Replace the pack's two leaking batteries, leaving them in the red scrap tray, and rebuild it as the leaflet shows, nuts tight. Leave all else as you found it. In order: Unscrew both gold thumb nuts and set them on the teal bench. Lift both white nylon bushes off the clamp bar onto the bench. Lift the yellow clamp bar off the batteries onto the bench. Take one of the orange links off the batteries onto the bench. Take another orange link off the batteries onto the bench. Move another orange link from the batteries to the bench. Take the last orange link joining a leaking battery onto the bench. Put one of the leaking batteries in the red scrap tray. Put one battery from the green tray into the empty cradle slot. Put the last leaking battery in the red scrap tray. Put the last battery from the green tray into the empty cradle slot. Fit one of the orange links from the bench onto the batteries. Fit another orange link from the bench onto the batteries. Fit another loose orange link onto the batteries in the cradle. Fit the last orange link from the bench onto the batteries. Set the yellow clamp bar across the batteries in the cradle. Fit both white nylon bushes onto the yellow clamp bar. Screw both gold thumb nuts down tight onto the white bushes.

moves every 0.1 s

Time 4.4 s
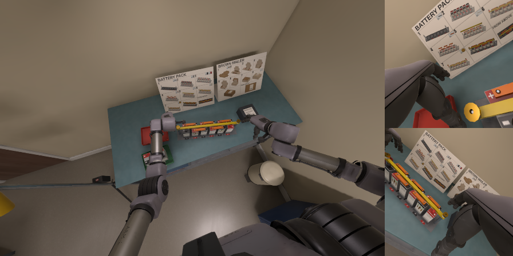C567 R582666319500600500467500595096t515488623i526605624m505606625r484606622l460602603e644590241 L465702347500600500533500406096t515512623i526395624m505394625r484394622l460398603e464632244

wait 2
Lr501511501l500502501
Lr504542494l505524507
Lr505563467l511553495
Lr504552447l512561468
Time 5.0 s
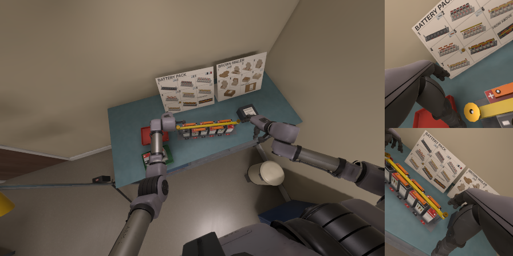C567 R582666319500600500467500594096t515488623i526605624m505606625r484606622l460602603e644590241 L465702347500600500533500406096t515512623i526395624m505394625r487435615l466423610e464632244

Lr501525456l508541453
Lr500505477l502512464
Lr500501493l499499484
Lr500500495l500499494
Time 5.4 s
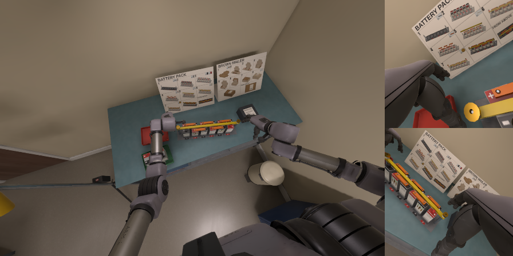C567 R582666319500600500467500594096t515488623i526605624m505606625r484606622l460602603e644590241 L465702347500600500533500406096t515512623i526395624m505394625r489461570l473462563e464632244

Ll500500496
Rr501490501l500498501
Rr504458494l505476507
Rr505436467l511447495
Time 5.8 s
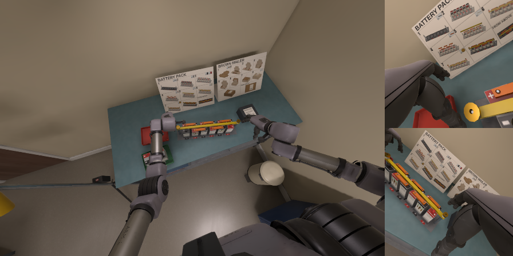C567 R582666319500600500467500594096t515488623i526605624m505606625r485592623l461597606e644590241 L465702347500600500533500406096t515512623i526395624m505394625r489460567l473462560e465632244

Rr504447447l512439467
Rr501475456l508459453
Rr500496477l502488464
Rr500499493l499501484
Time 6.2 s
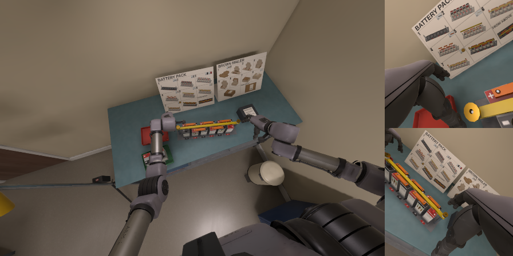C567 R582666319500600500467500595096t515488623i526605624m505606625r489540572l473536566e644590241 L465702347500600500533500406096t515512623i526395624m505394625r489460567l473462560e464632244

Rr500500495l500501494
R500501502501501499500t500503501i500497501m500496500r500501496l500500496 L499498500t500497501i500503501m500504500
R492503503500500500500t500507501i499493501m500493500 L496496501502500501500t500493501i499507501m500507500
R482505501t500510501i499490501m500490500 L494495501t500490501i499510501m500510500
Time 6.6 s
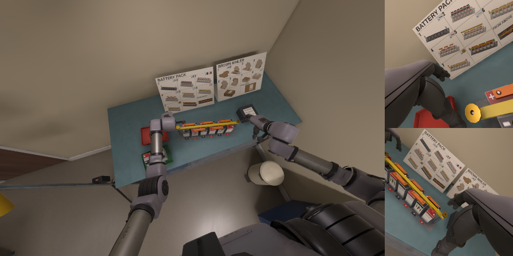C567 R580667320500600500468500595096t515490624i526602625m505603625r489540566l473538560e640604235 L465701347499600501533501406096t515510624i526398625m505397625r489460567l473462560e465633243

R481505502500498500500t500511501i499489500m500489500 L494494502503499501500t500489501i499511500m500511500
R481506504t500511500i499490500m500489500 L494492503504499501500t500489500i499510500m500511500
R473509506t500511500i499490500m500489500 L491490504505499501500t500489500i499510500m500511500
R462512508500499500500t500511500i499490500m500489500 L486485506507499502500t500489500i499510500m500511500
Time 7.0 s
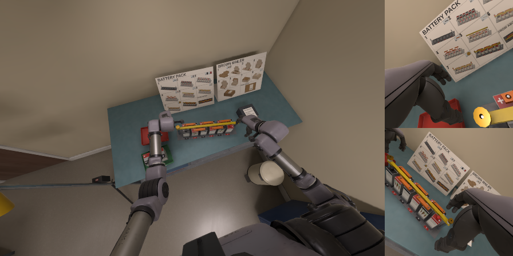C567 R571670322500600500466500594070t515504625i524589626m505589625r489540566l473538559e619631228 L462697348498600507534507406070t515496625i524411626m505411625r489460567l473462560e464634241

R454515510500498500500t500511500i499490500m500489500 L483482507509499503500t500489500i499510500m500511500
R452516510500497500500t500511500i499490500m500489500 L484482508511499504500t500489500i499510500m500512500
R449516510t500510500i499490500m500490500 L483483509511499504500t500490500i499510500m500510500
R449516510500498499500t500503500i500495500m500495500 L484483509511499504500t500497500i500505500m500505500
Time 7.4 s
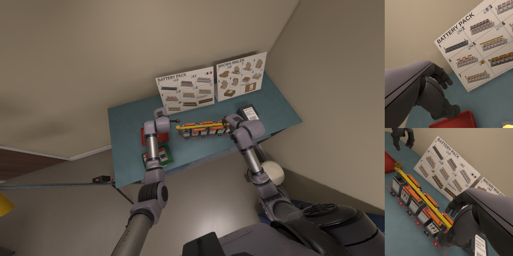C567 R550677326499600500463500593044t515517625i523576626m505576625r489540566l473538559e579650229 L454689353493597522534523409044t515483625i523424626m505425625r489460567l473462560e463637238

R449516510500498499500t500502500i500496500m500496500 L484483509511499503500t500498500i500504500m500503500
R450516510500498500500m500499500 L485484508510498503500
R456514509500498500500t501514497i499491498m500493498r500500498l500500499 L488487506508499503500t501486497i499508498m500507498r500500498l500500499
R466510507501498500500t500501500i500499500m500499500r500499500l500500501 L492491505506499502500t500499500i500501500m500501500r500500499l500501500
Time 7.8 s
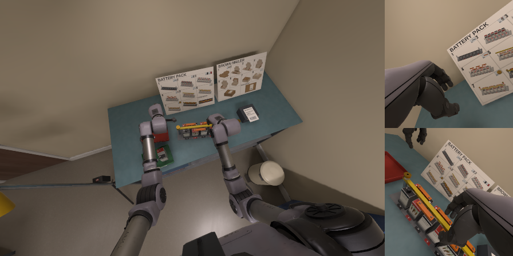C567 R529683331500600499460501592036t515521624i523571625m505572625r489540566l473538559e551651232 L448682357488593535535537414036t515479624i523429625m505429625r489460566l473462559e462638236

R480506504t500501500i500501500m500501500l500500501 L495495503504499501500t500499500i500499500m500499500l500500501
R493503502t499495501m500503501r500500501l500500501 Lt499505501r500500501l500500501
hold
Ri500501500 L501500500
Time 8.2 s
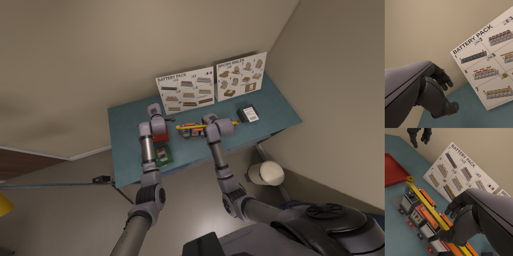C567 R523685332500600500459500591036t515521624i523572625m505572625r489540566l473538560e546650232 L446681357486591538535541416036t515479624i523428625m505428625r489460566l473463560e461638236

hold
L499499501
L496497502503500501500
L490492504506499504500
L485488505509498506500
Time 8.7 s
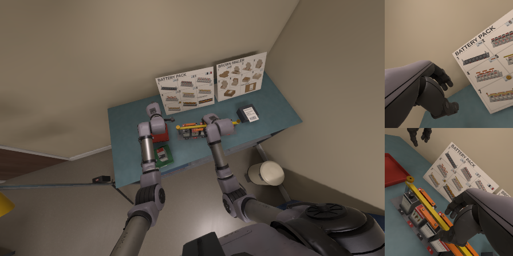C567 R524685332500600500459500591036t515521624i523572625m505572625r489540566l473538560e546650232 L444679358484589542534545418036t515479624i523428625m505428625r489460566l473463560e461638236

L481482507513499508500
L479476508516500510500
L479470508519502511500
L482465507521505512500
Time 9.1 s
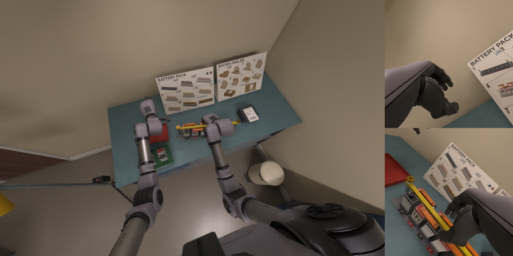C567 R524685332500600500459500591036t515521624i523572625m505572625r489540566l473538560e546650232 L435668363473574561526567431036t515479624i523428625m505428625r489460566l473463560e458640234

L486463504522508514500
L494463501521512516500
L503465497519518516500
L511471492517523517500
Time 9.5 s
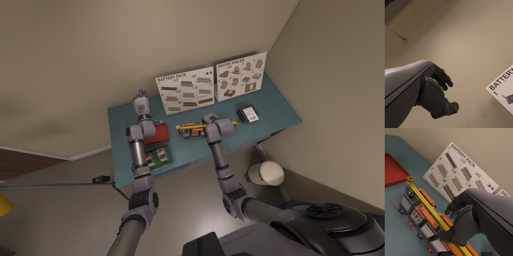C567 R524685332500600500459500591036t515521624i523572625m505572625r489540566l473538560e546650232 L432651364473544586497589454036t515479624i523428625m505428625r489460566l473463560e454641231

L519481487511526517500
L523493482505529517500
L524507476498531517500
L521520470491531517500
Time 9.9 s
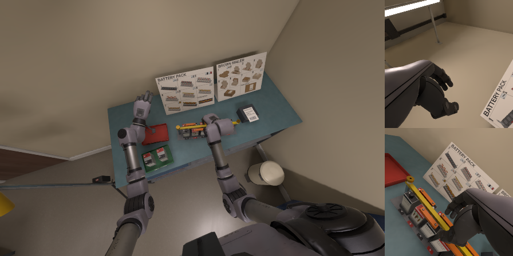C567 R523685332500600500459500591036t515521624i523572625m505572625r489540566l473538560e546650232 L443647357503533594459586471036t515479624i523428625m505428625r489460566l473463560e449643227

L515531464484530517500
L506539458477527516500
L496542454473522516500
L487542451470517516500
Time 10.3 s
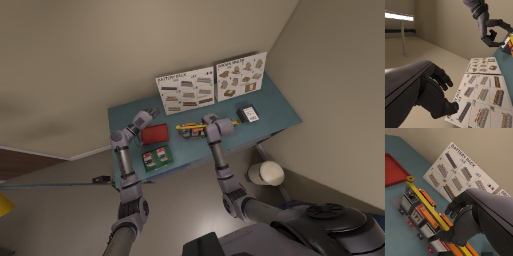C567 R524685332500600500459500591036t515521624i523572625m505572625r489540566l473538560e546650232 L447664339525563573428563471036t515479624i523428625m505428625r489460566l473463560e444644223

L479539449468512515500
L474534450468508514500
L471528451470505513500
L472519456473502512500
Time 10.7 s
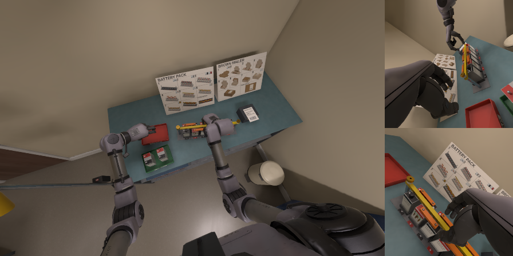C567 R524685332500600500459500591036t515521624i523572625m505572625r489540566l473538560e546650232 L436680315516593534414530459036t515479624i523428625m505428625r489460566l473463560e440645219

L473514460475499511500
L478508468480498509500
L483505475485498507500
L489502484490499505500
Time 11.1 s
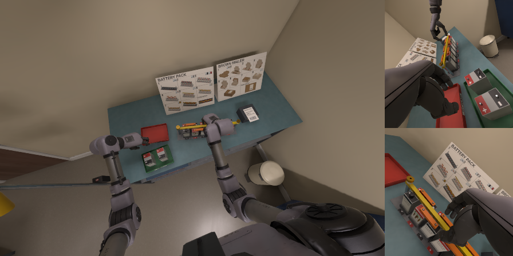C567 R524685332500600500459500591036t515521624i523572625m505572625r489540566l473538560e546650232 L425685299502600505412504452036t515479624i523428625m505428625r489460566l473463560e438645218

L494501492
hold
L500500500500500500500
hold
hold
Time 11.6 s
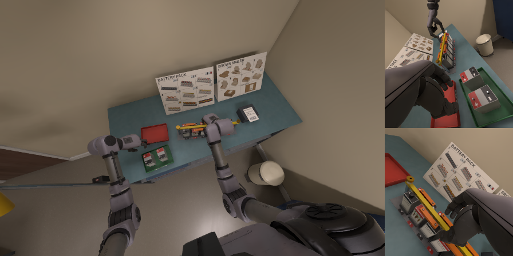C567 R524685332500600500459500591036t515521624i523572625m505572625r489540566l473538560e546650232 L424685297500600500413500451036t515479624i523428625m505428625r489460566l473463560e437645217

B501498498
B505489488
B511475474
L503500503500500500500 B517461462
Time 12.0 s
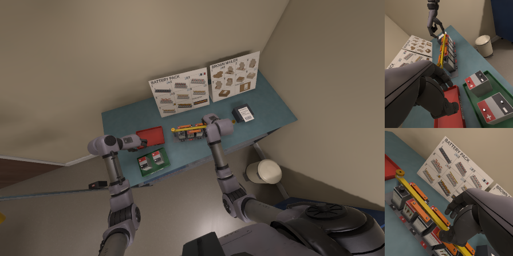C567 R525686333500600500460500592036t515521624i523572625m505572625r489540566l473538560e545650232 L425686300500600500412500453036t515479624i523428625m505428625r489460566l473463560e436645217

B521452453
L502500501 B522450450
R500500499 B520453453
B517460460
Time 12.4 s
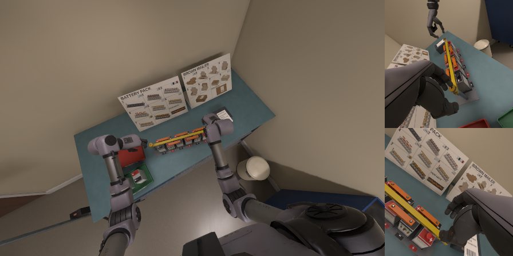C567 R527686336500600501461499592036t515521624i523572625m505572625r489540566l473538560e545651234 L427686303500600500412500453036t515479624i523428625m505428625r489460566l473463560e437645220

B512473472
B506489487
hold
hold
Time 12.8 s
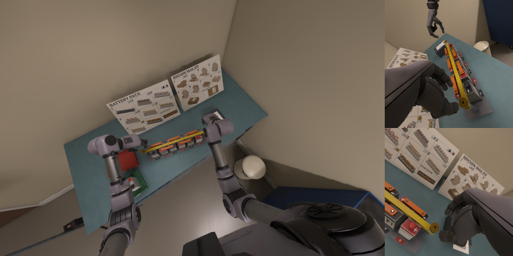C567 R522685333500600500460500592036t515521624i523572625m505572625r489540566l473538560e545650233 L422685299500600500412500452036t515479624i523428625m505428625r489460566l473463560e436645220

hold
hold
hold
R500504500500501500500 L500503500500506500500
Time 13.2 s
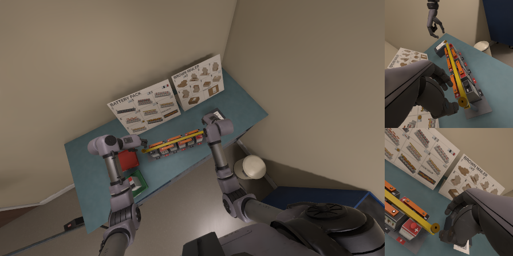C567 R523685334500600501460500592036t515521624i523572625m505572625r489540566l473538560e544650233 L423685299500600500412500453036t515479624i523428625m505428625r489460566l473463560e436645220

R500509500500502500500 L500507500500512500500
R499514500500503500500 L499509500500516500500
R499516500500503500500 L499510498500517500500
R499517501500503500500 L500510499500518500500
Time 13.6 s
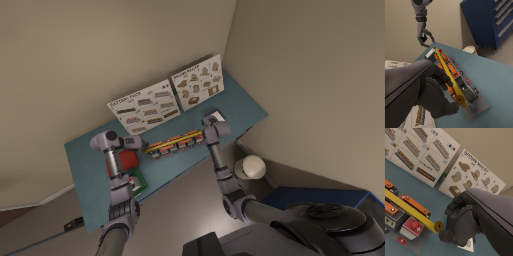C567 R523691334500600500464500593036t515521624i523572625m505572625r489540566l473538560e544650232 L423689299500600500403500475036t515479624i523428625m505428625r489460566l473463560e435642225

R499515501500503500500 L500510499500518500500
R499513501500503500500 L500510500500519500500
R499511500500502500500 L500510499499518500500
R500509500 L500510500499516500500
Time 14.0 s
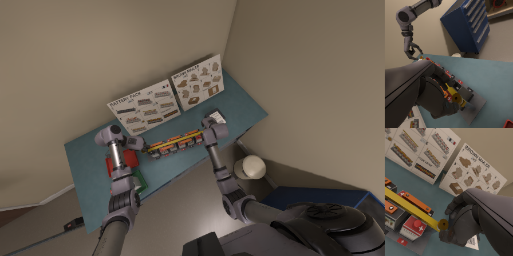C567 R522697334500600500467500595036t515521624i523572625m505572625r489540566l473538560e544650232 L423694299500600500400500503036t515479624i523428625m505428625r489460566l473463560e436639233

R500508500t500502500i500498500m500498500 L499510500500513501500t500498500i500502500m500501500
R500508500t500505500i499495500m500495500 L500514499500508501500t500495500i500505500m500505500
R500507500 L500516499500503500500t500495500
Rt500505500i499494500m500495500 L500511500t500495500i499505500m500505500
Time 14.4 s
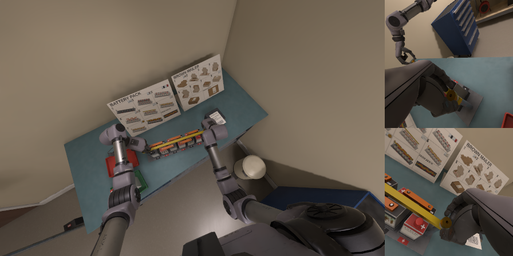C567 R522700334500600500467500594028t515525624i522568626m505568625r489540566l473538560e545650232 L423700298500600500401500513028t515475624i522432625m505432625r489460566l473463560e436636237

R500501500t500504500i499494500m500495500 Lt500496500i499505500m500505500
Rt500504500i499494500m500495500 Lt500496500i499505500m500505500
Rt500499500i499494500m500495500 Lt500501500i499506500m500505500
Ri500499500m500495500 L500500500i499506500m500505500
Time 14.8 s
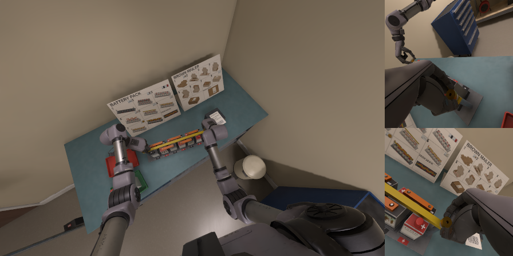C567 R522700334500600500467500594022t515526625i522563626m505562626r489540566l473538560e545650232 L423700299500600500401500513022t515474625i522438626m505438625r489460566l473463560e436636238

Rm500495500 Li500501500m500505500
Rm500497500 Li500500499m500505500
Rt501512498i499492498m500495498r500500499l500500499 Lt500493499i500506498m500502499l500500499
Rt502522494i499486496m500491495r500500497l500500497 L499500500500499500500t501484496i499511497m500506497r500500497l500500498
R500500499500496500500t503529490i499483494m500487493 L499500500500496500500t502481495i499512497m500507496l500500497
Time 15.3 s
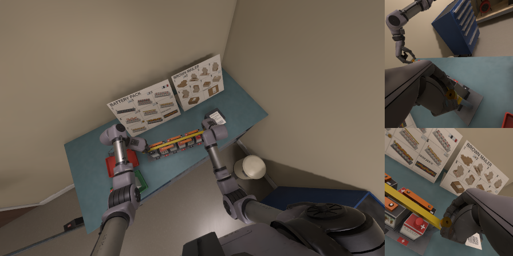C567 R522700334500600500467500594018t514528624i522562626m505560625r489540564l473538558e545650232 L423700299500600500401500512018t515473624i522439626m505440625r489460565l473463559e436636238

R500500499500492500500r500500497 L499499500500492500500t502480494i499513496m500509496r500500497
R500500499500488500500t504528490i499482494m500486494r500500497l500500498 L499499500500488500500r500500497l500500497
R499499499500484500500t504527490l500500498 L500500500500484500500m500508496r500500497
R499500499500478500500m500487494r500500497l500500498 L500500500500478501500t504478493i499515495m500509495r500500497l500500498
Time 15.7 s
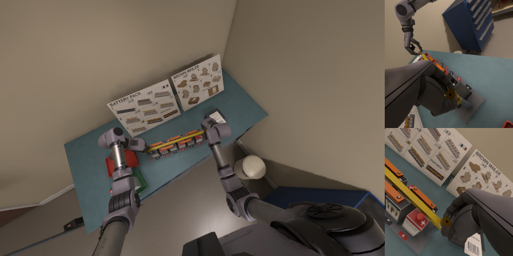C567 R522700334500600501448500585016t514529624i522562626m505559625r489540561l473538556e549650234 L423700299500600500400500491017t514472624i522439626m505441625r489460561l473463555e436639233

R499500498499471500500i498481493r500500497l500500498 L500500499500472500500t504480494i499514495m500508496r500500497l500500498
R500500498499461500500 L499500499500461500500t504481494i499513496m500507497l500499498
R500500498499451500500r500501497l500501498 L499500499500451500500t504478493i499514495m500508497r500499497l500499498
R500500497499446500500 L500500499501447500500t504475491i499516494m500509495l500499498
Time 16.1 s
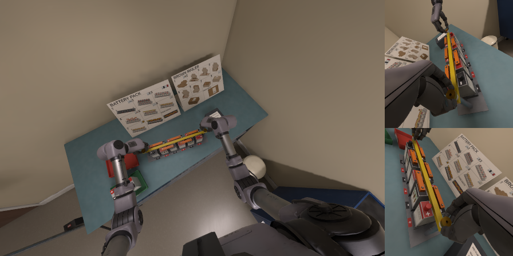C566 R522700334501600501407500538016t514530624i522562626m505559625r488541557l473538554e558650245 L422700299500600499425500434017t514472624i522439626m505441625r488460558l473462553e438646217

R501500497499445500500 L500500499501446501500t505473490i499518493m500511494l500499498
R501500498499446500500r500501499l500501498 L500500499500446501500r500499499
R502500498499445500500 L501500499500445500500m500511495l500499499
R502500498499444500500 L501500499500445500500r500499499l500499499
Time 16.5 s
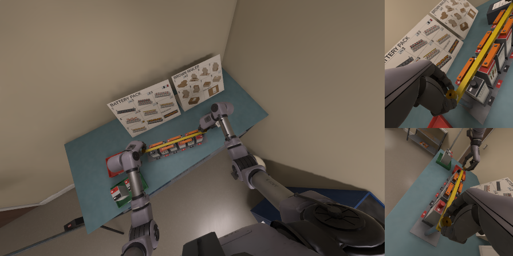C567 R522700334500600501409500459016t514530624i522562626m505559625r488542556l472539552e557643266 L422700299501600500497500400016t514471624i522439626m505441624r488458556l472461551e454651205

R503500498499448500500t503520494i499485495m500491496r500501500 L501500499500448501500t504480493i499514495m500508496
R503500498499468499500t501507499i500495499m500497499r500501500 L502500499500468501500t501493499i500505499m500503499
Rt500499500i500501500m500501500r500499500l500500501 Lt500501500i500499500m500499500r500501501l500501501
R502500499r500499500
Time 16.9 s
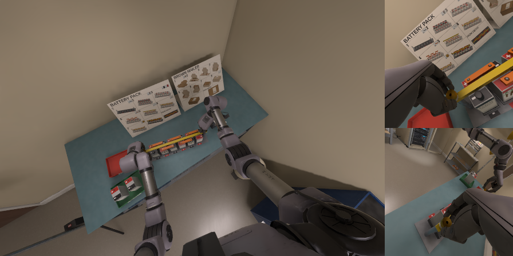C567 R522700333499600500432500427019t513528625i522563627m505561626r488542556l472539552e548635277 L422700299501600501535500406020t513473624i522437626m505439625r488459556l472461551e467650204

R502500500500504499500i500501500 L502501499499504501500t501500500i500499500
R502501500500523499500t501500500i500501500m500500499 L501501500499523501500t500501499m500500499
R502501500500544500500t501498499i500503499m500502499 L501501500500543500500t500503499i500498499m500498499
R501501499500553500500t501494500i501508499m500507499r500499503l500499502 L501500499500552500500t500505499i501494499m500493499r500500502l500501502
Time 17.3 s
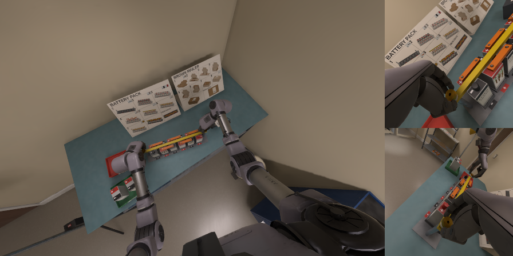C567 R522700333500600500407500462024t514527624i522565626m505565626r488542556l472539552e554640270 L422700299499600500492500400023t514475623i522436626m505437625r488459557l473461552e459651204

R500500500500555500500t501495500i501507499m500506499r500499505l500499504 L501500499500554499500t501504500m500493500r500501505l500501505
R499499501500556501500t501498501i500503500m500505499r500500507l500499505 L500499500500555499500t501501501i500496500r500501506
R499499500501556501500t500502500i500499500m500501500r500499506l500499505 L499499499500556499500t501498501m500498501r500501506l500501505
R499500500501556500500i500498500r500499505 L499499500499556499500i500501500m500500501r500500504
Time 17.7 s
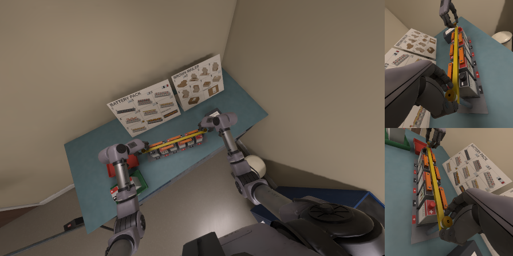C567 R523700333501600499409501542031t515524624i522570626m505570625r489540564l473538558e560649250 L423700299499600500422500438031t515477624i522431626m505431625r489460564l473463558e440648213

R499500501501557500500t500503500i500498500l500500502 L499499500499556500500i500502500r500500503l500500503
R499499501501556501500t500505500i500495500m500496500l500500501 L499499500500555500500t500496500i499506500m500504500
R500498500501552500500t500508500i499494500m500493500 L500500500499551499500t500493500m500507500
R499498501502532500500t500505500i499494500m500490500 L500499500499531499500t500490500i499506500m500505500
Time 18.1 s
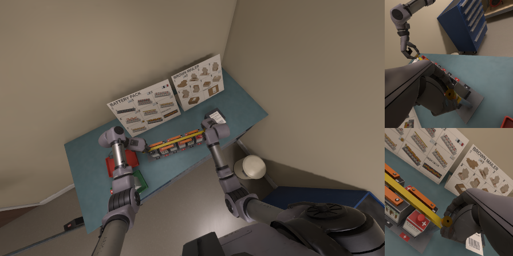C567 R522700333500600499463501593021t515529625i522565626m505565625r489540566l473538559e547650233 L422700299500600501400500508022t515472625i522436626m505436625r489460566l473462560e436638234

Rt500504500i500499499m500495500 L501498500499512500500t500501500i499506500m500505500
Rt501506498i500497499m500500499 Lt500499499i500503499m500501499
Rt502518494i499492497m500496497r500501498l500500498 Lt502488496i500506498m500505498r500500499l500500499
R500500500500497500500t503521492i499489497m500493496r500500497 L500501500500496500500t503474492i499509497m500509496r500500497l500500497
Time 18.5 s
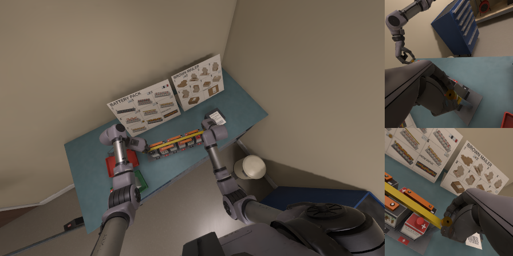C567 R522700333500600500467500594018t515530624i522564625m505563625r489540565l473538559e545650232 L422700298500600500401500513019t515472624i522438625m505438625r489460565l473462559e436636237

R500499500499478500500t502520493l500500497 L500501501500477500500t504468489i499512496m500512495
R500499501499457500500t503522492i499487496m500491496r500500497 L500501501500456500500t503470489r500500497
R500499501500447500500t503524491i499486496m500490496r500500497l500500498 L501501501500447500500i499514495m500513494r500500497l500500498
R500499500500445501500t503527489i499485495m500489495l500500498 L501501501500445500500l500500498
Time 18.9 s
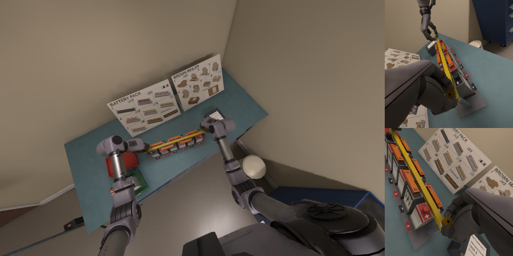C567 R522700333501600500417501556017t515531624i522563625m505562624r489540561l473538556e555650241 L422700299500600499413499451017t515470624i522439625m505438625r489460561l473462556e436644223

R500499500499446501500r500500497l500500498 L500501501500445500500r500500497l500500498
R500499500499445501500l500500498 L500501501501445500500r500499497l500500498
R500499500499444501500r500501497l500501498 L500501501501445501500
R500499500500445501500 L500501501501445501500i499513495r500499498l500499498
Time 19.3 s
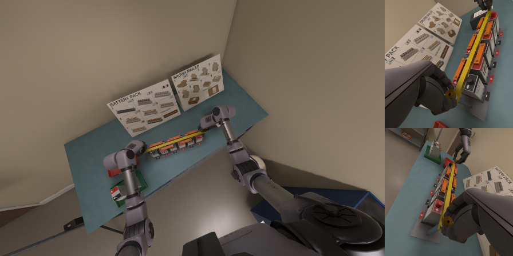C567 R522700333500600500403500478017t514531624i522563625m505562624r488541558l473538553e559645261 L422700299500600499476499403017t514470624i522439625m505439625r488459558l473462554e449650206

R500499500500446500500 L499501501500445501500
R500499500499449500500t503520493i499489497m500492497r500501499l500500499 L499500501500448501500t503478493i499510497m500510496r500499499
R500498499499468500500t501507498i500496499m500497499r500500501 L500500501501467501500t501492498i500503499m500504499r500500501l500501500
Rt500499500i500501500m500501500l500500501 Lt500501500i500499500m500499500l500501501
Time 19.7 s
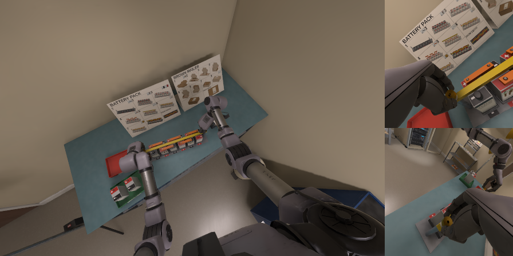C566 R522700333500600500431499427018t514530624i522563625m505563625r488541557l473538552e549635277 L422700299501600500535500406018t514471625i522439625m505438625r488459558l473462553e466650205

Rr500499501l500500501
R500500500500504499500i500502500 L500501500499504501500i500499500m500499500
R500501500500523499500t501501500m500501500 L500501499499523501500t501500500i500499500m500499500
R500501500501543500500t501499500i500503500m500503500 L499501499500543500500t500502500i500497500m500497500
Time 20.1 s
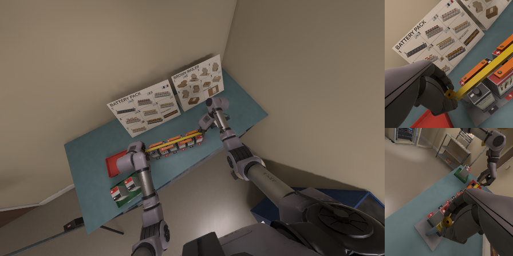C566 R522700333501600500417500445022t514529624i522566625m505565625r488540558l473538553e551637275 L423700299500600499512499401022t515473625i522437625m505436625r488459558l473462554e464650204

R500501499501553500500t501497500i500503500 L499500499500553499500t500504500i501494500m500495500r500501502l500500502
R499500500500555500500m500503500 L499499500500555499500t500503499r500501505l500500504
R500499501500556501500m500501500 L500498500500555499500t500501500r500501506l500500504
R500500500501556501500r500500504l500499503 L500499500500555499500t500499500l500500503
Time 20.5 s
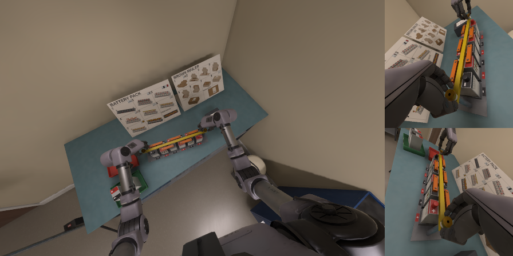C567 R522700333501600499403501523027t515526624i522568626m505568625r488540558l473538553e560647255 L422700299499600499437499422029t515476624i522432625m505432625r489460564l473462558e444649210

R499500500501554500500r500499506l500499504 L499499500500554499500r500500503l500500502
R499500501501555500500t500501501i500498500r500500508l500499506 L498499500500555499500t500497500i500502500m500501500
R500499501502555500500t500505501i499494500m500496501r500500505l500500504 L499499500500555499500t500494500i500505500m500505500l500500501
R501499500502552499500t500505500m500492500 L501499500500552499500i499506500m500508500
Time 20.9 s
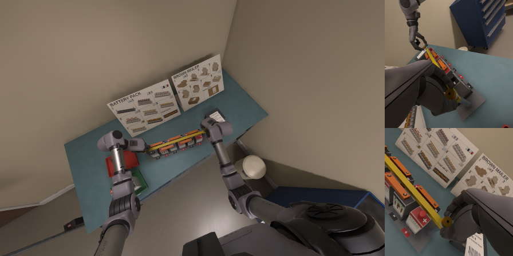C567 R522700333500600499449501586023t515528625i522565626m505566625r489540566l473537559e551651236 L422700299500600500400500492023t515472625i522434625m505434625r489460566l473462559e436641229

R500499500501532499500t500506500i499494500m500496501 L501498500499532499500t500495500m500505500
R499499500501513500500t501502500i500499500m500495500 L501499501499513500500t500501500m500505500
R500500500501503500500t502509498i500496499m500497499 Lt501494498i500504499m500502499
R500500500501497500500t503520494i499491497m500492496r500500497l500500498 L500500500500497500500t502482494i499509497m500506497r500500498l500500498
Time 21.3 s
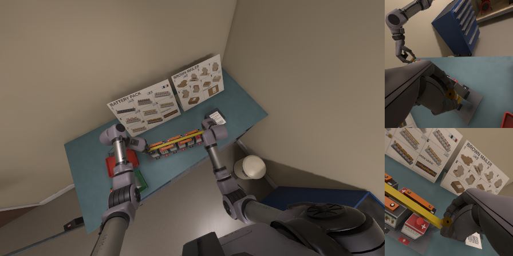C567 R522700333500600500467500594019t514529625i522563626m505563626r489540566l473538560e545650232 L422700299500600500401500512019t515472625i522437626m505439625r489460566l473462559e436636238

R500500500500478500500t503529489i499486495m500488494 L500500500500478500500t503472490i499513496m500510495r500500497
R501500500500457500500t504530488i499485495m500487494r500500497l500500497 L500500500500457500500t503471489i499514495m500511495l500500497
R500499500500447500500t503530488i499484494m500487494r500500497 L501500500500447500500i499515495m500511495r500500497
R499499500500445500500r500500497l500500498 L501500500500445500500r500500497l500500498
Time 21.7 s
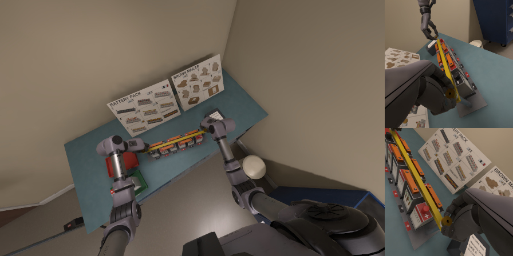C567 R522700333501600500417501556016t514531624i522563626m505561625r489540562l473538557e555650241 L422700299499600499413499450016t513470624i522437625m505440624r489460562l473462556e436644223

R499499500499446501500i499483494l500500498 L501499500501446500500t505472489l500500498
R500499499499446501500t505529488r500500497l500500498 L501499500501446500500r500500497l500500498
R500499499499445501500 L501500500501445500500
R501499499499444501500r500501497l500501498 L501500501501444500500t506472489r500499497l500499498
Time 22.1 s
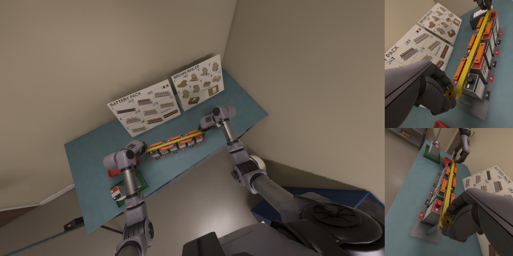C567 R522700334500600500403500477016t513531624i522563626m505561625r489540559l473538554e559645261 L422700299500600499477499403016t513469624i522438625m505440624r489460559l473462554e448650206

R501499499499445500500 L501500501500444501500
R500499499500450500500t504522492i499488496m500490496 L501499501500449501500t505478493i499511497m500508497
R501499499500468500500t501508498i500496499m500497499r500500501l500499500 L501499501501468501500t501492498i500504499m500503499r500500501l500501500
Rt499500500i500501500m500501500r500499501l500499501 L501499501501488501500t499500500i500499500m500499500r500501502l500501501
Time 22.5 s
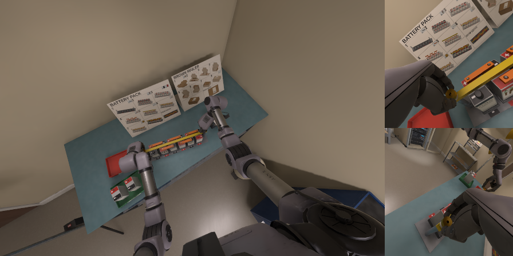C567 R522700333499600500431499427018t513530625i522563626m505561625r488541558l473538553e549635277 L422700299501600500535500406017t513471624i522437626m505439625r488459558l473462553e466650205

Rt500500499 L501500501500498501500t500500499
R501500499500504499500t501500500i500501500m500501500 L501500501500504501500t500500499i500499500m500499500
R500500500500523499500t501500500i500501500m500501500 L501500500500523500500t501500500i500499500m500499500
R500501500500544499500t501499500i500503500m500503500 L500500499499543500500t501501500i500497500m500497500
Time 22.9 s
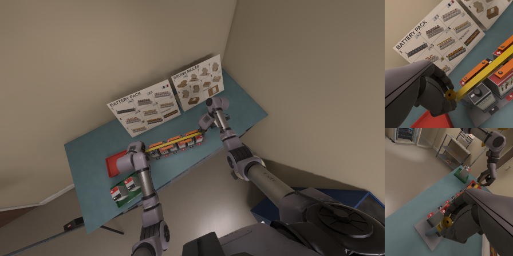C566 R522700333500600500417500445022t513528625i522565626m505564626r489540558l473538554e551637275 L422700299500600500513500401022t513473624i522436625m505437625r489460559l473462554e464650204

R500501499500554500500t501496500i501505500m500506500r500500503l500500502 L500500499499553500500t501503500i500496500m500494500r500500502l500500502
R500500500501555500500t502496499m500506499r500500505l500500504 L501499500500555499500t502503500m500494500r500500504l500500504
R500500501501555500500t502498500i500502500m500503500r500500505l500500504 L500499500500555499500i500498500m500496500r500500505l500500504
R499500500501555501500m500499500r500500505l500500503 L499499499500555499500t501500500r500500504l500500503
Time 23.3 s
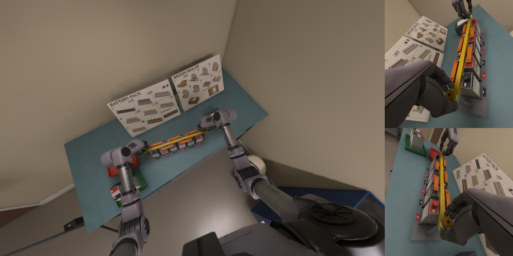C567 R522700333501600499402501522030t515524624i522569626m505570625r489540563l473537558e560647255 L423700299499600499437499422029t515476624i522432625m505431625r489460563l473462558e444649209

R500500500501556501500m500499500l500500502 L499499500500556499500r500500503l500500502
R500500501501556500500t500502500i500497500m500499500 L498500500499555499500t500498500i500502500m500501500r500500502
R500499501501556499500t500506500i499494500m500496500r500500501 L499500500499555499500t500494500i499505500m500504500l500500501
R500498501501552499500i499494500m500493500 L500498500499552499500t500491500m500508500
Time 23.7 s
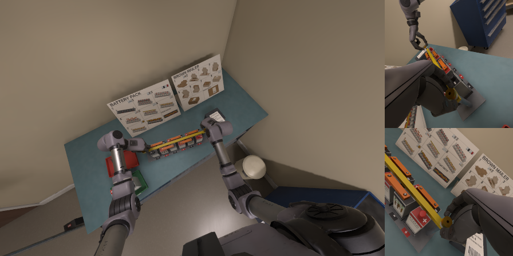C567 R522700333500600498449501586023t515528624i522565626m505567625r489540566l473537559e551651236 L422700299499600500400499492024t515472624i522435626m505433625r489460566l473462559e436641229

R500499500502532500500t500505500i499493500m500495500 L501498499499533499500t500496500i499506500m500509500
R500499500502512500500t500500499i500498500m500495500 L501499500t500501500i500501500m500504501
R501500500501503499500t501507498i500496499m500498499 L501501500499502500500t500494498i500504498m500501499
R500500500500497499500t502517495i499490497m500493497r500500497l500500498 L500500500500497500500t501481494i499508497m500504497r500499498l500500498
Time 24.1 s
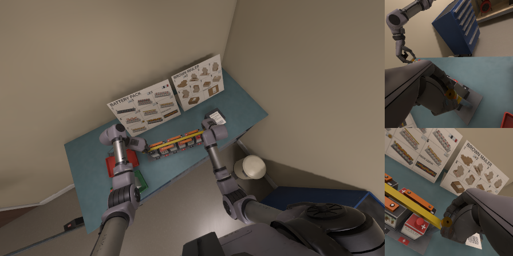C567 R522700333500600500467500594019t515529624i522564626m505563626r489540566l473537559e545650232 L422700299500600500401500512020t515472624i522437625m505437625r489460566l473462559e436636238

R500500500500478500500t503526491i499486495m500490495 L500500500500478500500t502472490i499513496m500509495r500500497
R501500500500457500500t503526491i499485495m500489495r500500497l500500497 L501500500500457500500t503471489i499514496m500512495l500500497
R501499500500447500500t503527490m500489495r500500497 L501500501500448500500i499514495r500500497
R501499500500445501500i499485495r500500497l500500498 L501500501500446500500r500500497l500500498
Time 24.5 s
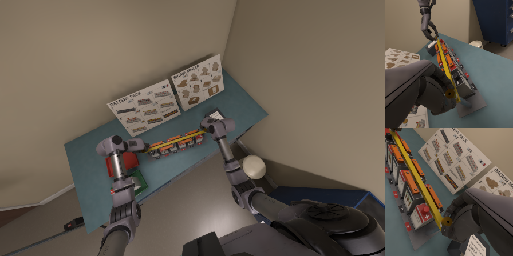C567 R522700333501600500418501557017t515531624i522563626m505562625r489540562l473537556e555650241 L422700299500600499413499451017t514470624i522438625m505438625r489460562l473462556e436644223

R501499500499446501500i499485494l500500498 L501500501501446500500l500500498
R501499500499444501500r500500497l500500498 L501500501501444500500r500500497l500500498
R500499500500444501500l500500498 L500500501500445500500
R501499500500444500500 L500500501500444501500t505472489m500512495r500499497l500499498
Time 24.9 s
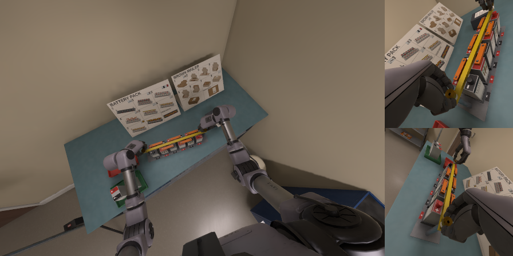C567 R522700333500600501403500477017t514531624i522563625m505563625r489540559l473537554e559645261 L422700299501600499478499402017t514470624i522438625m505438625r489460559l473462554e449650206

R500499500499446500500r500501498l500501498 L500500501500446501500
R500499500499450500500t503520493i499489496m500491496 L500500501500450501500t504479493i499510497m500509496
R500499500499469500500t501507498i500496499m500497499r500501500l500500501 L500500501500469501500t501493498i500503499m500503499r500500501l500501500
Rt501500500i500501500m500501500r500499501 Lt499500500i500499500m500499500r500501501l500501501
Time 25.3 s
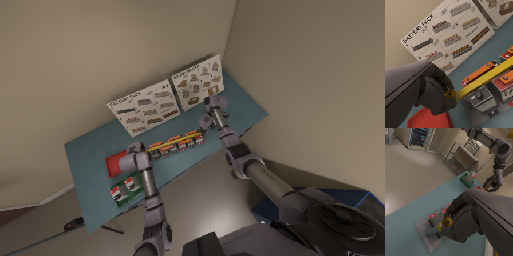C567 R522700333500600499431500427018t514530624i522563625m505563625r488541557l473538553e548635277 L422700299501600500535500406018t514471624i522438625m505437625r488459558l473462553e466650204

R500499500500499500500t500499500l500499501 Lt500501500
R500499500501504500500i500501500m500501500 L500500501499504501500i500499500m500499500
R500500500501523500500t500500499i500501500m500501500 L500500500499523501500i500499500m500499500
R500501500500544500500t500498500i500503500m500503500 L500500499500543500500t500501500i500497500m500497500
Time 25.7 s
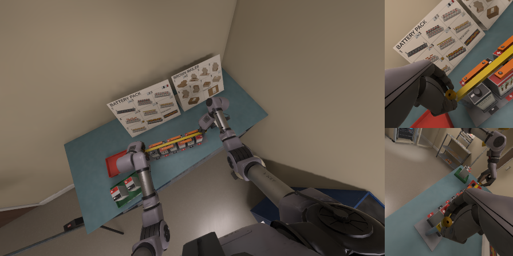C566 R523699333500600500417501445022t514529624i522565626m505565625r489540558l473537554e551637274 L422700299500600499513499401022t514473624i522436625m505436625r489460558l473462554e464650204

R500501499500554500500t500496500i500504500m500504500 L500500499500554500500t500503499i500496500m500496500
R499500500500555500500t500497500 L500500500500556499500m500497500
R499500501500555501500m500501500r500500503l500500502 L500500500500555499500t500502500r500500503l500500502
R499500500501555501500t501500500r500500505l500500504 L499499500500555499500t501500500i500499500r500500505l500500504
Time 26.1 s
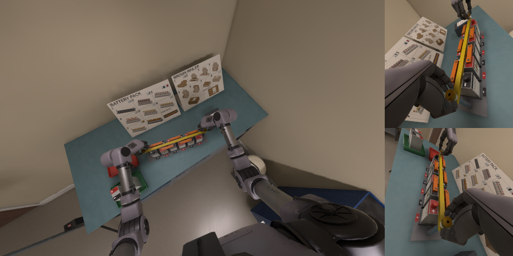C567 R522700333501600499403501523029t514525624i522569626m505568625r489540560l473537555e560647255 L423700299499600500436499423028t514476624i522433625m505432625r489460560l473463555e444649209

R500500500501556500500r500500505l500500504 L499499500499556499500t501499501m500499500r500500505l500500504
R499500501501555500500t501501501i500497500m500498500r500500505l500500504 L499499499499555499500i500501500m500501500r500500505l500500504
R500500501501554500500t500505500i499494499m500495500 L499499500500554499500t501496500i500505500m500505500
R500499500501551499500t500505500i499494500m500495500 L500499500499551499500t501495500i500504500m500505500
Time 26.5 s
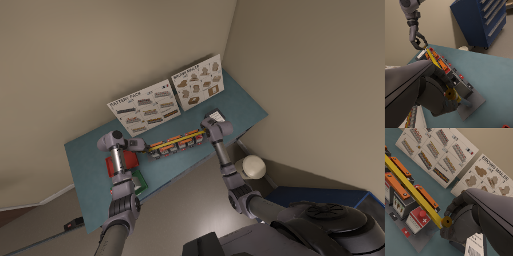C567 R522700333500600498450501587023t515528625i522566625m505565625r489540565l473537559e551651236 L422700299499600501400499493024t515473624i522435625m505435625r489460565l473463559e436641229

R499499500502533499500t500506500i499494500m500495500 L501499500499533499500t500495500i500504500m500505500r500500501
Rt501500500i500500499m500495500 L501499500499512499500t500498500i500500501m500505500
R500500500501502500500t501507498i500497499m500498499 Li500501500m500501500
Rt502517494i499492497m500493496r500501498l500501498 Lt502489497i500505498m500504498r500500499l500500499
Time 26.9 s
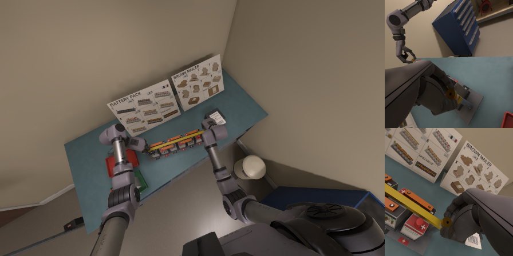C567 R522700333500600500468500595020t515528625i522563625m505562626r489540566l473537559e545650232 L422700299500600500401500512020t515472625i522436626m505438625r489460566l473463559e436636238

Rt503527490i499487496m500489494r500500497l500500497 L500500499t503478493i499511496m500508496r500500497l500500497
R500500500500496500500t503529489i499486495m500488494 L500500499500497500500t504471489i499513495m500511494
R501500500500477500500m500488495r500500497l500500498 L500500499500478501500r500500497
R501500500500457499500i499487496r500500497l500500498 L501500499500457501500i499514496m500511495r500500497l500500498
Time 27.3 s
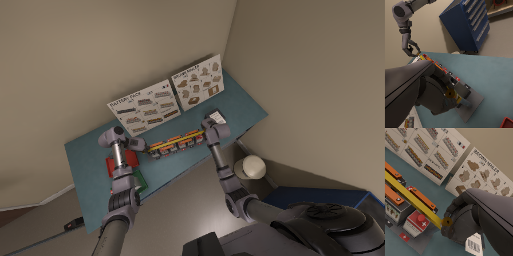C567 R522700333500600500447500585017t515530624i522562625m505562625r489540562l473538556e548650233 L422700299499600500401499490016t514469624i522437625m505439624r489460563l473463557e436638234

R501500500500447500500l500500498 L501500499500446500500m500512495l500500498
R501499500499445500500r500500497l500500498 L501500499501445499500r500500497l500500498
R501499500499444500500 L501500499501444500500i499514495r500499497l500500498
R501500500499445501500m500487494r500501497l500501498 L501500499501445500500
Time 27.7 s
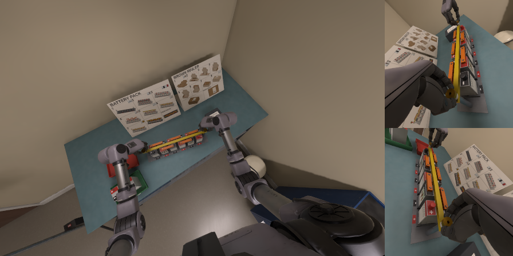C567 R522700333501600500402501520017t515530624i522562625m505562625r489540559l473538554e559649250 L422700299499600499439499421016t514469624i522437625m505439625r488459559l473462554e440648213

R501500500499444501500 L501500500501445500500r500499497l500499498
R501499500499444501500 L501500500501444500500
R501499500499444500500r500501499l500501498 L501500500500443500500
R500499500499448500500t502521493i499490497m500490496l500501499 L501500500500448501500t504479493i499510497m500509497r500499499
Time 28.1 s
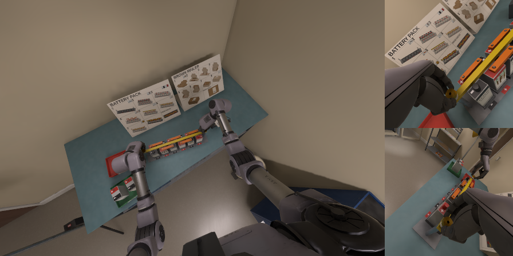C567 R522700333500600500419500442017t515530624i522562625m505562625r488541557l473539552e554640271 L422700299501600499516499401016t514469624i522437625m505440625r488459556l473462552e459651204

R500499500499467500500t501507498i500497499m500497499 L501499500501468501500t501493498i500504499m500503499r500500501
Rt500499500i500501500m500501500r500499501l500499501 L501499500501488501500t500501500i500499500m500499500
L501500500
R500500499500504499500i500501500m500501500 L501500500500504500500i500499500
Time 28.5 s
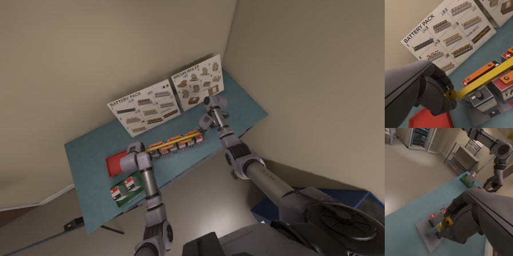C567 R522699333500600500431500428021t514528624i522564625m505564625r488541557l473538552e548635277 L422700299500600500534500406020t513472624i522436625m505438625r488459557l473462552e467650204

R500500500500523499500t500500499i500501500m500501500 L501500500499523500500t501500500i500499500m500499500
R500501500500543500500t500498500i500503500m500503500 L500500500499543500500t501502500i500497500m500497500
R500501499500552500500t501496500i500505500m500505500r500500502l500500502 L500500499500552500500t501504500i500495500m500494500r500501502l500501502
R500500499501554500500i500505500r500499505l500500504 L500499499500554499500t501504500i500496500m500494500r500501505l500501505
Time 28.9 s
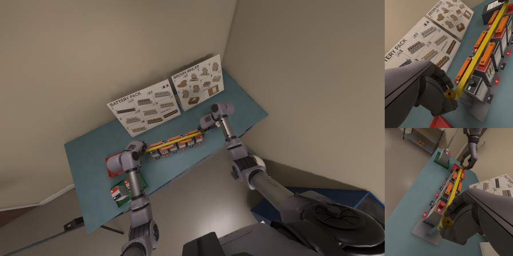C567 R522700333501600499402501482027t515526624i522568625m505568625r488541558l473538553e557643265 L422700298499600499472499404027t514474624i522432625m505433625r488459558l473462553e453651205

R500500500501554501500t500498500i500503500r500499506l500499505 L500499500500554499500t501502500i500498500m500496500r500501506
R499500501501556501500r500500506l500500505 L499499500500555499500m500499500r500500506l500500504
R499500501501555500500i500499500l500500503 L499499500500554499500t500499500l500500503
R500500500501554500500t500502500i500498500m500498500r500500503l500500502 L499499500499554499500t500498500i500502500m500502500r500500503
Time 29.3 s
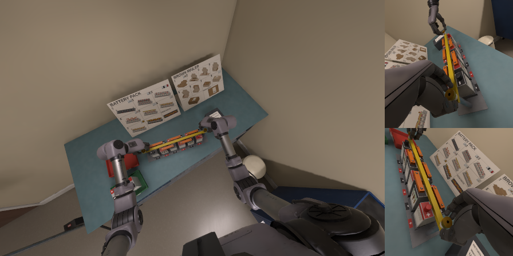C567 R522700333501600499420501559030t515524624i522569625m505569625r489540565l473538559e558650245 L422700298499600500411499454029t515475624i522431625m505431625r489460565l473463559e438646217

R500500500501555500500t500505500i499495500m500495500 L499499500499555499500t500494500i499506500m500505500
R500499501501552500500t500508500i499492500m500491500 L500499500499552499500t500491500m500508500
R499499500501532500500t500509500i499495500m500495500 L500499500499532500500t500496500i499506500m500505500
R500500500501512499500t500499500i499494500m500495500 L501499500499512500500t500501500i499506500m500501500
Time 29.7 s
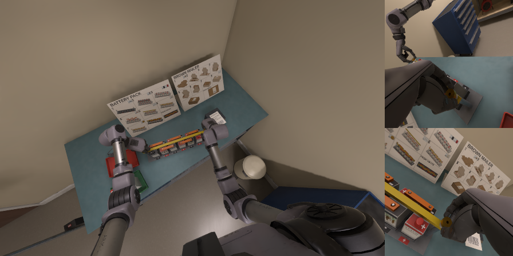C567 R522699333500600499467500594020t514529625i522564626m505563626r489540566l473537559e545650232 L422700298500600500401500512020t515471625i522437626m505436626r489460566l473463559e436637236

Rt502505499i500496499m500498499r500500499 Lt500494498i500504499m500503499r500500499
R500500500500497500500t503515495i499491497m500493497r500500497l500500498 L500500501500497500500t501482494i499507497m500507497r500500497l500500498
R500501499500478500500t503526491i499487495m500489495 L500500501500478500500t502473491i499510496m500511495
R500501499500457500500t503528489i499485494m500488494r500500497l500500497 L500500501500457501500t501479493i499508497m500508496r500500497l500500497
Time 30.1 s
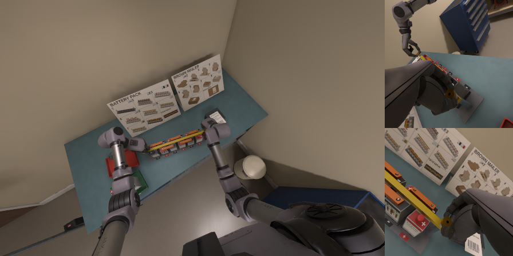C567 R522700333501600500447500585017t514530624i522563626m505561625r489540564l473537558e548650234 L422700298499600500400499490017t515469624i522438625m505437625r489460564l473463558e436638233

R500500499500447500500t503528489i499484494m500488494r500500497 L501500501500447500500t501480493i499509497m500509496r500500497
R500500499500445500500r500500497l500500498 L501500501501445500500t502479493i499510497m500510496r500500497l500500498
R500500499499445501500r500500497l500500498 L500500501501445500500t502476491i499511496m500511495r500500497l500500498
R501500499499445501500t505527490m500488495r500500497l500500498 L500499501501445500500t502473490i499512496m500512495r500500497l500500498
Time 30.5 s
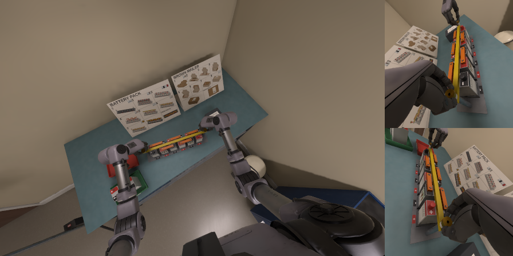C567 R522700333501600500402501518016t513531624i522563625m505561625r489540560l473537555e560649250 L422700298500600499440499420017t515469624i522438625m505437625r489460560l473463555e441648212

R501500500499445500500 L500500501501445500500l500500498
R501500500499446500500r500501497l500501498 L499500501500446500500r500499497l500499498
R501500499499445500500 L499500501500445501500l500499498
R501499499499450500500t504520493i499488496m500490496r500501499 L499499501500450501500t502480493i499509497m500510496
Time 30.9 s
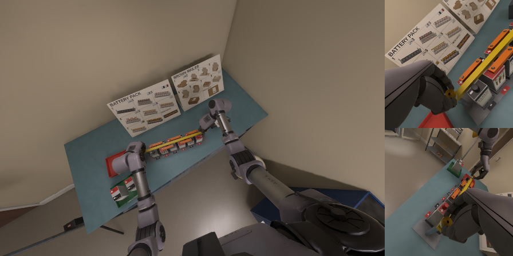C567 R522699333500600500419500441016t513531624i522563625m505561625r488541557l473538553e554640271 L423700299501600500517499402016t515469624i522438625m505437625r488459557l473462553e460651204

R501499499499468500500t501507498i500496499m500497499r500499501l500499500 L499499500500468501500t501493498i500503499m500503499r500501501l500501500
R500500499500489499500t500499500i500501500m500500499l500499501 L499500500t500501500i500499500m500499500l500501501
Rm500501500
R500500499500505499500i500501500 L499500500500504501500i500499500m500499500r500500501l500500501
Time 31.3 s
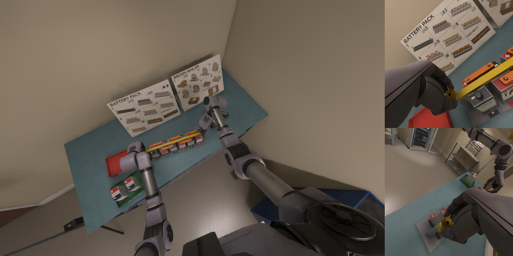C567 R522699333500600500431500427021t513528624i522565625m505563625r489540558l473537554e548635277 L422699299500600500534500406021t515472625i522437625m505436625r489460558l473463553e467650205

R500500500500524500500t501500500i500501500m500501500 L500501499500523500500t500500499i500499500m500499500
R500501500500543500500t501498500i500503500m500503500 L500501499499543500500t500502500i500497500m500497500
R500501499500553500500t501496500i500505500m500506500r500500503l500500502 L499500499499553500500t500503500i500496500m500496500
R499500500501555500500t502496500i500504500m500506500r500500505l500500504 L500499500500555499500t499503500m500497500
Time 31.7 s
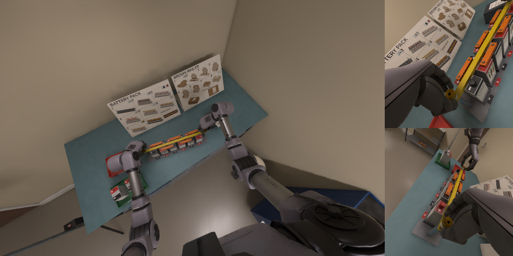C567 R523699333501600499402501481027t514526624i522568626m505567625r489540560l473537555e557643266 L422700299499600499473499404026t515474624i522434625m505433625r489460559l473462554e454651205

R499500500501556500500t501498500i500502500m500503500r500500505l500500504 L500499499500556499500t500502500i500498500r500500502l500500502
R499500501501556501500r500500505l500500503 L500499499500556499500r500500505l500500504
R500499501501555501500l500500502 L500499500500555499500i500499500r500500505l500500504
R500499501501557500500t500502500i500498500m500498500 L499499500499556499500t500498500i500502500m500502500r500500506l500500504
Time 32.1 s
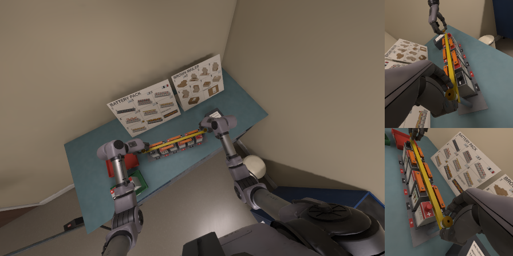C567 R523700333500600498419501559030t515524624i522569626m505569625r489539565l473537559e558650245 L422700298498600500411499454028t515475624i522432625m505432625r489460563l473463558e438646217

R499499501502556500500t500506500i499494500m500495500l500500501 L499499500499556499500t500494500i500505500m500505500
R499498501502551499500t500509500m500491500 L500499500499552498500t500491500r500500502
R500498500502533499500t500504500i499494500m500495500 L502499500499534498500t500496500i500505500m500505500
R499498501502512500500t500499500i500498500m500499500 Lt500501500i500501500m500505500
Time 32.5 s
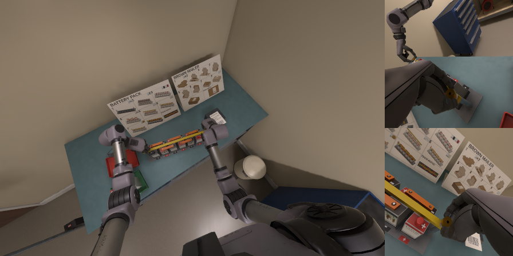C566 R522699333500600499466501594021t514529625i522564626m505564626r489540565l473537559e545650232 L422700299500600500401500512020t515471625i522435626m505437626r489460566l473463560e436637236

R500499500501503500500t502510497i500494498m500496497r500501499l500500499 L502500499499503500500t501491497i499507498m500504498r500500499l500500499
R500500500500497500500t503521493i499490496m500490495r500500497l500500498 L500500500500497500500t502478493i499510497m500507497r500500497l500500497
R501500500500478500500l500500497 L500500500500478500500t503473491i499512496m500508496
R501499500500457500500i499490497r500500497 L500500500500457500500m500509496r500500497
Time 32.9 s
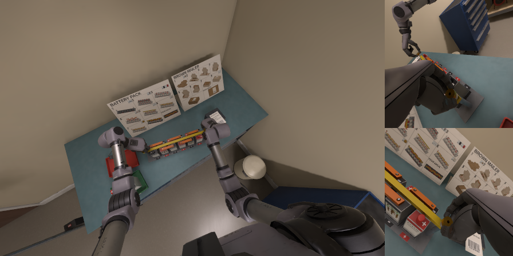C567 R522700333500600499447501585017t516531624i522563625m505563625r489540563l473537557e548650233 L422700299499600500400499490017t514469624i522437625m505438625r489460564l473463557e436638234

R501499500500447500500t502520493m500491496r500500497l500500498 L501500500500446500500t504474490i499514495m500511495r500500497l500500498
R500499500500445500500t501523492i499488496m500489496l500500498 L501500500500444500500t504472489i499515495m500512495l500500498
R500499500500445501500t501525490i499487495m500488495r500500497l500500498 L501500500501445500500r500500497l500500498
R501499500499445501500t502526490i499486495m500487495r500501497l500500498 L501500500501446500500t505472489r500500497l500500498
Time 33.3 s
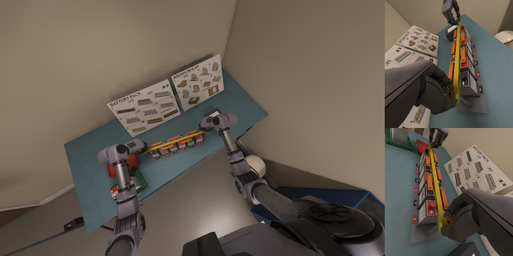C567 R522700333501600500402501519017t515531624i522562625m505563625r489540559l473537555e560649250 L422700298500600499440499420016t513469624i522437625m505438625r489460560l473463555e441648212

R501499500499445501500l500501498 L501500500501446500500l500499498
R501499501499445501500i499487496r500501498l500501498 L501500501501445500500r500499497l500499498
R500499500499445500500 L501500501501444501500
R500498500499449500500t502520493i499490497m500490496r500501499 L500499501500449501500t504479492i499512496m500509496
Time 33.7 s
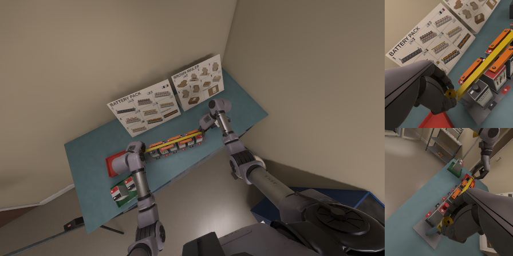C567 R523700333500600501419501441017t515531624i522562625m505563625r488541557l473538553e554640271 L422700299501600500517500402016t514469624i522437625m505439625r488459557l473462553e460651204

R500498500499468500500t500507498i500497499m500497499r500500501 L501499501500469501500t501493498i500504499m500503499r500501501
Rt500499500i500501500m500501500l500500501 L501499501500489501500t499500500i500499500m500499500l500500501
L500500500500498501500t500500499
R500499500500504500500i500501500m500501500 L500500500500504501500t501500500i500499500m500499500r500500501
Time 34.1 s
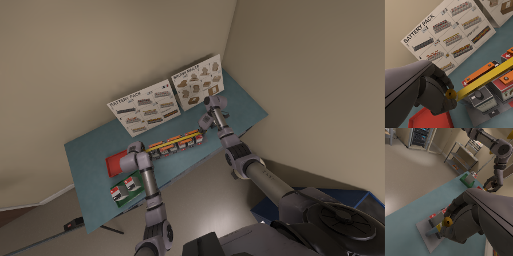C567 R522699333500600500431500428021t515529624i522564625m505565626r488541558l473538553e548635277 L422699299500600500534500406020t513472624i522435626m505437625r489460558l473462553e467650205

R499500500500523500500t500500499i500501500m500501500 L500500500500523500500t501500500i500499500m500499500
R499501500500543499500t500498500i500503500m500503500 L500500500500543500500t500502500i500497500m500497500
R500501499500552500500t500496499i500504499m500504499 L500500499500553500500t500504500i500495500m500494500r500500502l500501502
R500500500501554501500t500496500i500504499 L500499500500555499500i500496500r500500505l500501504
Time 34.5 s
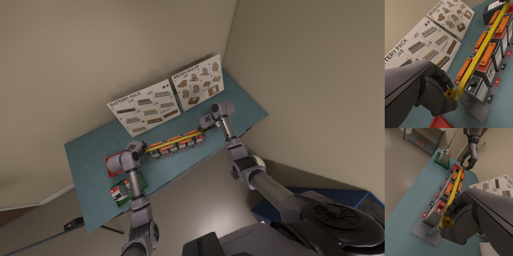C567 R523699333501600500402501482026t515526624i522567625m505568625r488541558l473538553e557643265 L422700299499600500472499404027t514474624i522432626m505433625r489460560l473462554e454651204

R500500500501555500500i500502500 L500499500500555499500t501502500i500499500m500497500r500500505l500501504
R499500500500555500500t500499501r500499504l500499503 L499499500500555499500t501500500r500500505l500500504
R499500500501554501500m500500501r500499506l500499504 L499499500499554499500m500501500
R499500501501555500500r500499507l500499506 L499499500499555499500t500498500i500503500m500502500r500500502
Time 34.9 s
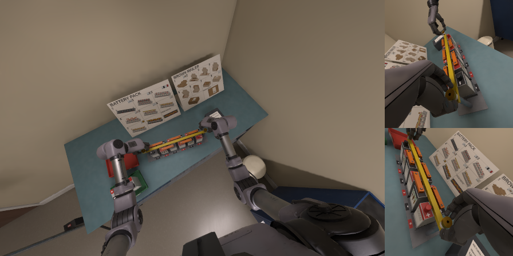C567 R522699333500600499420501560030t515524624i522568625m505569625r489540563l473537557e558650244 L422700299499600500411499455029t515475624i522432626m505431625r489460565l473462559e438646218

R500500501501554500500t500504500i500497500m500496500l500500504 L499499499499555499500t500494500i499506500m500505500
R500500501501552499500t500508500i499493500m500492500 L500499500500552499500t500491500m500505500
R499500500501532499500t500510500i499491500m500495500 L501499500500532499500t500495500i499506500m500505500
R499500499t500504500i500495500m500495500 L501499500499512500500t500501500i500501500m500505500
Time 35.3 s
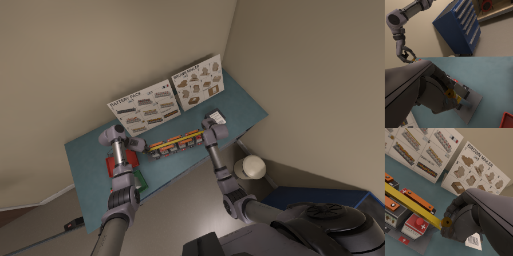C567 R522699333500600499467501594020t514529625i522563626m505563626r489540566l473537560e545650232 L422699298500600500401500512020t515471625i522437626m505436626r489460566l473462559e436637236

R500500500501502499500t501502500i500499500m500499500 Lt500495499i500504499m500503499
Rt502512497i500494498m500494498r500500499l500500499 Lt501483495i499508497m500506497r500500498l500500498
Rt503523492i499489496m500490496r500500497l500500497 Lt502472490i499513495m500509495r500500497
R500500500500496500500t504530488i499485495m500487494 L500500501500496500500t503469488i499514495m500512495l500500497
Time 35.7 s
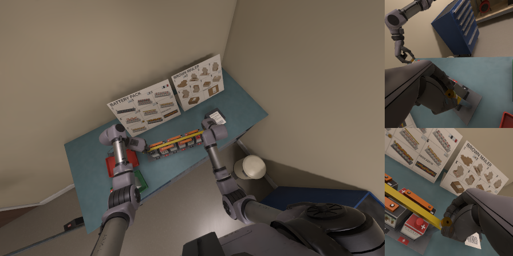C567 R522699333501600500467500594017t513530625i522563625m505562625r489540564l473538558e544650232 L422699298500600500401500512017t516470624i522439625m505438625r489460564l473462557e436636237

R501501500500477500500r500500497 L501500501500477500500t502470488i499514495m500512495r500500497
R500501500500457501500t505529488i499484494m500486494r500500497l500500498 L501499502501457500500r500500497l500500498
R500500500500447501500m500487494l500500498 L501499502501447500500t502472489l500500498
R500500500499446500500t505528489i499483494r500500497l500500498 L501499502501446500500r500500497l500500498
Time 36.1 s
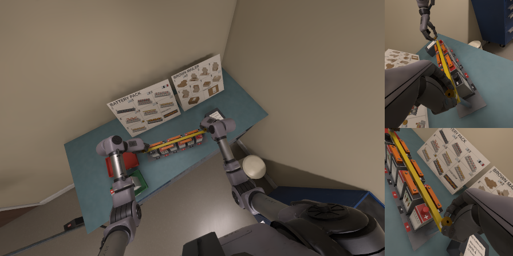C567 R522699333501600500417500556016t513531624i522563625m505561625r489540561l473537555e555650240 L422699298499600499413499451016t515469624i522439625m505437625r489460560l473462555e436644222

R500501500499444500500r500501497l500500498 L500499502501445500500
R500500499499445501500 L500499502501446500500t503471488r500499497l500499498
R501500499499446501500r500501498l500501498 L499500502501445500500
R501501499499446500500 L499500502501445501500
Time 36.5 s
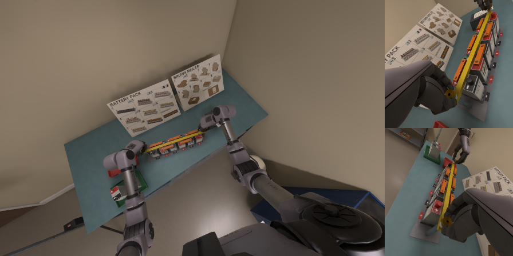C567 R522699333500600500403500477016t514531624i522563625m505561625r488541558l473538553e559645261 L423699299501600499478500403016t515469624i522439625m505437625r488459557l473462553e449650206

R501500499500445500500r500501498l500501498 L499499501500445501500r500499499l500499498
R501500499500450500500t504522492i499487496m500490496r500501499 L498499501500450501500t502478493i499510497m500510496l500499499
R501500499499469500500t501508498i500496499m500497499r500500501l500499500 L498499501500469502500t501492498i500504499m500504499l500500501
R500500499499490499500t500499500i500501500m500501500r500499501 Lt500501500i500499500m500499500r500501501l500501501
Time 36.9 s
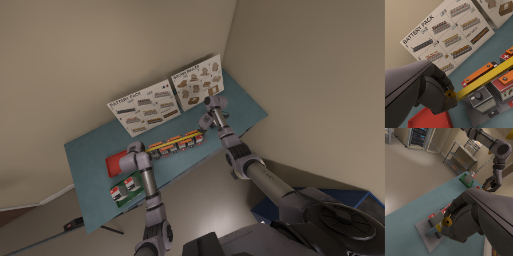C566 R522699333499600500431499427018t513530624i522563626m505562625r488541557l473538552e549635277 L423699299500600500535500406018t515471625i522439625m505437625r488458557l473461552e467650205

Rl500500501 L499500500
R500501499500504499500i500501500 L499500500500504500500i500499500m500499500
R500501500501523499500t501500500i500501500m500501500 L500501499499523500500t500499500i500499500m500499500
R500501500501544500500t501498500i500503500m500503500 L499501499499543500500t500501500i500497500m500497500
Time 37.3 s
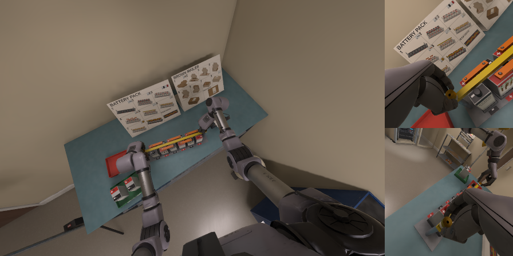C566 R522699333501600500417501444022t513528625i522565626m505564625r488541557l473538553e551637274 L423699299500600499513500401022t515473625i522437625m505436625r488459558l473462553e464650204

R500501499500554500500t502496500i500505500m500505500r500500503l500499502 L499500499500554500500t499504499i501495500m500495500r500500502l500500502
R499500500500555500500i500504500m500505500r500499505l500499504 L500499500500556499500i500495500m500497500r500501505l500501504
R499499501501556501500t501498500i500501500r500499506l500499505 L500499500500556499500t500502500m500498500r500501506l500501505
R499499501501556501500m500501500r500500505l500500504 L500500499500556499500t500499500r500500506l500500504
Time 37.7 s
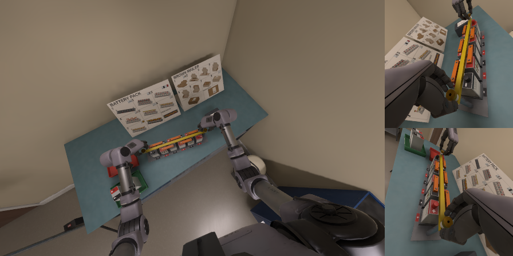C567 R522700333501600499403501522030t515525625i522569626m505569626r489540563l473537557e560647255 L422699299499600500437499423029t515476624i522432626m505432625r489460563l473463557e444649209

R500499501501555500500t500501500m500499500r500500504l500500503 L500500499500556499500l500500503
R500499501502555500500t500503500i500497500m500498500 L499499500499555499500t500497500i500503500m500502500l500500502
R499499501502556500500t500506500i499494500m500495500 L499499499499556499500t500495500i499506500m500505500r500500501
R499499501502552500500t500506500m500494500 L500499499499552499500t500495500m500505500
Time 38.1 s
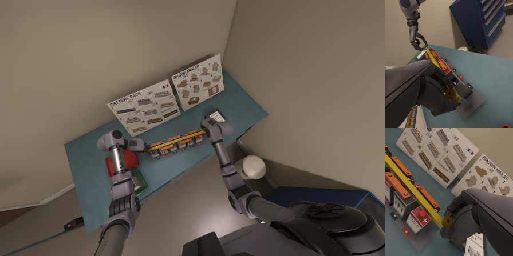C567 R522700333500600499449501586022t515528625i522565626m505566626r489540566l473537559e551651236 L422699299499600500400499493022t515472624i522435626m505435625r489460566l473463559e436641229

R500498501502532500500t500505500i499493500m500494500 L501498500499532499500t500495500i499506500m500505500
R500498500501513500500t501500500i500499500m500494500 L501499500499513499500t500501500i500501500m500505500
Rt501507498i500495498m500497498 Lt501496499i500505499m500502499
R501500500501497499500t502518494i499490496m500492496r500501498l500501498 L501500499500497500500t502484495i499510497m500506497r500500498l500500498
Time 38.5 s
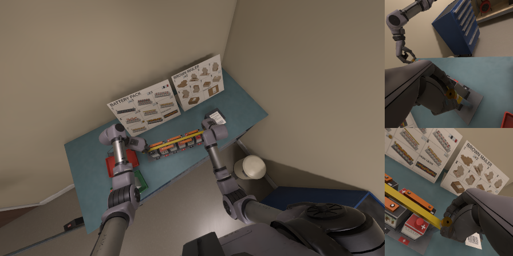C567 R522699333500600499467500594019t515529625i522563626m505563626r489540566l473537559e545650232 L422699299500600500401500512019t515472625i522436626m505438625r489460566l473463559e436636237

R501500500501477500500t503528489i499485494m500488493r500500497l500500497 L500500499500478500500t502478493i499512496m500507496r500500497
R501499500500457500500t503529489i499484495m500487494 L500500499500457500500l500500497
R500499500500447500500r500500497l500500498 L501500500500447500500t503478492i499513495m500508496r500500497
R500499500500445500500t502527489r500500497l500500498 L501500500500445500500t505475491i499514495m500510496r500500497l500500498
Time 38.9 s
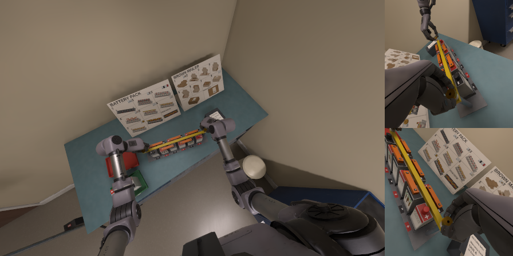C567 R522700333501600500418501557017t515531624i522563626m505563625r489540562l473538556e555650240 L422699299499600499413499451016t513470624i522437625m505439624r489460562l473463556e436644223

R501499500500445501500i499484494l500500498 L501500500501445500500t506473489i499515494m500511495l500500498
R501499500499445501500r500500497l500500498 L501500500501445500500i499515495r500500497l500500498
R501499500499444501500 L501500500501444500500l500500498
R500499500499445500500r500501497l500501498 L501500501501445500500m500510496r500499497l500499498
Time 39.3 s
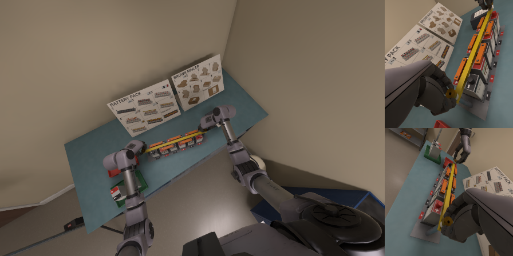C567 R522700333500600501403501477017t514531624i522562625m505563625r489540559l473538554e559645261 L422699299500600499477499403016t514469624i522437626m505439624r489460559l473463554e449650206

R501499500499445500500 L501500501501445500500
R500498500499450500500t503521493i499489496m500490496 L501499501501449500500t504480493i499512496m500507497
R500498500499469500500t501507498i500496499m500496499r500500501l500499500 L502499501500469501500t501493498i500504499m500502499r500501501l500501500
R500498500500489500500t501500500i500501500m500501500r500499501l500499501 L502499501500489501500t500499500i500499500m500499500l500501501
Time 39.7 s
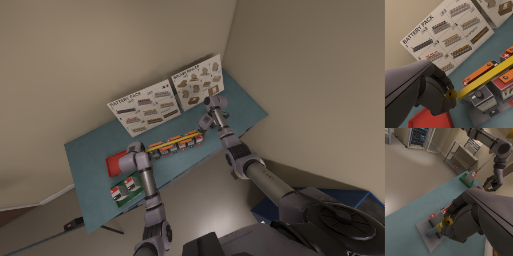C567 R522699333500600500431500427018t514530624i522562625m505563626r488541558l473538553e549635277 L422699299500600500534500406018t513470624i522437626m505439625r488459558l473462553e466650204

R500499500i500501500 Lt501500500
R500499500500504500500t500500499i500501500 L501500501500504500500t501500500i500499500m500499500
R500500500500523500500i500501500m500501500 L500500501500523500500i500499500
R500501500500543500500t500498500i500503500m500503500 L500500500500543500500t501502500i500497500m500497500
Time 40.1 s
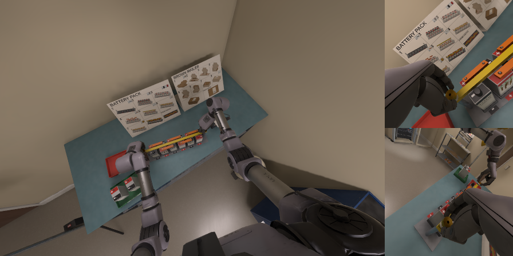C566 R523699333501600500417501445022t514529624i522565626m505565626r489540558l473537554e551637274 L422699299500600500512500401022t514472624i522435626m505437625r489460558l473463554e463650204

R500501500500552500500t500496500i500504500m500505500 L500500499500552500500t500503499i500496500m500496499
R499500500500555500500t500496500i500504499 L500499500500555500500t500503499m500496499
R499500500501555501500i500503500m500501500r500500503l500500502 L500499500500555499500i500498500m500498500
R499500500501554501500t501500500i500501500r500500505l500500504 L499499499500554499500r500500503l500500502
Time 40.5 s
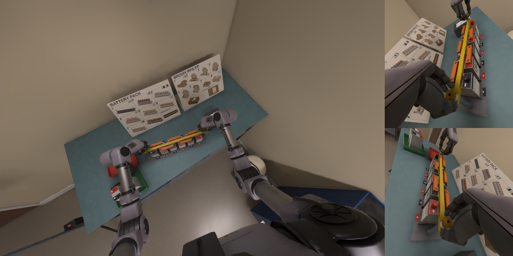C567 R522699333501600499403501523030t514525624i522569625m505569626r489540560l473537555e560647255 L422699299499600500436499424028t514475623i522432626m505433624r489460559l473463554e444649209

R499499501501554501500r500500505l500500504 L499499500500554499500t501499501r500500505l500500504
R499499501501554500500i500498500m500498500r500500505l500500504 L499500500499554499500t501500501i500503500m500500501r500500507l500500505
R500500501501556500500t500504501i500495500m500495500 L499499500499555499500t501497501i499506500m500503501l500500504
R500500500501552500500t500507501i499494500m500494500 L500499500500551499500t501493501i499507500m500504501
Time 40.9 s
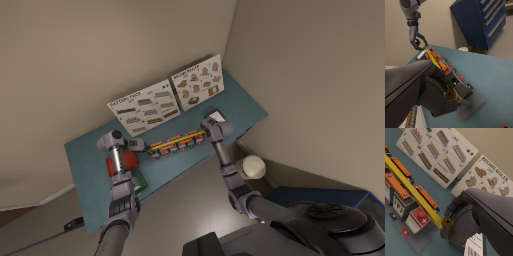C567 R522699333500600499449501586024t515527624i522566626m505566626r489540565l473537559e551651236 L422699299500600500400500493025t515474624i522435626m505434625r489460566l473463559e436641229

R500499500501533500500t500509500i499494500m500494500r500500501 L501499500500533499500t500490500i499507499m500505500
R499499500501512499500t500503500i499494500m500494500 L500499500499512500500t500495500i500502499m500506500
R500500500t501508498i500496499m500497499 Lt500495499i500505499m500503499
R500500500500497500500t503518494i499492497m500493496r500500498l500500498 L501500500499497500500t501484495i499510497m500507497r500500498l500499498
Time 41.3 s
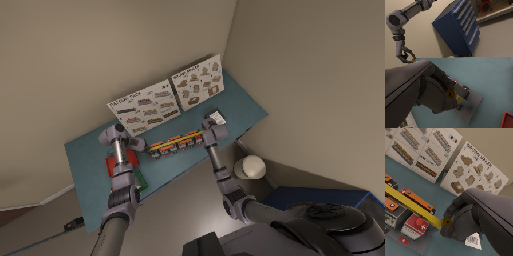C567 R522699333500600500466500594019t514529625i522563626m505562626r489540566l473537559e545650232 L422699298500600500401500512019t515472625i522437626m505437626r489460566l473463559e436636237

R500500500500478500500t504529489i499487495m500489494r500500497 L501500500500478500500t502474490i499515495m500511494r500500497l500500497
R500500500500457500500t504530488i499486495m500487494l500500497 L500500501500457501500t502478492i499511496m500509496
R500500500500448500500i499484494r500500497 L501500501500448500500r500500497l500500498
R500499500500445501500m500487494r500500497l500500498 L500500501501445500500t503476491i499512496m500510495r500500497l500500498
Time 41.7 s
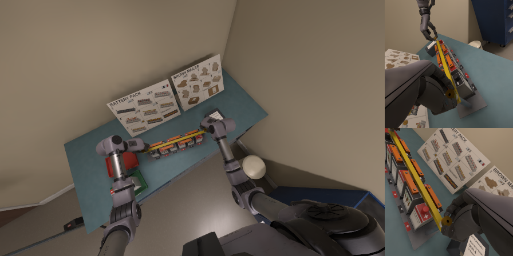C567 R522699333501600500417501557016t514531624i522563625m505562625r489540562l473537556e555650240 L422699298500600499413499451017t515470624i522439625m505438625r489460562l473462556e436644223

R499499499500444501500l500500498 L500499501501445500500t503473490i499513496m500511495l500500498
R500499499499445500500r500500497l500500498 L500499501501446500500t504471489i499514495m500512494r500500497l500500498
R500499499499446500500 L500500501501446500500l500499498
R500500499499446501500r500501497l500501498 L499500501500445500500i499514495r500499497l500499498
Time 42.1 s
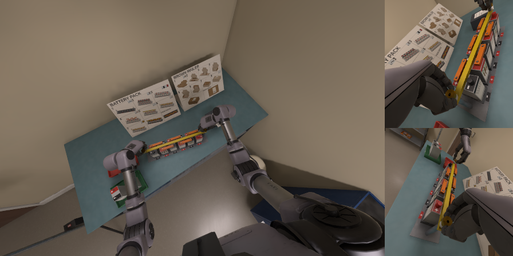C567 R522699333500600501403501477016t513531624i522563625m505562625r489540559l473537554e559645261 L423699299500600500477500403017t515470624i522439625m505438625r489460559l473462554e449650206

R500500499499446500500 L499499501500445500500l500499498
R500499499499449500500t504522492i499488496m500490496 L499499500500449501500t503478492i499511496m500509496
R500499499499467500500t501508498i500496499m500497499r500499501l500499500 L500499500500468502500t501492498i500504499m500503499r500501501l500500501
Rt500499500i500501500m500501500l500499501 Lt500501500i500500499m500499500
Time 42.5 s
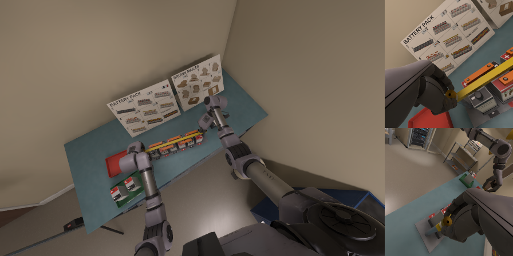C566 R522699333499600500432499427018t514530625i522563625m505562625r488540558l473538553e549635277 L422699299500600500535500406018t515471625i522438626m505437625r488460558l473461553e467650204

Li500499500
R501500499501505499500i500501500m500501500 L500500500499504500500t500501500
R500500499501524499500t500501500i500501500m500501500 L500501500499523500500i500499500m500499500
R500501500500544500500t501499500i500503500m500503500 L500501499500544500500t500502500i500497500m500497500
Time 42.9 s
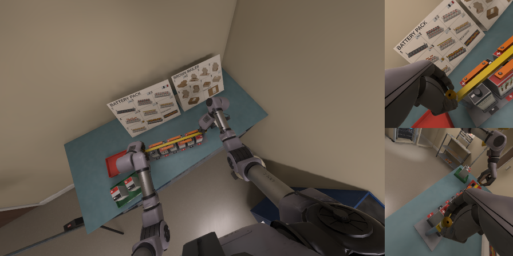C566 R522699333501600500417501444022t513528625i522565625m505564626r489540559l473537554e551637274 L423699299499600500513500401022t515473625i522437625m505436625r489460559l473461554e464650204

R500501499500553500500t501496499i500505500m500505499r500500502l500500502 L499500499500554500500t500504499i501494500m500495500r500500502l500501502
R499500500500555500500t502496499i500503500m500505499r500500505l500500504 L499499500500556499500t500503499m500497500r500500505l500501504
R499500501501556501500t501498500m500503500r500500505l500500504 L500499500500556499500t500501500m500498500r500500505l500501504
R500500501501556501500m500500501r500500505l500500503 L500499499500556499500r500500505l500500503
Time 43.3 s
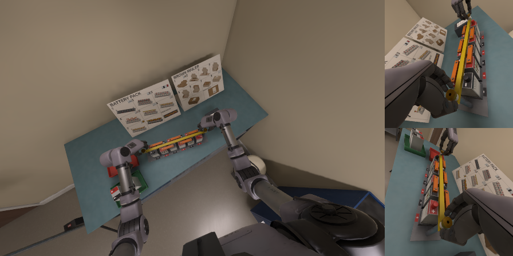C567 R522699333501600499403501523030t515525624i522569625m505570625r489540563l473537558e560647255 L422699299499600500436499423029t515476624i522431626m505432625r489460563l473463557e444649209

R500500500501556500500l500500502 L500500499499555499500t500499500l500500502
R499499501501555500500t500502500i500498500m500499500r500500502 L499499500499554499500t500498500i500503500m500501500r500500502l500500502
R500499501501556500500t500505500i499495500m500496500l500500501 L499499500500556499500t500495500i499506500m500505500
R500499501502551500500t500506500i499495500m500494500 L500499500500551499500t500492500
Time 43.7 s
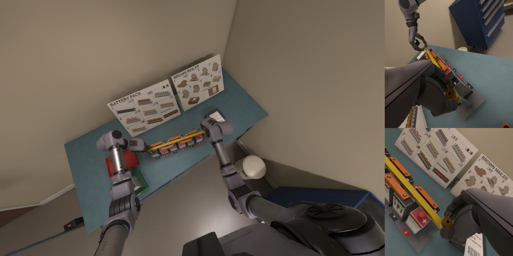C567 R522699333500600499450501587024t515528625i522566626m505567626r489540566l473537559e551651236 L422699299499600501400499494023t515473624i522435626m505434625r489460566l473462560e436641229

R500499500502532500500t500505500i499494500 L502499500499532499500t500495500i499506500m500505500
Rt501500500i500499500m500494500 Lt500501500i500501500m500505500
Rt501507498i500496499m500497498 Lm500502500
Rt502517495i499492497m500493497r500501498l500501498 Lt501487497i499507498m500503499r500500499l500500499
R500500500t502525491i499487496m500490495r500500497l500500497 Lt502476493i499511497m500506497r500500497l500500497
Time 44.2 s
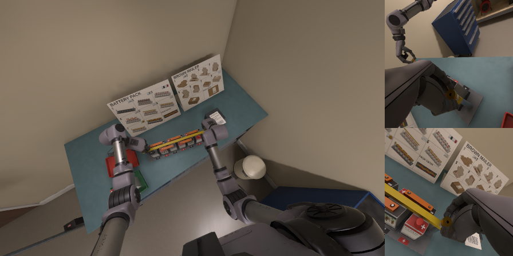C567 R522699333499600500467500594019t515530624i522564626m505563625r489540565l473538559e545650232 L422699299500600500401500512020t515472625i522437626m505439625r489460566l473462560e436636237

Rt503525491i499486495 L500499500500501500500t502480494i499510497m500505497
R500499501500488499500t503526490i499485495m500489495r500500497l500500498 L500500500500488500500t503478493i499511496m500507497r500500497
R500499501500466499500r500500497l500500498 L500500500500466500500t503476492i499513496m500508496r500500497l500500498
R500499500500451500500t503527489i499485495m500488495l500500498 L501500499500451500500t504475491i499514495m500509496l500500498
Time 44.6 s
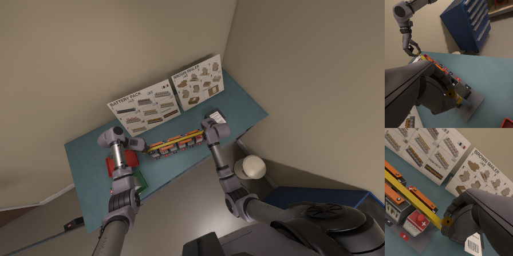C567 R522699333501600500446501584017t515531624i522563625m505562625r489540561l473538556e549650235 L422699299499600500401499490017t514470624i522437626m505439625r489460562l473462557e436640231

R500499500500446500500t503528489r500500497l500500498 L501500500500446500500t505473489i499515494m500510495r500500497l500500498
R500499500499445500500l500501498 L501500500500445500500t506472489i499516494m500511495r500499497l500500498
R500499500499444501500r500501497l500501498 L501500500501444500500l500499498
R500499500499445501500 L501499500501445500500r500499498l500499498
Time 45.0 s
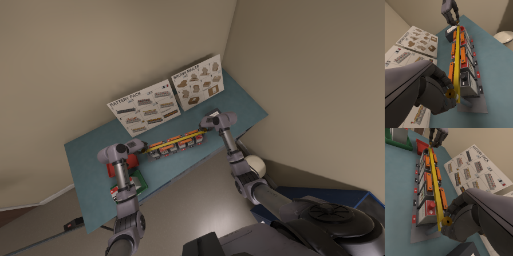C567 R522699333501600500402501519017t514531624i522563625m505562625r489540558l473538553e560648253 L422699299499600499439499421016t513469624i522437625m505439624r488459558l473462554e442648211

R500499500499445501500r500501498l500501498 L501499500501445500500
R500499500499446500500 L500500501501445500500r500499498l500499498
R500499500499445500500 L500500501501445501500
R500498500499457500500t502514496i499492498m500494498 L501499501501457501500t503485496i499508498m500505498r500499500
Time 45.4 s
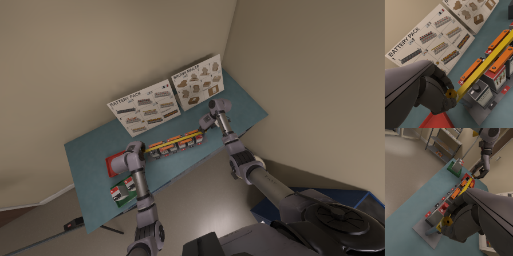C567 R522699333500600501419501441017t514531624i522563625m505562625r488541557l472539551e552638273 L422699299501600499516499401016t514469624i522437625m505439624r488458556l472461552e462651204

R500498500499479500500t501500500i500500501m500499500r500500501l500499501 L501499501500479501500t499500500i500501500m500499500r500501501l500501501
Rt500499500i500501500m500501500 Li500499500
Lt500501500m500499500
R500500499500512499500t500500499i500501499m500501499 L500500500500512500500i500499500
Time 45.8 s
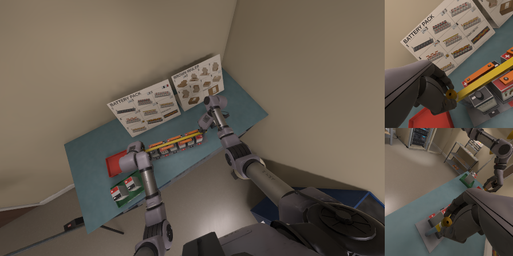C567 R522699333500600500431500427021t514529625i522565626m505564626r488541557l473538552e548635277 L422699299500600499534499406020t513472625i522436626m505437625r488459557l473462553e467650205

R500500500500534499500m500501499 L500500500500534500500t501500500i500499500m500499500
R500501499500550500500t500496500i500504500m500505500 L500500499500549500500t501504499i500495500m500495500r500500501l500500501
R500501499501554501500t500495500m500504500r500499504l500500503 L500499499500554500500t501504499m500494500r500501504l500500503
R499500500501555501500t501496500r500499506l500499505 L500499500500556499500t501504499m500494500r500501506l500501505
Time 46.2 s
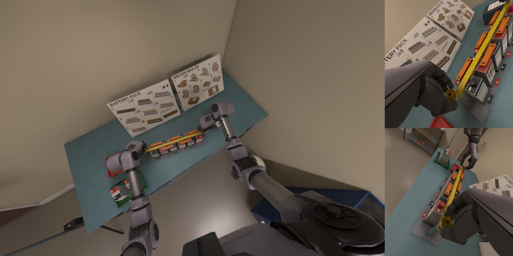C567 R522699333501600500402501482027t514526624i522568626m505568625r488541558l473538553e558644262 L422699299499600499472499404027t514475624i522432626m505433625r489460558l473462554e451650206

R499500500500554501500t501499500 L500499500500555499500t501501500m500498500r500501506l500501505
R499500501501555501500i500500499r500500505l500500504 L499499500500555499500t501499501i500501500r500500505
R500500500501555500500 L499500499500553499500i500501500l500500502
R500500500501555500500t500503500i500495500m500497500l500500502 L499499500500554499500t500497500i500505499m500502500
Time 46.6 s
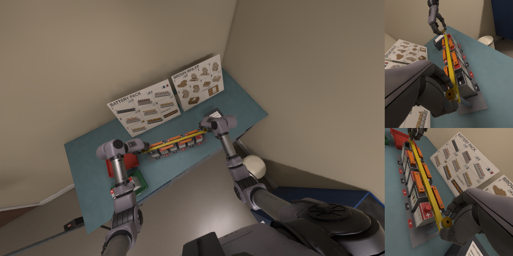C567 R522699333500600499419501559029t515525624i522569625m505568625r489540565l473538558e556650242 L422699298499600500411499454029t515476625i522432626m505431625r489460565l473463559e437645220

R500500501501555500500t500506500i499492500m500493500r500500501 L500499501499556499500t500494500i499506500m500506501
R499499501501542499500t500509500i499490500m500496500 L500498500499542499500t500494500m500509501
R499499501501521499500t500504500i500495500m500495500 L500498500499521499500t500495500i500505500m500504500
R500500500501506499500t501501500i500499500 L501500499499506500500t500501500i500501500m500502500
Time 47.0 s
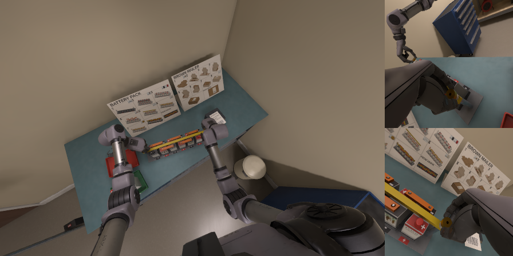C567 R522699333500600499466501594020t514528625i522563626m505563625r489540566l473538559e545650232 L422699298500600500401500512020t515472625i522436626m505437626r489460566l473463559e436636237

Rt502511497i500495498m500495498r500500499l500500499 Lt501489497i499506498m500505497r500500499
R500501500500488500500t503522493i499489496m500491496r500500497l500500498 L500500500500488500500t502478492i499511496m500510495r500500497l500500498
R500501500500466500500t503530489i499485495m500488494l500500497 L500501501500466500500t503474491i499512496m500511495
R500500499500451500500i499486495r500500497 L501500501500451500500t502480493i499510497m500509496r500500497l500500497
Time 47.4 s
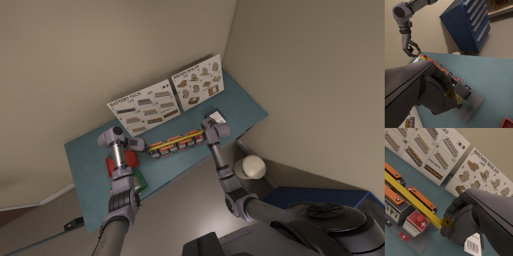C567 R522699334501600500447501585017t515529624i522562625m505561624r489540564l473538557e549650235 L422699298500600500401500490017t515470624i522438625m505438625r489460563l473463558e435640231

R500500499500446500500i499484494m500489495r500500497l500500498 L501500501500446500500t502479493m500510496r500500497
R500500499499445501500l500500498 L500500501500445500500t503476491i499511496m500511495l500500498
R500500499499446501500t505527489r500500497l500500498 L500500501501446500500t503473490i499512496m500512495r500500497l500500498
R500500499499445500500 L500500501501445501500t503472489i499513495r500499497l500500498
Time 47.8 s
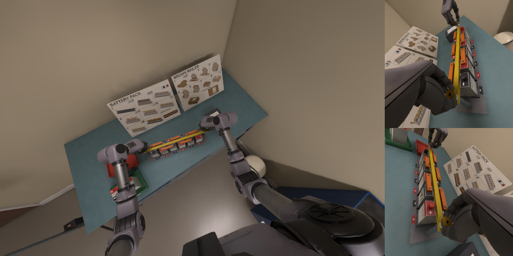C567 R522699333501600501402501519016t513530624i522562625m505561624r489540560l473538555e560648253 L422699299500600499439499421017t515470624i522439625m505438625r489460560l473463555e442648210

R501500499499445500500r500501497l500501498 L500500501501445501500m500513495l500499498
R501500499499445500500 L499500501500445501500r500499498l500499498
R501499499499444500500 L499500500500444501500
R501499499499458500500t502514496i499492498m500494498 L499499500500458501500t501486496i499507498m500507497
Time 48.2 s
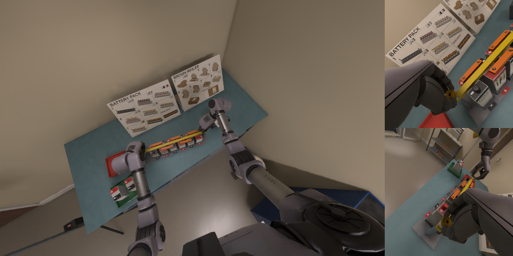C567 R522699333500600500420500440016t514530624i522563625m505561624r488541558l473538553e552638273 L422699299501600500518499402017t515470624i522439625m505438625r488459557l473462553e462651204

R501499499499480500500t500499500i500499500m500499500r500499501l500499501 L499500500500481501500t500501500i500501500m500500499r500500501l500501501
R501500499500496499500i500501500m500501500 L499500500500496501500i500499500m500500499
Lm500499500
R501500500500513499500t500501500i500501500m500501500 L500501499499513500500t500500499m500499500
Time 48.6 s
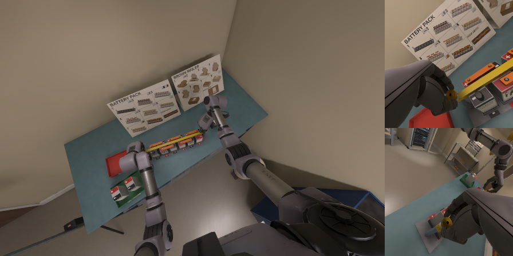C567 R522699333500600500432500427021t513528624i522564626m505563625r489540558l473538554e548635277 L422699299500600500535500406021t515473625i522437625m505437625r488459558l473463554e467650205

R500500500501535499500t501500500i500501500 L500501499499534500500i500499500m500498500
R499501500501550500500t501496499i500505499m500504499r500500501 L500500499500549500500t500503500i500496500m500496500
R499501499501555500500t501496500m500505499r500500504l500500503 L500499500500555499500t500504500i500496500
R500500501501555500500t501498500i500504500m500505499r500500505l500500504 L501499500500556499500t500503500i500497499
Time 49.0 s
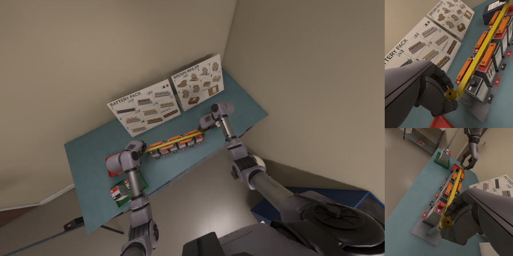C567 R522699333502600500402502482027t514525624i522568625m505566625r489540560l473537554e558644263 L422699299499600499472499404026t515475624i522434625m505433625r488459558l473463554e450650206

R500499501501555501500m500502501r500500505l500500504 L500499500500555499500t500501500r500501502l500500501
R500499500501555501500i500500501r500500504l500500503 L500500500500554499500t500499500i500499500r500501504l500500503
R499500500501556501500i500499500 L500499500500556499500m500499500r500501506l500500504
R499499501502554500500t500503500i500496500m500498500 L500499499500555498500t500497500i500501500m500503500r500500506l500500505
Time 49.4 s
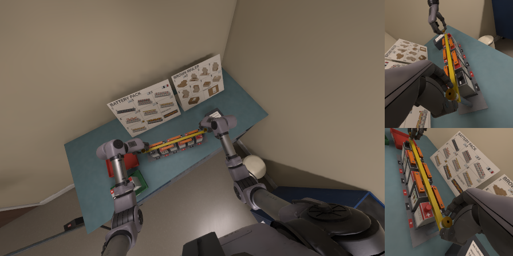C567 R522699333501600499419501559029t515525624i522569626m505569625r489540565l473537559e556650243 L422699298498600500411498454028t515475624i522432625m505432625r489460562l473463556e437645220

R500499501502556500500t500507501i499494500m500495500 L500498500499556498500t500494500i500505500m500504500
R499498501502543500500t500510500m500495500 L500498500499543499500t500491500i499508500
R500498501502520500500t500504500i499494500m500495500 L501498501500521499500t500496500m500504500
R500499500501506500500t500500499i500498500m500495500 Lt500501500i500500499m500501500
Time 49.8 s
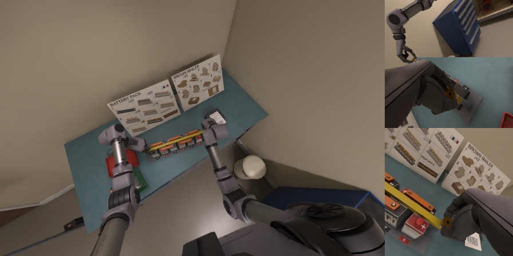C567 R522699333500600500466500594020t514529625i522564626m505564626r489540566l473537559e545650232 L422699298500600500401500512020t515471625i522436626m505436625r489460566l473463560e436636237

Rt501508498i500495499m500497499 L501500500t501490497i500504498m500504498r500500499l500500499
R500500500500489499500t502519494i499490496m500493496r500500498l500500498 L500500500499488500500t502479493i499509497m500508496r500500497l500500497
R501500500500467500500t503529490i499486495m500490495r500500497 L501501500500467500500t503472489i499513496m500511495
R501499500500451500500t503523492i499489496m500492496l500500497 L501501500500451500500r500500497
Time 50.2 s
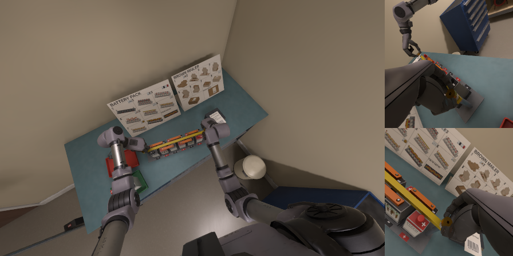C567 R522699333501600499447501585017t514530624i522563625m505562625r489540564l473537558e549650235 L422699299500600500400500490017t514469624i522436625m505438624r489460564l473463557e435640231

R501499500500445500500t503525491i499488496m500491496r500500497 L502500500500445500500t504474490i499514496m500511496r500500497l500500498
R500499500500445501500t503527490i499486495m500489495r500500497l500500498 L502500500501446500500l500500498
R500499500499445501500t503529489i499485495m500488495l500500498 L501500500501445500500r500500497l500500498
R500499500499445501500r500500497l500500498 L501500501501445500500r500499497l500500498
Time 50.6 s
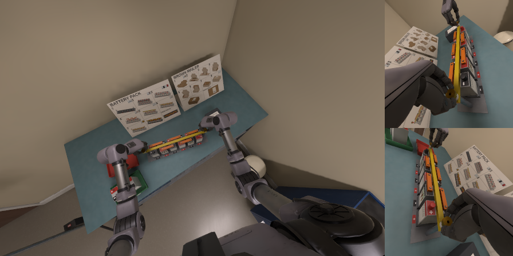C567 R522699333501600500402501519017t514531624i522563625m505562625r489540561l473537555e560648253 L422699299500600499439499420017t514469624i522437625m505438624r489460560l473463555e442648210

R500499500499445501500l500501498 L501500501501445500500
R500499501499445500500r500501497l500501498 L501500501501445500500r500499497l500499498
R500499501499446500500 L500500501500446501500
R500498500499457500500 L500499501500457501500
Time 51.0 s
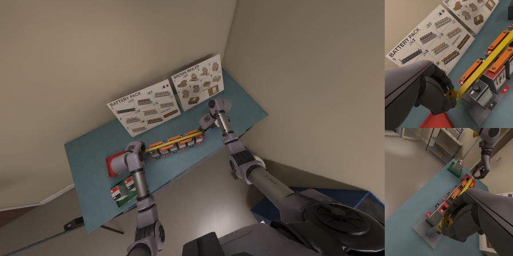C567 R523699333500600501419501441017t514532624i522563626m505563625r488541557l473538553e552638273 L422699299501600499517499401016t514469624i522437625m505439624r488459557l473462553e462651204

R499496500499479500500t505528488i499484494m500487494r500501499l500501498 L501498501500479501500r500499499l500499499
R499497499 L500497501500494501500
Lt504477491i499512495m500509496r500499499l500499499
Rt505528489r500501499l500501499 Lt505475490i499513495m500510496l500499499
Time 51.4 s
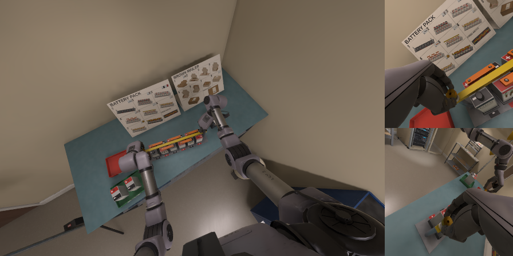C567 R522698333500600500432500427016t514532624i522563626m505563625r488542557l472539551e548635277 L422698299500600500535500406017t514469624i522436625m505438625r488458556l473461552e467650205

Lt504482494i499510497m500507498
Ll500499499
R504495500500505500500 L500495496500501500500i499511497m500507497
R511485498500515500500 L501486489500503500500t502482494
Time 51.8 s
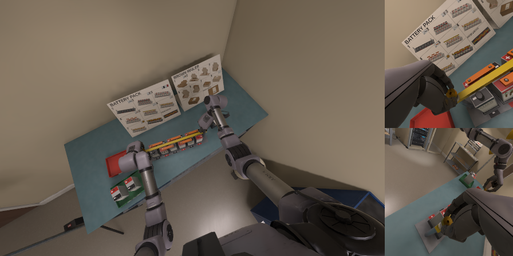C567 R523697333500600500430500429016t515532624i522563626m505563625r488543556l472540550e549636276 L422697298500600500534500406017t516468624i522435626m505438625r488457555l472460551e467650204

R523485493500523500500 L501485476500505500500
R537493488500527500500 L501492462500506500500
R542506485500531500500 L500506455500507500500t501481494i499512496
R540520487500536500500 L500521458500508500500t501480493i499513496m500508497
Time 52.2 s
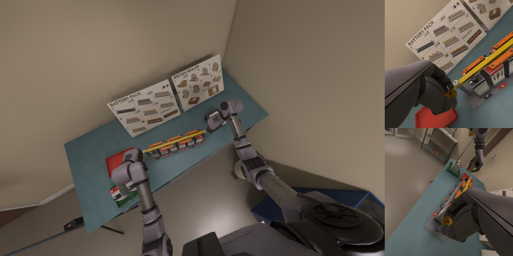C567 R537694329501600500408501462016t515532624i522563626m505563625r488543556l472540550e569644263 L422694284500600500526500403017t516469624i522435625m505438625r488457555l472460551e467651190

R527533491500536501500 L498533471500508500500t502478492m500509496
R514543496501534501500 L497543485500508500500
R504549499501531501500 L496548495500507500500t502482494i499511496m500507497
R501550500501529500500 L496548499500506500500t503480493i499512496m500508497
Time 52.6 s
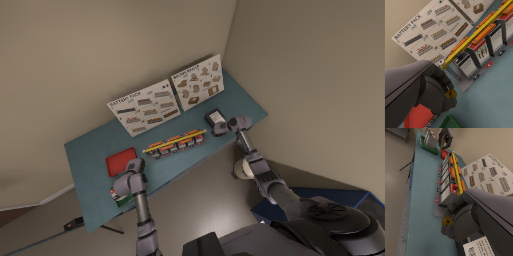C567 R544711326500600499401500512016t515532624i522563626m505563625r488543556l472540550e579647249 L421711276500600500514500401017t515469624i522436625m505438625r488457555l472460551e461651182

R501546500501527499500 L497545500500506500500t503477492i499514496m500509496
R500537500501521500500 L497536499500504500500t503474490i499515495m500511495
R499529500501514500500 L498527500500503500500
R499521500 L500519500
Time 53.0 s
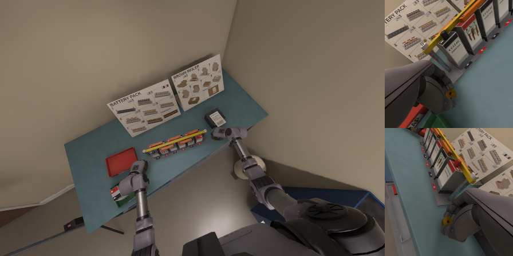C567 R544728326500600500410500543016t515532624i522563626m505563625r488543556l472540550e575649245 L420728275500600500507500400016t515468624i522436625m505438625r488457555l472460551e456651185

R499512500t501515496i499492498m500494498 L500511500t502487496i499508498m500506498
R500505501t500501500i500499500m500499500 Lt501500500i500499500m500500501
Rt500499500i500501500m500501500 L500501500m500499500
Lt500501500i500499500
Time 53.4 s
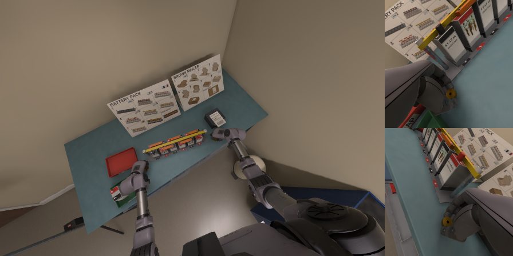C567 R544731327500600500410500543020t514529625i522564626m505564625r488543556l472540550e574649246 L420731275500600500507500400020t515470624i522435626m505437626r488457555l472460551e456651186

Rt500500499i500501499m500501499 Li500499500m500499499
Ri500501500m500501500 Lt500501500i500499500m500499500
Rt500496500i500505500m500505500 Lt500504500i500495500m500494500r500500501
Rt501492500i501508500m500509500r500498505l500499504 Lt500508500i501494500m500492500r500502505l500501504
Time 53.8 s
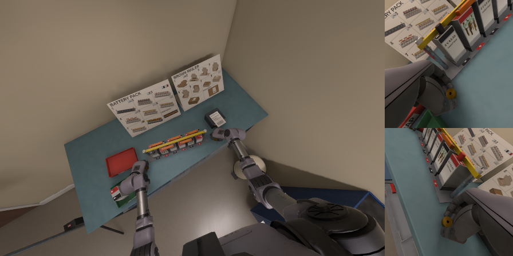C567 R544731326500600500410500543023t514528624i522567626m505566625r488543556l472540550e574649246 L420731275500600500507500400023t515472624i522433626m505435625r488457555l472460551e456651186

Ri501506500r500497506l501497505 Lt500506500i500496500r500502507l501503505
Rt500496500i500503500m500503500r500497507l501498506 Lm500497500r500502508l501502506
Rr500499506l500499505 Ll500501505
R500492500500502500500t500501500i500499500l500500504 L500491500r500500504
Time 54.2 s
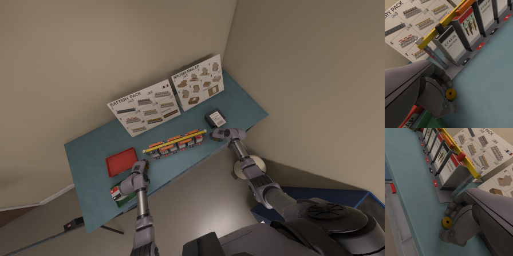C567 R544731326500600500410500543036t515521624i523572626m505572625r489539563l473538557e574649246 L420731275500600500507500400034t515478624i523429626m505429625r489460564l473462557e456651186

R500477500500506500500 L501476500r500500502l500500502
R501463500500509500500 L502463500l500500501
R501453500500511500500r500500501 L503454501
R500447501500512500500 L503449501
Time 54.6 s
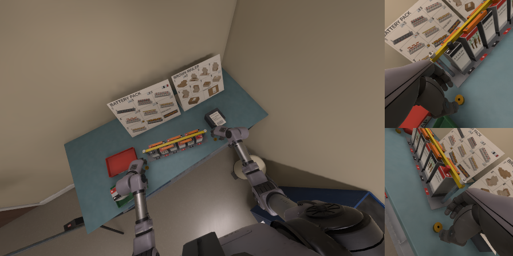C567 R544716327500600500416500554034t515522624i523572626m505572625r489540566l473538559e578650238 L421716276500600500507500400034t515478624i523429626m505429625r489460566l473462559e458651182

R499446500500512500500 L503447501
R493449502500513500500 L503449507
R482454506499515500500 L503453518
R469467510499515500500t500503500i500497500m500497500 L501466533t500497500i500503500m500503500
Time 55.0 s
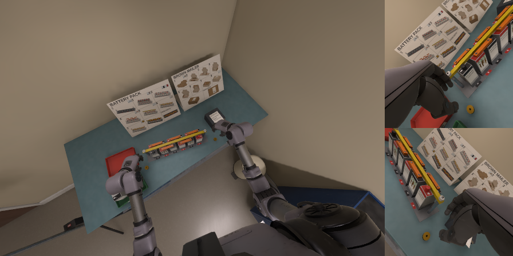C567 R541695327500600500428500570034t515522624i523571626m505572625r489540566l473538559e575650233 L422695279500600500507500400034t515478624i523429626m505429625r489460566l473462559e460651184

R456482514500514500500t500504500m500499500 L500481546t500496500m500501500
R456497513500512500500t501513497i499493498m500495498r500501498l500500499 L500496545500500500500t501487498i499507499m500505499r500500498l500500499
R466505510500509500500t500501500i500499500m500498500r500501500l500500501 L500504534t500499500i500501500m500501500r500500501l500500501
R481507505500506500500 L501507519t500495499i500503499m500504499r500500499l500501500
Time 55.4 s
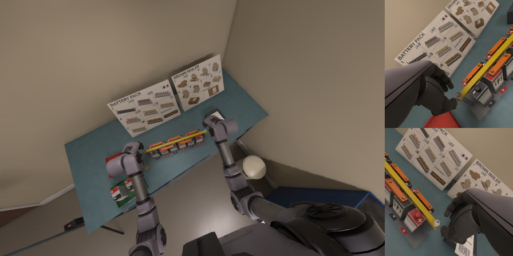C566 R524691333500600500442500582021t516531623i522566625m505568624r489541565l473538559e552651235 L422691297500600500507500400021t516470623i522434625m505433624r489460565l473462559e461651203

R492504502r500500501l500500501 L501504508t499505501i500498500m500499501r500500501l500500501
Li500498500
Lt500504501
hold
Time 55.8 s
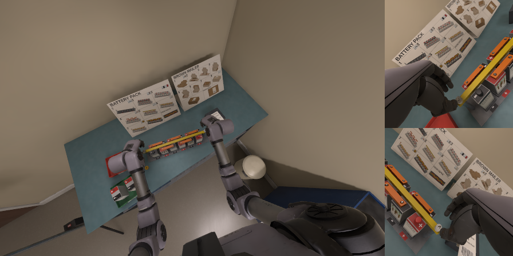C567 R522692333500600500444500583028t515525624i522568626m505568625r489541566l473538560e549650236 L423692299500600500507500400027t515474624i522432625m505432625r489460566l473462560e461651205

hold
hold
L499500499
hold
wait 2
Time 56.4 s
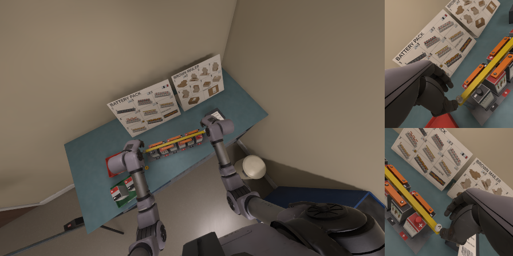C567 R522692333500600500444500583028t515525624i522568626m505568625r489541566l473538560e549650236 L422692298500600500507500400028t515474624i522432625m505432625r489460566l473462560e461651204

R500512500 L500513500
R500524500t500502500i500497500m500499500 L500525501t500498500i500501500m500502500
R500525499t500505500i499494500m500496500 L500526500t500494500i500504500m500505500
R500519500t500505500 L500519500m500505500
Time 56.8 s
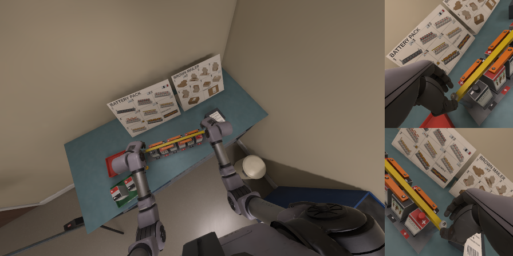C567 R522699333500600500444500583024t515527624i522566626m505567625r489541566l473538560e550650235 L422700299500600500507500400025t515473624i522433625m505433625r489460566l473462560e460651204

R500511500t500505500i499494500m500496500 L500511500t500495500i500504500m500505500
R500504500t500504500i499494500m500496500 L500504500t500496500i500504500m500505500
Rt500504500i499494499m500496500 Lt500496500i500504500m500505500
Rt500499500i500497499m500496500 Lt500496500i500504500m500506500
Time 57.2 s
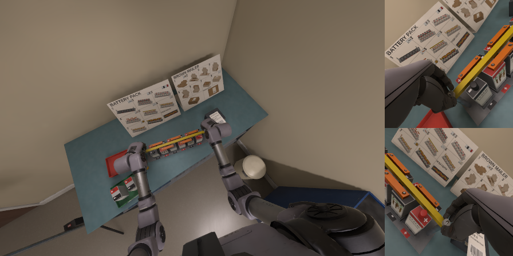C567 R522702334500600500444500583014t515531625i522560626m505562625r489541566l473538560e550651236 L422703299500600500507500400014t515467625i522438625m505440626r489460566l473462560e460651204

Ri500499499m500496500 Lt500501500i500505500m500506500
Rm500496501 Li500505500m500500499
Rm500495500 Lt500494498i500501499m500502498
Rm500495500 Lt501488497i500501499m500503498r500500498l500500498
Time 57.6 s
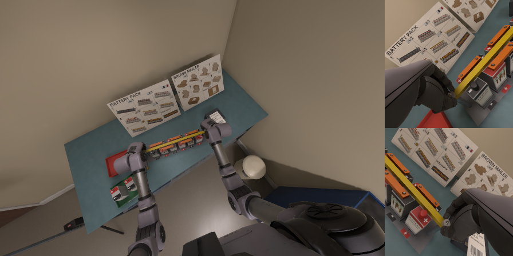C567 R522702334500600500444500583013t515530624i522560625m505557626r489541566l473538560e550651236 L422702299500600500507500400012t515469625i521441626m505442625r489460566l473462560e460651204

Rt500501500m500499499 Lt501488497r500500497
Rt500506499i500498500m500498499l500500499 Li500503499l500500497
R500500499t501510498i500496499m500496498r500500497l500500497 Lt500492498m500505498r500500497
Rt501511497i500495498m500495497 Lr500500497l500500498
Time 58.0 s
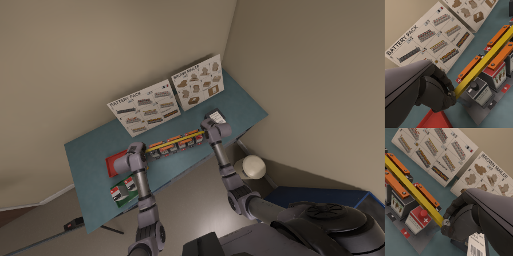C567 R522702333500600500444500583011t515532624i522559626m505556626r489541566l473538559e550651235 L422702299500600500507500400010t515466624i522440625m505441626r489460563l473462557e460651203

Rt501508498m500494498r500500497 Ll500500498
Ri500495498r500500497l500500498 Lr500500497l500500498
Rm500495498l500500498
Rt500507498r500500497l500500498 Lr500499497l500499498
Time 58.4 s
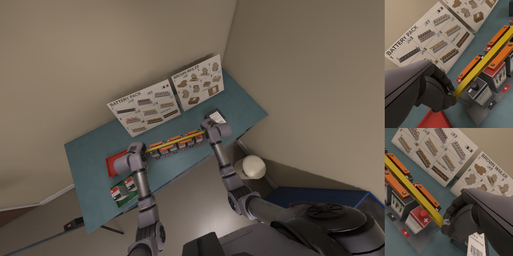C567 R522702333500600500444500583010t515532624i522559625m505556626r489541561l473538556e550651235 L422702299500600500507500400010t515466624i522440625m505442626r489460559l473462555e460651204

R500496499r500500497l500500498 L500495500
R500488499 L500487500500499500500
R501480498r500501497l500501498 L501480498r500499499l500499498
R502476497500501500500t501508498i500495499m500494498l500501498 L502476494500499499500
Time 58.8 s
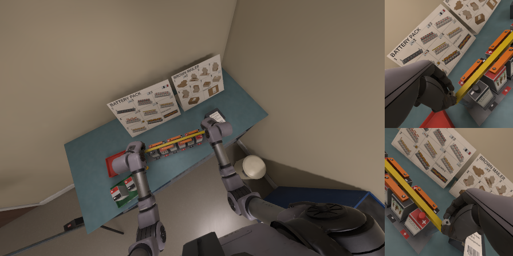C567 R522697333500600500444500583010t515532624i521559625m505556625r488541558l473538554e550651235 L422697298500600500508500400010t515466624i522440625m505442626r488459557l473461553e461651203

R511481489501502500500t500507498m500495498 L506481483500498499500
R524491477r500501499l500501499 L512491467500498500500
R532507471500502499500t500508498l500501499 L518506456500498500500t500491497i500504499r500499499
R529523476499503500500t500510497r500501499 L516520458500498500500t501489497m500505498l500499499
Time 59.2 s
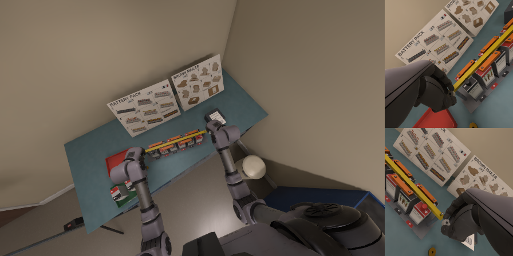C567 R531694325500600501447500585010t515532624i521558625m505555625r488542556l472539552e557651226 L427693286500600500511500401010t515466624i522440625m505442626r488458556l472460552e467651192

R519535486t501509498l500501499 L510532470500498500500i500505499m500506498
R511545494500502500500t500508498 L506543485499498500500
R505548500 L502549496499498500500t500492497i500504498m500505497
R503549502500502500500t501510497 L500551500500498500500
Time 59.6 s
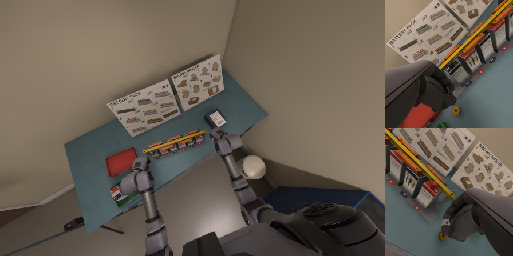C567 R536712321500600500449500586010t515532624i521558625m505555626r488543556l472540551e563651223 L430711278500600500514500401010t515465624i522440625m505442626r488457556l472460551e470650184

R503544501500502500500t501511497i500495498m500494497 L500546500501498500500t500491497i500504498
R502537501t501512497i500494498 L500540500t500489497i500505499m500506498
R502527501501501499500 L500530500500499501500
R501518501 L500520500
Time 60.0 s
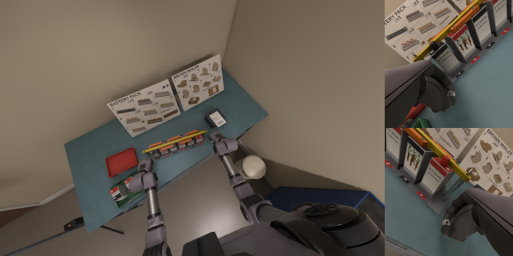C567 R538728322500600500451500587009t515532624i521558625m505555625r488543556l472540551e562652227 L430728278500600500516500401010t515465624i522440625m505441626r488457556l472460551e467651187

R500511500t500506498i500497499m500497498 L500512500t500495498i500503499m500503498
Rt500500499i500499500m500499500 Lt501500500i500500499m500500499
Rt500499500i500501500m500501500 Lt500501500i500499500
R500500500 Li500499500m500499500
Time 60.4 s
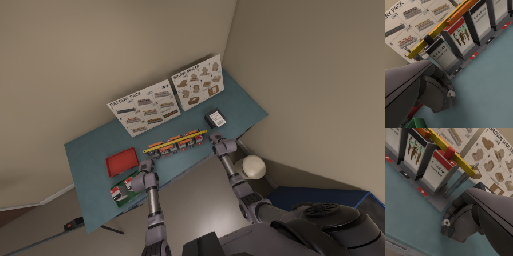C567 R538731322501600501451500587012t515531624i521559625m505556626r488543556l472540551e562652228 L430731278500600500516500401012t515467624i522439625m505441625r488457556l472460551e466651188

Rt500499500i500501500m500501500 Lt500501500i500499500m500499500
Ri500502500m500501500 Li500499500m500498500
Rt500495500i501505500m500506500 Lt500505500i501494500m500494500
Rt500493500i501508500m500512500r500498505l500499504 Lt500507500i501492500m500491500r500502505l500501504
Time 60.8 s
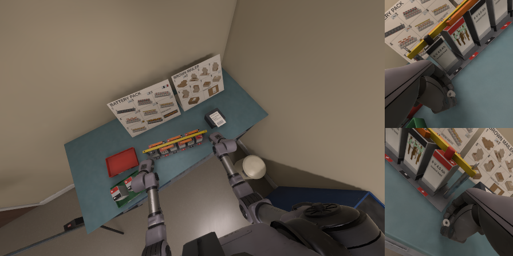C567 R538731322501600501451500587016t515529624i522561625m505558626r488543556l472540551e562652228 L430731278500600500516500401016t515468624i522437625m505438625r488457556l472460551e467651188

Rt500495500r500499505 Li501494500m500493500r500503506
Rr500499505l500499504 Lm500497500r500503507l500501504
Rr500499505l500499504 Li500501500r500501506l500501504
R500492500t500501500r500499505l500499504 L500492500i500501500l500501504
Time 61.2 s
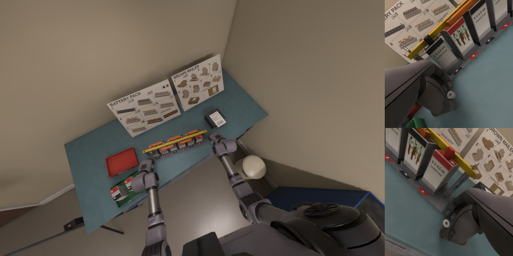C567 R538731322501600501451500587029t515524624i522568625m505569626r489541562l473539556e562652228 L430731278500600500516500401028t515474624i522431625m505432625r489460563l473461555e467651188

R499479500499500501500r500499504l500499504 L500478500l500501504
R498466499 L500464500l500501502
R497457499 L500454500r500500501l500501501
R496453499 L500450500
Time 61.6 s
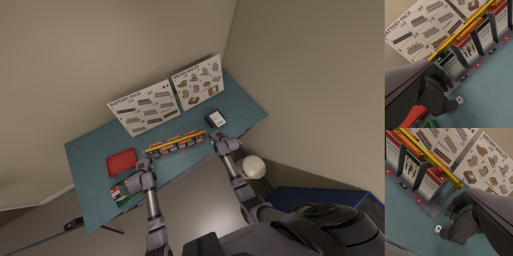C567 R537718321500600500451500587029t515525624i522568625m505569626r489540566l473538560e563652224 L430717278500600500516500401028t515475624i522432625m505432625r489460566l473462559e470650185

R496450499 L500449501
R493454502 L497453508
R487457508 L493459520500501499500
R478467517500499500500i500501500 L488470534t500501500i500499500m500499500
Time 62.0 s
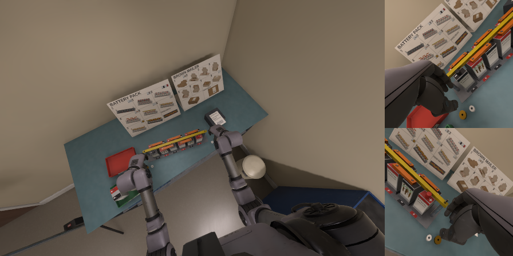C567 R533697322500600500451500587029t515525624i522568625m505569626r489540566l473538560e559651223 L429696282500600500516500401028t515475624i522432625m505432625r489460566l473462559e471650188

R470483526500498500500 L485486543499502500500
R470498526500498500500 L486500540499502500500
R478508519500498500500 L489509529500502500500
R489511509 L495511515
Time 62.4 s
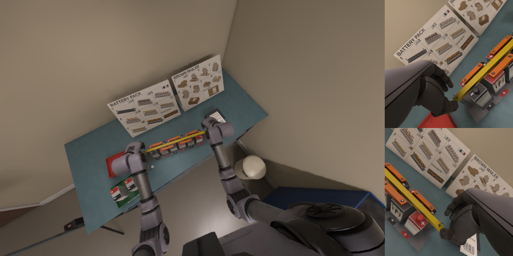C566 R522695332500600500449500586029t515525624i522569625m505569626r489540566l473538560e548650233 L423695298500600499513499401030t515475624i522431625m505431625r489460566l473462559e463651203

R496507503 L499507505
hold
hold
hold
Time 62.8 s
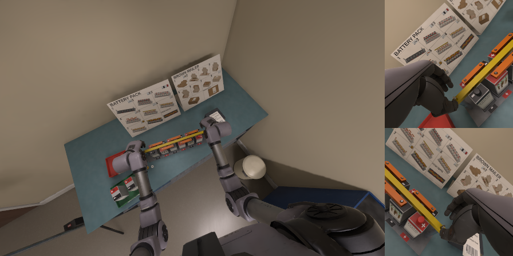C567 R521696333500600500449500586029t515525624i522569625m505569626r489540566l473538560e548650234 L423696299500600500513500401030t515475624i522431625m505431625r489460566l473462559e462651204

R501510500 L500510500
R501519499t500502500i500498500m500497500 L500519500t500498500i500501500m500502500
R501521498t500505500i500495500m500494500 L500521500t500494500i500504500m500505500
R500517500 L500517500501500500500
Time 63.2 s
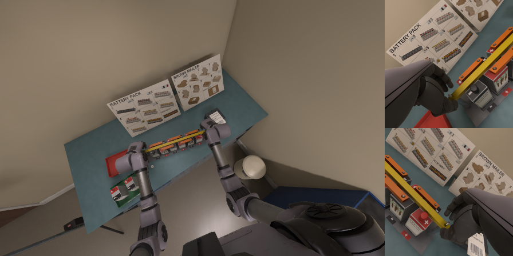C567 R521702333500600500449500586025t515527624i522567625m505566626r489540566l473538560e549650234 L423703299500600500513500401026t515474625i522432625m505433625r489460566l473462559e462651204

R500510501t500505500i500495500m500494500 L500509500t500495500i500504500m500505500
Rt500504500i500495500m500494500 Lt500496500i500504500m500505500
Rt500504500i500495500m500494500 Lt500496500i500504500m500505500
Rt500504500i499494500m500494499 Lt500495500i500504500m500505500
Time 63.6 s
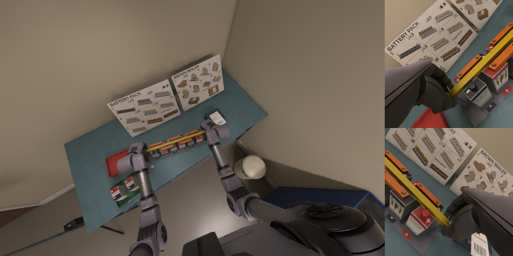C567 R521705333500600500449500586014t515531625i522562626m505559626r489540566l473538560e549650234 L423705299500600501513500401015t515468625i522437625m505439625r489460566l473462559e461651204

Rt500501499i500498499m500498499 Lt500500499i500499500m500505500
Rt501509497i500495498m500496497r500500499l500500499 Lt500499500i500501500m500501500
Rt501517494i499492497m500492496r500500497l500500497 Lt501490497i500504499m500503498r500500499
Rt502522492i499488496m500489495 Lt501481494i499509497m500506496r500500497l500500498
Rr500500497 Lt502477491i499511496m500510495
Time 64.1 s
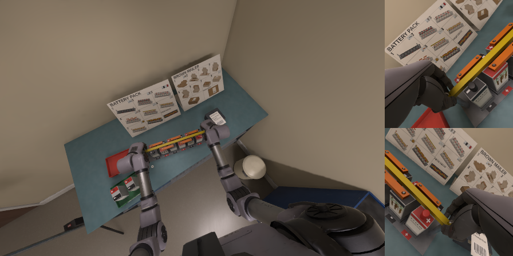C567 R521705333500600500449500586011t515533624i522561625m505558625r489540563l473538557e549650234 L423705299500600501513500401012t515466624i522438625m505441625r489460565l473462559e461651204

Rt502520493r500500497l500500498 Lt502479492r500500497l500500497
R500498499l500500498 L500499500r500500497
R500492499r500500497l500500498 L500492500l500500498
R500485500r500501497l500500498 L500484500r500500497l500500498
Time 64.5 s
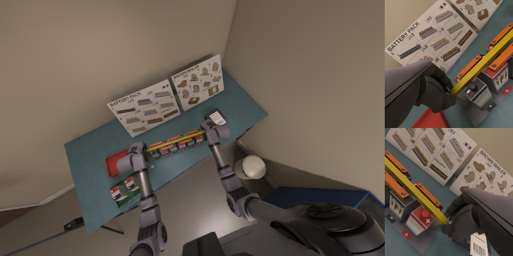C567 R521704333500600500449500586011t515534624i522561625m505558626r489540560l473538555e549650234 L423704299500600500513500401011t515465624i522438625m505441625r489460561l473462556e462651204

R500481500 L500480500
R499480501500499500500r500501498l500501498 L500480502r500499497l500499498
R496483510 L497483510499500500500
R492487521r500501498l500501498 L493487521r500499498l500499498
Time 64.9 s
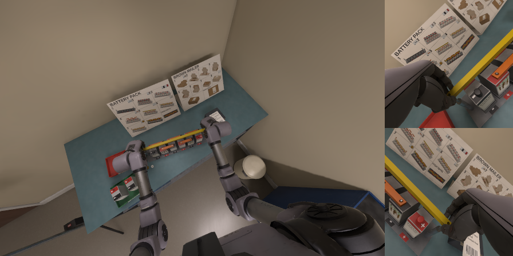C567 R521696334500600500448500585011t515534624i522561625m505558625r488541557l473539553e548650236 L423696300500600500513500401011t515465624i522438625m505441625r488459558l473462554e462650206

R488493534 L488493535
R485500541 L485501541r500499498l500499498
R486513540500500500500r500501499l500501499 L486514539
R489526531 L490526531
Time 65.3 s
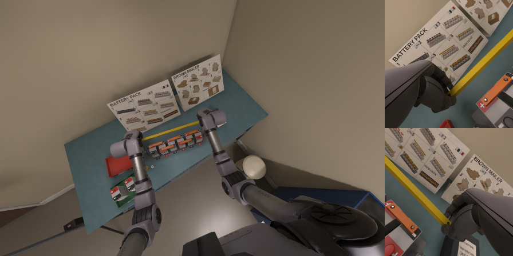C566 R515696351500600500448500585011t515534624i522561625m505557625r488542556l472539551e544646252 L417696317500600500513499401011t515465624i522438625m505441625r488458556l472461552e455647221

R494539517 L495540517
R497545507 L498546507
R499549499 L500549500
R500548499 L501548499
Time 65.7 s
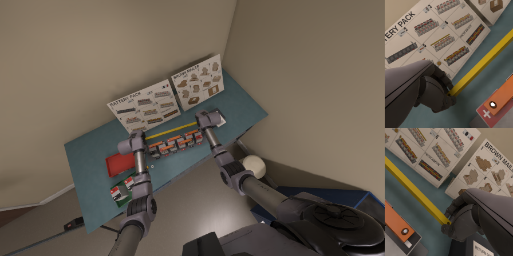C567 R514715355500600499448501585011t515533624i522561625m505557625r488543555l472540551e543643261 L415715321500600499513499401011t515465624i522438625m505441625r488458556l472461551e450643228

R500540500 L500540500
R500530500 L501531500
R500522499 L501523500
R500515499t501515495i499491497m500492496 L501516500t501485495i499508498m500508497r500499500l500499500
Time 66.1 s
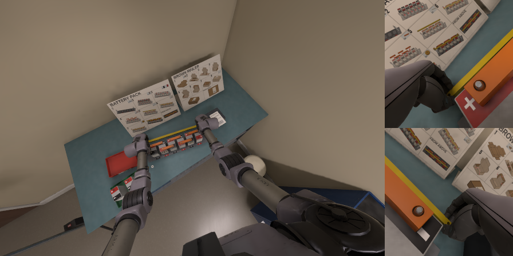C567 R514729355500600500448500585011t515533624i522561625m505557625r488543555l472540551e542639269 L415729321500600500513500401011t515465624i522438625m505441625r488458556l472461551e447639236

R500508499t500505499i500497499m500497499 L500508499t500495499i500503499m500503499
Rt500499500i500501500m500501500 L500502499500501500500t500501500i500499500m500499500r500501500l500501500
R500500500 Lr500501500l500501500
Ri500501500m500501500 Li500499500m500499500
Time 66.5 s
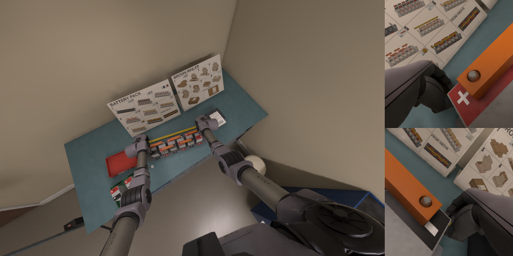C567 R514731355500600500448500586015t515531624i522562626m505559626r488543555l472540551e541638270 L415731321500600500512500401014t515468624i522437625m505440625r488458556l472461551e446638237

Rt500500499i500501500m500501500 Lt500500499i500499500m500499500
Rt500498500i500503500m500503500 Lt500502500i500497500m500497500
Rt500493500i501507500m500509500r500499503l500499502 Lt500508500i501493500m500491500r500501503l500501502
Rt500492500m500509499r500497506l500499504 Lt500508500m500492500r500501505l500501505
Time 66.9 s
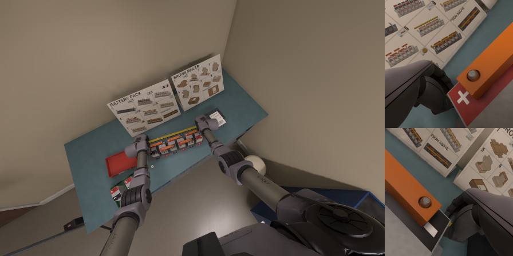C567 R514731355500600500448500585020t515529624i522565626m505562626r488543556l472540551e541637270 L415731321500600500512500401020t515470624i522433625m505436625r488459556l473461552e446638237

Rt500495501i500504500r500497507l500499505 Lt500506500i500496500r500501505l500502505
Rt500499500m500503500r500498506l500499505 Lt500502500i500500501r500501506l500501505
R500499500r500500505l500499504 L500498500i500502500r500500505l500500504
R500490500l500499503 L500486501r500500504
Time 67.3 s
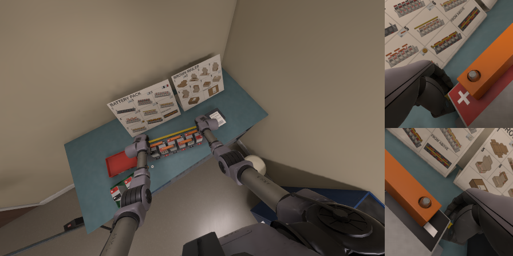C567 R514731355500600500448500585030t515525624i522569626m505569625r489540564l473538557e541638270 L415731321500600500512500401030t515476624i523430626m505431625r489460564l473463558e446639237

R500480500 L501471501
R500472499r500500501l500500501 L501459499r500500501
R500464500 L500452499
R500460500 L499449500
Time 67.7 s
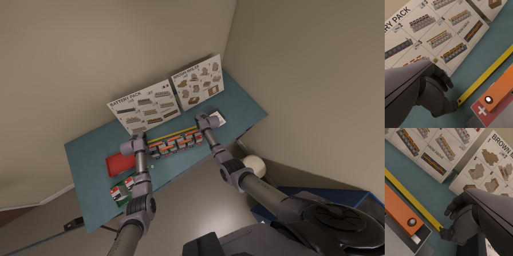C567 R514719355500600500448500585030t515525624i522569626m505569626r489540566l473538559e543642262 L415714321500600500512500401029t515476624i522432625m505431625r489460566l473462559e451644228

R500461500 L497450499500499500500
R500460501 L488455492500497500500
R499460501 L477463485500496500500t500499500i500501500m500502500
R499462499 L467479478500494500500t500497500
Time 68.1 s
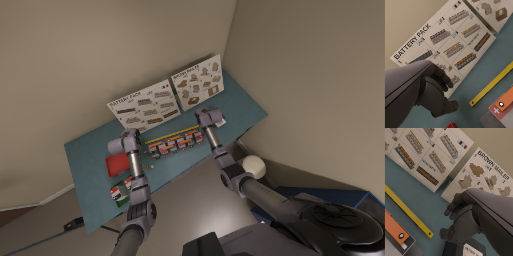C567 R514701355500600500448500585030t515525624i522569626m505569626r489540566l473538559e543644257 L410695318500600500516500401029t515475624i522432625m505431625r489460566l473462559e450646222

R501463497 L460492474500492500500t501490498i500505499m500505498r500500498l500500498
R506466490500501499500 L458500471499491500500t500499500i500501500m500501500r500500501l500501500
R511470482 L456500471500491500500r500500501l500500501
R516483474499502500500 L458500472500491500500m500498501
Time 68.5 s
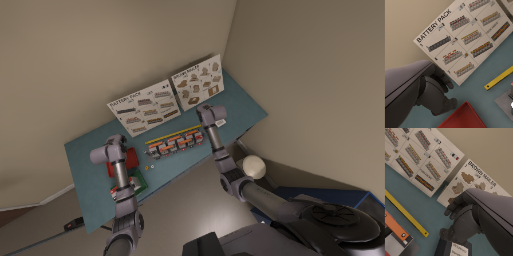C567 R516686351500600501449500586030t515525624i522569626m505569626r489540566l473538559e543646252 L392693306500600500529500404023t515471624i522434625m505434625r489460566l473463559e437647212

R519493470499503500500 L459500472500491500500i500499500
R521498467499503500500 L457500471500491500500
R521500466499503500500 L457500471500491500500
R521500467500503500500 L458500472500491500500
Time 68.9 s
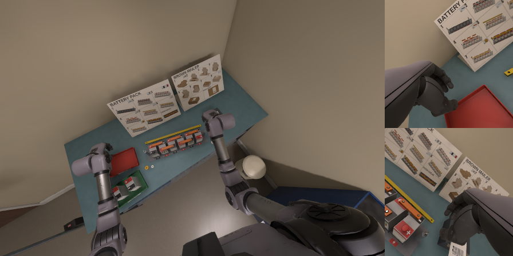C567 R525684337500600500453500588030t515525624i522569626m505569626r489540566l473538559e549650238 L373693294500600500541500409026t515473624i522433625m505433625r489460566l473462560e424645201

R521501467500503500500 L458500472500491500500
R521501468 L458501472500491501500
R521500467499502499500 L458500472500491501500
R520500467499503499500 L458500471500491500500
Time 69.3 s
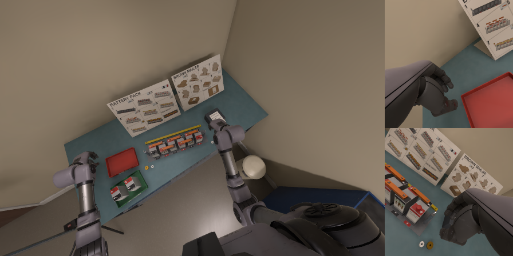C567 R534684322500600500456500590030t515525624i522569626m505569626r489540566l473538559e556651223 L355693282500600500553500415026t515473624i522433625m505433625r489460566l473462560e412639193

R518501469500503500500 L459500472500491500500
R515500476500502500500 L466500477500493501500
R511500483 L476500483500495501500
R506500492500501500500 L487500492
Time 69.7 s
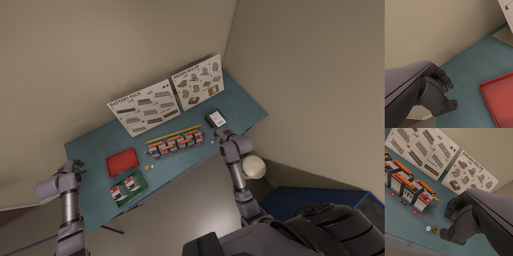C567 R540684311500600500459500591030t515525624i522569626m505569626r489540566l473538559e561650211 L340693271500600501562500422026t515473624i522433625m505433625r489460566l473462560e404634188

hold
hold
hold
hold
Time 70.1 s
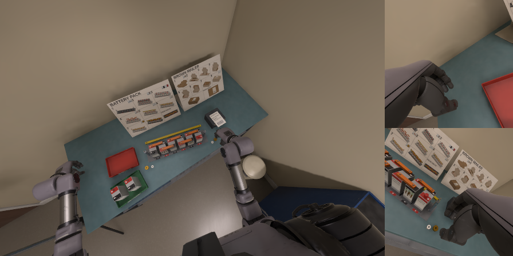C567 R541684310500600500460500592030t515525624i522569626m505569626r489540566l473538559e562650210 L339693271500600500563501422026t515473624i522433625m505433625r489460566l473462560e404634188

L500500500 B497495496
B493484488
B489472479
B485461471
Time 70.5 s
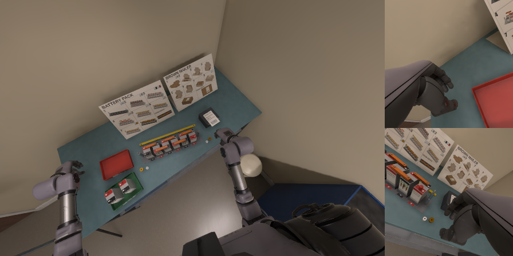C567 R545688310500600500459500591030t515525624i522569626m505569626r489540566l473538559e564654211 L343696269500600500563501422026t515473624i522433625m505433625r489460566l473462560e406637185

B481453464
B478447460
B477443457
B476441455
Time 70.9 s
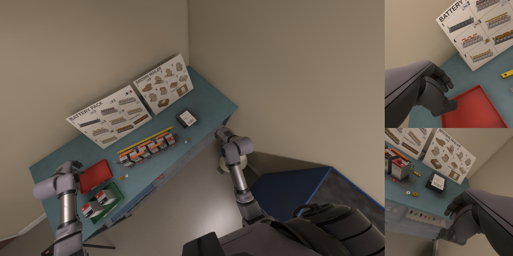C567 R547685309500600500461500592030t515525624i522569626m505569626r489540566l473538559e564651210 L344694271500600500562500422026t515473624i522433625m505433625r489460566l473462560e405635186

B476442456
B476444457
B478449461
B482457467
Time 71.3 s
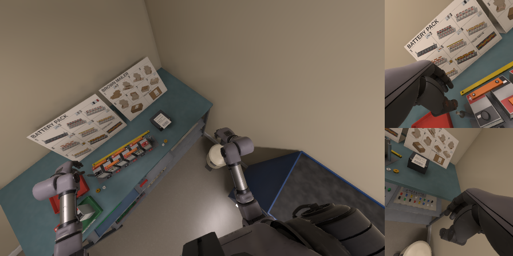C567 R545685309500600500460500591030t515525624i522569626m505569626r489540566l473538559e563651210 L343694268500600500563500422026t515473624i522433625m505433625r489460566l473462560e405635184

B486466474
B491477482
B495487490
hold
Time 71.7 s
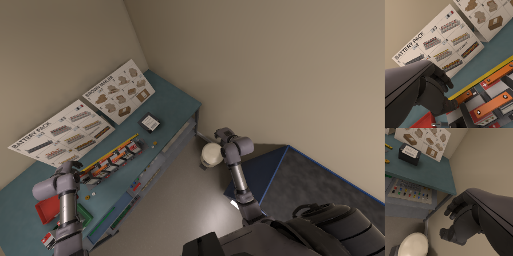C568 R541684306500600500458500591030t515525624i522569626m505569626r489540566l473538559e563650206 L340693263500600500564501423026t515473624i522433625m505433625r489460566l473462560e405634181

hold
hold
hold
hold
hold
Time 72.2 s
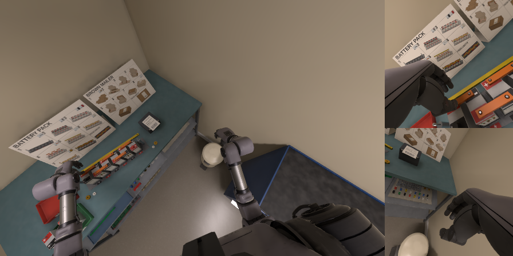C568 R541684306500600500458500591030t515525624i522569626m505569626r489540566l473538559e563650207 L339693263500600500564501423026t515473624i522433625m505433625r489460566l473462560e405634181

L500509500
L500519501
L500522501
L500518501t500499500i500501500m500502500
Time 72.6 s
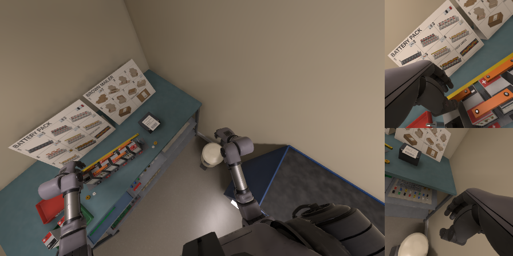C568 R541684306500600500458500591030t515525624i522569626m505569626r489540566l473538559e563650206 L339699264500600500564500423026t515473624i522433625m505433625r489460566l473462560e407635185

L500516500t500495500i500504500m500505500
L500514500
L500508500i500504500m500505500
Lt500496500i500504500m500505500
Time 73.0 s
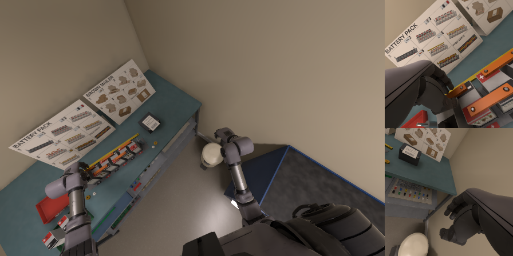C568 R541684306500600500458500591030t515525624i522569626m505569626r489540566l473538559e563650206 L339705264500600500564500423017t515469624i522437625m505438625r489460566l473462560e409636188

Li500504500m500505500
Lt500496500i500504500m500505500
Lt500501500i500504500m500500499
Lt500497499i500501500m500502499
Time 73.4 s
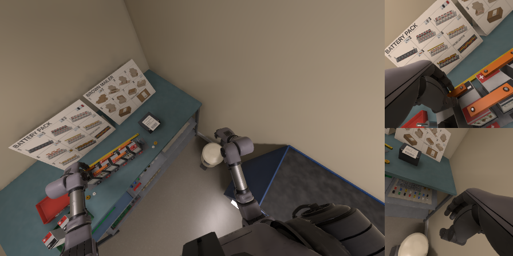C568 R541684306500600500458500591030t515525624i522569626m505569626r489540566l473538559e563650207 L339705264500600500564501423013t515468625i522440625m505441626r489460566l473462560e409636188

Lt501491498i500503499m500505498r500500498l500500498
Lt501484495i500505498m500508497r500500497
Lt502483494i499507497m500509496l500500497
Li499508497m500509496r500500497
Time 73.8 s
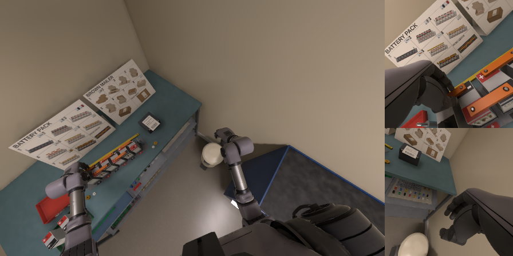C568 R541684306500600500458500591030t515525624i522569626m505569626r489540566l473538559e563650207 L339705264500600500564501423010t515466624i522440625m505441626r489460564l473462558e409636188

L500498500t502485495r500500497l500500498
L500491500499500499500l500500498
L500482499r500500497l500500498
L504476493
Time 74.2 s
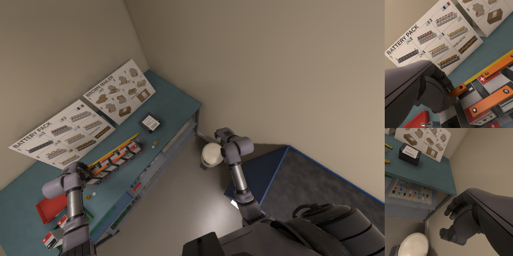C568 R541684306500600500458500591030t515525624i522569626m505569626r489540566l473538559e563650207 L339701264500600500564500423010t515466624i522441625m505441626r489460561l473462555e408636186

L511475484r500499497l500499498
L521485472
L529496462
L533506458r500499498l500499498
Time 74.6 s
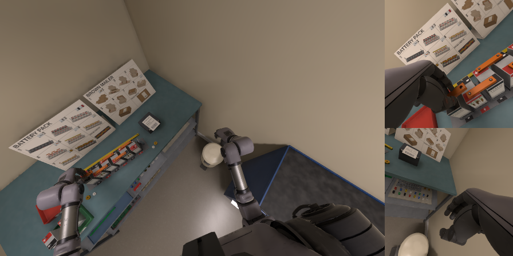C568 R541684306500600500458500591030t515525624i522569626m505569626r489540566l473538559e564650207 L348694252500600499564500423010t515466624i522441625m505441625r488459558l473461553e406631165

L529513462
L520528473
L512544483500501499500
L505552493
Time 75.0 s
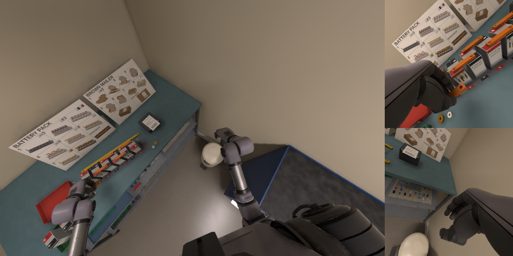C568 R541684306500600500458500591030t515525624i522569626m505569626r489540566l473538559e563650207 L357706240501600500563499423010t515466624i522441625m505441625r488458556l472460552e413632155

L500551498
L500547500
L501538500500501501500
L500528500
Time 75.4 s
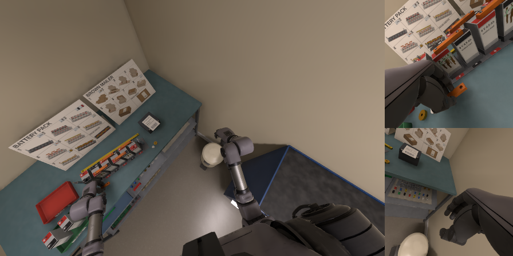C568 R541684306501600500458500591030t515525624i522569626m505569626r489540566l473538559e563650206 L357726239501600500563499422010t515466624i522441625m505441625r488458556l472460552e421640167

L499518500t501488496i500506498m500507497r500499500l500499499
L499508500t500496499i500502499m500502499l500500499
Lt500501500i500499500m500499500r500501500l500501500
L500500500r500501500l500501501
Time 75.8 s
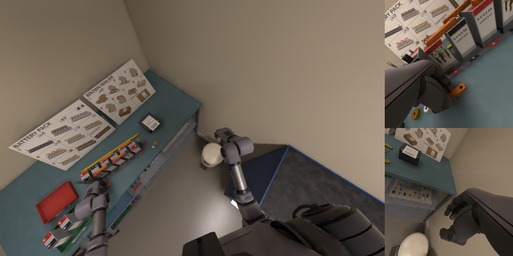C568 R541684306500600500458500591030t515525624i522569626m505569626r489540566l473538559e563650206 L357731239500600500562500422012t515467624i522440625m505441626r488457556l472460551e422642171

Lt500501500i500499500m500499500
Li500499500m500499500
Lt500503500i500497500m500497500
Lt500506500i501494500m500493500r500501503l500500502
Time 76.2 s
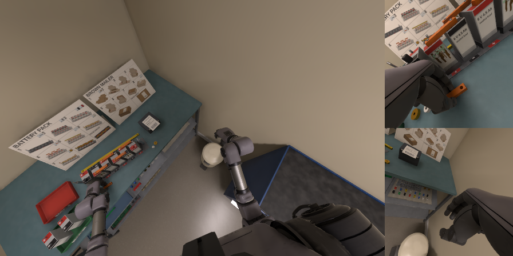C568 R541684306500600500458500591030t515525624i522569626m505569626r489540566l473538559e563650207 L357731239500600500562500422015t515469624i522438625m505439626r488458556l472461552e422642171

Lr500501505l500501504
Lt500503500r500500507l500502505
L500498500r500501506l500501505
L500486500r500501505
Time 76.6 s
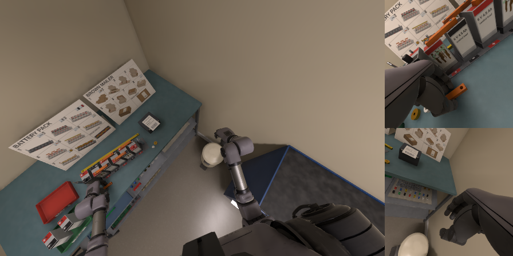C568 R541684306500600500458500591030t515525624i522569626m505569626r489540566l473538559e563650207 L357731239500600500562500422026t515474624i522433625m505433626r489459563l473462557e422642170

L501471501l500500502
L502459501
L504452504l500500501
L505451505
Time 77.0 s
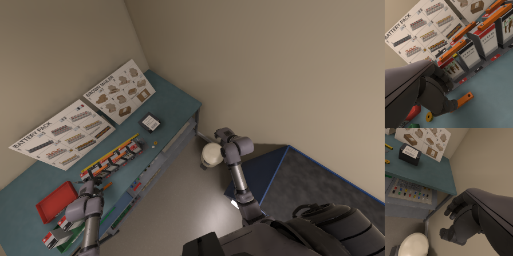C568 R541684306500600500458500591030t515525624i522569626m505569626r489540566l473538559e563650207 L358714240500600499563500422026t515474624i522433625m505432626r489460566l473462559e418637159

L505452508
L503459519
L501466532500499499500
L499480542
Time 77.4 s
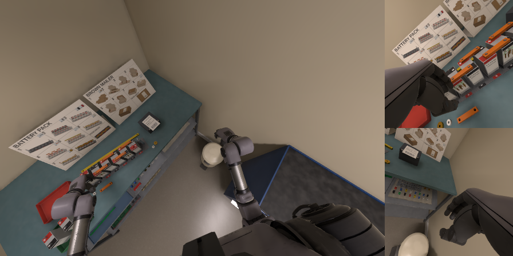C568 R541684306500600500458500591030t515525624i522569626m505569626r489540566l473538559e563650207 L360696248500600500563500422026t515474624i522433625m505432626r489460566l473462560e412632158

L498494546500499500500
L498504538
L498508525
L499506511
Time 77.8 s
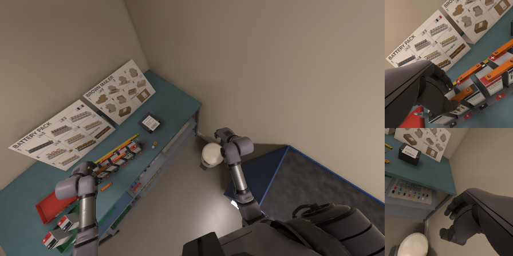C568 R541684306501600500458500591030t515525624i522569626m505569626r489540566l473538559e563650206 L358696264501600499564499423026t515474624i522433625m505432626r489460566l473462560e416640176

L500503504
hold
hold
L500509499
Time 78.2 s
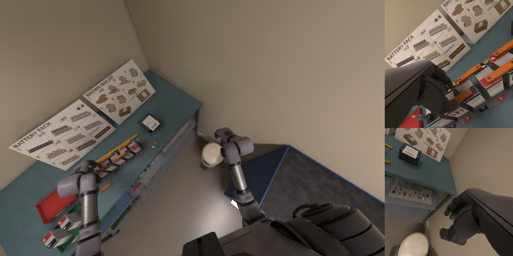C568 R541684306500600500458500591030t515525624i522569626m505569626r489540566l473538559e563650207 L358697265500600500564500423026t515474624i522433625m505432626r489460566l473462560e417640177

L500518499501499500500t500499500i500501500m500503499
L501520500t500495500i500504500m500506499
L501516500
L500509500t500496500i500504500m500505500
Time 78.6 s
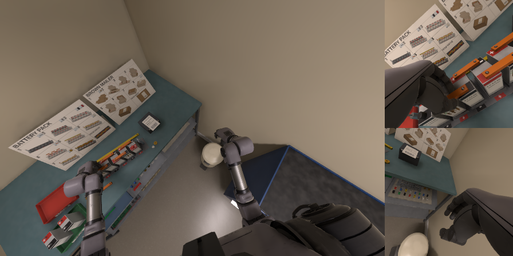C568 R541684306500600500458500591030t515525624i522569626m505569626r489540566l473538559e563650207 L359704265500600500564500423019t515470624i522436625m505437625r489460566l473462560e419642180

Lt500496500i500504500m500504500
Lt500496500i500504500m500504500
Lt500496500i500504500m500505500
Lt500501500i500505500m500499500
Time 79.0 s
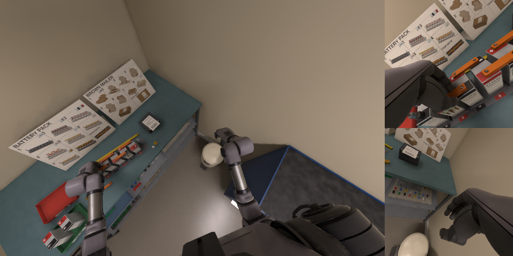C568 R541684306500600500458500591030t515525624i522569626m505569626r489540566l473538559e563650207 L359705265500600500564500423013t515468625i522440625m505440626r489460566l473462560e420642180

Lt500496499i500501500m500502499
Lt501489497i500503499m500504498r500499498l500500498
Lt502483495i500505498m500507497r500500497
Lt502483494i499507497m500508496l500500497
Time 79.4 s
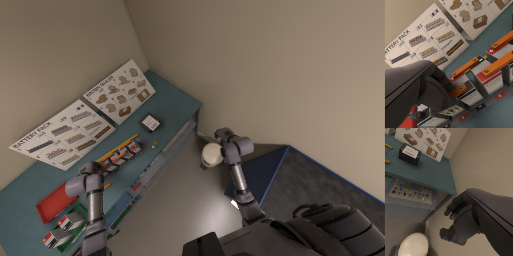C568 R541684306500600500458500591030t515525624i522569626m505569626r489540566l473538559e563650207 L359705265500600500564500424011t515466624i522440626m505440625r489460564l473462558e420642180

Li499508497m500509496r500500497
L500498500r500500497l500500498
L500491500l500500498
L500484500r500500497l500500498
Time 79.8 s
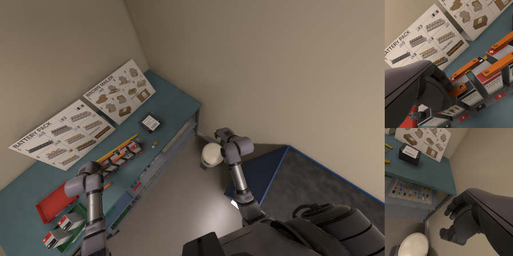C568 R541684306500600500458500591030t515525624i522569626m505569626r489540566l473538559e563650207 L359703265500600501564500424010t515466624i522441625m505441625r489460561l473462556e419642179

L503477497499500500500
L508475493t501485495r500499497l500499498
L519483484
L530497475
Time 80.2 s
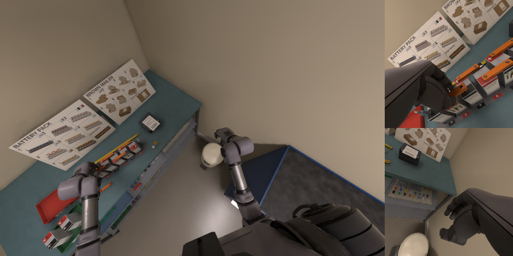C568 R541684306500600500458500591030t515525624i522569626m505569626r489540566l473538559e564650207 L363694261500600500564500424010t515466624i522441625m505441625r488459557l473461553e418640171

L531515475500501499500m500508497r500499499l500499498
L526528480
L515538490500501500500
L506546497500501500500r500499499l500499499
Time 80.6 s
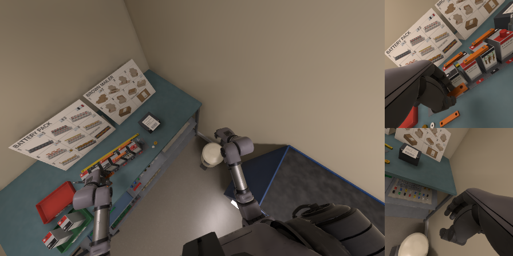C568 R541684306500600500458500591030t515525624i522569626m505569626r489540566l473538559e563650207 L374705253500600500564500423010t515466624i522441625m505441625r488458556l472460551e427642163

L502547501
L501545501
L502538500
L501529501500501500500
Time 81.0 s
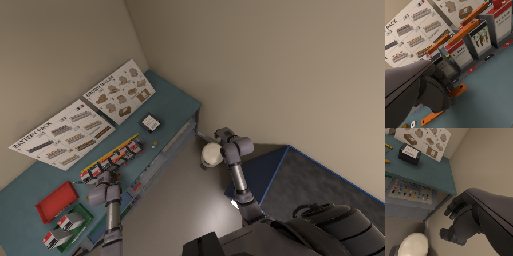C568 R541684306501600500458500591030t515525624i522569626m505569626r489540566l473538559e563650206 L374724253501600500563499422010t515466624i522441625m505441625r488457556l472460551e433646172

L500520501
L500515500t501488497i500506498m500506497
L500508500t500496499i500502499m500502499
Lt500501500i500499500m500499500
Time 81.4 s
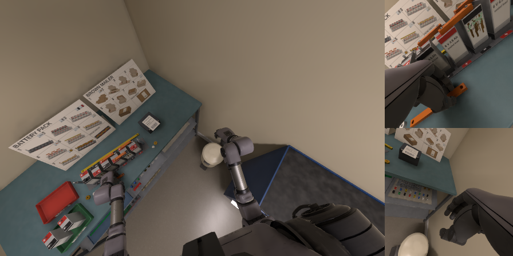C568 R541684306500600500458500591030t515525624i522569626m505569626r489540566l473538559e563650206 L375731253501600500562499422011t515466624i522440625m505441625r488457556l472460551e434647177

hold
Li500499500m500499500
Lt500500499i500499500m500499500
Lt500503500i500497500m500497500
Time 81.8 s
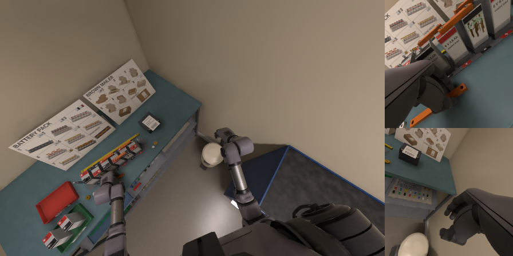C568 R541684306500600500458500591030t515525624i522569626m505569626r489540566l473538559e563650207 L374731254500600500562499422014t515468624i522439625m505439626r488457556l472460551e434647177

Lt500507500i501494500m500493500r500501503l500501502
Lt500506500r500502506l500501504
Lt500503500m500496500r500503507l500501504
L500498500r500502506l500501505
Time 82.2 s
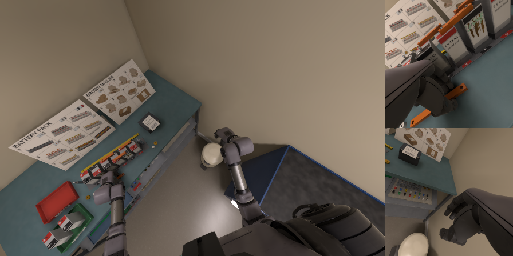C568 R541684306500600500458500591030t515525624i522569626m505569626r489540566l473538559e563650207 L374731254500600500562499422026t515474624i522433625m505432626r489459561l472461554e434647177

L500487500r500500504l500501504
L501474501r500500503l500501504
L504464502500500501500
L506457505
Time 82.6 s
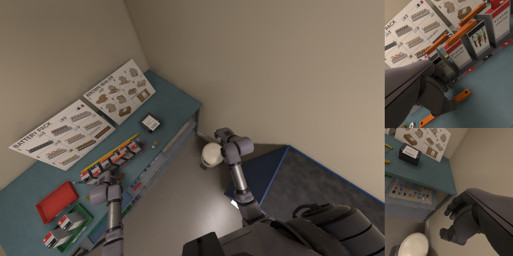C568 R541684306500600500458500591030t515525624i522569626m505569626r489540566l473538559e563650207 L375721254500600500562500422026t515473624i522433625m505432626r489460565l473462559e433646171

L508454506
L508454508500500499500
L508458514
L508463522
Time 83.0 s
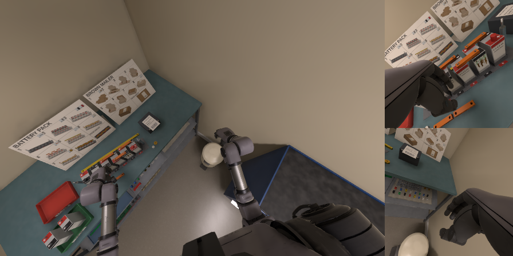C568 R541684306500600500458500591030t515525624i522569626m505569626r489540566l473538559e563650207 L378701258500600500563500422026t515473624i522433625m505432626r489460566l473462559e431645167

L508475534500499500500
L508487542
L508495546
L506499544
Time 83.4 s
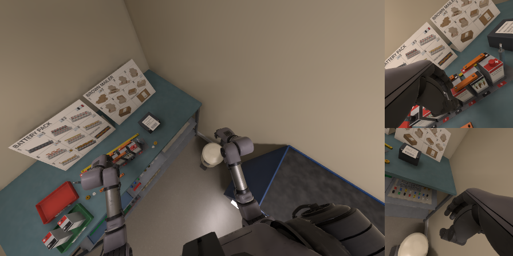C568 R541684306501600500458500591030t515525624i522569626m505569626r489540566l473538559e563650206 L382694275500600500563500423026t515473624i522433625m505432626r489460566l473462559e435649184

L505505534500499500500
L503508522
L502507509
hold
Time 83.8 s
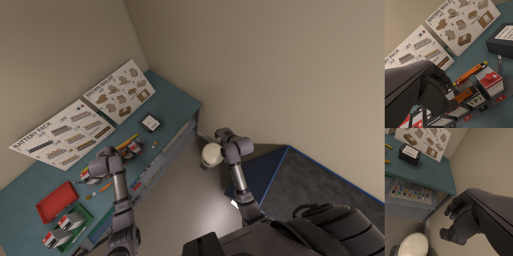C568 R541684306500600500458500591030t515525624i522569626m505569626r489540566l473538559e563650206 L383697285500600500564500423026t515473624i522433625m505432626r489460566l473462559e439649196

L500500500
hold
L499501500
L499509500
L499517500t500499500i500501500m500503499
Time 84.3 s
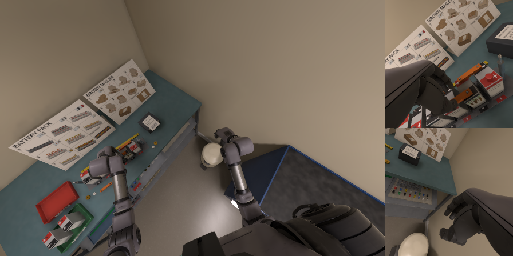C568 R541684306500600500458500591030t515525624i522569626m505569626r489540566l473538559e563650207 L383698285500600500564500423026t515473624i522433625m505432626r489460566l473462559e439649196

L500520500t500496500i500505500m500506499
L500516500m500505500
L500509500t500496500i500505500m500504500
Lt500497500i500505500m500504500
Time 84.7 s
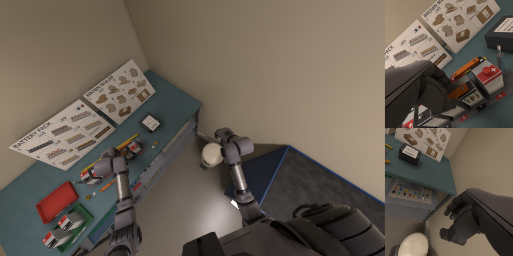C568 R541684306500600500458500591030t515525624i522569626m505569626r489540566l473538559e563650207 L383705285500600500564500423017t515470624i522437625m505438625r489460566l473462559e440649197

Lt500497500i500505500m500505500
L501500500t500496500i500505500m500505500
Lt500501500m500501500
Lt501494499i500503499m500502499
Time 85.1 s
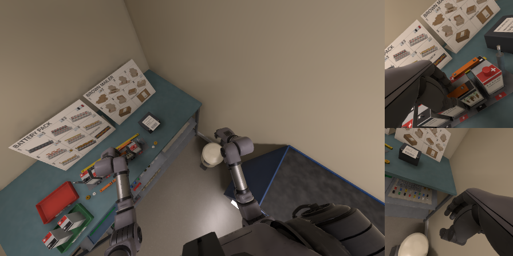C568 R541684306500600500458500591030t515525624i522569626m505569626r489540566l473538559e563650207 L383705285500600500564500423013t515469625i521441626m505441626r489460566l473462559e440649197

Lt501488496i500505497m500504497r500500498l500500498
Lt502483494i500506497m500506496r500500497
Lt502484495m500506497l500500497
Li499508497m500507497r500500497
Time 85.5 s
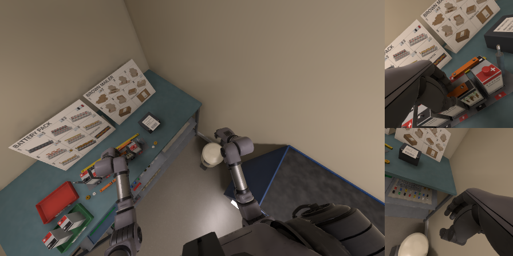C568 R541684306500600500458500591030t515525624i522569626m505569626r489540566l473538559e563650207 L383705285500600500564500423010t515466624i522441625m505441625r489460563l473462557e440649197

L500499500r500500497l500500498
L500492500l500500498
L500483499r500500497l500500498
L501476497
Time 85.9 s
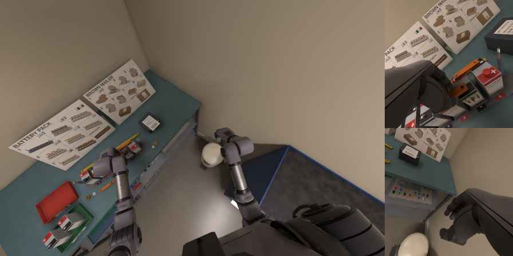C568 R541684306500600500458500591030t515525624i522569626m505569626r489540566l473538559e563650207 L383701285500600500564500423010t515467624i521441625m505441625r489460560l473462555e439649196

L504475491r500499497l500499498
L512483478
L519498465
L519515464499501499500r500499499l500499498
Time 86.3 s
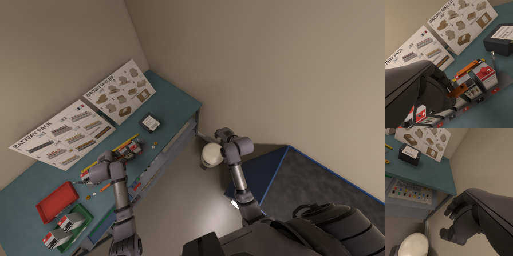C568 R541684306500600500458500591030t515525624i522569626m505569626r489540566l473538559e563650207 L388695276500600500564500423010t515467624i521441625m505441625r488459557l473461553e442650185

L514528472
L507537484500501500500
L502545493i499508498r500498499l500499499
L499548499
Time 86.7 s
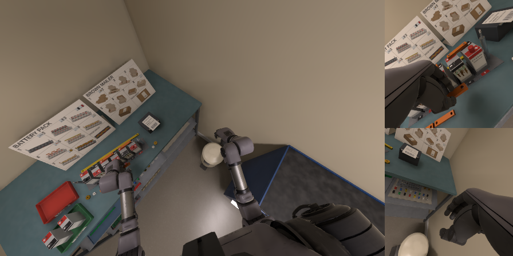C568 R541684306500600500458500591030t515525624i522569626m505569626r489540566l473538559e563650207 L392710268500600499563500422010t515467624i521441625m505441625r488458556l472460551e446650179

L498544500
L499538499
L500529499
L500521500
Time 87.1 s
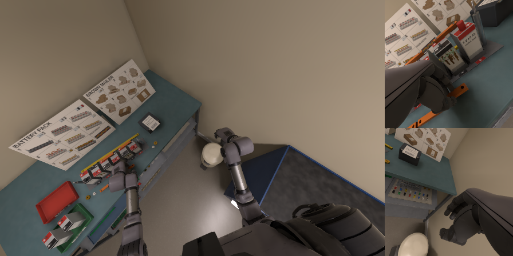C568 R541684306500600500458500591030t515525624i522569626m505569626r489540566l473538559e563650206 L391727268500600500563500422010t515467624i521441625m505441625r488457556l472459551e446651184

L500515500t501489497i499507498m500505498
L500507500t500496499i500502499m500502499
L500503500500501500500t500501500i500499500m500499500
hold
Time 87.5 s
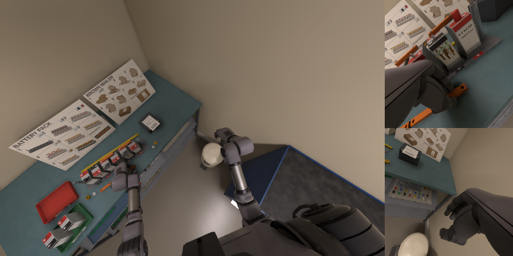C568 R541684306500600500458500591030t515525624i522569626m505569626r489540566l473538559e563650206 L392731268500600500562500422012t515468624i522441625m505441625r488457556l472459551e446651186

L499500500500500500500i500499500m500499500
Lt500501500i500499500m500499500
Lt500503500i500497500m500497500
Lt500507500i501492500m500494500r500501503l500501502
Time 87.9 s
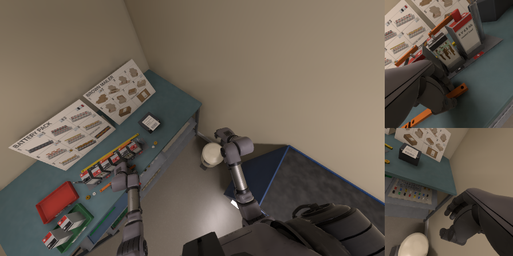C568 R541684306500600500458500591030t515525624i522569626m505569626r489540566l473538559e563650207 L391731268500600500562500422017t515470624i522438626m505438625r488457556l472459551e446651186

Lt500505500i501493500m500494500r500503506l501502505
Lt500502500r500503506l501502506
L500497500i500499500r500502506l501502506
L501485500r500500505l500501504
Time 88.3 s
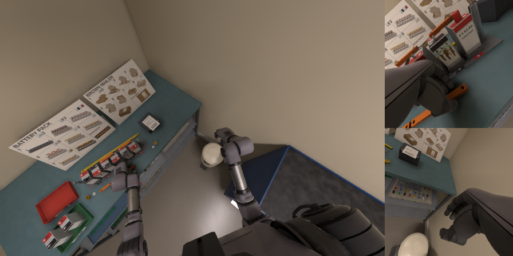C568 R541684306500600500458500591030t515525624i522569626m505569626r489540566l473538559e563650207 L391730268500600500562500422026t515474624i522432626m505433625r489460563l473462557e446651186

L502471501
L503460502r500500502l500500501
L505454505l500500501
L506451506
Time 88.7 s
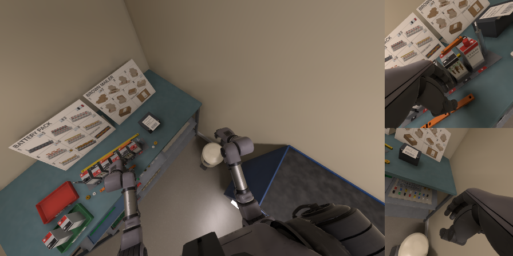C568 R541684306500600500458500591030t515525624i522569626m505569626r489540566l473538559e563650207 L393712269500600500562500422026t515473624i522433625m505433625r489460566l473462559e447651180

L506451509
L502458518
L498467531
L494480542500499500500
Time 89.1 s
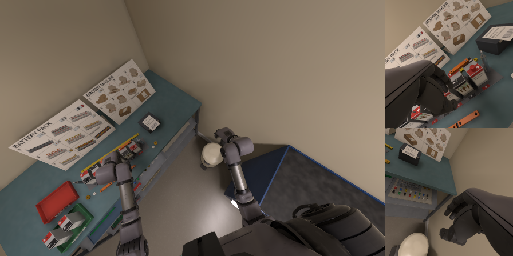C568 R541684306500600500458500591030t515525624i522569626m505569626r489540566l473538559e563650207 L393695279500600500562500422026t515473624i522433625m505433625r489460566l473462559e447651186

L492493547
L490498549500499500500
L490500547
L492504538
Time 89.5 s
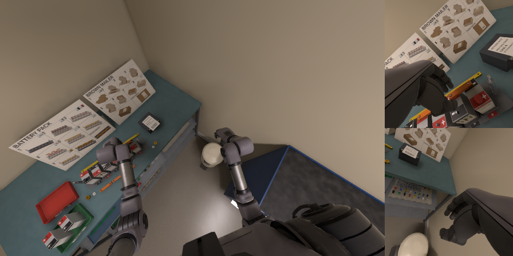C568 R541684306500600500458500591030t515525624i522569626m505569626r489540566l473538559e563650206 L389694300500600500563500423026t515473624i522433625m505433625r489460566l473462559e444648208

L496508524
L498507510
L499503503
hold
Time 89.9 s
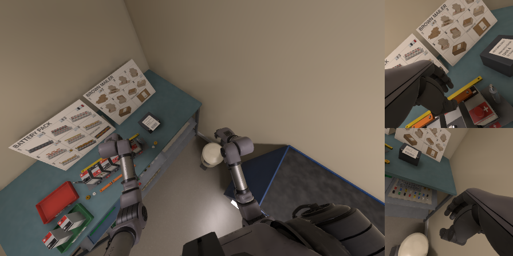C568 R541684306500600500458500591030t515525624i522569626m505569626r489540566l473538559e563650206 L388697304500600500563500423026t515473624i522433625m505433625r489460566l473462559e443645215

hold
L500509499501499500500
L500518499t500499500i500502500m500501500
L501520499500499500500t500495500i499505500m500504500
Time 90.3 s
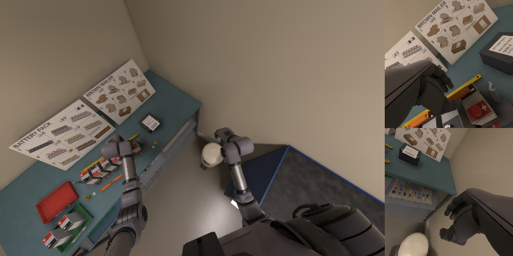C568 R541684306500600500458500591030t515525624i522569626m505569626r489540566l473538559e563650207 L388701304500600500564500423025t515473624i522433626m505434625r489460566l473462559e443645215

L500516500i499506500
L500509500t500496500i499506500m500504500
L500503500t500496500i499506500m500504500
Lt500496500i499506499m500504500
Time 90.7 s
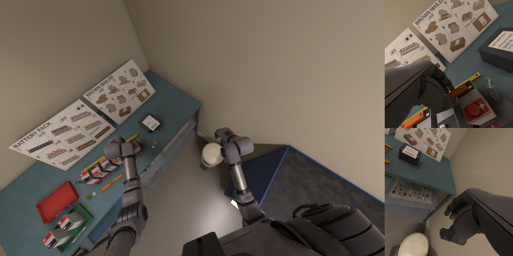C568 R541684306500600500458500591030t515525624i522569626m505569626r489540566l473538559e563650207 L388705304500600500565500424014t515468624i522440626m505439625r489460566l473462559e444645215

Lt500496500i500502499m500504500
Lt500501500m500505500
Lt501496499i500503499m500501500
Lt501490497i499507498m500503498r500500498l500500498
Lt502483495i499509498m500505497r500500497
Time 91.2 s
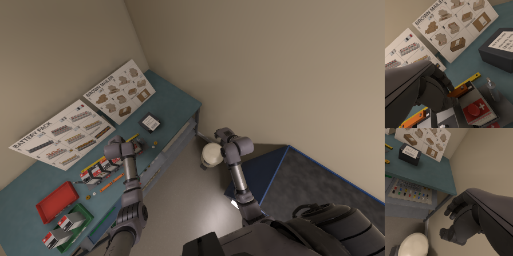C568 R541684306500600500458500591030t515525624i522569626m505569626r489540566l473538559e563650206 L388705304500600500565500424012t515468625i521441625m505441625r489460565l473462559e444645215

Lt502483494i499509497m500506496l500500497
Lr500500497
L500499500t502484495i499510497m500507497r500500497l500500498
L500491500l500500498
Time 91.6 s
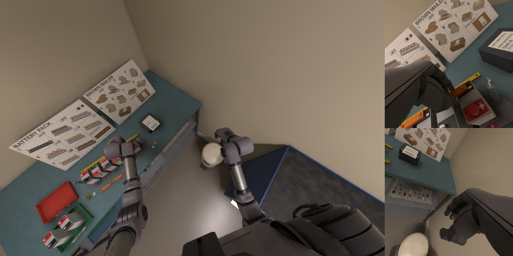C568 R541684306500600500458500591030t515525624i522569626m505569626r489540566l473538559e563650207 L388705304500600500565500424010t515466624i521441625m505441624r489460562l473462556e444645215

L501482499r500500497l500500498
L506476493
L513476485m500506497r500499497l500499498
L523485474
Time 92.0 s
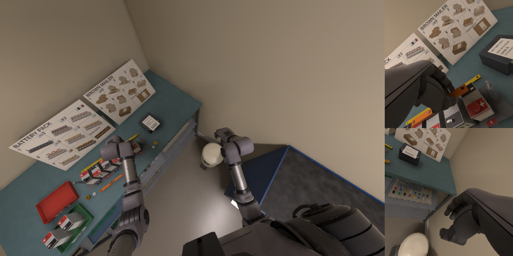C568 R541684306500600500458500591030t515525624i522569626m505569626r489540566l473538559e563650207 L391695301500600501565501424010t515466624i521442626m505441625r489460558l473462554e446647211

L532496466499501500500
L536506461r500499499l500499498
L533514463500501500500
L523529474
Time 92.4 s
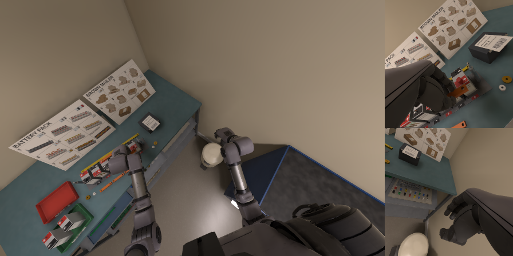C568 R541684306500600500458500591030t515525624i522569626m505569626r489540566l473538559e563650207 L405697285500600500564500423010t515466624i521442626m505441625r488458557l472461552e459651195

L513543487r500499499l500499499
L506551496500501499500
L502552499
L500545501500501500500
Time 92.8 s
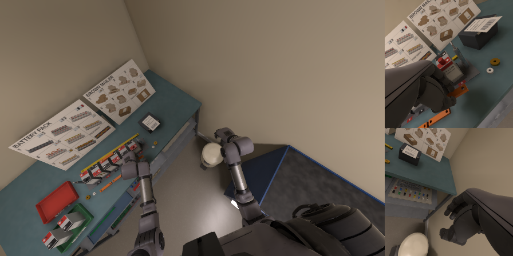C568 R541684306500600500458500591030t515525624i522569626m505569626r489540566l473538559e563650207 L409718282500600500563500422010t515466624i521442626m505441625r488457556l472460551e461651193

L500538501
L500528500
L500518500t501488496i499507497m500504498
L500508500t500496499i500502499m500502499
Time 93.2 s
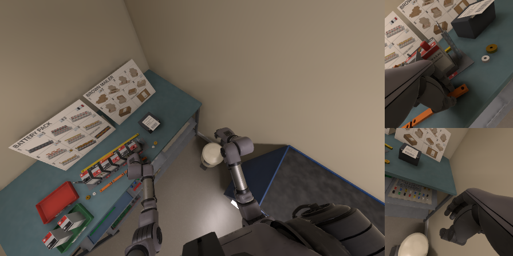C568 R541684306500600500458500591030t515525624i522569626m505569626r489540566l473538559e563650206 L409731282500600500563500422010t515467624i521442626m505441625r488457556l472460551e458651197

L499502500t500501500i500499500m500499500
hold
Li500499500m500499500
Lt500501500i500499500m500499500
Lt500503500i500497500m500497500
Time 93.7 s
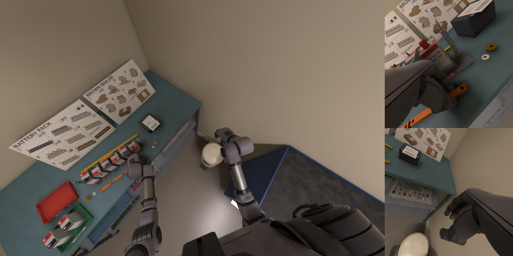C568 R541684306500600500458500591030t515525624i522569626m505569626r489540566l473538559e563650207 L409731282500600500563500422014t514468624i522440626m505439625r488457556l472460551e458651197

Lt501507500i501491500m500494500r500501503l500501502
Lt501506500i501492500m500494500r500502506l500501504
Lt500503500i500495500r500503507l500501505
L500498500r500501506l500501505
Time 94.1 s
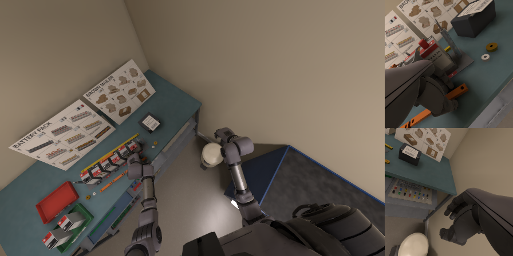C568 R541684306500600500458500591030t515525624i522569626m505569626r489540566l473538559e563650207 L409731282500600500563500422027t515475624i522432626m505433625r489459561l473461554e458651197

L500488500t500499500r500500504l500501504
L499476499r500500503l500501503
L495466496l500501502
L491460492
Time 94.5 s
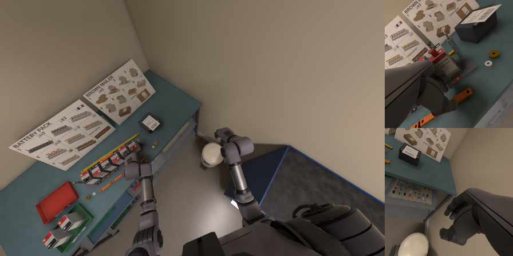C568 R541684306500600500458500591030t515525624i522569626m505569626r489540566l473538559e563650207 L408722281500600500563500422026t515474624i522432626m505433625r489460566l473462559e459651193

L489457491l500500501
L489456491
L485459491
L479462490t500501500i500499500m500499501
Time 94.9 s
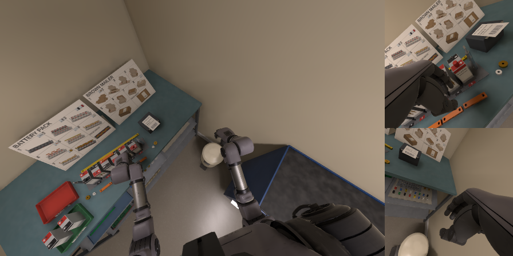C568 R541684306500600500458500591030t515525624i522569626m505569626r489540566l473538559e563650207 L403703277500600500563500422026t515474624i522432626m505433625r489460566l473462559e456652187

L470471489t500505500i500496500m500495501
L462482489500499500500t500508500i501492499m500492500
L458492490t500511500i501490500m500490500
L455497490t500512500i501489500m500489500
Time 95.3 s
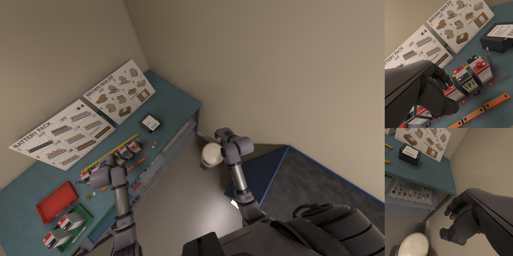C568 R541684306500600500458500591030t515525624i522569626m505569626r489540566l473538559e564650207 L388694273500600500563500422041t515481625i523425625m505425625r489460566l473462560e440650181

L455500490t500512500i501489500m500489500
L454500490500499500500t500512500i501489500m500488500
L455500491t500511500i501489500m500488500
L456500490t500511500i501490500m500489500
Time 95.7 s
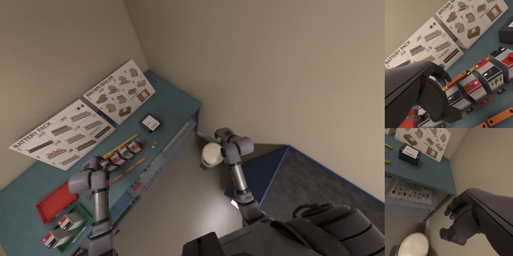C568 R541684306500600500458500591030t515525624i522569626m505569626r489540566l473538559e564650207 L368694268500600500564500423069t515495625i524411626m505411626r489460566l473462560e423644178

L455500490
L457501491500499501500
L470506493
L484511496i500499500
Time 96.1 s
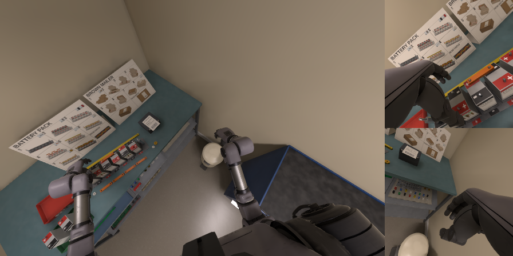C568 R541684306500600500458500591030t515525624i522569626m505569626r489540566l473538559e564650206 L351695264500600500564500423083t515503625i525405626m505404626r489460566l473462560e412638178

L493508498
L498503500500500500500
hold
hold
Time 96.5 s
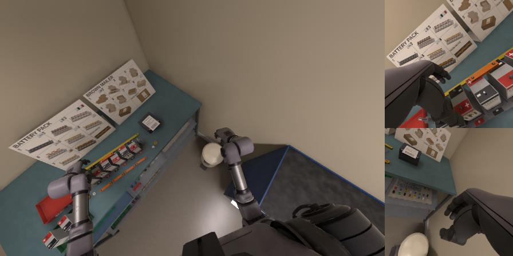C568 R541684306500600500458500591030t515525624i522569626m505569626r489540566l473538559e563650206 L349698264500600500564500423084t515503625i525404626m505404626r489460566l473462560e411638180

hold
hold
L500510500
L500521500
L501526499
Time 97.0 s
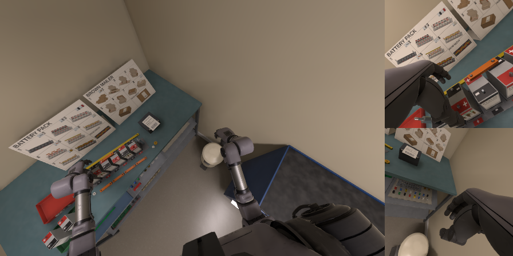C568 R541684306500600500458500591030t515525624i522569626m505569626r489540566l473538559e563650207 L349702264500600500564500423084t515503625i525404626m505404626r489460566l473462560e413639182

L500526499t500499500i500501500m500501500
L500524500t500496500i500504500m500504500
L500519501
L500511500t500496500i500504500m500505500
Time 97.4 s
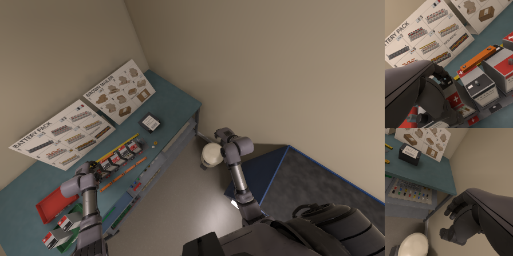C568 R541684306500600500458500591030t515525624i522569626m505569626r489540566l473538559e563650206 L349712264500600500564500423078t515500625i525407626m505407626r489460566l473462560e416641187

L500503500500501500500t500497500i500504500m500505500
Lt500497500i500504500m500505500
Lt500497500i500504500m500505500
Lt500497500i500504500m500500499
Lt500497500i500499500
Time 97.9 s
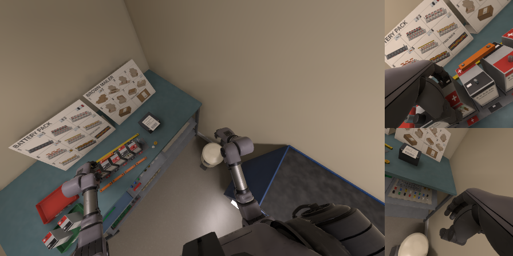C568 R541684306500600500458500591030t515525624i522569626m505569626r489540566l473538559e563650206 L349713264500600500564500423069t515495625i524412625m505411625r489460566l473462560e416641187

L500500499t500497500i500499500m500499500
Lt500496500
L500499500t501481499i499511500m500511499r500500499l500500499
L500491500t502461492i498522498m500521496r500500497l500500497
L500483500t505445482i497531495m500529492
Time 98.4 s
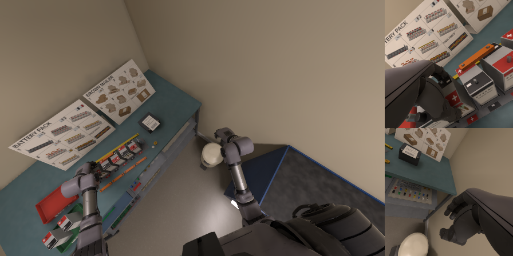C568 R541684306500600500458500591030t515525624i522569626m505569626r489540566l473538559e563650207 L349711264501600500564500423064t515491625i524412625m505412625r489460564l473462558e416640186

L498476501500500501500r500500497
L498471501t506445480i497533494m500531491r500500497l500500498
L499464501l500500498
L499458501m500531492r500500497l500500498
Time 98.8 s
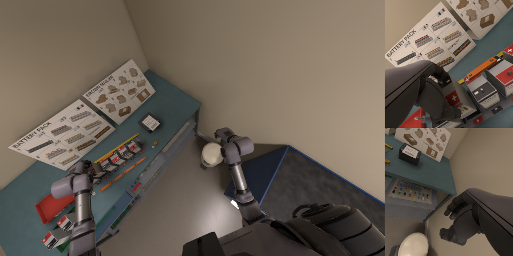C568 R541684306500600500458500591030t515525624i522569626m505569626r489540566l473538559e563650207 L349699264500600500564500423063t514491625i524413625m505412625r489460561l473462555e413638181

L499453500r500499497l500500498
L497449500500499500500
L486455494500497500500r500499498l500499498
L475466487500494500500
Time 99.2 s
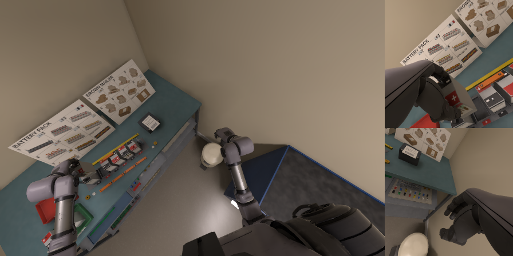C568 R541684306500600500458500591030t515525624i522569626m505569626r489540566l473538559e563650207 L345680262499600500566500425063t514491625i524413625m505412625r488459558l473462553e404631173

L471481484500493500500r500499498l500499498
L476492487501494500500
L486497492
L494498497500499500500t507445480r500499499l500499499
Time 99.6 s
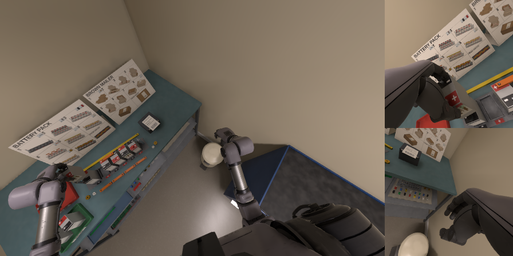C568 R541684306500600500458500591030t515525624i522569626m505569626r489540566l473538559e563650207 L337677257500600500571500430063t514491625i524413625m505412625r488458556l473461552e398625169

hold
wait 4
L499497501
hold
hold
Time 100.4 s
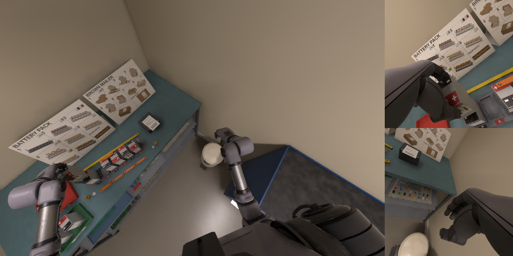C568 R541684306500600500458500591030t515525624i522569626m505569626r489540566l473538559e563650207 L337677257500600500572500430063t514491625i524413625m505412625r488457555l472460551e398625170

hold
B499503500
Lt508445480 B496511500
B492521500
B489532500
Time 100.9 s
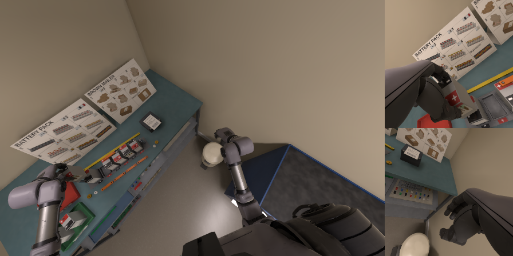C567 R541687307500600500459500591030t515525624i522569626m505569626r489540566l473538559e562653207 L336680259500600500571500430063t515491625i524413625m505413625r488457555l472460551e396628171

B485542500
B482550501
B480556501
B479559500
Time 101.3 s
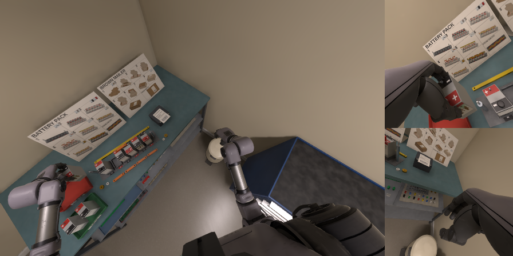C566 R536683315500600500458500591030t515525624i522569626m505569626r489540566l473538559e559649215 L332676266500600500572500430063t516491625i524413625m505413625r488457555l472460551e393624179

B478560500
B478560500
B480557500
B481553500
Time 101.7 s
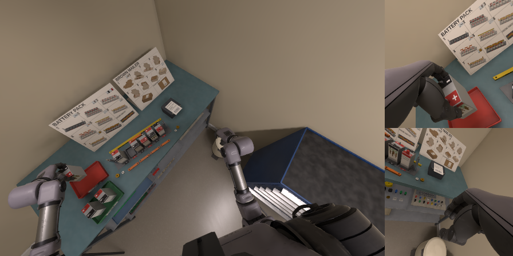C567 R540686306500600500459500591030t515525624i522569626m505569626r489540566l473538559e561652207 L336679260500600500571500429063t516491625i524413625m505413625r488457555l472460551e395626172

B484545500
B487537500
B490527500
B494516501
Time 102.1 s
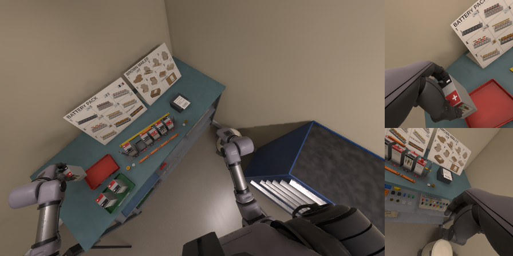C567 R536686311500600500458500591030t515525624i522569626m505569626r489540566l473538559e560651211 L333678260500600500572500431063t516491625i524413625m505413625r488457555l472460551e394626174

B497506500
hold
hold
hold
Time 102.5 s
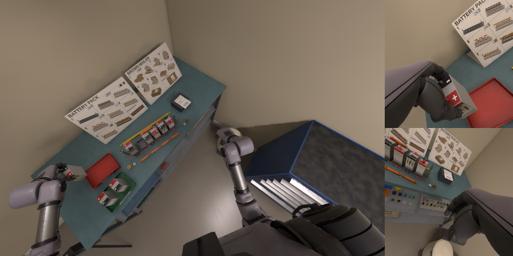C567 R541685307501600500461500592030t515525624i522569626m505569626r489540566l473538559e561651207 L336678264500600500570500428063t516491625i524413625m505413625r488457555l472460551e394626175

hold
hold
L500510500
L501524500
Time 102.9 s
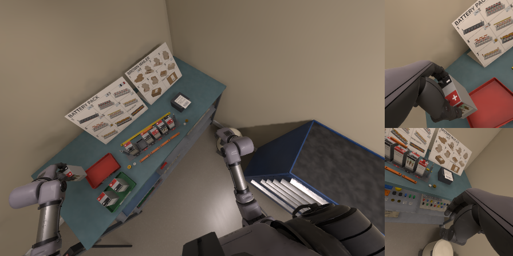C567 R541685307500600500461500592030t515525624i522569626m505569626r489540566l473538559e561651207 L336680263500600500570500428063t516491625i524413625m505413625r488457555l472460551e395627175

L501537500
L499541501t505445480
L499545501
L500545501
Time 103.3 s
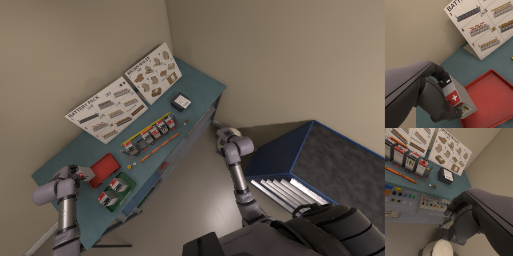C567 R541685307501600500461500592030t515525624i522569626m505569626r489540566l473538559e561651207 L336698264500600500570500428063t515491625i524413625m505413625r488457555l472460551e403635183

L500537500
L499527500
L498518500
L499514501t504456489i498525497m500523495
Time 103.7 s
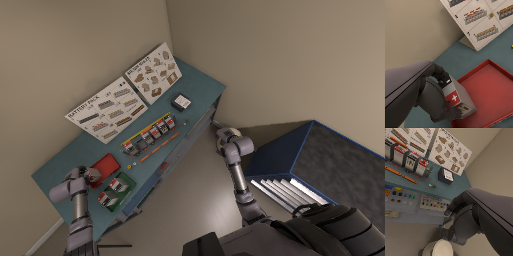C567 R541685307501600500461500592030t515525624i522569626m505569626r489540566l473538559e561651207 L336713263500600500570500428063t515491625i524413625m505413625r488457555l472460551e408638191

L499507500t501485499i499508500m500508499
Lt501500500i500499500m500499500
Lt501500500
Lt501500500i500499500m500499500
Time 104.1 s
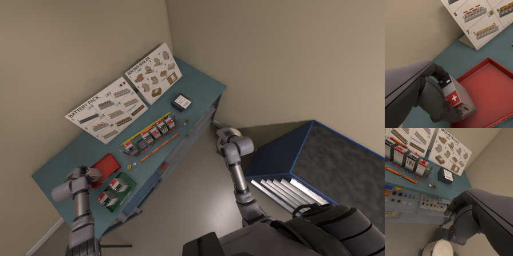C567 R541685307500600500461500592030t515525624i522569626m505569626r489540566l473538559e561651207 L336714264500600500570500428068t515494624i524411625m505411625r488457555l472460551e408638193

L501501499500500500500t500499500i500499500m500499500
Lt500502500i500497500m500497500
Lt500504499i501493500m500494500r500501503l500501502
Lt500508499i501490500m500490500r500501505l500501504
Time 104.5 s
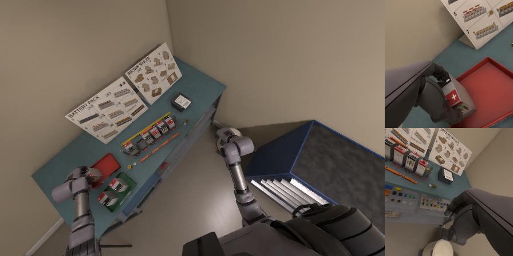C567 R541685307500600500461500592030t515525624i522569626m505569626r489540566l473538559e561651207 L336714263500600500570500428075t515496624i525406625m505407625r488458557l472461552e408639192

Lt500507500r500501505l500501504
Lt500504500i500497500m500496500r500501505l500501505
Li500501500r500501505l500501504
Lt500499500i500502500m500502500r500501505l500501504
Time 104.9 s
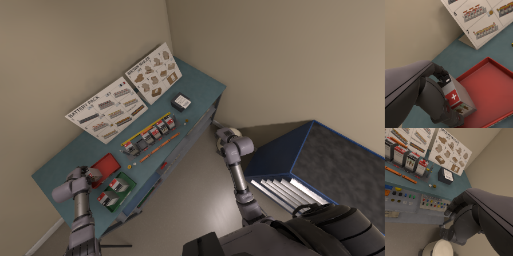C567 R541685307500600500461500592030t515525624i522569626m505569626r489540566l473538559e561651207 L336714263500600500570500428086t515501624i525401625m505401625r489459563l473462558e408639192

Li500502500m500503500
Li500502500m500503500
Li500503500m500503500
Li500503500m500503500
hold
Lt500499500i500501500
Li500501500
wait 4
L501500500
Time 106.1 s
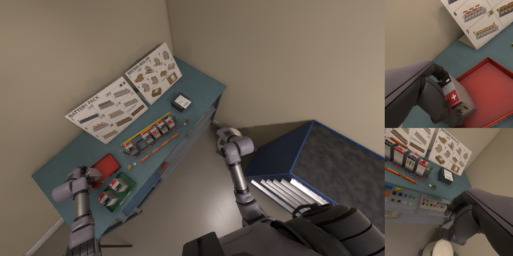C567 R541685307500600500461500592030t515525624i522569626m505569626r489540566l473538559e561651207 L336714263500600500570500428079t515500624i525406625m505406625r489460566l473462559e408639192

hold
hold
hold
L501485501
L501468500
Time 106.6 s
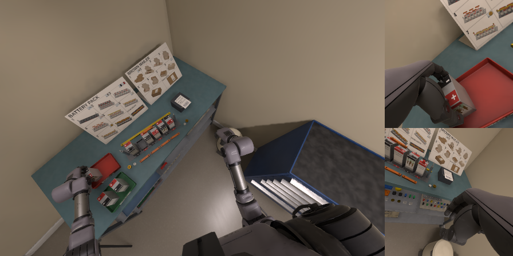C567 R541685307500600500461500592030t515525624i522569626m505569626r489540566l473538559e561651207 L337712264500600500570500428079t515500624i525406625m505406625r489460566l473462559e408638190

L505458497500503500500
L514457494500508500500t500501500i500499500m500499500
L530471489499523499500t500502500i500498500m500498500
L543484485499538499500
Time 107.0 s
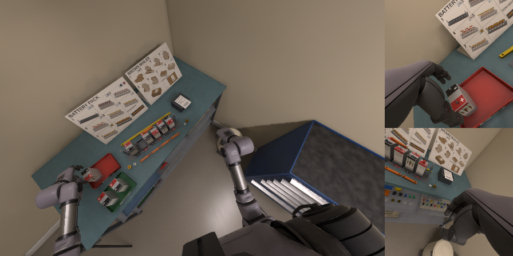C567 R542683309500600500459500591030t515525624i522569626m505569626r489540566l473538559e564649210 L345694258499600500559500419081t515501624i525406625m505405625r489460566l473462559e406630173

L549494483500543499500m500499500
L551498482501543499500
L551500482500542499500
L551500481500542499500
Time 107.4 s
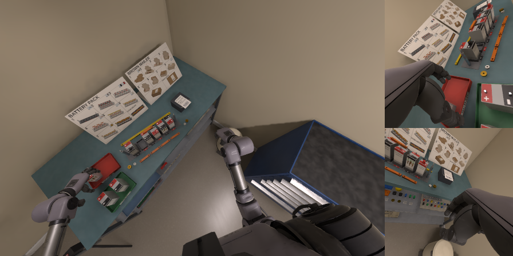C567 R541685307500600500461500592030t515525624i522569626m505569626r489540566l473538559e561651207 L365694253498600499497499400083t515502624i525405625m505404625r489460566l473462559e395620159

L550500482500542498500
L551500482500542498500
L552500482500542498500
L551500482500542499500
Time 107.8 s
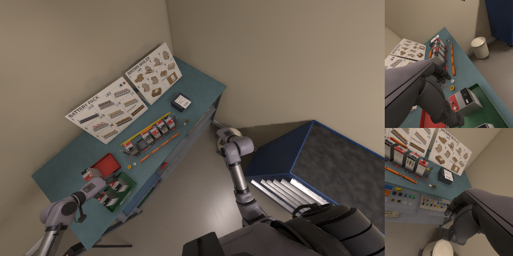C567 R542683309500600500459500591030t515525624i522569626m505569626r489540566l473538559e564649210 L389692243499600500441499419083t515502624i525405625m505404625r489460566l473462559e397613154

L551500482500542499500
L551500483500541499500
L551500483500542499500
L548501483499540499500
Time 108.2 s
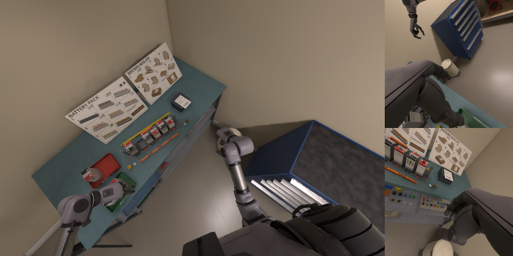C567 R541685307501600500461500592030t515525624i522569626m505569626r489540566l473538559e561651207 L409694236499600501404499471083t515502624i525405625m505404625r489460566l473462559e402625156

L541501486499534499500
L531500490499526499500
L517500495499514499500
L506500499
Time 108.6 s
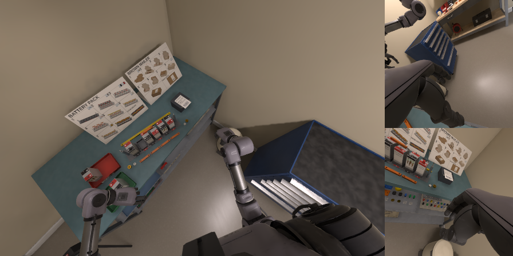C567 R541685307501600500461500592030t515525624i522569626m505569626r489540566l473538559e561651207 L423694231500600500400500509083t515502624i525405625m505404625r489460566l473462559e417637159

L500500500500501500500
hold
hold
hold
hold
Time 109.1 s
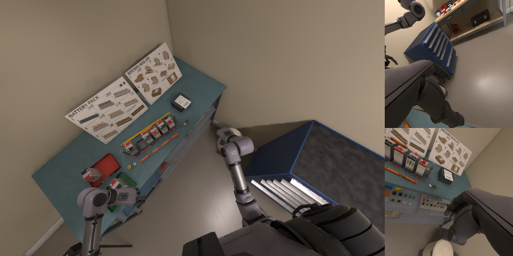C567 R541685307500600500461500592030t515525624i522569626m505569626r489540566l473538559e561651207 L423694231500600500401500510083t515502624i525405625m505404625r489460566l473462559e417638160

B499502497
B497510489
B494522477
B491534464
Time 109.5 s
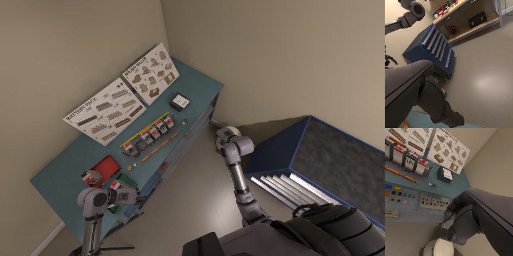C567 R540684306500600500460500592030t515525624i522569626m505569626r489540566l473538559e562650208 L422693229500600500400500509083t515502624i525405625m505404625r489460566l473462559e419637157

B489544453
B488553444
B487559438
B486561435
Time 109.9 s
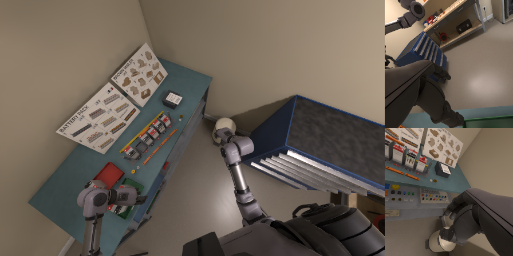C567 R538684301500600500461500592030t515525624i522569626m505569626r489540566l473538559e560650204 L419693226500600500401500511083t515502624i525405625m505404625r489460566l473462559e417637154

B486562434
B486562435
B486558438
B487553443
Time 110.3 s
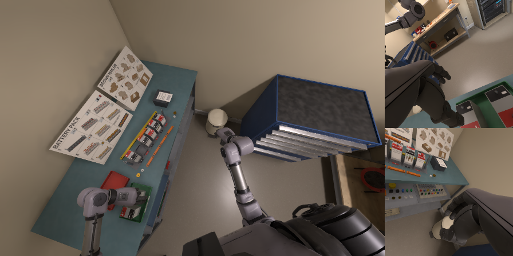C568 R541681303500600500461500592030t515525624i522569626m505569626r489540566l473538559e563646206 L422689227500600500401500511083t515502624i525405625m505404625r489460566l473462559e420633156

B490544453
B492535463
L500500501 B494524474
B497512486
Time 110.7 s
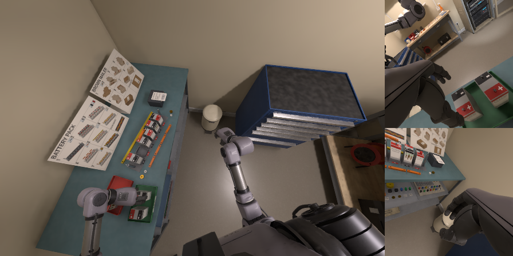C567 R542686307500600500459500591030t515525624i522569626m505569626r489540566l473538559e564651208 L424694228500600500400500509083t515502624i525405625m505404625r489460566l473462559e421638157

hold
hold
hold
hold
hold
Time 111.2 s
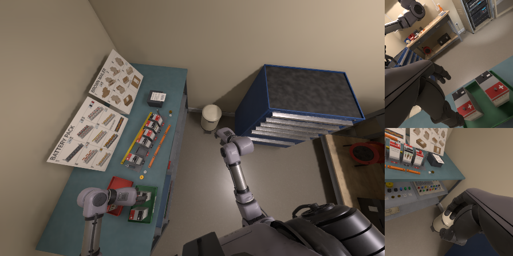C567 R542686307500600500459500591030t515525624i522569626m505569626r489540566l473538559e564651208 L425695228500600500400500508083t515502624i525405625m505404625r489460566l473462559e421638157

hold
L500514500
L500528500
L502534501
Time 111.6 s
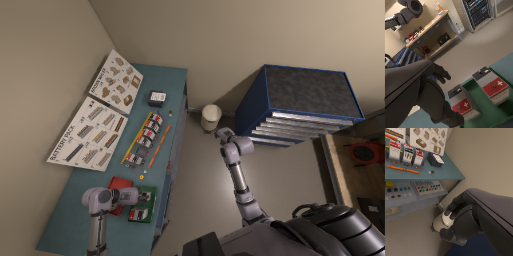C567 R542686307501600500459500591030t515525624i522569626m505569626r489540566l473538559e564651208 L425702228500600500400500508083t515502624i525405625m505404625r489460566l473462559e425641159

L500533501t500496501i500502500m500502500
L500530500t500493501i500505500m500505500
L500525500
L500514500t500496500i500505500m500505500
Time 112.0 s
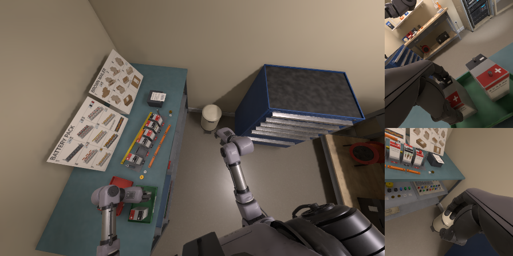C567 R542686307500600500459500591030t515525624i522569626m505569626r489540566l473538559e564651208 L425714229500600500400500508073t515496625i525409625m505409625r489460566l473462559e433646164

L500505500t500497500i500505500m500505500
Li500505500m500505500
Lt500497500i500505500m500505500
Lt500492500
Lt501469496i499515499m500514497r500500498l500500498
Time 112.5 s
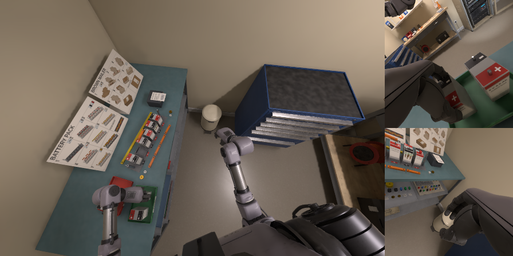C567 R542686307500600500459500591030t515525624i522569626m505569626r489540566l473538559e564651208 L425715229500600500400500508067t515494625i524413625m505413626r489460566l473462559e433646164

Lt503450487i498525497m500524494r500500497
Lt505445483i498529496m500527493l500500497
L500498500t505444481i497531495m500530492r500500497
L500491500i497532494r500500497l500500498
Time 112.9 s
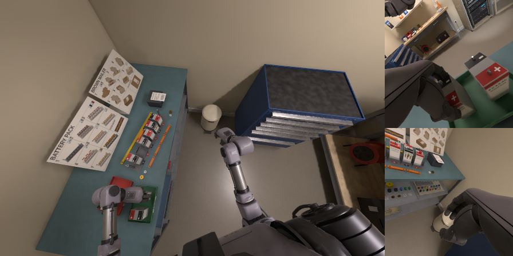C567 R542686307500600500459500591030t515525624i522569626m505569626r489540566l473538559e564652208 L425715228500600500400500508063t514491625i524414625m505413625r489460562l473462556e433646164

L500483500t506444480l500500498
L499478501r500500497l500500498
L499473500
L500468500t508445480m500531491r500499497l500499498
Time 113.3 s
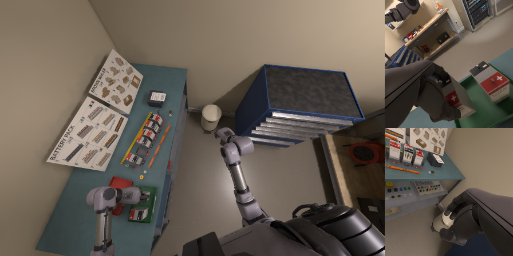C567 R542686307500600500459500591030t515525624i522569626m505569626r489540566l473538559e564651208 L425705228500600500400500508063t513491625i524414625m505413625r489460559l473462554e429644161

L500463500
L499457501
L497452502500499500500r500499498l500499498
L493454504500494500500
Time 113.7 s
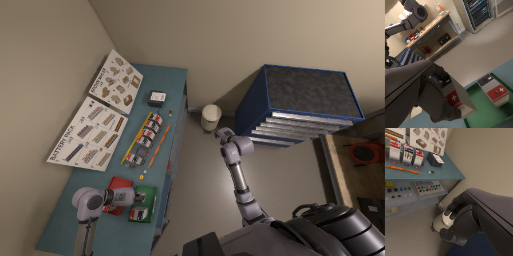C567 R542686307500600500459500591030t515525624i522569626m505569626r489540566l473538559e564652208 L424687229499600500400499506063t515491625i524414625m505413625r488458556l473461552e416635156

L489462507500486499500
L481476512500472499500
L473489517500460499500
L469497520501456499500
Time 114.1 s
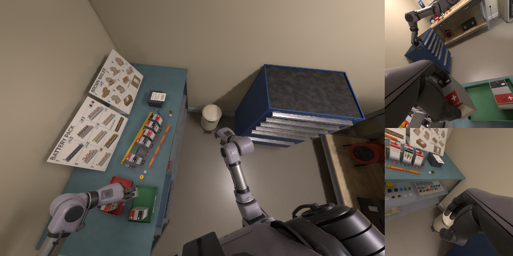C567 R542686307500600500459500591030t515525624i522569626m505569626r489540566l473538559e564651208 L416678234500600499408500461063t515491625i524414625m505413625r488458556l472461551e394611151

L467499522501455500500
L466499522501454501500
L466499522501453501500
L466499522501454501500
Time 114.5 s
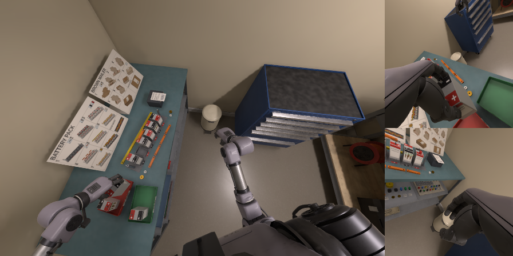C567 R542686307500600500459500591030t515525624i522569626m505569626r489540566l473538559e564651208 L402678243501600499452499412063t515491625i524414625m505413625r488458556l472461551e386596150

L467499522502455501500
L466499523502453501500
L466498522501453501500
L466498522500454501500
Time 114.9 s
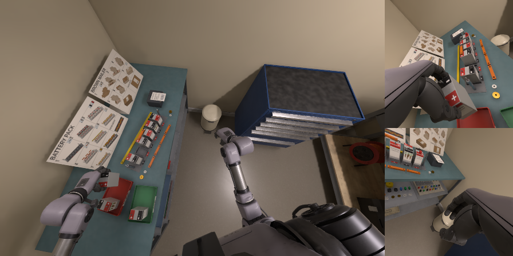C567 R542686307501600500459500591030t515525624i522569626m505569626r489540566l473538559e564651208 L388678252502600500518499402063t515491625i524414625m505413625r488458556l472461551e400616147

L466498522500454502500
L466499522500453502500
L468499520500455502500
L474498517500463502500
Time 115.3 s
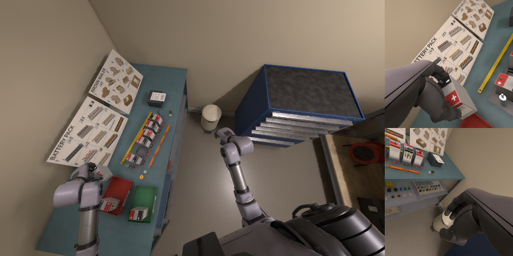C567 R542686307501600500459500591030t515525624i522569626m505569626r489540566l473538559e564651208 L374679261501600500575499434063t515491625i524414625m505413625r488458556l472461551e418639164

L480498513500472501500
L489498507499485501500
hold
hold
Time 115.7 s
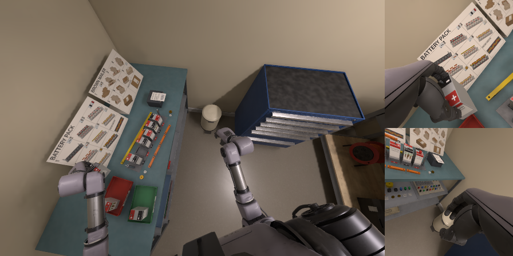C567 R542686307501600500459500591030t515525624i522569626m505569626r489540566l473538559e564651208 L371679263501600500586499450063t515492625i524414625m505413625r488458556l472461551e423645176

L499498500500500501500
B501499500
B503494502
B507486505
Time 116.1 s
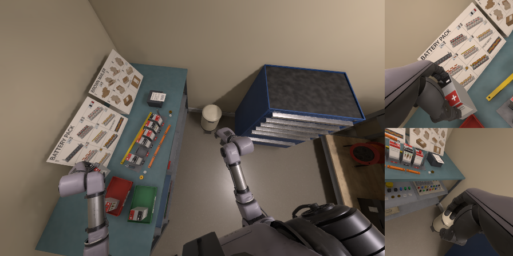C567 R543686311500600500459500591030t515525624i522569626m505569626r489540566l473538559e564651211 L372679267500600500586500449063t515491625i524414625m505413625r488458556l472461551e423645180

B513476509
Lt508444480r500499500l500499500 B519466513
B523457516
B526451518
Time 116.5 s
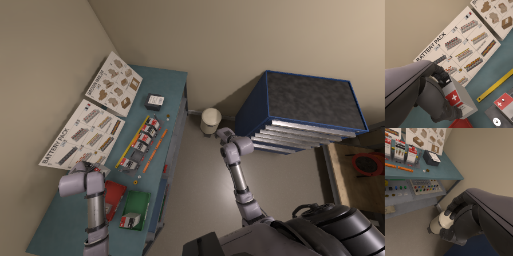C568 R541686310501600500459500591030t515525624i522569626m505569626r489540566l473538559e561652208 L370679266500600500586500450063t517492625i524414625m505414625r488457556l472460551e420645177

B529446519
B531444520
B532443521
B532443522
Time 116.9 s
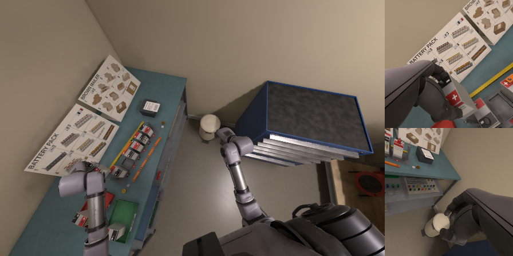C567 R543684312501600500459500591030t515525624i522569626m505569626r489540566l473538559e562650209 L372677267500600500586500450063t517492625i524414625m505414625r488457556l472460551e421643178

B530446520
Lt504444480 B527450518
B523457516
B520464514
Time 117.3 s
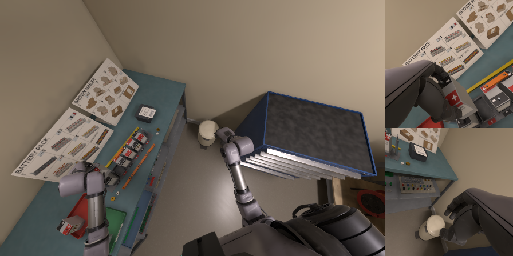C568 R541688308501600500459500591030t515525624i522569626m505569626r489540566l473538559e561654206 L370681264500600500586500450063t516492625i524414625m505414625r488457556l472460551e420647175

B515473510
B509483506
B504493503
hold
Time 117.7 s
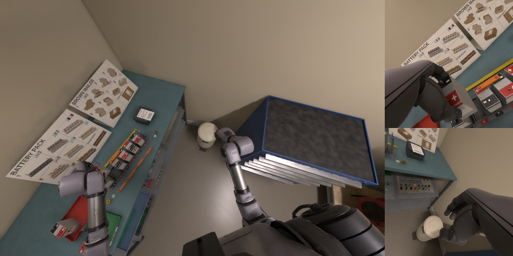C567 R544683309500600500459500591030t515525624i522569626m505569626r489540566l473538559e566649210 L373676265500600500586500450063t516492625i524414625m505414625r488457556l472460551e425642178

hold
hold
hold
hold
L499509502
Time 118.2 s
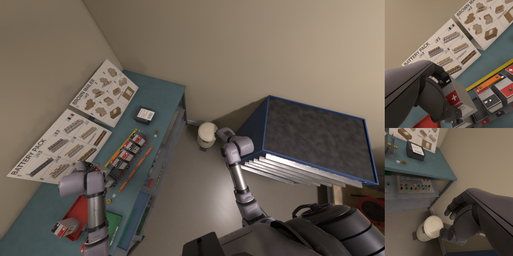C567 R544683309500600500459500591030t515525624i522569626m505569626r489540566l473538559e566649210 L373676265500600500586500449063t516492625i524414625m505414625r488457556l472460551e425642178

L499521503
L500529502
L499531501
L499531500
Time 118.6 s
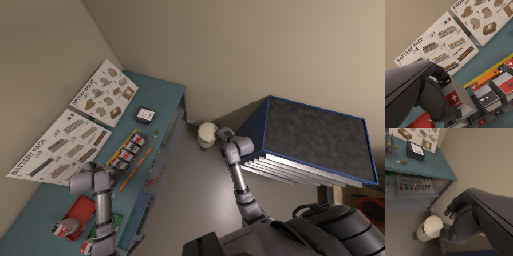C567 R544683309500600500459500591030t515525624i522569626m505569626r489540566l473538559e566649210 L372689266500600500586500449063t516492625i524414625m505414625r488457556l472460551e430645180

L500527500
L500525500
L499524500
L499521500
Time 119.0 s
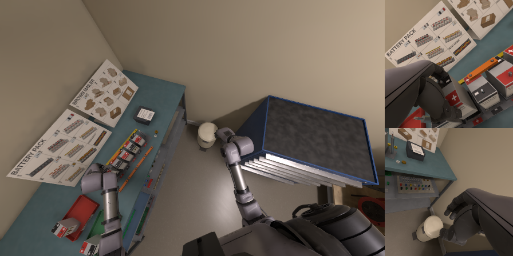C567 R544683309501600500459500591030t515525624i522569626m505569626r489540566l473538559e566649210 L372702266500600500586500449063t516492625i524414625m505414625r488457556l472460551e434646182

L499517501
L500509501
hold
hold
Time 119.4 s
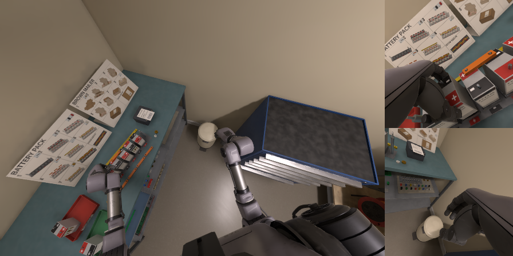C567 R544683309500600500459500591030t515525624i522569626m505569626r489540566l473538559e566649210 L373707266500600500586500449063t515492625i524414625m505414625r488457556l472460551e435647184

hold
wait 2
L498497500
L497497500
hold
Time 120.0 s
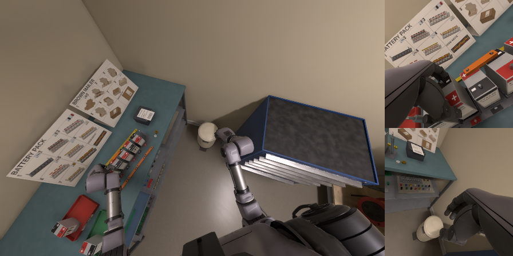C567 R544683309500600500459500591030t515525624i522569626m505569626r489540566l473538559e566649210 L372707266500600500586500449063t515492625i524414625m505414625r488457556l472460551e435647184

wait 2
L500498501
L500500501
L501502500
L501502500500501500500
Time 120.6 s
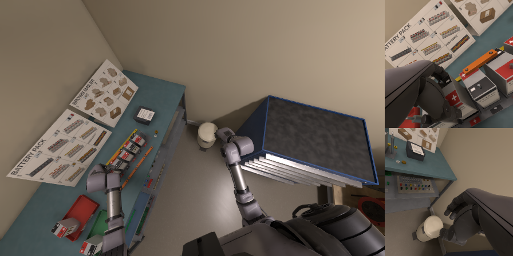C567 R544683309500600500459500591030t515525624i522569626m505569626r489540566l473538559e566649210 L372708266500600500586500449063t516492625i524414625m505414625r488457556l472460551e435647184

L500501500
L499501500
L500502500
L500502501
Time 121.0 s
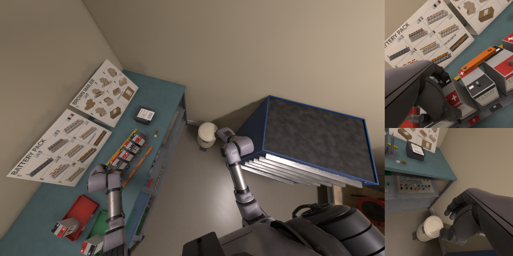C567 R544683309500600500459500591030t515525624i522569626m505569626r489540566l473538559e566649210 L372709266500600500586500449063t515492625i524414625m505414625r488457556l472460551e436647184

L499502501
L499502500
L500502500
L500502500
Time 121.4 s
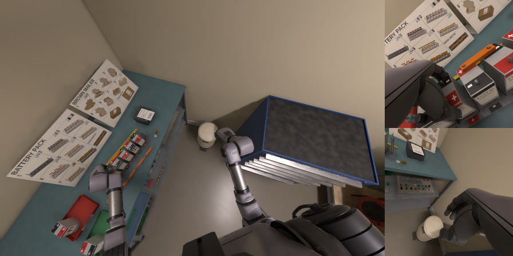C567 R544683309500600500459500591030t515525624i522569626m505569626r489540566l473538559e566649210 L372711266500600500586500449063t515492625i524414625m505414625r488457556l472460551e436647185

L499503501t502469495i499516499m500516497
Lt500501500i500501500m500501500
Li500499500m500499500
L500500500i500499500
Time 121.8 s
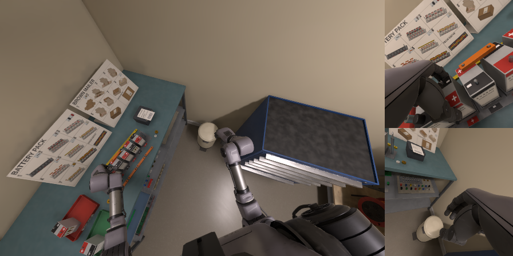C567 R544683309500600500459500591030t515525624i522569626m505569626r489540566l473538559e566649210 L372712266500600500586500449067t515495624i524413625m505413625r488457556l472460551e436647186

Lt500499500i500499500m500499500
Lt500499500i500499500m500499500
Lt501502499i500495500m500495500
Lt501505499i501492500m500492500r500502505l500501504
Lt500509499i501490500m500490500r500501505
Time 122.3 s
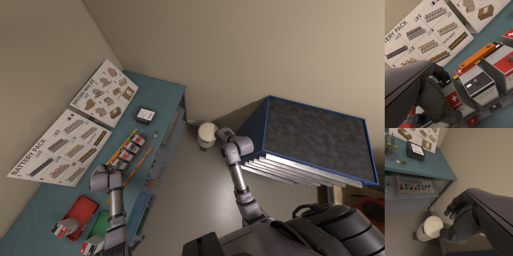C567 R544683309500600500459500591030t515525624i522569626m505569626r489540566l473538559e566649210 L372712266500600500586500449074t516497624i525408625m505408625r488457556l472460552e436647186

Lt500506500r500501505l500501504
Lt499502501i500497500m500497500r500501505l500501504
L500490500t500498501i500501500m500501500r500501505l500501504
L500477500i500502500r500501504
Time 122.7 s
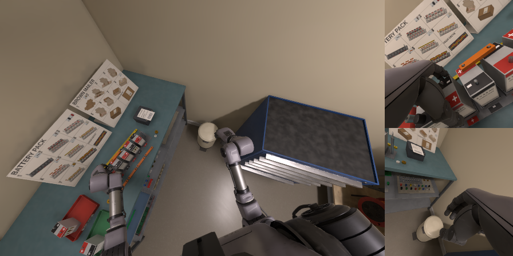C567 R544683309500600500459500591030t515525624i522569626m505569626r489540566l473538559e566649210 L372711266500600500586500449086t515502624i525401625m505402625r489459564l473462557e436647185

L502467503t500498500i500503500m500503500l500501502
L506461509t500501500m500502500r500501501
L512466521
L519479532
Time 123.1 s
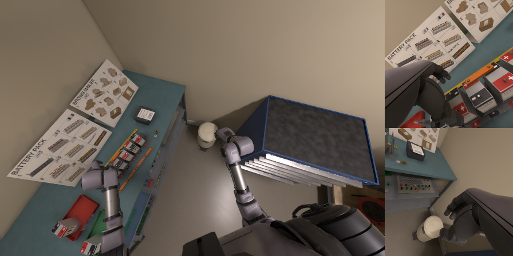C567 R544683309500600500459500591030t515525624i522569626m505569626r489540566l473538559e566649210 L375696270500600500586500449083t515502624i525404625m505404625r489460566l473463559e435647186

L524491539
L525498541500501500500
L525500541
L525500541
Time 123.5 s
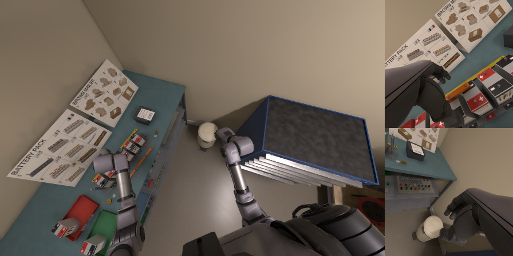C567 R544683309501600500459500591030t515525624i522569626m505569626r489540566l473538559e566649209 L385693288500600500585500448083t515502624i525404625m505404625r489460566l473463559e446649203

L525500541
L525500540
L520504532
L513510521
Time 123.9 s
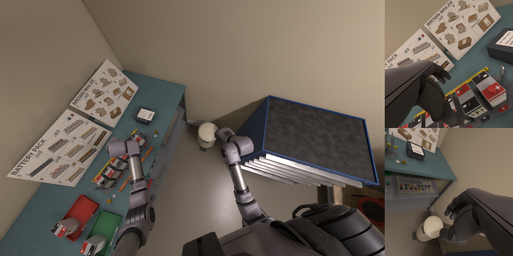C567 R544683309501600500459500591030t515525624i522569626m505569626r489540566l473538559e566649209 L396694304500600500585500448083t515502624i525404625m505404625r489460566l473463559e454646219

L506510510500501500500
L502505503
hold
hold
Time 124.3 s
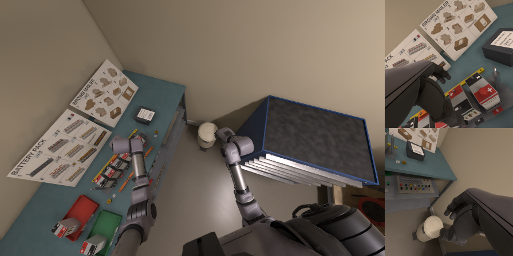C567 R544683309500600500459500591030t515525624i522569626m505569626r489540566l473538559e566649210 L397697307500600500585500447083t515502624i525404625m505404625r489460566l473463559e455645221

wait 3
L501501500
hold
L500500500
hold
hold
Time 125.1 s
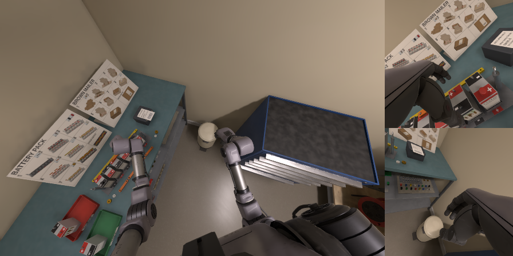C567 R544683309500600500459500591030t515525624i522569626m505569626r489540566l473538559e566649210 L397697307500600500585500447083t515502624i525404625m505404625r489460566l473463559e455645221

L500507500
L500517500500499500500
L499524500
L499526500t500499500i500501500
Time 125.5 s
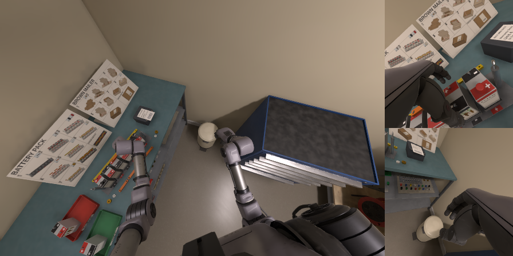C567 R544683309500600500459500591030t515525624i522569626m505569626r489540566l473538559e566649210 L397705307500600500585500448083t515502624i525404625m505404625r489460566l473463559e454645222

L500524499t500496500i500505500m500504500
L500521499t500495500m500505500
L500513500t500495500i500505500m500505500
Lt500495500i499505500m500505500
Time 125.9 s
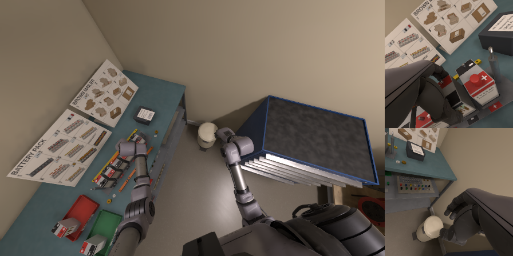C567 R544683309500600500459500591030t515525624i522569626m505569626r489540566l473538559e566649210 L397712307500600500585500448073t515497624i524410625m505409625r489460566l473463559e453644223

L500501500t500495500i499505500m500505500
Lt500495500i499505500m500505500
Lt500495500i500501500m500500499
Lt500485500i499507500m500507499r500500499l500500499
Lt502464494i499518499m500517497r500500497l500500498
L500500500t504446484i498529496m500527494l500500497
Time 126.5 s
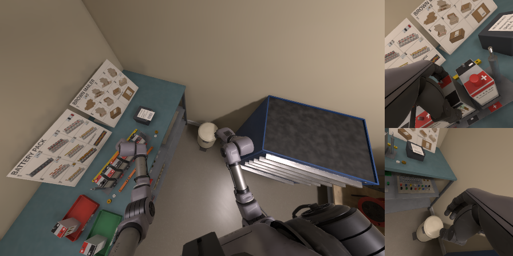C567 R544683309500600500459500591030t515525624i522569626m505569626r489540566l473538559e566649210 L397712307500600500585500448065t515492625i524413625m505413625r489460565l473463559e453644223

Lt505445482i498530496m500528493r500500497
L500494500t506444480i497532494m500530492r500500497l500500498
L499485500l500500498
L499478501r500500497l500500498
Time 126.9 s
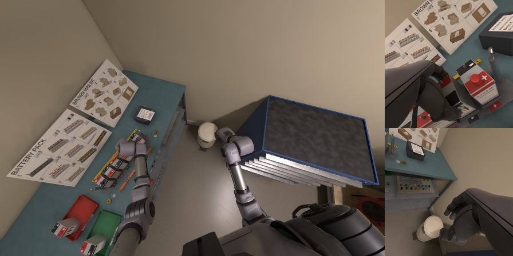C567 R544683309500600500459500591030t515525624i522569626m505569626r489540566l473538559e566649210 L397710306500600500586500448063t515491625i524413625m505413625r489460561l473463556e453644222

L499474502r500499497l500500498
L499467501
L499459501r500499498l500499498
L499455502
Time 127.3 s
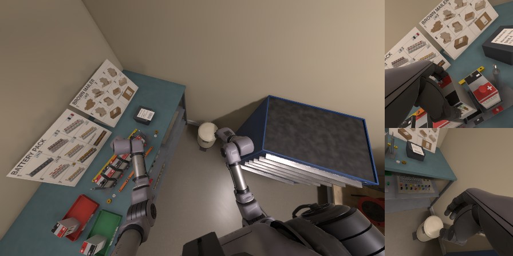C567 R544683309500600500459500591030t515525624i522569626m505569626r489540566l473538559e566649210 L397697307500600500585500448063t514491625i524413625m505413625r488459558l473462554e454645221

L499450501r500499498l500499498
L492452496500502500500
L480461488500504500500
L468476479500507500500r500499499l500499499
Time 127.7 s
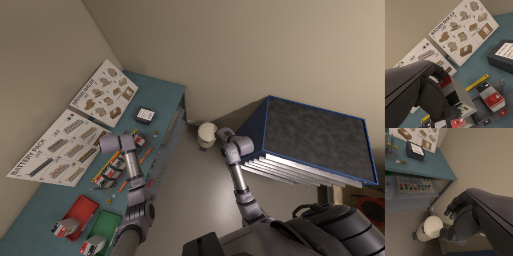C567 R544683309500600500459500591030t515525624i522569626m505569626r489540566l473538559e566649210 L393679304500600500584500446063t514491625i524413625m505413625r488458556l473461552e451645220

L461489474500509500500
L458496471500509500500
L458497471500509500500
L463497475500508501500
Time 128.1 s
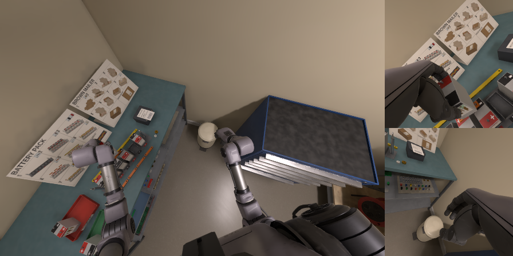C567 R544683309500600500459500591030t515525624i522569626m505569626r489540566l473538559e566649210 L376676292501600500576500435063t514491625i524413625m505413625r488457555l472461551e433645206

L470497480500507501500
L483498490500504500500
L493497496
L499498500
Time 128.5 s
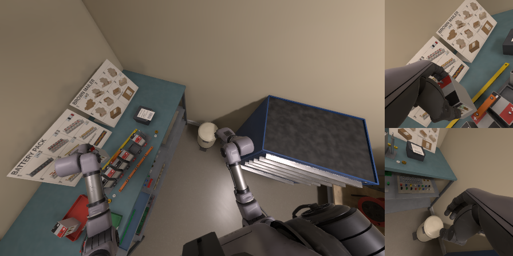C567 R544683309500600500459500591030t515525624i522569626m505569626r489540566l473538559e566649210 L368676286500600500571500430063t514491625i524413625m505413625r488457555l472461551e424642199

hold
hold
Lt508445480l500499500
hold
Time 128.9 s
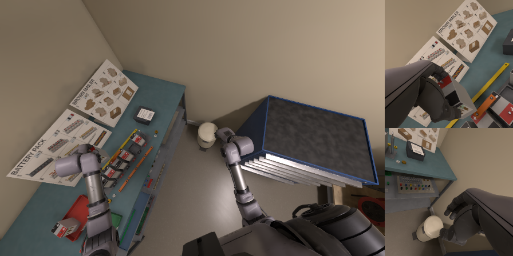C567 R544683309500600500459500591030t515525624i522569626m505569626r489540566l473538559e566649210 L368677286500600500571500430063t515491625i524413625m505413625r488457555l472460551e424642199

L499497501
hold
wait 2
B500501502
B497505512
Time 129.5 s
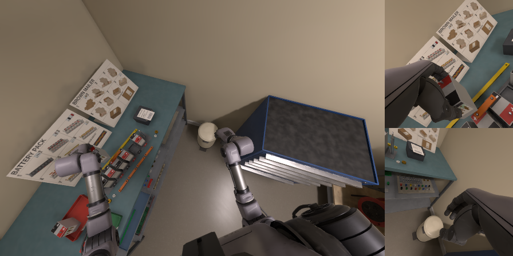C567 R544683309500600500459500591030t515525624i522569626m505569626r489540566l473538559e566649210 L368676286500600500571500430063t516491625i524413625m505413625r488457555l472460551e424642199

B493511528
B489517544
B486521557
B484524565
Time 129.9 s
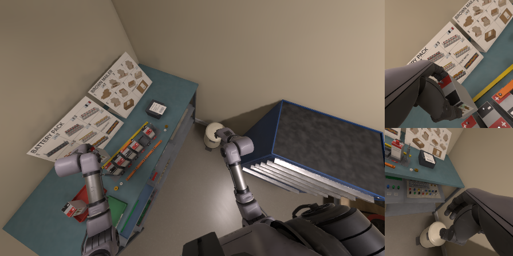C568 R537685308501600500456500590030t515525624i522569626m505569626r489540566l473538559e562651209 L362678280500600500573500432063t516491625i524413625m505413625r488457555l472460551e421644194

B484524566
B484523563
B487520554
B491515540
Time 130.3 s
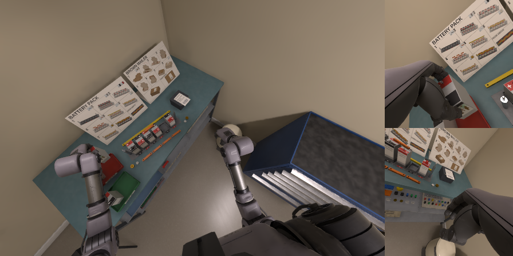C567 R536686307501600500457500590030t515525624i522569626m505569626r489540566l473538559e560651209 L361679281500600500573500431063t516491625i524413625m505413625r488457555l472460551e419644195

B495509523
hold
hold
hold
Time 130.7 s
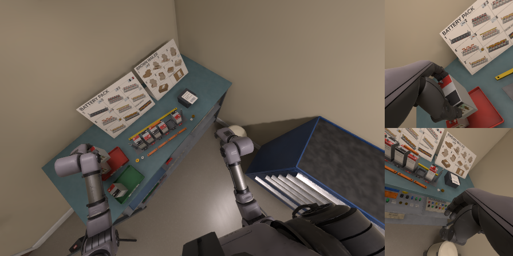C567 R541686307501600500460500592030t515525624i522569626m505569626r489540566l473538559e562652207 L364679286500600500570500429063t516491625i524413625m505413625r488457555l472460551e420645198

hold
hold
hold
L500509503
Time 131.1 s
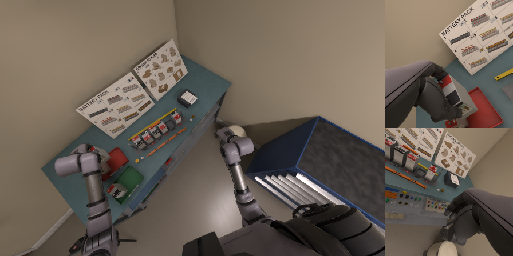C567 R540686307500600500460500592030t515525624i522569626m505569626r489540566l473538559e562652207 L364679285500600500571500429063t516491625i524413625m505413625r488457555l472460551e419645197

L500522505t504445480
L501535504500501500500
L500542502
L499546500500501500500
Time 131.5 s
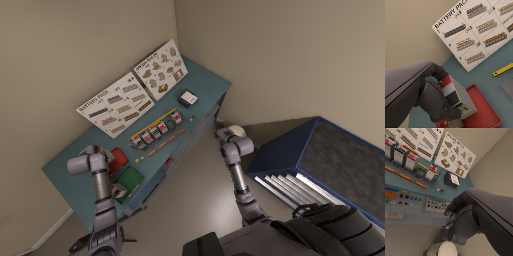C567 R540686307500600500460500592030t515525624i522569626m505569626r489540566l473538559e562652207 L364694287500600500570500429063t514491624i524413625m505413625r488457555l472460551e424646200

L500545500501502500500
L499537500
L499527500
L499518501
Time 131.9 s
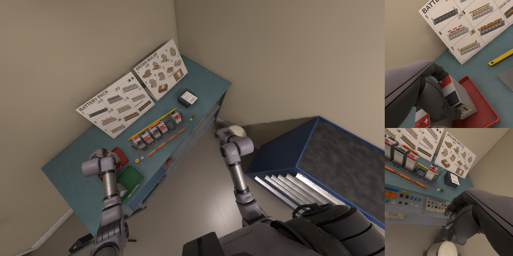C567 R540686307501600500460500592030t515525624i522569626m505569626r489540566l473538559e561652207 L364711287500600500569500427063t514491624i524413625m505413625r488457555l472460551e426647203

L500514501t506456488i498524497m500523495
L499507501t502484499i499508500m500508499
Lt500501500i500499500m500500501
Lm500499500
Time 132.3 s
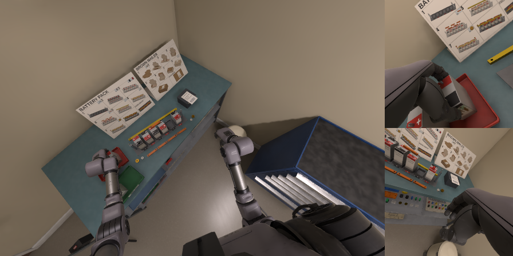C567 R540686307500600500460500592030t515525624i522569626m505569626r489540566l473538559e562652207 L364715287500600500569500427066t514494624i524413625m505413625r488457555l472460551e427647205

Li500499500m500499500
Lt500499500i500499500m500499500
Lt500501500i500497500m500497500
Lt500503499i501493500m500493500r500501503l500501502
Lt501507499i501491500m500490500r500502506l500501504
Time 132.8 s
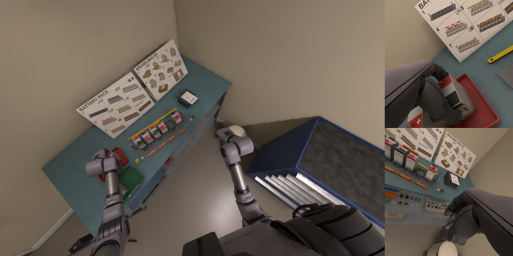C567 R540686307500600500460500592030t515525624i522569626m505569626r489540566l473538559e562652207 L364715287500600500569500427072t514496624i525409625m505409626r488458556l472460551e427647205

Lt501508500i501491500m500491500r500503507l500501504
Lt501504501i500496500m500495500r500502506l500501505
Lm500499500r500500505l500501504
Lt500498500i500502500m500502500l500501504
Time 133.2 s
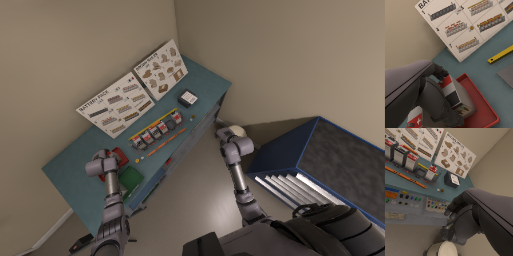C567 R540686307500600500460500592030t515525624i522569626m505569626r489540566l473538559e562652207 L364715287500600500569500427087t515502624i525401625m505400626r489460564l473461557e427647205

Li500503500m500503500l500501502
Lt500499500i500503500m500503500r500500501
Li500503500m500503500
Li500502500m500503500
Li500502500
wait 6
L501501500
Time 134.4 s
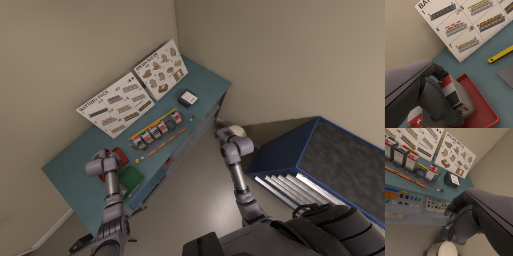C567 R540686307500600500460500592030t515525624i522569626m505569626r489540566l473538559e562652207 L364715287500600500569500427080t515501624i525406625m505406626r489460566l473462559e427647205

hold
hold
hold
L500485500
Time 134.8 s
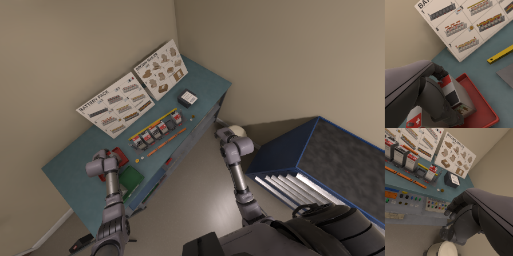C567 R540686307500600500460500592030t515525624i522569626m505569626r489540566l473538559e562652207 L365715287500600500569500427080t515501624i525406625m505406626r489460566l473462559e427647205

L501469499
L502459492499500500500
L506460483499499500500t500502500i500498500m500498500
L511471469500497500500
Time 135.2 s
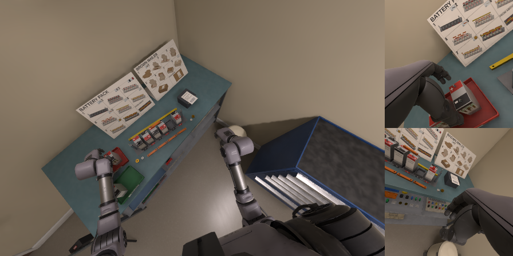C567 R540686307500600500460500592030t515525624i522569626m505569626r489540566l473538559e562652207 L366698282499600500570501428081t515502624i525406625m505405626r489460566l473462559e425647196

L516487458500495499500
L518496452499495499500
L518499451499495500500
L518500450500495500500
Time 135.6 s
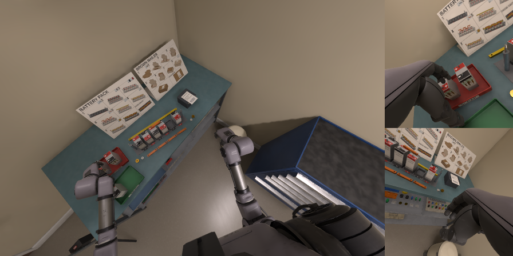C567 R540686307500600500460500592030t515525624i522569626m505569626r489540566l473538559e562652207 L374696261499600500575500434083t515503624i525405625m505404626r489460566l473462559e427647173

L518501451500495499500
L518501451500495499500
L517502455500495500500
L513507466500496500500
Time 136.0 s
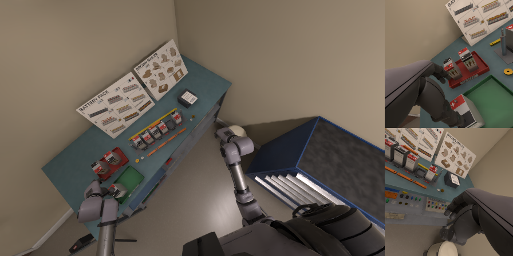C567 R540686307500600500460500591030t515525624i522569626m505569626r489540566l473538559e562652207 L381696241500600500580500440083t515503624i525405625m505404626r489460566l473462559e428640151

L508512479499497500500
L504509490500498499500
hold
hold
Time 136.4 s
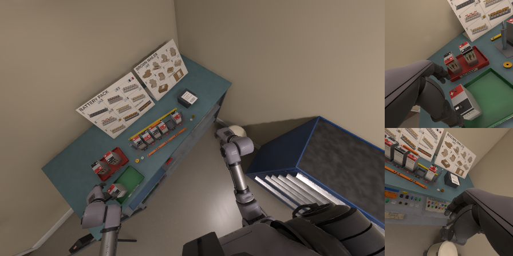C567 R540686307500600500460500592030t515525624i522569626m505569626r489540566l473538559e562652207 L383699237500600500581500442083t515503624i525405625m505404626r489460566l473462559e430638146

hold
L500511501
L499521501
L500527501
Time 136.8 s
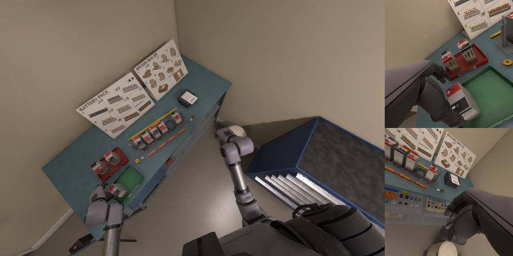C567 R540686307500600500460500592030t515525624i522569626m505569626r489540566l473538559e562652207 L383705237500600500581500442083t515503624i525405625m505404626r489460566l473462559e432640148

L500527501500501501500t500499500i500502500m500501500
L500523500t500495500i500505500m500504500
L500519500
L500511499t500496500i500505500m500505500
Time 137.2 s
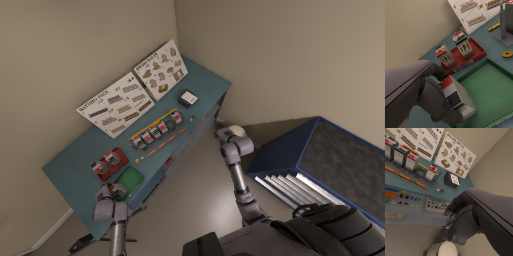C567 R540686307500600500460500592030t515525624i522569626m505569626r489540566l473538559e562652207 L383715237500600500581500441075t515498625i525409625m505407626r489460566l473462559e437643152

L500503500t500496500i500505500m500505500
Lt500496500i500505500m500505500
Lt500496500i500505500m500505500
Lt500499500i500500501m500505500
Li500501500m500500499
Lt501479499i499511500m500509499r500500499l500500499
Lt503457492i498522498m500520496r500500497l500500497
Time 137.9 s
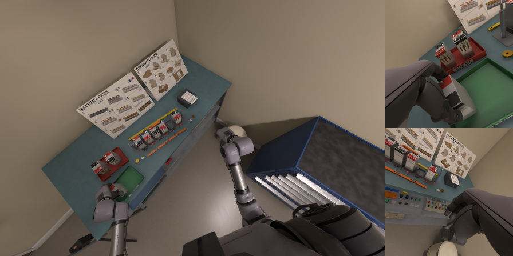C567 R540686307500600500460500592030t515525624i522569626m505569626r489540566l473538559e562652207 L382715237500600500581500441067t515495625i524413626m505413625r489460566l473462559e437643152

L500498500t505443482i498530495m500528492
L500491500r500500497
L500482501t506444481i497531494m500529492r500500497l500500498
L499476501500500500500l500500498
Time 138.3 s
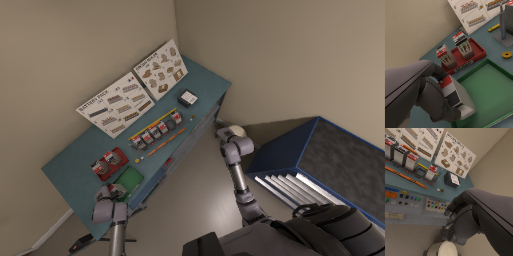C567 R540686307500600500460500592030t515525624i522569626m505569626r489540566l473538559e562652207 L383712237500600500581500441063t513492625i524414626m505414625r489460562l473462556e436642151

L499472501r500500497l500500498
L499465500r500499497l500499498
L499457501
L499452501r500499497l500499498
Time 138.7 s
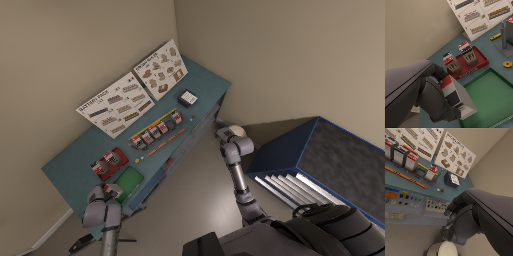C567 R540686307500600500460500592030t515525624i522569626m505569626r489540566l473538559e562652207 L383698237500600500581500441063t514492625i524414626m505414625r488459558l473461553e430638146

L499449504
L500457516500502500500
L500467531500504500500i497532494r500499499l500499499
L501481544500505500500
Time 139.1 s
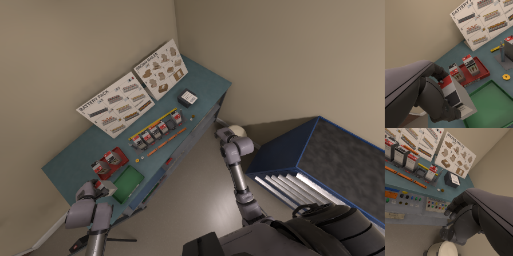C567 R540686307500600500460500592030t515525624i522569626m505569626r489540566l473538559e562652207 L383680244500600500579500439063t513492625i524414626m505414625r488458556l473461552e421635148

L501493550500506500500
L502498552500507500500
L502498554500507500500
L502498553500506500500
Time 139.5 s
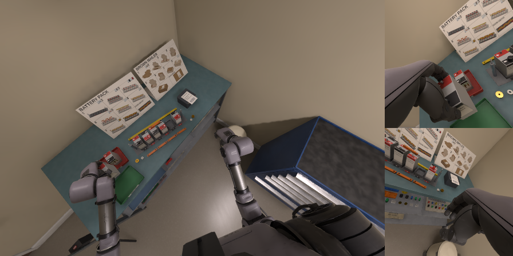C567 R540686307501600500460500592030t515525624i522569626m505569626r489540566l473538559e561652207 L384679266500600499573499432063t513492625i524414626m505414625r488458556l472460551e431649175

L502498554500506500500t508444481r500499500
L501497553501507501500
L501497551501507501500
L501497542500505500500
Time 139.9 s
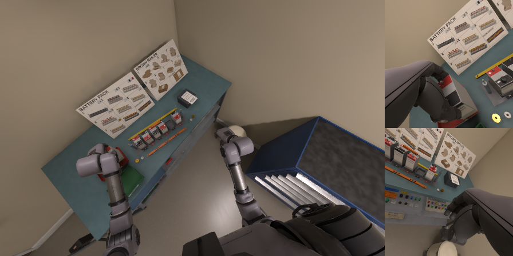C567 R540686307501600500460500592030t515525624i522569626m505569626r489540566l473538559e561652207 L385679288500600499566499425063t515492625i524414626m505414625r488457556l472460551e437650200

L500497532501504500500
L500497518
hold
hold
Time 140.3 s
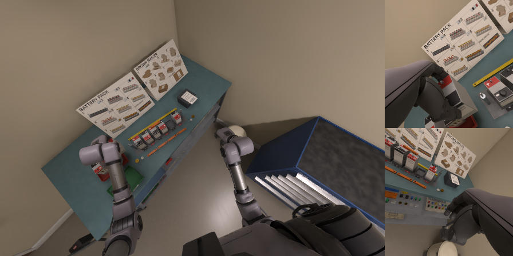C567 R540686307500600500460500592030t515525624i522569626m505569626r489540566l473538559e562652207 L385679297500600500563500422063t515492625i524414626m505414625r488457556l472460551e437649208

hold
hold
hold
B501497500
B503491500
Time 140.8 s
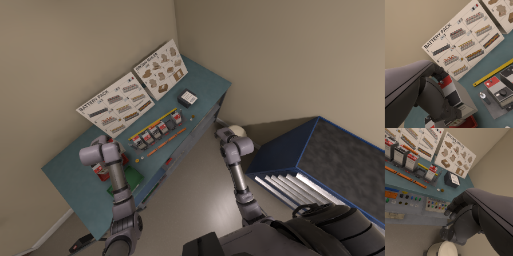C567 R540686307500600500460500592030t515525624i522569626m505569626r489540566l473538559e562652207 L385679297500600500563500422063t515492625i524414626m505414625r488457556l472460551e438649208

B507481499
B511471499
B514462500
B516454500
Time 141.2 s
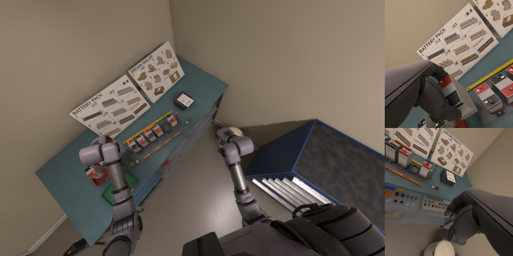C567 R538687312500600500460500592030t515525624i522569626m505569626r489540566l473538559e559653212 L383680302500600500563500422063t515492625i524414626m505414625r488457556l472460551e435650214

B518448499
B521443499
B522439499
B523436499
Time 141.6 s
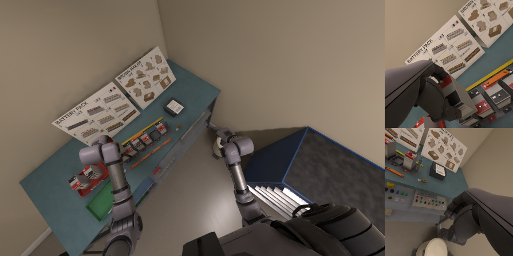C567 R548688313500600500459500591030t515525624i522569626m505569626r489540566l473538559e570654214 L393681302500600500564500423063t515492625i524414626m505414625r488457556l472460551e446651214

B522438499
B522439499
B521442499
B520446500
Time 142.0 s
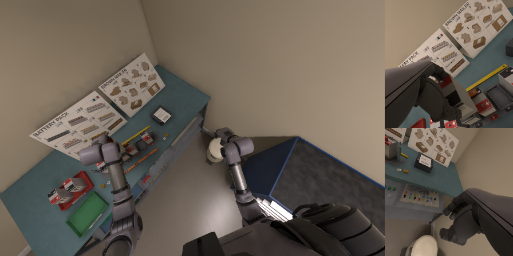C567 R542684311500600500459500591030t515525624i522569626m505569626r489540566l473538559e565650212 L387678300500600500564500423063t515492625i524414626m505414625r488457556l472460551e440647212

B517452500
B514460499
B512467499
B509477500
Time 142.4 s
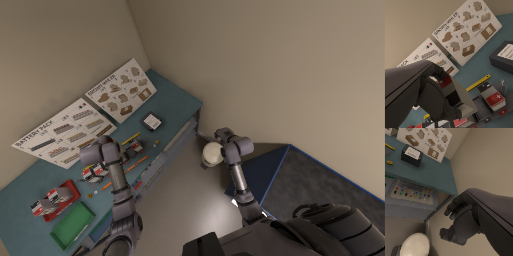C567 R542684310501600500458500591030t515525624i522569626m505569626r489540566l473538559e564650210 L387678297500600500565500424063t515492625i524414626m505414625r488457556l472460551e440648209

B505487500
hold
hold
hold
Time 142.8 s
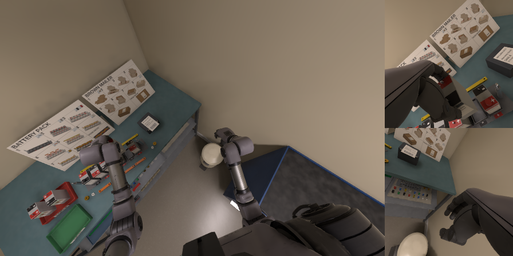C568 R541684306500600500458500591030t515525624i522569626m505569626r489540566l473538559e563650206 L386677294500600500564500423063t515492625i524414626m505414625r488457556l472460551e439647206

hold
hold
hold
L497508499
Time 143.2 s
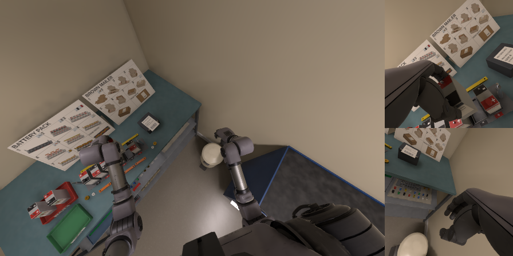C568 R541684306500600500458500591030t515525624i522569626m505569626r489540566l473538559e563650207 L386677294500600500564500423063t515492625i524414626m505414625r488457556l472460551e439647206

L495519498
L497528498
L499531500
L500531500
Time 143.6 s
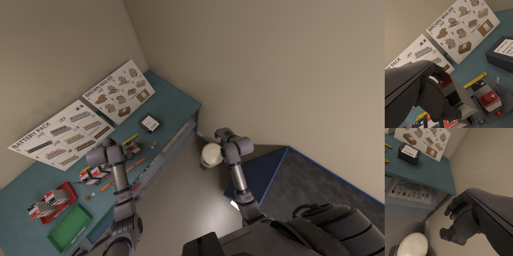C568 R541684306500600500458500591030t515525624i522569626m505569626r489540566l473538559e563650207 L385689294500600500564500423063t515492625i524414626m505414625r488457556l472460551e440648205

L499526500
L499524501
L500524501
L500522500
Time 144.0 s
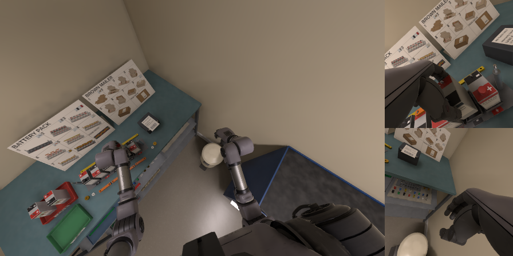C568 R541684306500600500458500591030t515525624i522569626m505569626r489540566l473538559e563650207 L385702294500600500564500423063t515492625i524414626m505414625r488457556l472460551e441648205

L499517500
L499508501
hold
hold
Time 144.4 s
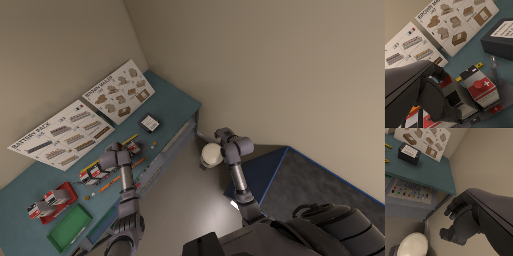C568 R541684306500600500458500591030t515525624i522569626m505569626r489540566l473538559e563650207 L385707294500600500564500423063t515492625i524414626m505414625r488457556l472460551e441648206

hold
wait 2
L498498500
hold
hold
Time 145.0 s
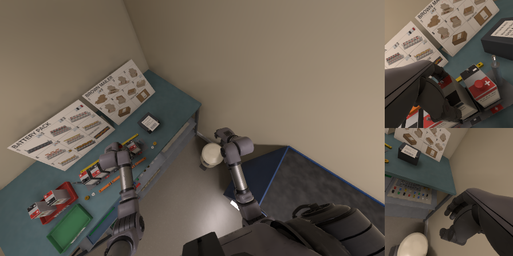C568 R541684306500600500458500591030t515525624i522569626m505569626r489540566l473538559e563650207 L384707294500600500564500423063t515492625i524414626m505414625r488457556l472460551e441648206

L499497501
hold
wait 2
L499500500500501500500
L499501500
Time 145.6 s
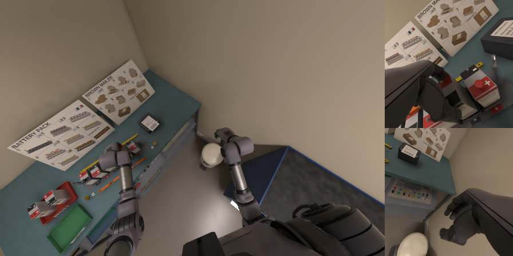C568 R541684306500600500458500591030t515525624i522569626m505569626r489540566l473538559e563650207 L384708294500600500564500423063t515492625i524414626m505414625r488457556l472460551e441648206

L499501500500501500500
L500501501
L500502501
L500502501
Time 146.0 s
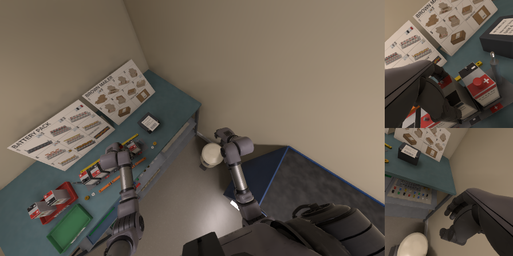C568 R541684306500600500458500591030t515525624i522569626m505569626r489540566l473538559e563650207 L384710294500600500563500422063t515492625i524414626m505414625r488457556l472460551e441648206

L499502501
L499502501
L499501500
L499501500
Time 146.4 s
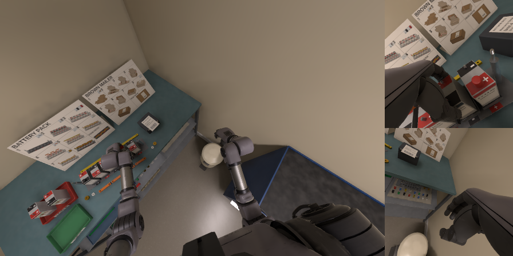C568 R541684306500600500458500591030t515525624i522569626m505569626r489540566l473538559e563650207 L384712294500600500563500422063t515492625i524414626m505414625r488457556l472460551e441647207

L499502500
L500503501t502470495i499516498m500515497
L500501501t499500500i500501500m500501500
Lt500501500i500499500m500499500
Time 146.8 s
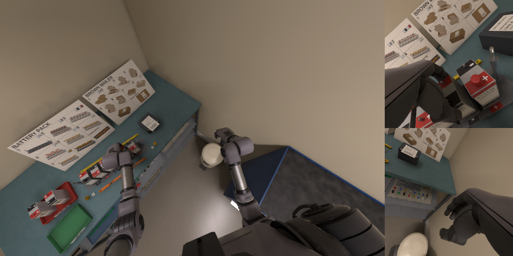C568 R541684306500600500458500591030t515525624i522569626m505569626r489540566l473538559e563650207 L384713294500600500563500422066t515494625i524413625m505413625r488457556l472460551e441647207

hold
Lt500499500i500499500m500499500
Lt500499500i500499500m500499500
Lt501503499i500495500m500495500
Lt501505499i501491500m500492500r500502504l500501504
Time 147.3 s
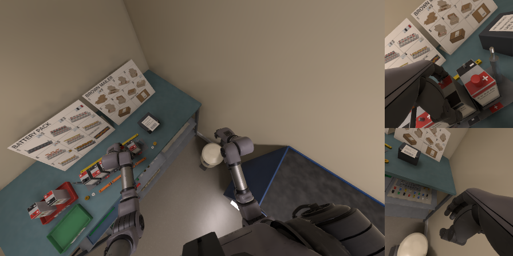C568 R541684306500600500458500591030t515525624i522569626m505569626r489540566l473538559e563650206 L384713294500600500563500422072t515497624i524409626m505410625r488457556l472460551e441647207

Lt501509499i501489500m500490500r500501505
Lt500505500r500501505l500501505
Lt500501501i500498500m500498500r500501505l500501504
Lm500501500r500501505l500501504
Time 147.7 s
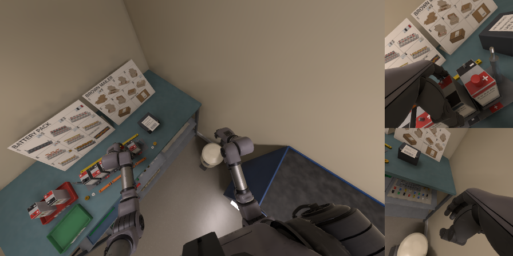C568 R541684306500600500458500591030t515525624i522569626m505569626r489540566l473538559e563650207 L384713294500600500563500422086t516502624i525401626m505402625r489459563l473462557e441647207

Li500503500m500502500r500502504
Lt499498500m500503500
Li500503500m500503500
Li500502500
Li500503500
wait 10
L500501500
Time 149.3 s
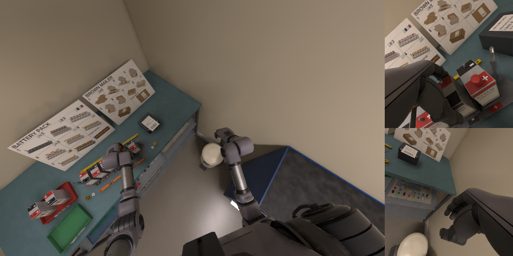C568 R541684306500600500458500591030t515525624i522569626m505569626r489540566l473538559e563650207 L384713294500600500563500422079t515500624i525406626m505406625r489460566l473462559e441647207

hold
hold
hold
L500484500
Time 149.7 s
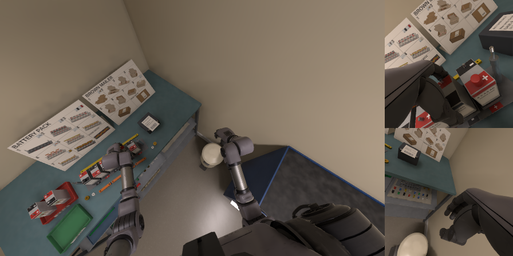C568 R541684306500600500458500591030t515525624i522569626m505569626r489540566l473538559e563650207 L384712294500600500563500422079t515500624i525406626m505406625r489460566l473462559e441647207

L500468498
L496460490
L492461480t500498500m500501500
L486472467t500495500i500504500m500505500
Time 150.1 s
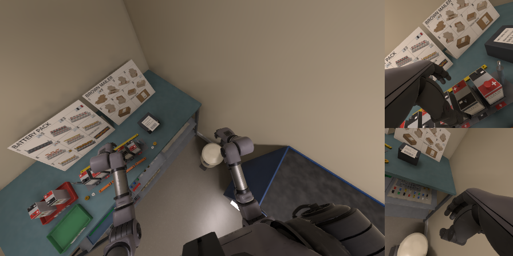C568 R541684306500600500458500591030t515525624i522569626m505569626r489540566l473538559e563650207 L382696288500600501563501422078t515499624i525407626m505406625r489460566l473462559e439648200

L481487457t500492500i499507500m500508500
L479497451t500490500i499510500m500511500
L478499451500499500500t500489500i499511500m500511500
L479500452t500489500i499511500m500511500
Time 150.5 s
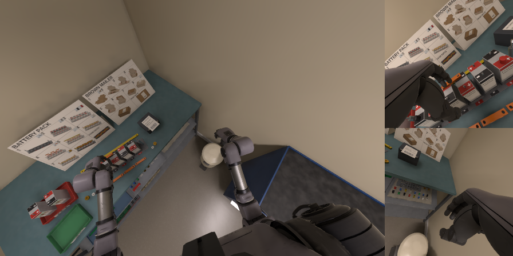C568 R541684306500600500458500591030t515525624i522569626m505569626r489540566l473538559e564650207 L373694267500600500564501423054t515488624i524418626m505419626r489460566l473462559e428646179

L479501451t500490500i499511500m500511500
L478505452t500491500i499511500m500511500
L479511456t500491500i499506500m500505500
L480524464500499500500t500497500i499506500m500505500
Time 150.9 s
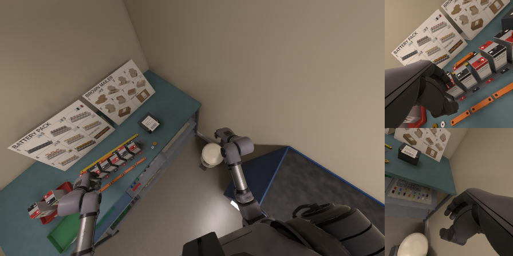C568 R541684306500600500458500591030t515525624i522569626m505569626r489540566l473538559e564650207 L364697247500600500564500423032t515477625i523430626m505429626r489460566l473462559e416634157

L481537473t500497500m500503500
L484546482500499500500t501496499i500504499m500504499
L486547487t502481495i499510497m500510497r500499498l500500498
L490541491t500499500i500500499m500501500r500500501l500500501
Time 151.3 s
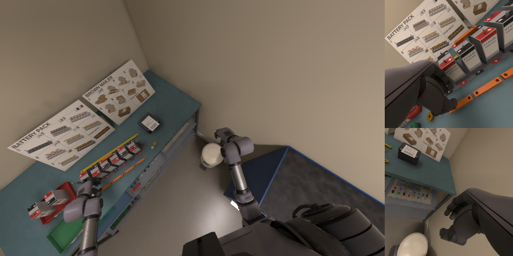C568 R541684306500600500458500591030t515525624i522569626m505569626r489540566l473538559e563650207 L357717239500600500565500424015t516467622i522437624m505437624r489460565l473462558e418637159

L493531495i500498501m500498501r500500501l500500501
L497516498t499509502l500500501
Li500498501
hold
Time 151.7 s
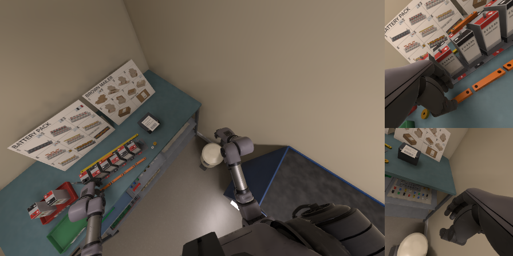C568 R541684306500600500458500591030t515525624i522569626m505569626r489540566l473538559e563650206 L356723238500600500565500424026t515474624i522433626m505433625r489460566l473462560e419639164

hold
L500509501500499500500
L500519500t500499501i500503500m500502500
L501520500t500496501i499506500m500505500
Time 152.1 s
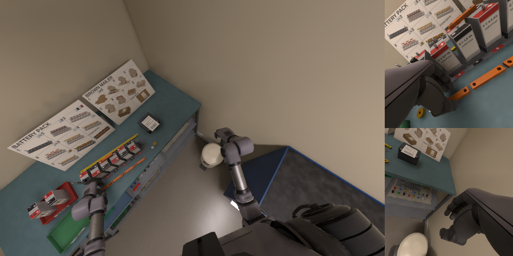C568 R541684306500600500458500591030t515525624i522569626m505569626r489540566l473538559e563650206 L356728238500600500565500424025t515474625i522434626m505433626r489460566l473462559e421641167

L500516500t500495500m500505500
L500509500t500494500i499506500m500506500
L500503500t500494500i499506500m500506500
Lt500495500i499506500m500506500
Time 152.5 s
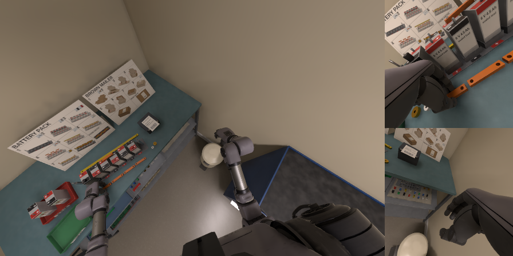C568 R541684306500600500458500591030t515525624i522569626m505569626r489540566l473538559e563650206 L356731238500600500565500424013t515469625i521441626m505440626r489460566l473462559e422642171

Lt500498500i500503500m500506500
Lt500494498i500503499m500502499
Lt501487496i500506497m500503497r500500498l500500498
Lt502481494i499508497m500505496r500500497
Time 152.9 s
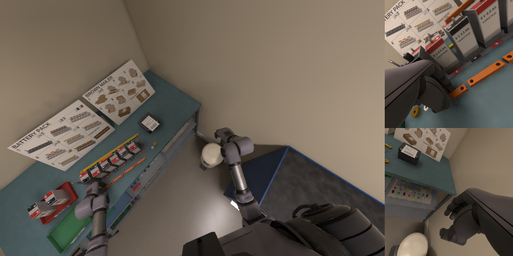C568 R541684306500600500458500591030t515525624i522569626m505569626r489540566l473538559e563650206 L356731238500600500565500424011t515468625i521442626m505442625r489460565l473462559e422642171

Lt502481494i499509497m500507497l500500497
Li499509497m500507497r500500497
Lr500500497l500500498
L500499500l500500498
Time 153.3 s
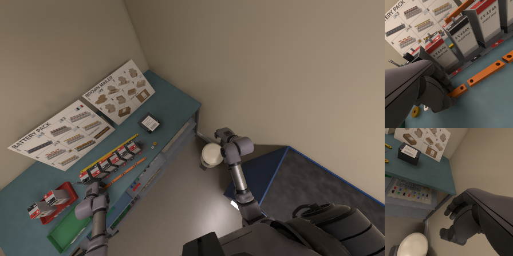C568 R541684306500600500458500591030t515525624i522569626m505569626r489540566l473538559e563650207 L356731238500600500565500424010t515467625i521442626m505442625r489460561l473462556e422642171

L500491500r500500497l500500498
L500480500
L499467500r500499497l500499498
L500457501
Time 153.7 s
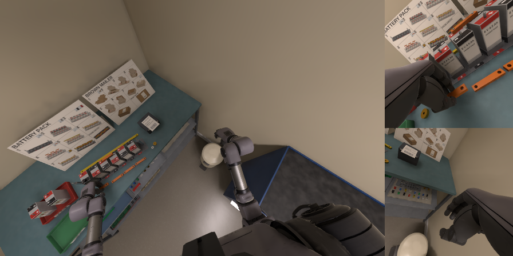C568 R541684306500600500458500591030t515525624i522569626m505569626r489540566l473538559e563650207 L356720238499600500565500424010t515467625i521442626m505442625r488460558l473462554e420639164

L500450501
L499450501r500499498l500499498
L494452509
L488457519
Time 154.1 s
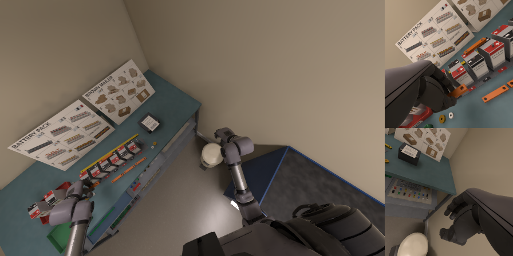C568 R541684306500600500458500591030t515525624i522569626m505569626r489540566l473538559e564650207 L354699241499600500565500424010t515467625i521442626m505442625r488458556l472461551e410629154

L479473530500501499500i499510496r500498499l500499499
L472489537499502500500
L469499542500502500500
L471504540500502500500
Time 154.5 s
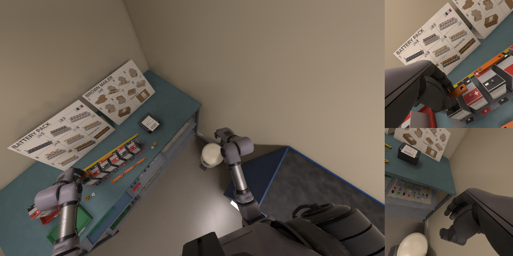C568 R541684306501600500458500591030t515525624i522569626m505569626r489540566l473538559e563650206 L342695257500600500564500423010t515467625i521442626m505442625r488457555l472460551e406632170

L479513528
L490520514500501501500
L497516504500501501500
L499506501
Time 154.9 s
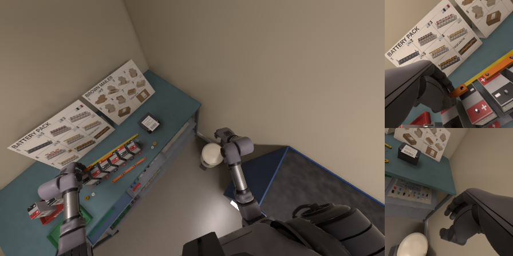C568 R541684306500600500458500591030t515525624i522569626m505569626r489540566l473538559e563650206 L338700263500600500562500422010t515467625i521442626m505442625r488457555l472460551e407635186

hold
hold
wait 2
L500501500500499500500
L501502501500497500500
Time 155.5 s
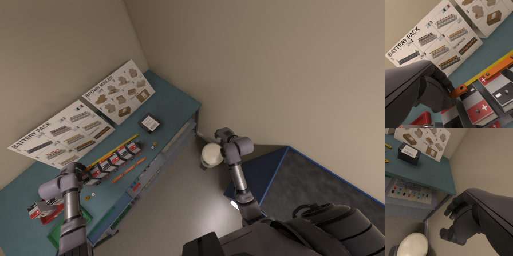C568 R541684306500600500458500591030t515525624i522569626m505569626r489540566l473538559e563650207 L338701263500600500563500422010t515467625i521442626m505442625r488457555l472460551e407635186

L501504501
L500505500
L499504500
L500502500
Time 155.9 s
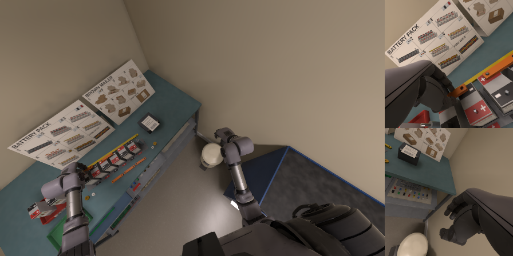C568 R541684306500600500458500591030t515525624i522569626m505569626r489540566l473538559e563650207 L338702263500600500564500423010t515467625i521442626m505442625r488457555l472460551e408636187

hold
hold
L500501500
L500503500
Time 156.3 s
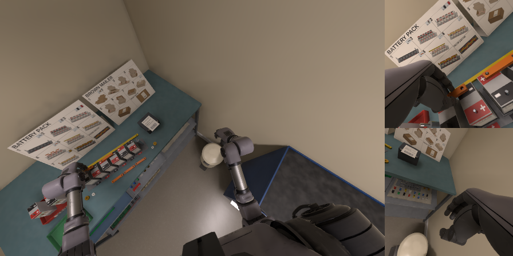C568 R541684306500600500458500591030t515525624i522569626m505569626r489540566l473538559e563650207 L338703263500600500564500423010t515467625i521442626m505442625r488457555l472460551e408636187

L500505500
L500505500
L500504500t501491498i500505499m500504499
Lt499500500i500501500m500501500
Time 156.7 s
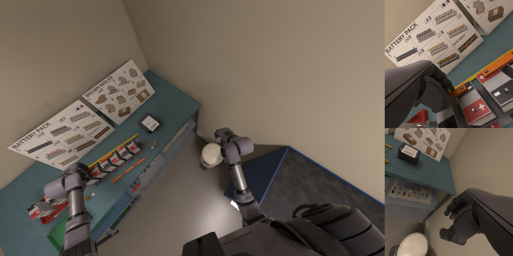C568 R541684306500600500458500591030t515525624i522569626m505569626r489540566l473538559e563650206 L338705263500600500564500423011t515467625i521442626m505442626r488457555l472460551e409636188

Lt500501500i500499500m500499500
hold
Lt500500499i500499500m500499500
Lt500501500i500499500m500498500
Lt500504500i501494500m500495500
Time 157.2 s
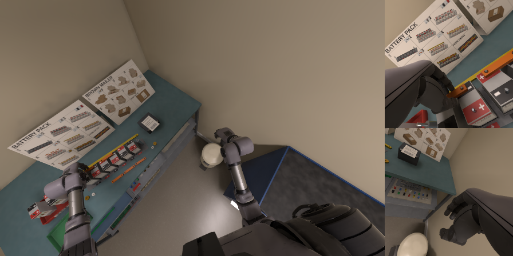C568 R541684306500600500458500591030t515525624i522569626m505569626r489540566l473538559e563650206 L338705263500600500564500423015t514470625i522440626m505440626r488457555l472460551e409636188

Lt501507500i501492500m500493500r500502504l500501504
Lt501504500r500503506l501503505
Lr500501506l501502506
Lr500501506l500501505
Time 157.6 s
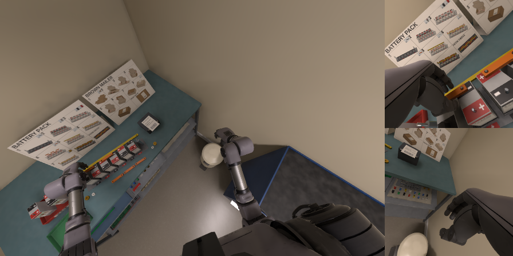C568 R541684306500600500458500591030t515525624i522569626m505569626r489540566l473538559e563650207 L338705263500600500564500423027t515475625i522433626m505433626r489459561l473462556e409636188

L501493500r500501505
L503479499t500499500l500500502
L512473495
L526478488
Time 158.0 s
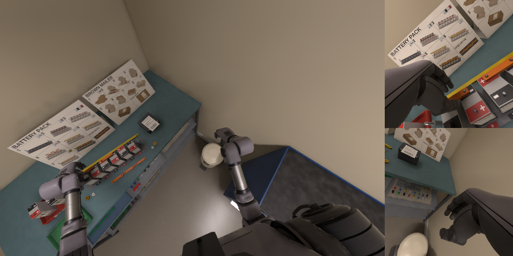C568 R541684306500600500458500591030t515525624i522569626m505569626r489540566l473538559e563650207 L340698262499600500564500423026t515474625i522432626m505433626r489460566l473462559e408635182

L539487483
L544495480
L545502481
L545509482
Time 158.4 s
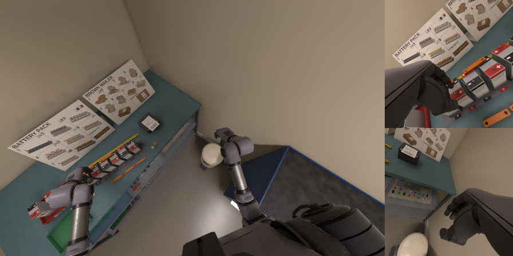C568 R541684306500600500458500591030t515525624i522569626m505569626r489540566l473538559e563650207 L358694255499600500564500424026t515474625i522432626m505433626r489460566l473462559e413635165

L539520487
L528534494
L518544501500501499500
L511546505
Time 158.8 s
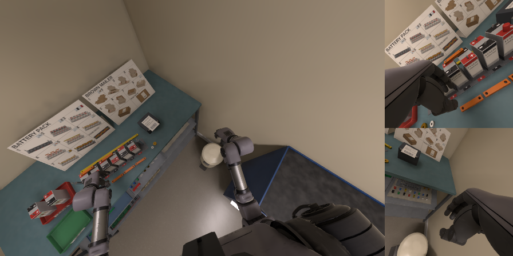C568 R541684306501600500458500591030t515525624i522569626m505569626r489540566l473538559e563650207 L371708251500600500564500423026t515474625i522432626m505433626r489460566l473462559e426642163

L507542504
L505535503
L502522502
hold
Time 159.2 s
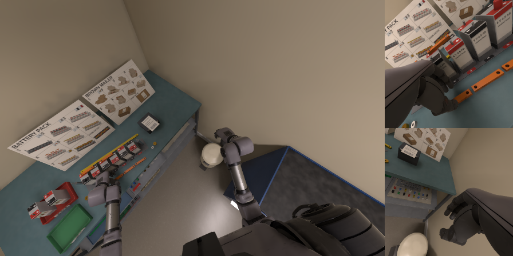C568 R541684306501600500458500591030t515525624i522569626m505569626r489540566l473538559e563650206 L373723253500600500564500423026t515474625i522432626m505433626r489460566l473462559e432646171

L500501500
hold
hold
L499509500
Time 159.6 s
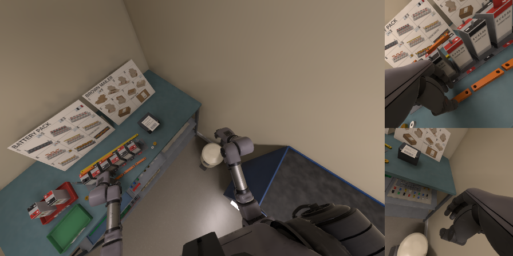C568 R541684306500600500458500591030t515525624i522569626m505569626r489540566l473538559e563650206 L373723253500600500564500423026t515474625i522432626m505433626r489460566l473462559e432646172

L499518499501500500500t500497500i500504500m500503500
L500519500t500494500i499507500m500506500
L500516500t500494500i499507500
L499509500t500494499i499508499m500506499
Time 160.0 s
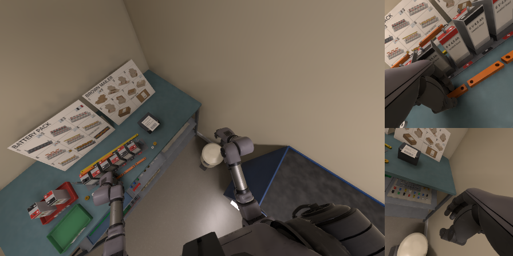C568 R541684306500600500458500591030t515525624i522569626m505569626r489540566l473538559e563650206 L373731253500600501564500423015t515469625i522439626m505438626r489460566l473462559e433647176

Lt500494499i499508499m500506499
Lt500499500i500504500m500506500
Lt500497499i500503499m500501499
Lt500491497i500505498m500502498r500500499l500500499
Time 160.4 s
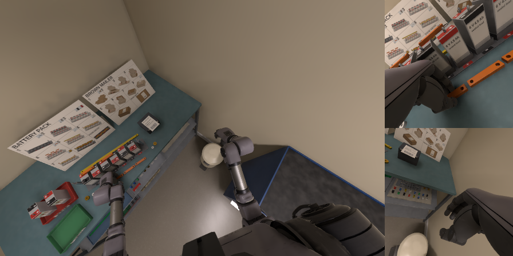C568 R541684306500600500458500591030t515525624i522569626m505569626r489540566l473538559e563650206 L373731253500600501564501423012t515469625i521442626m505441625r489460566l473462559e433647176

Lt501484495i499507497m500504497r500500497l500500497
Lt501482494i499508497m500506497
Li499509497m500507497r500500497
Lt502484495r500500497l500500498
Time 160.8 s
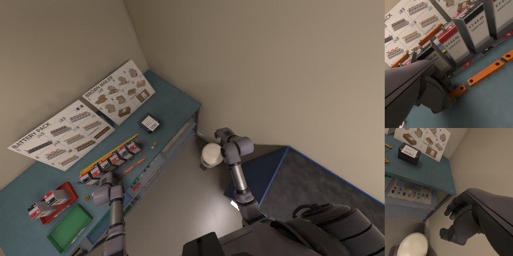C568 R541684306500600500458500591030t515525624i522569626m505569626r489540566l473538559e563650207 L373731253500600501564500423010t514467624i521442626m505441625r489460562l473462556e433647176

Ll500500498
L500499500t503484495r500500497l500500498
L500491500r500499497l500499498
L500480500
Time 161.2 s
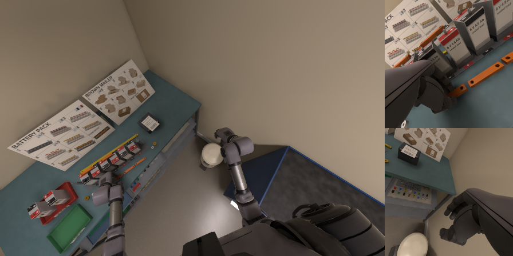C568 R541684306500600500458500591030t515525624i522569626m505569626r489540566l473538559e563650207 L373728253500600501564500423010t515467624i521442626m505441625r488459559l473462553e433647175

L499467499
L498456499r500499498l500499498
L498449499
L497447500
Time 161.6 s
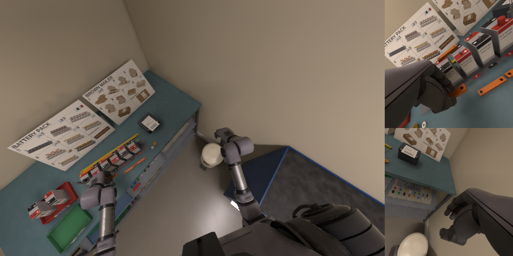C568 R541684306500600500458500591030t515525624i522569626m505569626r489540566l473538559e563650207 L373709252500600501564501423010t515467624i521442626m505441625r488458556l472461552e429644165

L491451505r500499499l500499499
L482458513
L471475524
L465494529500501500500
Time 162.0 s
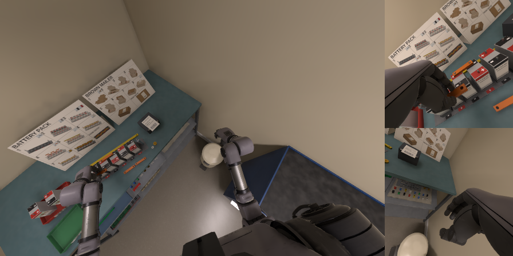C568 R541684306500600500458500591030t515525624i522569626m505569626r489540566l473538559e564650207 L363695260500600501564500423010t515467624i521442626m505441625r488457556l472460551e418639166

L474511522
L487519512
L497516504
hold
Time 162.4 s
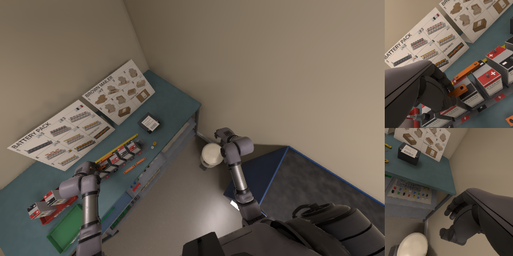C568 R541684306500600500458500591030t515525624i522569626m505569626r489540566l473538559e563650206 L358701264500600501563500422010t515467624i521442626m505441625r488457556l472460551e417641177

hold
hold
L500501500
L500502500500499500500
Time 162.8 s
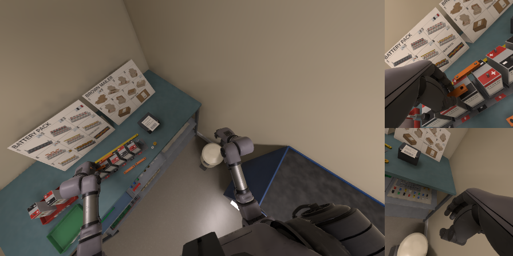C568 R541684306500600500458500591030t515525624i522569626m505569626r489540566l473538559e563650206 L358701264500600501563501423010t515467624i521442626m505441625r488457556l472460551e417641177

L500502501499498500500
L500504501
L500505500
hold
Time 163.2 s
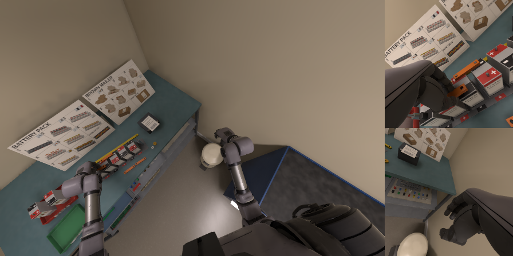C568 R541684306500600500458500591030t515525624i522569626m505569626r489540566l473538559e563650207 L358703264500600500564500424010t515467624i521442626m505441625r488457556l472460551e418641179

L500501500
hold
L500501500
L500502500
L500504500
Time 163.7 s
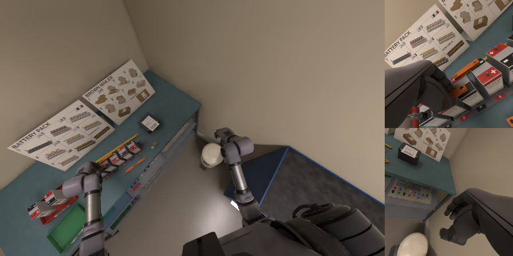C568 R541684306500600500458500591030t515525624i522569626m505569626r489540566l473538559e563650206 L358703264500600500564500424010t515467624i521442626m505441625r488457556l472460551e418642179

L500505500
L500505500t502488496i499508497m500505498
Lt501496499i500503499m500502499
Lt500501500i500499500m500499500
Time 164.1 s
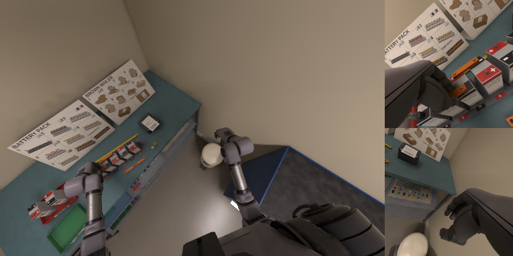C568 R541684306500600500458500591030t515525624i522569626m505569626r489540566l473538559e563650206 L358705264500600500564500424011t515467624i521442626m505441625r488457556l472460551e419642180

hold
Li500499500m500499500
Lt500501500i500499500m500499500
Lt500503500i500496500m500497500
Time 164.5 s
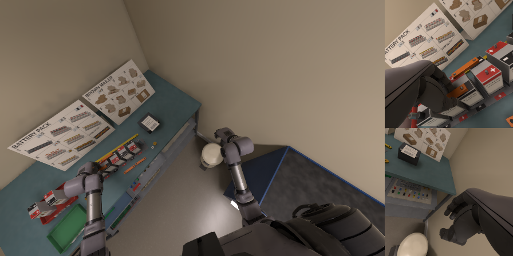C568 R541684306500600500458500591030t515525624i522569626m505569626r489540566l473538559e563650206 L358705264500600500564500424014t515469624i522440626m505440625r488457556l472460551e419642180

Lt500507500i501491500m500493500r500501503l500501502
Lt500506500i501490499m500494500r500502506l500501504
Lt500503500i501495500r500502508l500501505
L500498500i500499500l500501505
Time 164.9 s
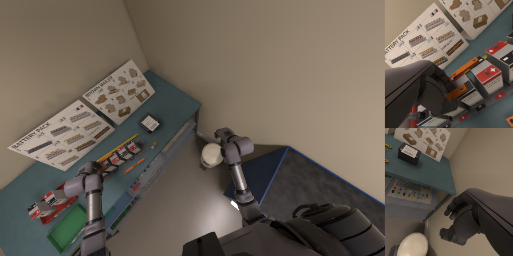C568 R541684306500600500458500591030t515525624i522569626m505569626r489540566l473538559e563650207 L358705264500600500564500424028t515475624i522431625m505433625r489459561l473461554e419642180

L502485500t500499500r500501504l500501504
L508472499l500501503
L524475498r500500502l500501502
L541484497
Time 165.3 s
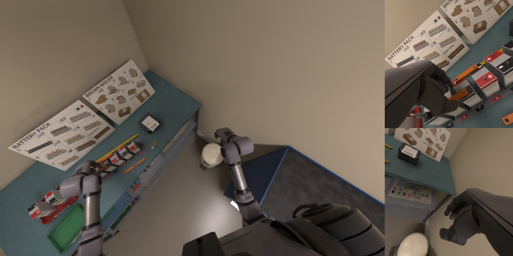C568 R541684306500600500458500591030t515525624i522569626m505569626r489540566l473538559e563650207 L362696264499600500564500424027t515474624i522432626m505433625r489460565l473462559e419641175

L551497497
L551507498500501500500
L543523502
L533537505500501499500
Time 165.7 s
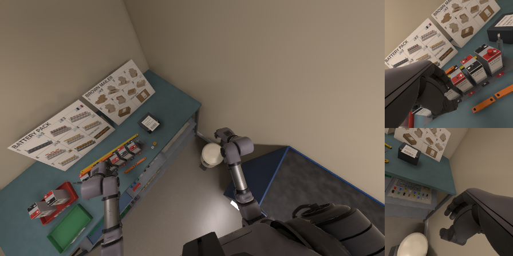C568 R541684306501600500458500591030t515525624i522569626m505569626r489540566l473538559e563650207 L383699264499600500564500423027t515474624i522432626m505433625r489460566l473462559e436647172

L521546508
L513549508501501500500
L508543506501501500500
L505533504500501500500
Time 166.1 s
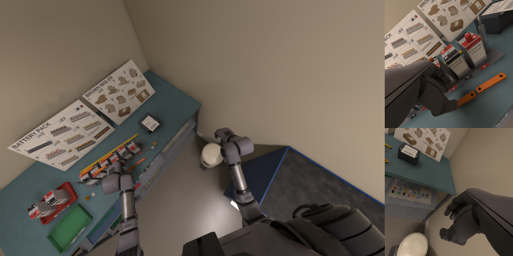C568 R541684306501600500458500591030t515525624i522569626m505569626r489540566l473538559e563650206 L390719267500600500563500422027t515474624i522432626m505433625r489460566l473462559e445650180

L501517502
L500505500
hold
hold
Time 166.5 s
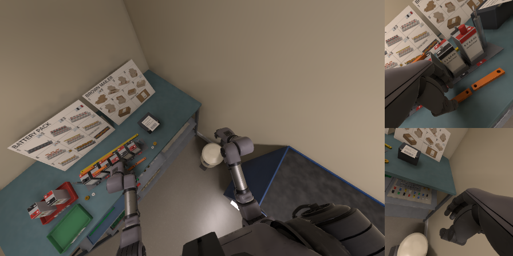C568 R541684306500600500458500591030t515525624i522569626m505569626r489540566l473538559e563650207 L390723267500600500562500422027t515474624i522432626m505433625r489460566l473462559e446651182

L500508500
L500517500500499500500t500498500i500503500m500501500
L500520500t500495500i499506500m500505500
L500516500t500495500
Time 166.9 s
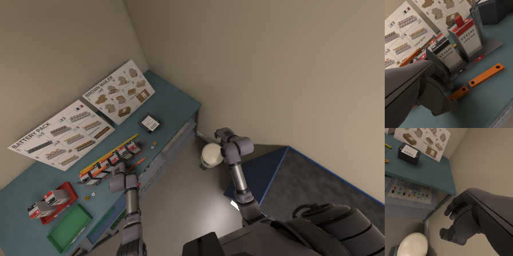C568 R541684306500600500458500591030t515525624i522569626m505569626r489540566l473538559e563650206 L391729267500600500563500422023t515472624i522435626m505434625r489460566l473462559e446651184

L500508500t500495500i499506500m500505500
L500503500t500496500i499506500m500505500
Lt500496500i499506500m500505500
Lt500497500i499507499m500505500
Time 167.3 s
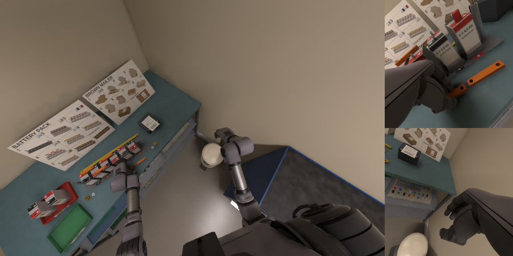C568 R541684306500600500458500591030t515525624i522569626m505569626r489540566l473538559e563650206 L390731267500600500563500422013t515469625i521441626m505440625r489460566l473462559e446651186

Li500503499m500501500
Lt501491497i500505498m500502498r500500499
Lt501485495i499507497m500504497r500500497l500500497
Lt502482494i499509497m500507497
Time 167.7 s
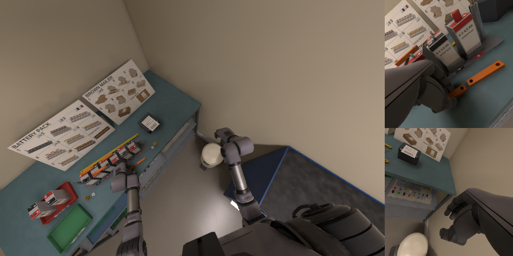C568 R541684306500600500458500591030t515525624i522569626m505569626r489540566l473538559e563650206 L390731267500600500563500422011t515467624i521442626m505441625r489460565l473462559e446651186

Lr500500497
Li499510497m500507497r500500497l500500498
L500499499l500500498
L500491499r500500497l500500498
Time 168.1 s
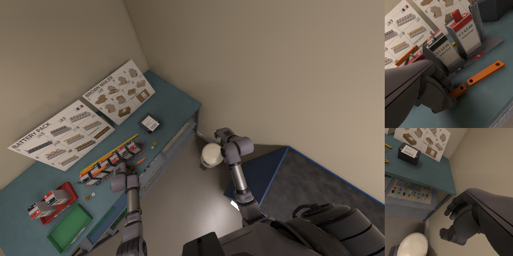C568 R541684306500600500458500591030t515525624i522569626m505569626r489540566l473538559e563650207 L390731267500600500563500422010t515467624i521442626m505442625r489460561l473462555e446651185

L500480500
L500466501r500499497l500499498
L501456502
L501451501
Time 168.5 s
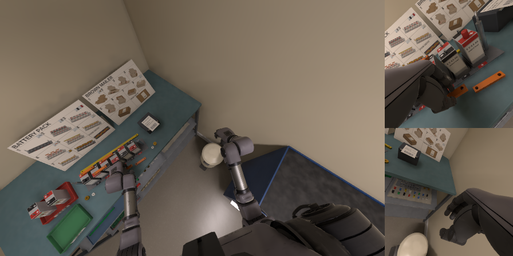C568 R541684306500600500458500591030t515525624i522569626m505569626r489540566l473538559e563650207 L391718267500600500563500423010t515467624i521442626m505442625r488459558l473462553e446650180

L501448503r500499498l500499498
L496451510
L490458521
L483474534
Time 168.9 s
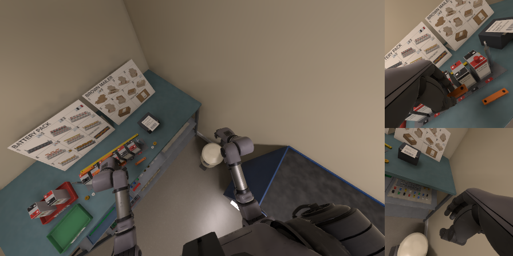C568 R541684306500600500458500591030t515525624i522569626m505569626r489540566l473538559e563650207 L389697272500600500563501422010t515467624i521442626m505442625r488458556l472461551e442650181

L479494539
L484511531
L492520516
L498516505
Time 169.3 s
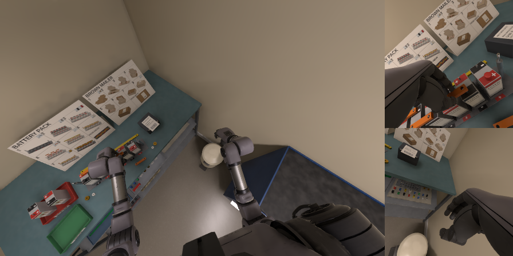C568 R541684306500600500458500591030t515525624i522569626m505569626r489540566l473538559e563650206 L382699284500600500563500422010t515467624i521442626m505442625r488458556l472461551e438649195

hold
hold
hold
hold
L500501500500498500500
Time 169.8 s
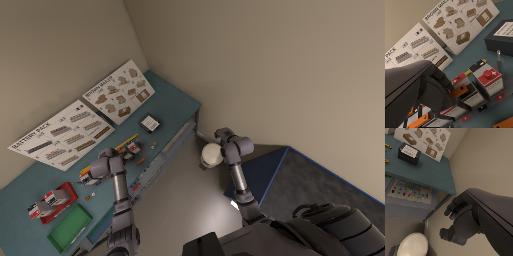C568 R541684306500600500458500591030t515525624i522569626m505569626r489540566l473538559e563650206 L382701285500600500563500422010t515467624i521442626m505442625r488458556l472461551e438649195

L500502500500496500500
L500504501
L500504500
L500503500
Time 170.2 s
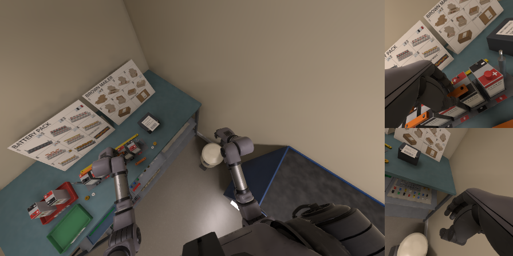C568 R541684306500600500458500591030t515525624i522569626m505569626r489540566l473538559e563650207 L382702285500600500566500425010t515467624i521442626m505442625r488458556l472461551e439649196

hold
L500501500
hold
L500502500
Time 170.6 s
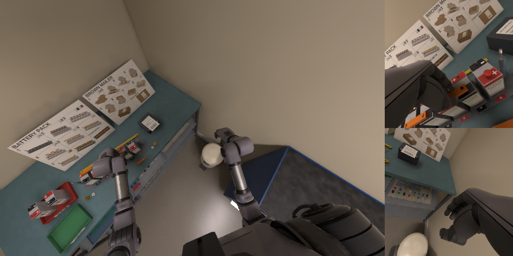C568 R541684306500600500458500591030t515525624i522569626m505569626r489540566l473538559e563650207 L382703285500600500566500425010t515467624i521442626m505442625r488458556l472461551e439649196

L500504500
L500505500
L500505500t502487496i499507497m500505498r500499500l500499500
Lt501496499i500503499m500502499
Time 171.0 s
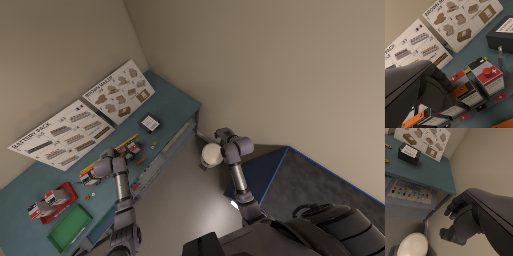C568 R541684306500600500458500591030t515525624i522569626m505569626r489540566l473538559e563650207 L382705285500600500566500425010t515467624i521442626m505442625r488458556l472461551e439649197

Lt500501500i500499500m500499500r500501500l500501500
Lr500501500l500501500
Li500499500m500499500
Lt500501500i500499500m500499500
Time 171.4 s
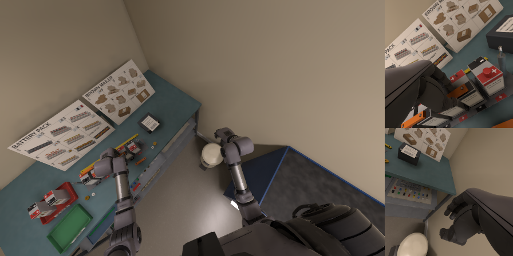C568 R541684306500600500458500591030t515525624i522569626m505569626r489540566l473538559e563650207 L382705285500600500566500425014t515469625i522441626m505440625r488458556l473461551e439649197

Lt500503500i500497500m500497500
Lt500507500i501492500m500494500r500501503l500501502
Lt500506500i501492499m500494500r500501505l500501505
Lt500503500m500495500r500500507
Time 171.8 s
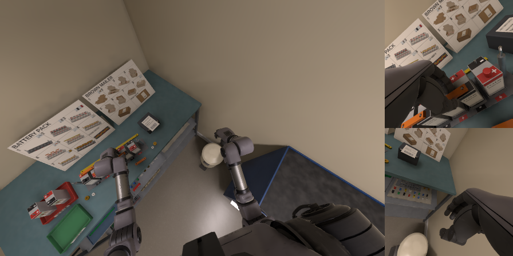C568 R541684306500600500458500591030t515525624i522569626m505569626r489540566l473538559e563650207 L382705285500600500566500425025t515474625i522434626m505435625r488459559l473462553e439649197

Lt500499500r500501506l500501505
L500498500r500501505l500500504
L502487499i500501500l500500503
L506475498i500501500
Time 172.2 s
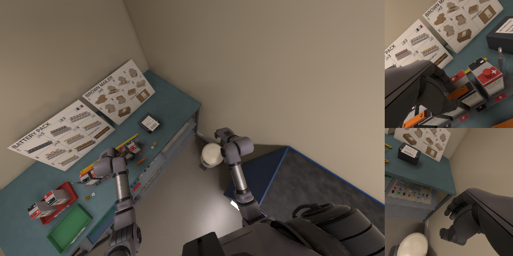C568 R541684306500600500458500591030t515525624i522569626m505569626r489540566l473538559e563650207 L382702285500600500566500425027t515474625i522432625m505433625r489460565l473462559e439649196

L520475494500501500500l500500501
L535482490500502499500
L543497488500502499500
L542510490500502500500
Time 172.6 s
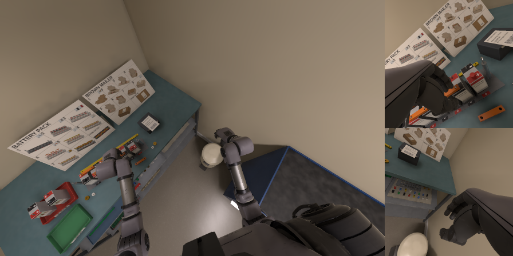C568 R541684306500600500458500591030t515525624i522569626m505569626r489540566l473538559e563650207 L395695281500600501564500423026t515474625i522433625m505433625r489460566l473462559e449651190

L534526495499503500500
L524540499499503500500
L513546503500502500500
L508546504500502500500
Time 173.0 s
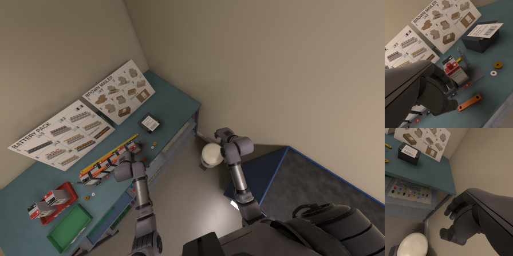C568 R541684306501600500458500591030t515525624i522569626m505569626r489540566l473538559e563650207 L406710280500600500561500421026t515473625i522433625m505433625r489460566l473462559e459651190

L505540503
L503528502501501500500
L501516501
L500505500
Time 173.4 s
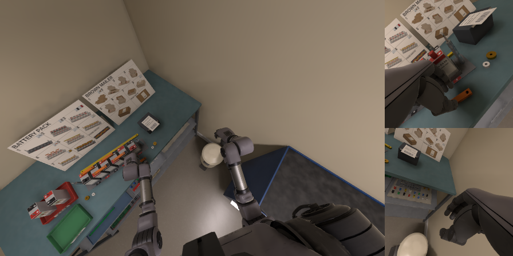C568 R541684306500600500458500591030t515525624i522569626m505569626r489540566l473538559e563650206 L408723281500600500560500420026t515473625i522433625m505433625r489460566l473462559e459651193

hold
hold
L500509500
L500517500t500497500i500501500m500501500
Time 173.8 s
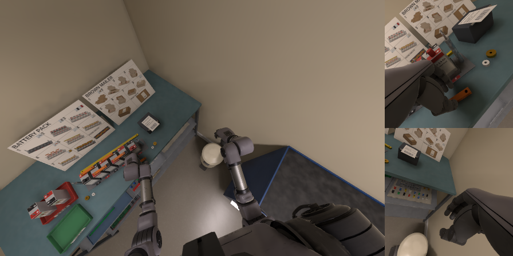C568 R541684306500600500458500591030t515525624i522569626m505569626r489540566l473538559e563650206 L408726281500600500560500420026t515473625i522433625m505433625r489460566l473462559e458651194

L500519500t500494500i500504500m500505500
L500515501
L500509500t500495500i500504500m500505500
Lt500495500i500504500m500505500
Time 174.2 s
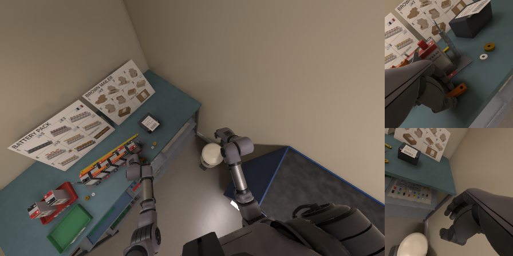C568 R541684306500600500458500591030t515525624i522569626m505569626r489540566l473538559e563650206 L408731281500600500560500420015t515468625i522437625m505438625r489460566l473462559e457651196

Lt500495500i500504500m500505500
Lt500497500i500505500m500502500
Lt500497499i500501500
L500501500t501491497i500503499m500504498r500500499l500500499
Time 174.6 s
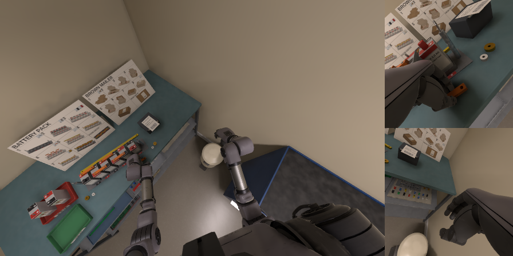C568 R541684306500600500458500591030t515525624i522569626m505569626r489540566l473538559e563650206 L408731281500600500560500420012t515467625i522439626m505439626r489460566l473462559e457651196

Lt501485495i500505498m500507497r500500497l500500497
Lt502482493i499507497m500508496
Lt502483494r500500497
Li499508497m500508496r500500497l500500498
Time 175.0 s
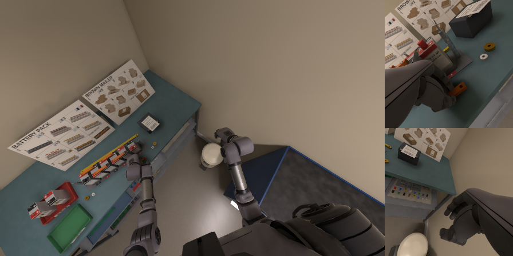C568 R541684306500600500458500591030t515525624i522569626m505569626r489540566l473538559e563650207 L408731281500600500560500420010t515464624i522439625m505440625r489460562l473462557e457651196

L500498500l500500498
L500490500r500500497l500500498
L500480500m500508497r500499497l500500498
L499468500
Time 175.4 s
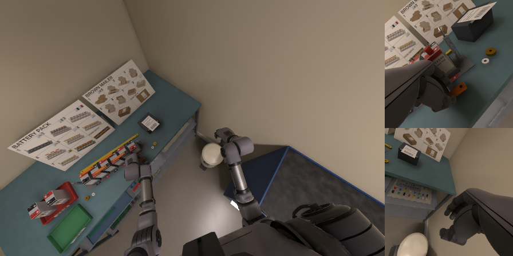C568 R541684306500600500458500591030t515525624i522569626m505569626r489540566l473538559e563650207 L408725281500600500560500420010t515464624i522439625m505440625r489460559l473462554e458651194

L499458500499500499500t501484495r500499498l500499498
L499451500
L498449501
L492452508r500499499l500499498
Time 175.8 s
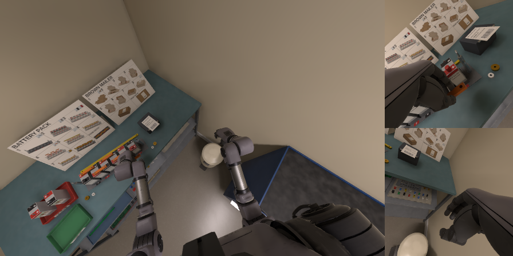C568 R541684306500600500458500591030t515525624i522569626m505569626r489540566l473538559e563650207 L407704282501600500560499420010t515464624i522439625m505440625r488459557l473461552e460651191

L485459517500500500500
L475473528
L468488535500499500500
L465498538
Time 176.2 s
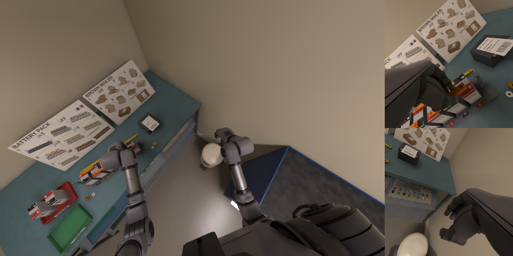C568 R541684306500600500458500591030t515525624i522569626m505569626r489540566l473538559e563650206 L396694294501600500561499420010t515464624i522439625m505440625r488458556l472461551e450650202

L467504537500499500500
L477513526
L488520513500499501500
L497516503
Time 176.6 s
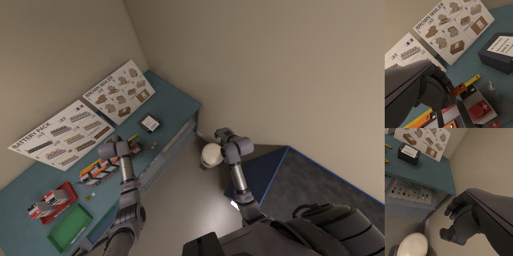C568 R541684306500600500458500591030t515525624i522569626m505569626r489540566l473538559e563650206 L387700303501600499562499421010t515464624i522439625m505440625r488458556l472461551e442645214

L500506501
hold
hold
hold
hold
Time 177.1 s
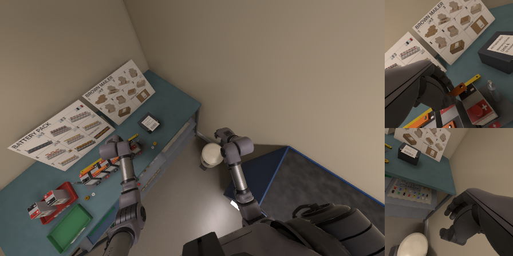C568 R541684306500600500458500591030t515525624i522569626m505569626r489540566l473538559e563650206 L387701304500600500562500421010t515464624i522439625m505440625r488458556l472461551e442645215

hold
L501502499501501500500
L501504499501502500500
L501505499
L500504501
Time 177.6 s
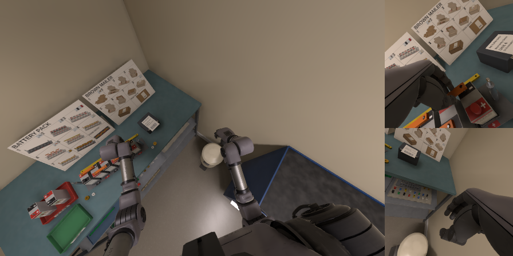C568 R541684306500600500458500591030t515525624i522569626m505569626r489540566l473538559e563650207 L387702303500600500560500420010t515464624i522439625m505440625r488458556l472461551e442646214

hold
hold
L500500500
L500501500
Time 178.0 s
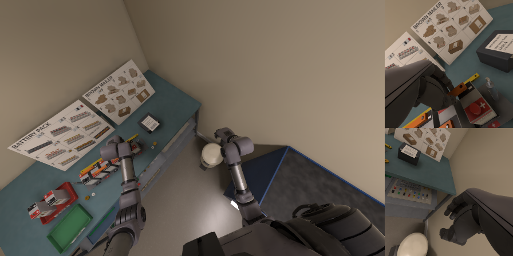C568 R541684306500600500458500591030t515525624i522569626m505569626r489540566l473538559e563650207 L387703304500600500560500420010t515464624i522439625m505440625r488458556l472461551e442645214

L500503500
L500505500
L500505500
L500504500t501492498i500504499m500505498
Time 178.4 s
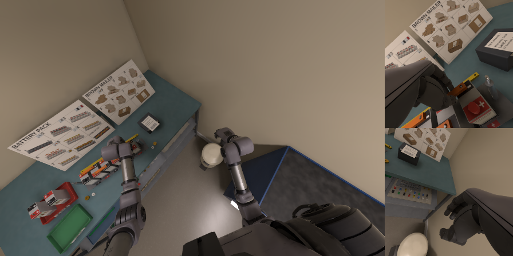C568 R541684306500600500458500591030t515525624i522569626m505569626r489540566l473538559e563650207 L387705303500600500560500420010t515465624i522439625m505440625r488458556l472461551e442645214

Lt499500500i500501500m500501500
Lt500501500i500499500m500499500
Li500499500
Lt500500499i500499500m500498500
Lt500501500i500498500
Lt500505500i501495500m500495500
Lt500508500i501493500m500494500r500501504l500501504
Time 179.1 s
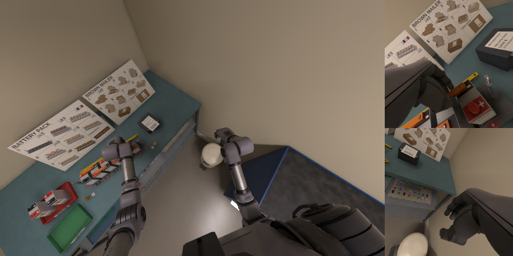C568 R541684306500600500458500591030t515525624i522569626m505569626r489540566l473538559e563650206 L387705303500600500560500420017t515468625i522436625m505437626r488458556l472461551e442645214

Lt500506500i500495500m500496500r500501505l500501505
Li500498500r500501505l500501506
R497501506 L501493501i500501500r500501506l500501505
R490503516500499500500 L501481501
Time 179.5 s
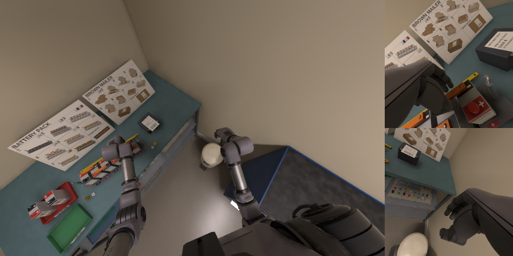C568 R540684307500600500458500591030t515525624i522569626m505569626r489540566l473538559e563650207 L388704303500600500560500420027t514474625i522431625m505433626r489459562l473462557e442645214

R483505528500498500500 L506473504500502500500t501502500i500499500m500498500
R479507535500497500500 L513474507499507500500i500499500l500500501
R478507539500497500500 L521481510499511500500r500500501
R477507540500497500500 L526489511500514500500
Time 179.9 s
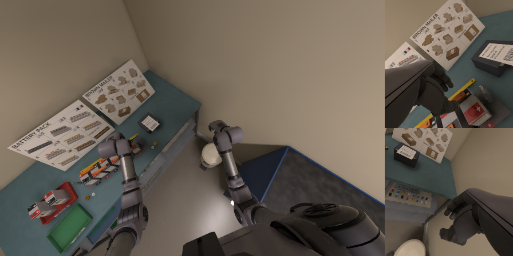C568 R532687321500600500455501589030t515525624i522569626m505569626r489540566l473538559e556651222 L393694306500600500553500415030t515475625i522431625m505431626r489460565l473462559e445646215

R477507539501497500500 L529496512500516499500
R477507539501497500500 L531499513500517499500
R476507539500497500500 L530499515500516500500
R476508540500497500500 L531500514500516500500
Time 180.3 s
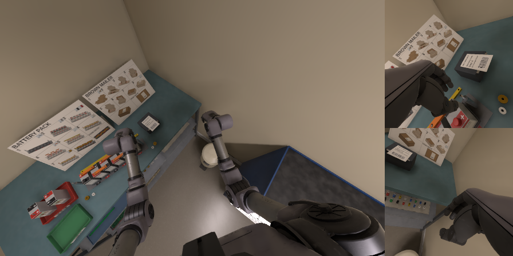C568 R522690338501600499451501587030t515525624i522569626m505569626r489540566l473538559e549649240 L406693312500600500531500405030t515476625i522431625m505431626r489460566l473462559e450645218

R479507535501497501500 L529501512500515499500
R485505526 L521500509500512499500
R491503516 L513500506500507500500
R496501507 L506500503
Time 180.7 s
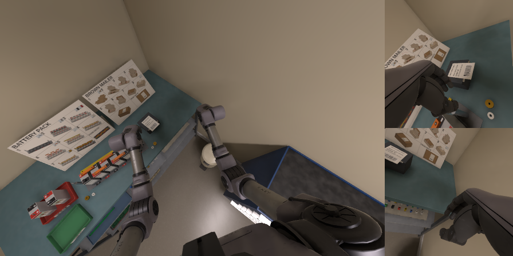C568 R514693350500600500448500586030t515525624i522569626m505569626r489540566l473538559e545645252 L416693316500600500513500401030t515476625i522431625m505431626r489460566l473462559e454644221

hold
R500500499500499500500
hold
hold
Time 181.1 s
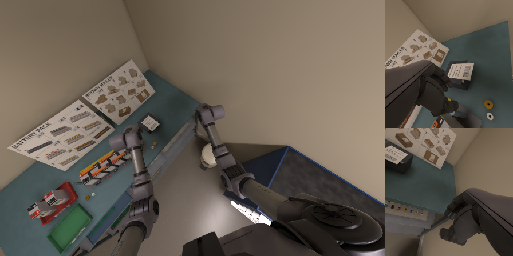C568 R514693351500600500448500585030t515525624i522569626m505569626r489540566l473538559e544645252 L416693316500600500513500401030t515476625i522431625m505431626r489460566l473462559e454644221

B501503502
B504511508
B507522516
L497499500 B511534524
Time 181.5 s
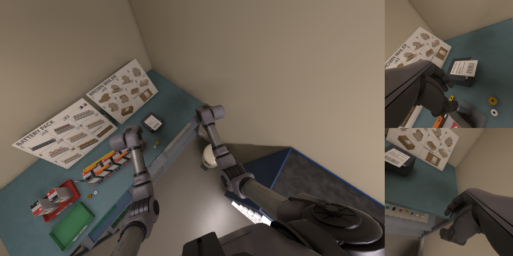C567 R511695354500600500447500585030t515525624i522569626m505569626r489540566l473538559e542647255 L413695318500600500514500401030t515476625i522431625m505431626r489460566l473462559e452646223

B514544532
B517551537
B518557542
B519560544
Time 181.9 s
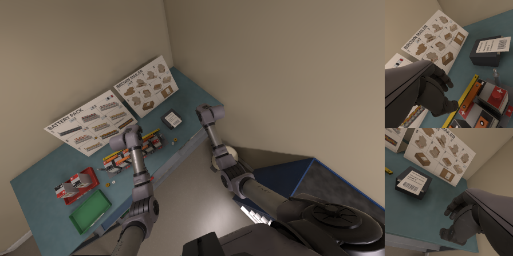C568 R512693350500600500447500585030t515525624i522569626m505569626r489540566l473538559e543645252 L414693316500600500514500401030t515476625i522431625m505431626r489460566l473462559e453645220

B519561544
B519561544
B518558542
B516549536
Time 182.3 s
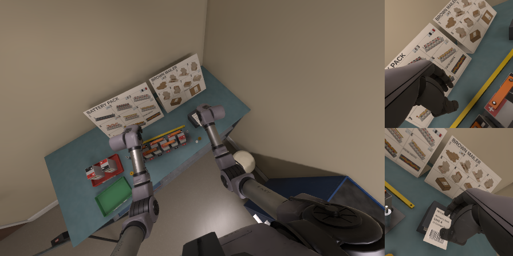C567 R508695353500600500447500585030t515525624i522569626m505569626r489540566l473538559e539647255 L410694319500600500514500401030t515476625i522431625m505431626r489460566l473462559e449646223

B514542532
B511533525
B508523517
B504510507
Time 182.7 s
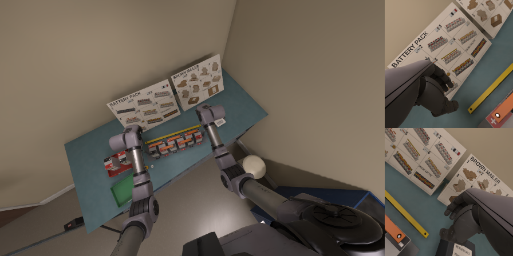C567 R513693355500600500449500586030t515525624i522569626m505569626r489540566l473538559e543645257 L414693322500600500512500401030t515476625i522431625m505431626r489460566l473462559e452644226

hold
hold
hold
R499500500
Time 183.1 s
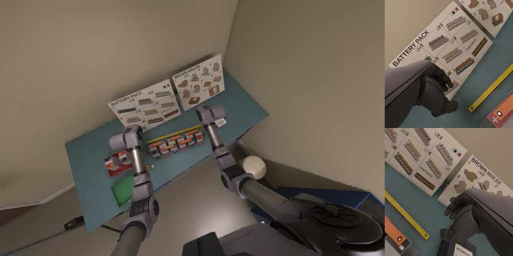C567 R515693355500600500449500586030t515525624i522569626m505569626r489540566l473538559e544645257 L416693323500600500512500401030t515476625i522431625m505431626r489460566l473462559e453644227

hold
hold
R500511500 L500511499
R500524500 L501523498
R500535499 L501534498
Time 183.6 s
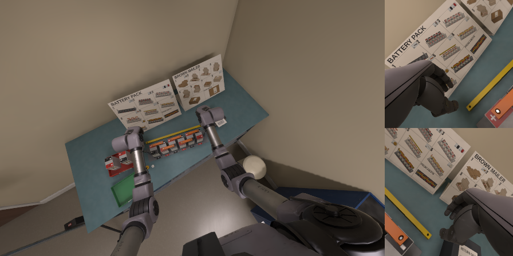C567 R511701354500600500448500586030t515525624i522569626m505569626r489540566l473538559e541645256 L413701320500600500512500401030t515476625i522431625m505431626r489460566l473462559e450645224

R500540500 L500540500
R500542500 L499542500
R500541499 L500542499
R500533500 L500533500
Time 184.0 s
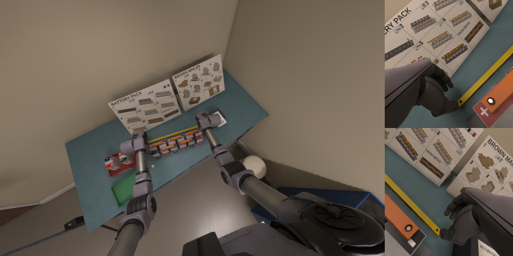C567 R511719354500600499448500586030t515525624i522569626m505569626r489540566l473538559e541644259 L413719320500600499512499401030t515476625i522431625m505431626r489460566l473462559e448644227

R501524500 L500524500
R500511500 L500512500
R500504499
hold
R500500500
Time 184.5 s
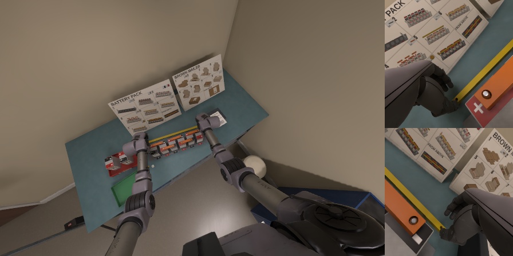C567 R511723354500600500448500586030t515525624i522569626m505569626r489540566l473538559e541643262 L413723320500600500512500401030t515476625i522431625m505431626r489460566l473462559e447643230

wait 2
R500500501
L501500501
R501500501
hold
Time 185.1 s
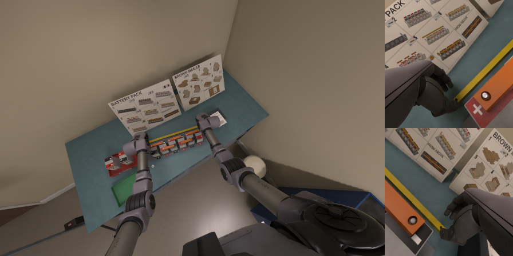C567 R511723354500600500448500586030t515525624i522569626m505569626r489540566l473538559e541643262 L413723320500600500512500401030t515476625i522431625m505431626r489460566l473462559e447643230

hold
hold
R499509500 L499510500
R499519499t500501500i500497500m500498500 L499520500501500500500t500497500i500501500m500503500
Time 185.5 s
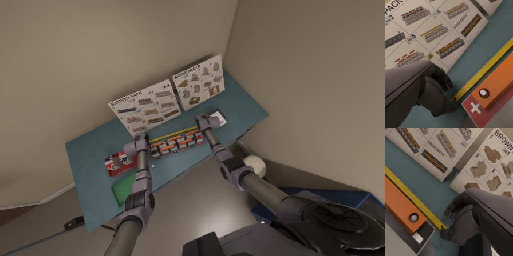C567 R511726354500600500448500586030t515525624i522569626m505569626r489540566l473538559e540642264 L413726320500600500512500401030t515476625i522431625m505431626r489460566l473462559e446642231

R500520499t500504500i499494500m500495500 L499520500t500494500i500505500m500506500
R501517499i499494500m500494500 L500517499
R500509500t500504501i499494500m500494500 L500510500t500494500i500505500m500506500
Rt500503501i499494500m500494500 Lt500495500i500505500m500506500
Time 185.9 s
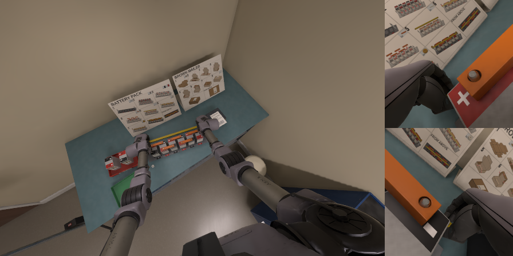C567 R511732354500600500448500586019t515529625i522563626m505563626r489540566l473538559e539639269 L413732320500600501513501401018t515469625i522436625m505438626r489460566l473462559e444639236

R500501500t500504500i499493500m500494500 Lt500495500i500505500m500506500
R500501500t500506500i499493500m500494500 Lt500495500i500503500m500506500
Rt500502499i500499499m500494499 Lt500500499i500500499m500506499
Rm500494500 Lt500491497i500504499m500504498r500500499
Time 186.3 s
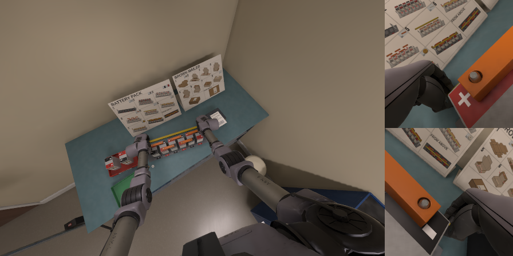C567 R511732354500600500448500586014t515530625i522560626m505556626r489540566l473538559e539639269 L413732320500600501513501401014t515469625i522438625m505442626r489460566l473462559e444639236

Rt500505498i499494498m500499499 Lt501482494i499508498m500507496r500500497l500500498
Rt500514497i499490498m500497498r500500499l500500499 Lt502475491i499511497m500509495
Rt501522494i499487497m500493496r500500497l500500497 Lm500510495r500500497l500500497
Rt502526491i499485495m500490495 Li499512496r500500497
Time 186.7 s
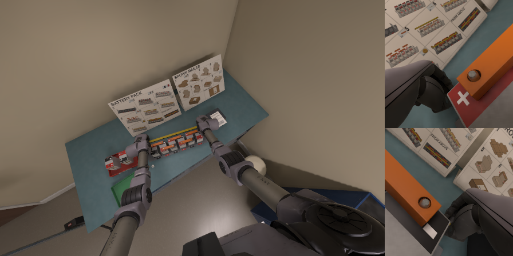C567 R511732354500600500448500586011t515531625i521559627m505556625r489540564l473538557e539639269 L413732320500600501513501401011t515466624i522439626m505442626r489460563l473462557e444639236

R500499500r500500497 L500499500t502478492l500500498
R500493500i499484494r500500497l500500498 L500492500r500500497l500500498
R500484500l500500498 L500483500
R500473500r500500497l500500498 L500473501r500499497l500499498
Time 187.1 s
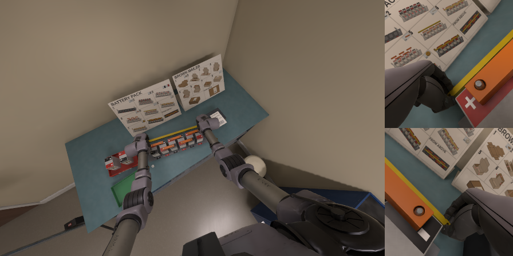C567 R511727354500600500448500586011t515532625i521559627m505556625r489540561l473538555e540641266 L413727320500600500513500401011t515466624i522439626m505442626r489460559l473462555e445641233

R500463500r500501497l500501498 L500464501
R500458500 L500458500r500499498l500499498
R500455500r500501498l500501498 L500455499499500500500
R501454498 L501454498r500499498l500499498
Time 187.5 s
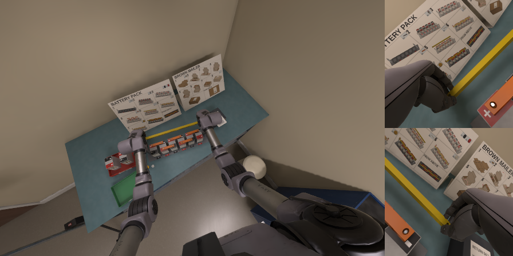C567 R515707355500600500449500586011t515532625i521559627m505556625r488541558l473539553e544644258 L416707322500600500512500401011t515466624i522439626m505442626r488459557l473461552e452644227

R502456494r500501498l500501498 L503456494
R507466481 L507465481
R511476468 L511475468
R514489459 L515489458
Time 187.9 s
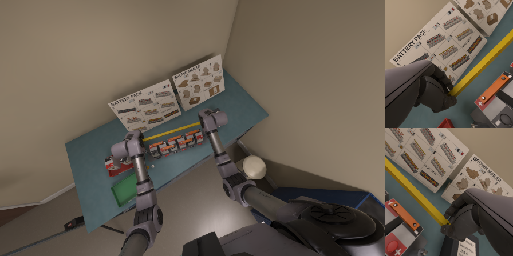C567 R515695344500600500449500586011t515532625i521559627m505556625r488542556l472540551e543648247 L417695310500600500513500401011t515466624i522439626m505442626r488458556l472460551e455648217

R514497459 L515498458
R511506470 L511506470
R506510482 L506510482
R502507492 L503507492
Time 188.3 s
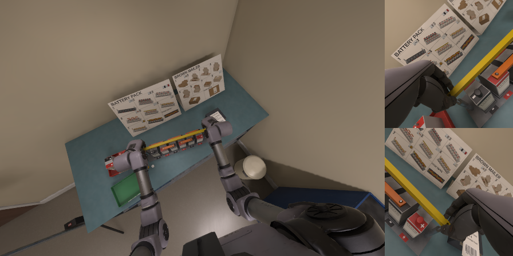C567 R522696333500600500449500586011t515532625i521559627m505556625r488542556l472540551e549650235 L424696300500600500512500401011t515466624i522439626m505442626r488458556l472460551e463650206

L501503498
R500500501
hold
hold
R499501501500499500500
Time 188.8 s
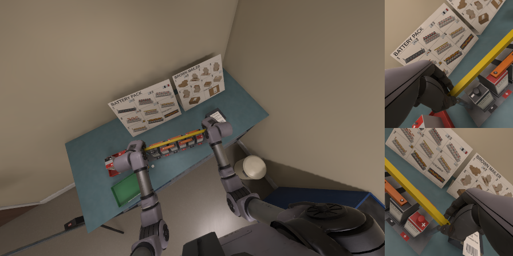C567 R519697332500600500448500586011t515532625i521559627m505556625r488542556l472540551e546651233 L421697298500600500513500401011t515466624i522439626m505442626r488458556l472460551e461651203

R499502502 L500502501
R499503502 L500504501
R500504501 L500504500
R500503500 L500503500
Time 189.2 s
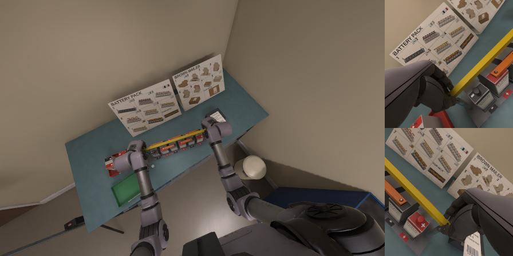C567 R519699333500600500448500585011t515532625i521559627m505556625r488542556l472540551e547651234 L421699298500600500513500401011t515466624i522439626m505442626r488458556l472460551e461651203

hold
R500501500
L500500500
R500502499 L500502500
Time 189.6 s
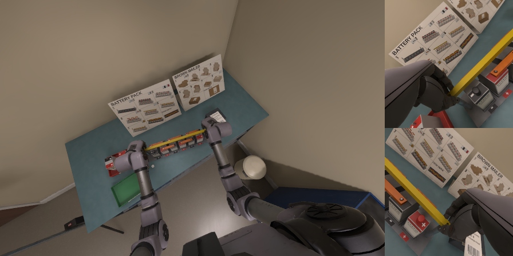C567 R519699333500600500448500585011t515532625i521559627m505556625r488542556l472540551e547651234 L421699298500600500513500401011t515466624i522439626m505442626r488458556l472460551e461651203

R500504500 L500504500
R500505500 L500505500
R500504500 L500505500
R500504500 L500505500
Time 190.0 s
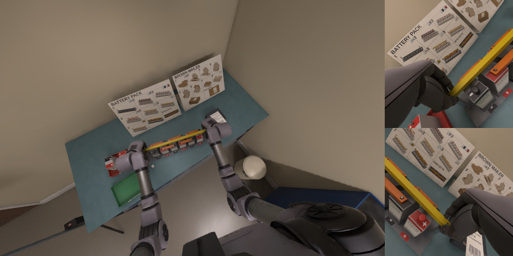C567 R519701333500600500448500585011t515532625i521559627m505556625r488542556l472540551e547651234 L421701298500600500513500401011t515466624i522439626m505442626r488458556l472460551e460651203

R500505500 L500505500
R500505500 L500504500
R500504500 L500504500
R500504500 L500504500
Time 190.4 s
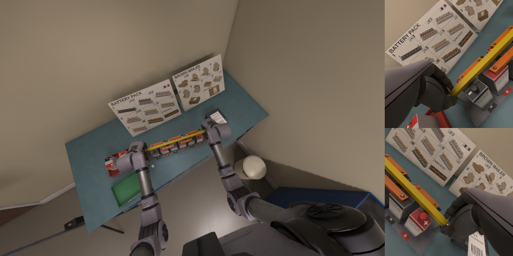C567 R519703333500600500448500585011t515532625i521559627m505556625r488542556l472540551e547651234 L421703298500600500513500401011t515466624i522439626m505442626r488458556l472460551e460651203

R500505500 L500505500
R500505500 L500505500
R500504500t501518494i499488495m500492496r500501500 L500504500t501484495i499509497m500508496r500499500
R500503500t500506499i500496499m500497499 Lt500494499i500503499m500503499
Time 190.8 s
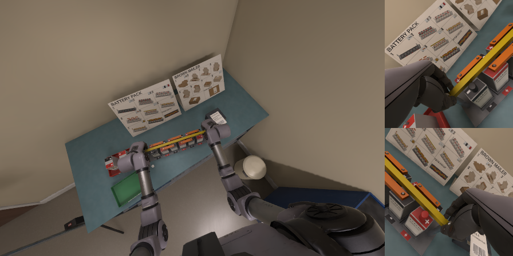C567 R519705332500600500448500585011t515532625i521559627m505556625r488542556l472540551e547651234 L421705298500600500513500401011t515466624i522439626m505442626r488458556l472460551e460651203

Rt500499500i500501500m500501500r500499500 L500501500t500501500i500499500m500499500r500501500
Rr500499500 Lr500501500
Ri500501500m500501500 L500500500i500499500m500499500
Rt500500499i500501500m500501500 Lt500500499i500499500m500499500
Rt500498500i500503500m500503500 Lt500502500i500497500m500497500
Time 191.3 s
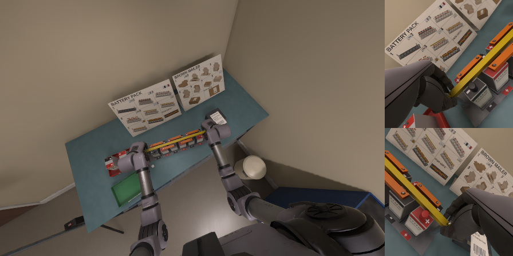C567 R519706333500600500448500585015t515529625i522561627m505557626r488542556l472540551e547651234 L421706298500600500513500401015t515469625i522437626m505440626r488458556l472460551e460651203

Rt500494500i501508499m500508500r500499503l500499502 Lt500506499i501493499m500491499r500501503l500501502
Rt500492500i501510499m500511500r500499505l500499504 Lt500508500i501493500m500491500r500501505l500501504
Rt500495500i501507499r500500507l500498506 Lt500505500i500496500m500493500r500501508l500501505
Rt500499500i500502500r500499506l500499505 Lr500501506l500501505
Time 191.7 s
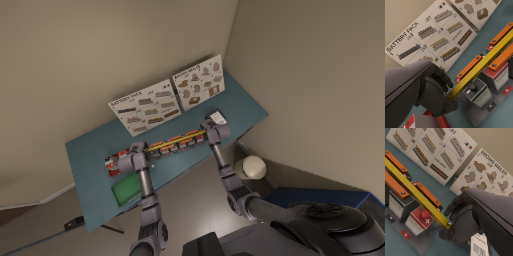C567 R519706332500600500448500585031t515522625i523570626m505567626r489541561l473538555e547651234 L421706298500600500513500401030t515475624i523430625m505432626r489459561l473461555e460651203

R500497500t500502500r500499505l500499504 L500498500r500500505l500501504
R501487499i500499500 L500487499r500500503
R503476497t500502500m500499500l500500502 L502475495t500499500i500501500m500501500l500500502
R512473489 L506472483
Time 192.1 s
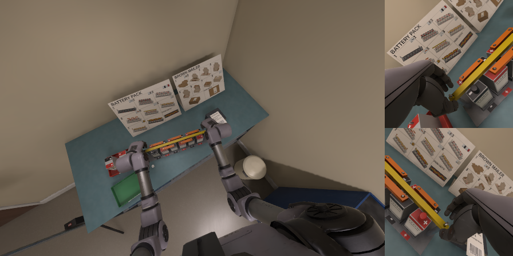C567 R519700332500600500448500585030t515524625i522569626m505569626r489540566l473537559e547651233 L421700297500600500513500401030t515476624i522431625m505431626r489460566l473462559e461651202

R522477480500501500500i500499500 L510478470500499500500
R529492473 L514492459
R529510473500501500500 L513507459500499500500
R523527482500501500500 L510525469
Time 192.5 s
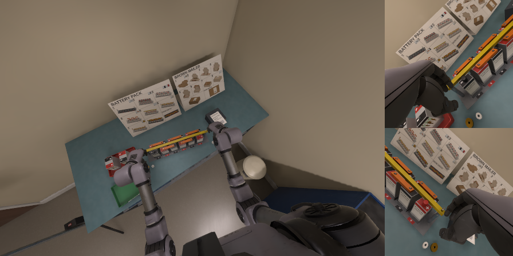C567 R531696322500600500449500586028t515525625i522568626m505568626r489540566l473538560e557652223 L426696282500600500514500401028t515475624i522432625m505432626r489460566l473462560e469651188

R514539493500501500500 L506539482500499500500
R508544500500502500500 L502545493
R506545500 L501546497500499500500
R503536501 L499538500
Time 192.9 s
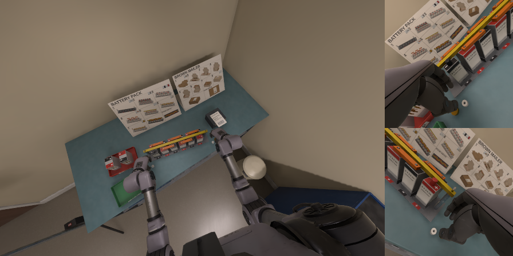C567 R535715320500600500451500587028t515525625i522568626m505568626r489540566l473538560e562652222 L428714277500600500515500401028t515475624i522432625m505432626r489460566l473462560e468651184

R501526501 L499528500500499500500
R500513500 L500514500
R501504500 L501504500
hold
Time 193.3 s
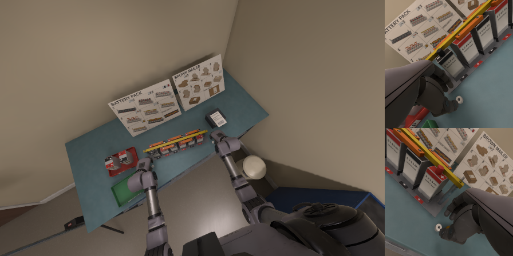C567 R536722320500600500451500587028t515525625i522568626m505568626r489540566l473538560e562652223 L428722277500600500516500401028t515475624i522432625m505432626r489460566l473462560e467651185

L500500500
R499502500 L500502500
R499512500500501500500 L500512500
R500522501t500503500i500497500m500498500 L500522500t500498500i500502500m500503500
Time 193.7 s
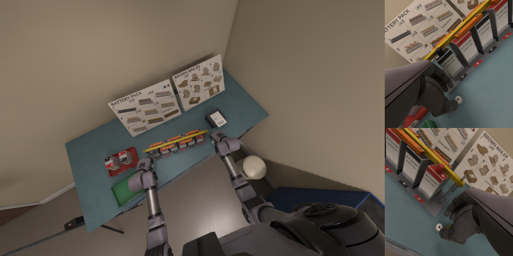C567 R535724320500600500451500587028t515525625i522568626m505568626r489540566l473538560e561652224 L428724277500600500516500401028t515475624i522432625m505432626r489460566l473462560e466651185

R500523500t500506500i499494500m500494500 L500523500t500495500i499505500m500506500
R500520500t500506500i499494500 L500520500i499505500
R500511500t500506500i499493500m500494500 L500511500t499495500i499506500m500506500
Rt499506500i499493500m500494500 Lt499496500i499506500m500506500
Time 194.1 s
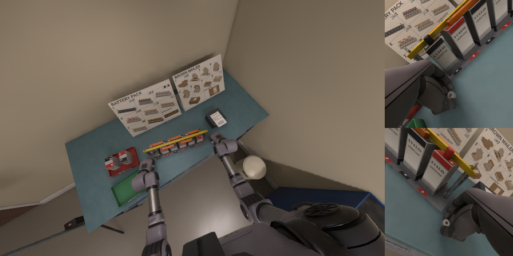C567 R535732321500600500451500587016t516531625i522562626m505562626r489540566l473538560e560652227 L428732277500600500516500401018t515470624i522437626m505438626r489460566l473462560e464652187

Rt499506500i499493500m500494500 L500501500t500496500i499506500m500506500
Rt500502499i500498499m500494499 Lt500495500i499506500m500506500
Rt500501499m500494500 Lt500499500i499506500m500501500
Rt500509498i499494498m500498499 Lt500496499i500502499m500502499
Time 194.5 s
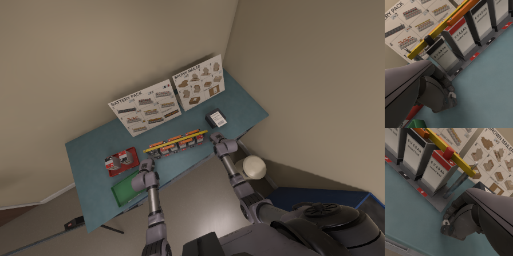C567 R535732321500600500451500587012t515531625i521559626m505557626r489540566l473538560e560652227 L428732277500600500516500401012t515469625i521442626m505443626r489460566l473462560e464652187

R500501499t501513497i499491498m500497498r500501498l500500498 Lt501491497i500503498m500504497r500500498l500500499
Rt501518495i499490498m500496497r500500497 Lt501487496i500505498m500506497r500500497l500500497
R500500499t501516495l500500497 L500500499t501487496i500506498
R500493500r500500497 L500492500m500506498r500500497
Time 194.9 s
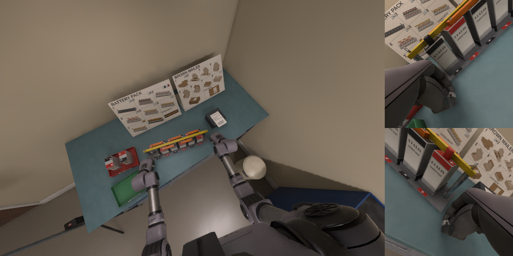C567 R535732320500600500451500587009t514533625i521558626m505557626r489540563l473538558e560652227 L428732277500600500516500401010t515467624i521443626m505443625r489460563l473462557e464652187

R500484500500499500500r500500497l500500498 L500483500500501500500r500500497l500500498
R499473500 L500472500l500500498
R498465499500498500500m500494497r500500497l500500498 L500463500500502500500m500506497r500500497l500500498
R497460498 L500458500l500500498
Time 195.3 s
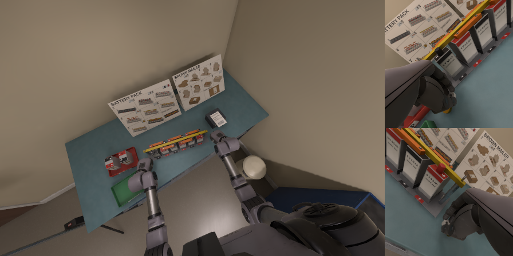C567 R535721320500600500450500587009t515534625i521558627m505557626r489540560l473538555e561652223 L428721277500600500514500401009t515467624i521443626m505443626r489460560l473462555e467651184

R496455499500498500500t502514496i499490496r500501497l500500498 L500453501500502500500
R496455500500498500500 L500453502r500499497l500499498
R495457501499498500500l500501498 L498455505500502499500
R488462508499498500500i499491497r500501499l500501498 L493463517500503499500
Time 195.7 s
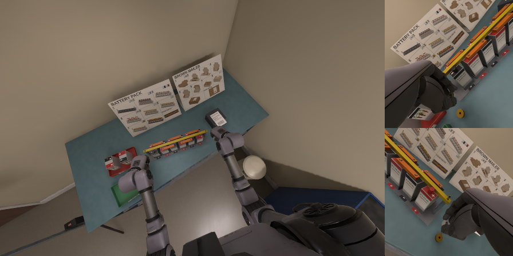C567 R533702320500600500448500585009t515533625i521558626m505557625r488541557l473538553e561652221 L428701278500600501512501401009t515467624i521443626m505443626r488459557l473461553e469651184

R479468517500498500500 L488472531r500499499l500499498
R473482525500498500500 L485485540500502500500
R471495527500498500500r500501499l500501499 L486497540499502500500
R478508521500498500500 L489508530500502500500
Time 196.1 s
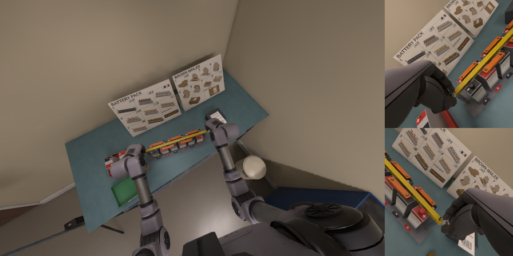C567 R523693329500600500445500584009t515533625i521558626m505557625r488542556l473539552e550652231 L422693293500600500508500400009t515467624i521443626m505443626r488458556l472460551e461652199

R489514511 L494515516
R497512503 L499513505
R499504501
hold
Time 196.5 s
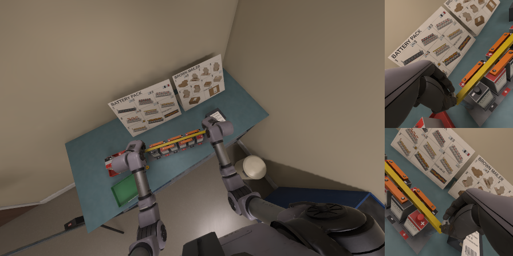C567 R520697332500600500444500583009t515533625i521558626m505557625r488543556l472540551e548651234 L420697298500600500507500400009t515467624i521443626m505443626r488458556l472460551e459651203

hold
hold
hold
R500501500500499500500
R500502500 L500502501
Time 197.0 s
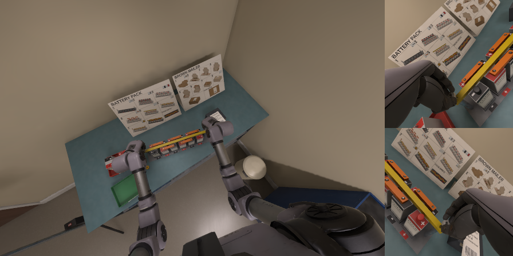C567 R520698332500600500444500583009t515533625i521558626m505557625r488543556l472540551e548651234 L420697297500600501507501400009t515467624i521443626m505443626r488458556l472460551e459651203

R500503500 L500504501
R500505500 L500504501
R500505500 L499504500
hold
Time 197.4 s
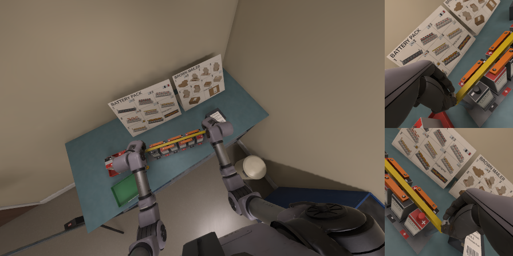C567 R520699332500600500444500583009t515533625i521558626m505557625r488543556l472540551e548651234 L420699298500600501507501400009t515467624i521443626m505443626r488458556l472460551e458651203

L500501500
R500500500
R500502500 L500502500
R500504500 L500503500
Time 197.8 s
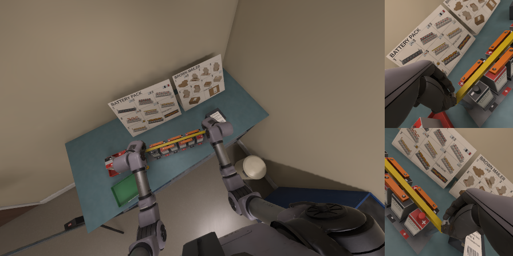C567 R520700332500600500444500583009t515533625i521558626m505557625r488543556l472540551e548651234 L420700298500600500507500400009t515467624i521443626m505443626r488458556l472460551e458651203

R500505500 L500504500
R500504500 L500505500
R500504500 L500505500
R500505500 L500505500
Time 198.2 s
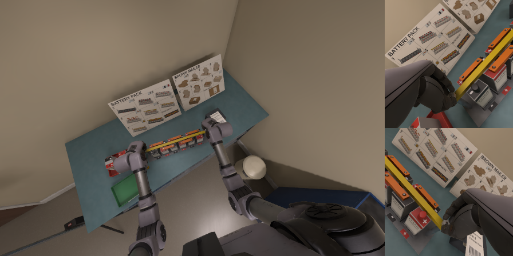C567 R520702332500600500444500583009t515533625i521558626m505557625r488543556l472540551e548651234 L420702298500600501507500400009t515467624i521443626m505443626r488458556l472460551e458651203

R500505500t501508498i500495498m500497499 L500504500t500494499i500503499m500503499
Rt500501500i500500501m500499500 Lt500500499i500500501m500501500
Rt500499500i500501500m500501500 Lt500501500i500499500m500499500
hold
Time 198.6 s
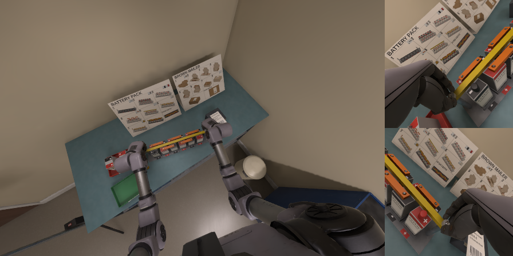C567 R520703332500600500444500583012t515531625i521559627m505558626r488543556l472540551e549651234 L420703298500600501507500400012t515469624i521442626m505442626r488458556l472460551e458651203

Rt500499499i500501499m500501499 Lt500501500i500499499m500499499
Rm500502500 Li500498500m500499500
Rt500496500i501505500m500506500r500500501 Lt500504500i501494500m500494500
Rt500493500i501510499m500509500r500498505l500499504 Lt500507500i501490500m500489500r500501505l500501504
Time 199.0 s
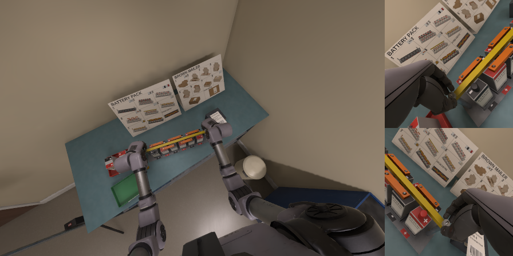C567 R520703332500600500444500583018t515529625i522562626m505562625r488543556l472540551e549651234 L420703298500600501507500400018t515472624i522438626m505439626r488458556l472460551e458651203

Rm500509500r500499505 Lm500491500
Rt500497499i501505499m500505500r500499505l500499505 Lt500503500r500500506l500501505
Rr500499505l500499505 Lt500499500i500499500m500499500r500501505l500501505
R501493499500498500500t500501500r500499505 L500493499499500501500r500501505
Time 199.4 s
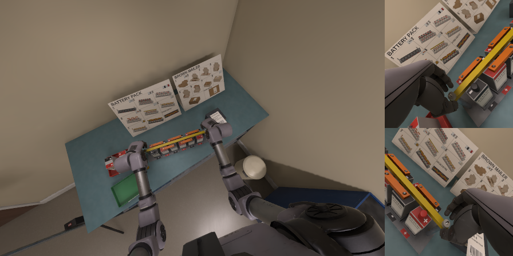C567 R520702332500600500443500582029t515525624i522569625m505568625r489541563l473538558e549651234 L420702298500600500507500400029t515476624i522431626m505432626r489459563l473462557e458651203

R503480499500495501500 L501481497l500501503
R513476497500491500500t500497500i500502500m500503500l500500501 L501477488t500503500i500497500m500497500
R529482492499488500500r500500501 L500482471t500503500l500500501
R540493487499486500500i500502500 L500493458
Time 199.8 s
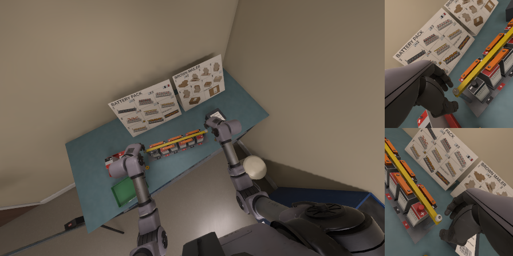C567 R528694330500600500432500573033t515523624i523571625m505571625r489540566l473538559e557652235 L420694289499600500508500400033t515477624i523429626m505429626r489460566l473463559e460652198

R544504486500485500500 L500506454
R536519489500486500500 L498520463
R524534493499486501500 L497534476
R512544497500487501500 L496543488
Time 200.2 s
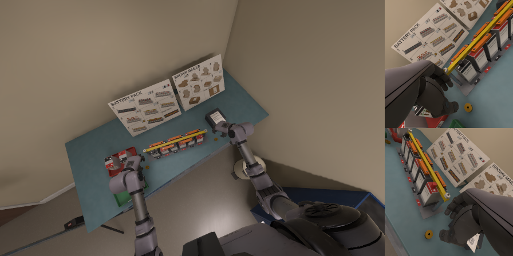C567 R545704327500600500418500557034t515522624i523571625m505571625r489540566l473538559e581649236 L423704277500600500507500400034t515478624i523429626m505429626r489460566l473462560e460651183

R504545500500488500500 L496545495
R500543500500489500500 L496543497
R499533500500492500500 L497533500
R500521500500495500500 L499520500
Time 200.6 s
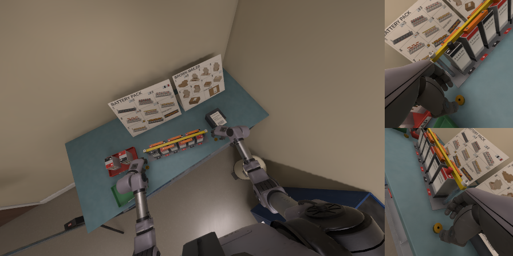C567 R542721326500600499410500544034t515522624i523571625m505571625r489540566l473538559e576650241 L418721274500600500507500400034t515478624i523429626m505429626r489460566l473462560e456652182

R500509500 L499509500
hold
hold
hold
R500511500501500499500 L501510500
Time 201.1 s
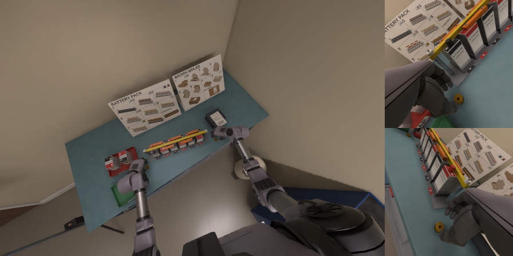C567 R542722326499600500410500543034t515522624i523571625m505571625r489540566l473538559e575650242 L418722274499600500507500400034t515478624i523429626m505429626r489460566l473462560e456652182

R500521500t500502500i500499500m500498500 L501521500t500497500i500503500m500502500
R499521501t500505500i500496500m500495500 L500522500t500494500i499506500m500506500
R500517501m500495500 L500517500
R500510500t500504500i500496500m500495500 L500510500t500495500i499506500m500506500
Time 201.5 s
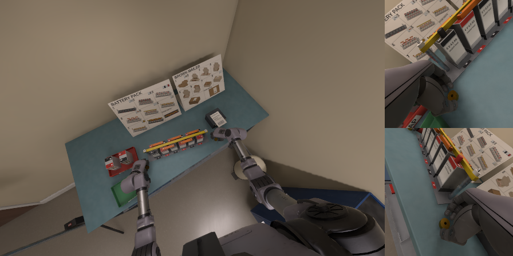C567 R542731326500600500410500543027t515526624i522568625m505567625r489540566l473538559e572650244 L418731275500600500507500400025t515473624i522433626m505433626r489460566l473462560e455652185

Rt500504500i500496500m500495500 Lt500495500i499506500m500506500
R500500500i500496500m500495500 Li499506500m500506500
Rt500503500i500496500m500495500 Lt500501500i500501500m500506500
Rt500499500i500501500m500494500 L500500500500500499500t501493498i500505498m500503498
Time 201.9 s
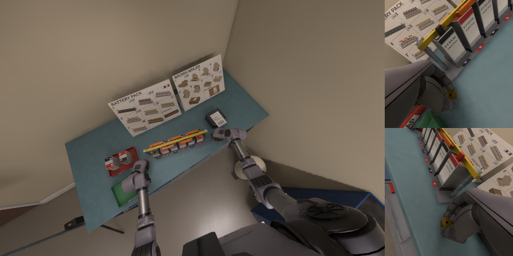C567 R542732326500600500410500543020t515528624i522565625m505562626r489540566l473538559e572650245 L418731275499600500507500400020t514473625i522437626m505438626r489460566l473462560e455652185

Rt501509498i500496499m500496498r500500499 Lt502481494i499509497m500507496r500500498l500500498
Rt502521493i499491497m500492495r500500497l500500497 Lt503472490i499513495m500509494r500500497
Rt502522493i499490497 Lm500510495l500500497
R500499500t502519494i499491497r500500497 L500498500t503474491i499514495m500511495r500500497
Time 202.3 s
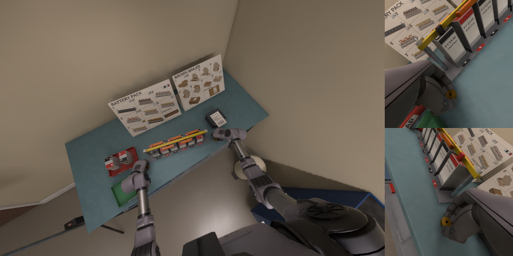C567 R542732326500600500410500543017t515531624i522564625m505561625r489540564l473538557e572650245 L418732274500600500507500400017t514470624i522437626m505439625r489460563l473462558e454652186

R500492500i499490497m500491497r500500497l500500498 L500491500500499501500i499515495r500500497l500500498
R500483500t503519494i499489497l500500498 L500483500500498501500t504474490l500500498
R500472500r500500497l500500498 L502473500500497500500t504473490r500500497l500500498
R500464500t503520493m500491496r500501497l500501498 L502465501500496500500i499516495m500512495l500500498
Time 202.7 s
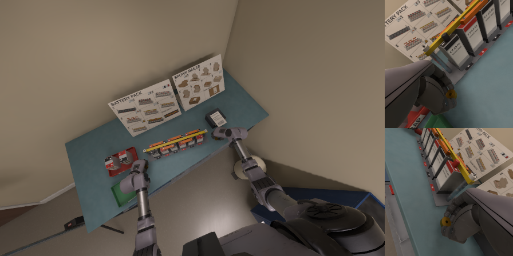C567 R542725326500600501410500543017t515531624i522564625m505560625r489540561l473538555e574650242 L418724274500600500510500401017t514470624i522437626m505439625r489460560l473462555e456652183

R500458501t503522492i499488496m500490495l500501498 L503458501500495500500t504472489i499516494r500499497l500499498
R500455501t503525491i499487496m500489495r500501497l500501498 L503456501500495500500l500499498
R498453501t503526490i499485495m500488494l500501498 L503454503500494500500
R493457502r500501498 L503457508500494499500t505472489r500499498l500499498
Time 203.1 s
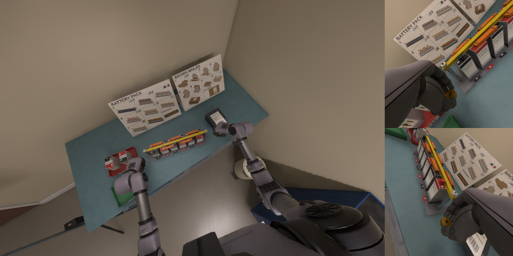C567 R541705326500600501410500543016t515531624i522564625m505560625r488542557l473539552e579649239 L420705275499600500518500402016t514470624i522438626m505439625r488459557l473462553e462652181

R481464506l500501499 L502463520500494500500
R468474510r500501499l500501499 L501473533500493500500
R460486512 L500485542500493500500
R459496512 L499496543500495500500
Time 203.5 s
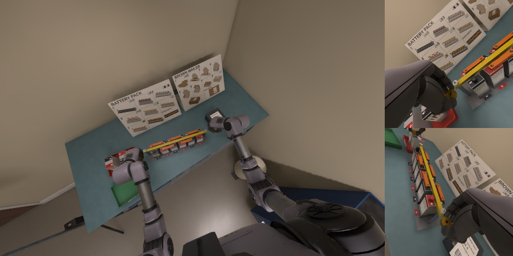C567 R529693329500600501410500544016t514531624i522564625m505560625r488543556l472540551e568651243 L420693288500600500528500404016t514470624i522437626m505439625r488458556l472461551e466651195

R469506509 L499506532500496500500
R481512505 L500512519500497500500
R493510501 L501510507500498500500
hold
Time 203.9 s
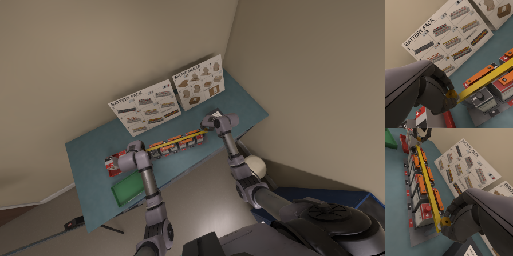C567 R520697332500600500410500543016t514531624i522564625m505560625r488543556l472540551e557650245 L420697297500600500533500405016t514470624i522437626m505439625r488458556l472461551e465651204

R500500501
hold
hold
R500501500 L500501500
R501503501499500501500 L500503500
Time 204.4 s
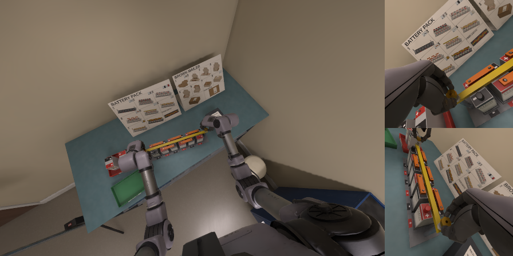C567 R520697332500600500410500543016t514531624i522564625m505560625r488543556l472540551e557650245 L420697297500600500533500406016t514470624i522437626m505439625r488458556l472461551e466651204

R501504500 L500505500
R500504500 L500505500
R499504500
L500501500
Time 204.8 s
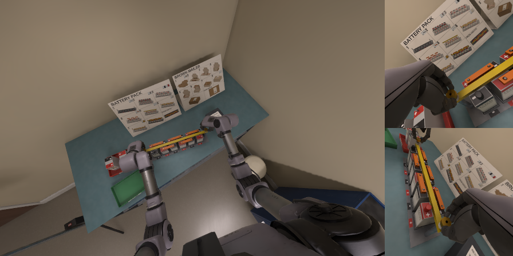C567 R520699333499600499410500543016t514531624i522563625m505560625r488543556l472540551e558650246 L420699297500600500533500406016t514470624i522437626m505439625r488458556l472461551e465651203

L500501500
L500500500
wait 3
Rt505526490m500489495
hold
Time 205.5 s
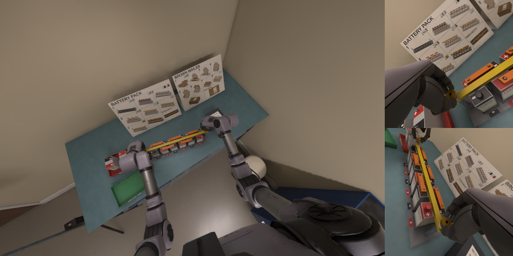C567 R520699333499600500410500543016t514531624i522563625m505560625r488543556l472540551e558650246 L420699297500600500533500406016t514470624i522437626m505439625r488458556l472461551e465651203

R500500499500504500500 L501500500500504500500
R500501499500522499500 L501501500500522500500
R499501499500542499500 L501502500500543500500
R499502499500553500500 L500501500500554500500
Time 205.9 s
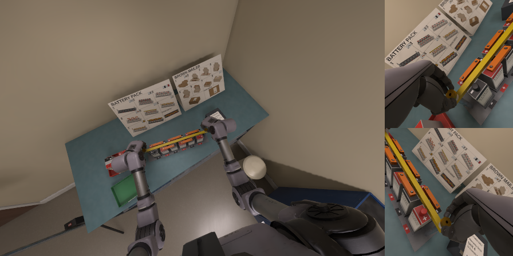C567 R520699332500600499435500576016t514531624i522563625m505560625r488543556l472540551e553651239 L420699297499600500491500400016t514470624i522438625m505439625r488458556l472461551e457651203

R499501500500551500500t504520493i499489496m500492496 L501500500500555499500
R499501500500532499500t502507498i500496499m500497499 L501500500500555499500
R499501500501511499500t501500500i500501500m500501500 L501500500500554499500
Rt501500500 L501500500500555499500
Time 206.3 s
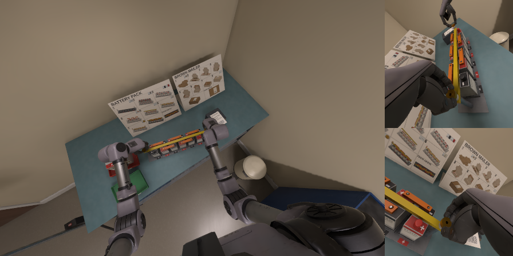C567 R520699333499600500469500595019t513528624i522564625m505561625r488543556l472540551e543651231 L420699297499600500421499439016t514470624i522438625m505439625r488458556l472461551e438648212

R500501499500496500500t501500500i500502500m500501500 L501500500500555499500
R500501499500477500500i500502500m500501500 L501500500499555500500
R501501500500457500500t501498500i500504500m500503500 L501500500499552500500t504478492i499512496m500508496r500499500l500499500
R501500500500447500500t500496499i500504500m500504499 L501500500499532499500t501492498i500504499m500503499
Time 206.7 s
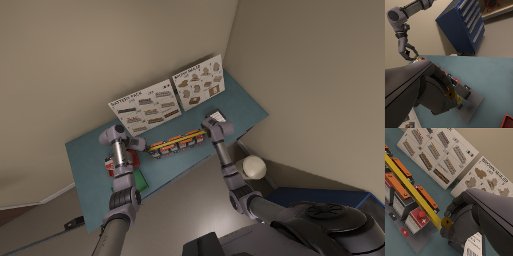C567 R520700332500600500433500574024t515527624i522567625m505564625r488543556l472540551e550652235 L420699297500600500401500511017t516471624i522438625m505440625r488458556l472460551e434638234

R500499499499446500500 Lt499500500i500499500m500499500r500501500l500501500
R501499499499445501500i500500501m500502500 L501500499500501501500t499500500r500501500l500501500
R501499500499445501500t500500501i500499500m500502500r500498504l500498503 L501501499500496501500t499500500i500499500m500499500
R502499501500444501500i500499500m500502501r500499505l501498505 L500501500500477500500i500499500m500499500
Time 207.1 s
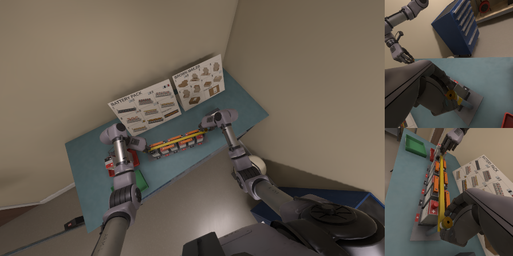C567 R520700332501600500400501500028t514524624i522568626m505567625r488541557l472539552e558648254 L420699297500600500400500508021t514474625i522436626m505438625r488458556l473461551e434637236

R501499501500446501500t501500501i500497500m500499501r500498510l501498508 L499501501500456500500t500501499i500497500m500496500
R501500499499446500500t501503500i500495500m500495501 L500501498500447500500t501503499i500496500m500494500r500501503l500500502
R501499500499449500500t501506500m500495500 L501500499500446500500r500501505l500501505
R500498500499467500500t500510500i499494500m500494500 L500500501501444500500t501501500m500497500r500501508l500502505
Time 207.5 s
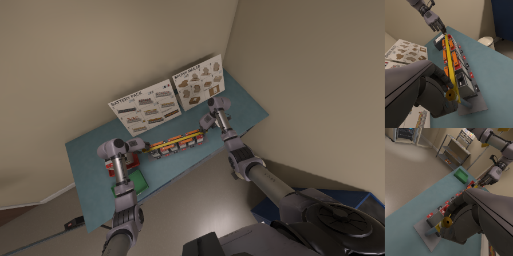C567 R520699332499600500427499432021t515528624i522564626m505564626r489540566l473538559e549638273 L420699297499600499423499436028t515476624i522432626m505433625r488459559l473462554e436646217

R500499500499488499500t500504500i500499500m500500499 L500500501501444500500r500501506l500501505
Rt500504499i500496499m500497499 L501500499501445500500t500499501r500500505l500500504
R500500500500503500500t502515495i499492497m500492496r500500497l500500498 L500500500501446501500t500499500i500503500m500502500r500500503l500500503
R500501500500522500500t502525490i499486495m500486494 L500500501501445501500t500495500i499506500m500505500
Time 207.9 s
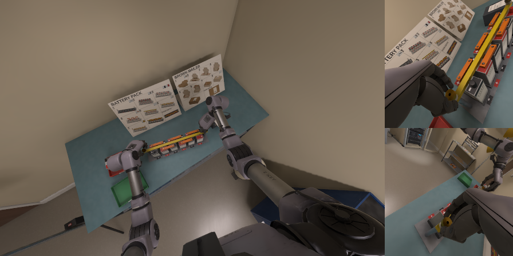C567 R520699332500600500426499433018t515529624i522562625m505562625r489540565l473538558e547637275 L420700297501600499493499400027t515475624i522434626m505433625r489460565l473462559e452651204

R500501500500543499500t503527489i499486495r500500497l500500497 L500499501501448501500t500494500
R500500500500553500500t503527490i499485495m500485494r500500497 L500499500501467501500i499506500m500505500
R500500500500555500500r500500497l500500498 Lt500496500i500502500m500501500
R500500501500555500500t503526490l500500498 L499500500500497501500t500495498i500504498m500504498
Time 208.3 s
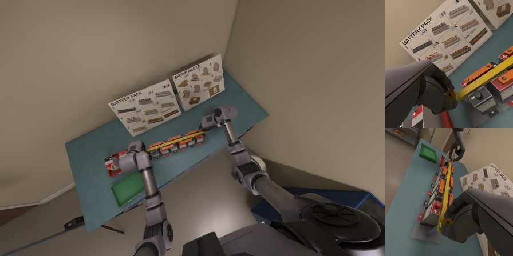C567 R520700332500600499400500504017t515531624i522562625m505562625r489540561l473538556e558646259 L420699298501600500532500405020t515471625i522438626m505436626r489460566l473463559e465651203

R500500501501556500500r500500497l500500498 L500500500500503501500t501485495i499508497m500508496r500500497l500500498
R500500501501556500500 L500500500500522501500t502479493i499512496m500511496
R500500501501555500500r500501497l500501498 L499500500500543500500t502481494i499510497m500510496r500500497l500500497
R501500501501555499500 L499499500500553500500t501481493i499511496r500500497
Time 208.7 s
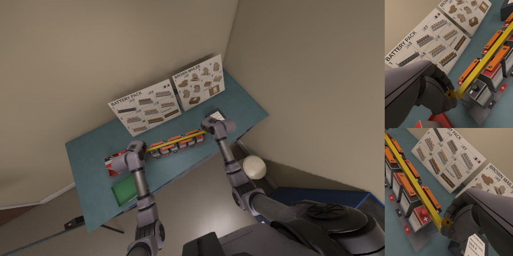C567 R523699333499600499437500577017t515530624i522562625m505562625r488541558l473538553e556651239 L424699299500600500490500401016t516470624i522439625m505438625r489460563l473463557e459651205

R501500501500550499500t502521493i499489496m500489496 L499499500500555500500t501478492i499512496m500510496l500500498
R501500501500531499500t500507498i500496499m500496499r500500501l500499500 L499499500500556500500t501475491i499513495m500511495r500500497l500500498
Rt500499500i500501500m500501500r500499501l500499501 L499499500500555499500t501474490i499514495m500512494r500500497l500500498
L499499501500555499500l500500498
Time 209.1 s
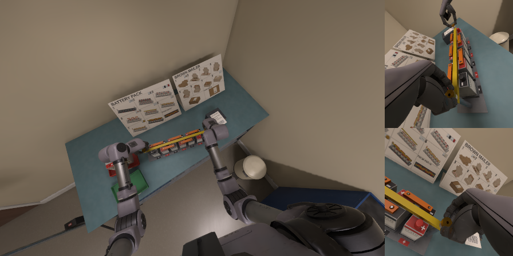C567 R520699332499600500469500595020t515528624i522563626m505563626r488541558l473538553e543651231 L420700297499600500421499439016t516469624i522439625m505438625r489460559l473463555e439648212

R501500500500496499500i500501500m500501500 L499499501500556499500i499513495m500512495r500499497l500499498
R501500500500477500500t500500499i500501500m500501500 L500499501500555499500
R501501500500457500500t500498500i500503500m500503500 L500499502500550499500t501480493i499510496m500509496
R501500501500447500500t499495500i500505499m500505499r500500503l500500502 L501499502500533500500t500493498i500503499m500503499r500501501l500501500
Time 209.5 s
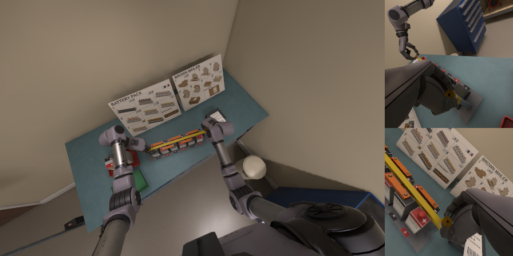C567 R520700332501600500432500574024t516527624i522566626m505565626r489540558l473538554e549651235 L420700297500600500401500510016t516469624i522439625m505438625r488459557l473462553e434639233

R500499500500444501500t499496500i500505499m500504499r500500505l500500504 Lt500501500i500499500m500500499l500501501
R501498500499445501500t500499500i500502500m500502500r500500506l500500504 Lm500499500
R501499500499445501500t500501500r500500505l500500504 L501499502499496500500i500499500m500499500
R500499501500444501500 L500499502500477500500t499500500i500499500m500498500
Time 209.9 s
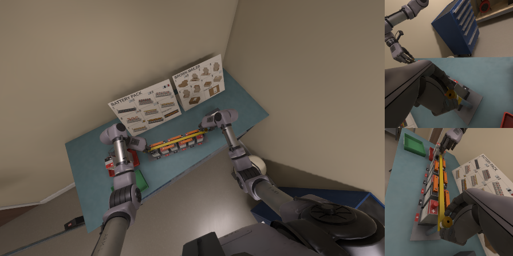C567 R520700332501600500400501502029t515525624i522569625m505569625r489540565l473538558e559648254 L420699297499600500400499508021t516472624i522437625m505437625r489460558l473463554e434637236

R500499500500444501500t500501500i500499500m500498500r500500502 L500500501500457500500t499501500i500497500m500497500
R500499499499444501500t500504500i500496500m500495500 L500501499500447500500t499502499i500497500m500497500
R500498500499448501500t500508500i499494500m500495500 L501500500501446499500t500502499
R500498500499468500500t500509500m500495500 L501500500501446499500i500499500
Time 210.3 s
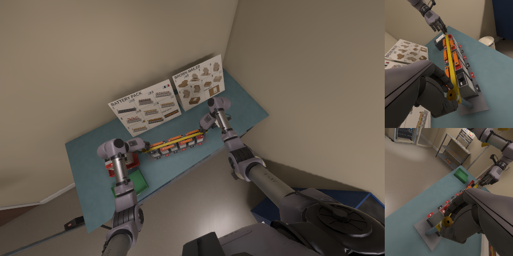C567 R520700332499600500427500432021t515529624i522565626m505564626r489540566l473538559e549639273 L420699297500600500423499436026t515475624i522434625m505433625r489460558l473463554e436646217

R500499500499487500500t500504500m500499500 L501501499500445500500
Rt501508497i500494498m500495498r500500499l500500499 L501501500501446500500i500499500r500500503l500500502
R500500499500503500500t502518493i499489496m500491495r500500497l500500497 L500500500501445501500t500500501i500502500m500501501r500500508l500500506
R500500499500522499500t503527489i499485494m500486493 L500500500500446501500t500497501i500505500m500504501
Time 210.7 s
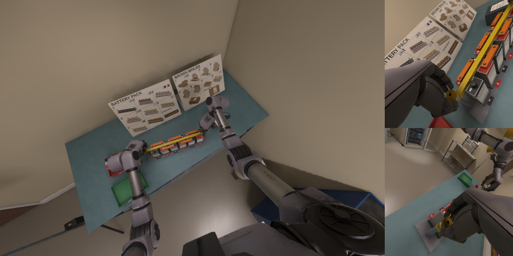C567 R520700332500600500426500433018t515530624i522563625m505562625r489540564l473538557e547637275 L420699297501600500494500400026t515475624i522434625m505434625r489460563l473463558e452651203

R500500500500543499500i499487495m500488494r500500497 L500500500500450501500t500493501
R500499500500554500500i499486495m500488495r500500497l500500498 L501501500500467501500t500490500i500505500m500506500
R500499500500555501500l500500498 L501501500500489502500t500498500i500501500m500501500
R499499500500555501500m500487495r500500497l500500498 L500501500t501491497i500506498m500506497r500500499l500500499
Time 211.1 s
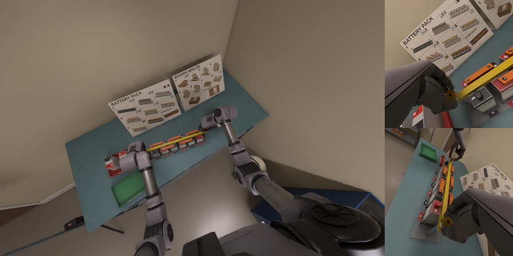C567 R520700332500600499400500505017t514531624i522564625m505562625r489540561l473538555e558646259 L420699298500600500533500406020t515472625i522437626m505437626r489460566l473463560e465651204

R499499500501555500500r500500497l500501498 L500501500500503501500t503480493i499511496m500510495r500500497l500500497
R499499501501555500500 L500501500500522500500t504472489i499515494m500514493
R500499501501555500500r500501497l500501498 L500500499500543500500i499514495r500500497
R500499501501556500500 L500500499500554500500t503473489i499515495m500514494r500500497l500500498
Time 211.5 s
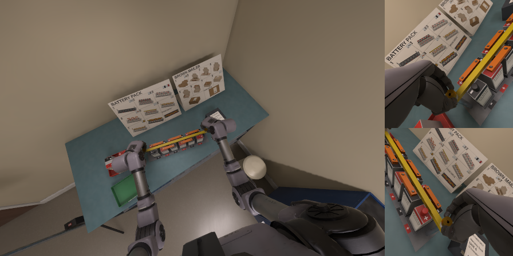C567 R520700332500600499436501577017t515531624i522564625m505562625r488541558l473539553e553651239 L420700297499600500490500400017t516470624i522438625m505438625r489460563l473463557e457651203

R500499501501552500500t503520493i499489497m500491496 L500500500500556500500t502473490l500500498
R500499501501531500500t501507498i500496499m500497499r500499501 L500500500500555499500r500500497l500500498
R500499501501512499500t500499500i500501500m500501500l500500501 L500500500499556499500r500499497l500500498
L500500500499555499500
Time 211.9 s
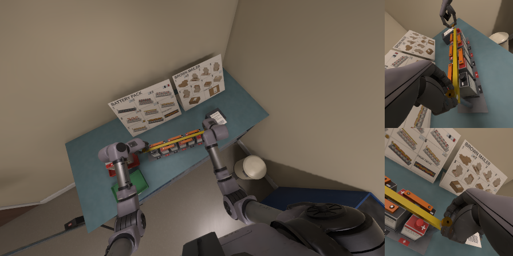C567 R520700332500600500470500595020t515529624i522565625m505563625r489540558l473539553e543651231 L420700297499600500420499439017t516470624i522438625m505439625r488459559l473463554e438648212

R501499501500496500500i500501500m500501500r500500501 L500500500500555499500r500499497l500499498
R501500500500476500500t500500499i500501500m500501500 L500500500500555500500
R501500500500456500500t500498500i500503500m500503500 L501500501500552500500t501479493i499512496m500510496
R501499500500447500500t500497500i500504500m500503500 L501499501499533499500t500493498i500504499m500503499r500500501l500501500
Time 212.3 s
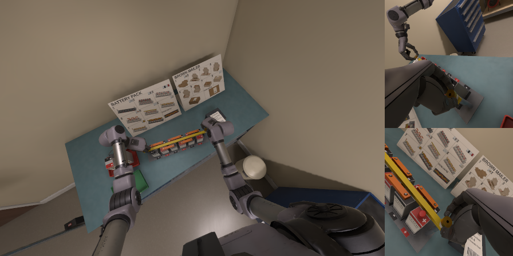C567 R520700332501600500432501573024t515527624i522567625m505565625r489540559l473539553e550652235 L420700297500600501401500511017t517470624i522438625m505439625r488459556l473462553e434639233

R500499500500445501500i500502500 Lt499500500i500499500m500499500l500501501
R500499500499445501500r500500501l500499501 Lt499500500
R501499500499444501500i500499500m500501500r500500504l500499503 L501500501500496501500t500500499i500499500m500499500
R500499500500445501500r500500505l500499504 L500500501500477501500i500499500m500499500
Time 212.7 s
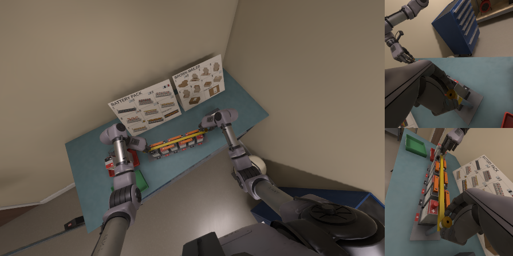C567 R520700332501600500400501501027t515526624i522568625m505567625r489540561l473538555e558648254 L420699298499600500400499508021t516473624i522436626m505437625r488459558l473463554e434637236

R501499500500446501500t500501500i500499500m500498500r500500506l500499505 L500501500500457500500t500501500i500497500m500497500
R500500499499444501500t500504500i500496500m500495500 L500501498500447499500t500503500i500496500m500496500
R500499500499449500500t500508500i500495500 L501500499500446499500m500496500
R499498500499467500500t500504500m500500499r500500501 L500500500500445500500t500501500i500498500r500501502l500500501
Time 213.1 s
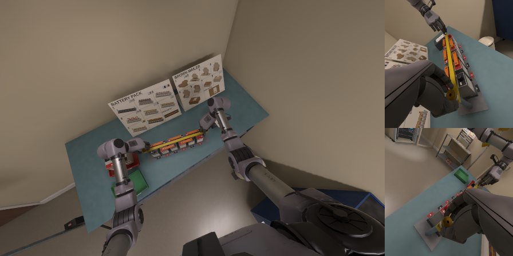C567 R520700332500600501427500432021t515529624i522565625m505564626r489540566l473537559e549638273 L420699297500600499423499436028t516476624i522433626m505433625r488459558l473463554e436646217

R500499499499487500500t500498500i500495500m500501500 L501500500501444500500t499499500r500501505l500500503
Rt500505498i500497499m500497499 L502501500501444500500m500499500r500501506l500500504
Rt502517495i499493498m500491498r500500498l500501498 L500501500501445500500t499498500i500503500m500502500r500500506l500500505
Rt502522493i499492497m500489496r500500497l500500497 L499500501501445501500t499495500i499506500m500505500r500500504
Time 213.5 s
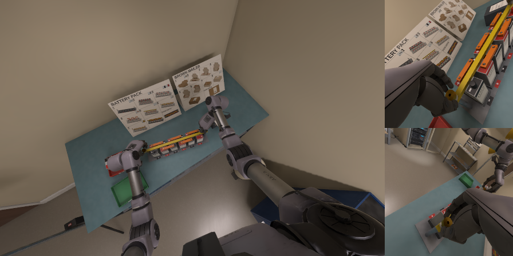C567 R520700332500600500430500428018t515530624i522563625m505563625r489540565l473538558e547636276 L420700297501600500495500400026t515474624i522433626m505433625r489460565l473463559e452651204

Rt502517495i500494498m500493497 L500499500500448501500t500492500
Rt502519494i499492497m500491496r500500497l500500498 L500499500500468501500t500495500i499506500m500505500
Rr500500497l500500498 L500499501501488502500t500499500i500502500m500501500
Rt501520493i499491497m500490496l500500498 Lt501490497i500506498m500506497r500500499l500500499
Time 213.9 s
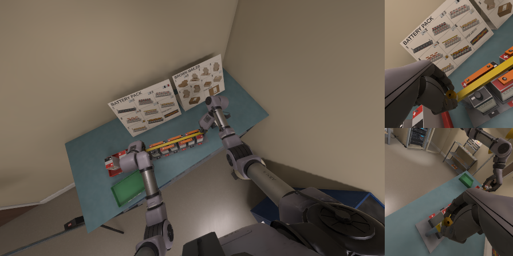C567 R520700332500600500430500428017t515530624i522562625m505563625r489540561l473538555e547636276 L420699298500600501533501406020t515472625i522438626m505436626r489460566l473463560e465651203

Rt501521493m500490496r500500497l500500498 Lt502478492i499510496m500510495r500500497l500500497
Rl500501498 Lt503472489i499514495m500513494
Rt502522493i499491497m500489496r500501497l500501498 Li499513495r500500497
R499499500t502522492l500501498 Lt502473490i499514495m500514494r500500497l500500498
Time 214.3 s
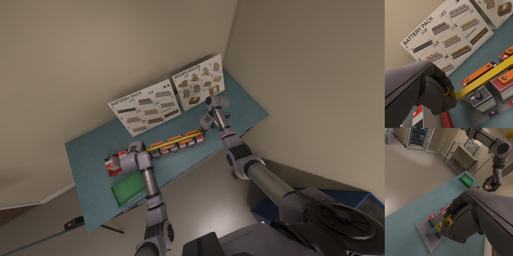C567 R524699333500600500430500429017t515531624i522562625m505563625r488541558l473538553e550636277 L424699300500600500532501405016t515469624i522439625m505437625r489460563l473463557e468650205

R498499500t502523492i499490497r500501498 Ll500500498
Rm500488495r500501498l500501499 Lr500500497l500500498
Rt502525491i499489497r500501499l500501499 Lr500499497l500500498
Rt502527489i499488496m500487494r500501499
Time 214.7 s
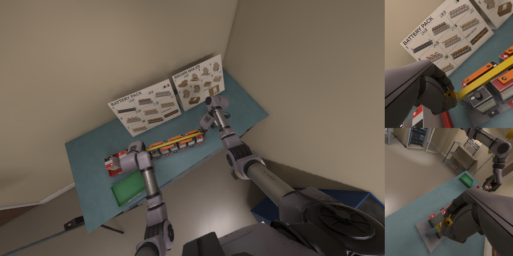C567 R524699333500600500430500429017t515531624i522562625m505563625r488542556l472539551e550636277 L424699300500600500532501405016t515469624i522439625m505438625r488459559l473463554e468650205

Rr500501500l500501499 Lr500499497l500499498
R498500501500512500500 L499500500499512500500
R498500501500534500500 L499500499499534500500
R498500500500549500500 L499500499500549500500r500499499l500499498
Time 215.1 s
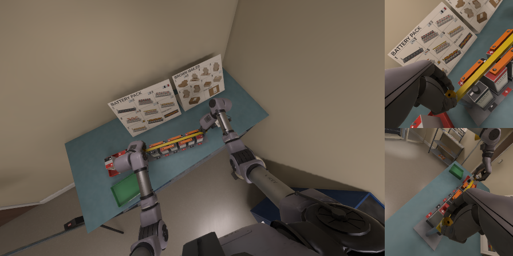C567 R524699333501600499410500456016t515531624i522562625m505563625r488543556l472540551e554639272 L424699299499600500500500400016t515469624i522440625m505438625r488458556l473462553e462650205

R498500501500555500500 L499500500500555499500
R498500501501555500500 L499500500500555499500
R498500502501554500500 L499500500500555499500
R499500502501556501500 L499500500500556499500t502472489l500499500
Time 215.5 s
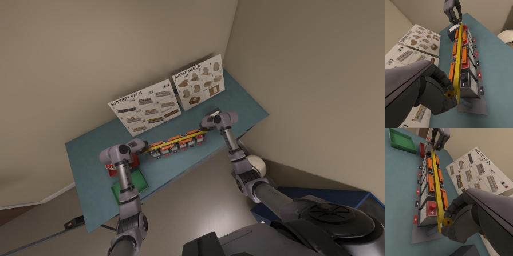C567 R523699333500600499406501535017t514531624i522561625m505563625r488543556l472540551e561648252 L424699299499600500427499432016t515470624i522440625m505438625r488458556l472461551e443648212

R499499502501556500500 L499500501500556499500
R500499502501555499500 L499500501500556499500
R500500502501555499500 L499500502500555499500
R501499502501542499500t502514496i500494498m500493497 L500499502500543500500t501486496i499507498m500507498
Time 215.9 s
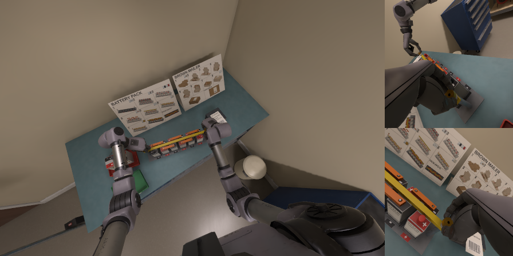C567 R523699333499600499461500592016t513531624i522561625m505563625r488543556l472540551e549650234 L423699299500600500400500505016t515469624i522439625m505438625r488458556l472460551e436639233

R501499502501519499500t500499500i500499500m500499500 L501499502500521500500t500501500i500501500m500501500
Ri500501500m500501500 Li500500499m500500499
Lt499501500i500500499m500499500
R501500501500487500500t500501500i500501500m500501500 L501500501500487500500i500499500
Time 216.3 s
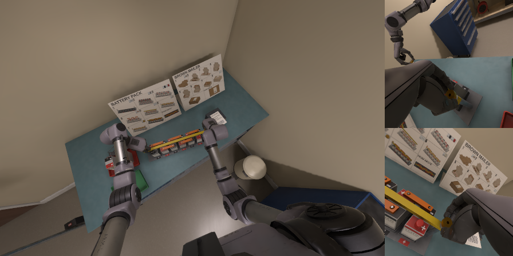C567 R519700332500600500467500594021t514528624i522563625m505564625r488543556l472540551e542651231 L420700297500600501401500512020t516472625i522438625m505437625r488458556l472460551e434637236

R501500500500466500500t500500499i500501500m500501500 L501500502500466500500t499500500i500499500m500499500
R501500500500451500500t499498499i500504500m500504500 L501501500500452500500t500504499i500496500m500495499
R500500500500446500500t499497499i500504500m500503500 L501500500500447500500i501494500m500495500r500502505l500501504
R500499500500445501500 L501500500500445499500m500497500r500503506
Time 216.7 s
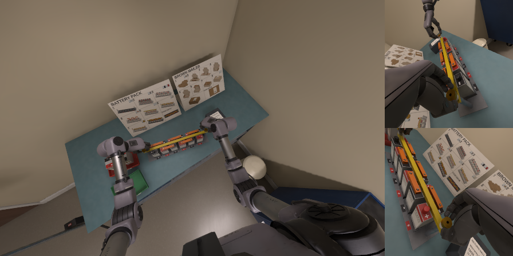C567 R520700332501600500414501551027t514525623i522567625m505567625r488543556l472540551e554651241 L420699297499600499417499445028t515476624i522432625m505432625r488459558l472461553e435645219

R500499499499444501500t500499501m500501500r500499503l500499502 L501501500501445499500t500500501i500498500r500503507l500501504
R501499500499444501500t501500501r500498506l500499504 L501501500501445500500t500499501r500500505l500501504
R501499500499445501500r500497507l500499505 L500500500501446501500r500499504l500501504
R500499500500444501500t501502500i500497500m500497500r500498507l501498507 L500500500500445501500t500497500i500503500m500503500r500499503l500501504
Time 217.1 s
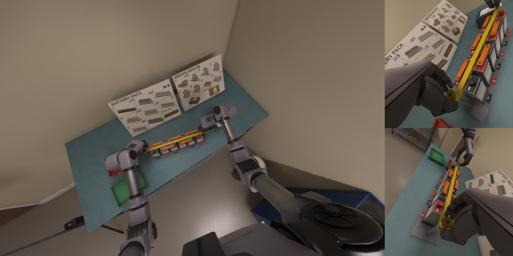C567 R520700332501600500404501471028t514525624i522568625m505568625r489540562l473539555e556645262 L420700297500600500484500401028t515475625i522432625m505432625r489460565l473462558e449651204

R500499500499444501500t501505500i500495500m500495500 L500500500500445500500t500494500i499507500m500506500
R499498500499456501500t501509500 L500500501501458501500t500494500i500505500m500504500
R499498500499478501500t501504500i500495500m500495500l500500501 L501501500500479501500t500495500i500505500m500505500
R500500499499494500500t500501500i500499500m500495500 Lt500498499i500501500m500501500
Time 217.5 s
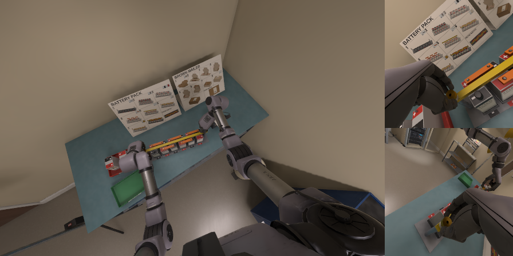C567 R520700332499600500430499429020t515529625i522564626m505563625r489540566l473537559e547637275 L420699297501600500533500406020t514472625i522436626m505437625r489460566l473462560e465651203

R500500499t501509497i500494498m500496498l500500499 L500501500t502488496i500506498m500505498r500500499l500500499
R500500499500512499500t502521493i499490496m500493496r500500497l500500498 L500501500500512501500t503477492i499511496m500509496r500500497l500500497
R500501500500533499500t502522493i499489497m500493496l500500497 L501501499500534501500t504470489i499514495m500512494
R500500500500549500500i499490497m500492497r500500497 L501501499500549500500r500500497
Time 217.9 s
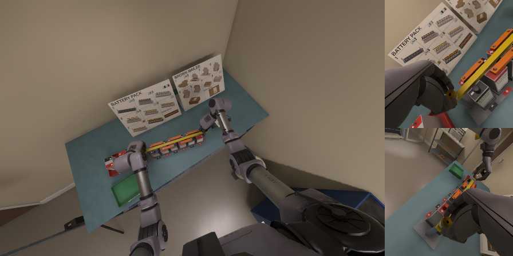C567 R520700332501600500411501455017t514531624i522564625m505562624r489540563l473537557e551640271 L420700297499600500500500400017t515470624i522437625m505438624r489460563l473462557e460651203

R499500499500555501500t504523492i499488496m500491496r500500497l500500498 L501500500500555499500i499514495m500512495r500500497l500500498
R499500499500554501500t504525490i499486495m500490495r500500497l500500498 L501500500500554499500m500511495l500500498
R499500500500556501500t505527489m500489495l500500498 L500500500500556499500r500500497l500500498
R499500500501556501500r500501497l500500498 L500500500500556499500r500500497l500500498
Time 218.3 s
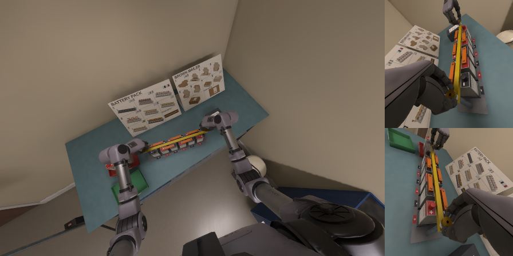C567 R520700332500600499406501535016t513531624i522563625m505561624r489540560l473537555e558649251 L420700297499600500426500432017t515470624i522438625m505439624r489460560l473462555e440649210

R499500500501555500500l500501498 L500500500499554500500
R499500500500555500500 L501500500499554500500r500499497l500499498
R499500500500555500500t506526490r500501498l500501498 L501500500499555499500
R499499500501543500500t503514496i499493498m500495498r500500499l500500499 L501500500499543499500t501486496i499507498m500506498r500500499l500500499
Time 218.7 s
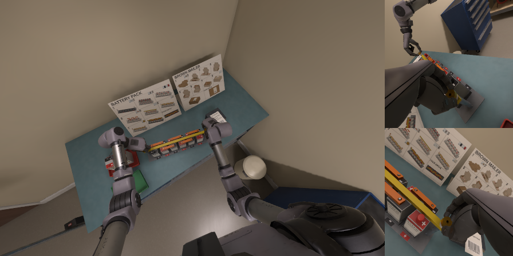C567 R520700332499600499459501591016t514531624i522563625m505561624r488541557l473538552e547651233 L420700297500600501400500505017t515470624i522437625m505439624r488459557l473461553e434640231

R499499500501521499500t499500500i500499500m500499500r500500501l500499501 L501500500499521500500t499500500i500501500m500501500r500501502l500501501
Rt500499500i500501500m500501500 Lt500501500i500499500m500499500r500501502
R499500501
R500500500500488500500t500500499i500501500m500501500 L501501500500487500500t500500499i500499500m500499500
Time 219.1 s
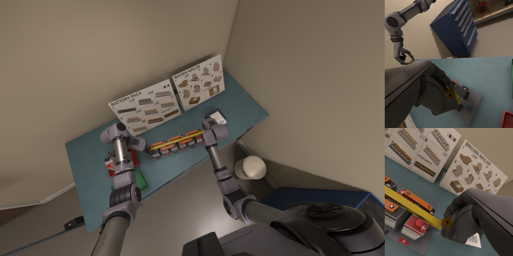C567 R520700332500600499467501594021t513528624i522565625m505563625r488541559l473537554e542651231 L420700297500600500401500512021t515473625i522436625m505437625r489460559l473463554e434637236

R500500500500466500500i500501500m500501500 L501501501500466500500i500499500m500498500
R500500499500451500500t500498500i500504500m500504500 L501501499500451500500t500502500i500496500m500496500
R500499500500446501500t500497500m500504499 L501500500500446500500t500502500i500497500m500497500
R500499500500446501500i500502500 L501500500500446500500
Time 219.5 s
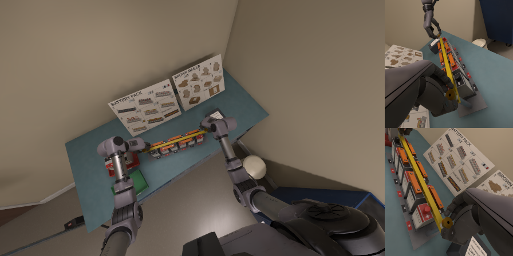C567 R523699333501600500414501550027t513526624i522568625m505567624r488541559l473537554e557650242 L423699299499600499416499445026t515475624i522433625m505434625r489460559l473463554e438644221

R501499501500444501500m500501500 L500500501501444500500t500501500m500499500r500500503l500500502
R501500500499445501500t501500500r500499504l500500503 L500500500501445500500i500499500m500498500r500500505l500500504
R501499500499446501500m500500501r500499505l500500504 L500500500501445500500r500500505l500500504
R500499501499446501500t502503501i500497500m500499501r500499507l500500505 L500500501501445501500t500496500i500503500m500503501r500500505l500500504
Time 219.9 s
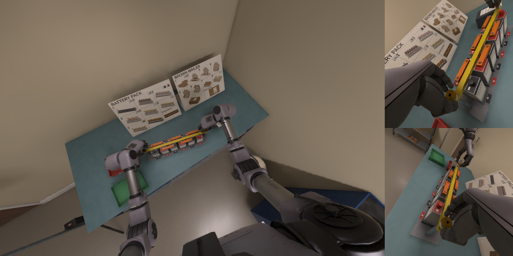C567 R520700332500600500404500471027t514525624i522568625m505567625r489540563l473537557e556645262 L420700297501600499484499401028t515475624i522432625m505432625r489460564l473463558e449651204

R500499500499445501500t501506501i500495500m500496501 L499500500501446501500t500492500i500505500m500506501
R500499500500457500500t501509500 L500499501501458501500t500495500m500504500
R500499500500479500500t500505500i500495500m500495500 L500499501500479501500t501500500i500505500m500505500
R499500499t500502500i500499500m500499500 L500500500t500501500i500505500m500500499
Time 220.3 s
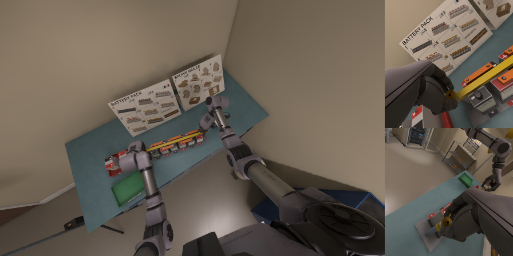C567 R520700332499600500430500429020t515529625i522564626m505564626r489540566l473537559e547637275 L420699298500600500533500405020t515473625i522438625m505437626r489460566l473463560e465651203

Rt501512496i500494498m500495497r500501499l500500499 L500500500500499501500t501492498i500502499m500504498
R499500499499512499500t502523492i499490496m500490495r500500497l500500498 L500501499500512501500t501480494i500506497m500508496r500500497l500500498
R499501500499534499500t503530488i499486495m500487494l500500497 L500501499500534500500t502477493i499507497m500510496
R499500500500549500500r500500497 L499500499500549500500i499508497r500500497l500500497
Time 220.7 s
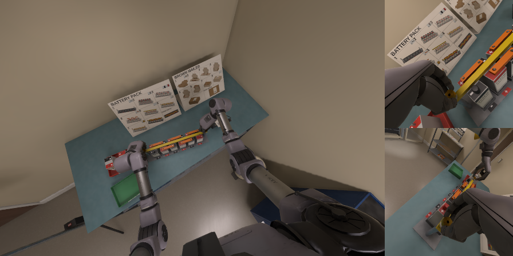C567 R524699333501600499410500456017t515531624i522563625m505563625r489540564l473537557e554639272 L424699299500600500500500400017t516469624i522439625m505437625r489460564l473463558e462651204

R499500500501554501500r500500497l500500498 L499500500500554500500t501478492i499509497m500511496r500500497
R498500500500555501500r500500497l500500498 L499500500500556500500t501475491i499511496m500512495r500500497l500500498
R498500501500555500500r500500497l500500498 L499500500500556499500t502473489i499512496m500513494l500500498
R499500501500555500500 L499499501500556499500r500500497l500500498
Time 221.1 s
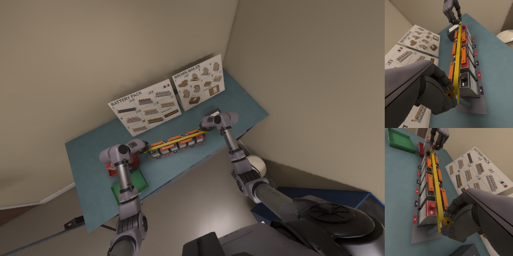C567 R523699333500600499407501536017t515531624i522562625m505563625r489540560l473537554e561648251 L424699299499600500426499432016t516469624i522439624m505438625r489460560l473463555e442648212

R499500501501554500500r500501497l500501498 L499499501500555499500i499511496m500513495l500500498
R499500501501555500500 L499500502500555499500t501473490r500499497l500499498
R500500501501555499500 L500500502499555500500
R500500502501542499500t502515495i500494498m500493497 L501499502499543500500t500486496i500506498m500507497r500500499l500500499
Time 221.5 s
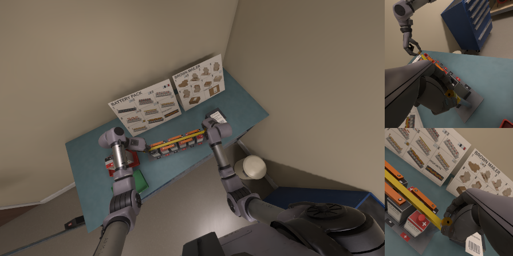C567 R523699333499600499461500592017t514531624i522562625m505563625r488541558l473538553e549651234 L423699299499600500400499505016t516469624i522439625m505438625r488459557l473462553e437639233

R500499502501520499500t500499500i500499500m500499500r500499501l500499501 L501499502500521499500t500501500i500501500m500501500r500501501l500501501
R500500501500505499500i500501500m500501500 Li500499500m500499500
R500500501i500501500
R500500500500487499500t500501500i500501500m500501500 L501500502500488500500t500500499i500499500m500499500r500500501
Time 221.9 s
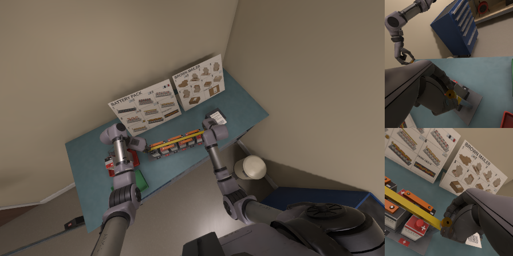C567 R519700332499600500467500594021t514528625i522564625m505564625r489540558l473537554e543651231 L420700297500600500401500512020t517472624i522437625m505437625r489460558l473463554e434637236

R501500500500466499500t501500500i500501500m500501500 L501500501500466500500i500499500m500498500
R501500500500451500500t500497500i500504500m500504500 L501501500500451500500t499502500i500497500m500496500
R501500500500445501500t500497499 L501500500500446500500t499502500i500497500m500497500
R500499500500445501500i500503500m500502500 L501500501500446500500
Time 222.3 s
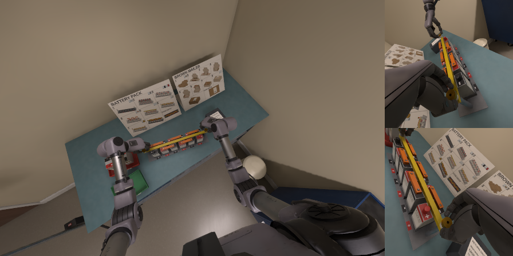C567 R520700332500600500413500550027t515526624i522567625m505568625r489540559l473537554e555651241 L420700297499600499417499444026t515474624i522434625m505433625r489460559l473463554e435645219

R501499500500445500500r500500503l500500502 L501500500501446500500i500499500
R501499500500444500500r500500505l500500504 L500500500501445500500i500501500
R501500500499445501500m500501500r500500505l500500504 L499501500501445500500i500499500r500500503l500500502
R500499501499445501500t500503500i500497500m500497500r500500505l500500504 L500501500500445500500t500497500i500502500m500503500r500500507l500500505
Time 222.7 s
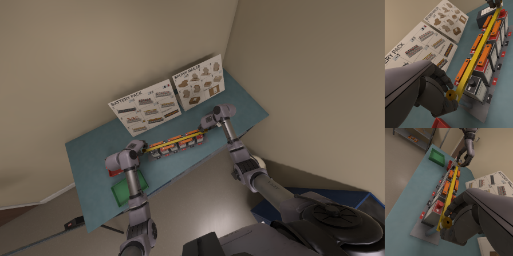C567 R520700332500600501404500471028t515525624i522568625m505568625r489540563l473537558e556645262 L420700297501600500484500401026t515474624i522434625m505433625r489460561l473463555e449651204

R501499501499445500500t500507500i500496500m500496500 L500500500500446501500t500493500i500504500m500505500
R500499500499456500500t500510500i500496500 L500499501500457502500t500491500i500504500
R499498499499479500500t500503500i500495500m500495500 L501500500500480502500t500499500i500504500m500505500
R499499498499494500500t501497500i500499500m500495500 L500500500500495501500t501495499i500501500m500502499
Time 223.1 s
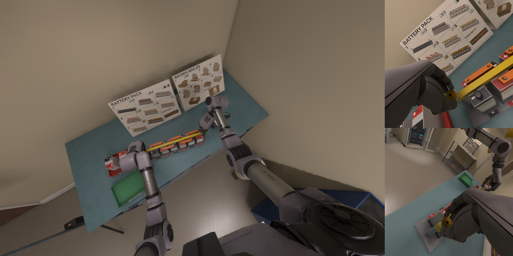C567 R520700332500600500430500429020t514529625i522564626m505563625r489540566l473537559e547636275 L420699297500600500533500406020t514472625i522437625m505437626r489460566l473463559e465651203

Rt501509497i500496498m500496498r500500499l500500499 L500501500t503484495i500506498m500507497r500500498l500499498
Rt502522493i499492497m500494497r500500497l500500498 Lt504474490i499511496m500511494r500500497l500500497
Rt502527491i499489496m500493496l500500497 Lt504471489i499513496m500512495
R500500500500504500500t503524492i499491497r500500497 L500500500500504500500i499514495r500500497l500500498
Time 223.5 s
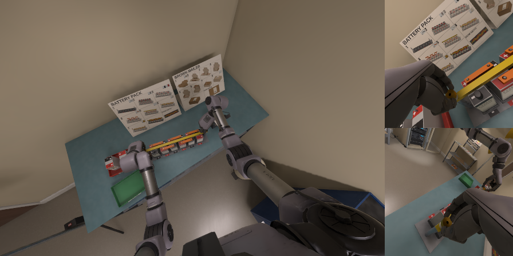C567 R520700332500600500430500429017t514530624i522563625m505562625r489540563l473537557e547636276 L420700297500600500532500405017t514470624i522437625m505438625r489460563l473463556e465651203

R500500500500523500500t503525491i499489497m500492496r500500497l500500498 L500500500500522500500m500512495r500500497l500500498
R499500500500543500500t504527489i499487496m500490495l500500498 L500501500499543500500l500500498
R499501499500553500500t504526490r500500497l500500498 L500501500500553500500r500500497l500500498
R499500499500554500500t505526490r500501497l500500498 L500501500500555499500
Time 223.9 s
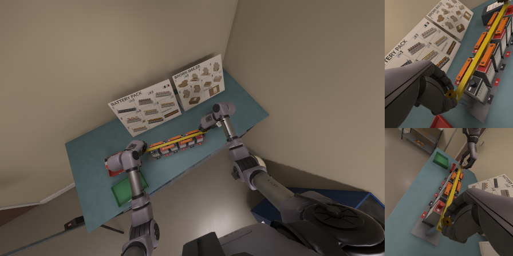C567 R520700332501600500401501484016t513531624i522563625m505562624r489540560l473537555e555644264 L420700297499600500471499404017t515470624i522438625m505439625r489460560l473462554e452651204

R499500499500556500500l500501498 L500501500500556499500r500499497l500499498
R499501500500556501500 L500501500500555499500
R499500500501555501500r500501498l500501498 L500501500500556499500
R499500500501556500500 L500501500500556499500i499513496r500499498l500499499
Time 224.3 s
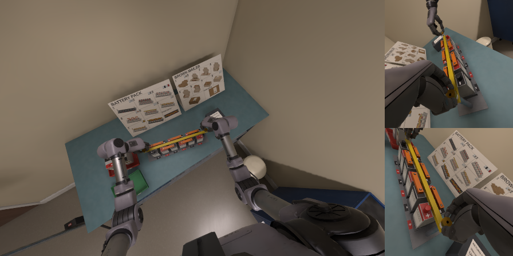C567 R520700332500600499421500562016t513531624i522563625m505561624r488541557l473538553e556651243 L420700297499600500410499457017t516470624i522438625m505439624r488459557l473462552e436646217

R499500501501555499500 L500500500499555500500
R499500501501550499500t504521493i499490497m500493497r500501499l500501499 L500500500499551500500t502479493i499510497m500508497r500499499
R499500501501531500500t501507498i500497499m500498499r500500501l500501500 L501500500499532499500t500493498i500504499m500503499r500500501
R499500500501511500500t500499500i500501500m500501500l500500501 Lt500501500i500500499m500500499r500501501l500501501
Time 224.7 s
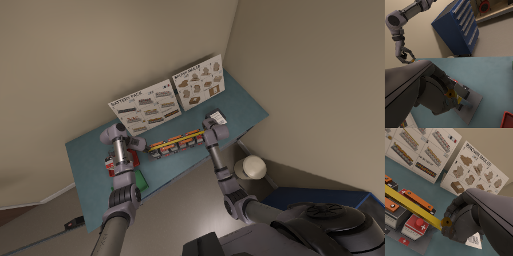C567 R520700332499600500468500595018t513530624i522563625m505562624r488542557l472539552e543651231 L420700297500600500401500514018t516471624i522437625m505439625r488458556l472461552e434637236

R500500500500502499500 Lm500499500r500501501
R500500500500496499500i500501500m500501500 L500501500500497500500t499500500i500499500
R500500500500477500500t501500500i500501500 L500501500500477500500t499500500i500499500m500499500
R500501500500457500500t500498500i500503500m500503500 L500501500500457501500t500502500i500497501m500497500
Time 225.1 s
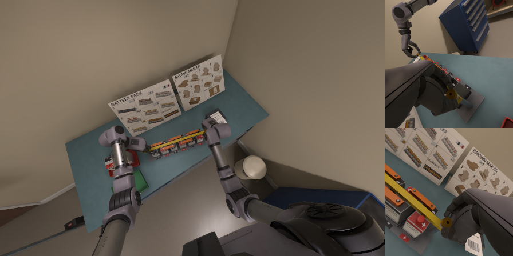C567 R520700332500600499448500586022t513528624i522565625m505564624r488542558l473539553e546651232 L420700297500600500400499491022t515473624i522435625m505437625r488459557l473462553e434639233

R500500500500447500500t500497500i500504500m500504500 L501501499500447500500t500503500i500496500m500496500
R500499500500445500500i500502500 L501500500501445500500t501503499i500497500
R501499500500445501500m500501500 L500499500501445500500m500497500r500500502l500500501
R501499500500445501500r500499502l500499501 L501500501501445500500t500501500r500501505l500501504
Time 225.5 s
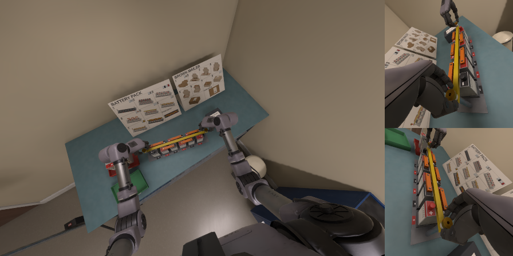C567 R520700332501600500402501521027t513525624i522568625m505567624r488542558l473539553e558650249 L420700297499600499438499422028t516476624i522432625m505433625r488459558l473462553e439648212

R501499501500446501500t501500500m500500501r500499505l500499504 L500500501501446500500t499500500i500499500r500501506l500501505
R501499501499445501500t502502500r500499508l500499507 L500500500501445500500t499499501i500500501m500501501r500501507l500500506
R501499500499445500500t502505500i500496500m500497500 L499500500501445500500t499496500i500504500m500505500
R500499500499449500500i499493500m500495500l500500503 L500499501500449501500t500492500i499508500m500508500l500500502
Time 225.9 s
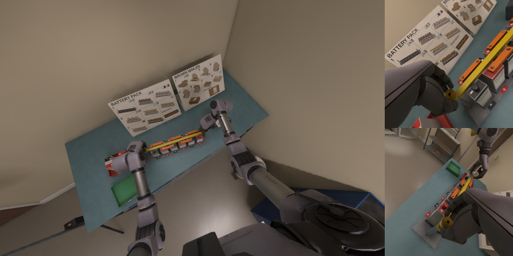C567 R520700332500600500417500444023t515528624i522566625m505566625r489540565l473537559e552641269 L420700297501600500514499401025t515474624i522434625m505435625r489460566l473462559e457652203

R499499500499468500500t500504500i500496500m500495500 L500499501500468501500t500490500i499506500m500505500
R500499500500488500500t500499500i500496500m500495500 Lt500499500i500505500m500499500
R500500499500497500500t500504499i500497499m500498499 L500500499500498501500t500495499i500502499m500502499
R500500500499503500500t501515496i499493498m500494497r500500498l500500498 L500500500500503501500t501485495i499507497m500508496r500500498l500500498
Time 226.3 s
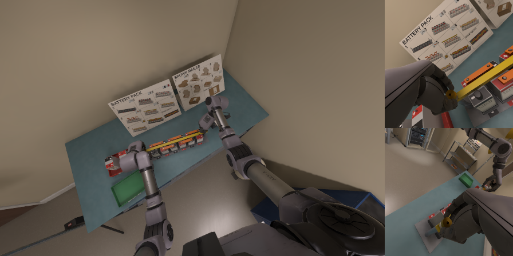C567 R520700332499600500430499429020t515528624i522563625m505563625r489540566l473538559e547636275 L420700298500600500532500405019t515472625i522438625m505437625r489460566l473463560e465651204

R500500501500523499500t502522493i499491497m500492496r500500497 L500501499500522501500t502480493i499509496m500511495r500500497
R499500500500543499500l500500497 L499501499500543500500m500510496l500500497
R499500500500553500500t502520493i499489496m500489495r500500497 L499500500500553500500t502479493i499510497m500511496r500500497
R499500500500555501500t503523492i499488496m500488495r500500497l500500498 L499499500500555500500t501477492i499512497m500512496r500500497l500500498
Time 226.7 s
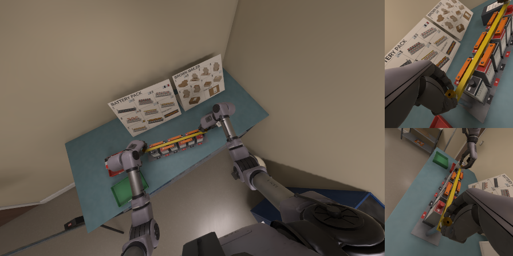C567 R523699333501600499401500485017t515531624i522562625m505563625r489540562l473538556e558643265 L424699299499600500470499405017t516470624i522439625m505438625r489460562l473463557e454651205

R499500500501555501500t503525490i499487495m500487494l500500498 L499499500500556499500t501474491i499513496m500513495l500500498
R499500501500555500500t503527489i499486495r500500497l500500498 L499500500500556499500t502473490r500500497l500500498
R499500501500555500500m500487494l500500498 L499500500500556499500l500500498
R500500501501554500500t503527490i499487496r500501497l500501498 L499500501500555499500t502473489r500499497l500499498
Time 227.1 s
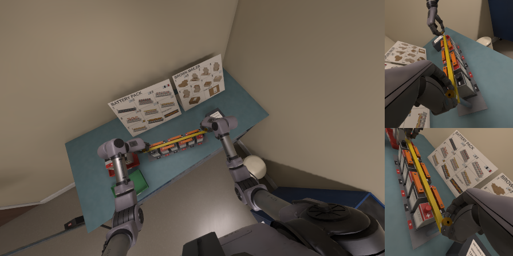C567 R523699333500600499422500563017t515531624i522562625m505563625r489540559l473538554e559650244 L423699299499600500409499458016t516470624i522439625m505438625r489460559l473463554e438645219

R500500501501555500500 L499500501500555499500
R500500501500550499500t502520493i499490497m500490496l500500499 L500499501499551500500t501479493i499510497m500510496l500500499
R500499501500532499500t501507498i500496499m500496499r500499501l500499500 L500499501499533500500t500493498i500503499m500504499r500501501l500501500
Rt500499500i500500499m500501500l500499501 Lt500501500i500500499m500500499l500501501
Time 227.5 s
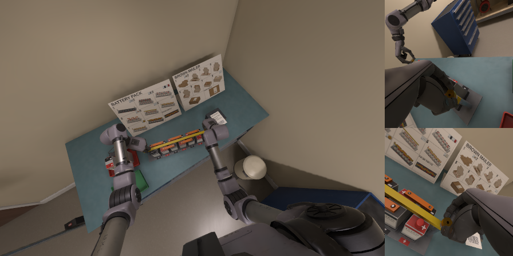C567 R520700332499600500469500595018t515530624i522562625m505563625r488541558l473538553e543651231 L420700297500600500401500514017t516471624i522438625m505438625r489460558l473462553e434637236

R500500501i500501500 L501500501500502500500i500500499m500499500
R500500501500496499500i500501500 L501500501500497500500t500501500i500499500
R500500500500477500500t500500499i500501500m500501500 L501500501500477500500m500499500
R501500500500457500500t500498500i500503500m500503500 L501500501500457500500t499502500i500497501m500497500
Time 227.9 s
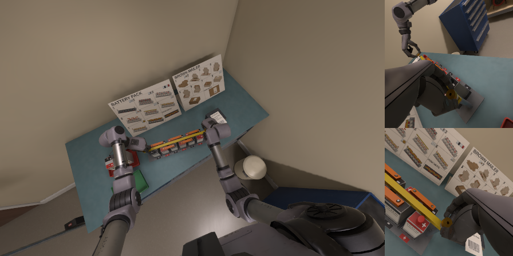C567 R520700332500600500448500586022t515527624i522564625m505564625r489540558l473537554e545651232 L420700297500600500400500491021t516473624i522437625m505436625r489460559l473463554e434639232

R501500500500448500500 L501501500500448500500t499504500i501494500m500495500r500500502l500500502
R500499500500445501500t500498500 L500500501500445500500t499504500i501494500m500495500r500500505l500500503
R500499499499444501500i500501500m500501500r500500502l500500501 L500500500501445500500t499502500i500496500m500497500r500500505l500500504
R501500500499445501500i500501500m500501500r500500504l500500503 L501500500501445500500t499500500i500499500r500500505l500500503
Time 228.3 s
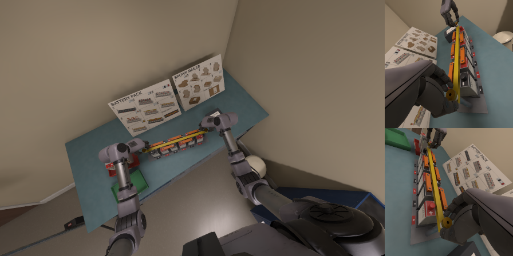C567 R520700332501600500402501521026t515526624i522567625m505567625r489540559l473537554e558650249 L420700297500600499438499421030t515476624i522431625m505431625r489460563l473463557e439648212

R501499500499446501500i500502500r500500505l500500504 L501500500501446500500t500499500l500500502
R501499500500445501500t500501500i500499500m500499500r500500506l500500505 L500500500501446500500t500497500i500502500m500502500r500500502l500500502
R500499500500445501500t500505500i500496500m500495500 L499500500500446501500t500494500i499505500m500505500
R500499500499449500500t500508500 L500500500500449501500t500491500i499509500m500508500
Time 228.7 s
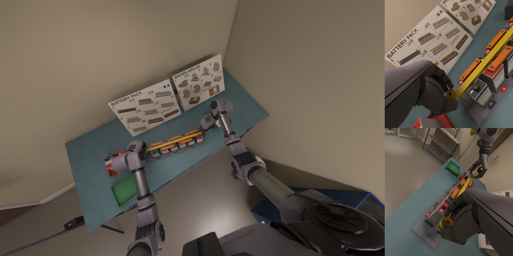C567 R520700332500600501417500444023t515527624i522565625m505565625r489540566l473537560e552641269 L420700297501600499514499401023t515472624i522434625m505434625r489460566l473463560e457651203

R499498500499467500500t500506500i500495500m500495500 L501500501501467501500t500495500i499505500m500505500
R499499499499487500500t500498500i500499500m500498500 Lt500501500i500503500m500500499
Rt501508497i500494498m500496498r500500499l500500499 L500501499499498501500t502489497i500504499m500504498r500499499l500500499
R500500499499503500500t502520493i499490496m500493496r500500497l500500497 L500501500499503501500t503478493i499509497m500509496r500500497l500500497
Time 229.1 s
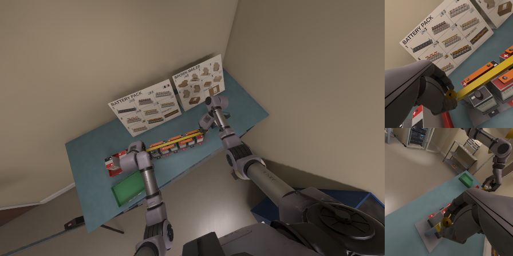C567 R520700332499600500430500429019t515529624i522564625m505562625r489540566l473537559e547636276 L420700297500600500532500405019t514471624i522437626m505437625r489460565l473463559e465651204

R500501500499523500500t503529489i499486495m500489495 L500501500500522500500t503475491i499512496m500511496
R500501500500543499500r500500497 L500500499500543500500t503480493i499509496m500507497r500500497
R500500499500553500500t504526490r500500497l500500498 L500500499500554500500t503478492i499510496m500508497r500500497l500500498
R499500499500555501500l500500498 L500500500500555499500t503476491i499512496m500510496l500500498
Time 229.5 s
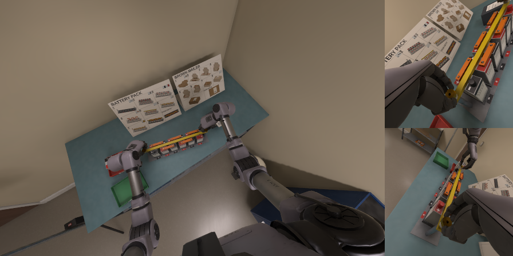C567 R520700332500600500401500484016t514531623i522563625m505561624r489540562l473537556e555644264 L420700297499600499470499405017t515469624i522437625m505438624r489460561l473463556e452651204

R499500499500556500500r500500497l500500498 L500500500500556499500t503474490i499513496m500512496r500500497l500500498
R499500499500555500500t505526490r500501497l500500498 L500500500500554499500r500499497l500500498
R499500500500556501500 L500500500500555499500m500511495l500499498
R499500500501555501500r500501497l500501498 L500500500500555499500r500499498l500499498
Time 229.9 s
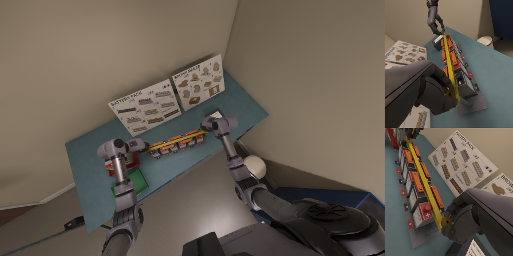C567 R520700332500600499421501562016t514531624i522563625m505561624r488541558l473537554e556651243 L420700297499600500410499456016t516469624i522437625m505438625r488459558l473462554e436646217

R499500500501556500500 L500500500499556499500
R499500500501551499500t504520493i499490497m500493497 L501500500499552499500t501480493i499510497m500508497r500499499l500500499
R499500500501532499500t501507498i500497499m500497499r500500501l500499500 L501499500499533500500t500493498i500503499m500503499r500500501
Rt500499500i500501500m500501500l500499501 Lt500501500i500499500m500500501l500500501
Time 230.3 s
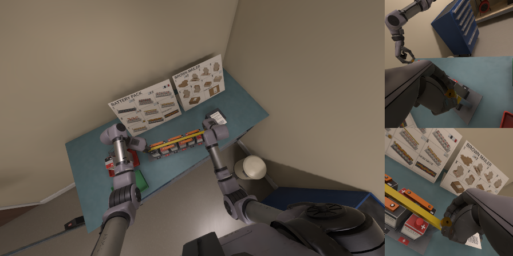C567 R520700332500600500469500595018t514530624i522563625m505561624r488541557l473538553e543651231 L420700297500600500401500514018t516470624i522437625m505438625r488459558l473462552e434637236

R499500500500502500500 Lm500499500
R499500500500496500500i500501500m500501500 L501500500500496500500i500499500
R500500500500477500500t501500500i500501500m500501500 L500501500500477500500t500500499i500499500m500499500
R500500500500457500500t501498500i500503500m500503500 L500501500500457500500t500501500i500497500m500497500
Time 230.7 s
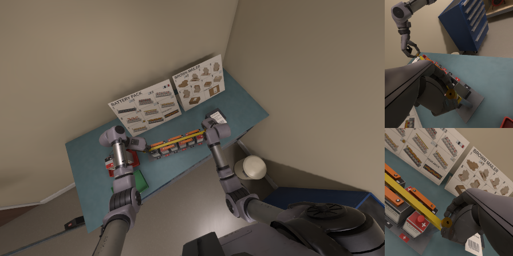C567 R520700332500600500448501585022t514528624i522565625m505564625r488541558l473537554e545651232 L420700297499600500400499491022t516472624i522435625m505437625r488459558l473462554e434639233

R501500500500447500500m500503500 L501500499500447500500t500503500i500496500m500496500
R500499499500445501500t500498500 L501500500501445500500t500503500
R501499500500444501500i500500499m500501500 L501500501501444500500m500498500r500501501l500500501
R501499500499445501500i500499500r500500501l500500501 L501500501501444499500m500498500r500501504l500501503
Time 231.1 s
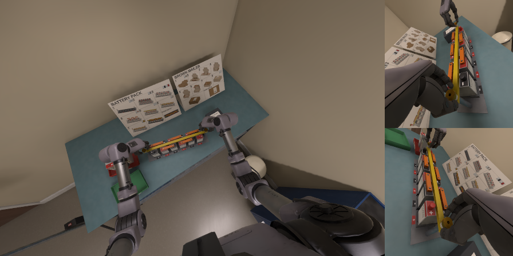C567 R523700333501600500402501522026t514526624i522567624m505566625r488541558l473537554e560649249 L424699299500600499437499422028t516475624i522431625m505433625r488459559l473462554e441648214

R501499501499444501500i500501500m500501500r500499504l500500503 L500500501501444500500r500501506l500501504
R501499501499445501500t501501501i500502501m500500501r500499508l500500506 L499500500501445501500t499499500i500502500m500501500r500500507l500500505
R501499500500446501500t501505501i500498501m500497501r500499507 L500500500501446501500t499495501i499505500m500505501
R500499500500448500500i499494500 L500500500501448501500t499492501m500509501r500500502
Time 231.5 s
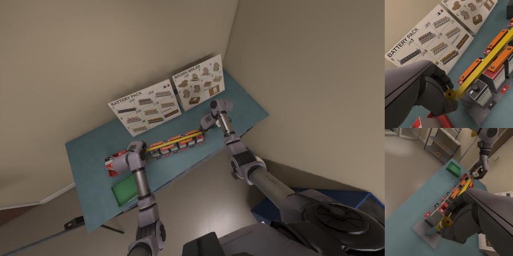C567 R520700332499600501418500443023t515528625i522567626m505565626r489540565l473537559e552641269 L420700297501600500515499401024t515473624i522434626m505435626r489460566l473462559e458651203

R499499500499468500500t500506500i500495500m500495500 L500499501501469501500t500490500i499506500m500505500
Rt500502500i499494500m500499500 L500499501500489501500t500499500i499506500m500501500
Rt500508498i500497499m500497499 Lt501492498i500503499m500504498
Rt501519494i499493498m500493497r500500498l500500498 Lt502482494i499507497m500510496r500500498l500500498
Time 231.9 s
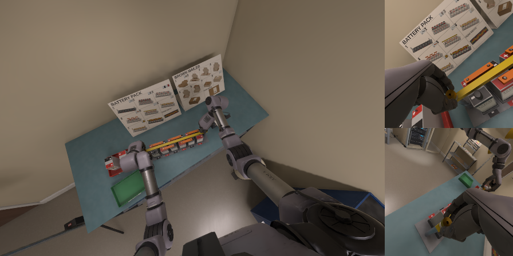C567 R520700332499600500430499429019t515529625i522563626m505563626r489540566l473537560e547636276 L420700298500600500533500406019t514472625i522438626m505437626r489460566l473462560e465651204

Rt502529489i499489495m500488494r500500497 Lt503476492i499508496m500512495r500500497
Rt503530488i499487495m500487494l500500497 Li499509497l500500497
Rt503530488i499486495m500486494r500500497 L498499500m500512495r500500497
Rr500500497l500500498 Lt502479493r500500497l500500498
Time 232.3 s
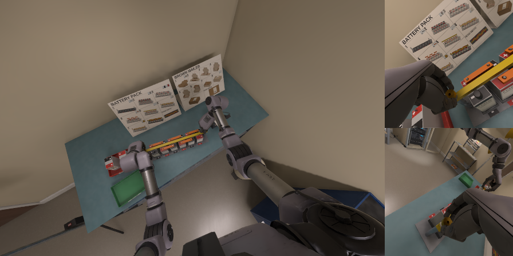C567 R524699333500600500429499429016t515531625i522562625m505563625r489540562l473537557e550635277 L423699299500600500532500405017t515470625i522438625m505438626r489460562l473462557e467650205

Rl500500498 Ll500500498
Rr500500497l500500498 Lt502476492i499510497m500513495r500500497l500500498
Lt502473490i499512496m500514494l500500498
Rr500501497l500501498 Lt503470488i499513495m500515493r500499497l500499498
R499500500500512500500 L498499500500512500500l500499498
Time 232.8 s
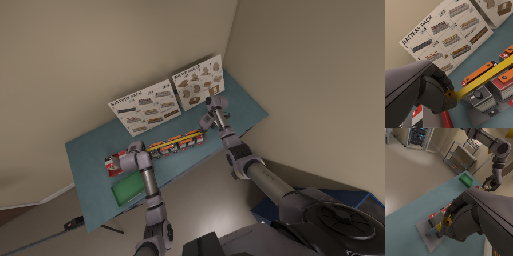C567 R524699333500600500429499429016t515531625i522562625m505563625r489540559l473538554e550635277 L423699299500600500532500405017t515470625i522439625m505438626r489460559l473462554e467650205

R499500500500534500500 L498500500500534500500r500499498l500499498
R498500500500549500500r500501498l500501498 L498500499500549500500t502471488i499512496r500499498l500499498
R498500500500553500500 L498499500500554500500
R498500500500555500500 L498499500500556500500
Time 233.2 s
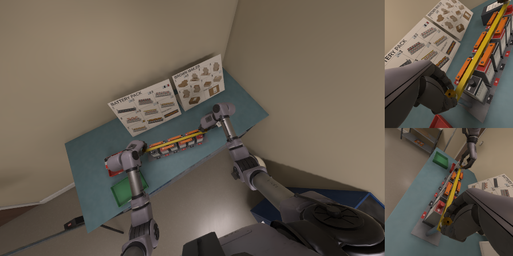C567 R523699333500600500401500485016t515531625i522562625m505563625r488542556l473539552e559645262 L423700299499600499470499405016t515469624i522438625m505438626r488458556l472460551e451650206

R499500501500555500500 L498499500500556499500
R499500501501556500500r500501500l500501499 L498499500500556499500
R499500501501556500500 L498499500500556499500
R499500501501555500500 L499499501500556499500
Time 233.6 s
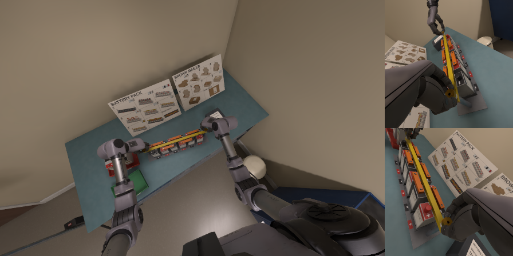C567 R523699333500600499422500562016t515531625i522562625m505563625r488543556l472540551e557650241 L423700299499600500410499457016t515469624i522438625m505437626r488458556l472460551e437644221

R500500502500555499500 L499499501500556499500
R500499502500542499500t502515495i499494498m500493497 L500499501500543500500t500485496i499507498m500508497r500499500
R500499501501520499500t500501500i500499500m500499500 L500499501499521500500t501500500i500501500m500501500r500500501
R500500501t500499500i500501500m500501500 Lt500501500i500499500m500499500r500501500
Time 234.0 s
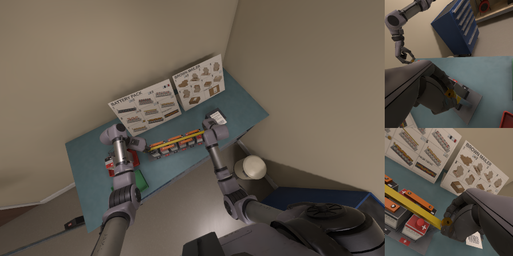C567 R520700332499600500469500595018t515530625i522563625m505563625r488543556l472540551e543651231 L420700297500600500401500514018t515470625i522438625m505437626r488458556l472460551e434637236

Lr500501500
R500500500500487499500t500500499i500501500m500501500 L500500501500488500500t500500499i500499500m500499500
R500500500500466499500i500501500m500501500 L501500501500466500500i500499500
R501500500500451500500t500496500i500505500m500505500l500500501 L501501500500451500500t500504499i500496499m500495499
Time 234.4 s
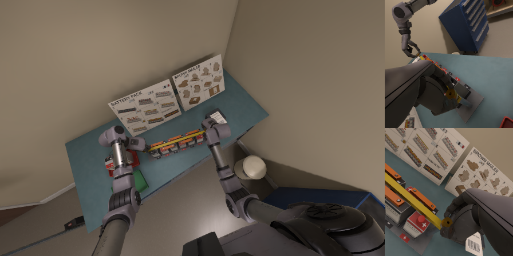C567 R519700332500600500448500585022t515527625i522564625m505565626r488543556l472540551e547651234 L420700297500600500400499491022t515471624i522435626m505435626r488459556l472460551e434640230

R501500500500446501500t500496500m500504500r500498504l500499504 L501500500500446500500t500504500i500495499r500501505l500501504
R501499500500445501500t500497500i500504500r500497506l501498505 L500500500501445500500m500497499r500501507
R500500500499445500500t500500499r500498508l501498506 L501500500501446500500t500501501i500499501r500500507l500501505
R501500500499444500500t500501500i500500501 L501500500501445500500m500501500r500500505l500501504
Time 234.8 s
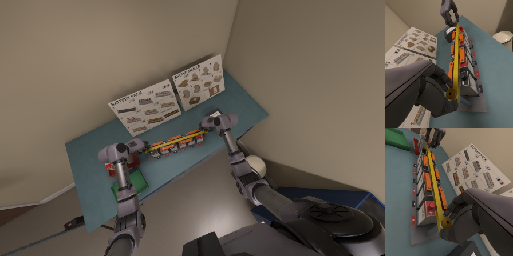C567 R520700332501600500402501521029t515524624i522569625m505568626r489540562l473538556e558649251 L420700297500600499438499422030t515475624i523430625m505431625r489460562l473461555e440649210

R501499501499445501500i500499500r500500504l500500503 L500500501501445500500r500500503l500501504
R501499500499446501500t500504500i500497500m500496500l500500502 L500501500501446500500t500497500i500502500m500503500r500501503
R500499500500445501500t500505500i499494500m500494500r500500502 L500500500500446501500t500494500i500505500m500506500
R500499499499457500500t500505500r500500501 L501499501500459501500i499507500m500505500r500500501
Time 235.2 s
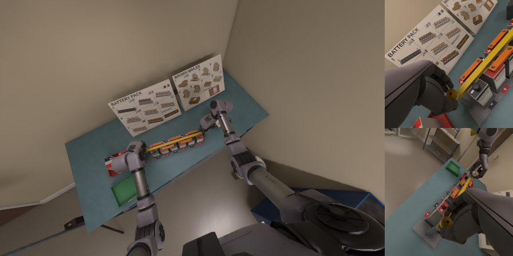C567 R520700332500600501418500443023t515528624i522566626m505565626r489540566l473538559e551640271 L420700297501600500515499401024t515473625i522433626m505434625r489460566l473462559e459651203

R500499499499478500500t500505500i499494500m500494500 L501500500500480501500t500495500i499506500m500505500
Rt500504499i500496499m500497499 L500501500500494501500t500500499i499506499m500505500
R500500500t501515495i499492497m500493497r500500498l500500498 Lt501492498m500502499
R500500500500512499500t503525490i499487495m500489494r500500497 L500501500500512501500t502481494i499509497m500506497r500500497l500500498
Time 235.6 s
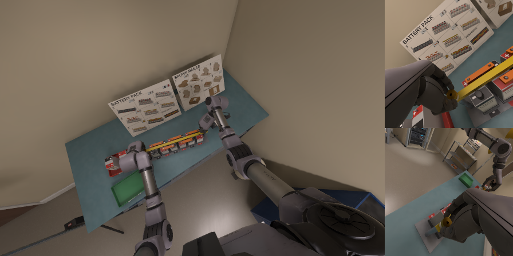C567 R520700332499600500430500429019t515529625i522563626m505562626r489540566l473538559e547636276 L420700298500600500533500406019t514472625i522437626m505439625r489460566l473462559e465651203

R500500500500534499500t503528489i499485495m500488494l500500497 L501501499500534500500t503471490i499513495m500509495
R500500499500550500500t504528489i499484494m500487494r500500497 L501501499500550500500t504469488i499515494m500510495r500500497l500500497
R499500499500554501500r500500497l500500498 L500500500500554500500t504471489i499516494m500511495r500500497
R499500500500554501500m500488495l500500498 L500500500500555500500r500500497l500500498
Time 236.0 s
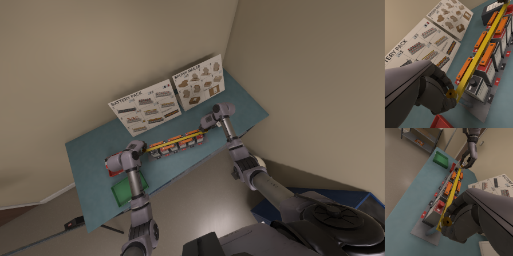C567 R520700332501600500401501484016t514530624i522563625m505561625r489540562l473538556e557645261 L420700297499600500471500404016t514469624i522437625m505440624r489460563l473462556e449651204

R499500500500556501500i499485495r500500497l500500498 L500500499499556499500l500500498
R499500500500555500500 L500500499499555499500r500500497l500500498
R499500500500555500500r500501497l500501498 L500500499500555499500
R500500500501555500500 L500500499500554499500r500499497l500499498
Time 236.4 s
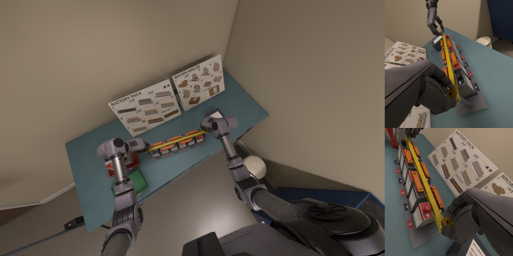C567 R520700332500600499421501562016t514530624i522562625m505561625r489541559l473538554e554651241 L420700297499600500410499457016t514469624i522437625m505440624r489460559l473462554e435645220

R500500500501555500500 L499500499499554500500
R499499500501543500500t502514496i499492498m500494498 L500500499499543500500t503485496i499508498m500506498r500500499l500500499
R499499500501521499500t499500500i500499500m500499500r500499501l500499501 L500500499499521500500t500501500i500501500m500501500r500501501l500501501
Rt500499500i500501500m500501500 Li500499500m500499500
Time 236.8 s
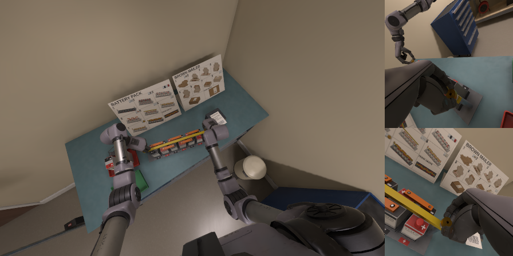C567 R520700332499600500469500595018t513529624i522563626m505561625r488541558l473538553e543651231 L420700297500600500401500515018t514470624i522437626m505439625r488460558l473462553e434636237

Lt500501500
R500500500500487500500t501500499i500501499m500501499 L499501499500487500500i500499500m500499500r500500501
R500500500500466500500i500501500 L499501500500465500500t501500500i500499500
R500500499500451500500t500497500i500504500m500504500 L500500500500450501500t500504499i500495499m500496499
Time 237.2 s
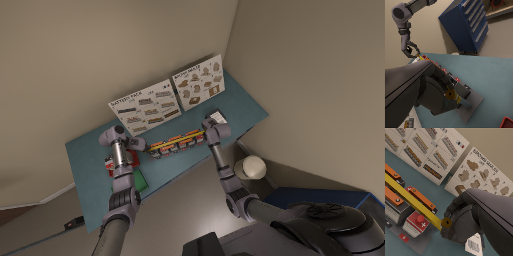C567 R520700333500600500448500585022t514527624i522565625m505563625r489540559l473538554e547651234 L420700297500600499400500492022t513472625i522435626m505436625r489460559l473463554e433640231

R500500499500446500500t500496500i500504500m500505500 L501500500501446500500t501504499m500495499r500500503l500500503
R500499500500444501500 L500500500501444500500t501503500i500497500m500495500r500500505l500500504
R500500500499445501500t500499500i500501500r500500502l500500502 L500499501501444500500t501500500r500500505l500500504
R501499500499446501500t501501500r500500505l500500504 L501499502502445500500m500500501r500500504l500500503
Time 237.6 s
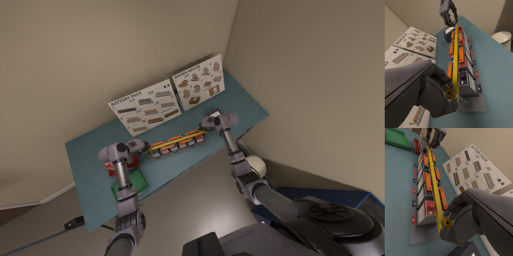C567 R520700332501600500402500521029t514524624i522568625m505568625r489540559l473538554e558649251 L420700297500600498437498422030t514476624i522431625m505431625r489460563l473463557e440649210

R501499500499445501500r500500505l500500504 L500499501502444500500i500501500
R501499500499446500500t501503501i500497500m500497501r500500506l500500504 L500499501501445500500t500497500i500504500m500503500r500500502
R500499500500445500500t501506501i500495500m500494501 L500498501501445501500t500494501i499506500m500505500r500500501
R500499500499457501500t500509500i500495500m500496500r500500502 L500498501502457501500t500491501m500505500
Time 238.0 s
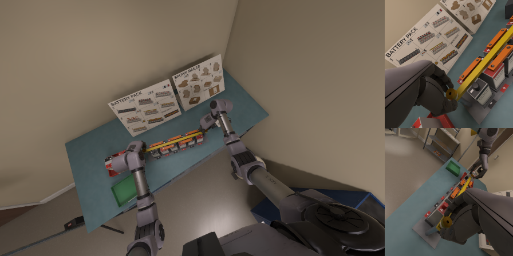C567 R520700332500600501418500443024t515527625i522566625m505565626r489540566l473538559e550640271 L420700297501600499514498401024t514473624i522434626m505433625r489460566l473463559e459651203

R500499499499479500500t500506500i499495500m500494500 L501499500502479501500t501501500i499506500m500505500
Rt500505498i500497499m500496498 L500499501501494501500i500501500m500505500
Rt501515495i499492497m500491496r500500498l500500498 Lt501491498i500504499m500503499
R500500500499512500500t503527490i499489496m500488494r500500497 L500500500500512500500t501478494i499508497m500506497r500500498l500499498
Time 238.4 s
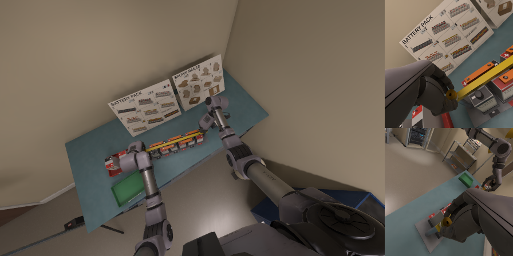C567 R520700332500600500430500429019t515529625i522563625m505562625r489540566l473538559e547636275 L420700298500600500533500406021t515473625i522437626m505438626r489460566l473463559e465651203

R500500500500533500500t503530488i499487495m500487494l500500497 L500500499500534500500t503470490i499513495m500511494r500500497l500500497
R499500500500549500500i499488496m500486494r500500497 L499499499500549500500t502475492i499511496m500510495
R499500500500555500500t503528489r500500497l500500498 L499499500500555500500t503474491i499513496m500512495r500500497l500500498
R499500500500555500500l500500498 L499499500500555500500t503473490i499515495m500514494r500500497l500500498
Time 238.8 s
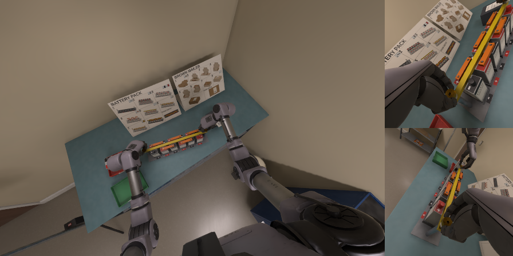C567 R523700333500600499401500486017t515531624i522562625m505562625r489540562l473538556e560645262 L423700299499600499469499405017t515469625i522438625m505437625r489460563l473462556e451650206

R499500501500554500500r500500497l500500498 L499499500500554499500t503471489l500500498
R499500501500554500500 L499499500500555499500r500500497l500500498
R499500501501555500500r500501497l500501498 L499499500500556499500l500499498
R499500501501555500500 L499499501500555499500r500499497l500499498
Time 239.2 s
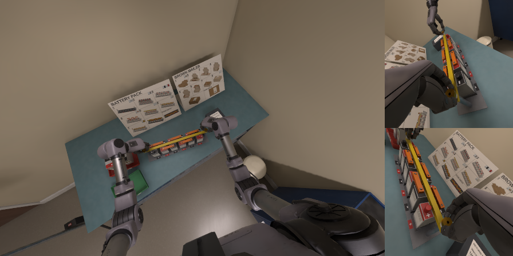C567 R523700333500600499422500562017t515531624i522562625m505562625r489540559l473538554e557650242 L423700299499600500410499457016t515469625i522438625m505437625r489460559l473462554e437644221

R500500501501556499500 L499499501500556499500
R500500501501542499500t501515495i500494498m500493497 L500499500499544499500t501485496i499508498m500507497r500500499
R500500501501519499500t500499500i500499500m500499500r500499501l500499501 L500499500499521500500t500501500i500501500m500501500r500501501l500501501
R500500501500505499500i500501500m500501500 Li500499500m500499500r500501502
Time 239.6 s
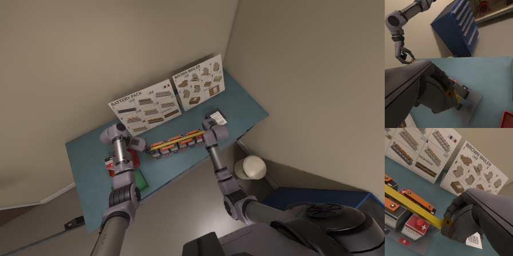C567 R520700332499600500469500595018t514529624i522562625m505563625r488541558l473538553e543651230 L420700297500600500401500515018t515469625i522437626m505436626r489460558l473462553e434636237

Ri500501500
R500500500500487500500t500501500i500501500m500501500 L500500500500487500500t500500499i500499500m500499500
R500500500500465500500t500500499i500502500m500501500 L501500501500465500500i500499500
R501500500500450500500t500497500i500504500m500504500 L501500500500450500500t500505499i500495499m500496499
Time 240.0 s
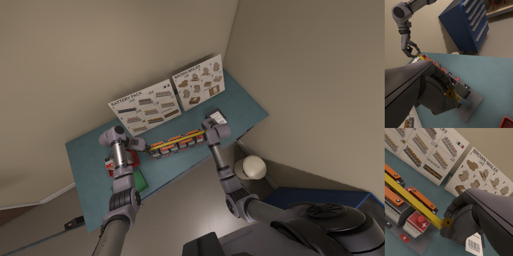C567 R520700332500600500448500585022t515527625i522564625m505564625r489540558l473538554e547651234 L420700297499600500400499491022t515471624i522435626m505434626r489460560l473462553e434640230

R501500500500446500500t500497499 L501500501501446500500t500505500m500495499r500500503l500500503
R500499500499444500500 L500500500501445500500m500497499r500500505l500500504
R500500499499445501500t500499500r500500504l500500503 L501500500501446499500t500501500i500499500r500500505l500500504
R500499500499445501500r500500505l500500504 L501500501501446500500t500499500i500501500m500501500l500500503
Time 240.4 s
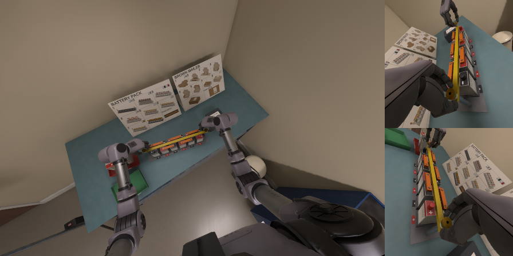C567 R520700332501600500402501521028t515525624i522567625m505568625r489540559l473538554e558649251 L420700297500600499438499422030t515476624i522431625m505431625r489460564l473462557e440649210

R501499500499444501500t500501501r500500505l500500504 L500500501501445500500r500500502l500500502
R501499501499444501500t500503500i500498500m500496500r500500505l500500503 L500500501501445500500t500497500i500502500m500502500l500500502
R500499500499446501500t500506500i499494500m500495500r500500503l500500502 L500500501500446501500t500493500i500505500m500505500
R499498499499457501500t500506500i500496500m500495500 L501500500500458501500t500491500i499508500m500509500
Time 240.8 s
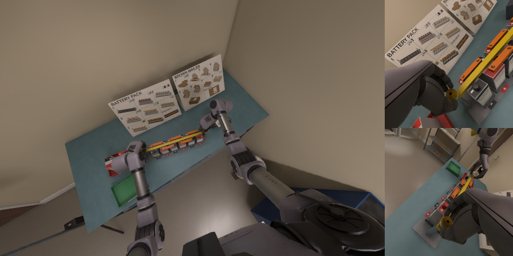C567 R520701332500600500418500443023t515527624i522565625m505565626r489540566l473537559e550639272 L420700297501600499515499401025t515472624i522433625m505433625r489460566l473463560e459651203

R499498499499478500500t500505500i500496500m500495500 L501499501501479501500t500496500i500504500m500504500
Rt500501500i500499500m500499500 Lt500502500i500499500m500504500
Rt501512497i500494499m500495498r500500499l500500499 Lt501493498i500502499m500501499
R500500500500500500500t502523492i499490496m500491495r500500497l500500497 Lt503481495i499508498m500507498r500499498l500500498
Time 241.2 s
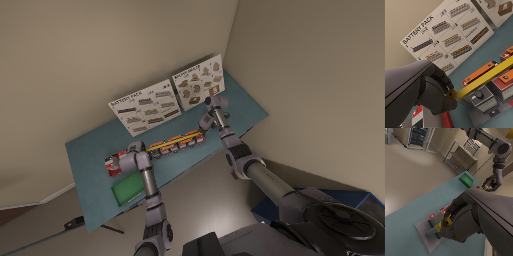C567 R520700332500600500430500428020t515528625i522564626m505562626r489540566l473537559e546636276 L420700297500600500533500406021t514472625i522436625m505438625r489460566l473462560e465651203

Rt503529488i499486495m500488494 Lt504472490i499513496m500510495r500500497
R500500500500504500500r500500497 L500500500500504501500t504475492i499511497m500509496l500500497
R500500500500523500500t504529489i499486496m500488495r500500497l500500498 L500500500500522500500t504474490i499512496m500510495r500500497
R500500500500543500500t504528489i499485495l500500498 L500500500499543500500t505472489i499514495m500511495r500500497l500500498
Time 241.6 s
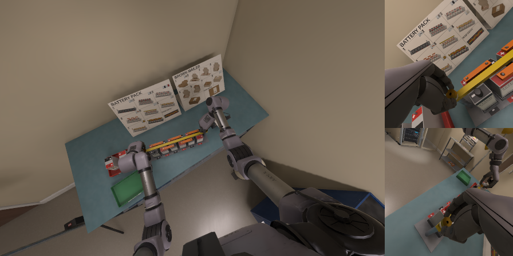C567 R520700332500600500421500439016t514531624i522563625m505561625r489540562l473538556e549638273 L420700297500600500520500402016t514470624i522437625m505439624r489460563l473462557e462651203

R499500499500553500500m500487495r500500497l500500498 L500500500500554500500l500500498
R499500499500555500500r500501497l500500498 L501500500500556499500t504472489r500500497l500500498
R499500500500556500500 L501500500500556499500l500500498
R500500500500555501500t506528489i499486495r500501497l500501498 L501500499500554499500
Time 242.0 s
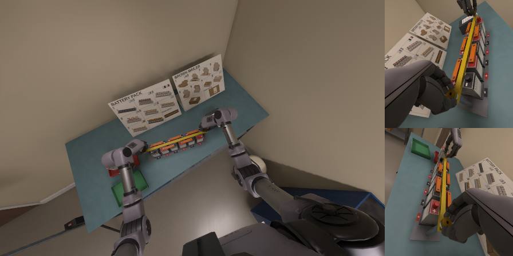C567 R520700332501600499401501514016t513530624i522562625m505561625r488541558l473538554e558648254 L420700297499600500443499418016t514469624i522437625m505439624r489460559l473462555e442650208

R500500500501556500500 L500500499500555499500r500499498l500499498
R500500500501556500500 L500500499499556499500
R500500500501555500500r500501499l500501499 L500500499499555500500
R499500500501552499500t504522492i499489496m500491496 L500500499500551500500t503479493i499511497m500508497l500500499
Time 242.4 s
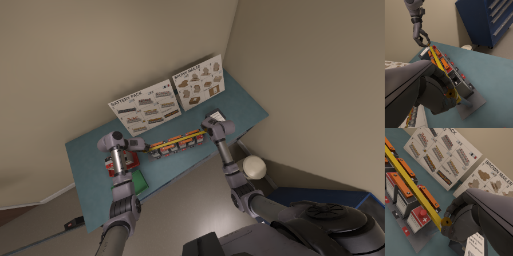C567 R520700332499600499443500582016t514530624i522563625m505560625r488541556l473539552e549652235 L420700297500600500401500486016t514469624i522437625m505439624r488459557l473462553e434641229

R499500500501533499500t501508498i500496499m500497499 L500500499500532500500t501493498i500504499m500503499l500501500
Rt499500500i500501500m500501500r500499501l500499501 L500500499499510500500t500501500i500499500m500499500r500500501l500500501
Rt500499500 Ll500500501
R500500500500496500500i500501500m500501500 L500500499500496500500i500499500m500499500
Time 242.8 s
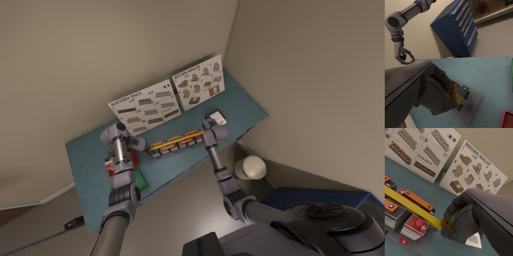C567 R520700332499600500469500595020t514528625i522564625m505562625r488541557l473538552e543651231 L420700297500600500401500515020t514471624i522435625m505438625r488459558l473462553e434636237

R500500499500477500500i500501500m500501500 L500501499500477501500t500500499i500499500m500499500
R500500499500457500500t500498500i500503500m500503500 L500501499500456501500t500502500i500497500m500497500
R500500499500448500500t501496500i500505500m500506500r500500502l500500502 L500501499500447500500t500504500i500496500m500496500
R500500500500445500500i500504500m500506500r500499505l500500504 L500500500501445499500i500497500m500496499
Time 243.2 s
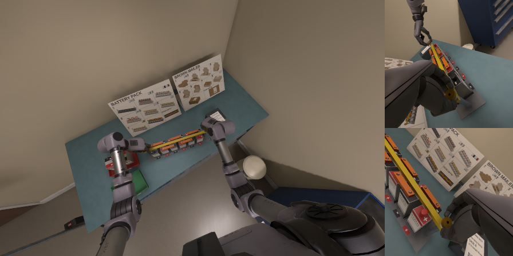C567 R520701332500600500425500567025t514526624i522567625m505565625r488541557l473538553e553651239 L420701297499600499407499463025t514473624i522433625m505434625r488459558l473462553e434644222

R500499501500445500500t501499500i500501500m500504500r500499506l500499505 L500499501501444500500t500502500i500499500
R501499500499446501500m500501500r500499506l500500504 L501499501501445500500i500501500m500499500r500501501l500500501
R501499500499444501500m500499500r500500504l500500503 L501500501501444500500t501500500i500501500r500501504l500501503
R501499500499445500500t500503500i500499500m500498500r500500503 L500500501501445501500t502497500i500501500m500500501r500501508l500501506
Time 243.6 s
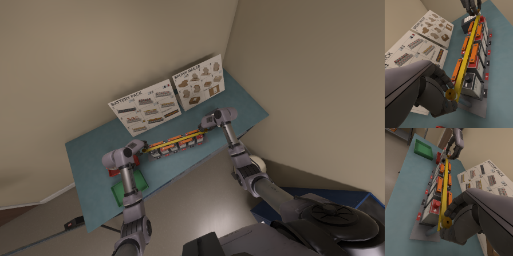C567 R520701332500600500401500490029t515525624i522568625m505569625r489540564l473538558e557646259 L420701297500600499465499406028t514475624i522432625m505432625r489460559l473462554e446651205

R501499500499446500500t500506500i500495500m500495500 L499499501501446501500t501495500i500504500m500503500
R501499500499449501500m500495500 L499498501501449501500t501495500i500505500m500507500
R500499500499467501500t500505500i500495500m500495500 L500498501501467501500t500496500i500505500m500505500
R499499500500487500500t500499500i500495500m500494500 L500499501501487501500t500501500i500501500m500504500
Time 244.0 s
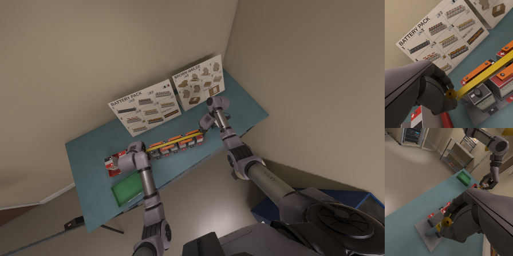C567 R520700332499600500428499430021t515529625i522564626m505564626r489540566l473538559e548637275 L420700297501600499531499405021t515472625i522436626m505436625r489460566l473463559e464651203

Rt500504499i500497499m500497499 Lt501494498i500502499m500501499
R499500500500502499500t501516495i499493498m500494497r500500498l500500498 L500500500500502501500t502484495i499507498m500506497r500500497l500499498
R500500500499514499500t502528490i499489496m500490495r500500497 L500500500500514501500t502479493i499510497m500508496l500500497
R500500500499527500500t503530488i499487495m500488494l500500497 L500499500500527500500r500500497
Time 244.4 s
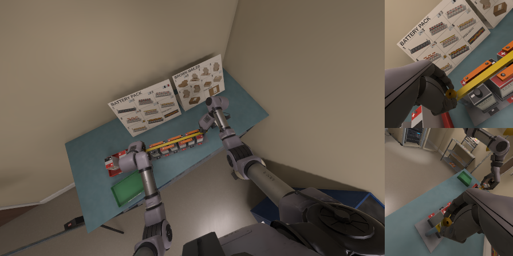C567 R520700332500600500424500435018t515530624i522562625m505562625r489540564l473538558e548638274 L420701297500600499525500403018t515470624i522437625m505437625r489460564l473462558e463651203

R499500500500533500500t503529489i499486495m500487494r500500497 L499499500500533500500t501480494i499510497m500509497r500500497l500500498
R499500500500534500500r500500497l500500498 L499499501501534500500t501478492i499512496m500510496r500500497l500500498
R499500500500535500500l500500498 L500499501501535499500t502475491i499513495m500511495l500500498
R499500501500534500500r500500497l500500498 L500499501500535499500t502474490i499514495m500512495r500500497l500500498
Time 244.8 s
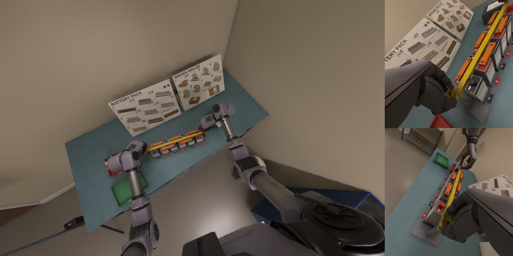C567 R523700333500600499402500481017t514530624i522561625m505562625r489540561l473538555e559644263 L423700299499600500474500403017t516469624i522437625m505437625r489460561l473462555e452650205

R499500501501534500500 L499499500500535500500l500499498
R499500501501534500500r500501497l500501498 L499499500500534500500t501477492i499511497m500510496r500499497l500499498
R499500501500534500500 L499499500500534499500t500476491i499512496m500511495l500499498
R500500501500534500500 L500499501499535499500t500475490i499514495r500499498l500499498
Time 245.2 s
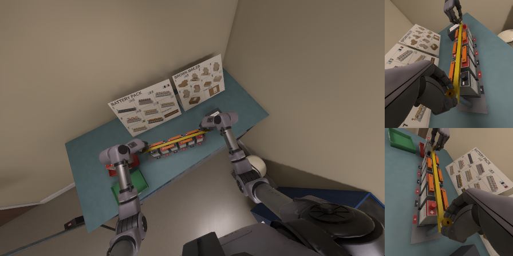C567 R523700333500600499405500532017t514530624i522561625m505562625r488541558l473539553e561649250 L423700299500600500429500429016t517469624i522437625m505437625r488459557l473462553e441648213

R500500501501534500500t504529489i499488496r500501499l500501498 L500499501499534500500t499475490m500512495r500499499
R500500501501534500500 L500499500500534500500r500499499l500499499
R500500501500533500500 L500499500500533500500
R500500501500532500500i499487495r500501499l500501499 L500499501500533500500
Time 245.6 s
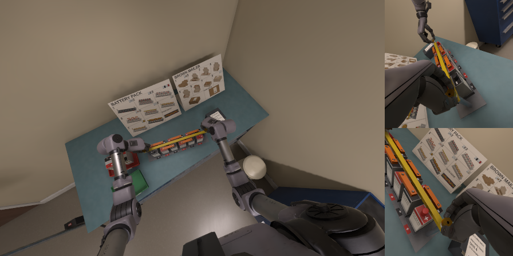C567 R523700333499600500433500574017t514531624i522562625m505563625r488542557l472540551e554651238 L423700299500600500404500472016t518468624i522437625m505438625r488458556l472460551e436642226

R500500501500524499500 L500499501500525500500
R500500501500516499500 L500499501500516500500t496475490m500511495r500499499l500499500
R500500501500499500500 L500500501500499500500
hold
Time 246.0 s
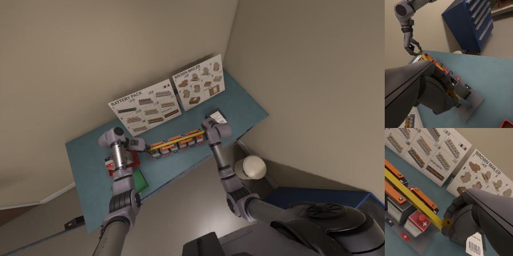C567 R523700333499600500450500587016t514530624i522561625m505563625r488543556l472540551e550651234 L423700299500600500400500493016t519468624i522438625m505437625r488457555l472460551e436639232

Lt494476490
hold
hold
R501499501500514500500
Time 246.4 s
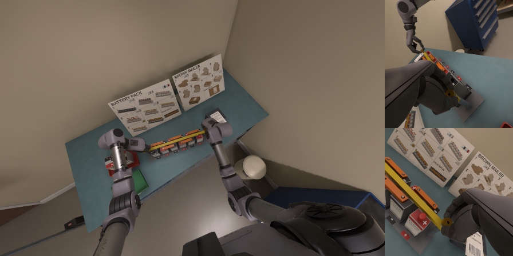C567 R523700333499600500450500587017t514531624i522561625m505563625r488543556l472540551e550651235 L423700299500600500400500491016t518468624i522438625m505437625r488457555l472459551e436640231

R501499501501525499500
R501499501501518499500t506528489m500486494 Lt493476490i499512496m500512494
hold
R502499502500502500500
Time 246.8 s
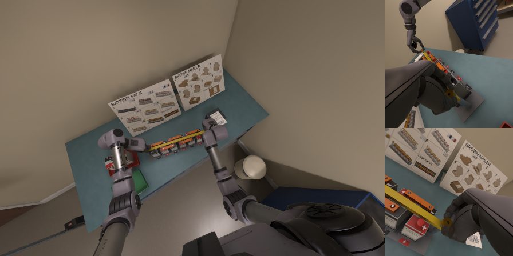C567 R523700333499600500470500595017t514531624i522561625m505563625r488543556l472540551e545650231 L423700299500600500400500491016t517468624i522438625m505437624r488457555l472459551e436640231

hold
R501499501
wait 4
Rt505524491i499489497m500488495
Rt502510497i500495499m500495498 Lt494476490
R502500501500499499500t500499500i500501500m500500501
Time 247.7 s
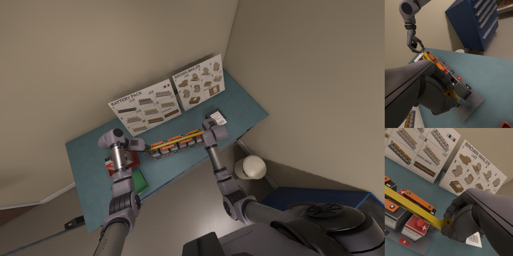C567 R523700333499600500471500596017t515531624i522562625m505563625r488543556l472540551e545650231 L423700299500600500400500491017t516469624i522437625m505437624r488457555l472459551e436640231

R502500501500495499500m500501500
R502500501500477500500 Lt502477492
R501500500500457500500t500500499i500501500m500501500
R501499500500447500500t500499500i500502500m500502500 Lt505477492i499514495
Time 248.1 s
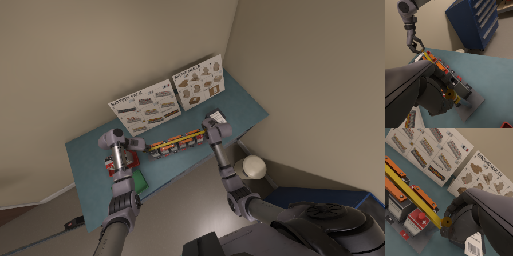C567 R523700333501600500441500581021t515528624i522564625m505564626r488543556l472540551e552651236 L423700299500600500400500491016t508468623i522437625m505438624r488457555l472459551e436639231

R500499500499444500500t500496500i500503500m500504500
R500499500499444501500i500503499 Lt506476491m500512495
R500499500499444501500t500498500
R500499500500444501500i500501500r500498504l500498504 Lt507475491
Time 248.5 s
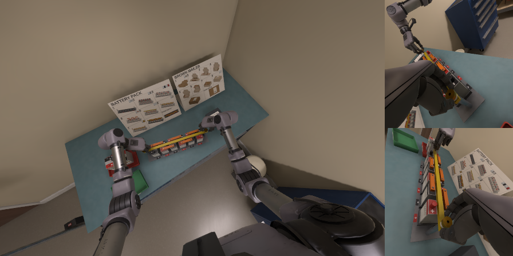C567 R520701332501600500401501512028t515525624i522568625m505568626r488543556l472540551e558648254 L420701297500600500401500490016t509469623i522437625m505438624r488457555l472459551e433640230

R500499501500444501500t500503500i500500501m500497500r500498510l501497509
R500499500499444501500t500505500i500496501m500494500
R499498500499447501500t500505500i499492500
R499498499499467501500t500505500i499494500m500494500r500500502 Lt506482495i499510497m500507497
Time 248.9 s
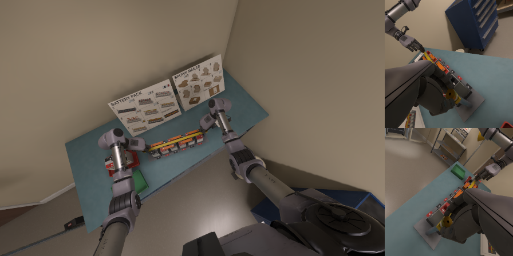C567 R520701332500600501423501436021t515528624i522565626m505564626r489540565l473537559e549638273 L420701297500600500400500490016t510469623i522437625m505438624r488457555l472459551e433640229

R500499499499488500500t500500499i500498500m500498500 Lt507483495
Rt501511497i500495498m500495498r500500499l500500499 Lt507482495
Rt502521493i499490496m500491495r500500497l500500498 Lt506482495
Rt503529489i499485494m500487493l500500497 Lt506480493i499512496m500508496
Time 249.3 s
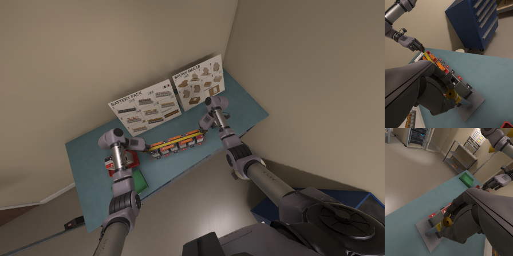C567 R520700332500600500430500429018t515530624i522563625m505562625r489540565l473537559e547636275 L420700297500600500400500490017t512469624i522436625m505438624r488457555l472459551e433640230

Ri499486495r500500497 Lt507477492i499513496m500509496
R500499500500502500500i499485495m500487494r500500497l500500498 Lt507474490i499515495m500511495
R500499500500514500500l500500498
R500499499500527500500r500500497l500500498
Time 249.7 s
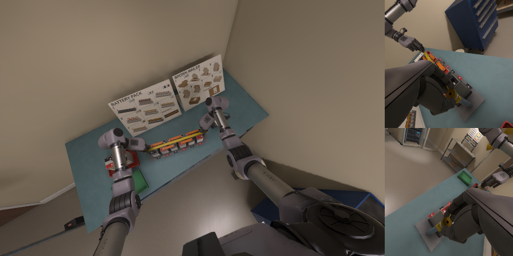C567 R520701332500600500424501435017t513531624i522563625m505561625r489540561l473537556e548638274 L420700297500600500400500490016t512469624i522436625m505439624r488457555l472459551e433640230

R500499499500533501500 L501500499t508475491
R500499500500534501500t508527490r500501497l500501498
R500499501500534500500
R499499501500535500500
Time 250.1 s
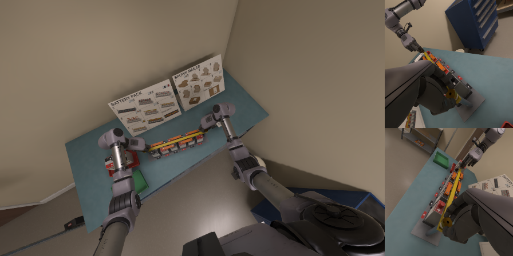C567 R520700332500600500402500480016t511531624i522562625m505562625r488541558l473538553e556645262 L420700297500600500400500490016t512469624i522437625m505439624r488457555l472459551e433640230

R500499500501534500500t510527490i499487496r500501498l500501498
R500500500501533501500
R500500500500525501500 Lt509474490m500510496
R500499500500517500500t511528489i499486495r500501499l500501499
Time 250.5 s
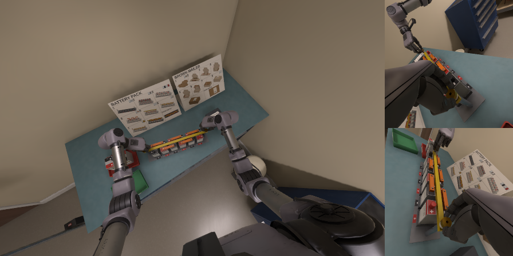C567 R520700332499600500403499525017t511531624i522563626m505561625r488542556l473539552e559649251 L420700297500600500400500490016t513469624i522437625m505439624r488457555l472459551e433640230

R500500499500512500500
R500500500500497500500 L500500500
hold
hold
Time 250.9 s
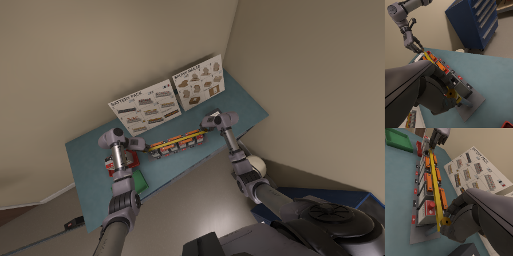C567 R520700333499600500404499527016t517531624i522563626m505560625r488543555l472540551e559649250 L420700298500600500400500490016t514469624i522436625m505440624r488457555l472459551e433640230

hold
hold
R500500500500503500500 L500500499500503500500
R500500500500506500500t504527489m500489495 L500500499500506500500
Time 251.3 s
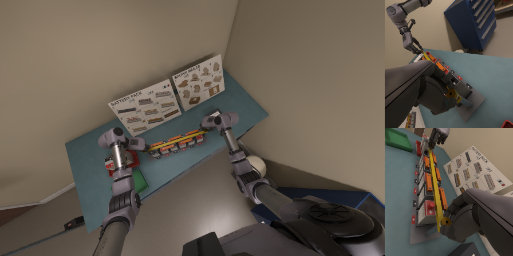C567 R520700332499600500404499529016t517531624i522563626m505560625r488543555l472540551e559649250 L420700298500600501400500494016t514469624i522436625m505440624r488457555l472459551e433640231

R500500500500507499500 L500500499500507500500
R500500500500507499500 L500500498500507500500
R500500500500508500500 L500500498499507500500
R501500501500507500500 L500500498499506500500i499516494m500508496
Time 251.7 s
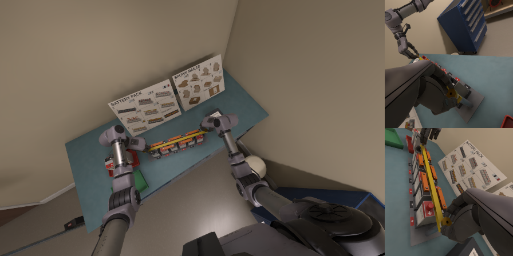C567 R520700332500600500408500539016t515531624i522563625m505561625r488543555l472540551e558650247 L420700298500600500400500504016t516469624i522436625m505440624r488457555l472459551e433638234

R501500501500504500500
L500500498500502500500
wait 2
R500500500500500500500
hold
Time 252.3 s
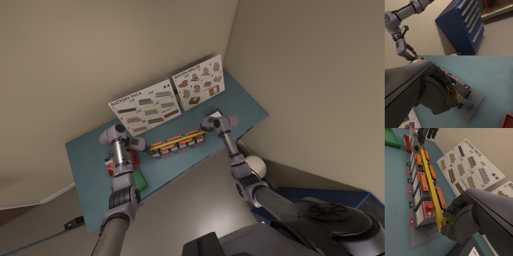C567 R520700332500600499408500540016t515531624i522563625m505561625r488543555l472540551e558650246 L420700298500600501400500506016t517469624i522436625m505440624r488457555l472459551e434637235

Lt503474490i499517494m500507497
hold
R500500500500500500500
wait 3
Rt505526490m500489495
R500500500500501500500t502513496i499493498m500494498 L500500499499504500500
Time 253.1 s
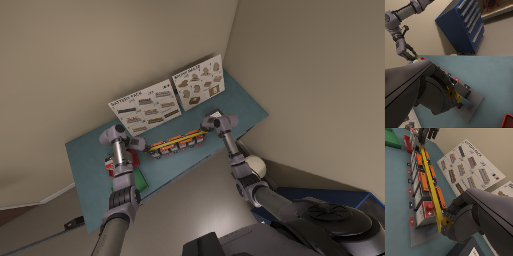C567 R520700332499600499408500540016t515531624i522563625m505561625r488543555l472540551e558650246 L420700298500600501400500507016t516469624i522436625m505440624r488457555l472459551e434638234

R500500501500502499500t500499500i500501500m500499500 L500500499499508501500
Rm500501500 L500500499499509501500
L500500500499509500500
Rt500500499i500500499m500501500 L500500499499510500500
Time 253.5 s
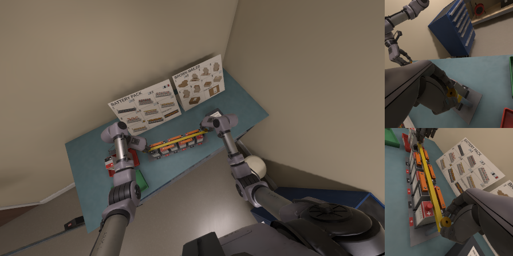C567 R520700333500600500409500541021t515528624i522565626m505563625r488543555l472540551e557650246 L420700298500600500402500520016t517469624i522435625m505441624r488457555l472459551e434635239

Rt500499500i500501500m500502500 L500500499500510500500
Rt500496500i500505500m500506500r500499501l500500501 L500500499500509500500t500474490m500506498
Rt500492500i501509500m500509500r500499505l500499504 L500500499500507500500
Rt500492500i501509500m500510500r500498508 L500500498499504500500
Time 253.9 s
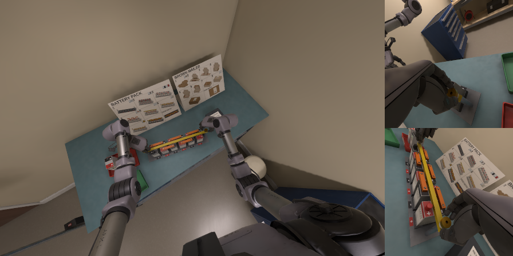C567 R520700333500600500409500541033t515523624i523571626m505569625r488542558l473539553e557650246 L420700298500600500405500530016t518469624i522435625m505441624r488457555l472459551e435633242

Ri501505500r500498508l500499505 L500500498499502500500
Rr500499505l500499504 Lt498475490
Rr500499503l500499504
hold
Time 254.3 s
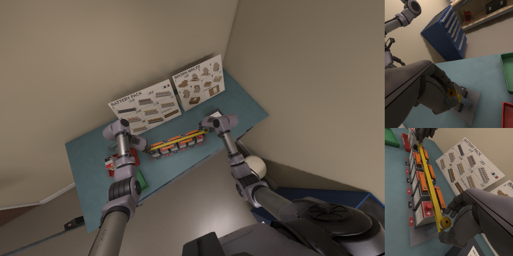C567 R520700333500600500409500541041t515519624i523574626m505574625r489540565l473538559e557650246 L420700298500600499405500531016t518469624i522435625m505441624r488457555l472459551e435632242

hold
R501501499l500500501 Lt497475490m500505497
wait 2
R500500499
Lt496475490
L500500498500501500500
L500500499500500500500
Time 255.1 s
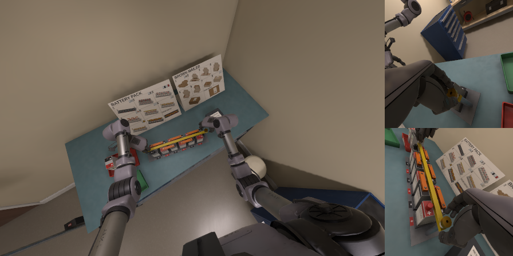C567 R520700332500600500409500541041t515519624i523574626m505574625r489540566l473538560e558650246 L420700298499600500405500531016t517469624i522435625m505440624r488457555l472459551e435632242

hold
hold
hold
L500500500500500500500
hold
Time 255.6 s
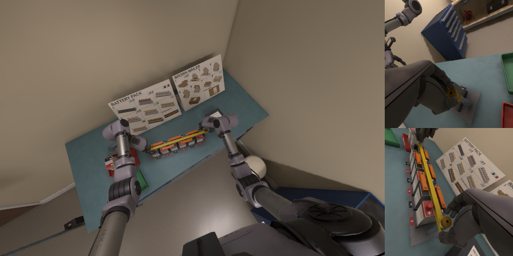C567 R520700332500600499409500541041t515519624i523574626m505574625r489540566l473538560e558650246 L420700298499600499404500530016t517468624i522435625m505440624r488457555l472459551e435632242

Lt496475490
hold
R500499500 Lt496482494i499513496m500504499
R500497500 Lt499495499i500504499m500501500
R500494500 Lt500501500i500499500m500499500
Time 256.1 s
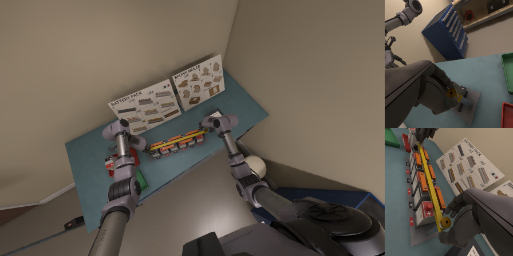C567 R520700332500600500409500541041t515519624i523574626m505574625r489540566l473538560e558650246 L420700298500600500404500529018t516469624i522434626m505440624r488457555l472459551e435632242

R500492500 L500500499500502500500
R501491499 Lt501500500m500499500
R501488499 L500501498500502500500t500500499i500500499m500499500
R500487499 L500499498500500500500t500502500i500497500m500496500
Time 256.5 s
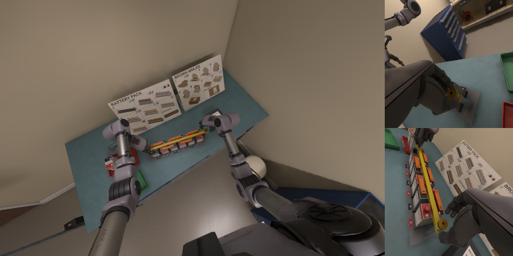C567 R520695332500600500409500541041t515519624i523574626m505574625r489540566l473538560e558650246 L420700298500600500405500532021t517472624i522433625m505438624r488457555l472459551e435632242

R501486499 L500493498500495500500t499507500i501493500m500490501r500501503l500501503
R502485497 L500487499500490500500t499511500i501491500m500486500r500503506l500501504
R504486496 L500483499500486500500t499509500i501495500m500490501r500502508l500501504
R505487495 L499482496500484500500t499504500m500496500r500502506l500501504
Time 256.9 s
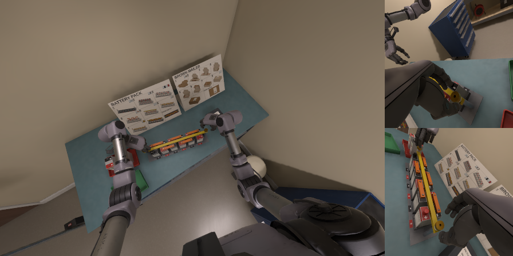C567 R522689331500600500409500541041t515519624i523574626m505574625r489540566l473538560e559650246 L420694297499600500401499515041t516481624i523425625m505425625r489460562l472461555e434636237

R506488493 L499484493500484500500r500500505l500501504
R507488492500501500500 L500487490500483500500m500501500l500501503
R507489492 L500488489500483500500l500501502
R507490491 L499488488500483500500r500500501
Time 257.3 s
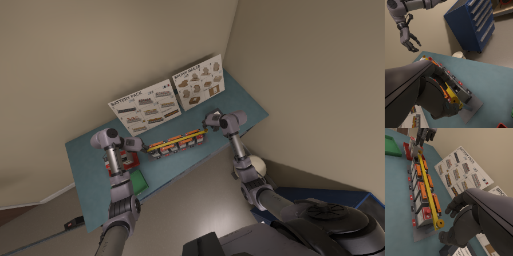C567 R525683327500600500409500542041t515519624i523574626m505574625r489540566l473538560e563651243 L419688293499600500401499490041t515481624i523425625m505426625r489460566l473462559e433642226

R507490491 L499488489500483499500
R508490491 L500488489500483499500
R508490492 L500488489500483500500
R508490492500501501500 L499488489500483500500
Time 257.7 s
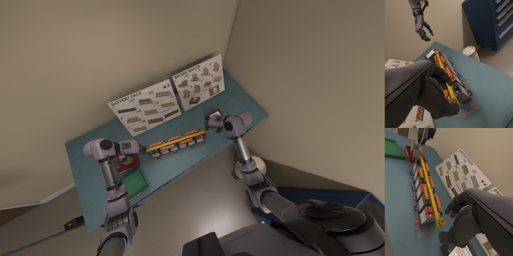C567 R528679324500600500409500543041t515519624i523574626m505574625r489540566l473538560e568651241 L419683288499600499407499464041t515481624i523425625m505426625r489460566l473462559e431646214

R508490491 L499489488500483500500
R508490491 L499489488500484500500
R507491492 L500488489500483500500
R506493494 L500488489500483500500
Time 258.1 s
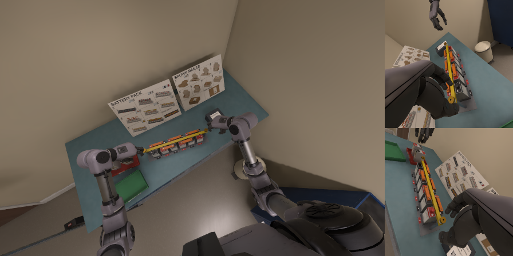C567 R531675320499600500410499543041t515519624i523574626m505574625r489540566l473538560e574650238 L419677283499600499419499442041t515481624i523425625m505426625r489460566l473462559e429648202

R505494495 L500488489501484499500
R504495495500500500500 L499488489501484499500
R503496496 L499490491500487500500
R503497498 L500493494500491500500
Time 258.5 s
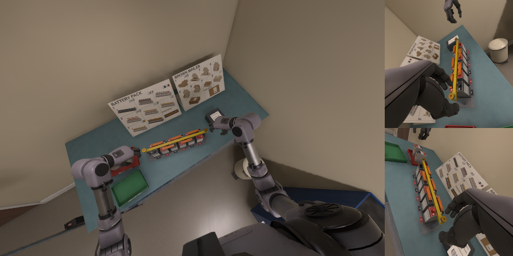C567 R536672319499600500410499544041t515519624i523574626m505574625r489540566l473538560e580649238 L422672281500600500432500426041t515481624i523425625m505426625r489460566l473462559e430648194

L500497498500495500500
L500499499
hold
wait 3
L500501500
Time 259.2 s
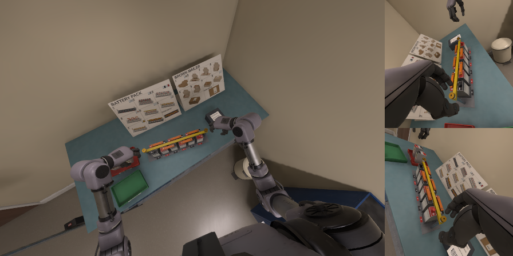C567 R533673318499600500410499543041t515519624i523574626m505574625r489540566l473538560e578650237 L419672278500600500435500424041t515481624i523425625m505426625r489460566l473462559e428649190

R500499500
hold
hold
hold
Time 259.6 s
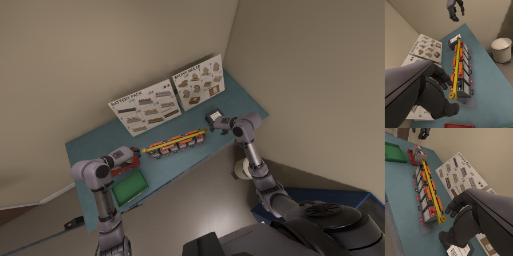C567 R533672318499600500410499543041t515519624i523574626m505574625r489540566l473538560e578650237 L419672278500600500435500424041t515481624i523425625m505426625r489460566l473462559e428649190

hold
hold
hold
hold
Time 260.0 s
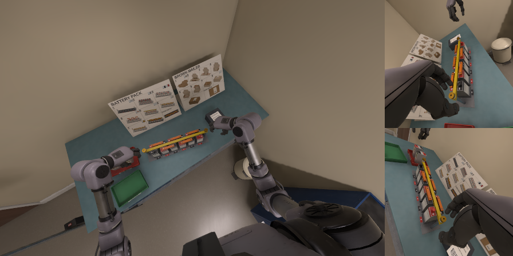C567 R533672318499600500410499543041t515519624i523574626m505574625r489540566l473538560e578650237 L419672278500600500435500424041t515481624i523425625m505426625r489460566l473462559e428649190

hold
hold
hold
hold
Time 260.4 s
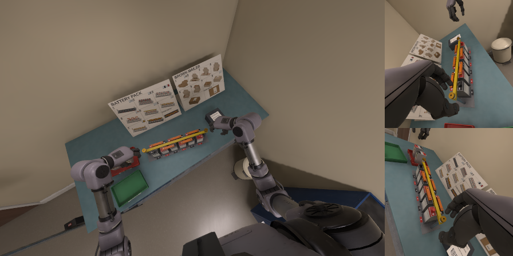C567 R533672318499600500410499543041t515519624i523574626m505574625r489540566l473538560e578650237 L419672278500600500435500424041t515481624i523425625m505426625r489460566l473462559e428649190

done
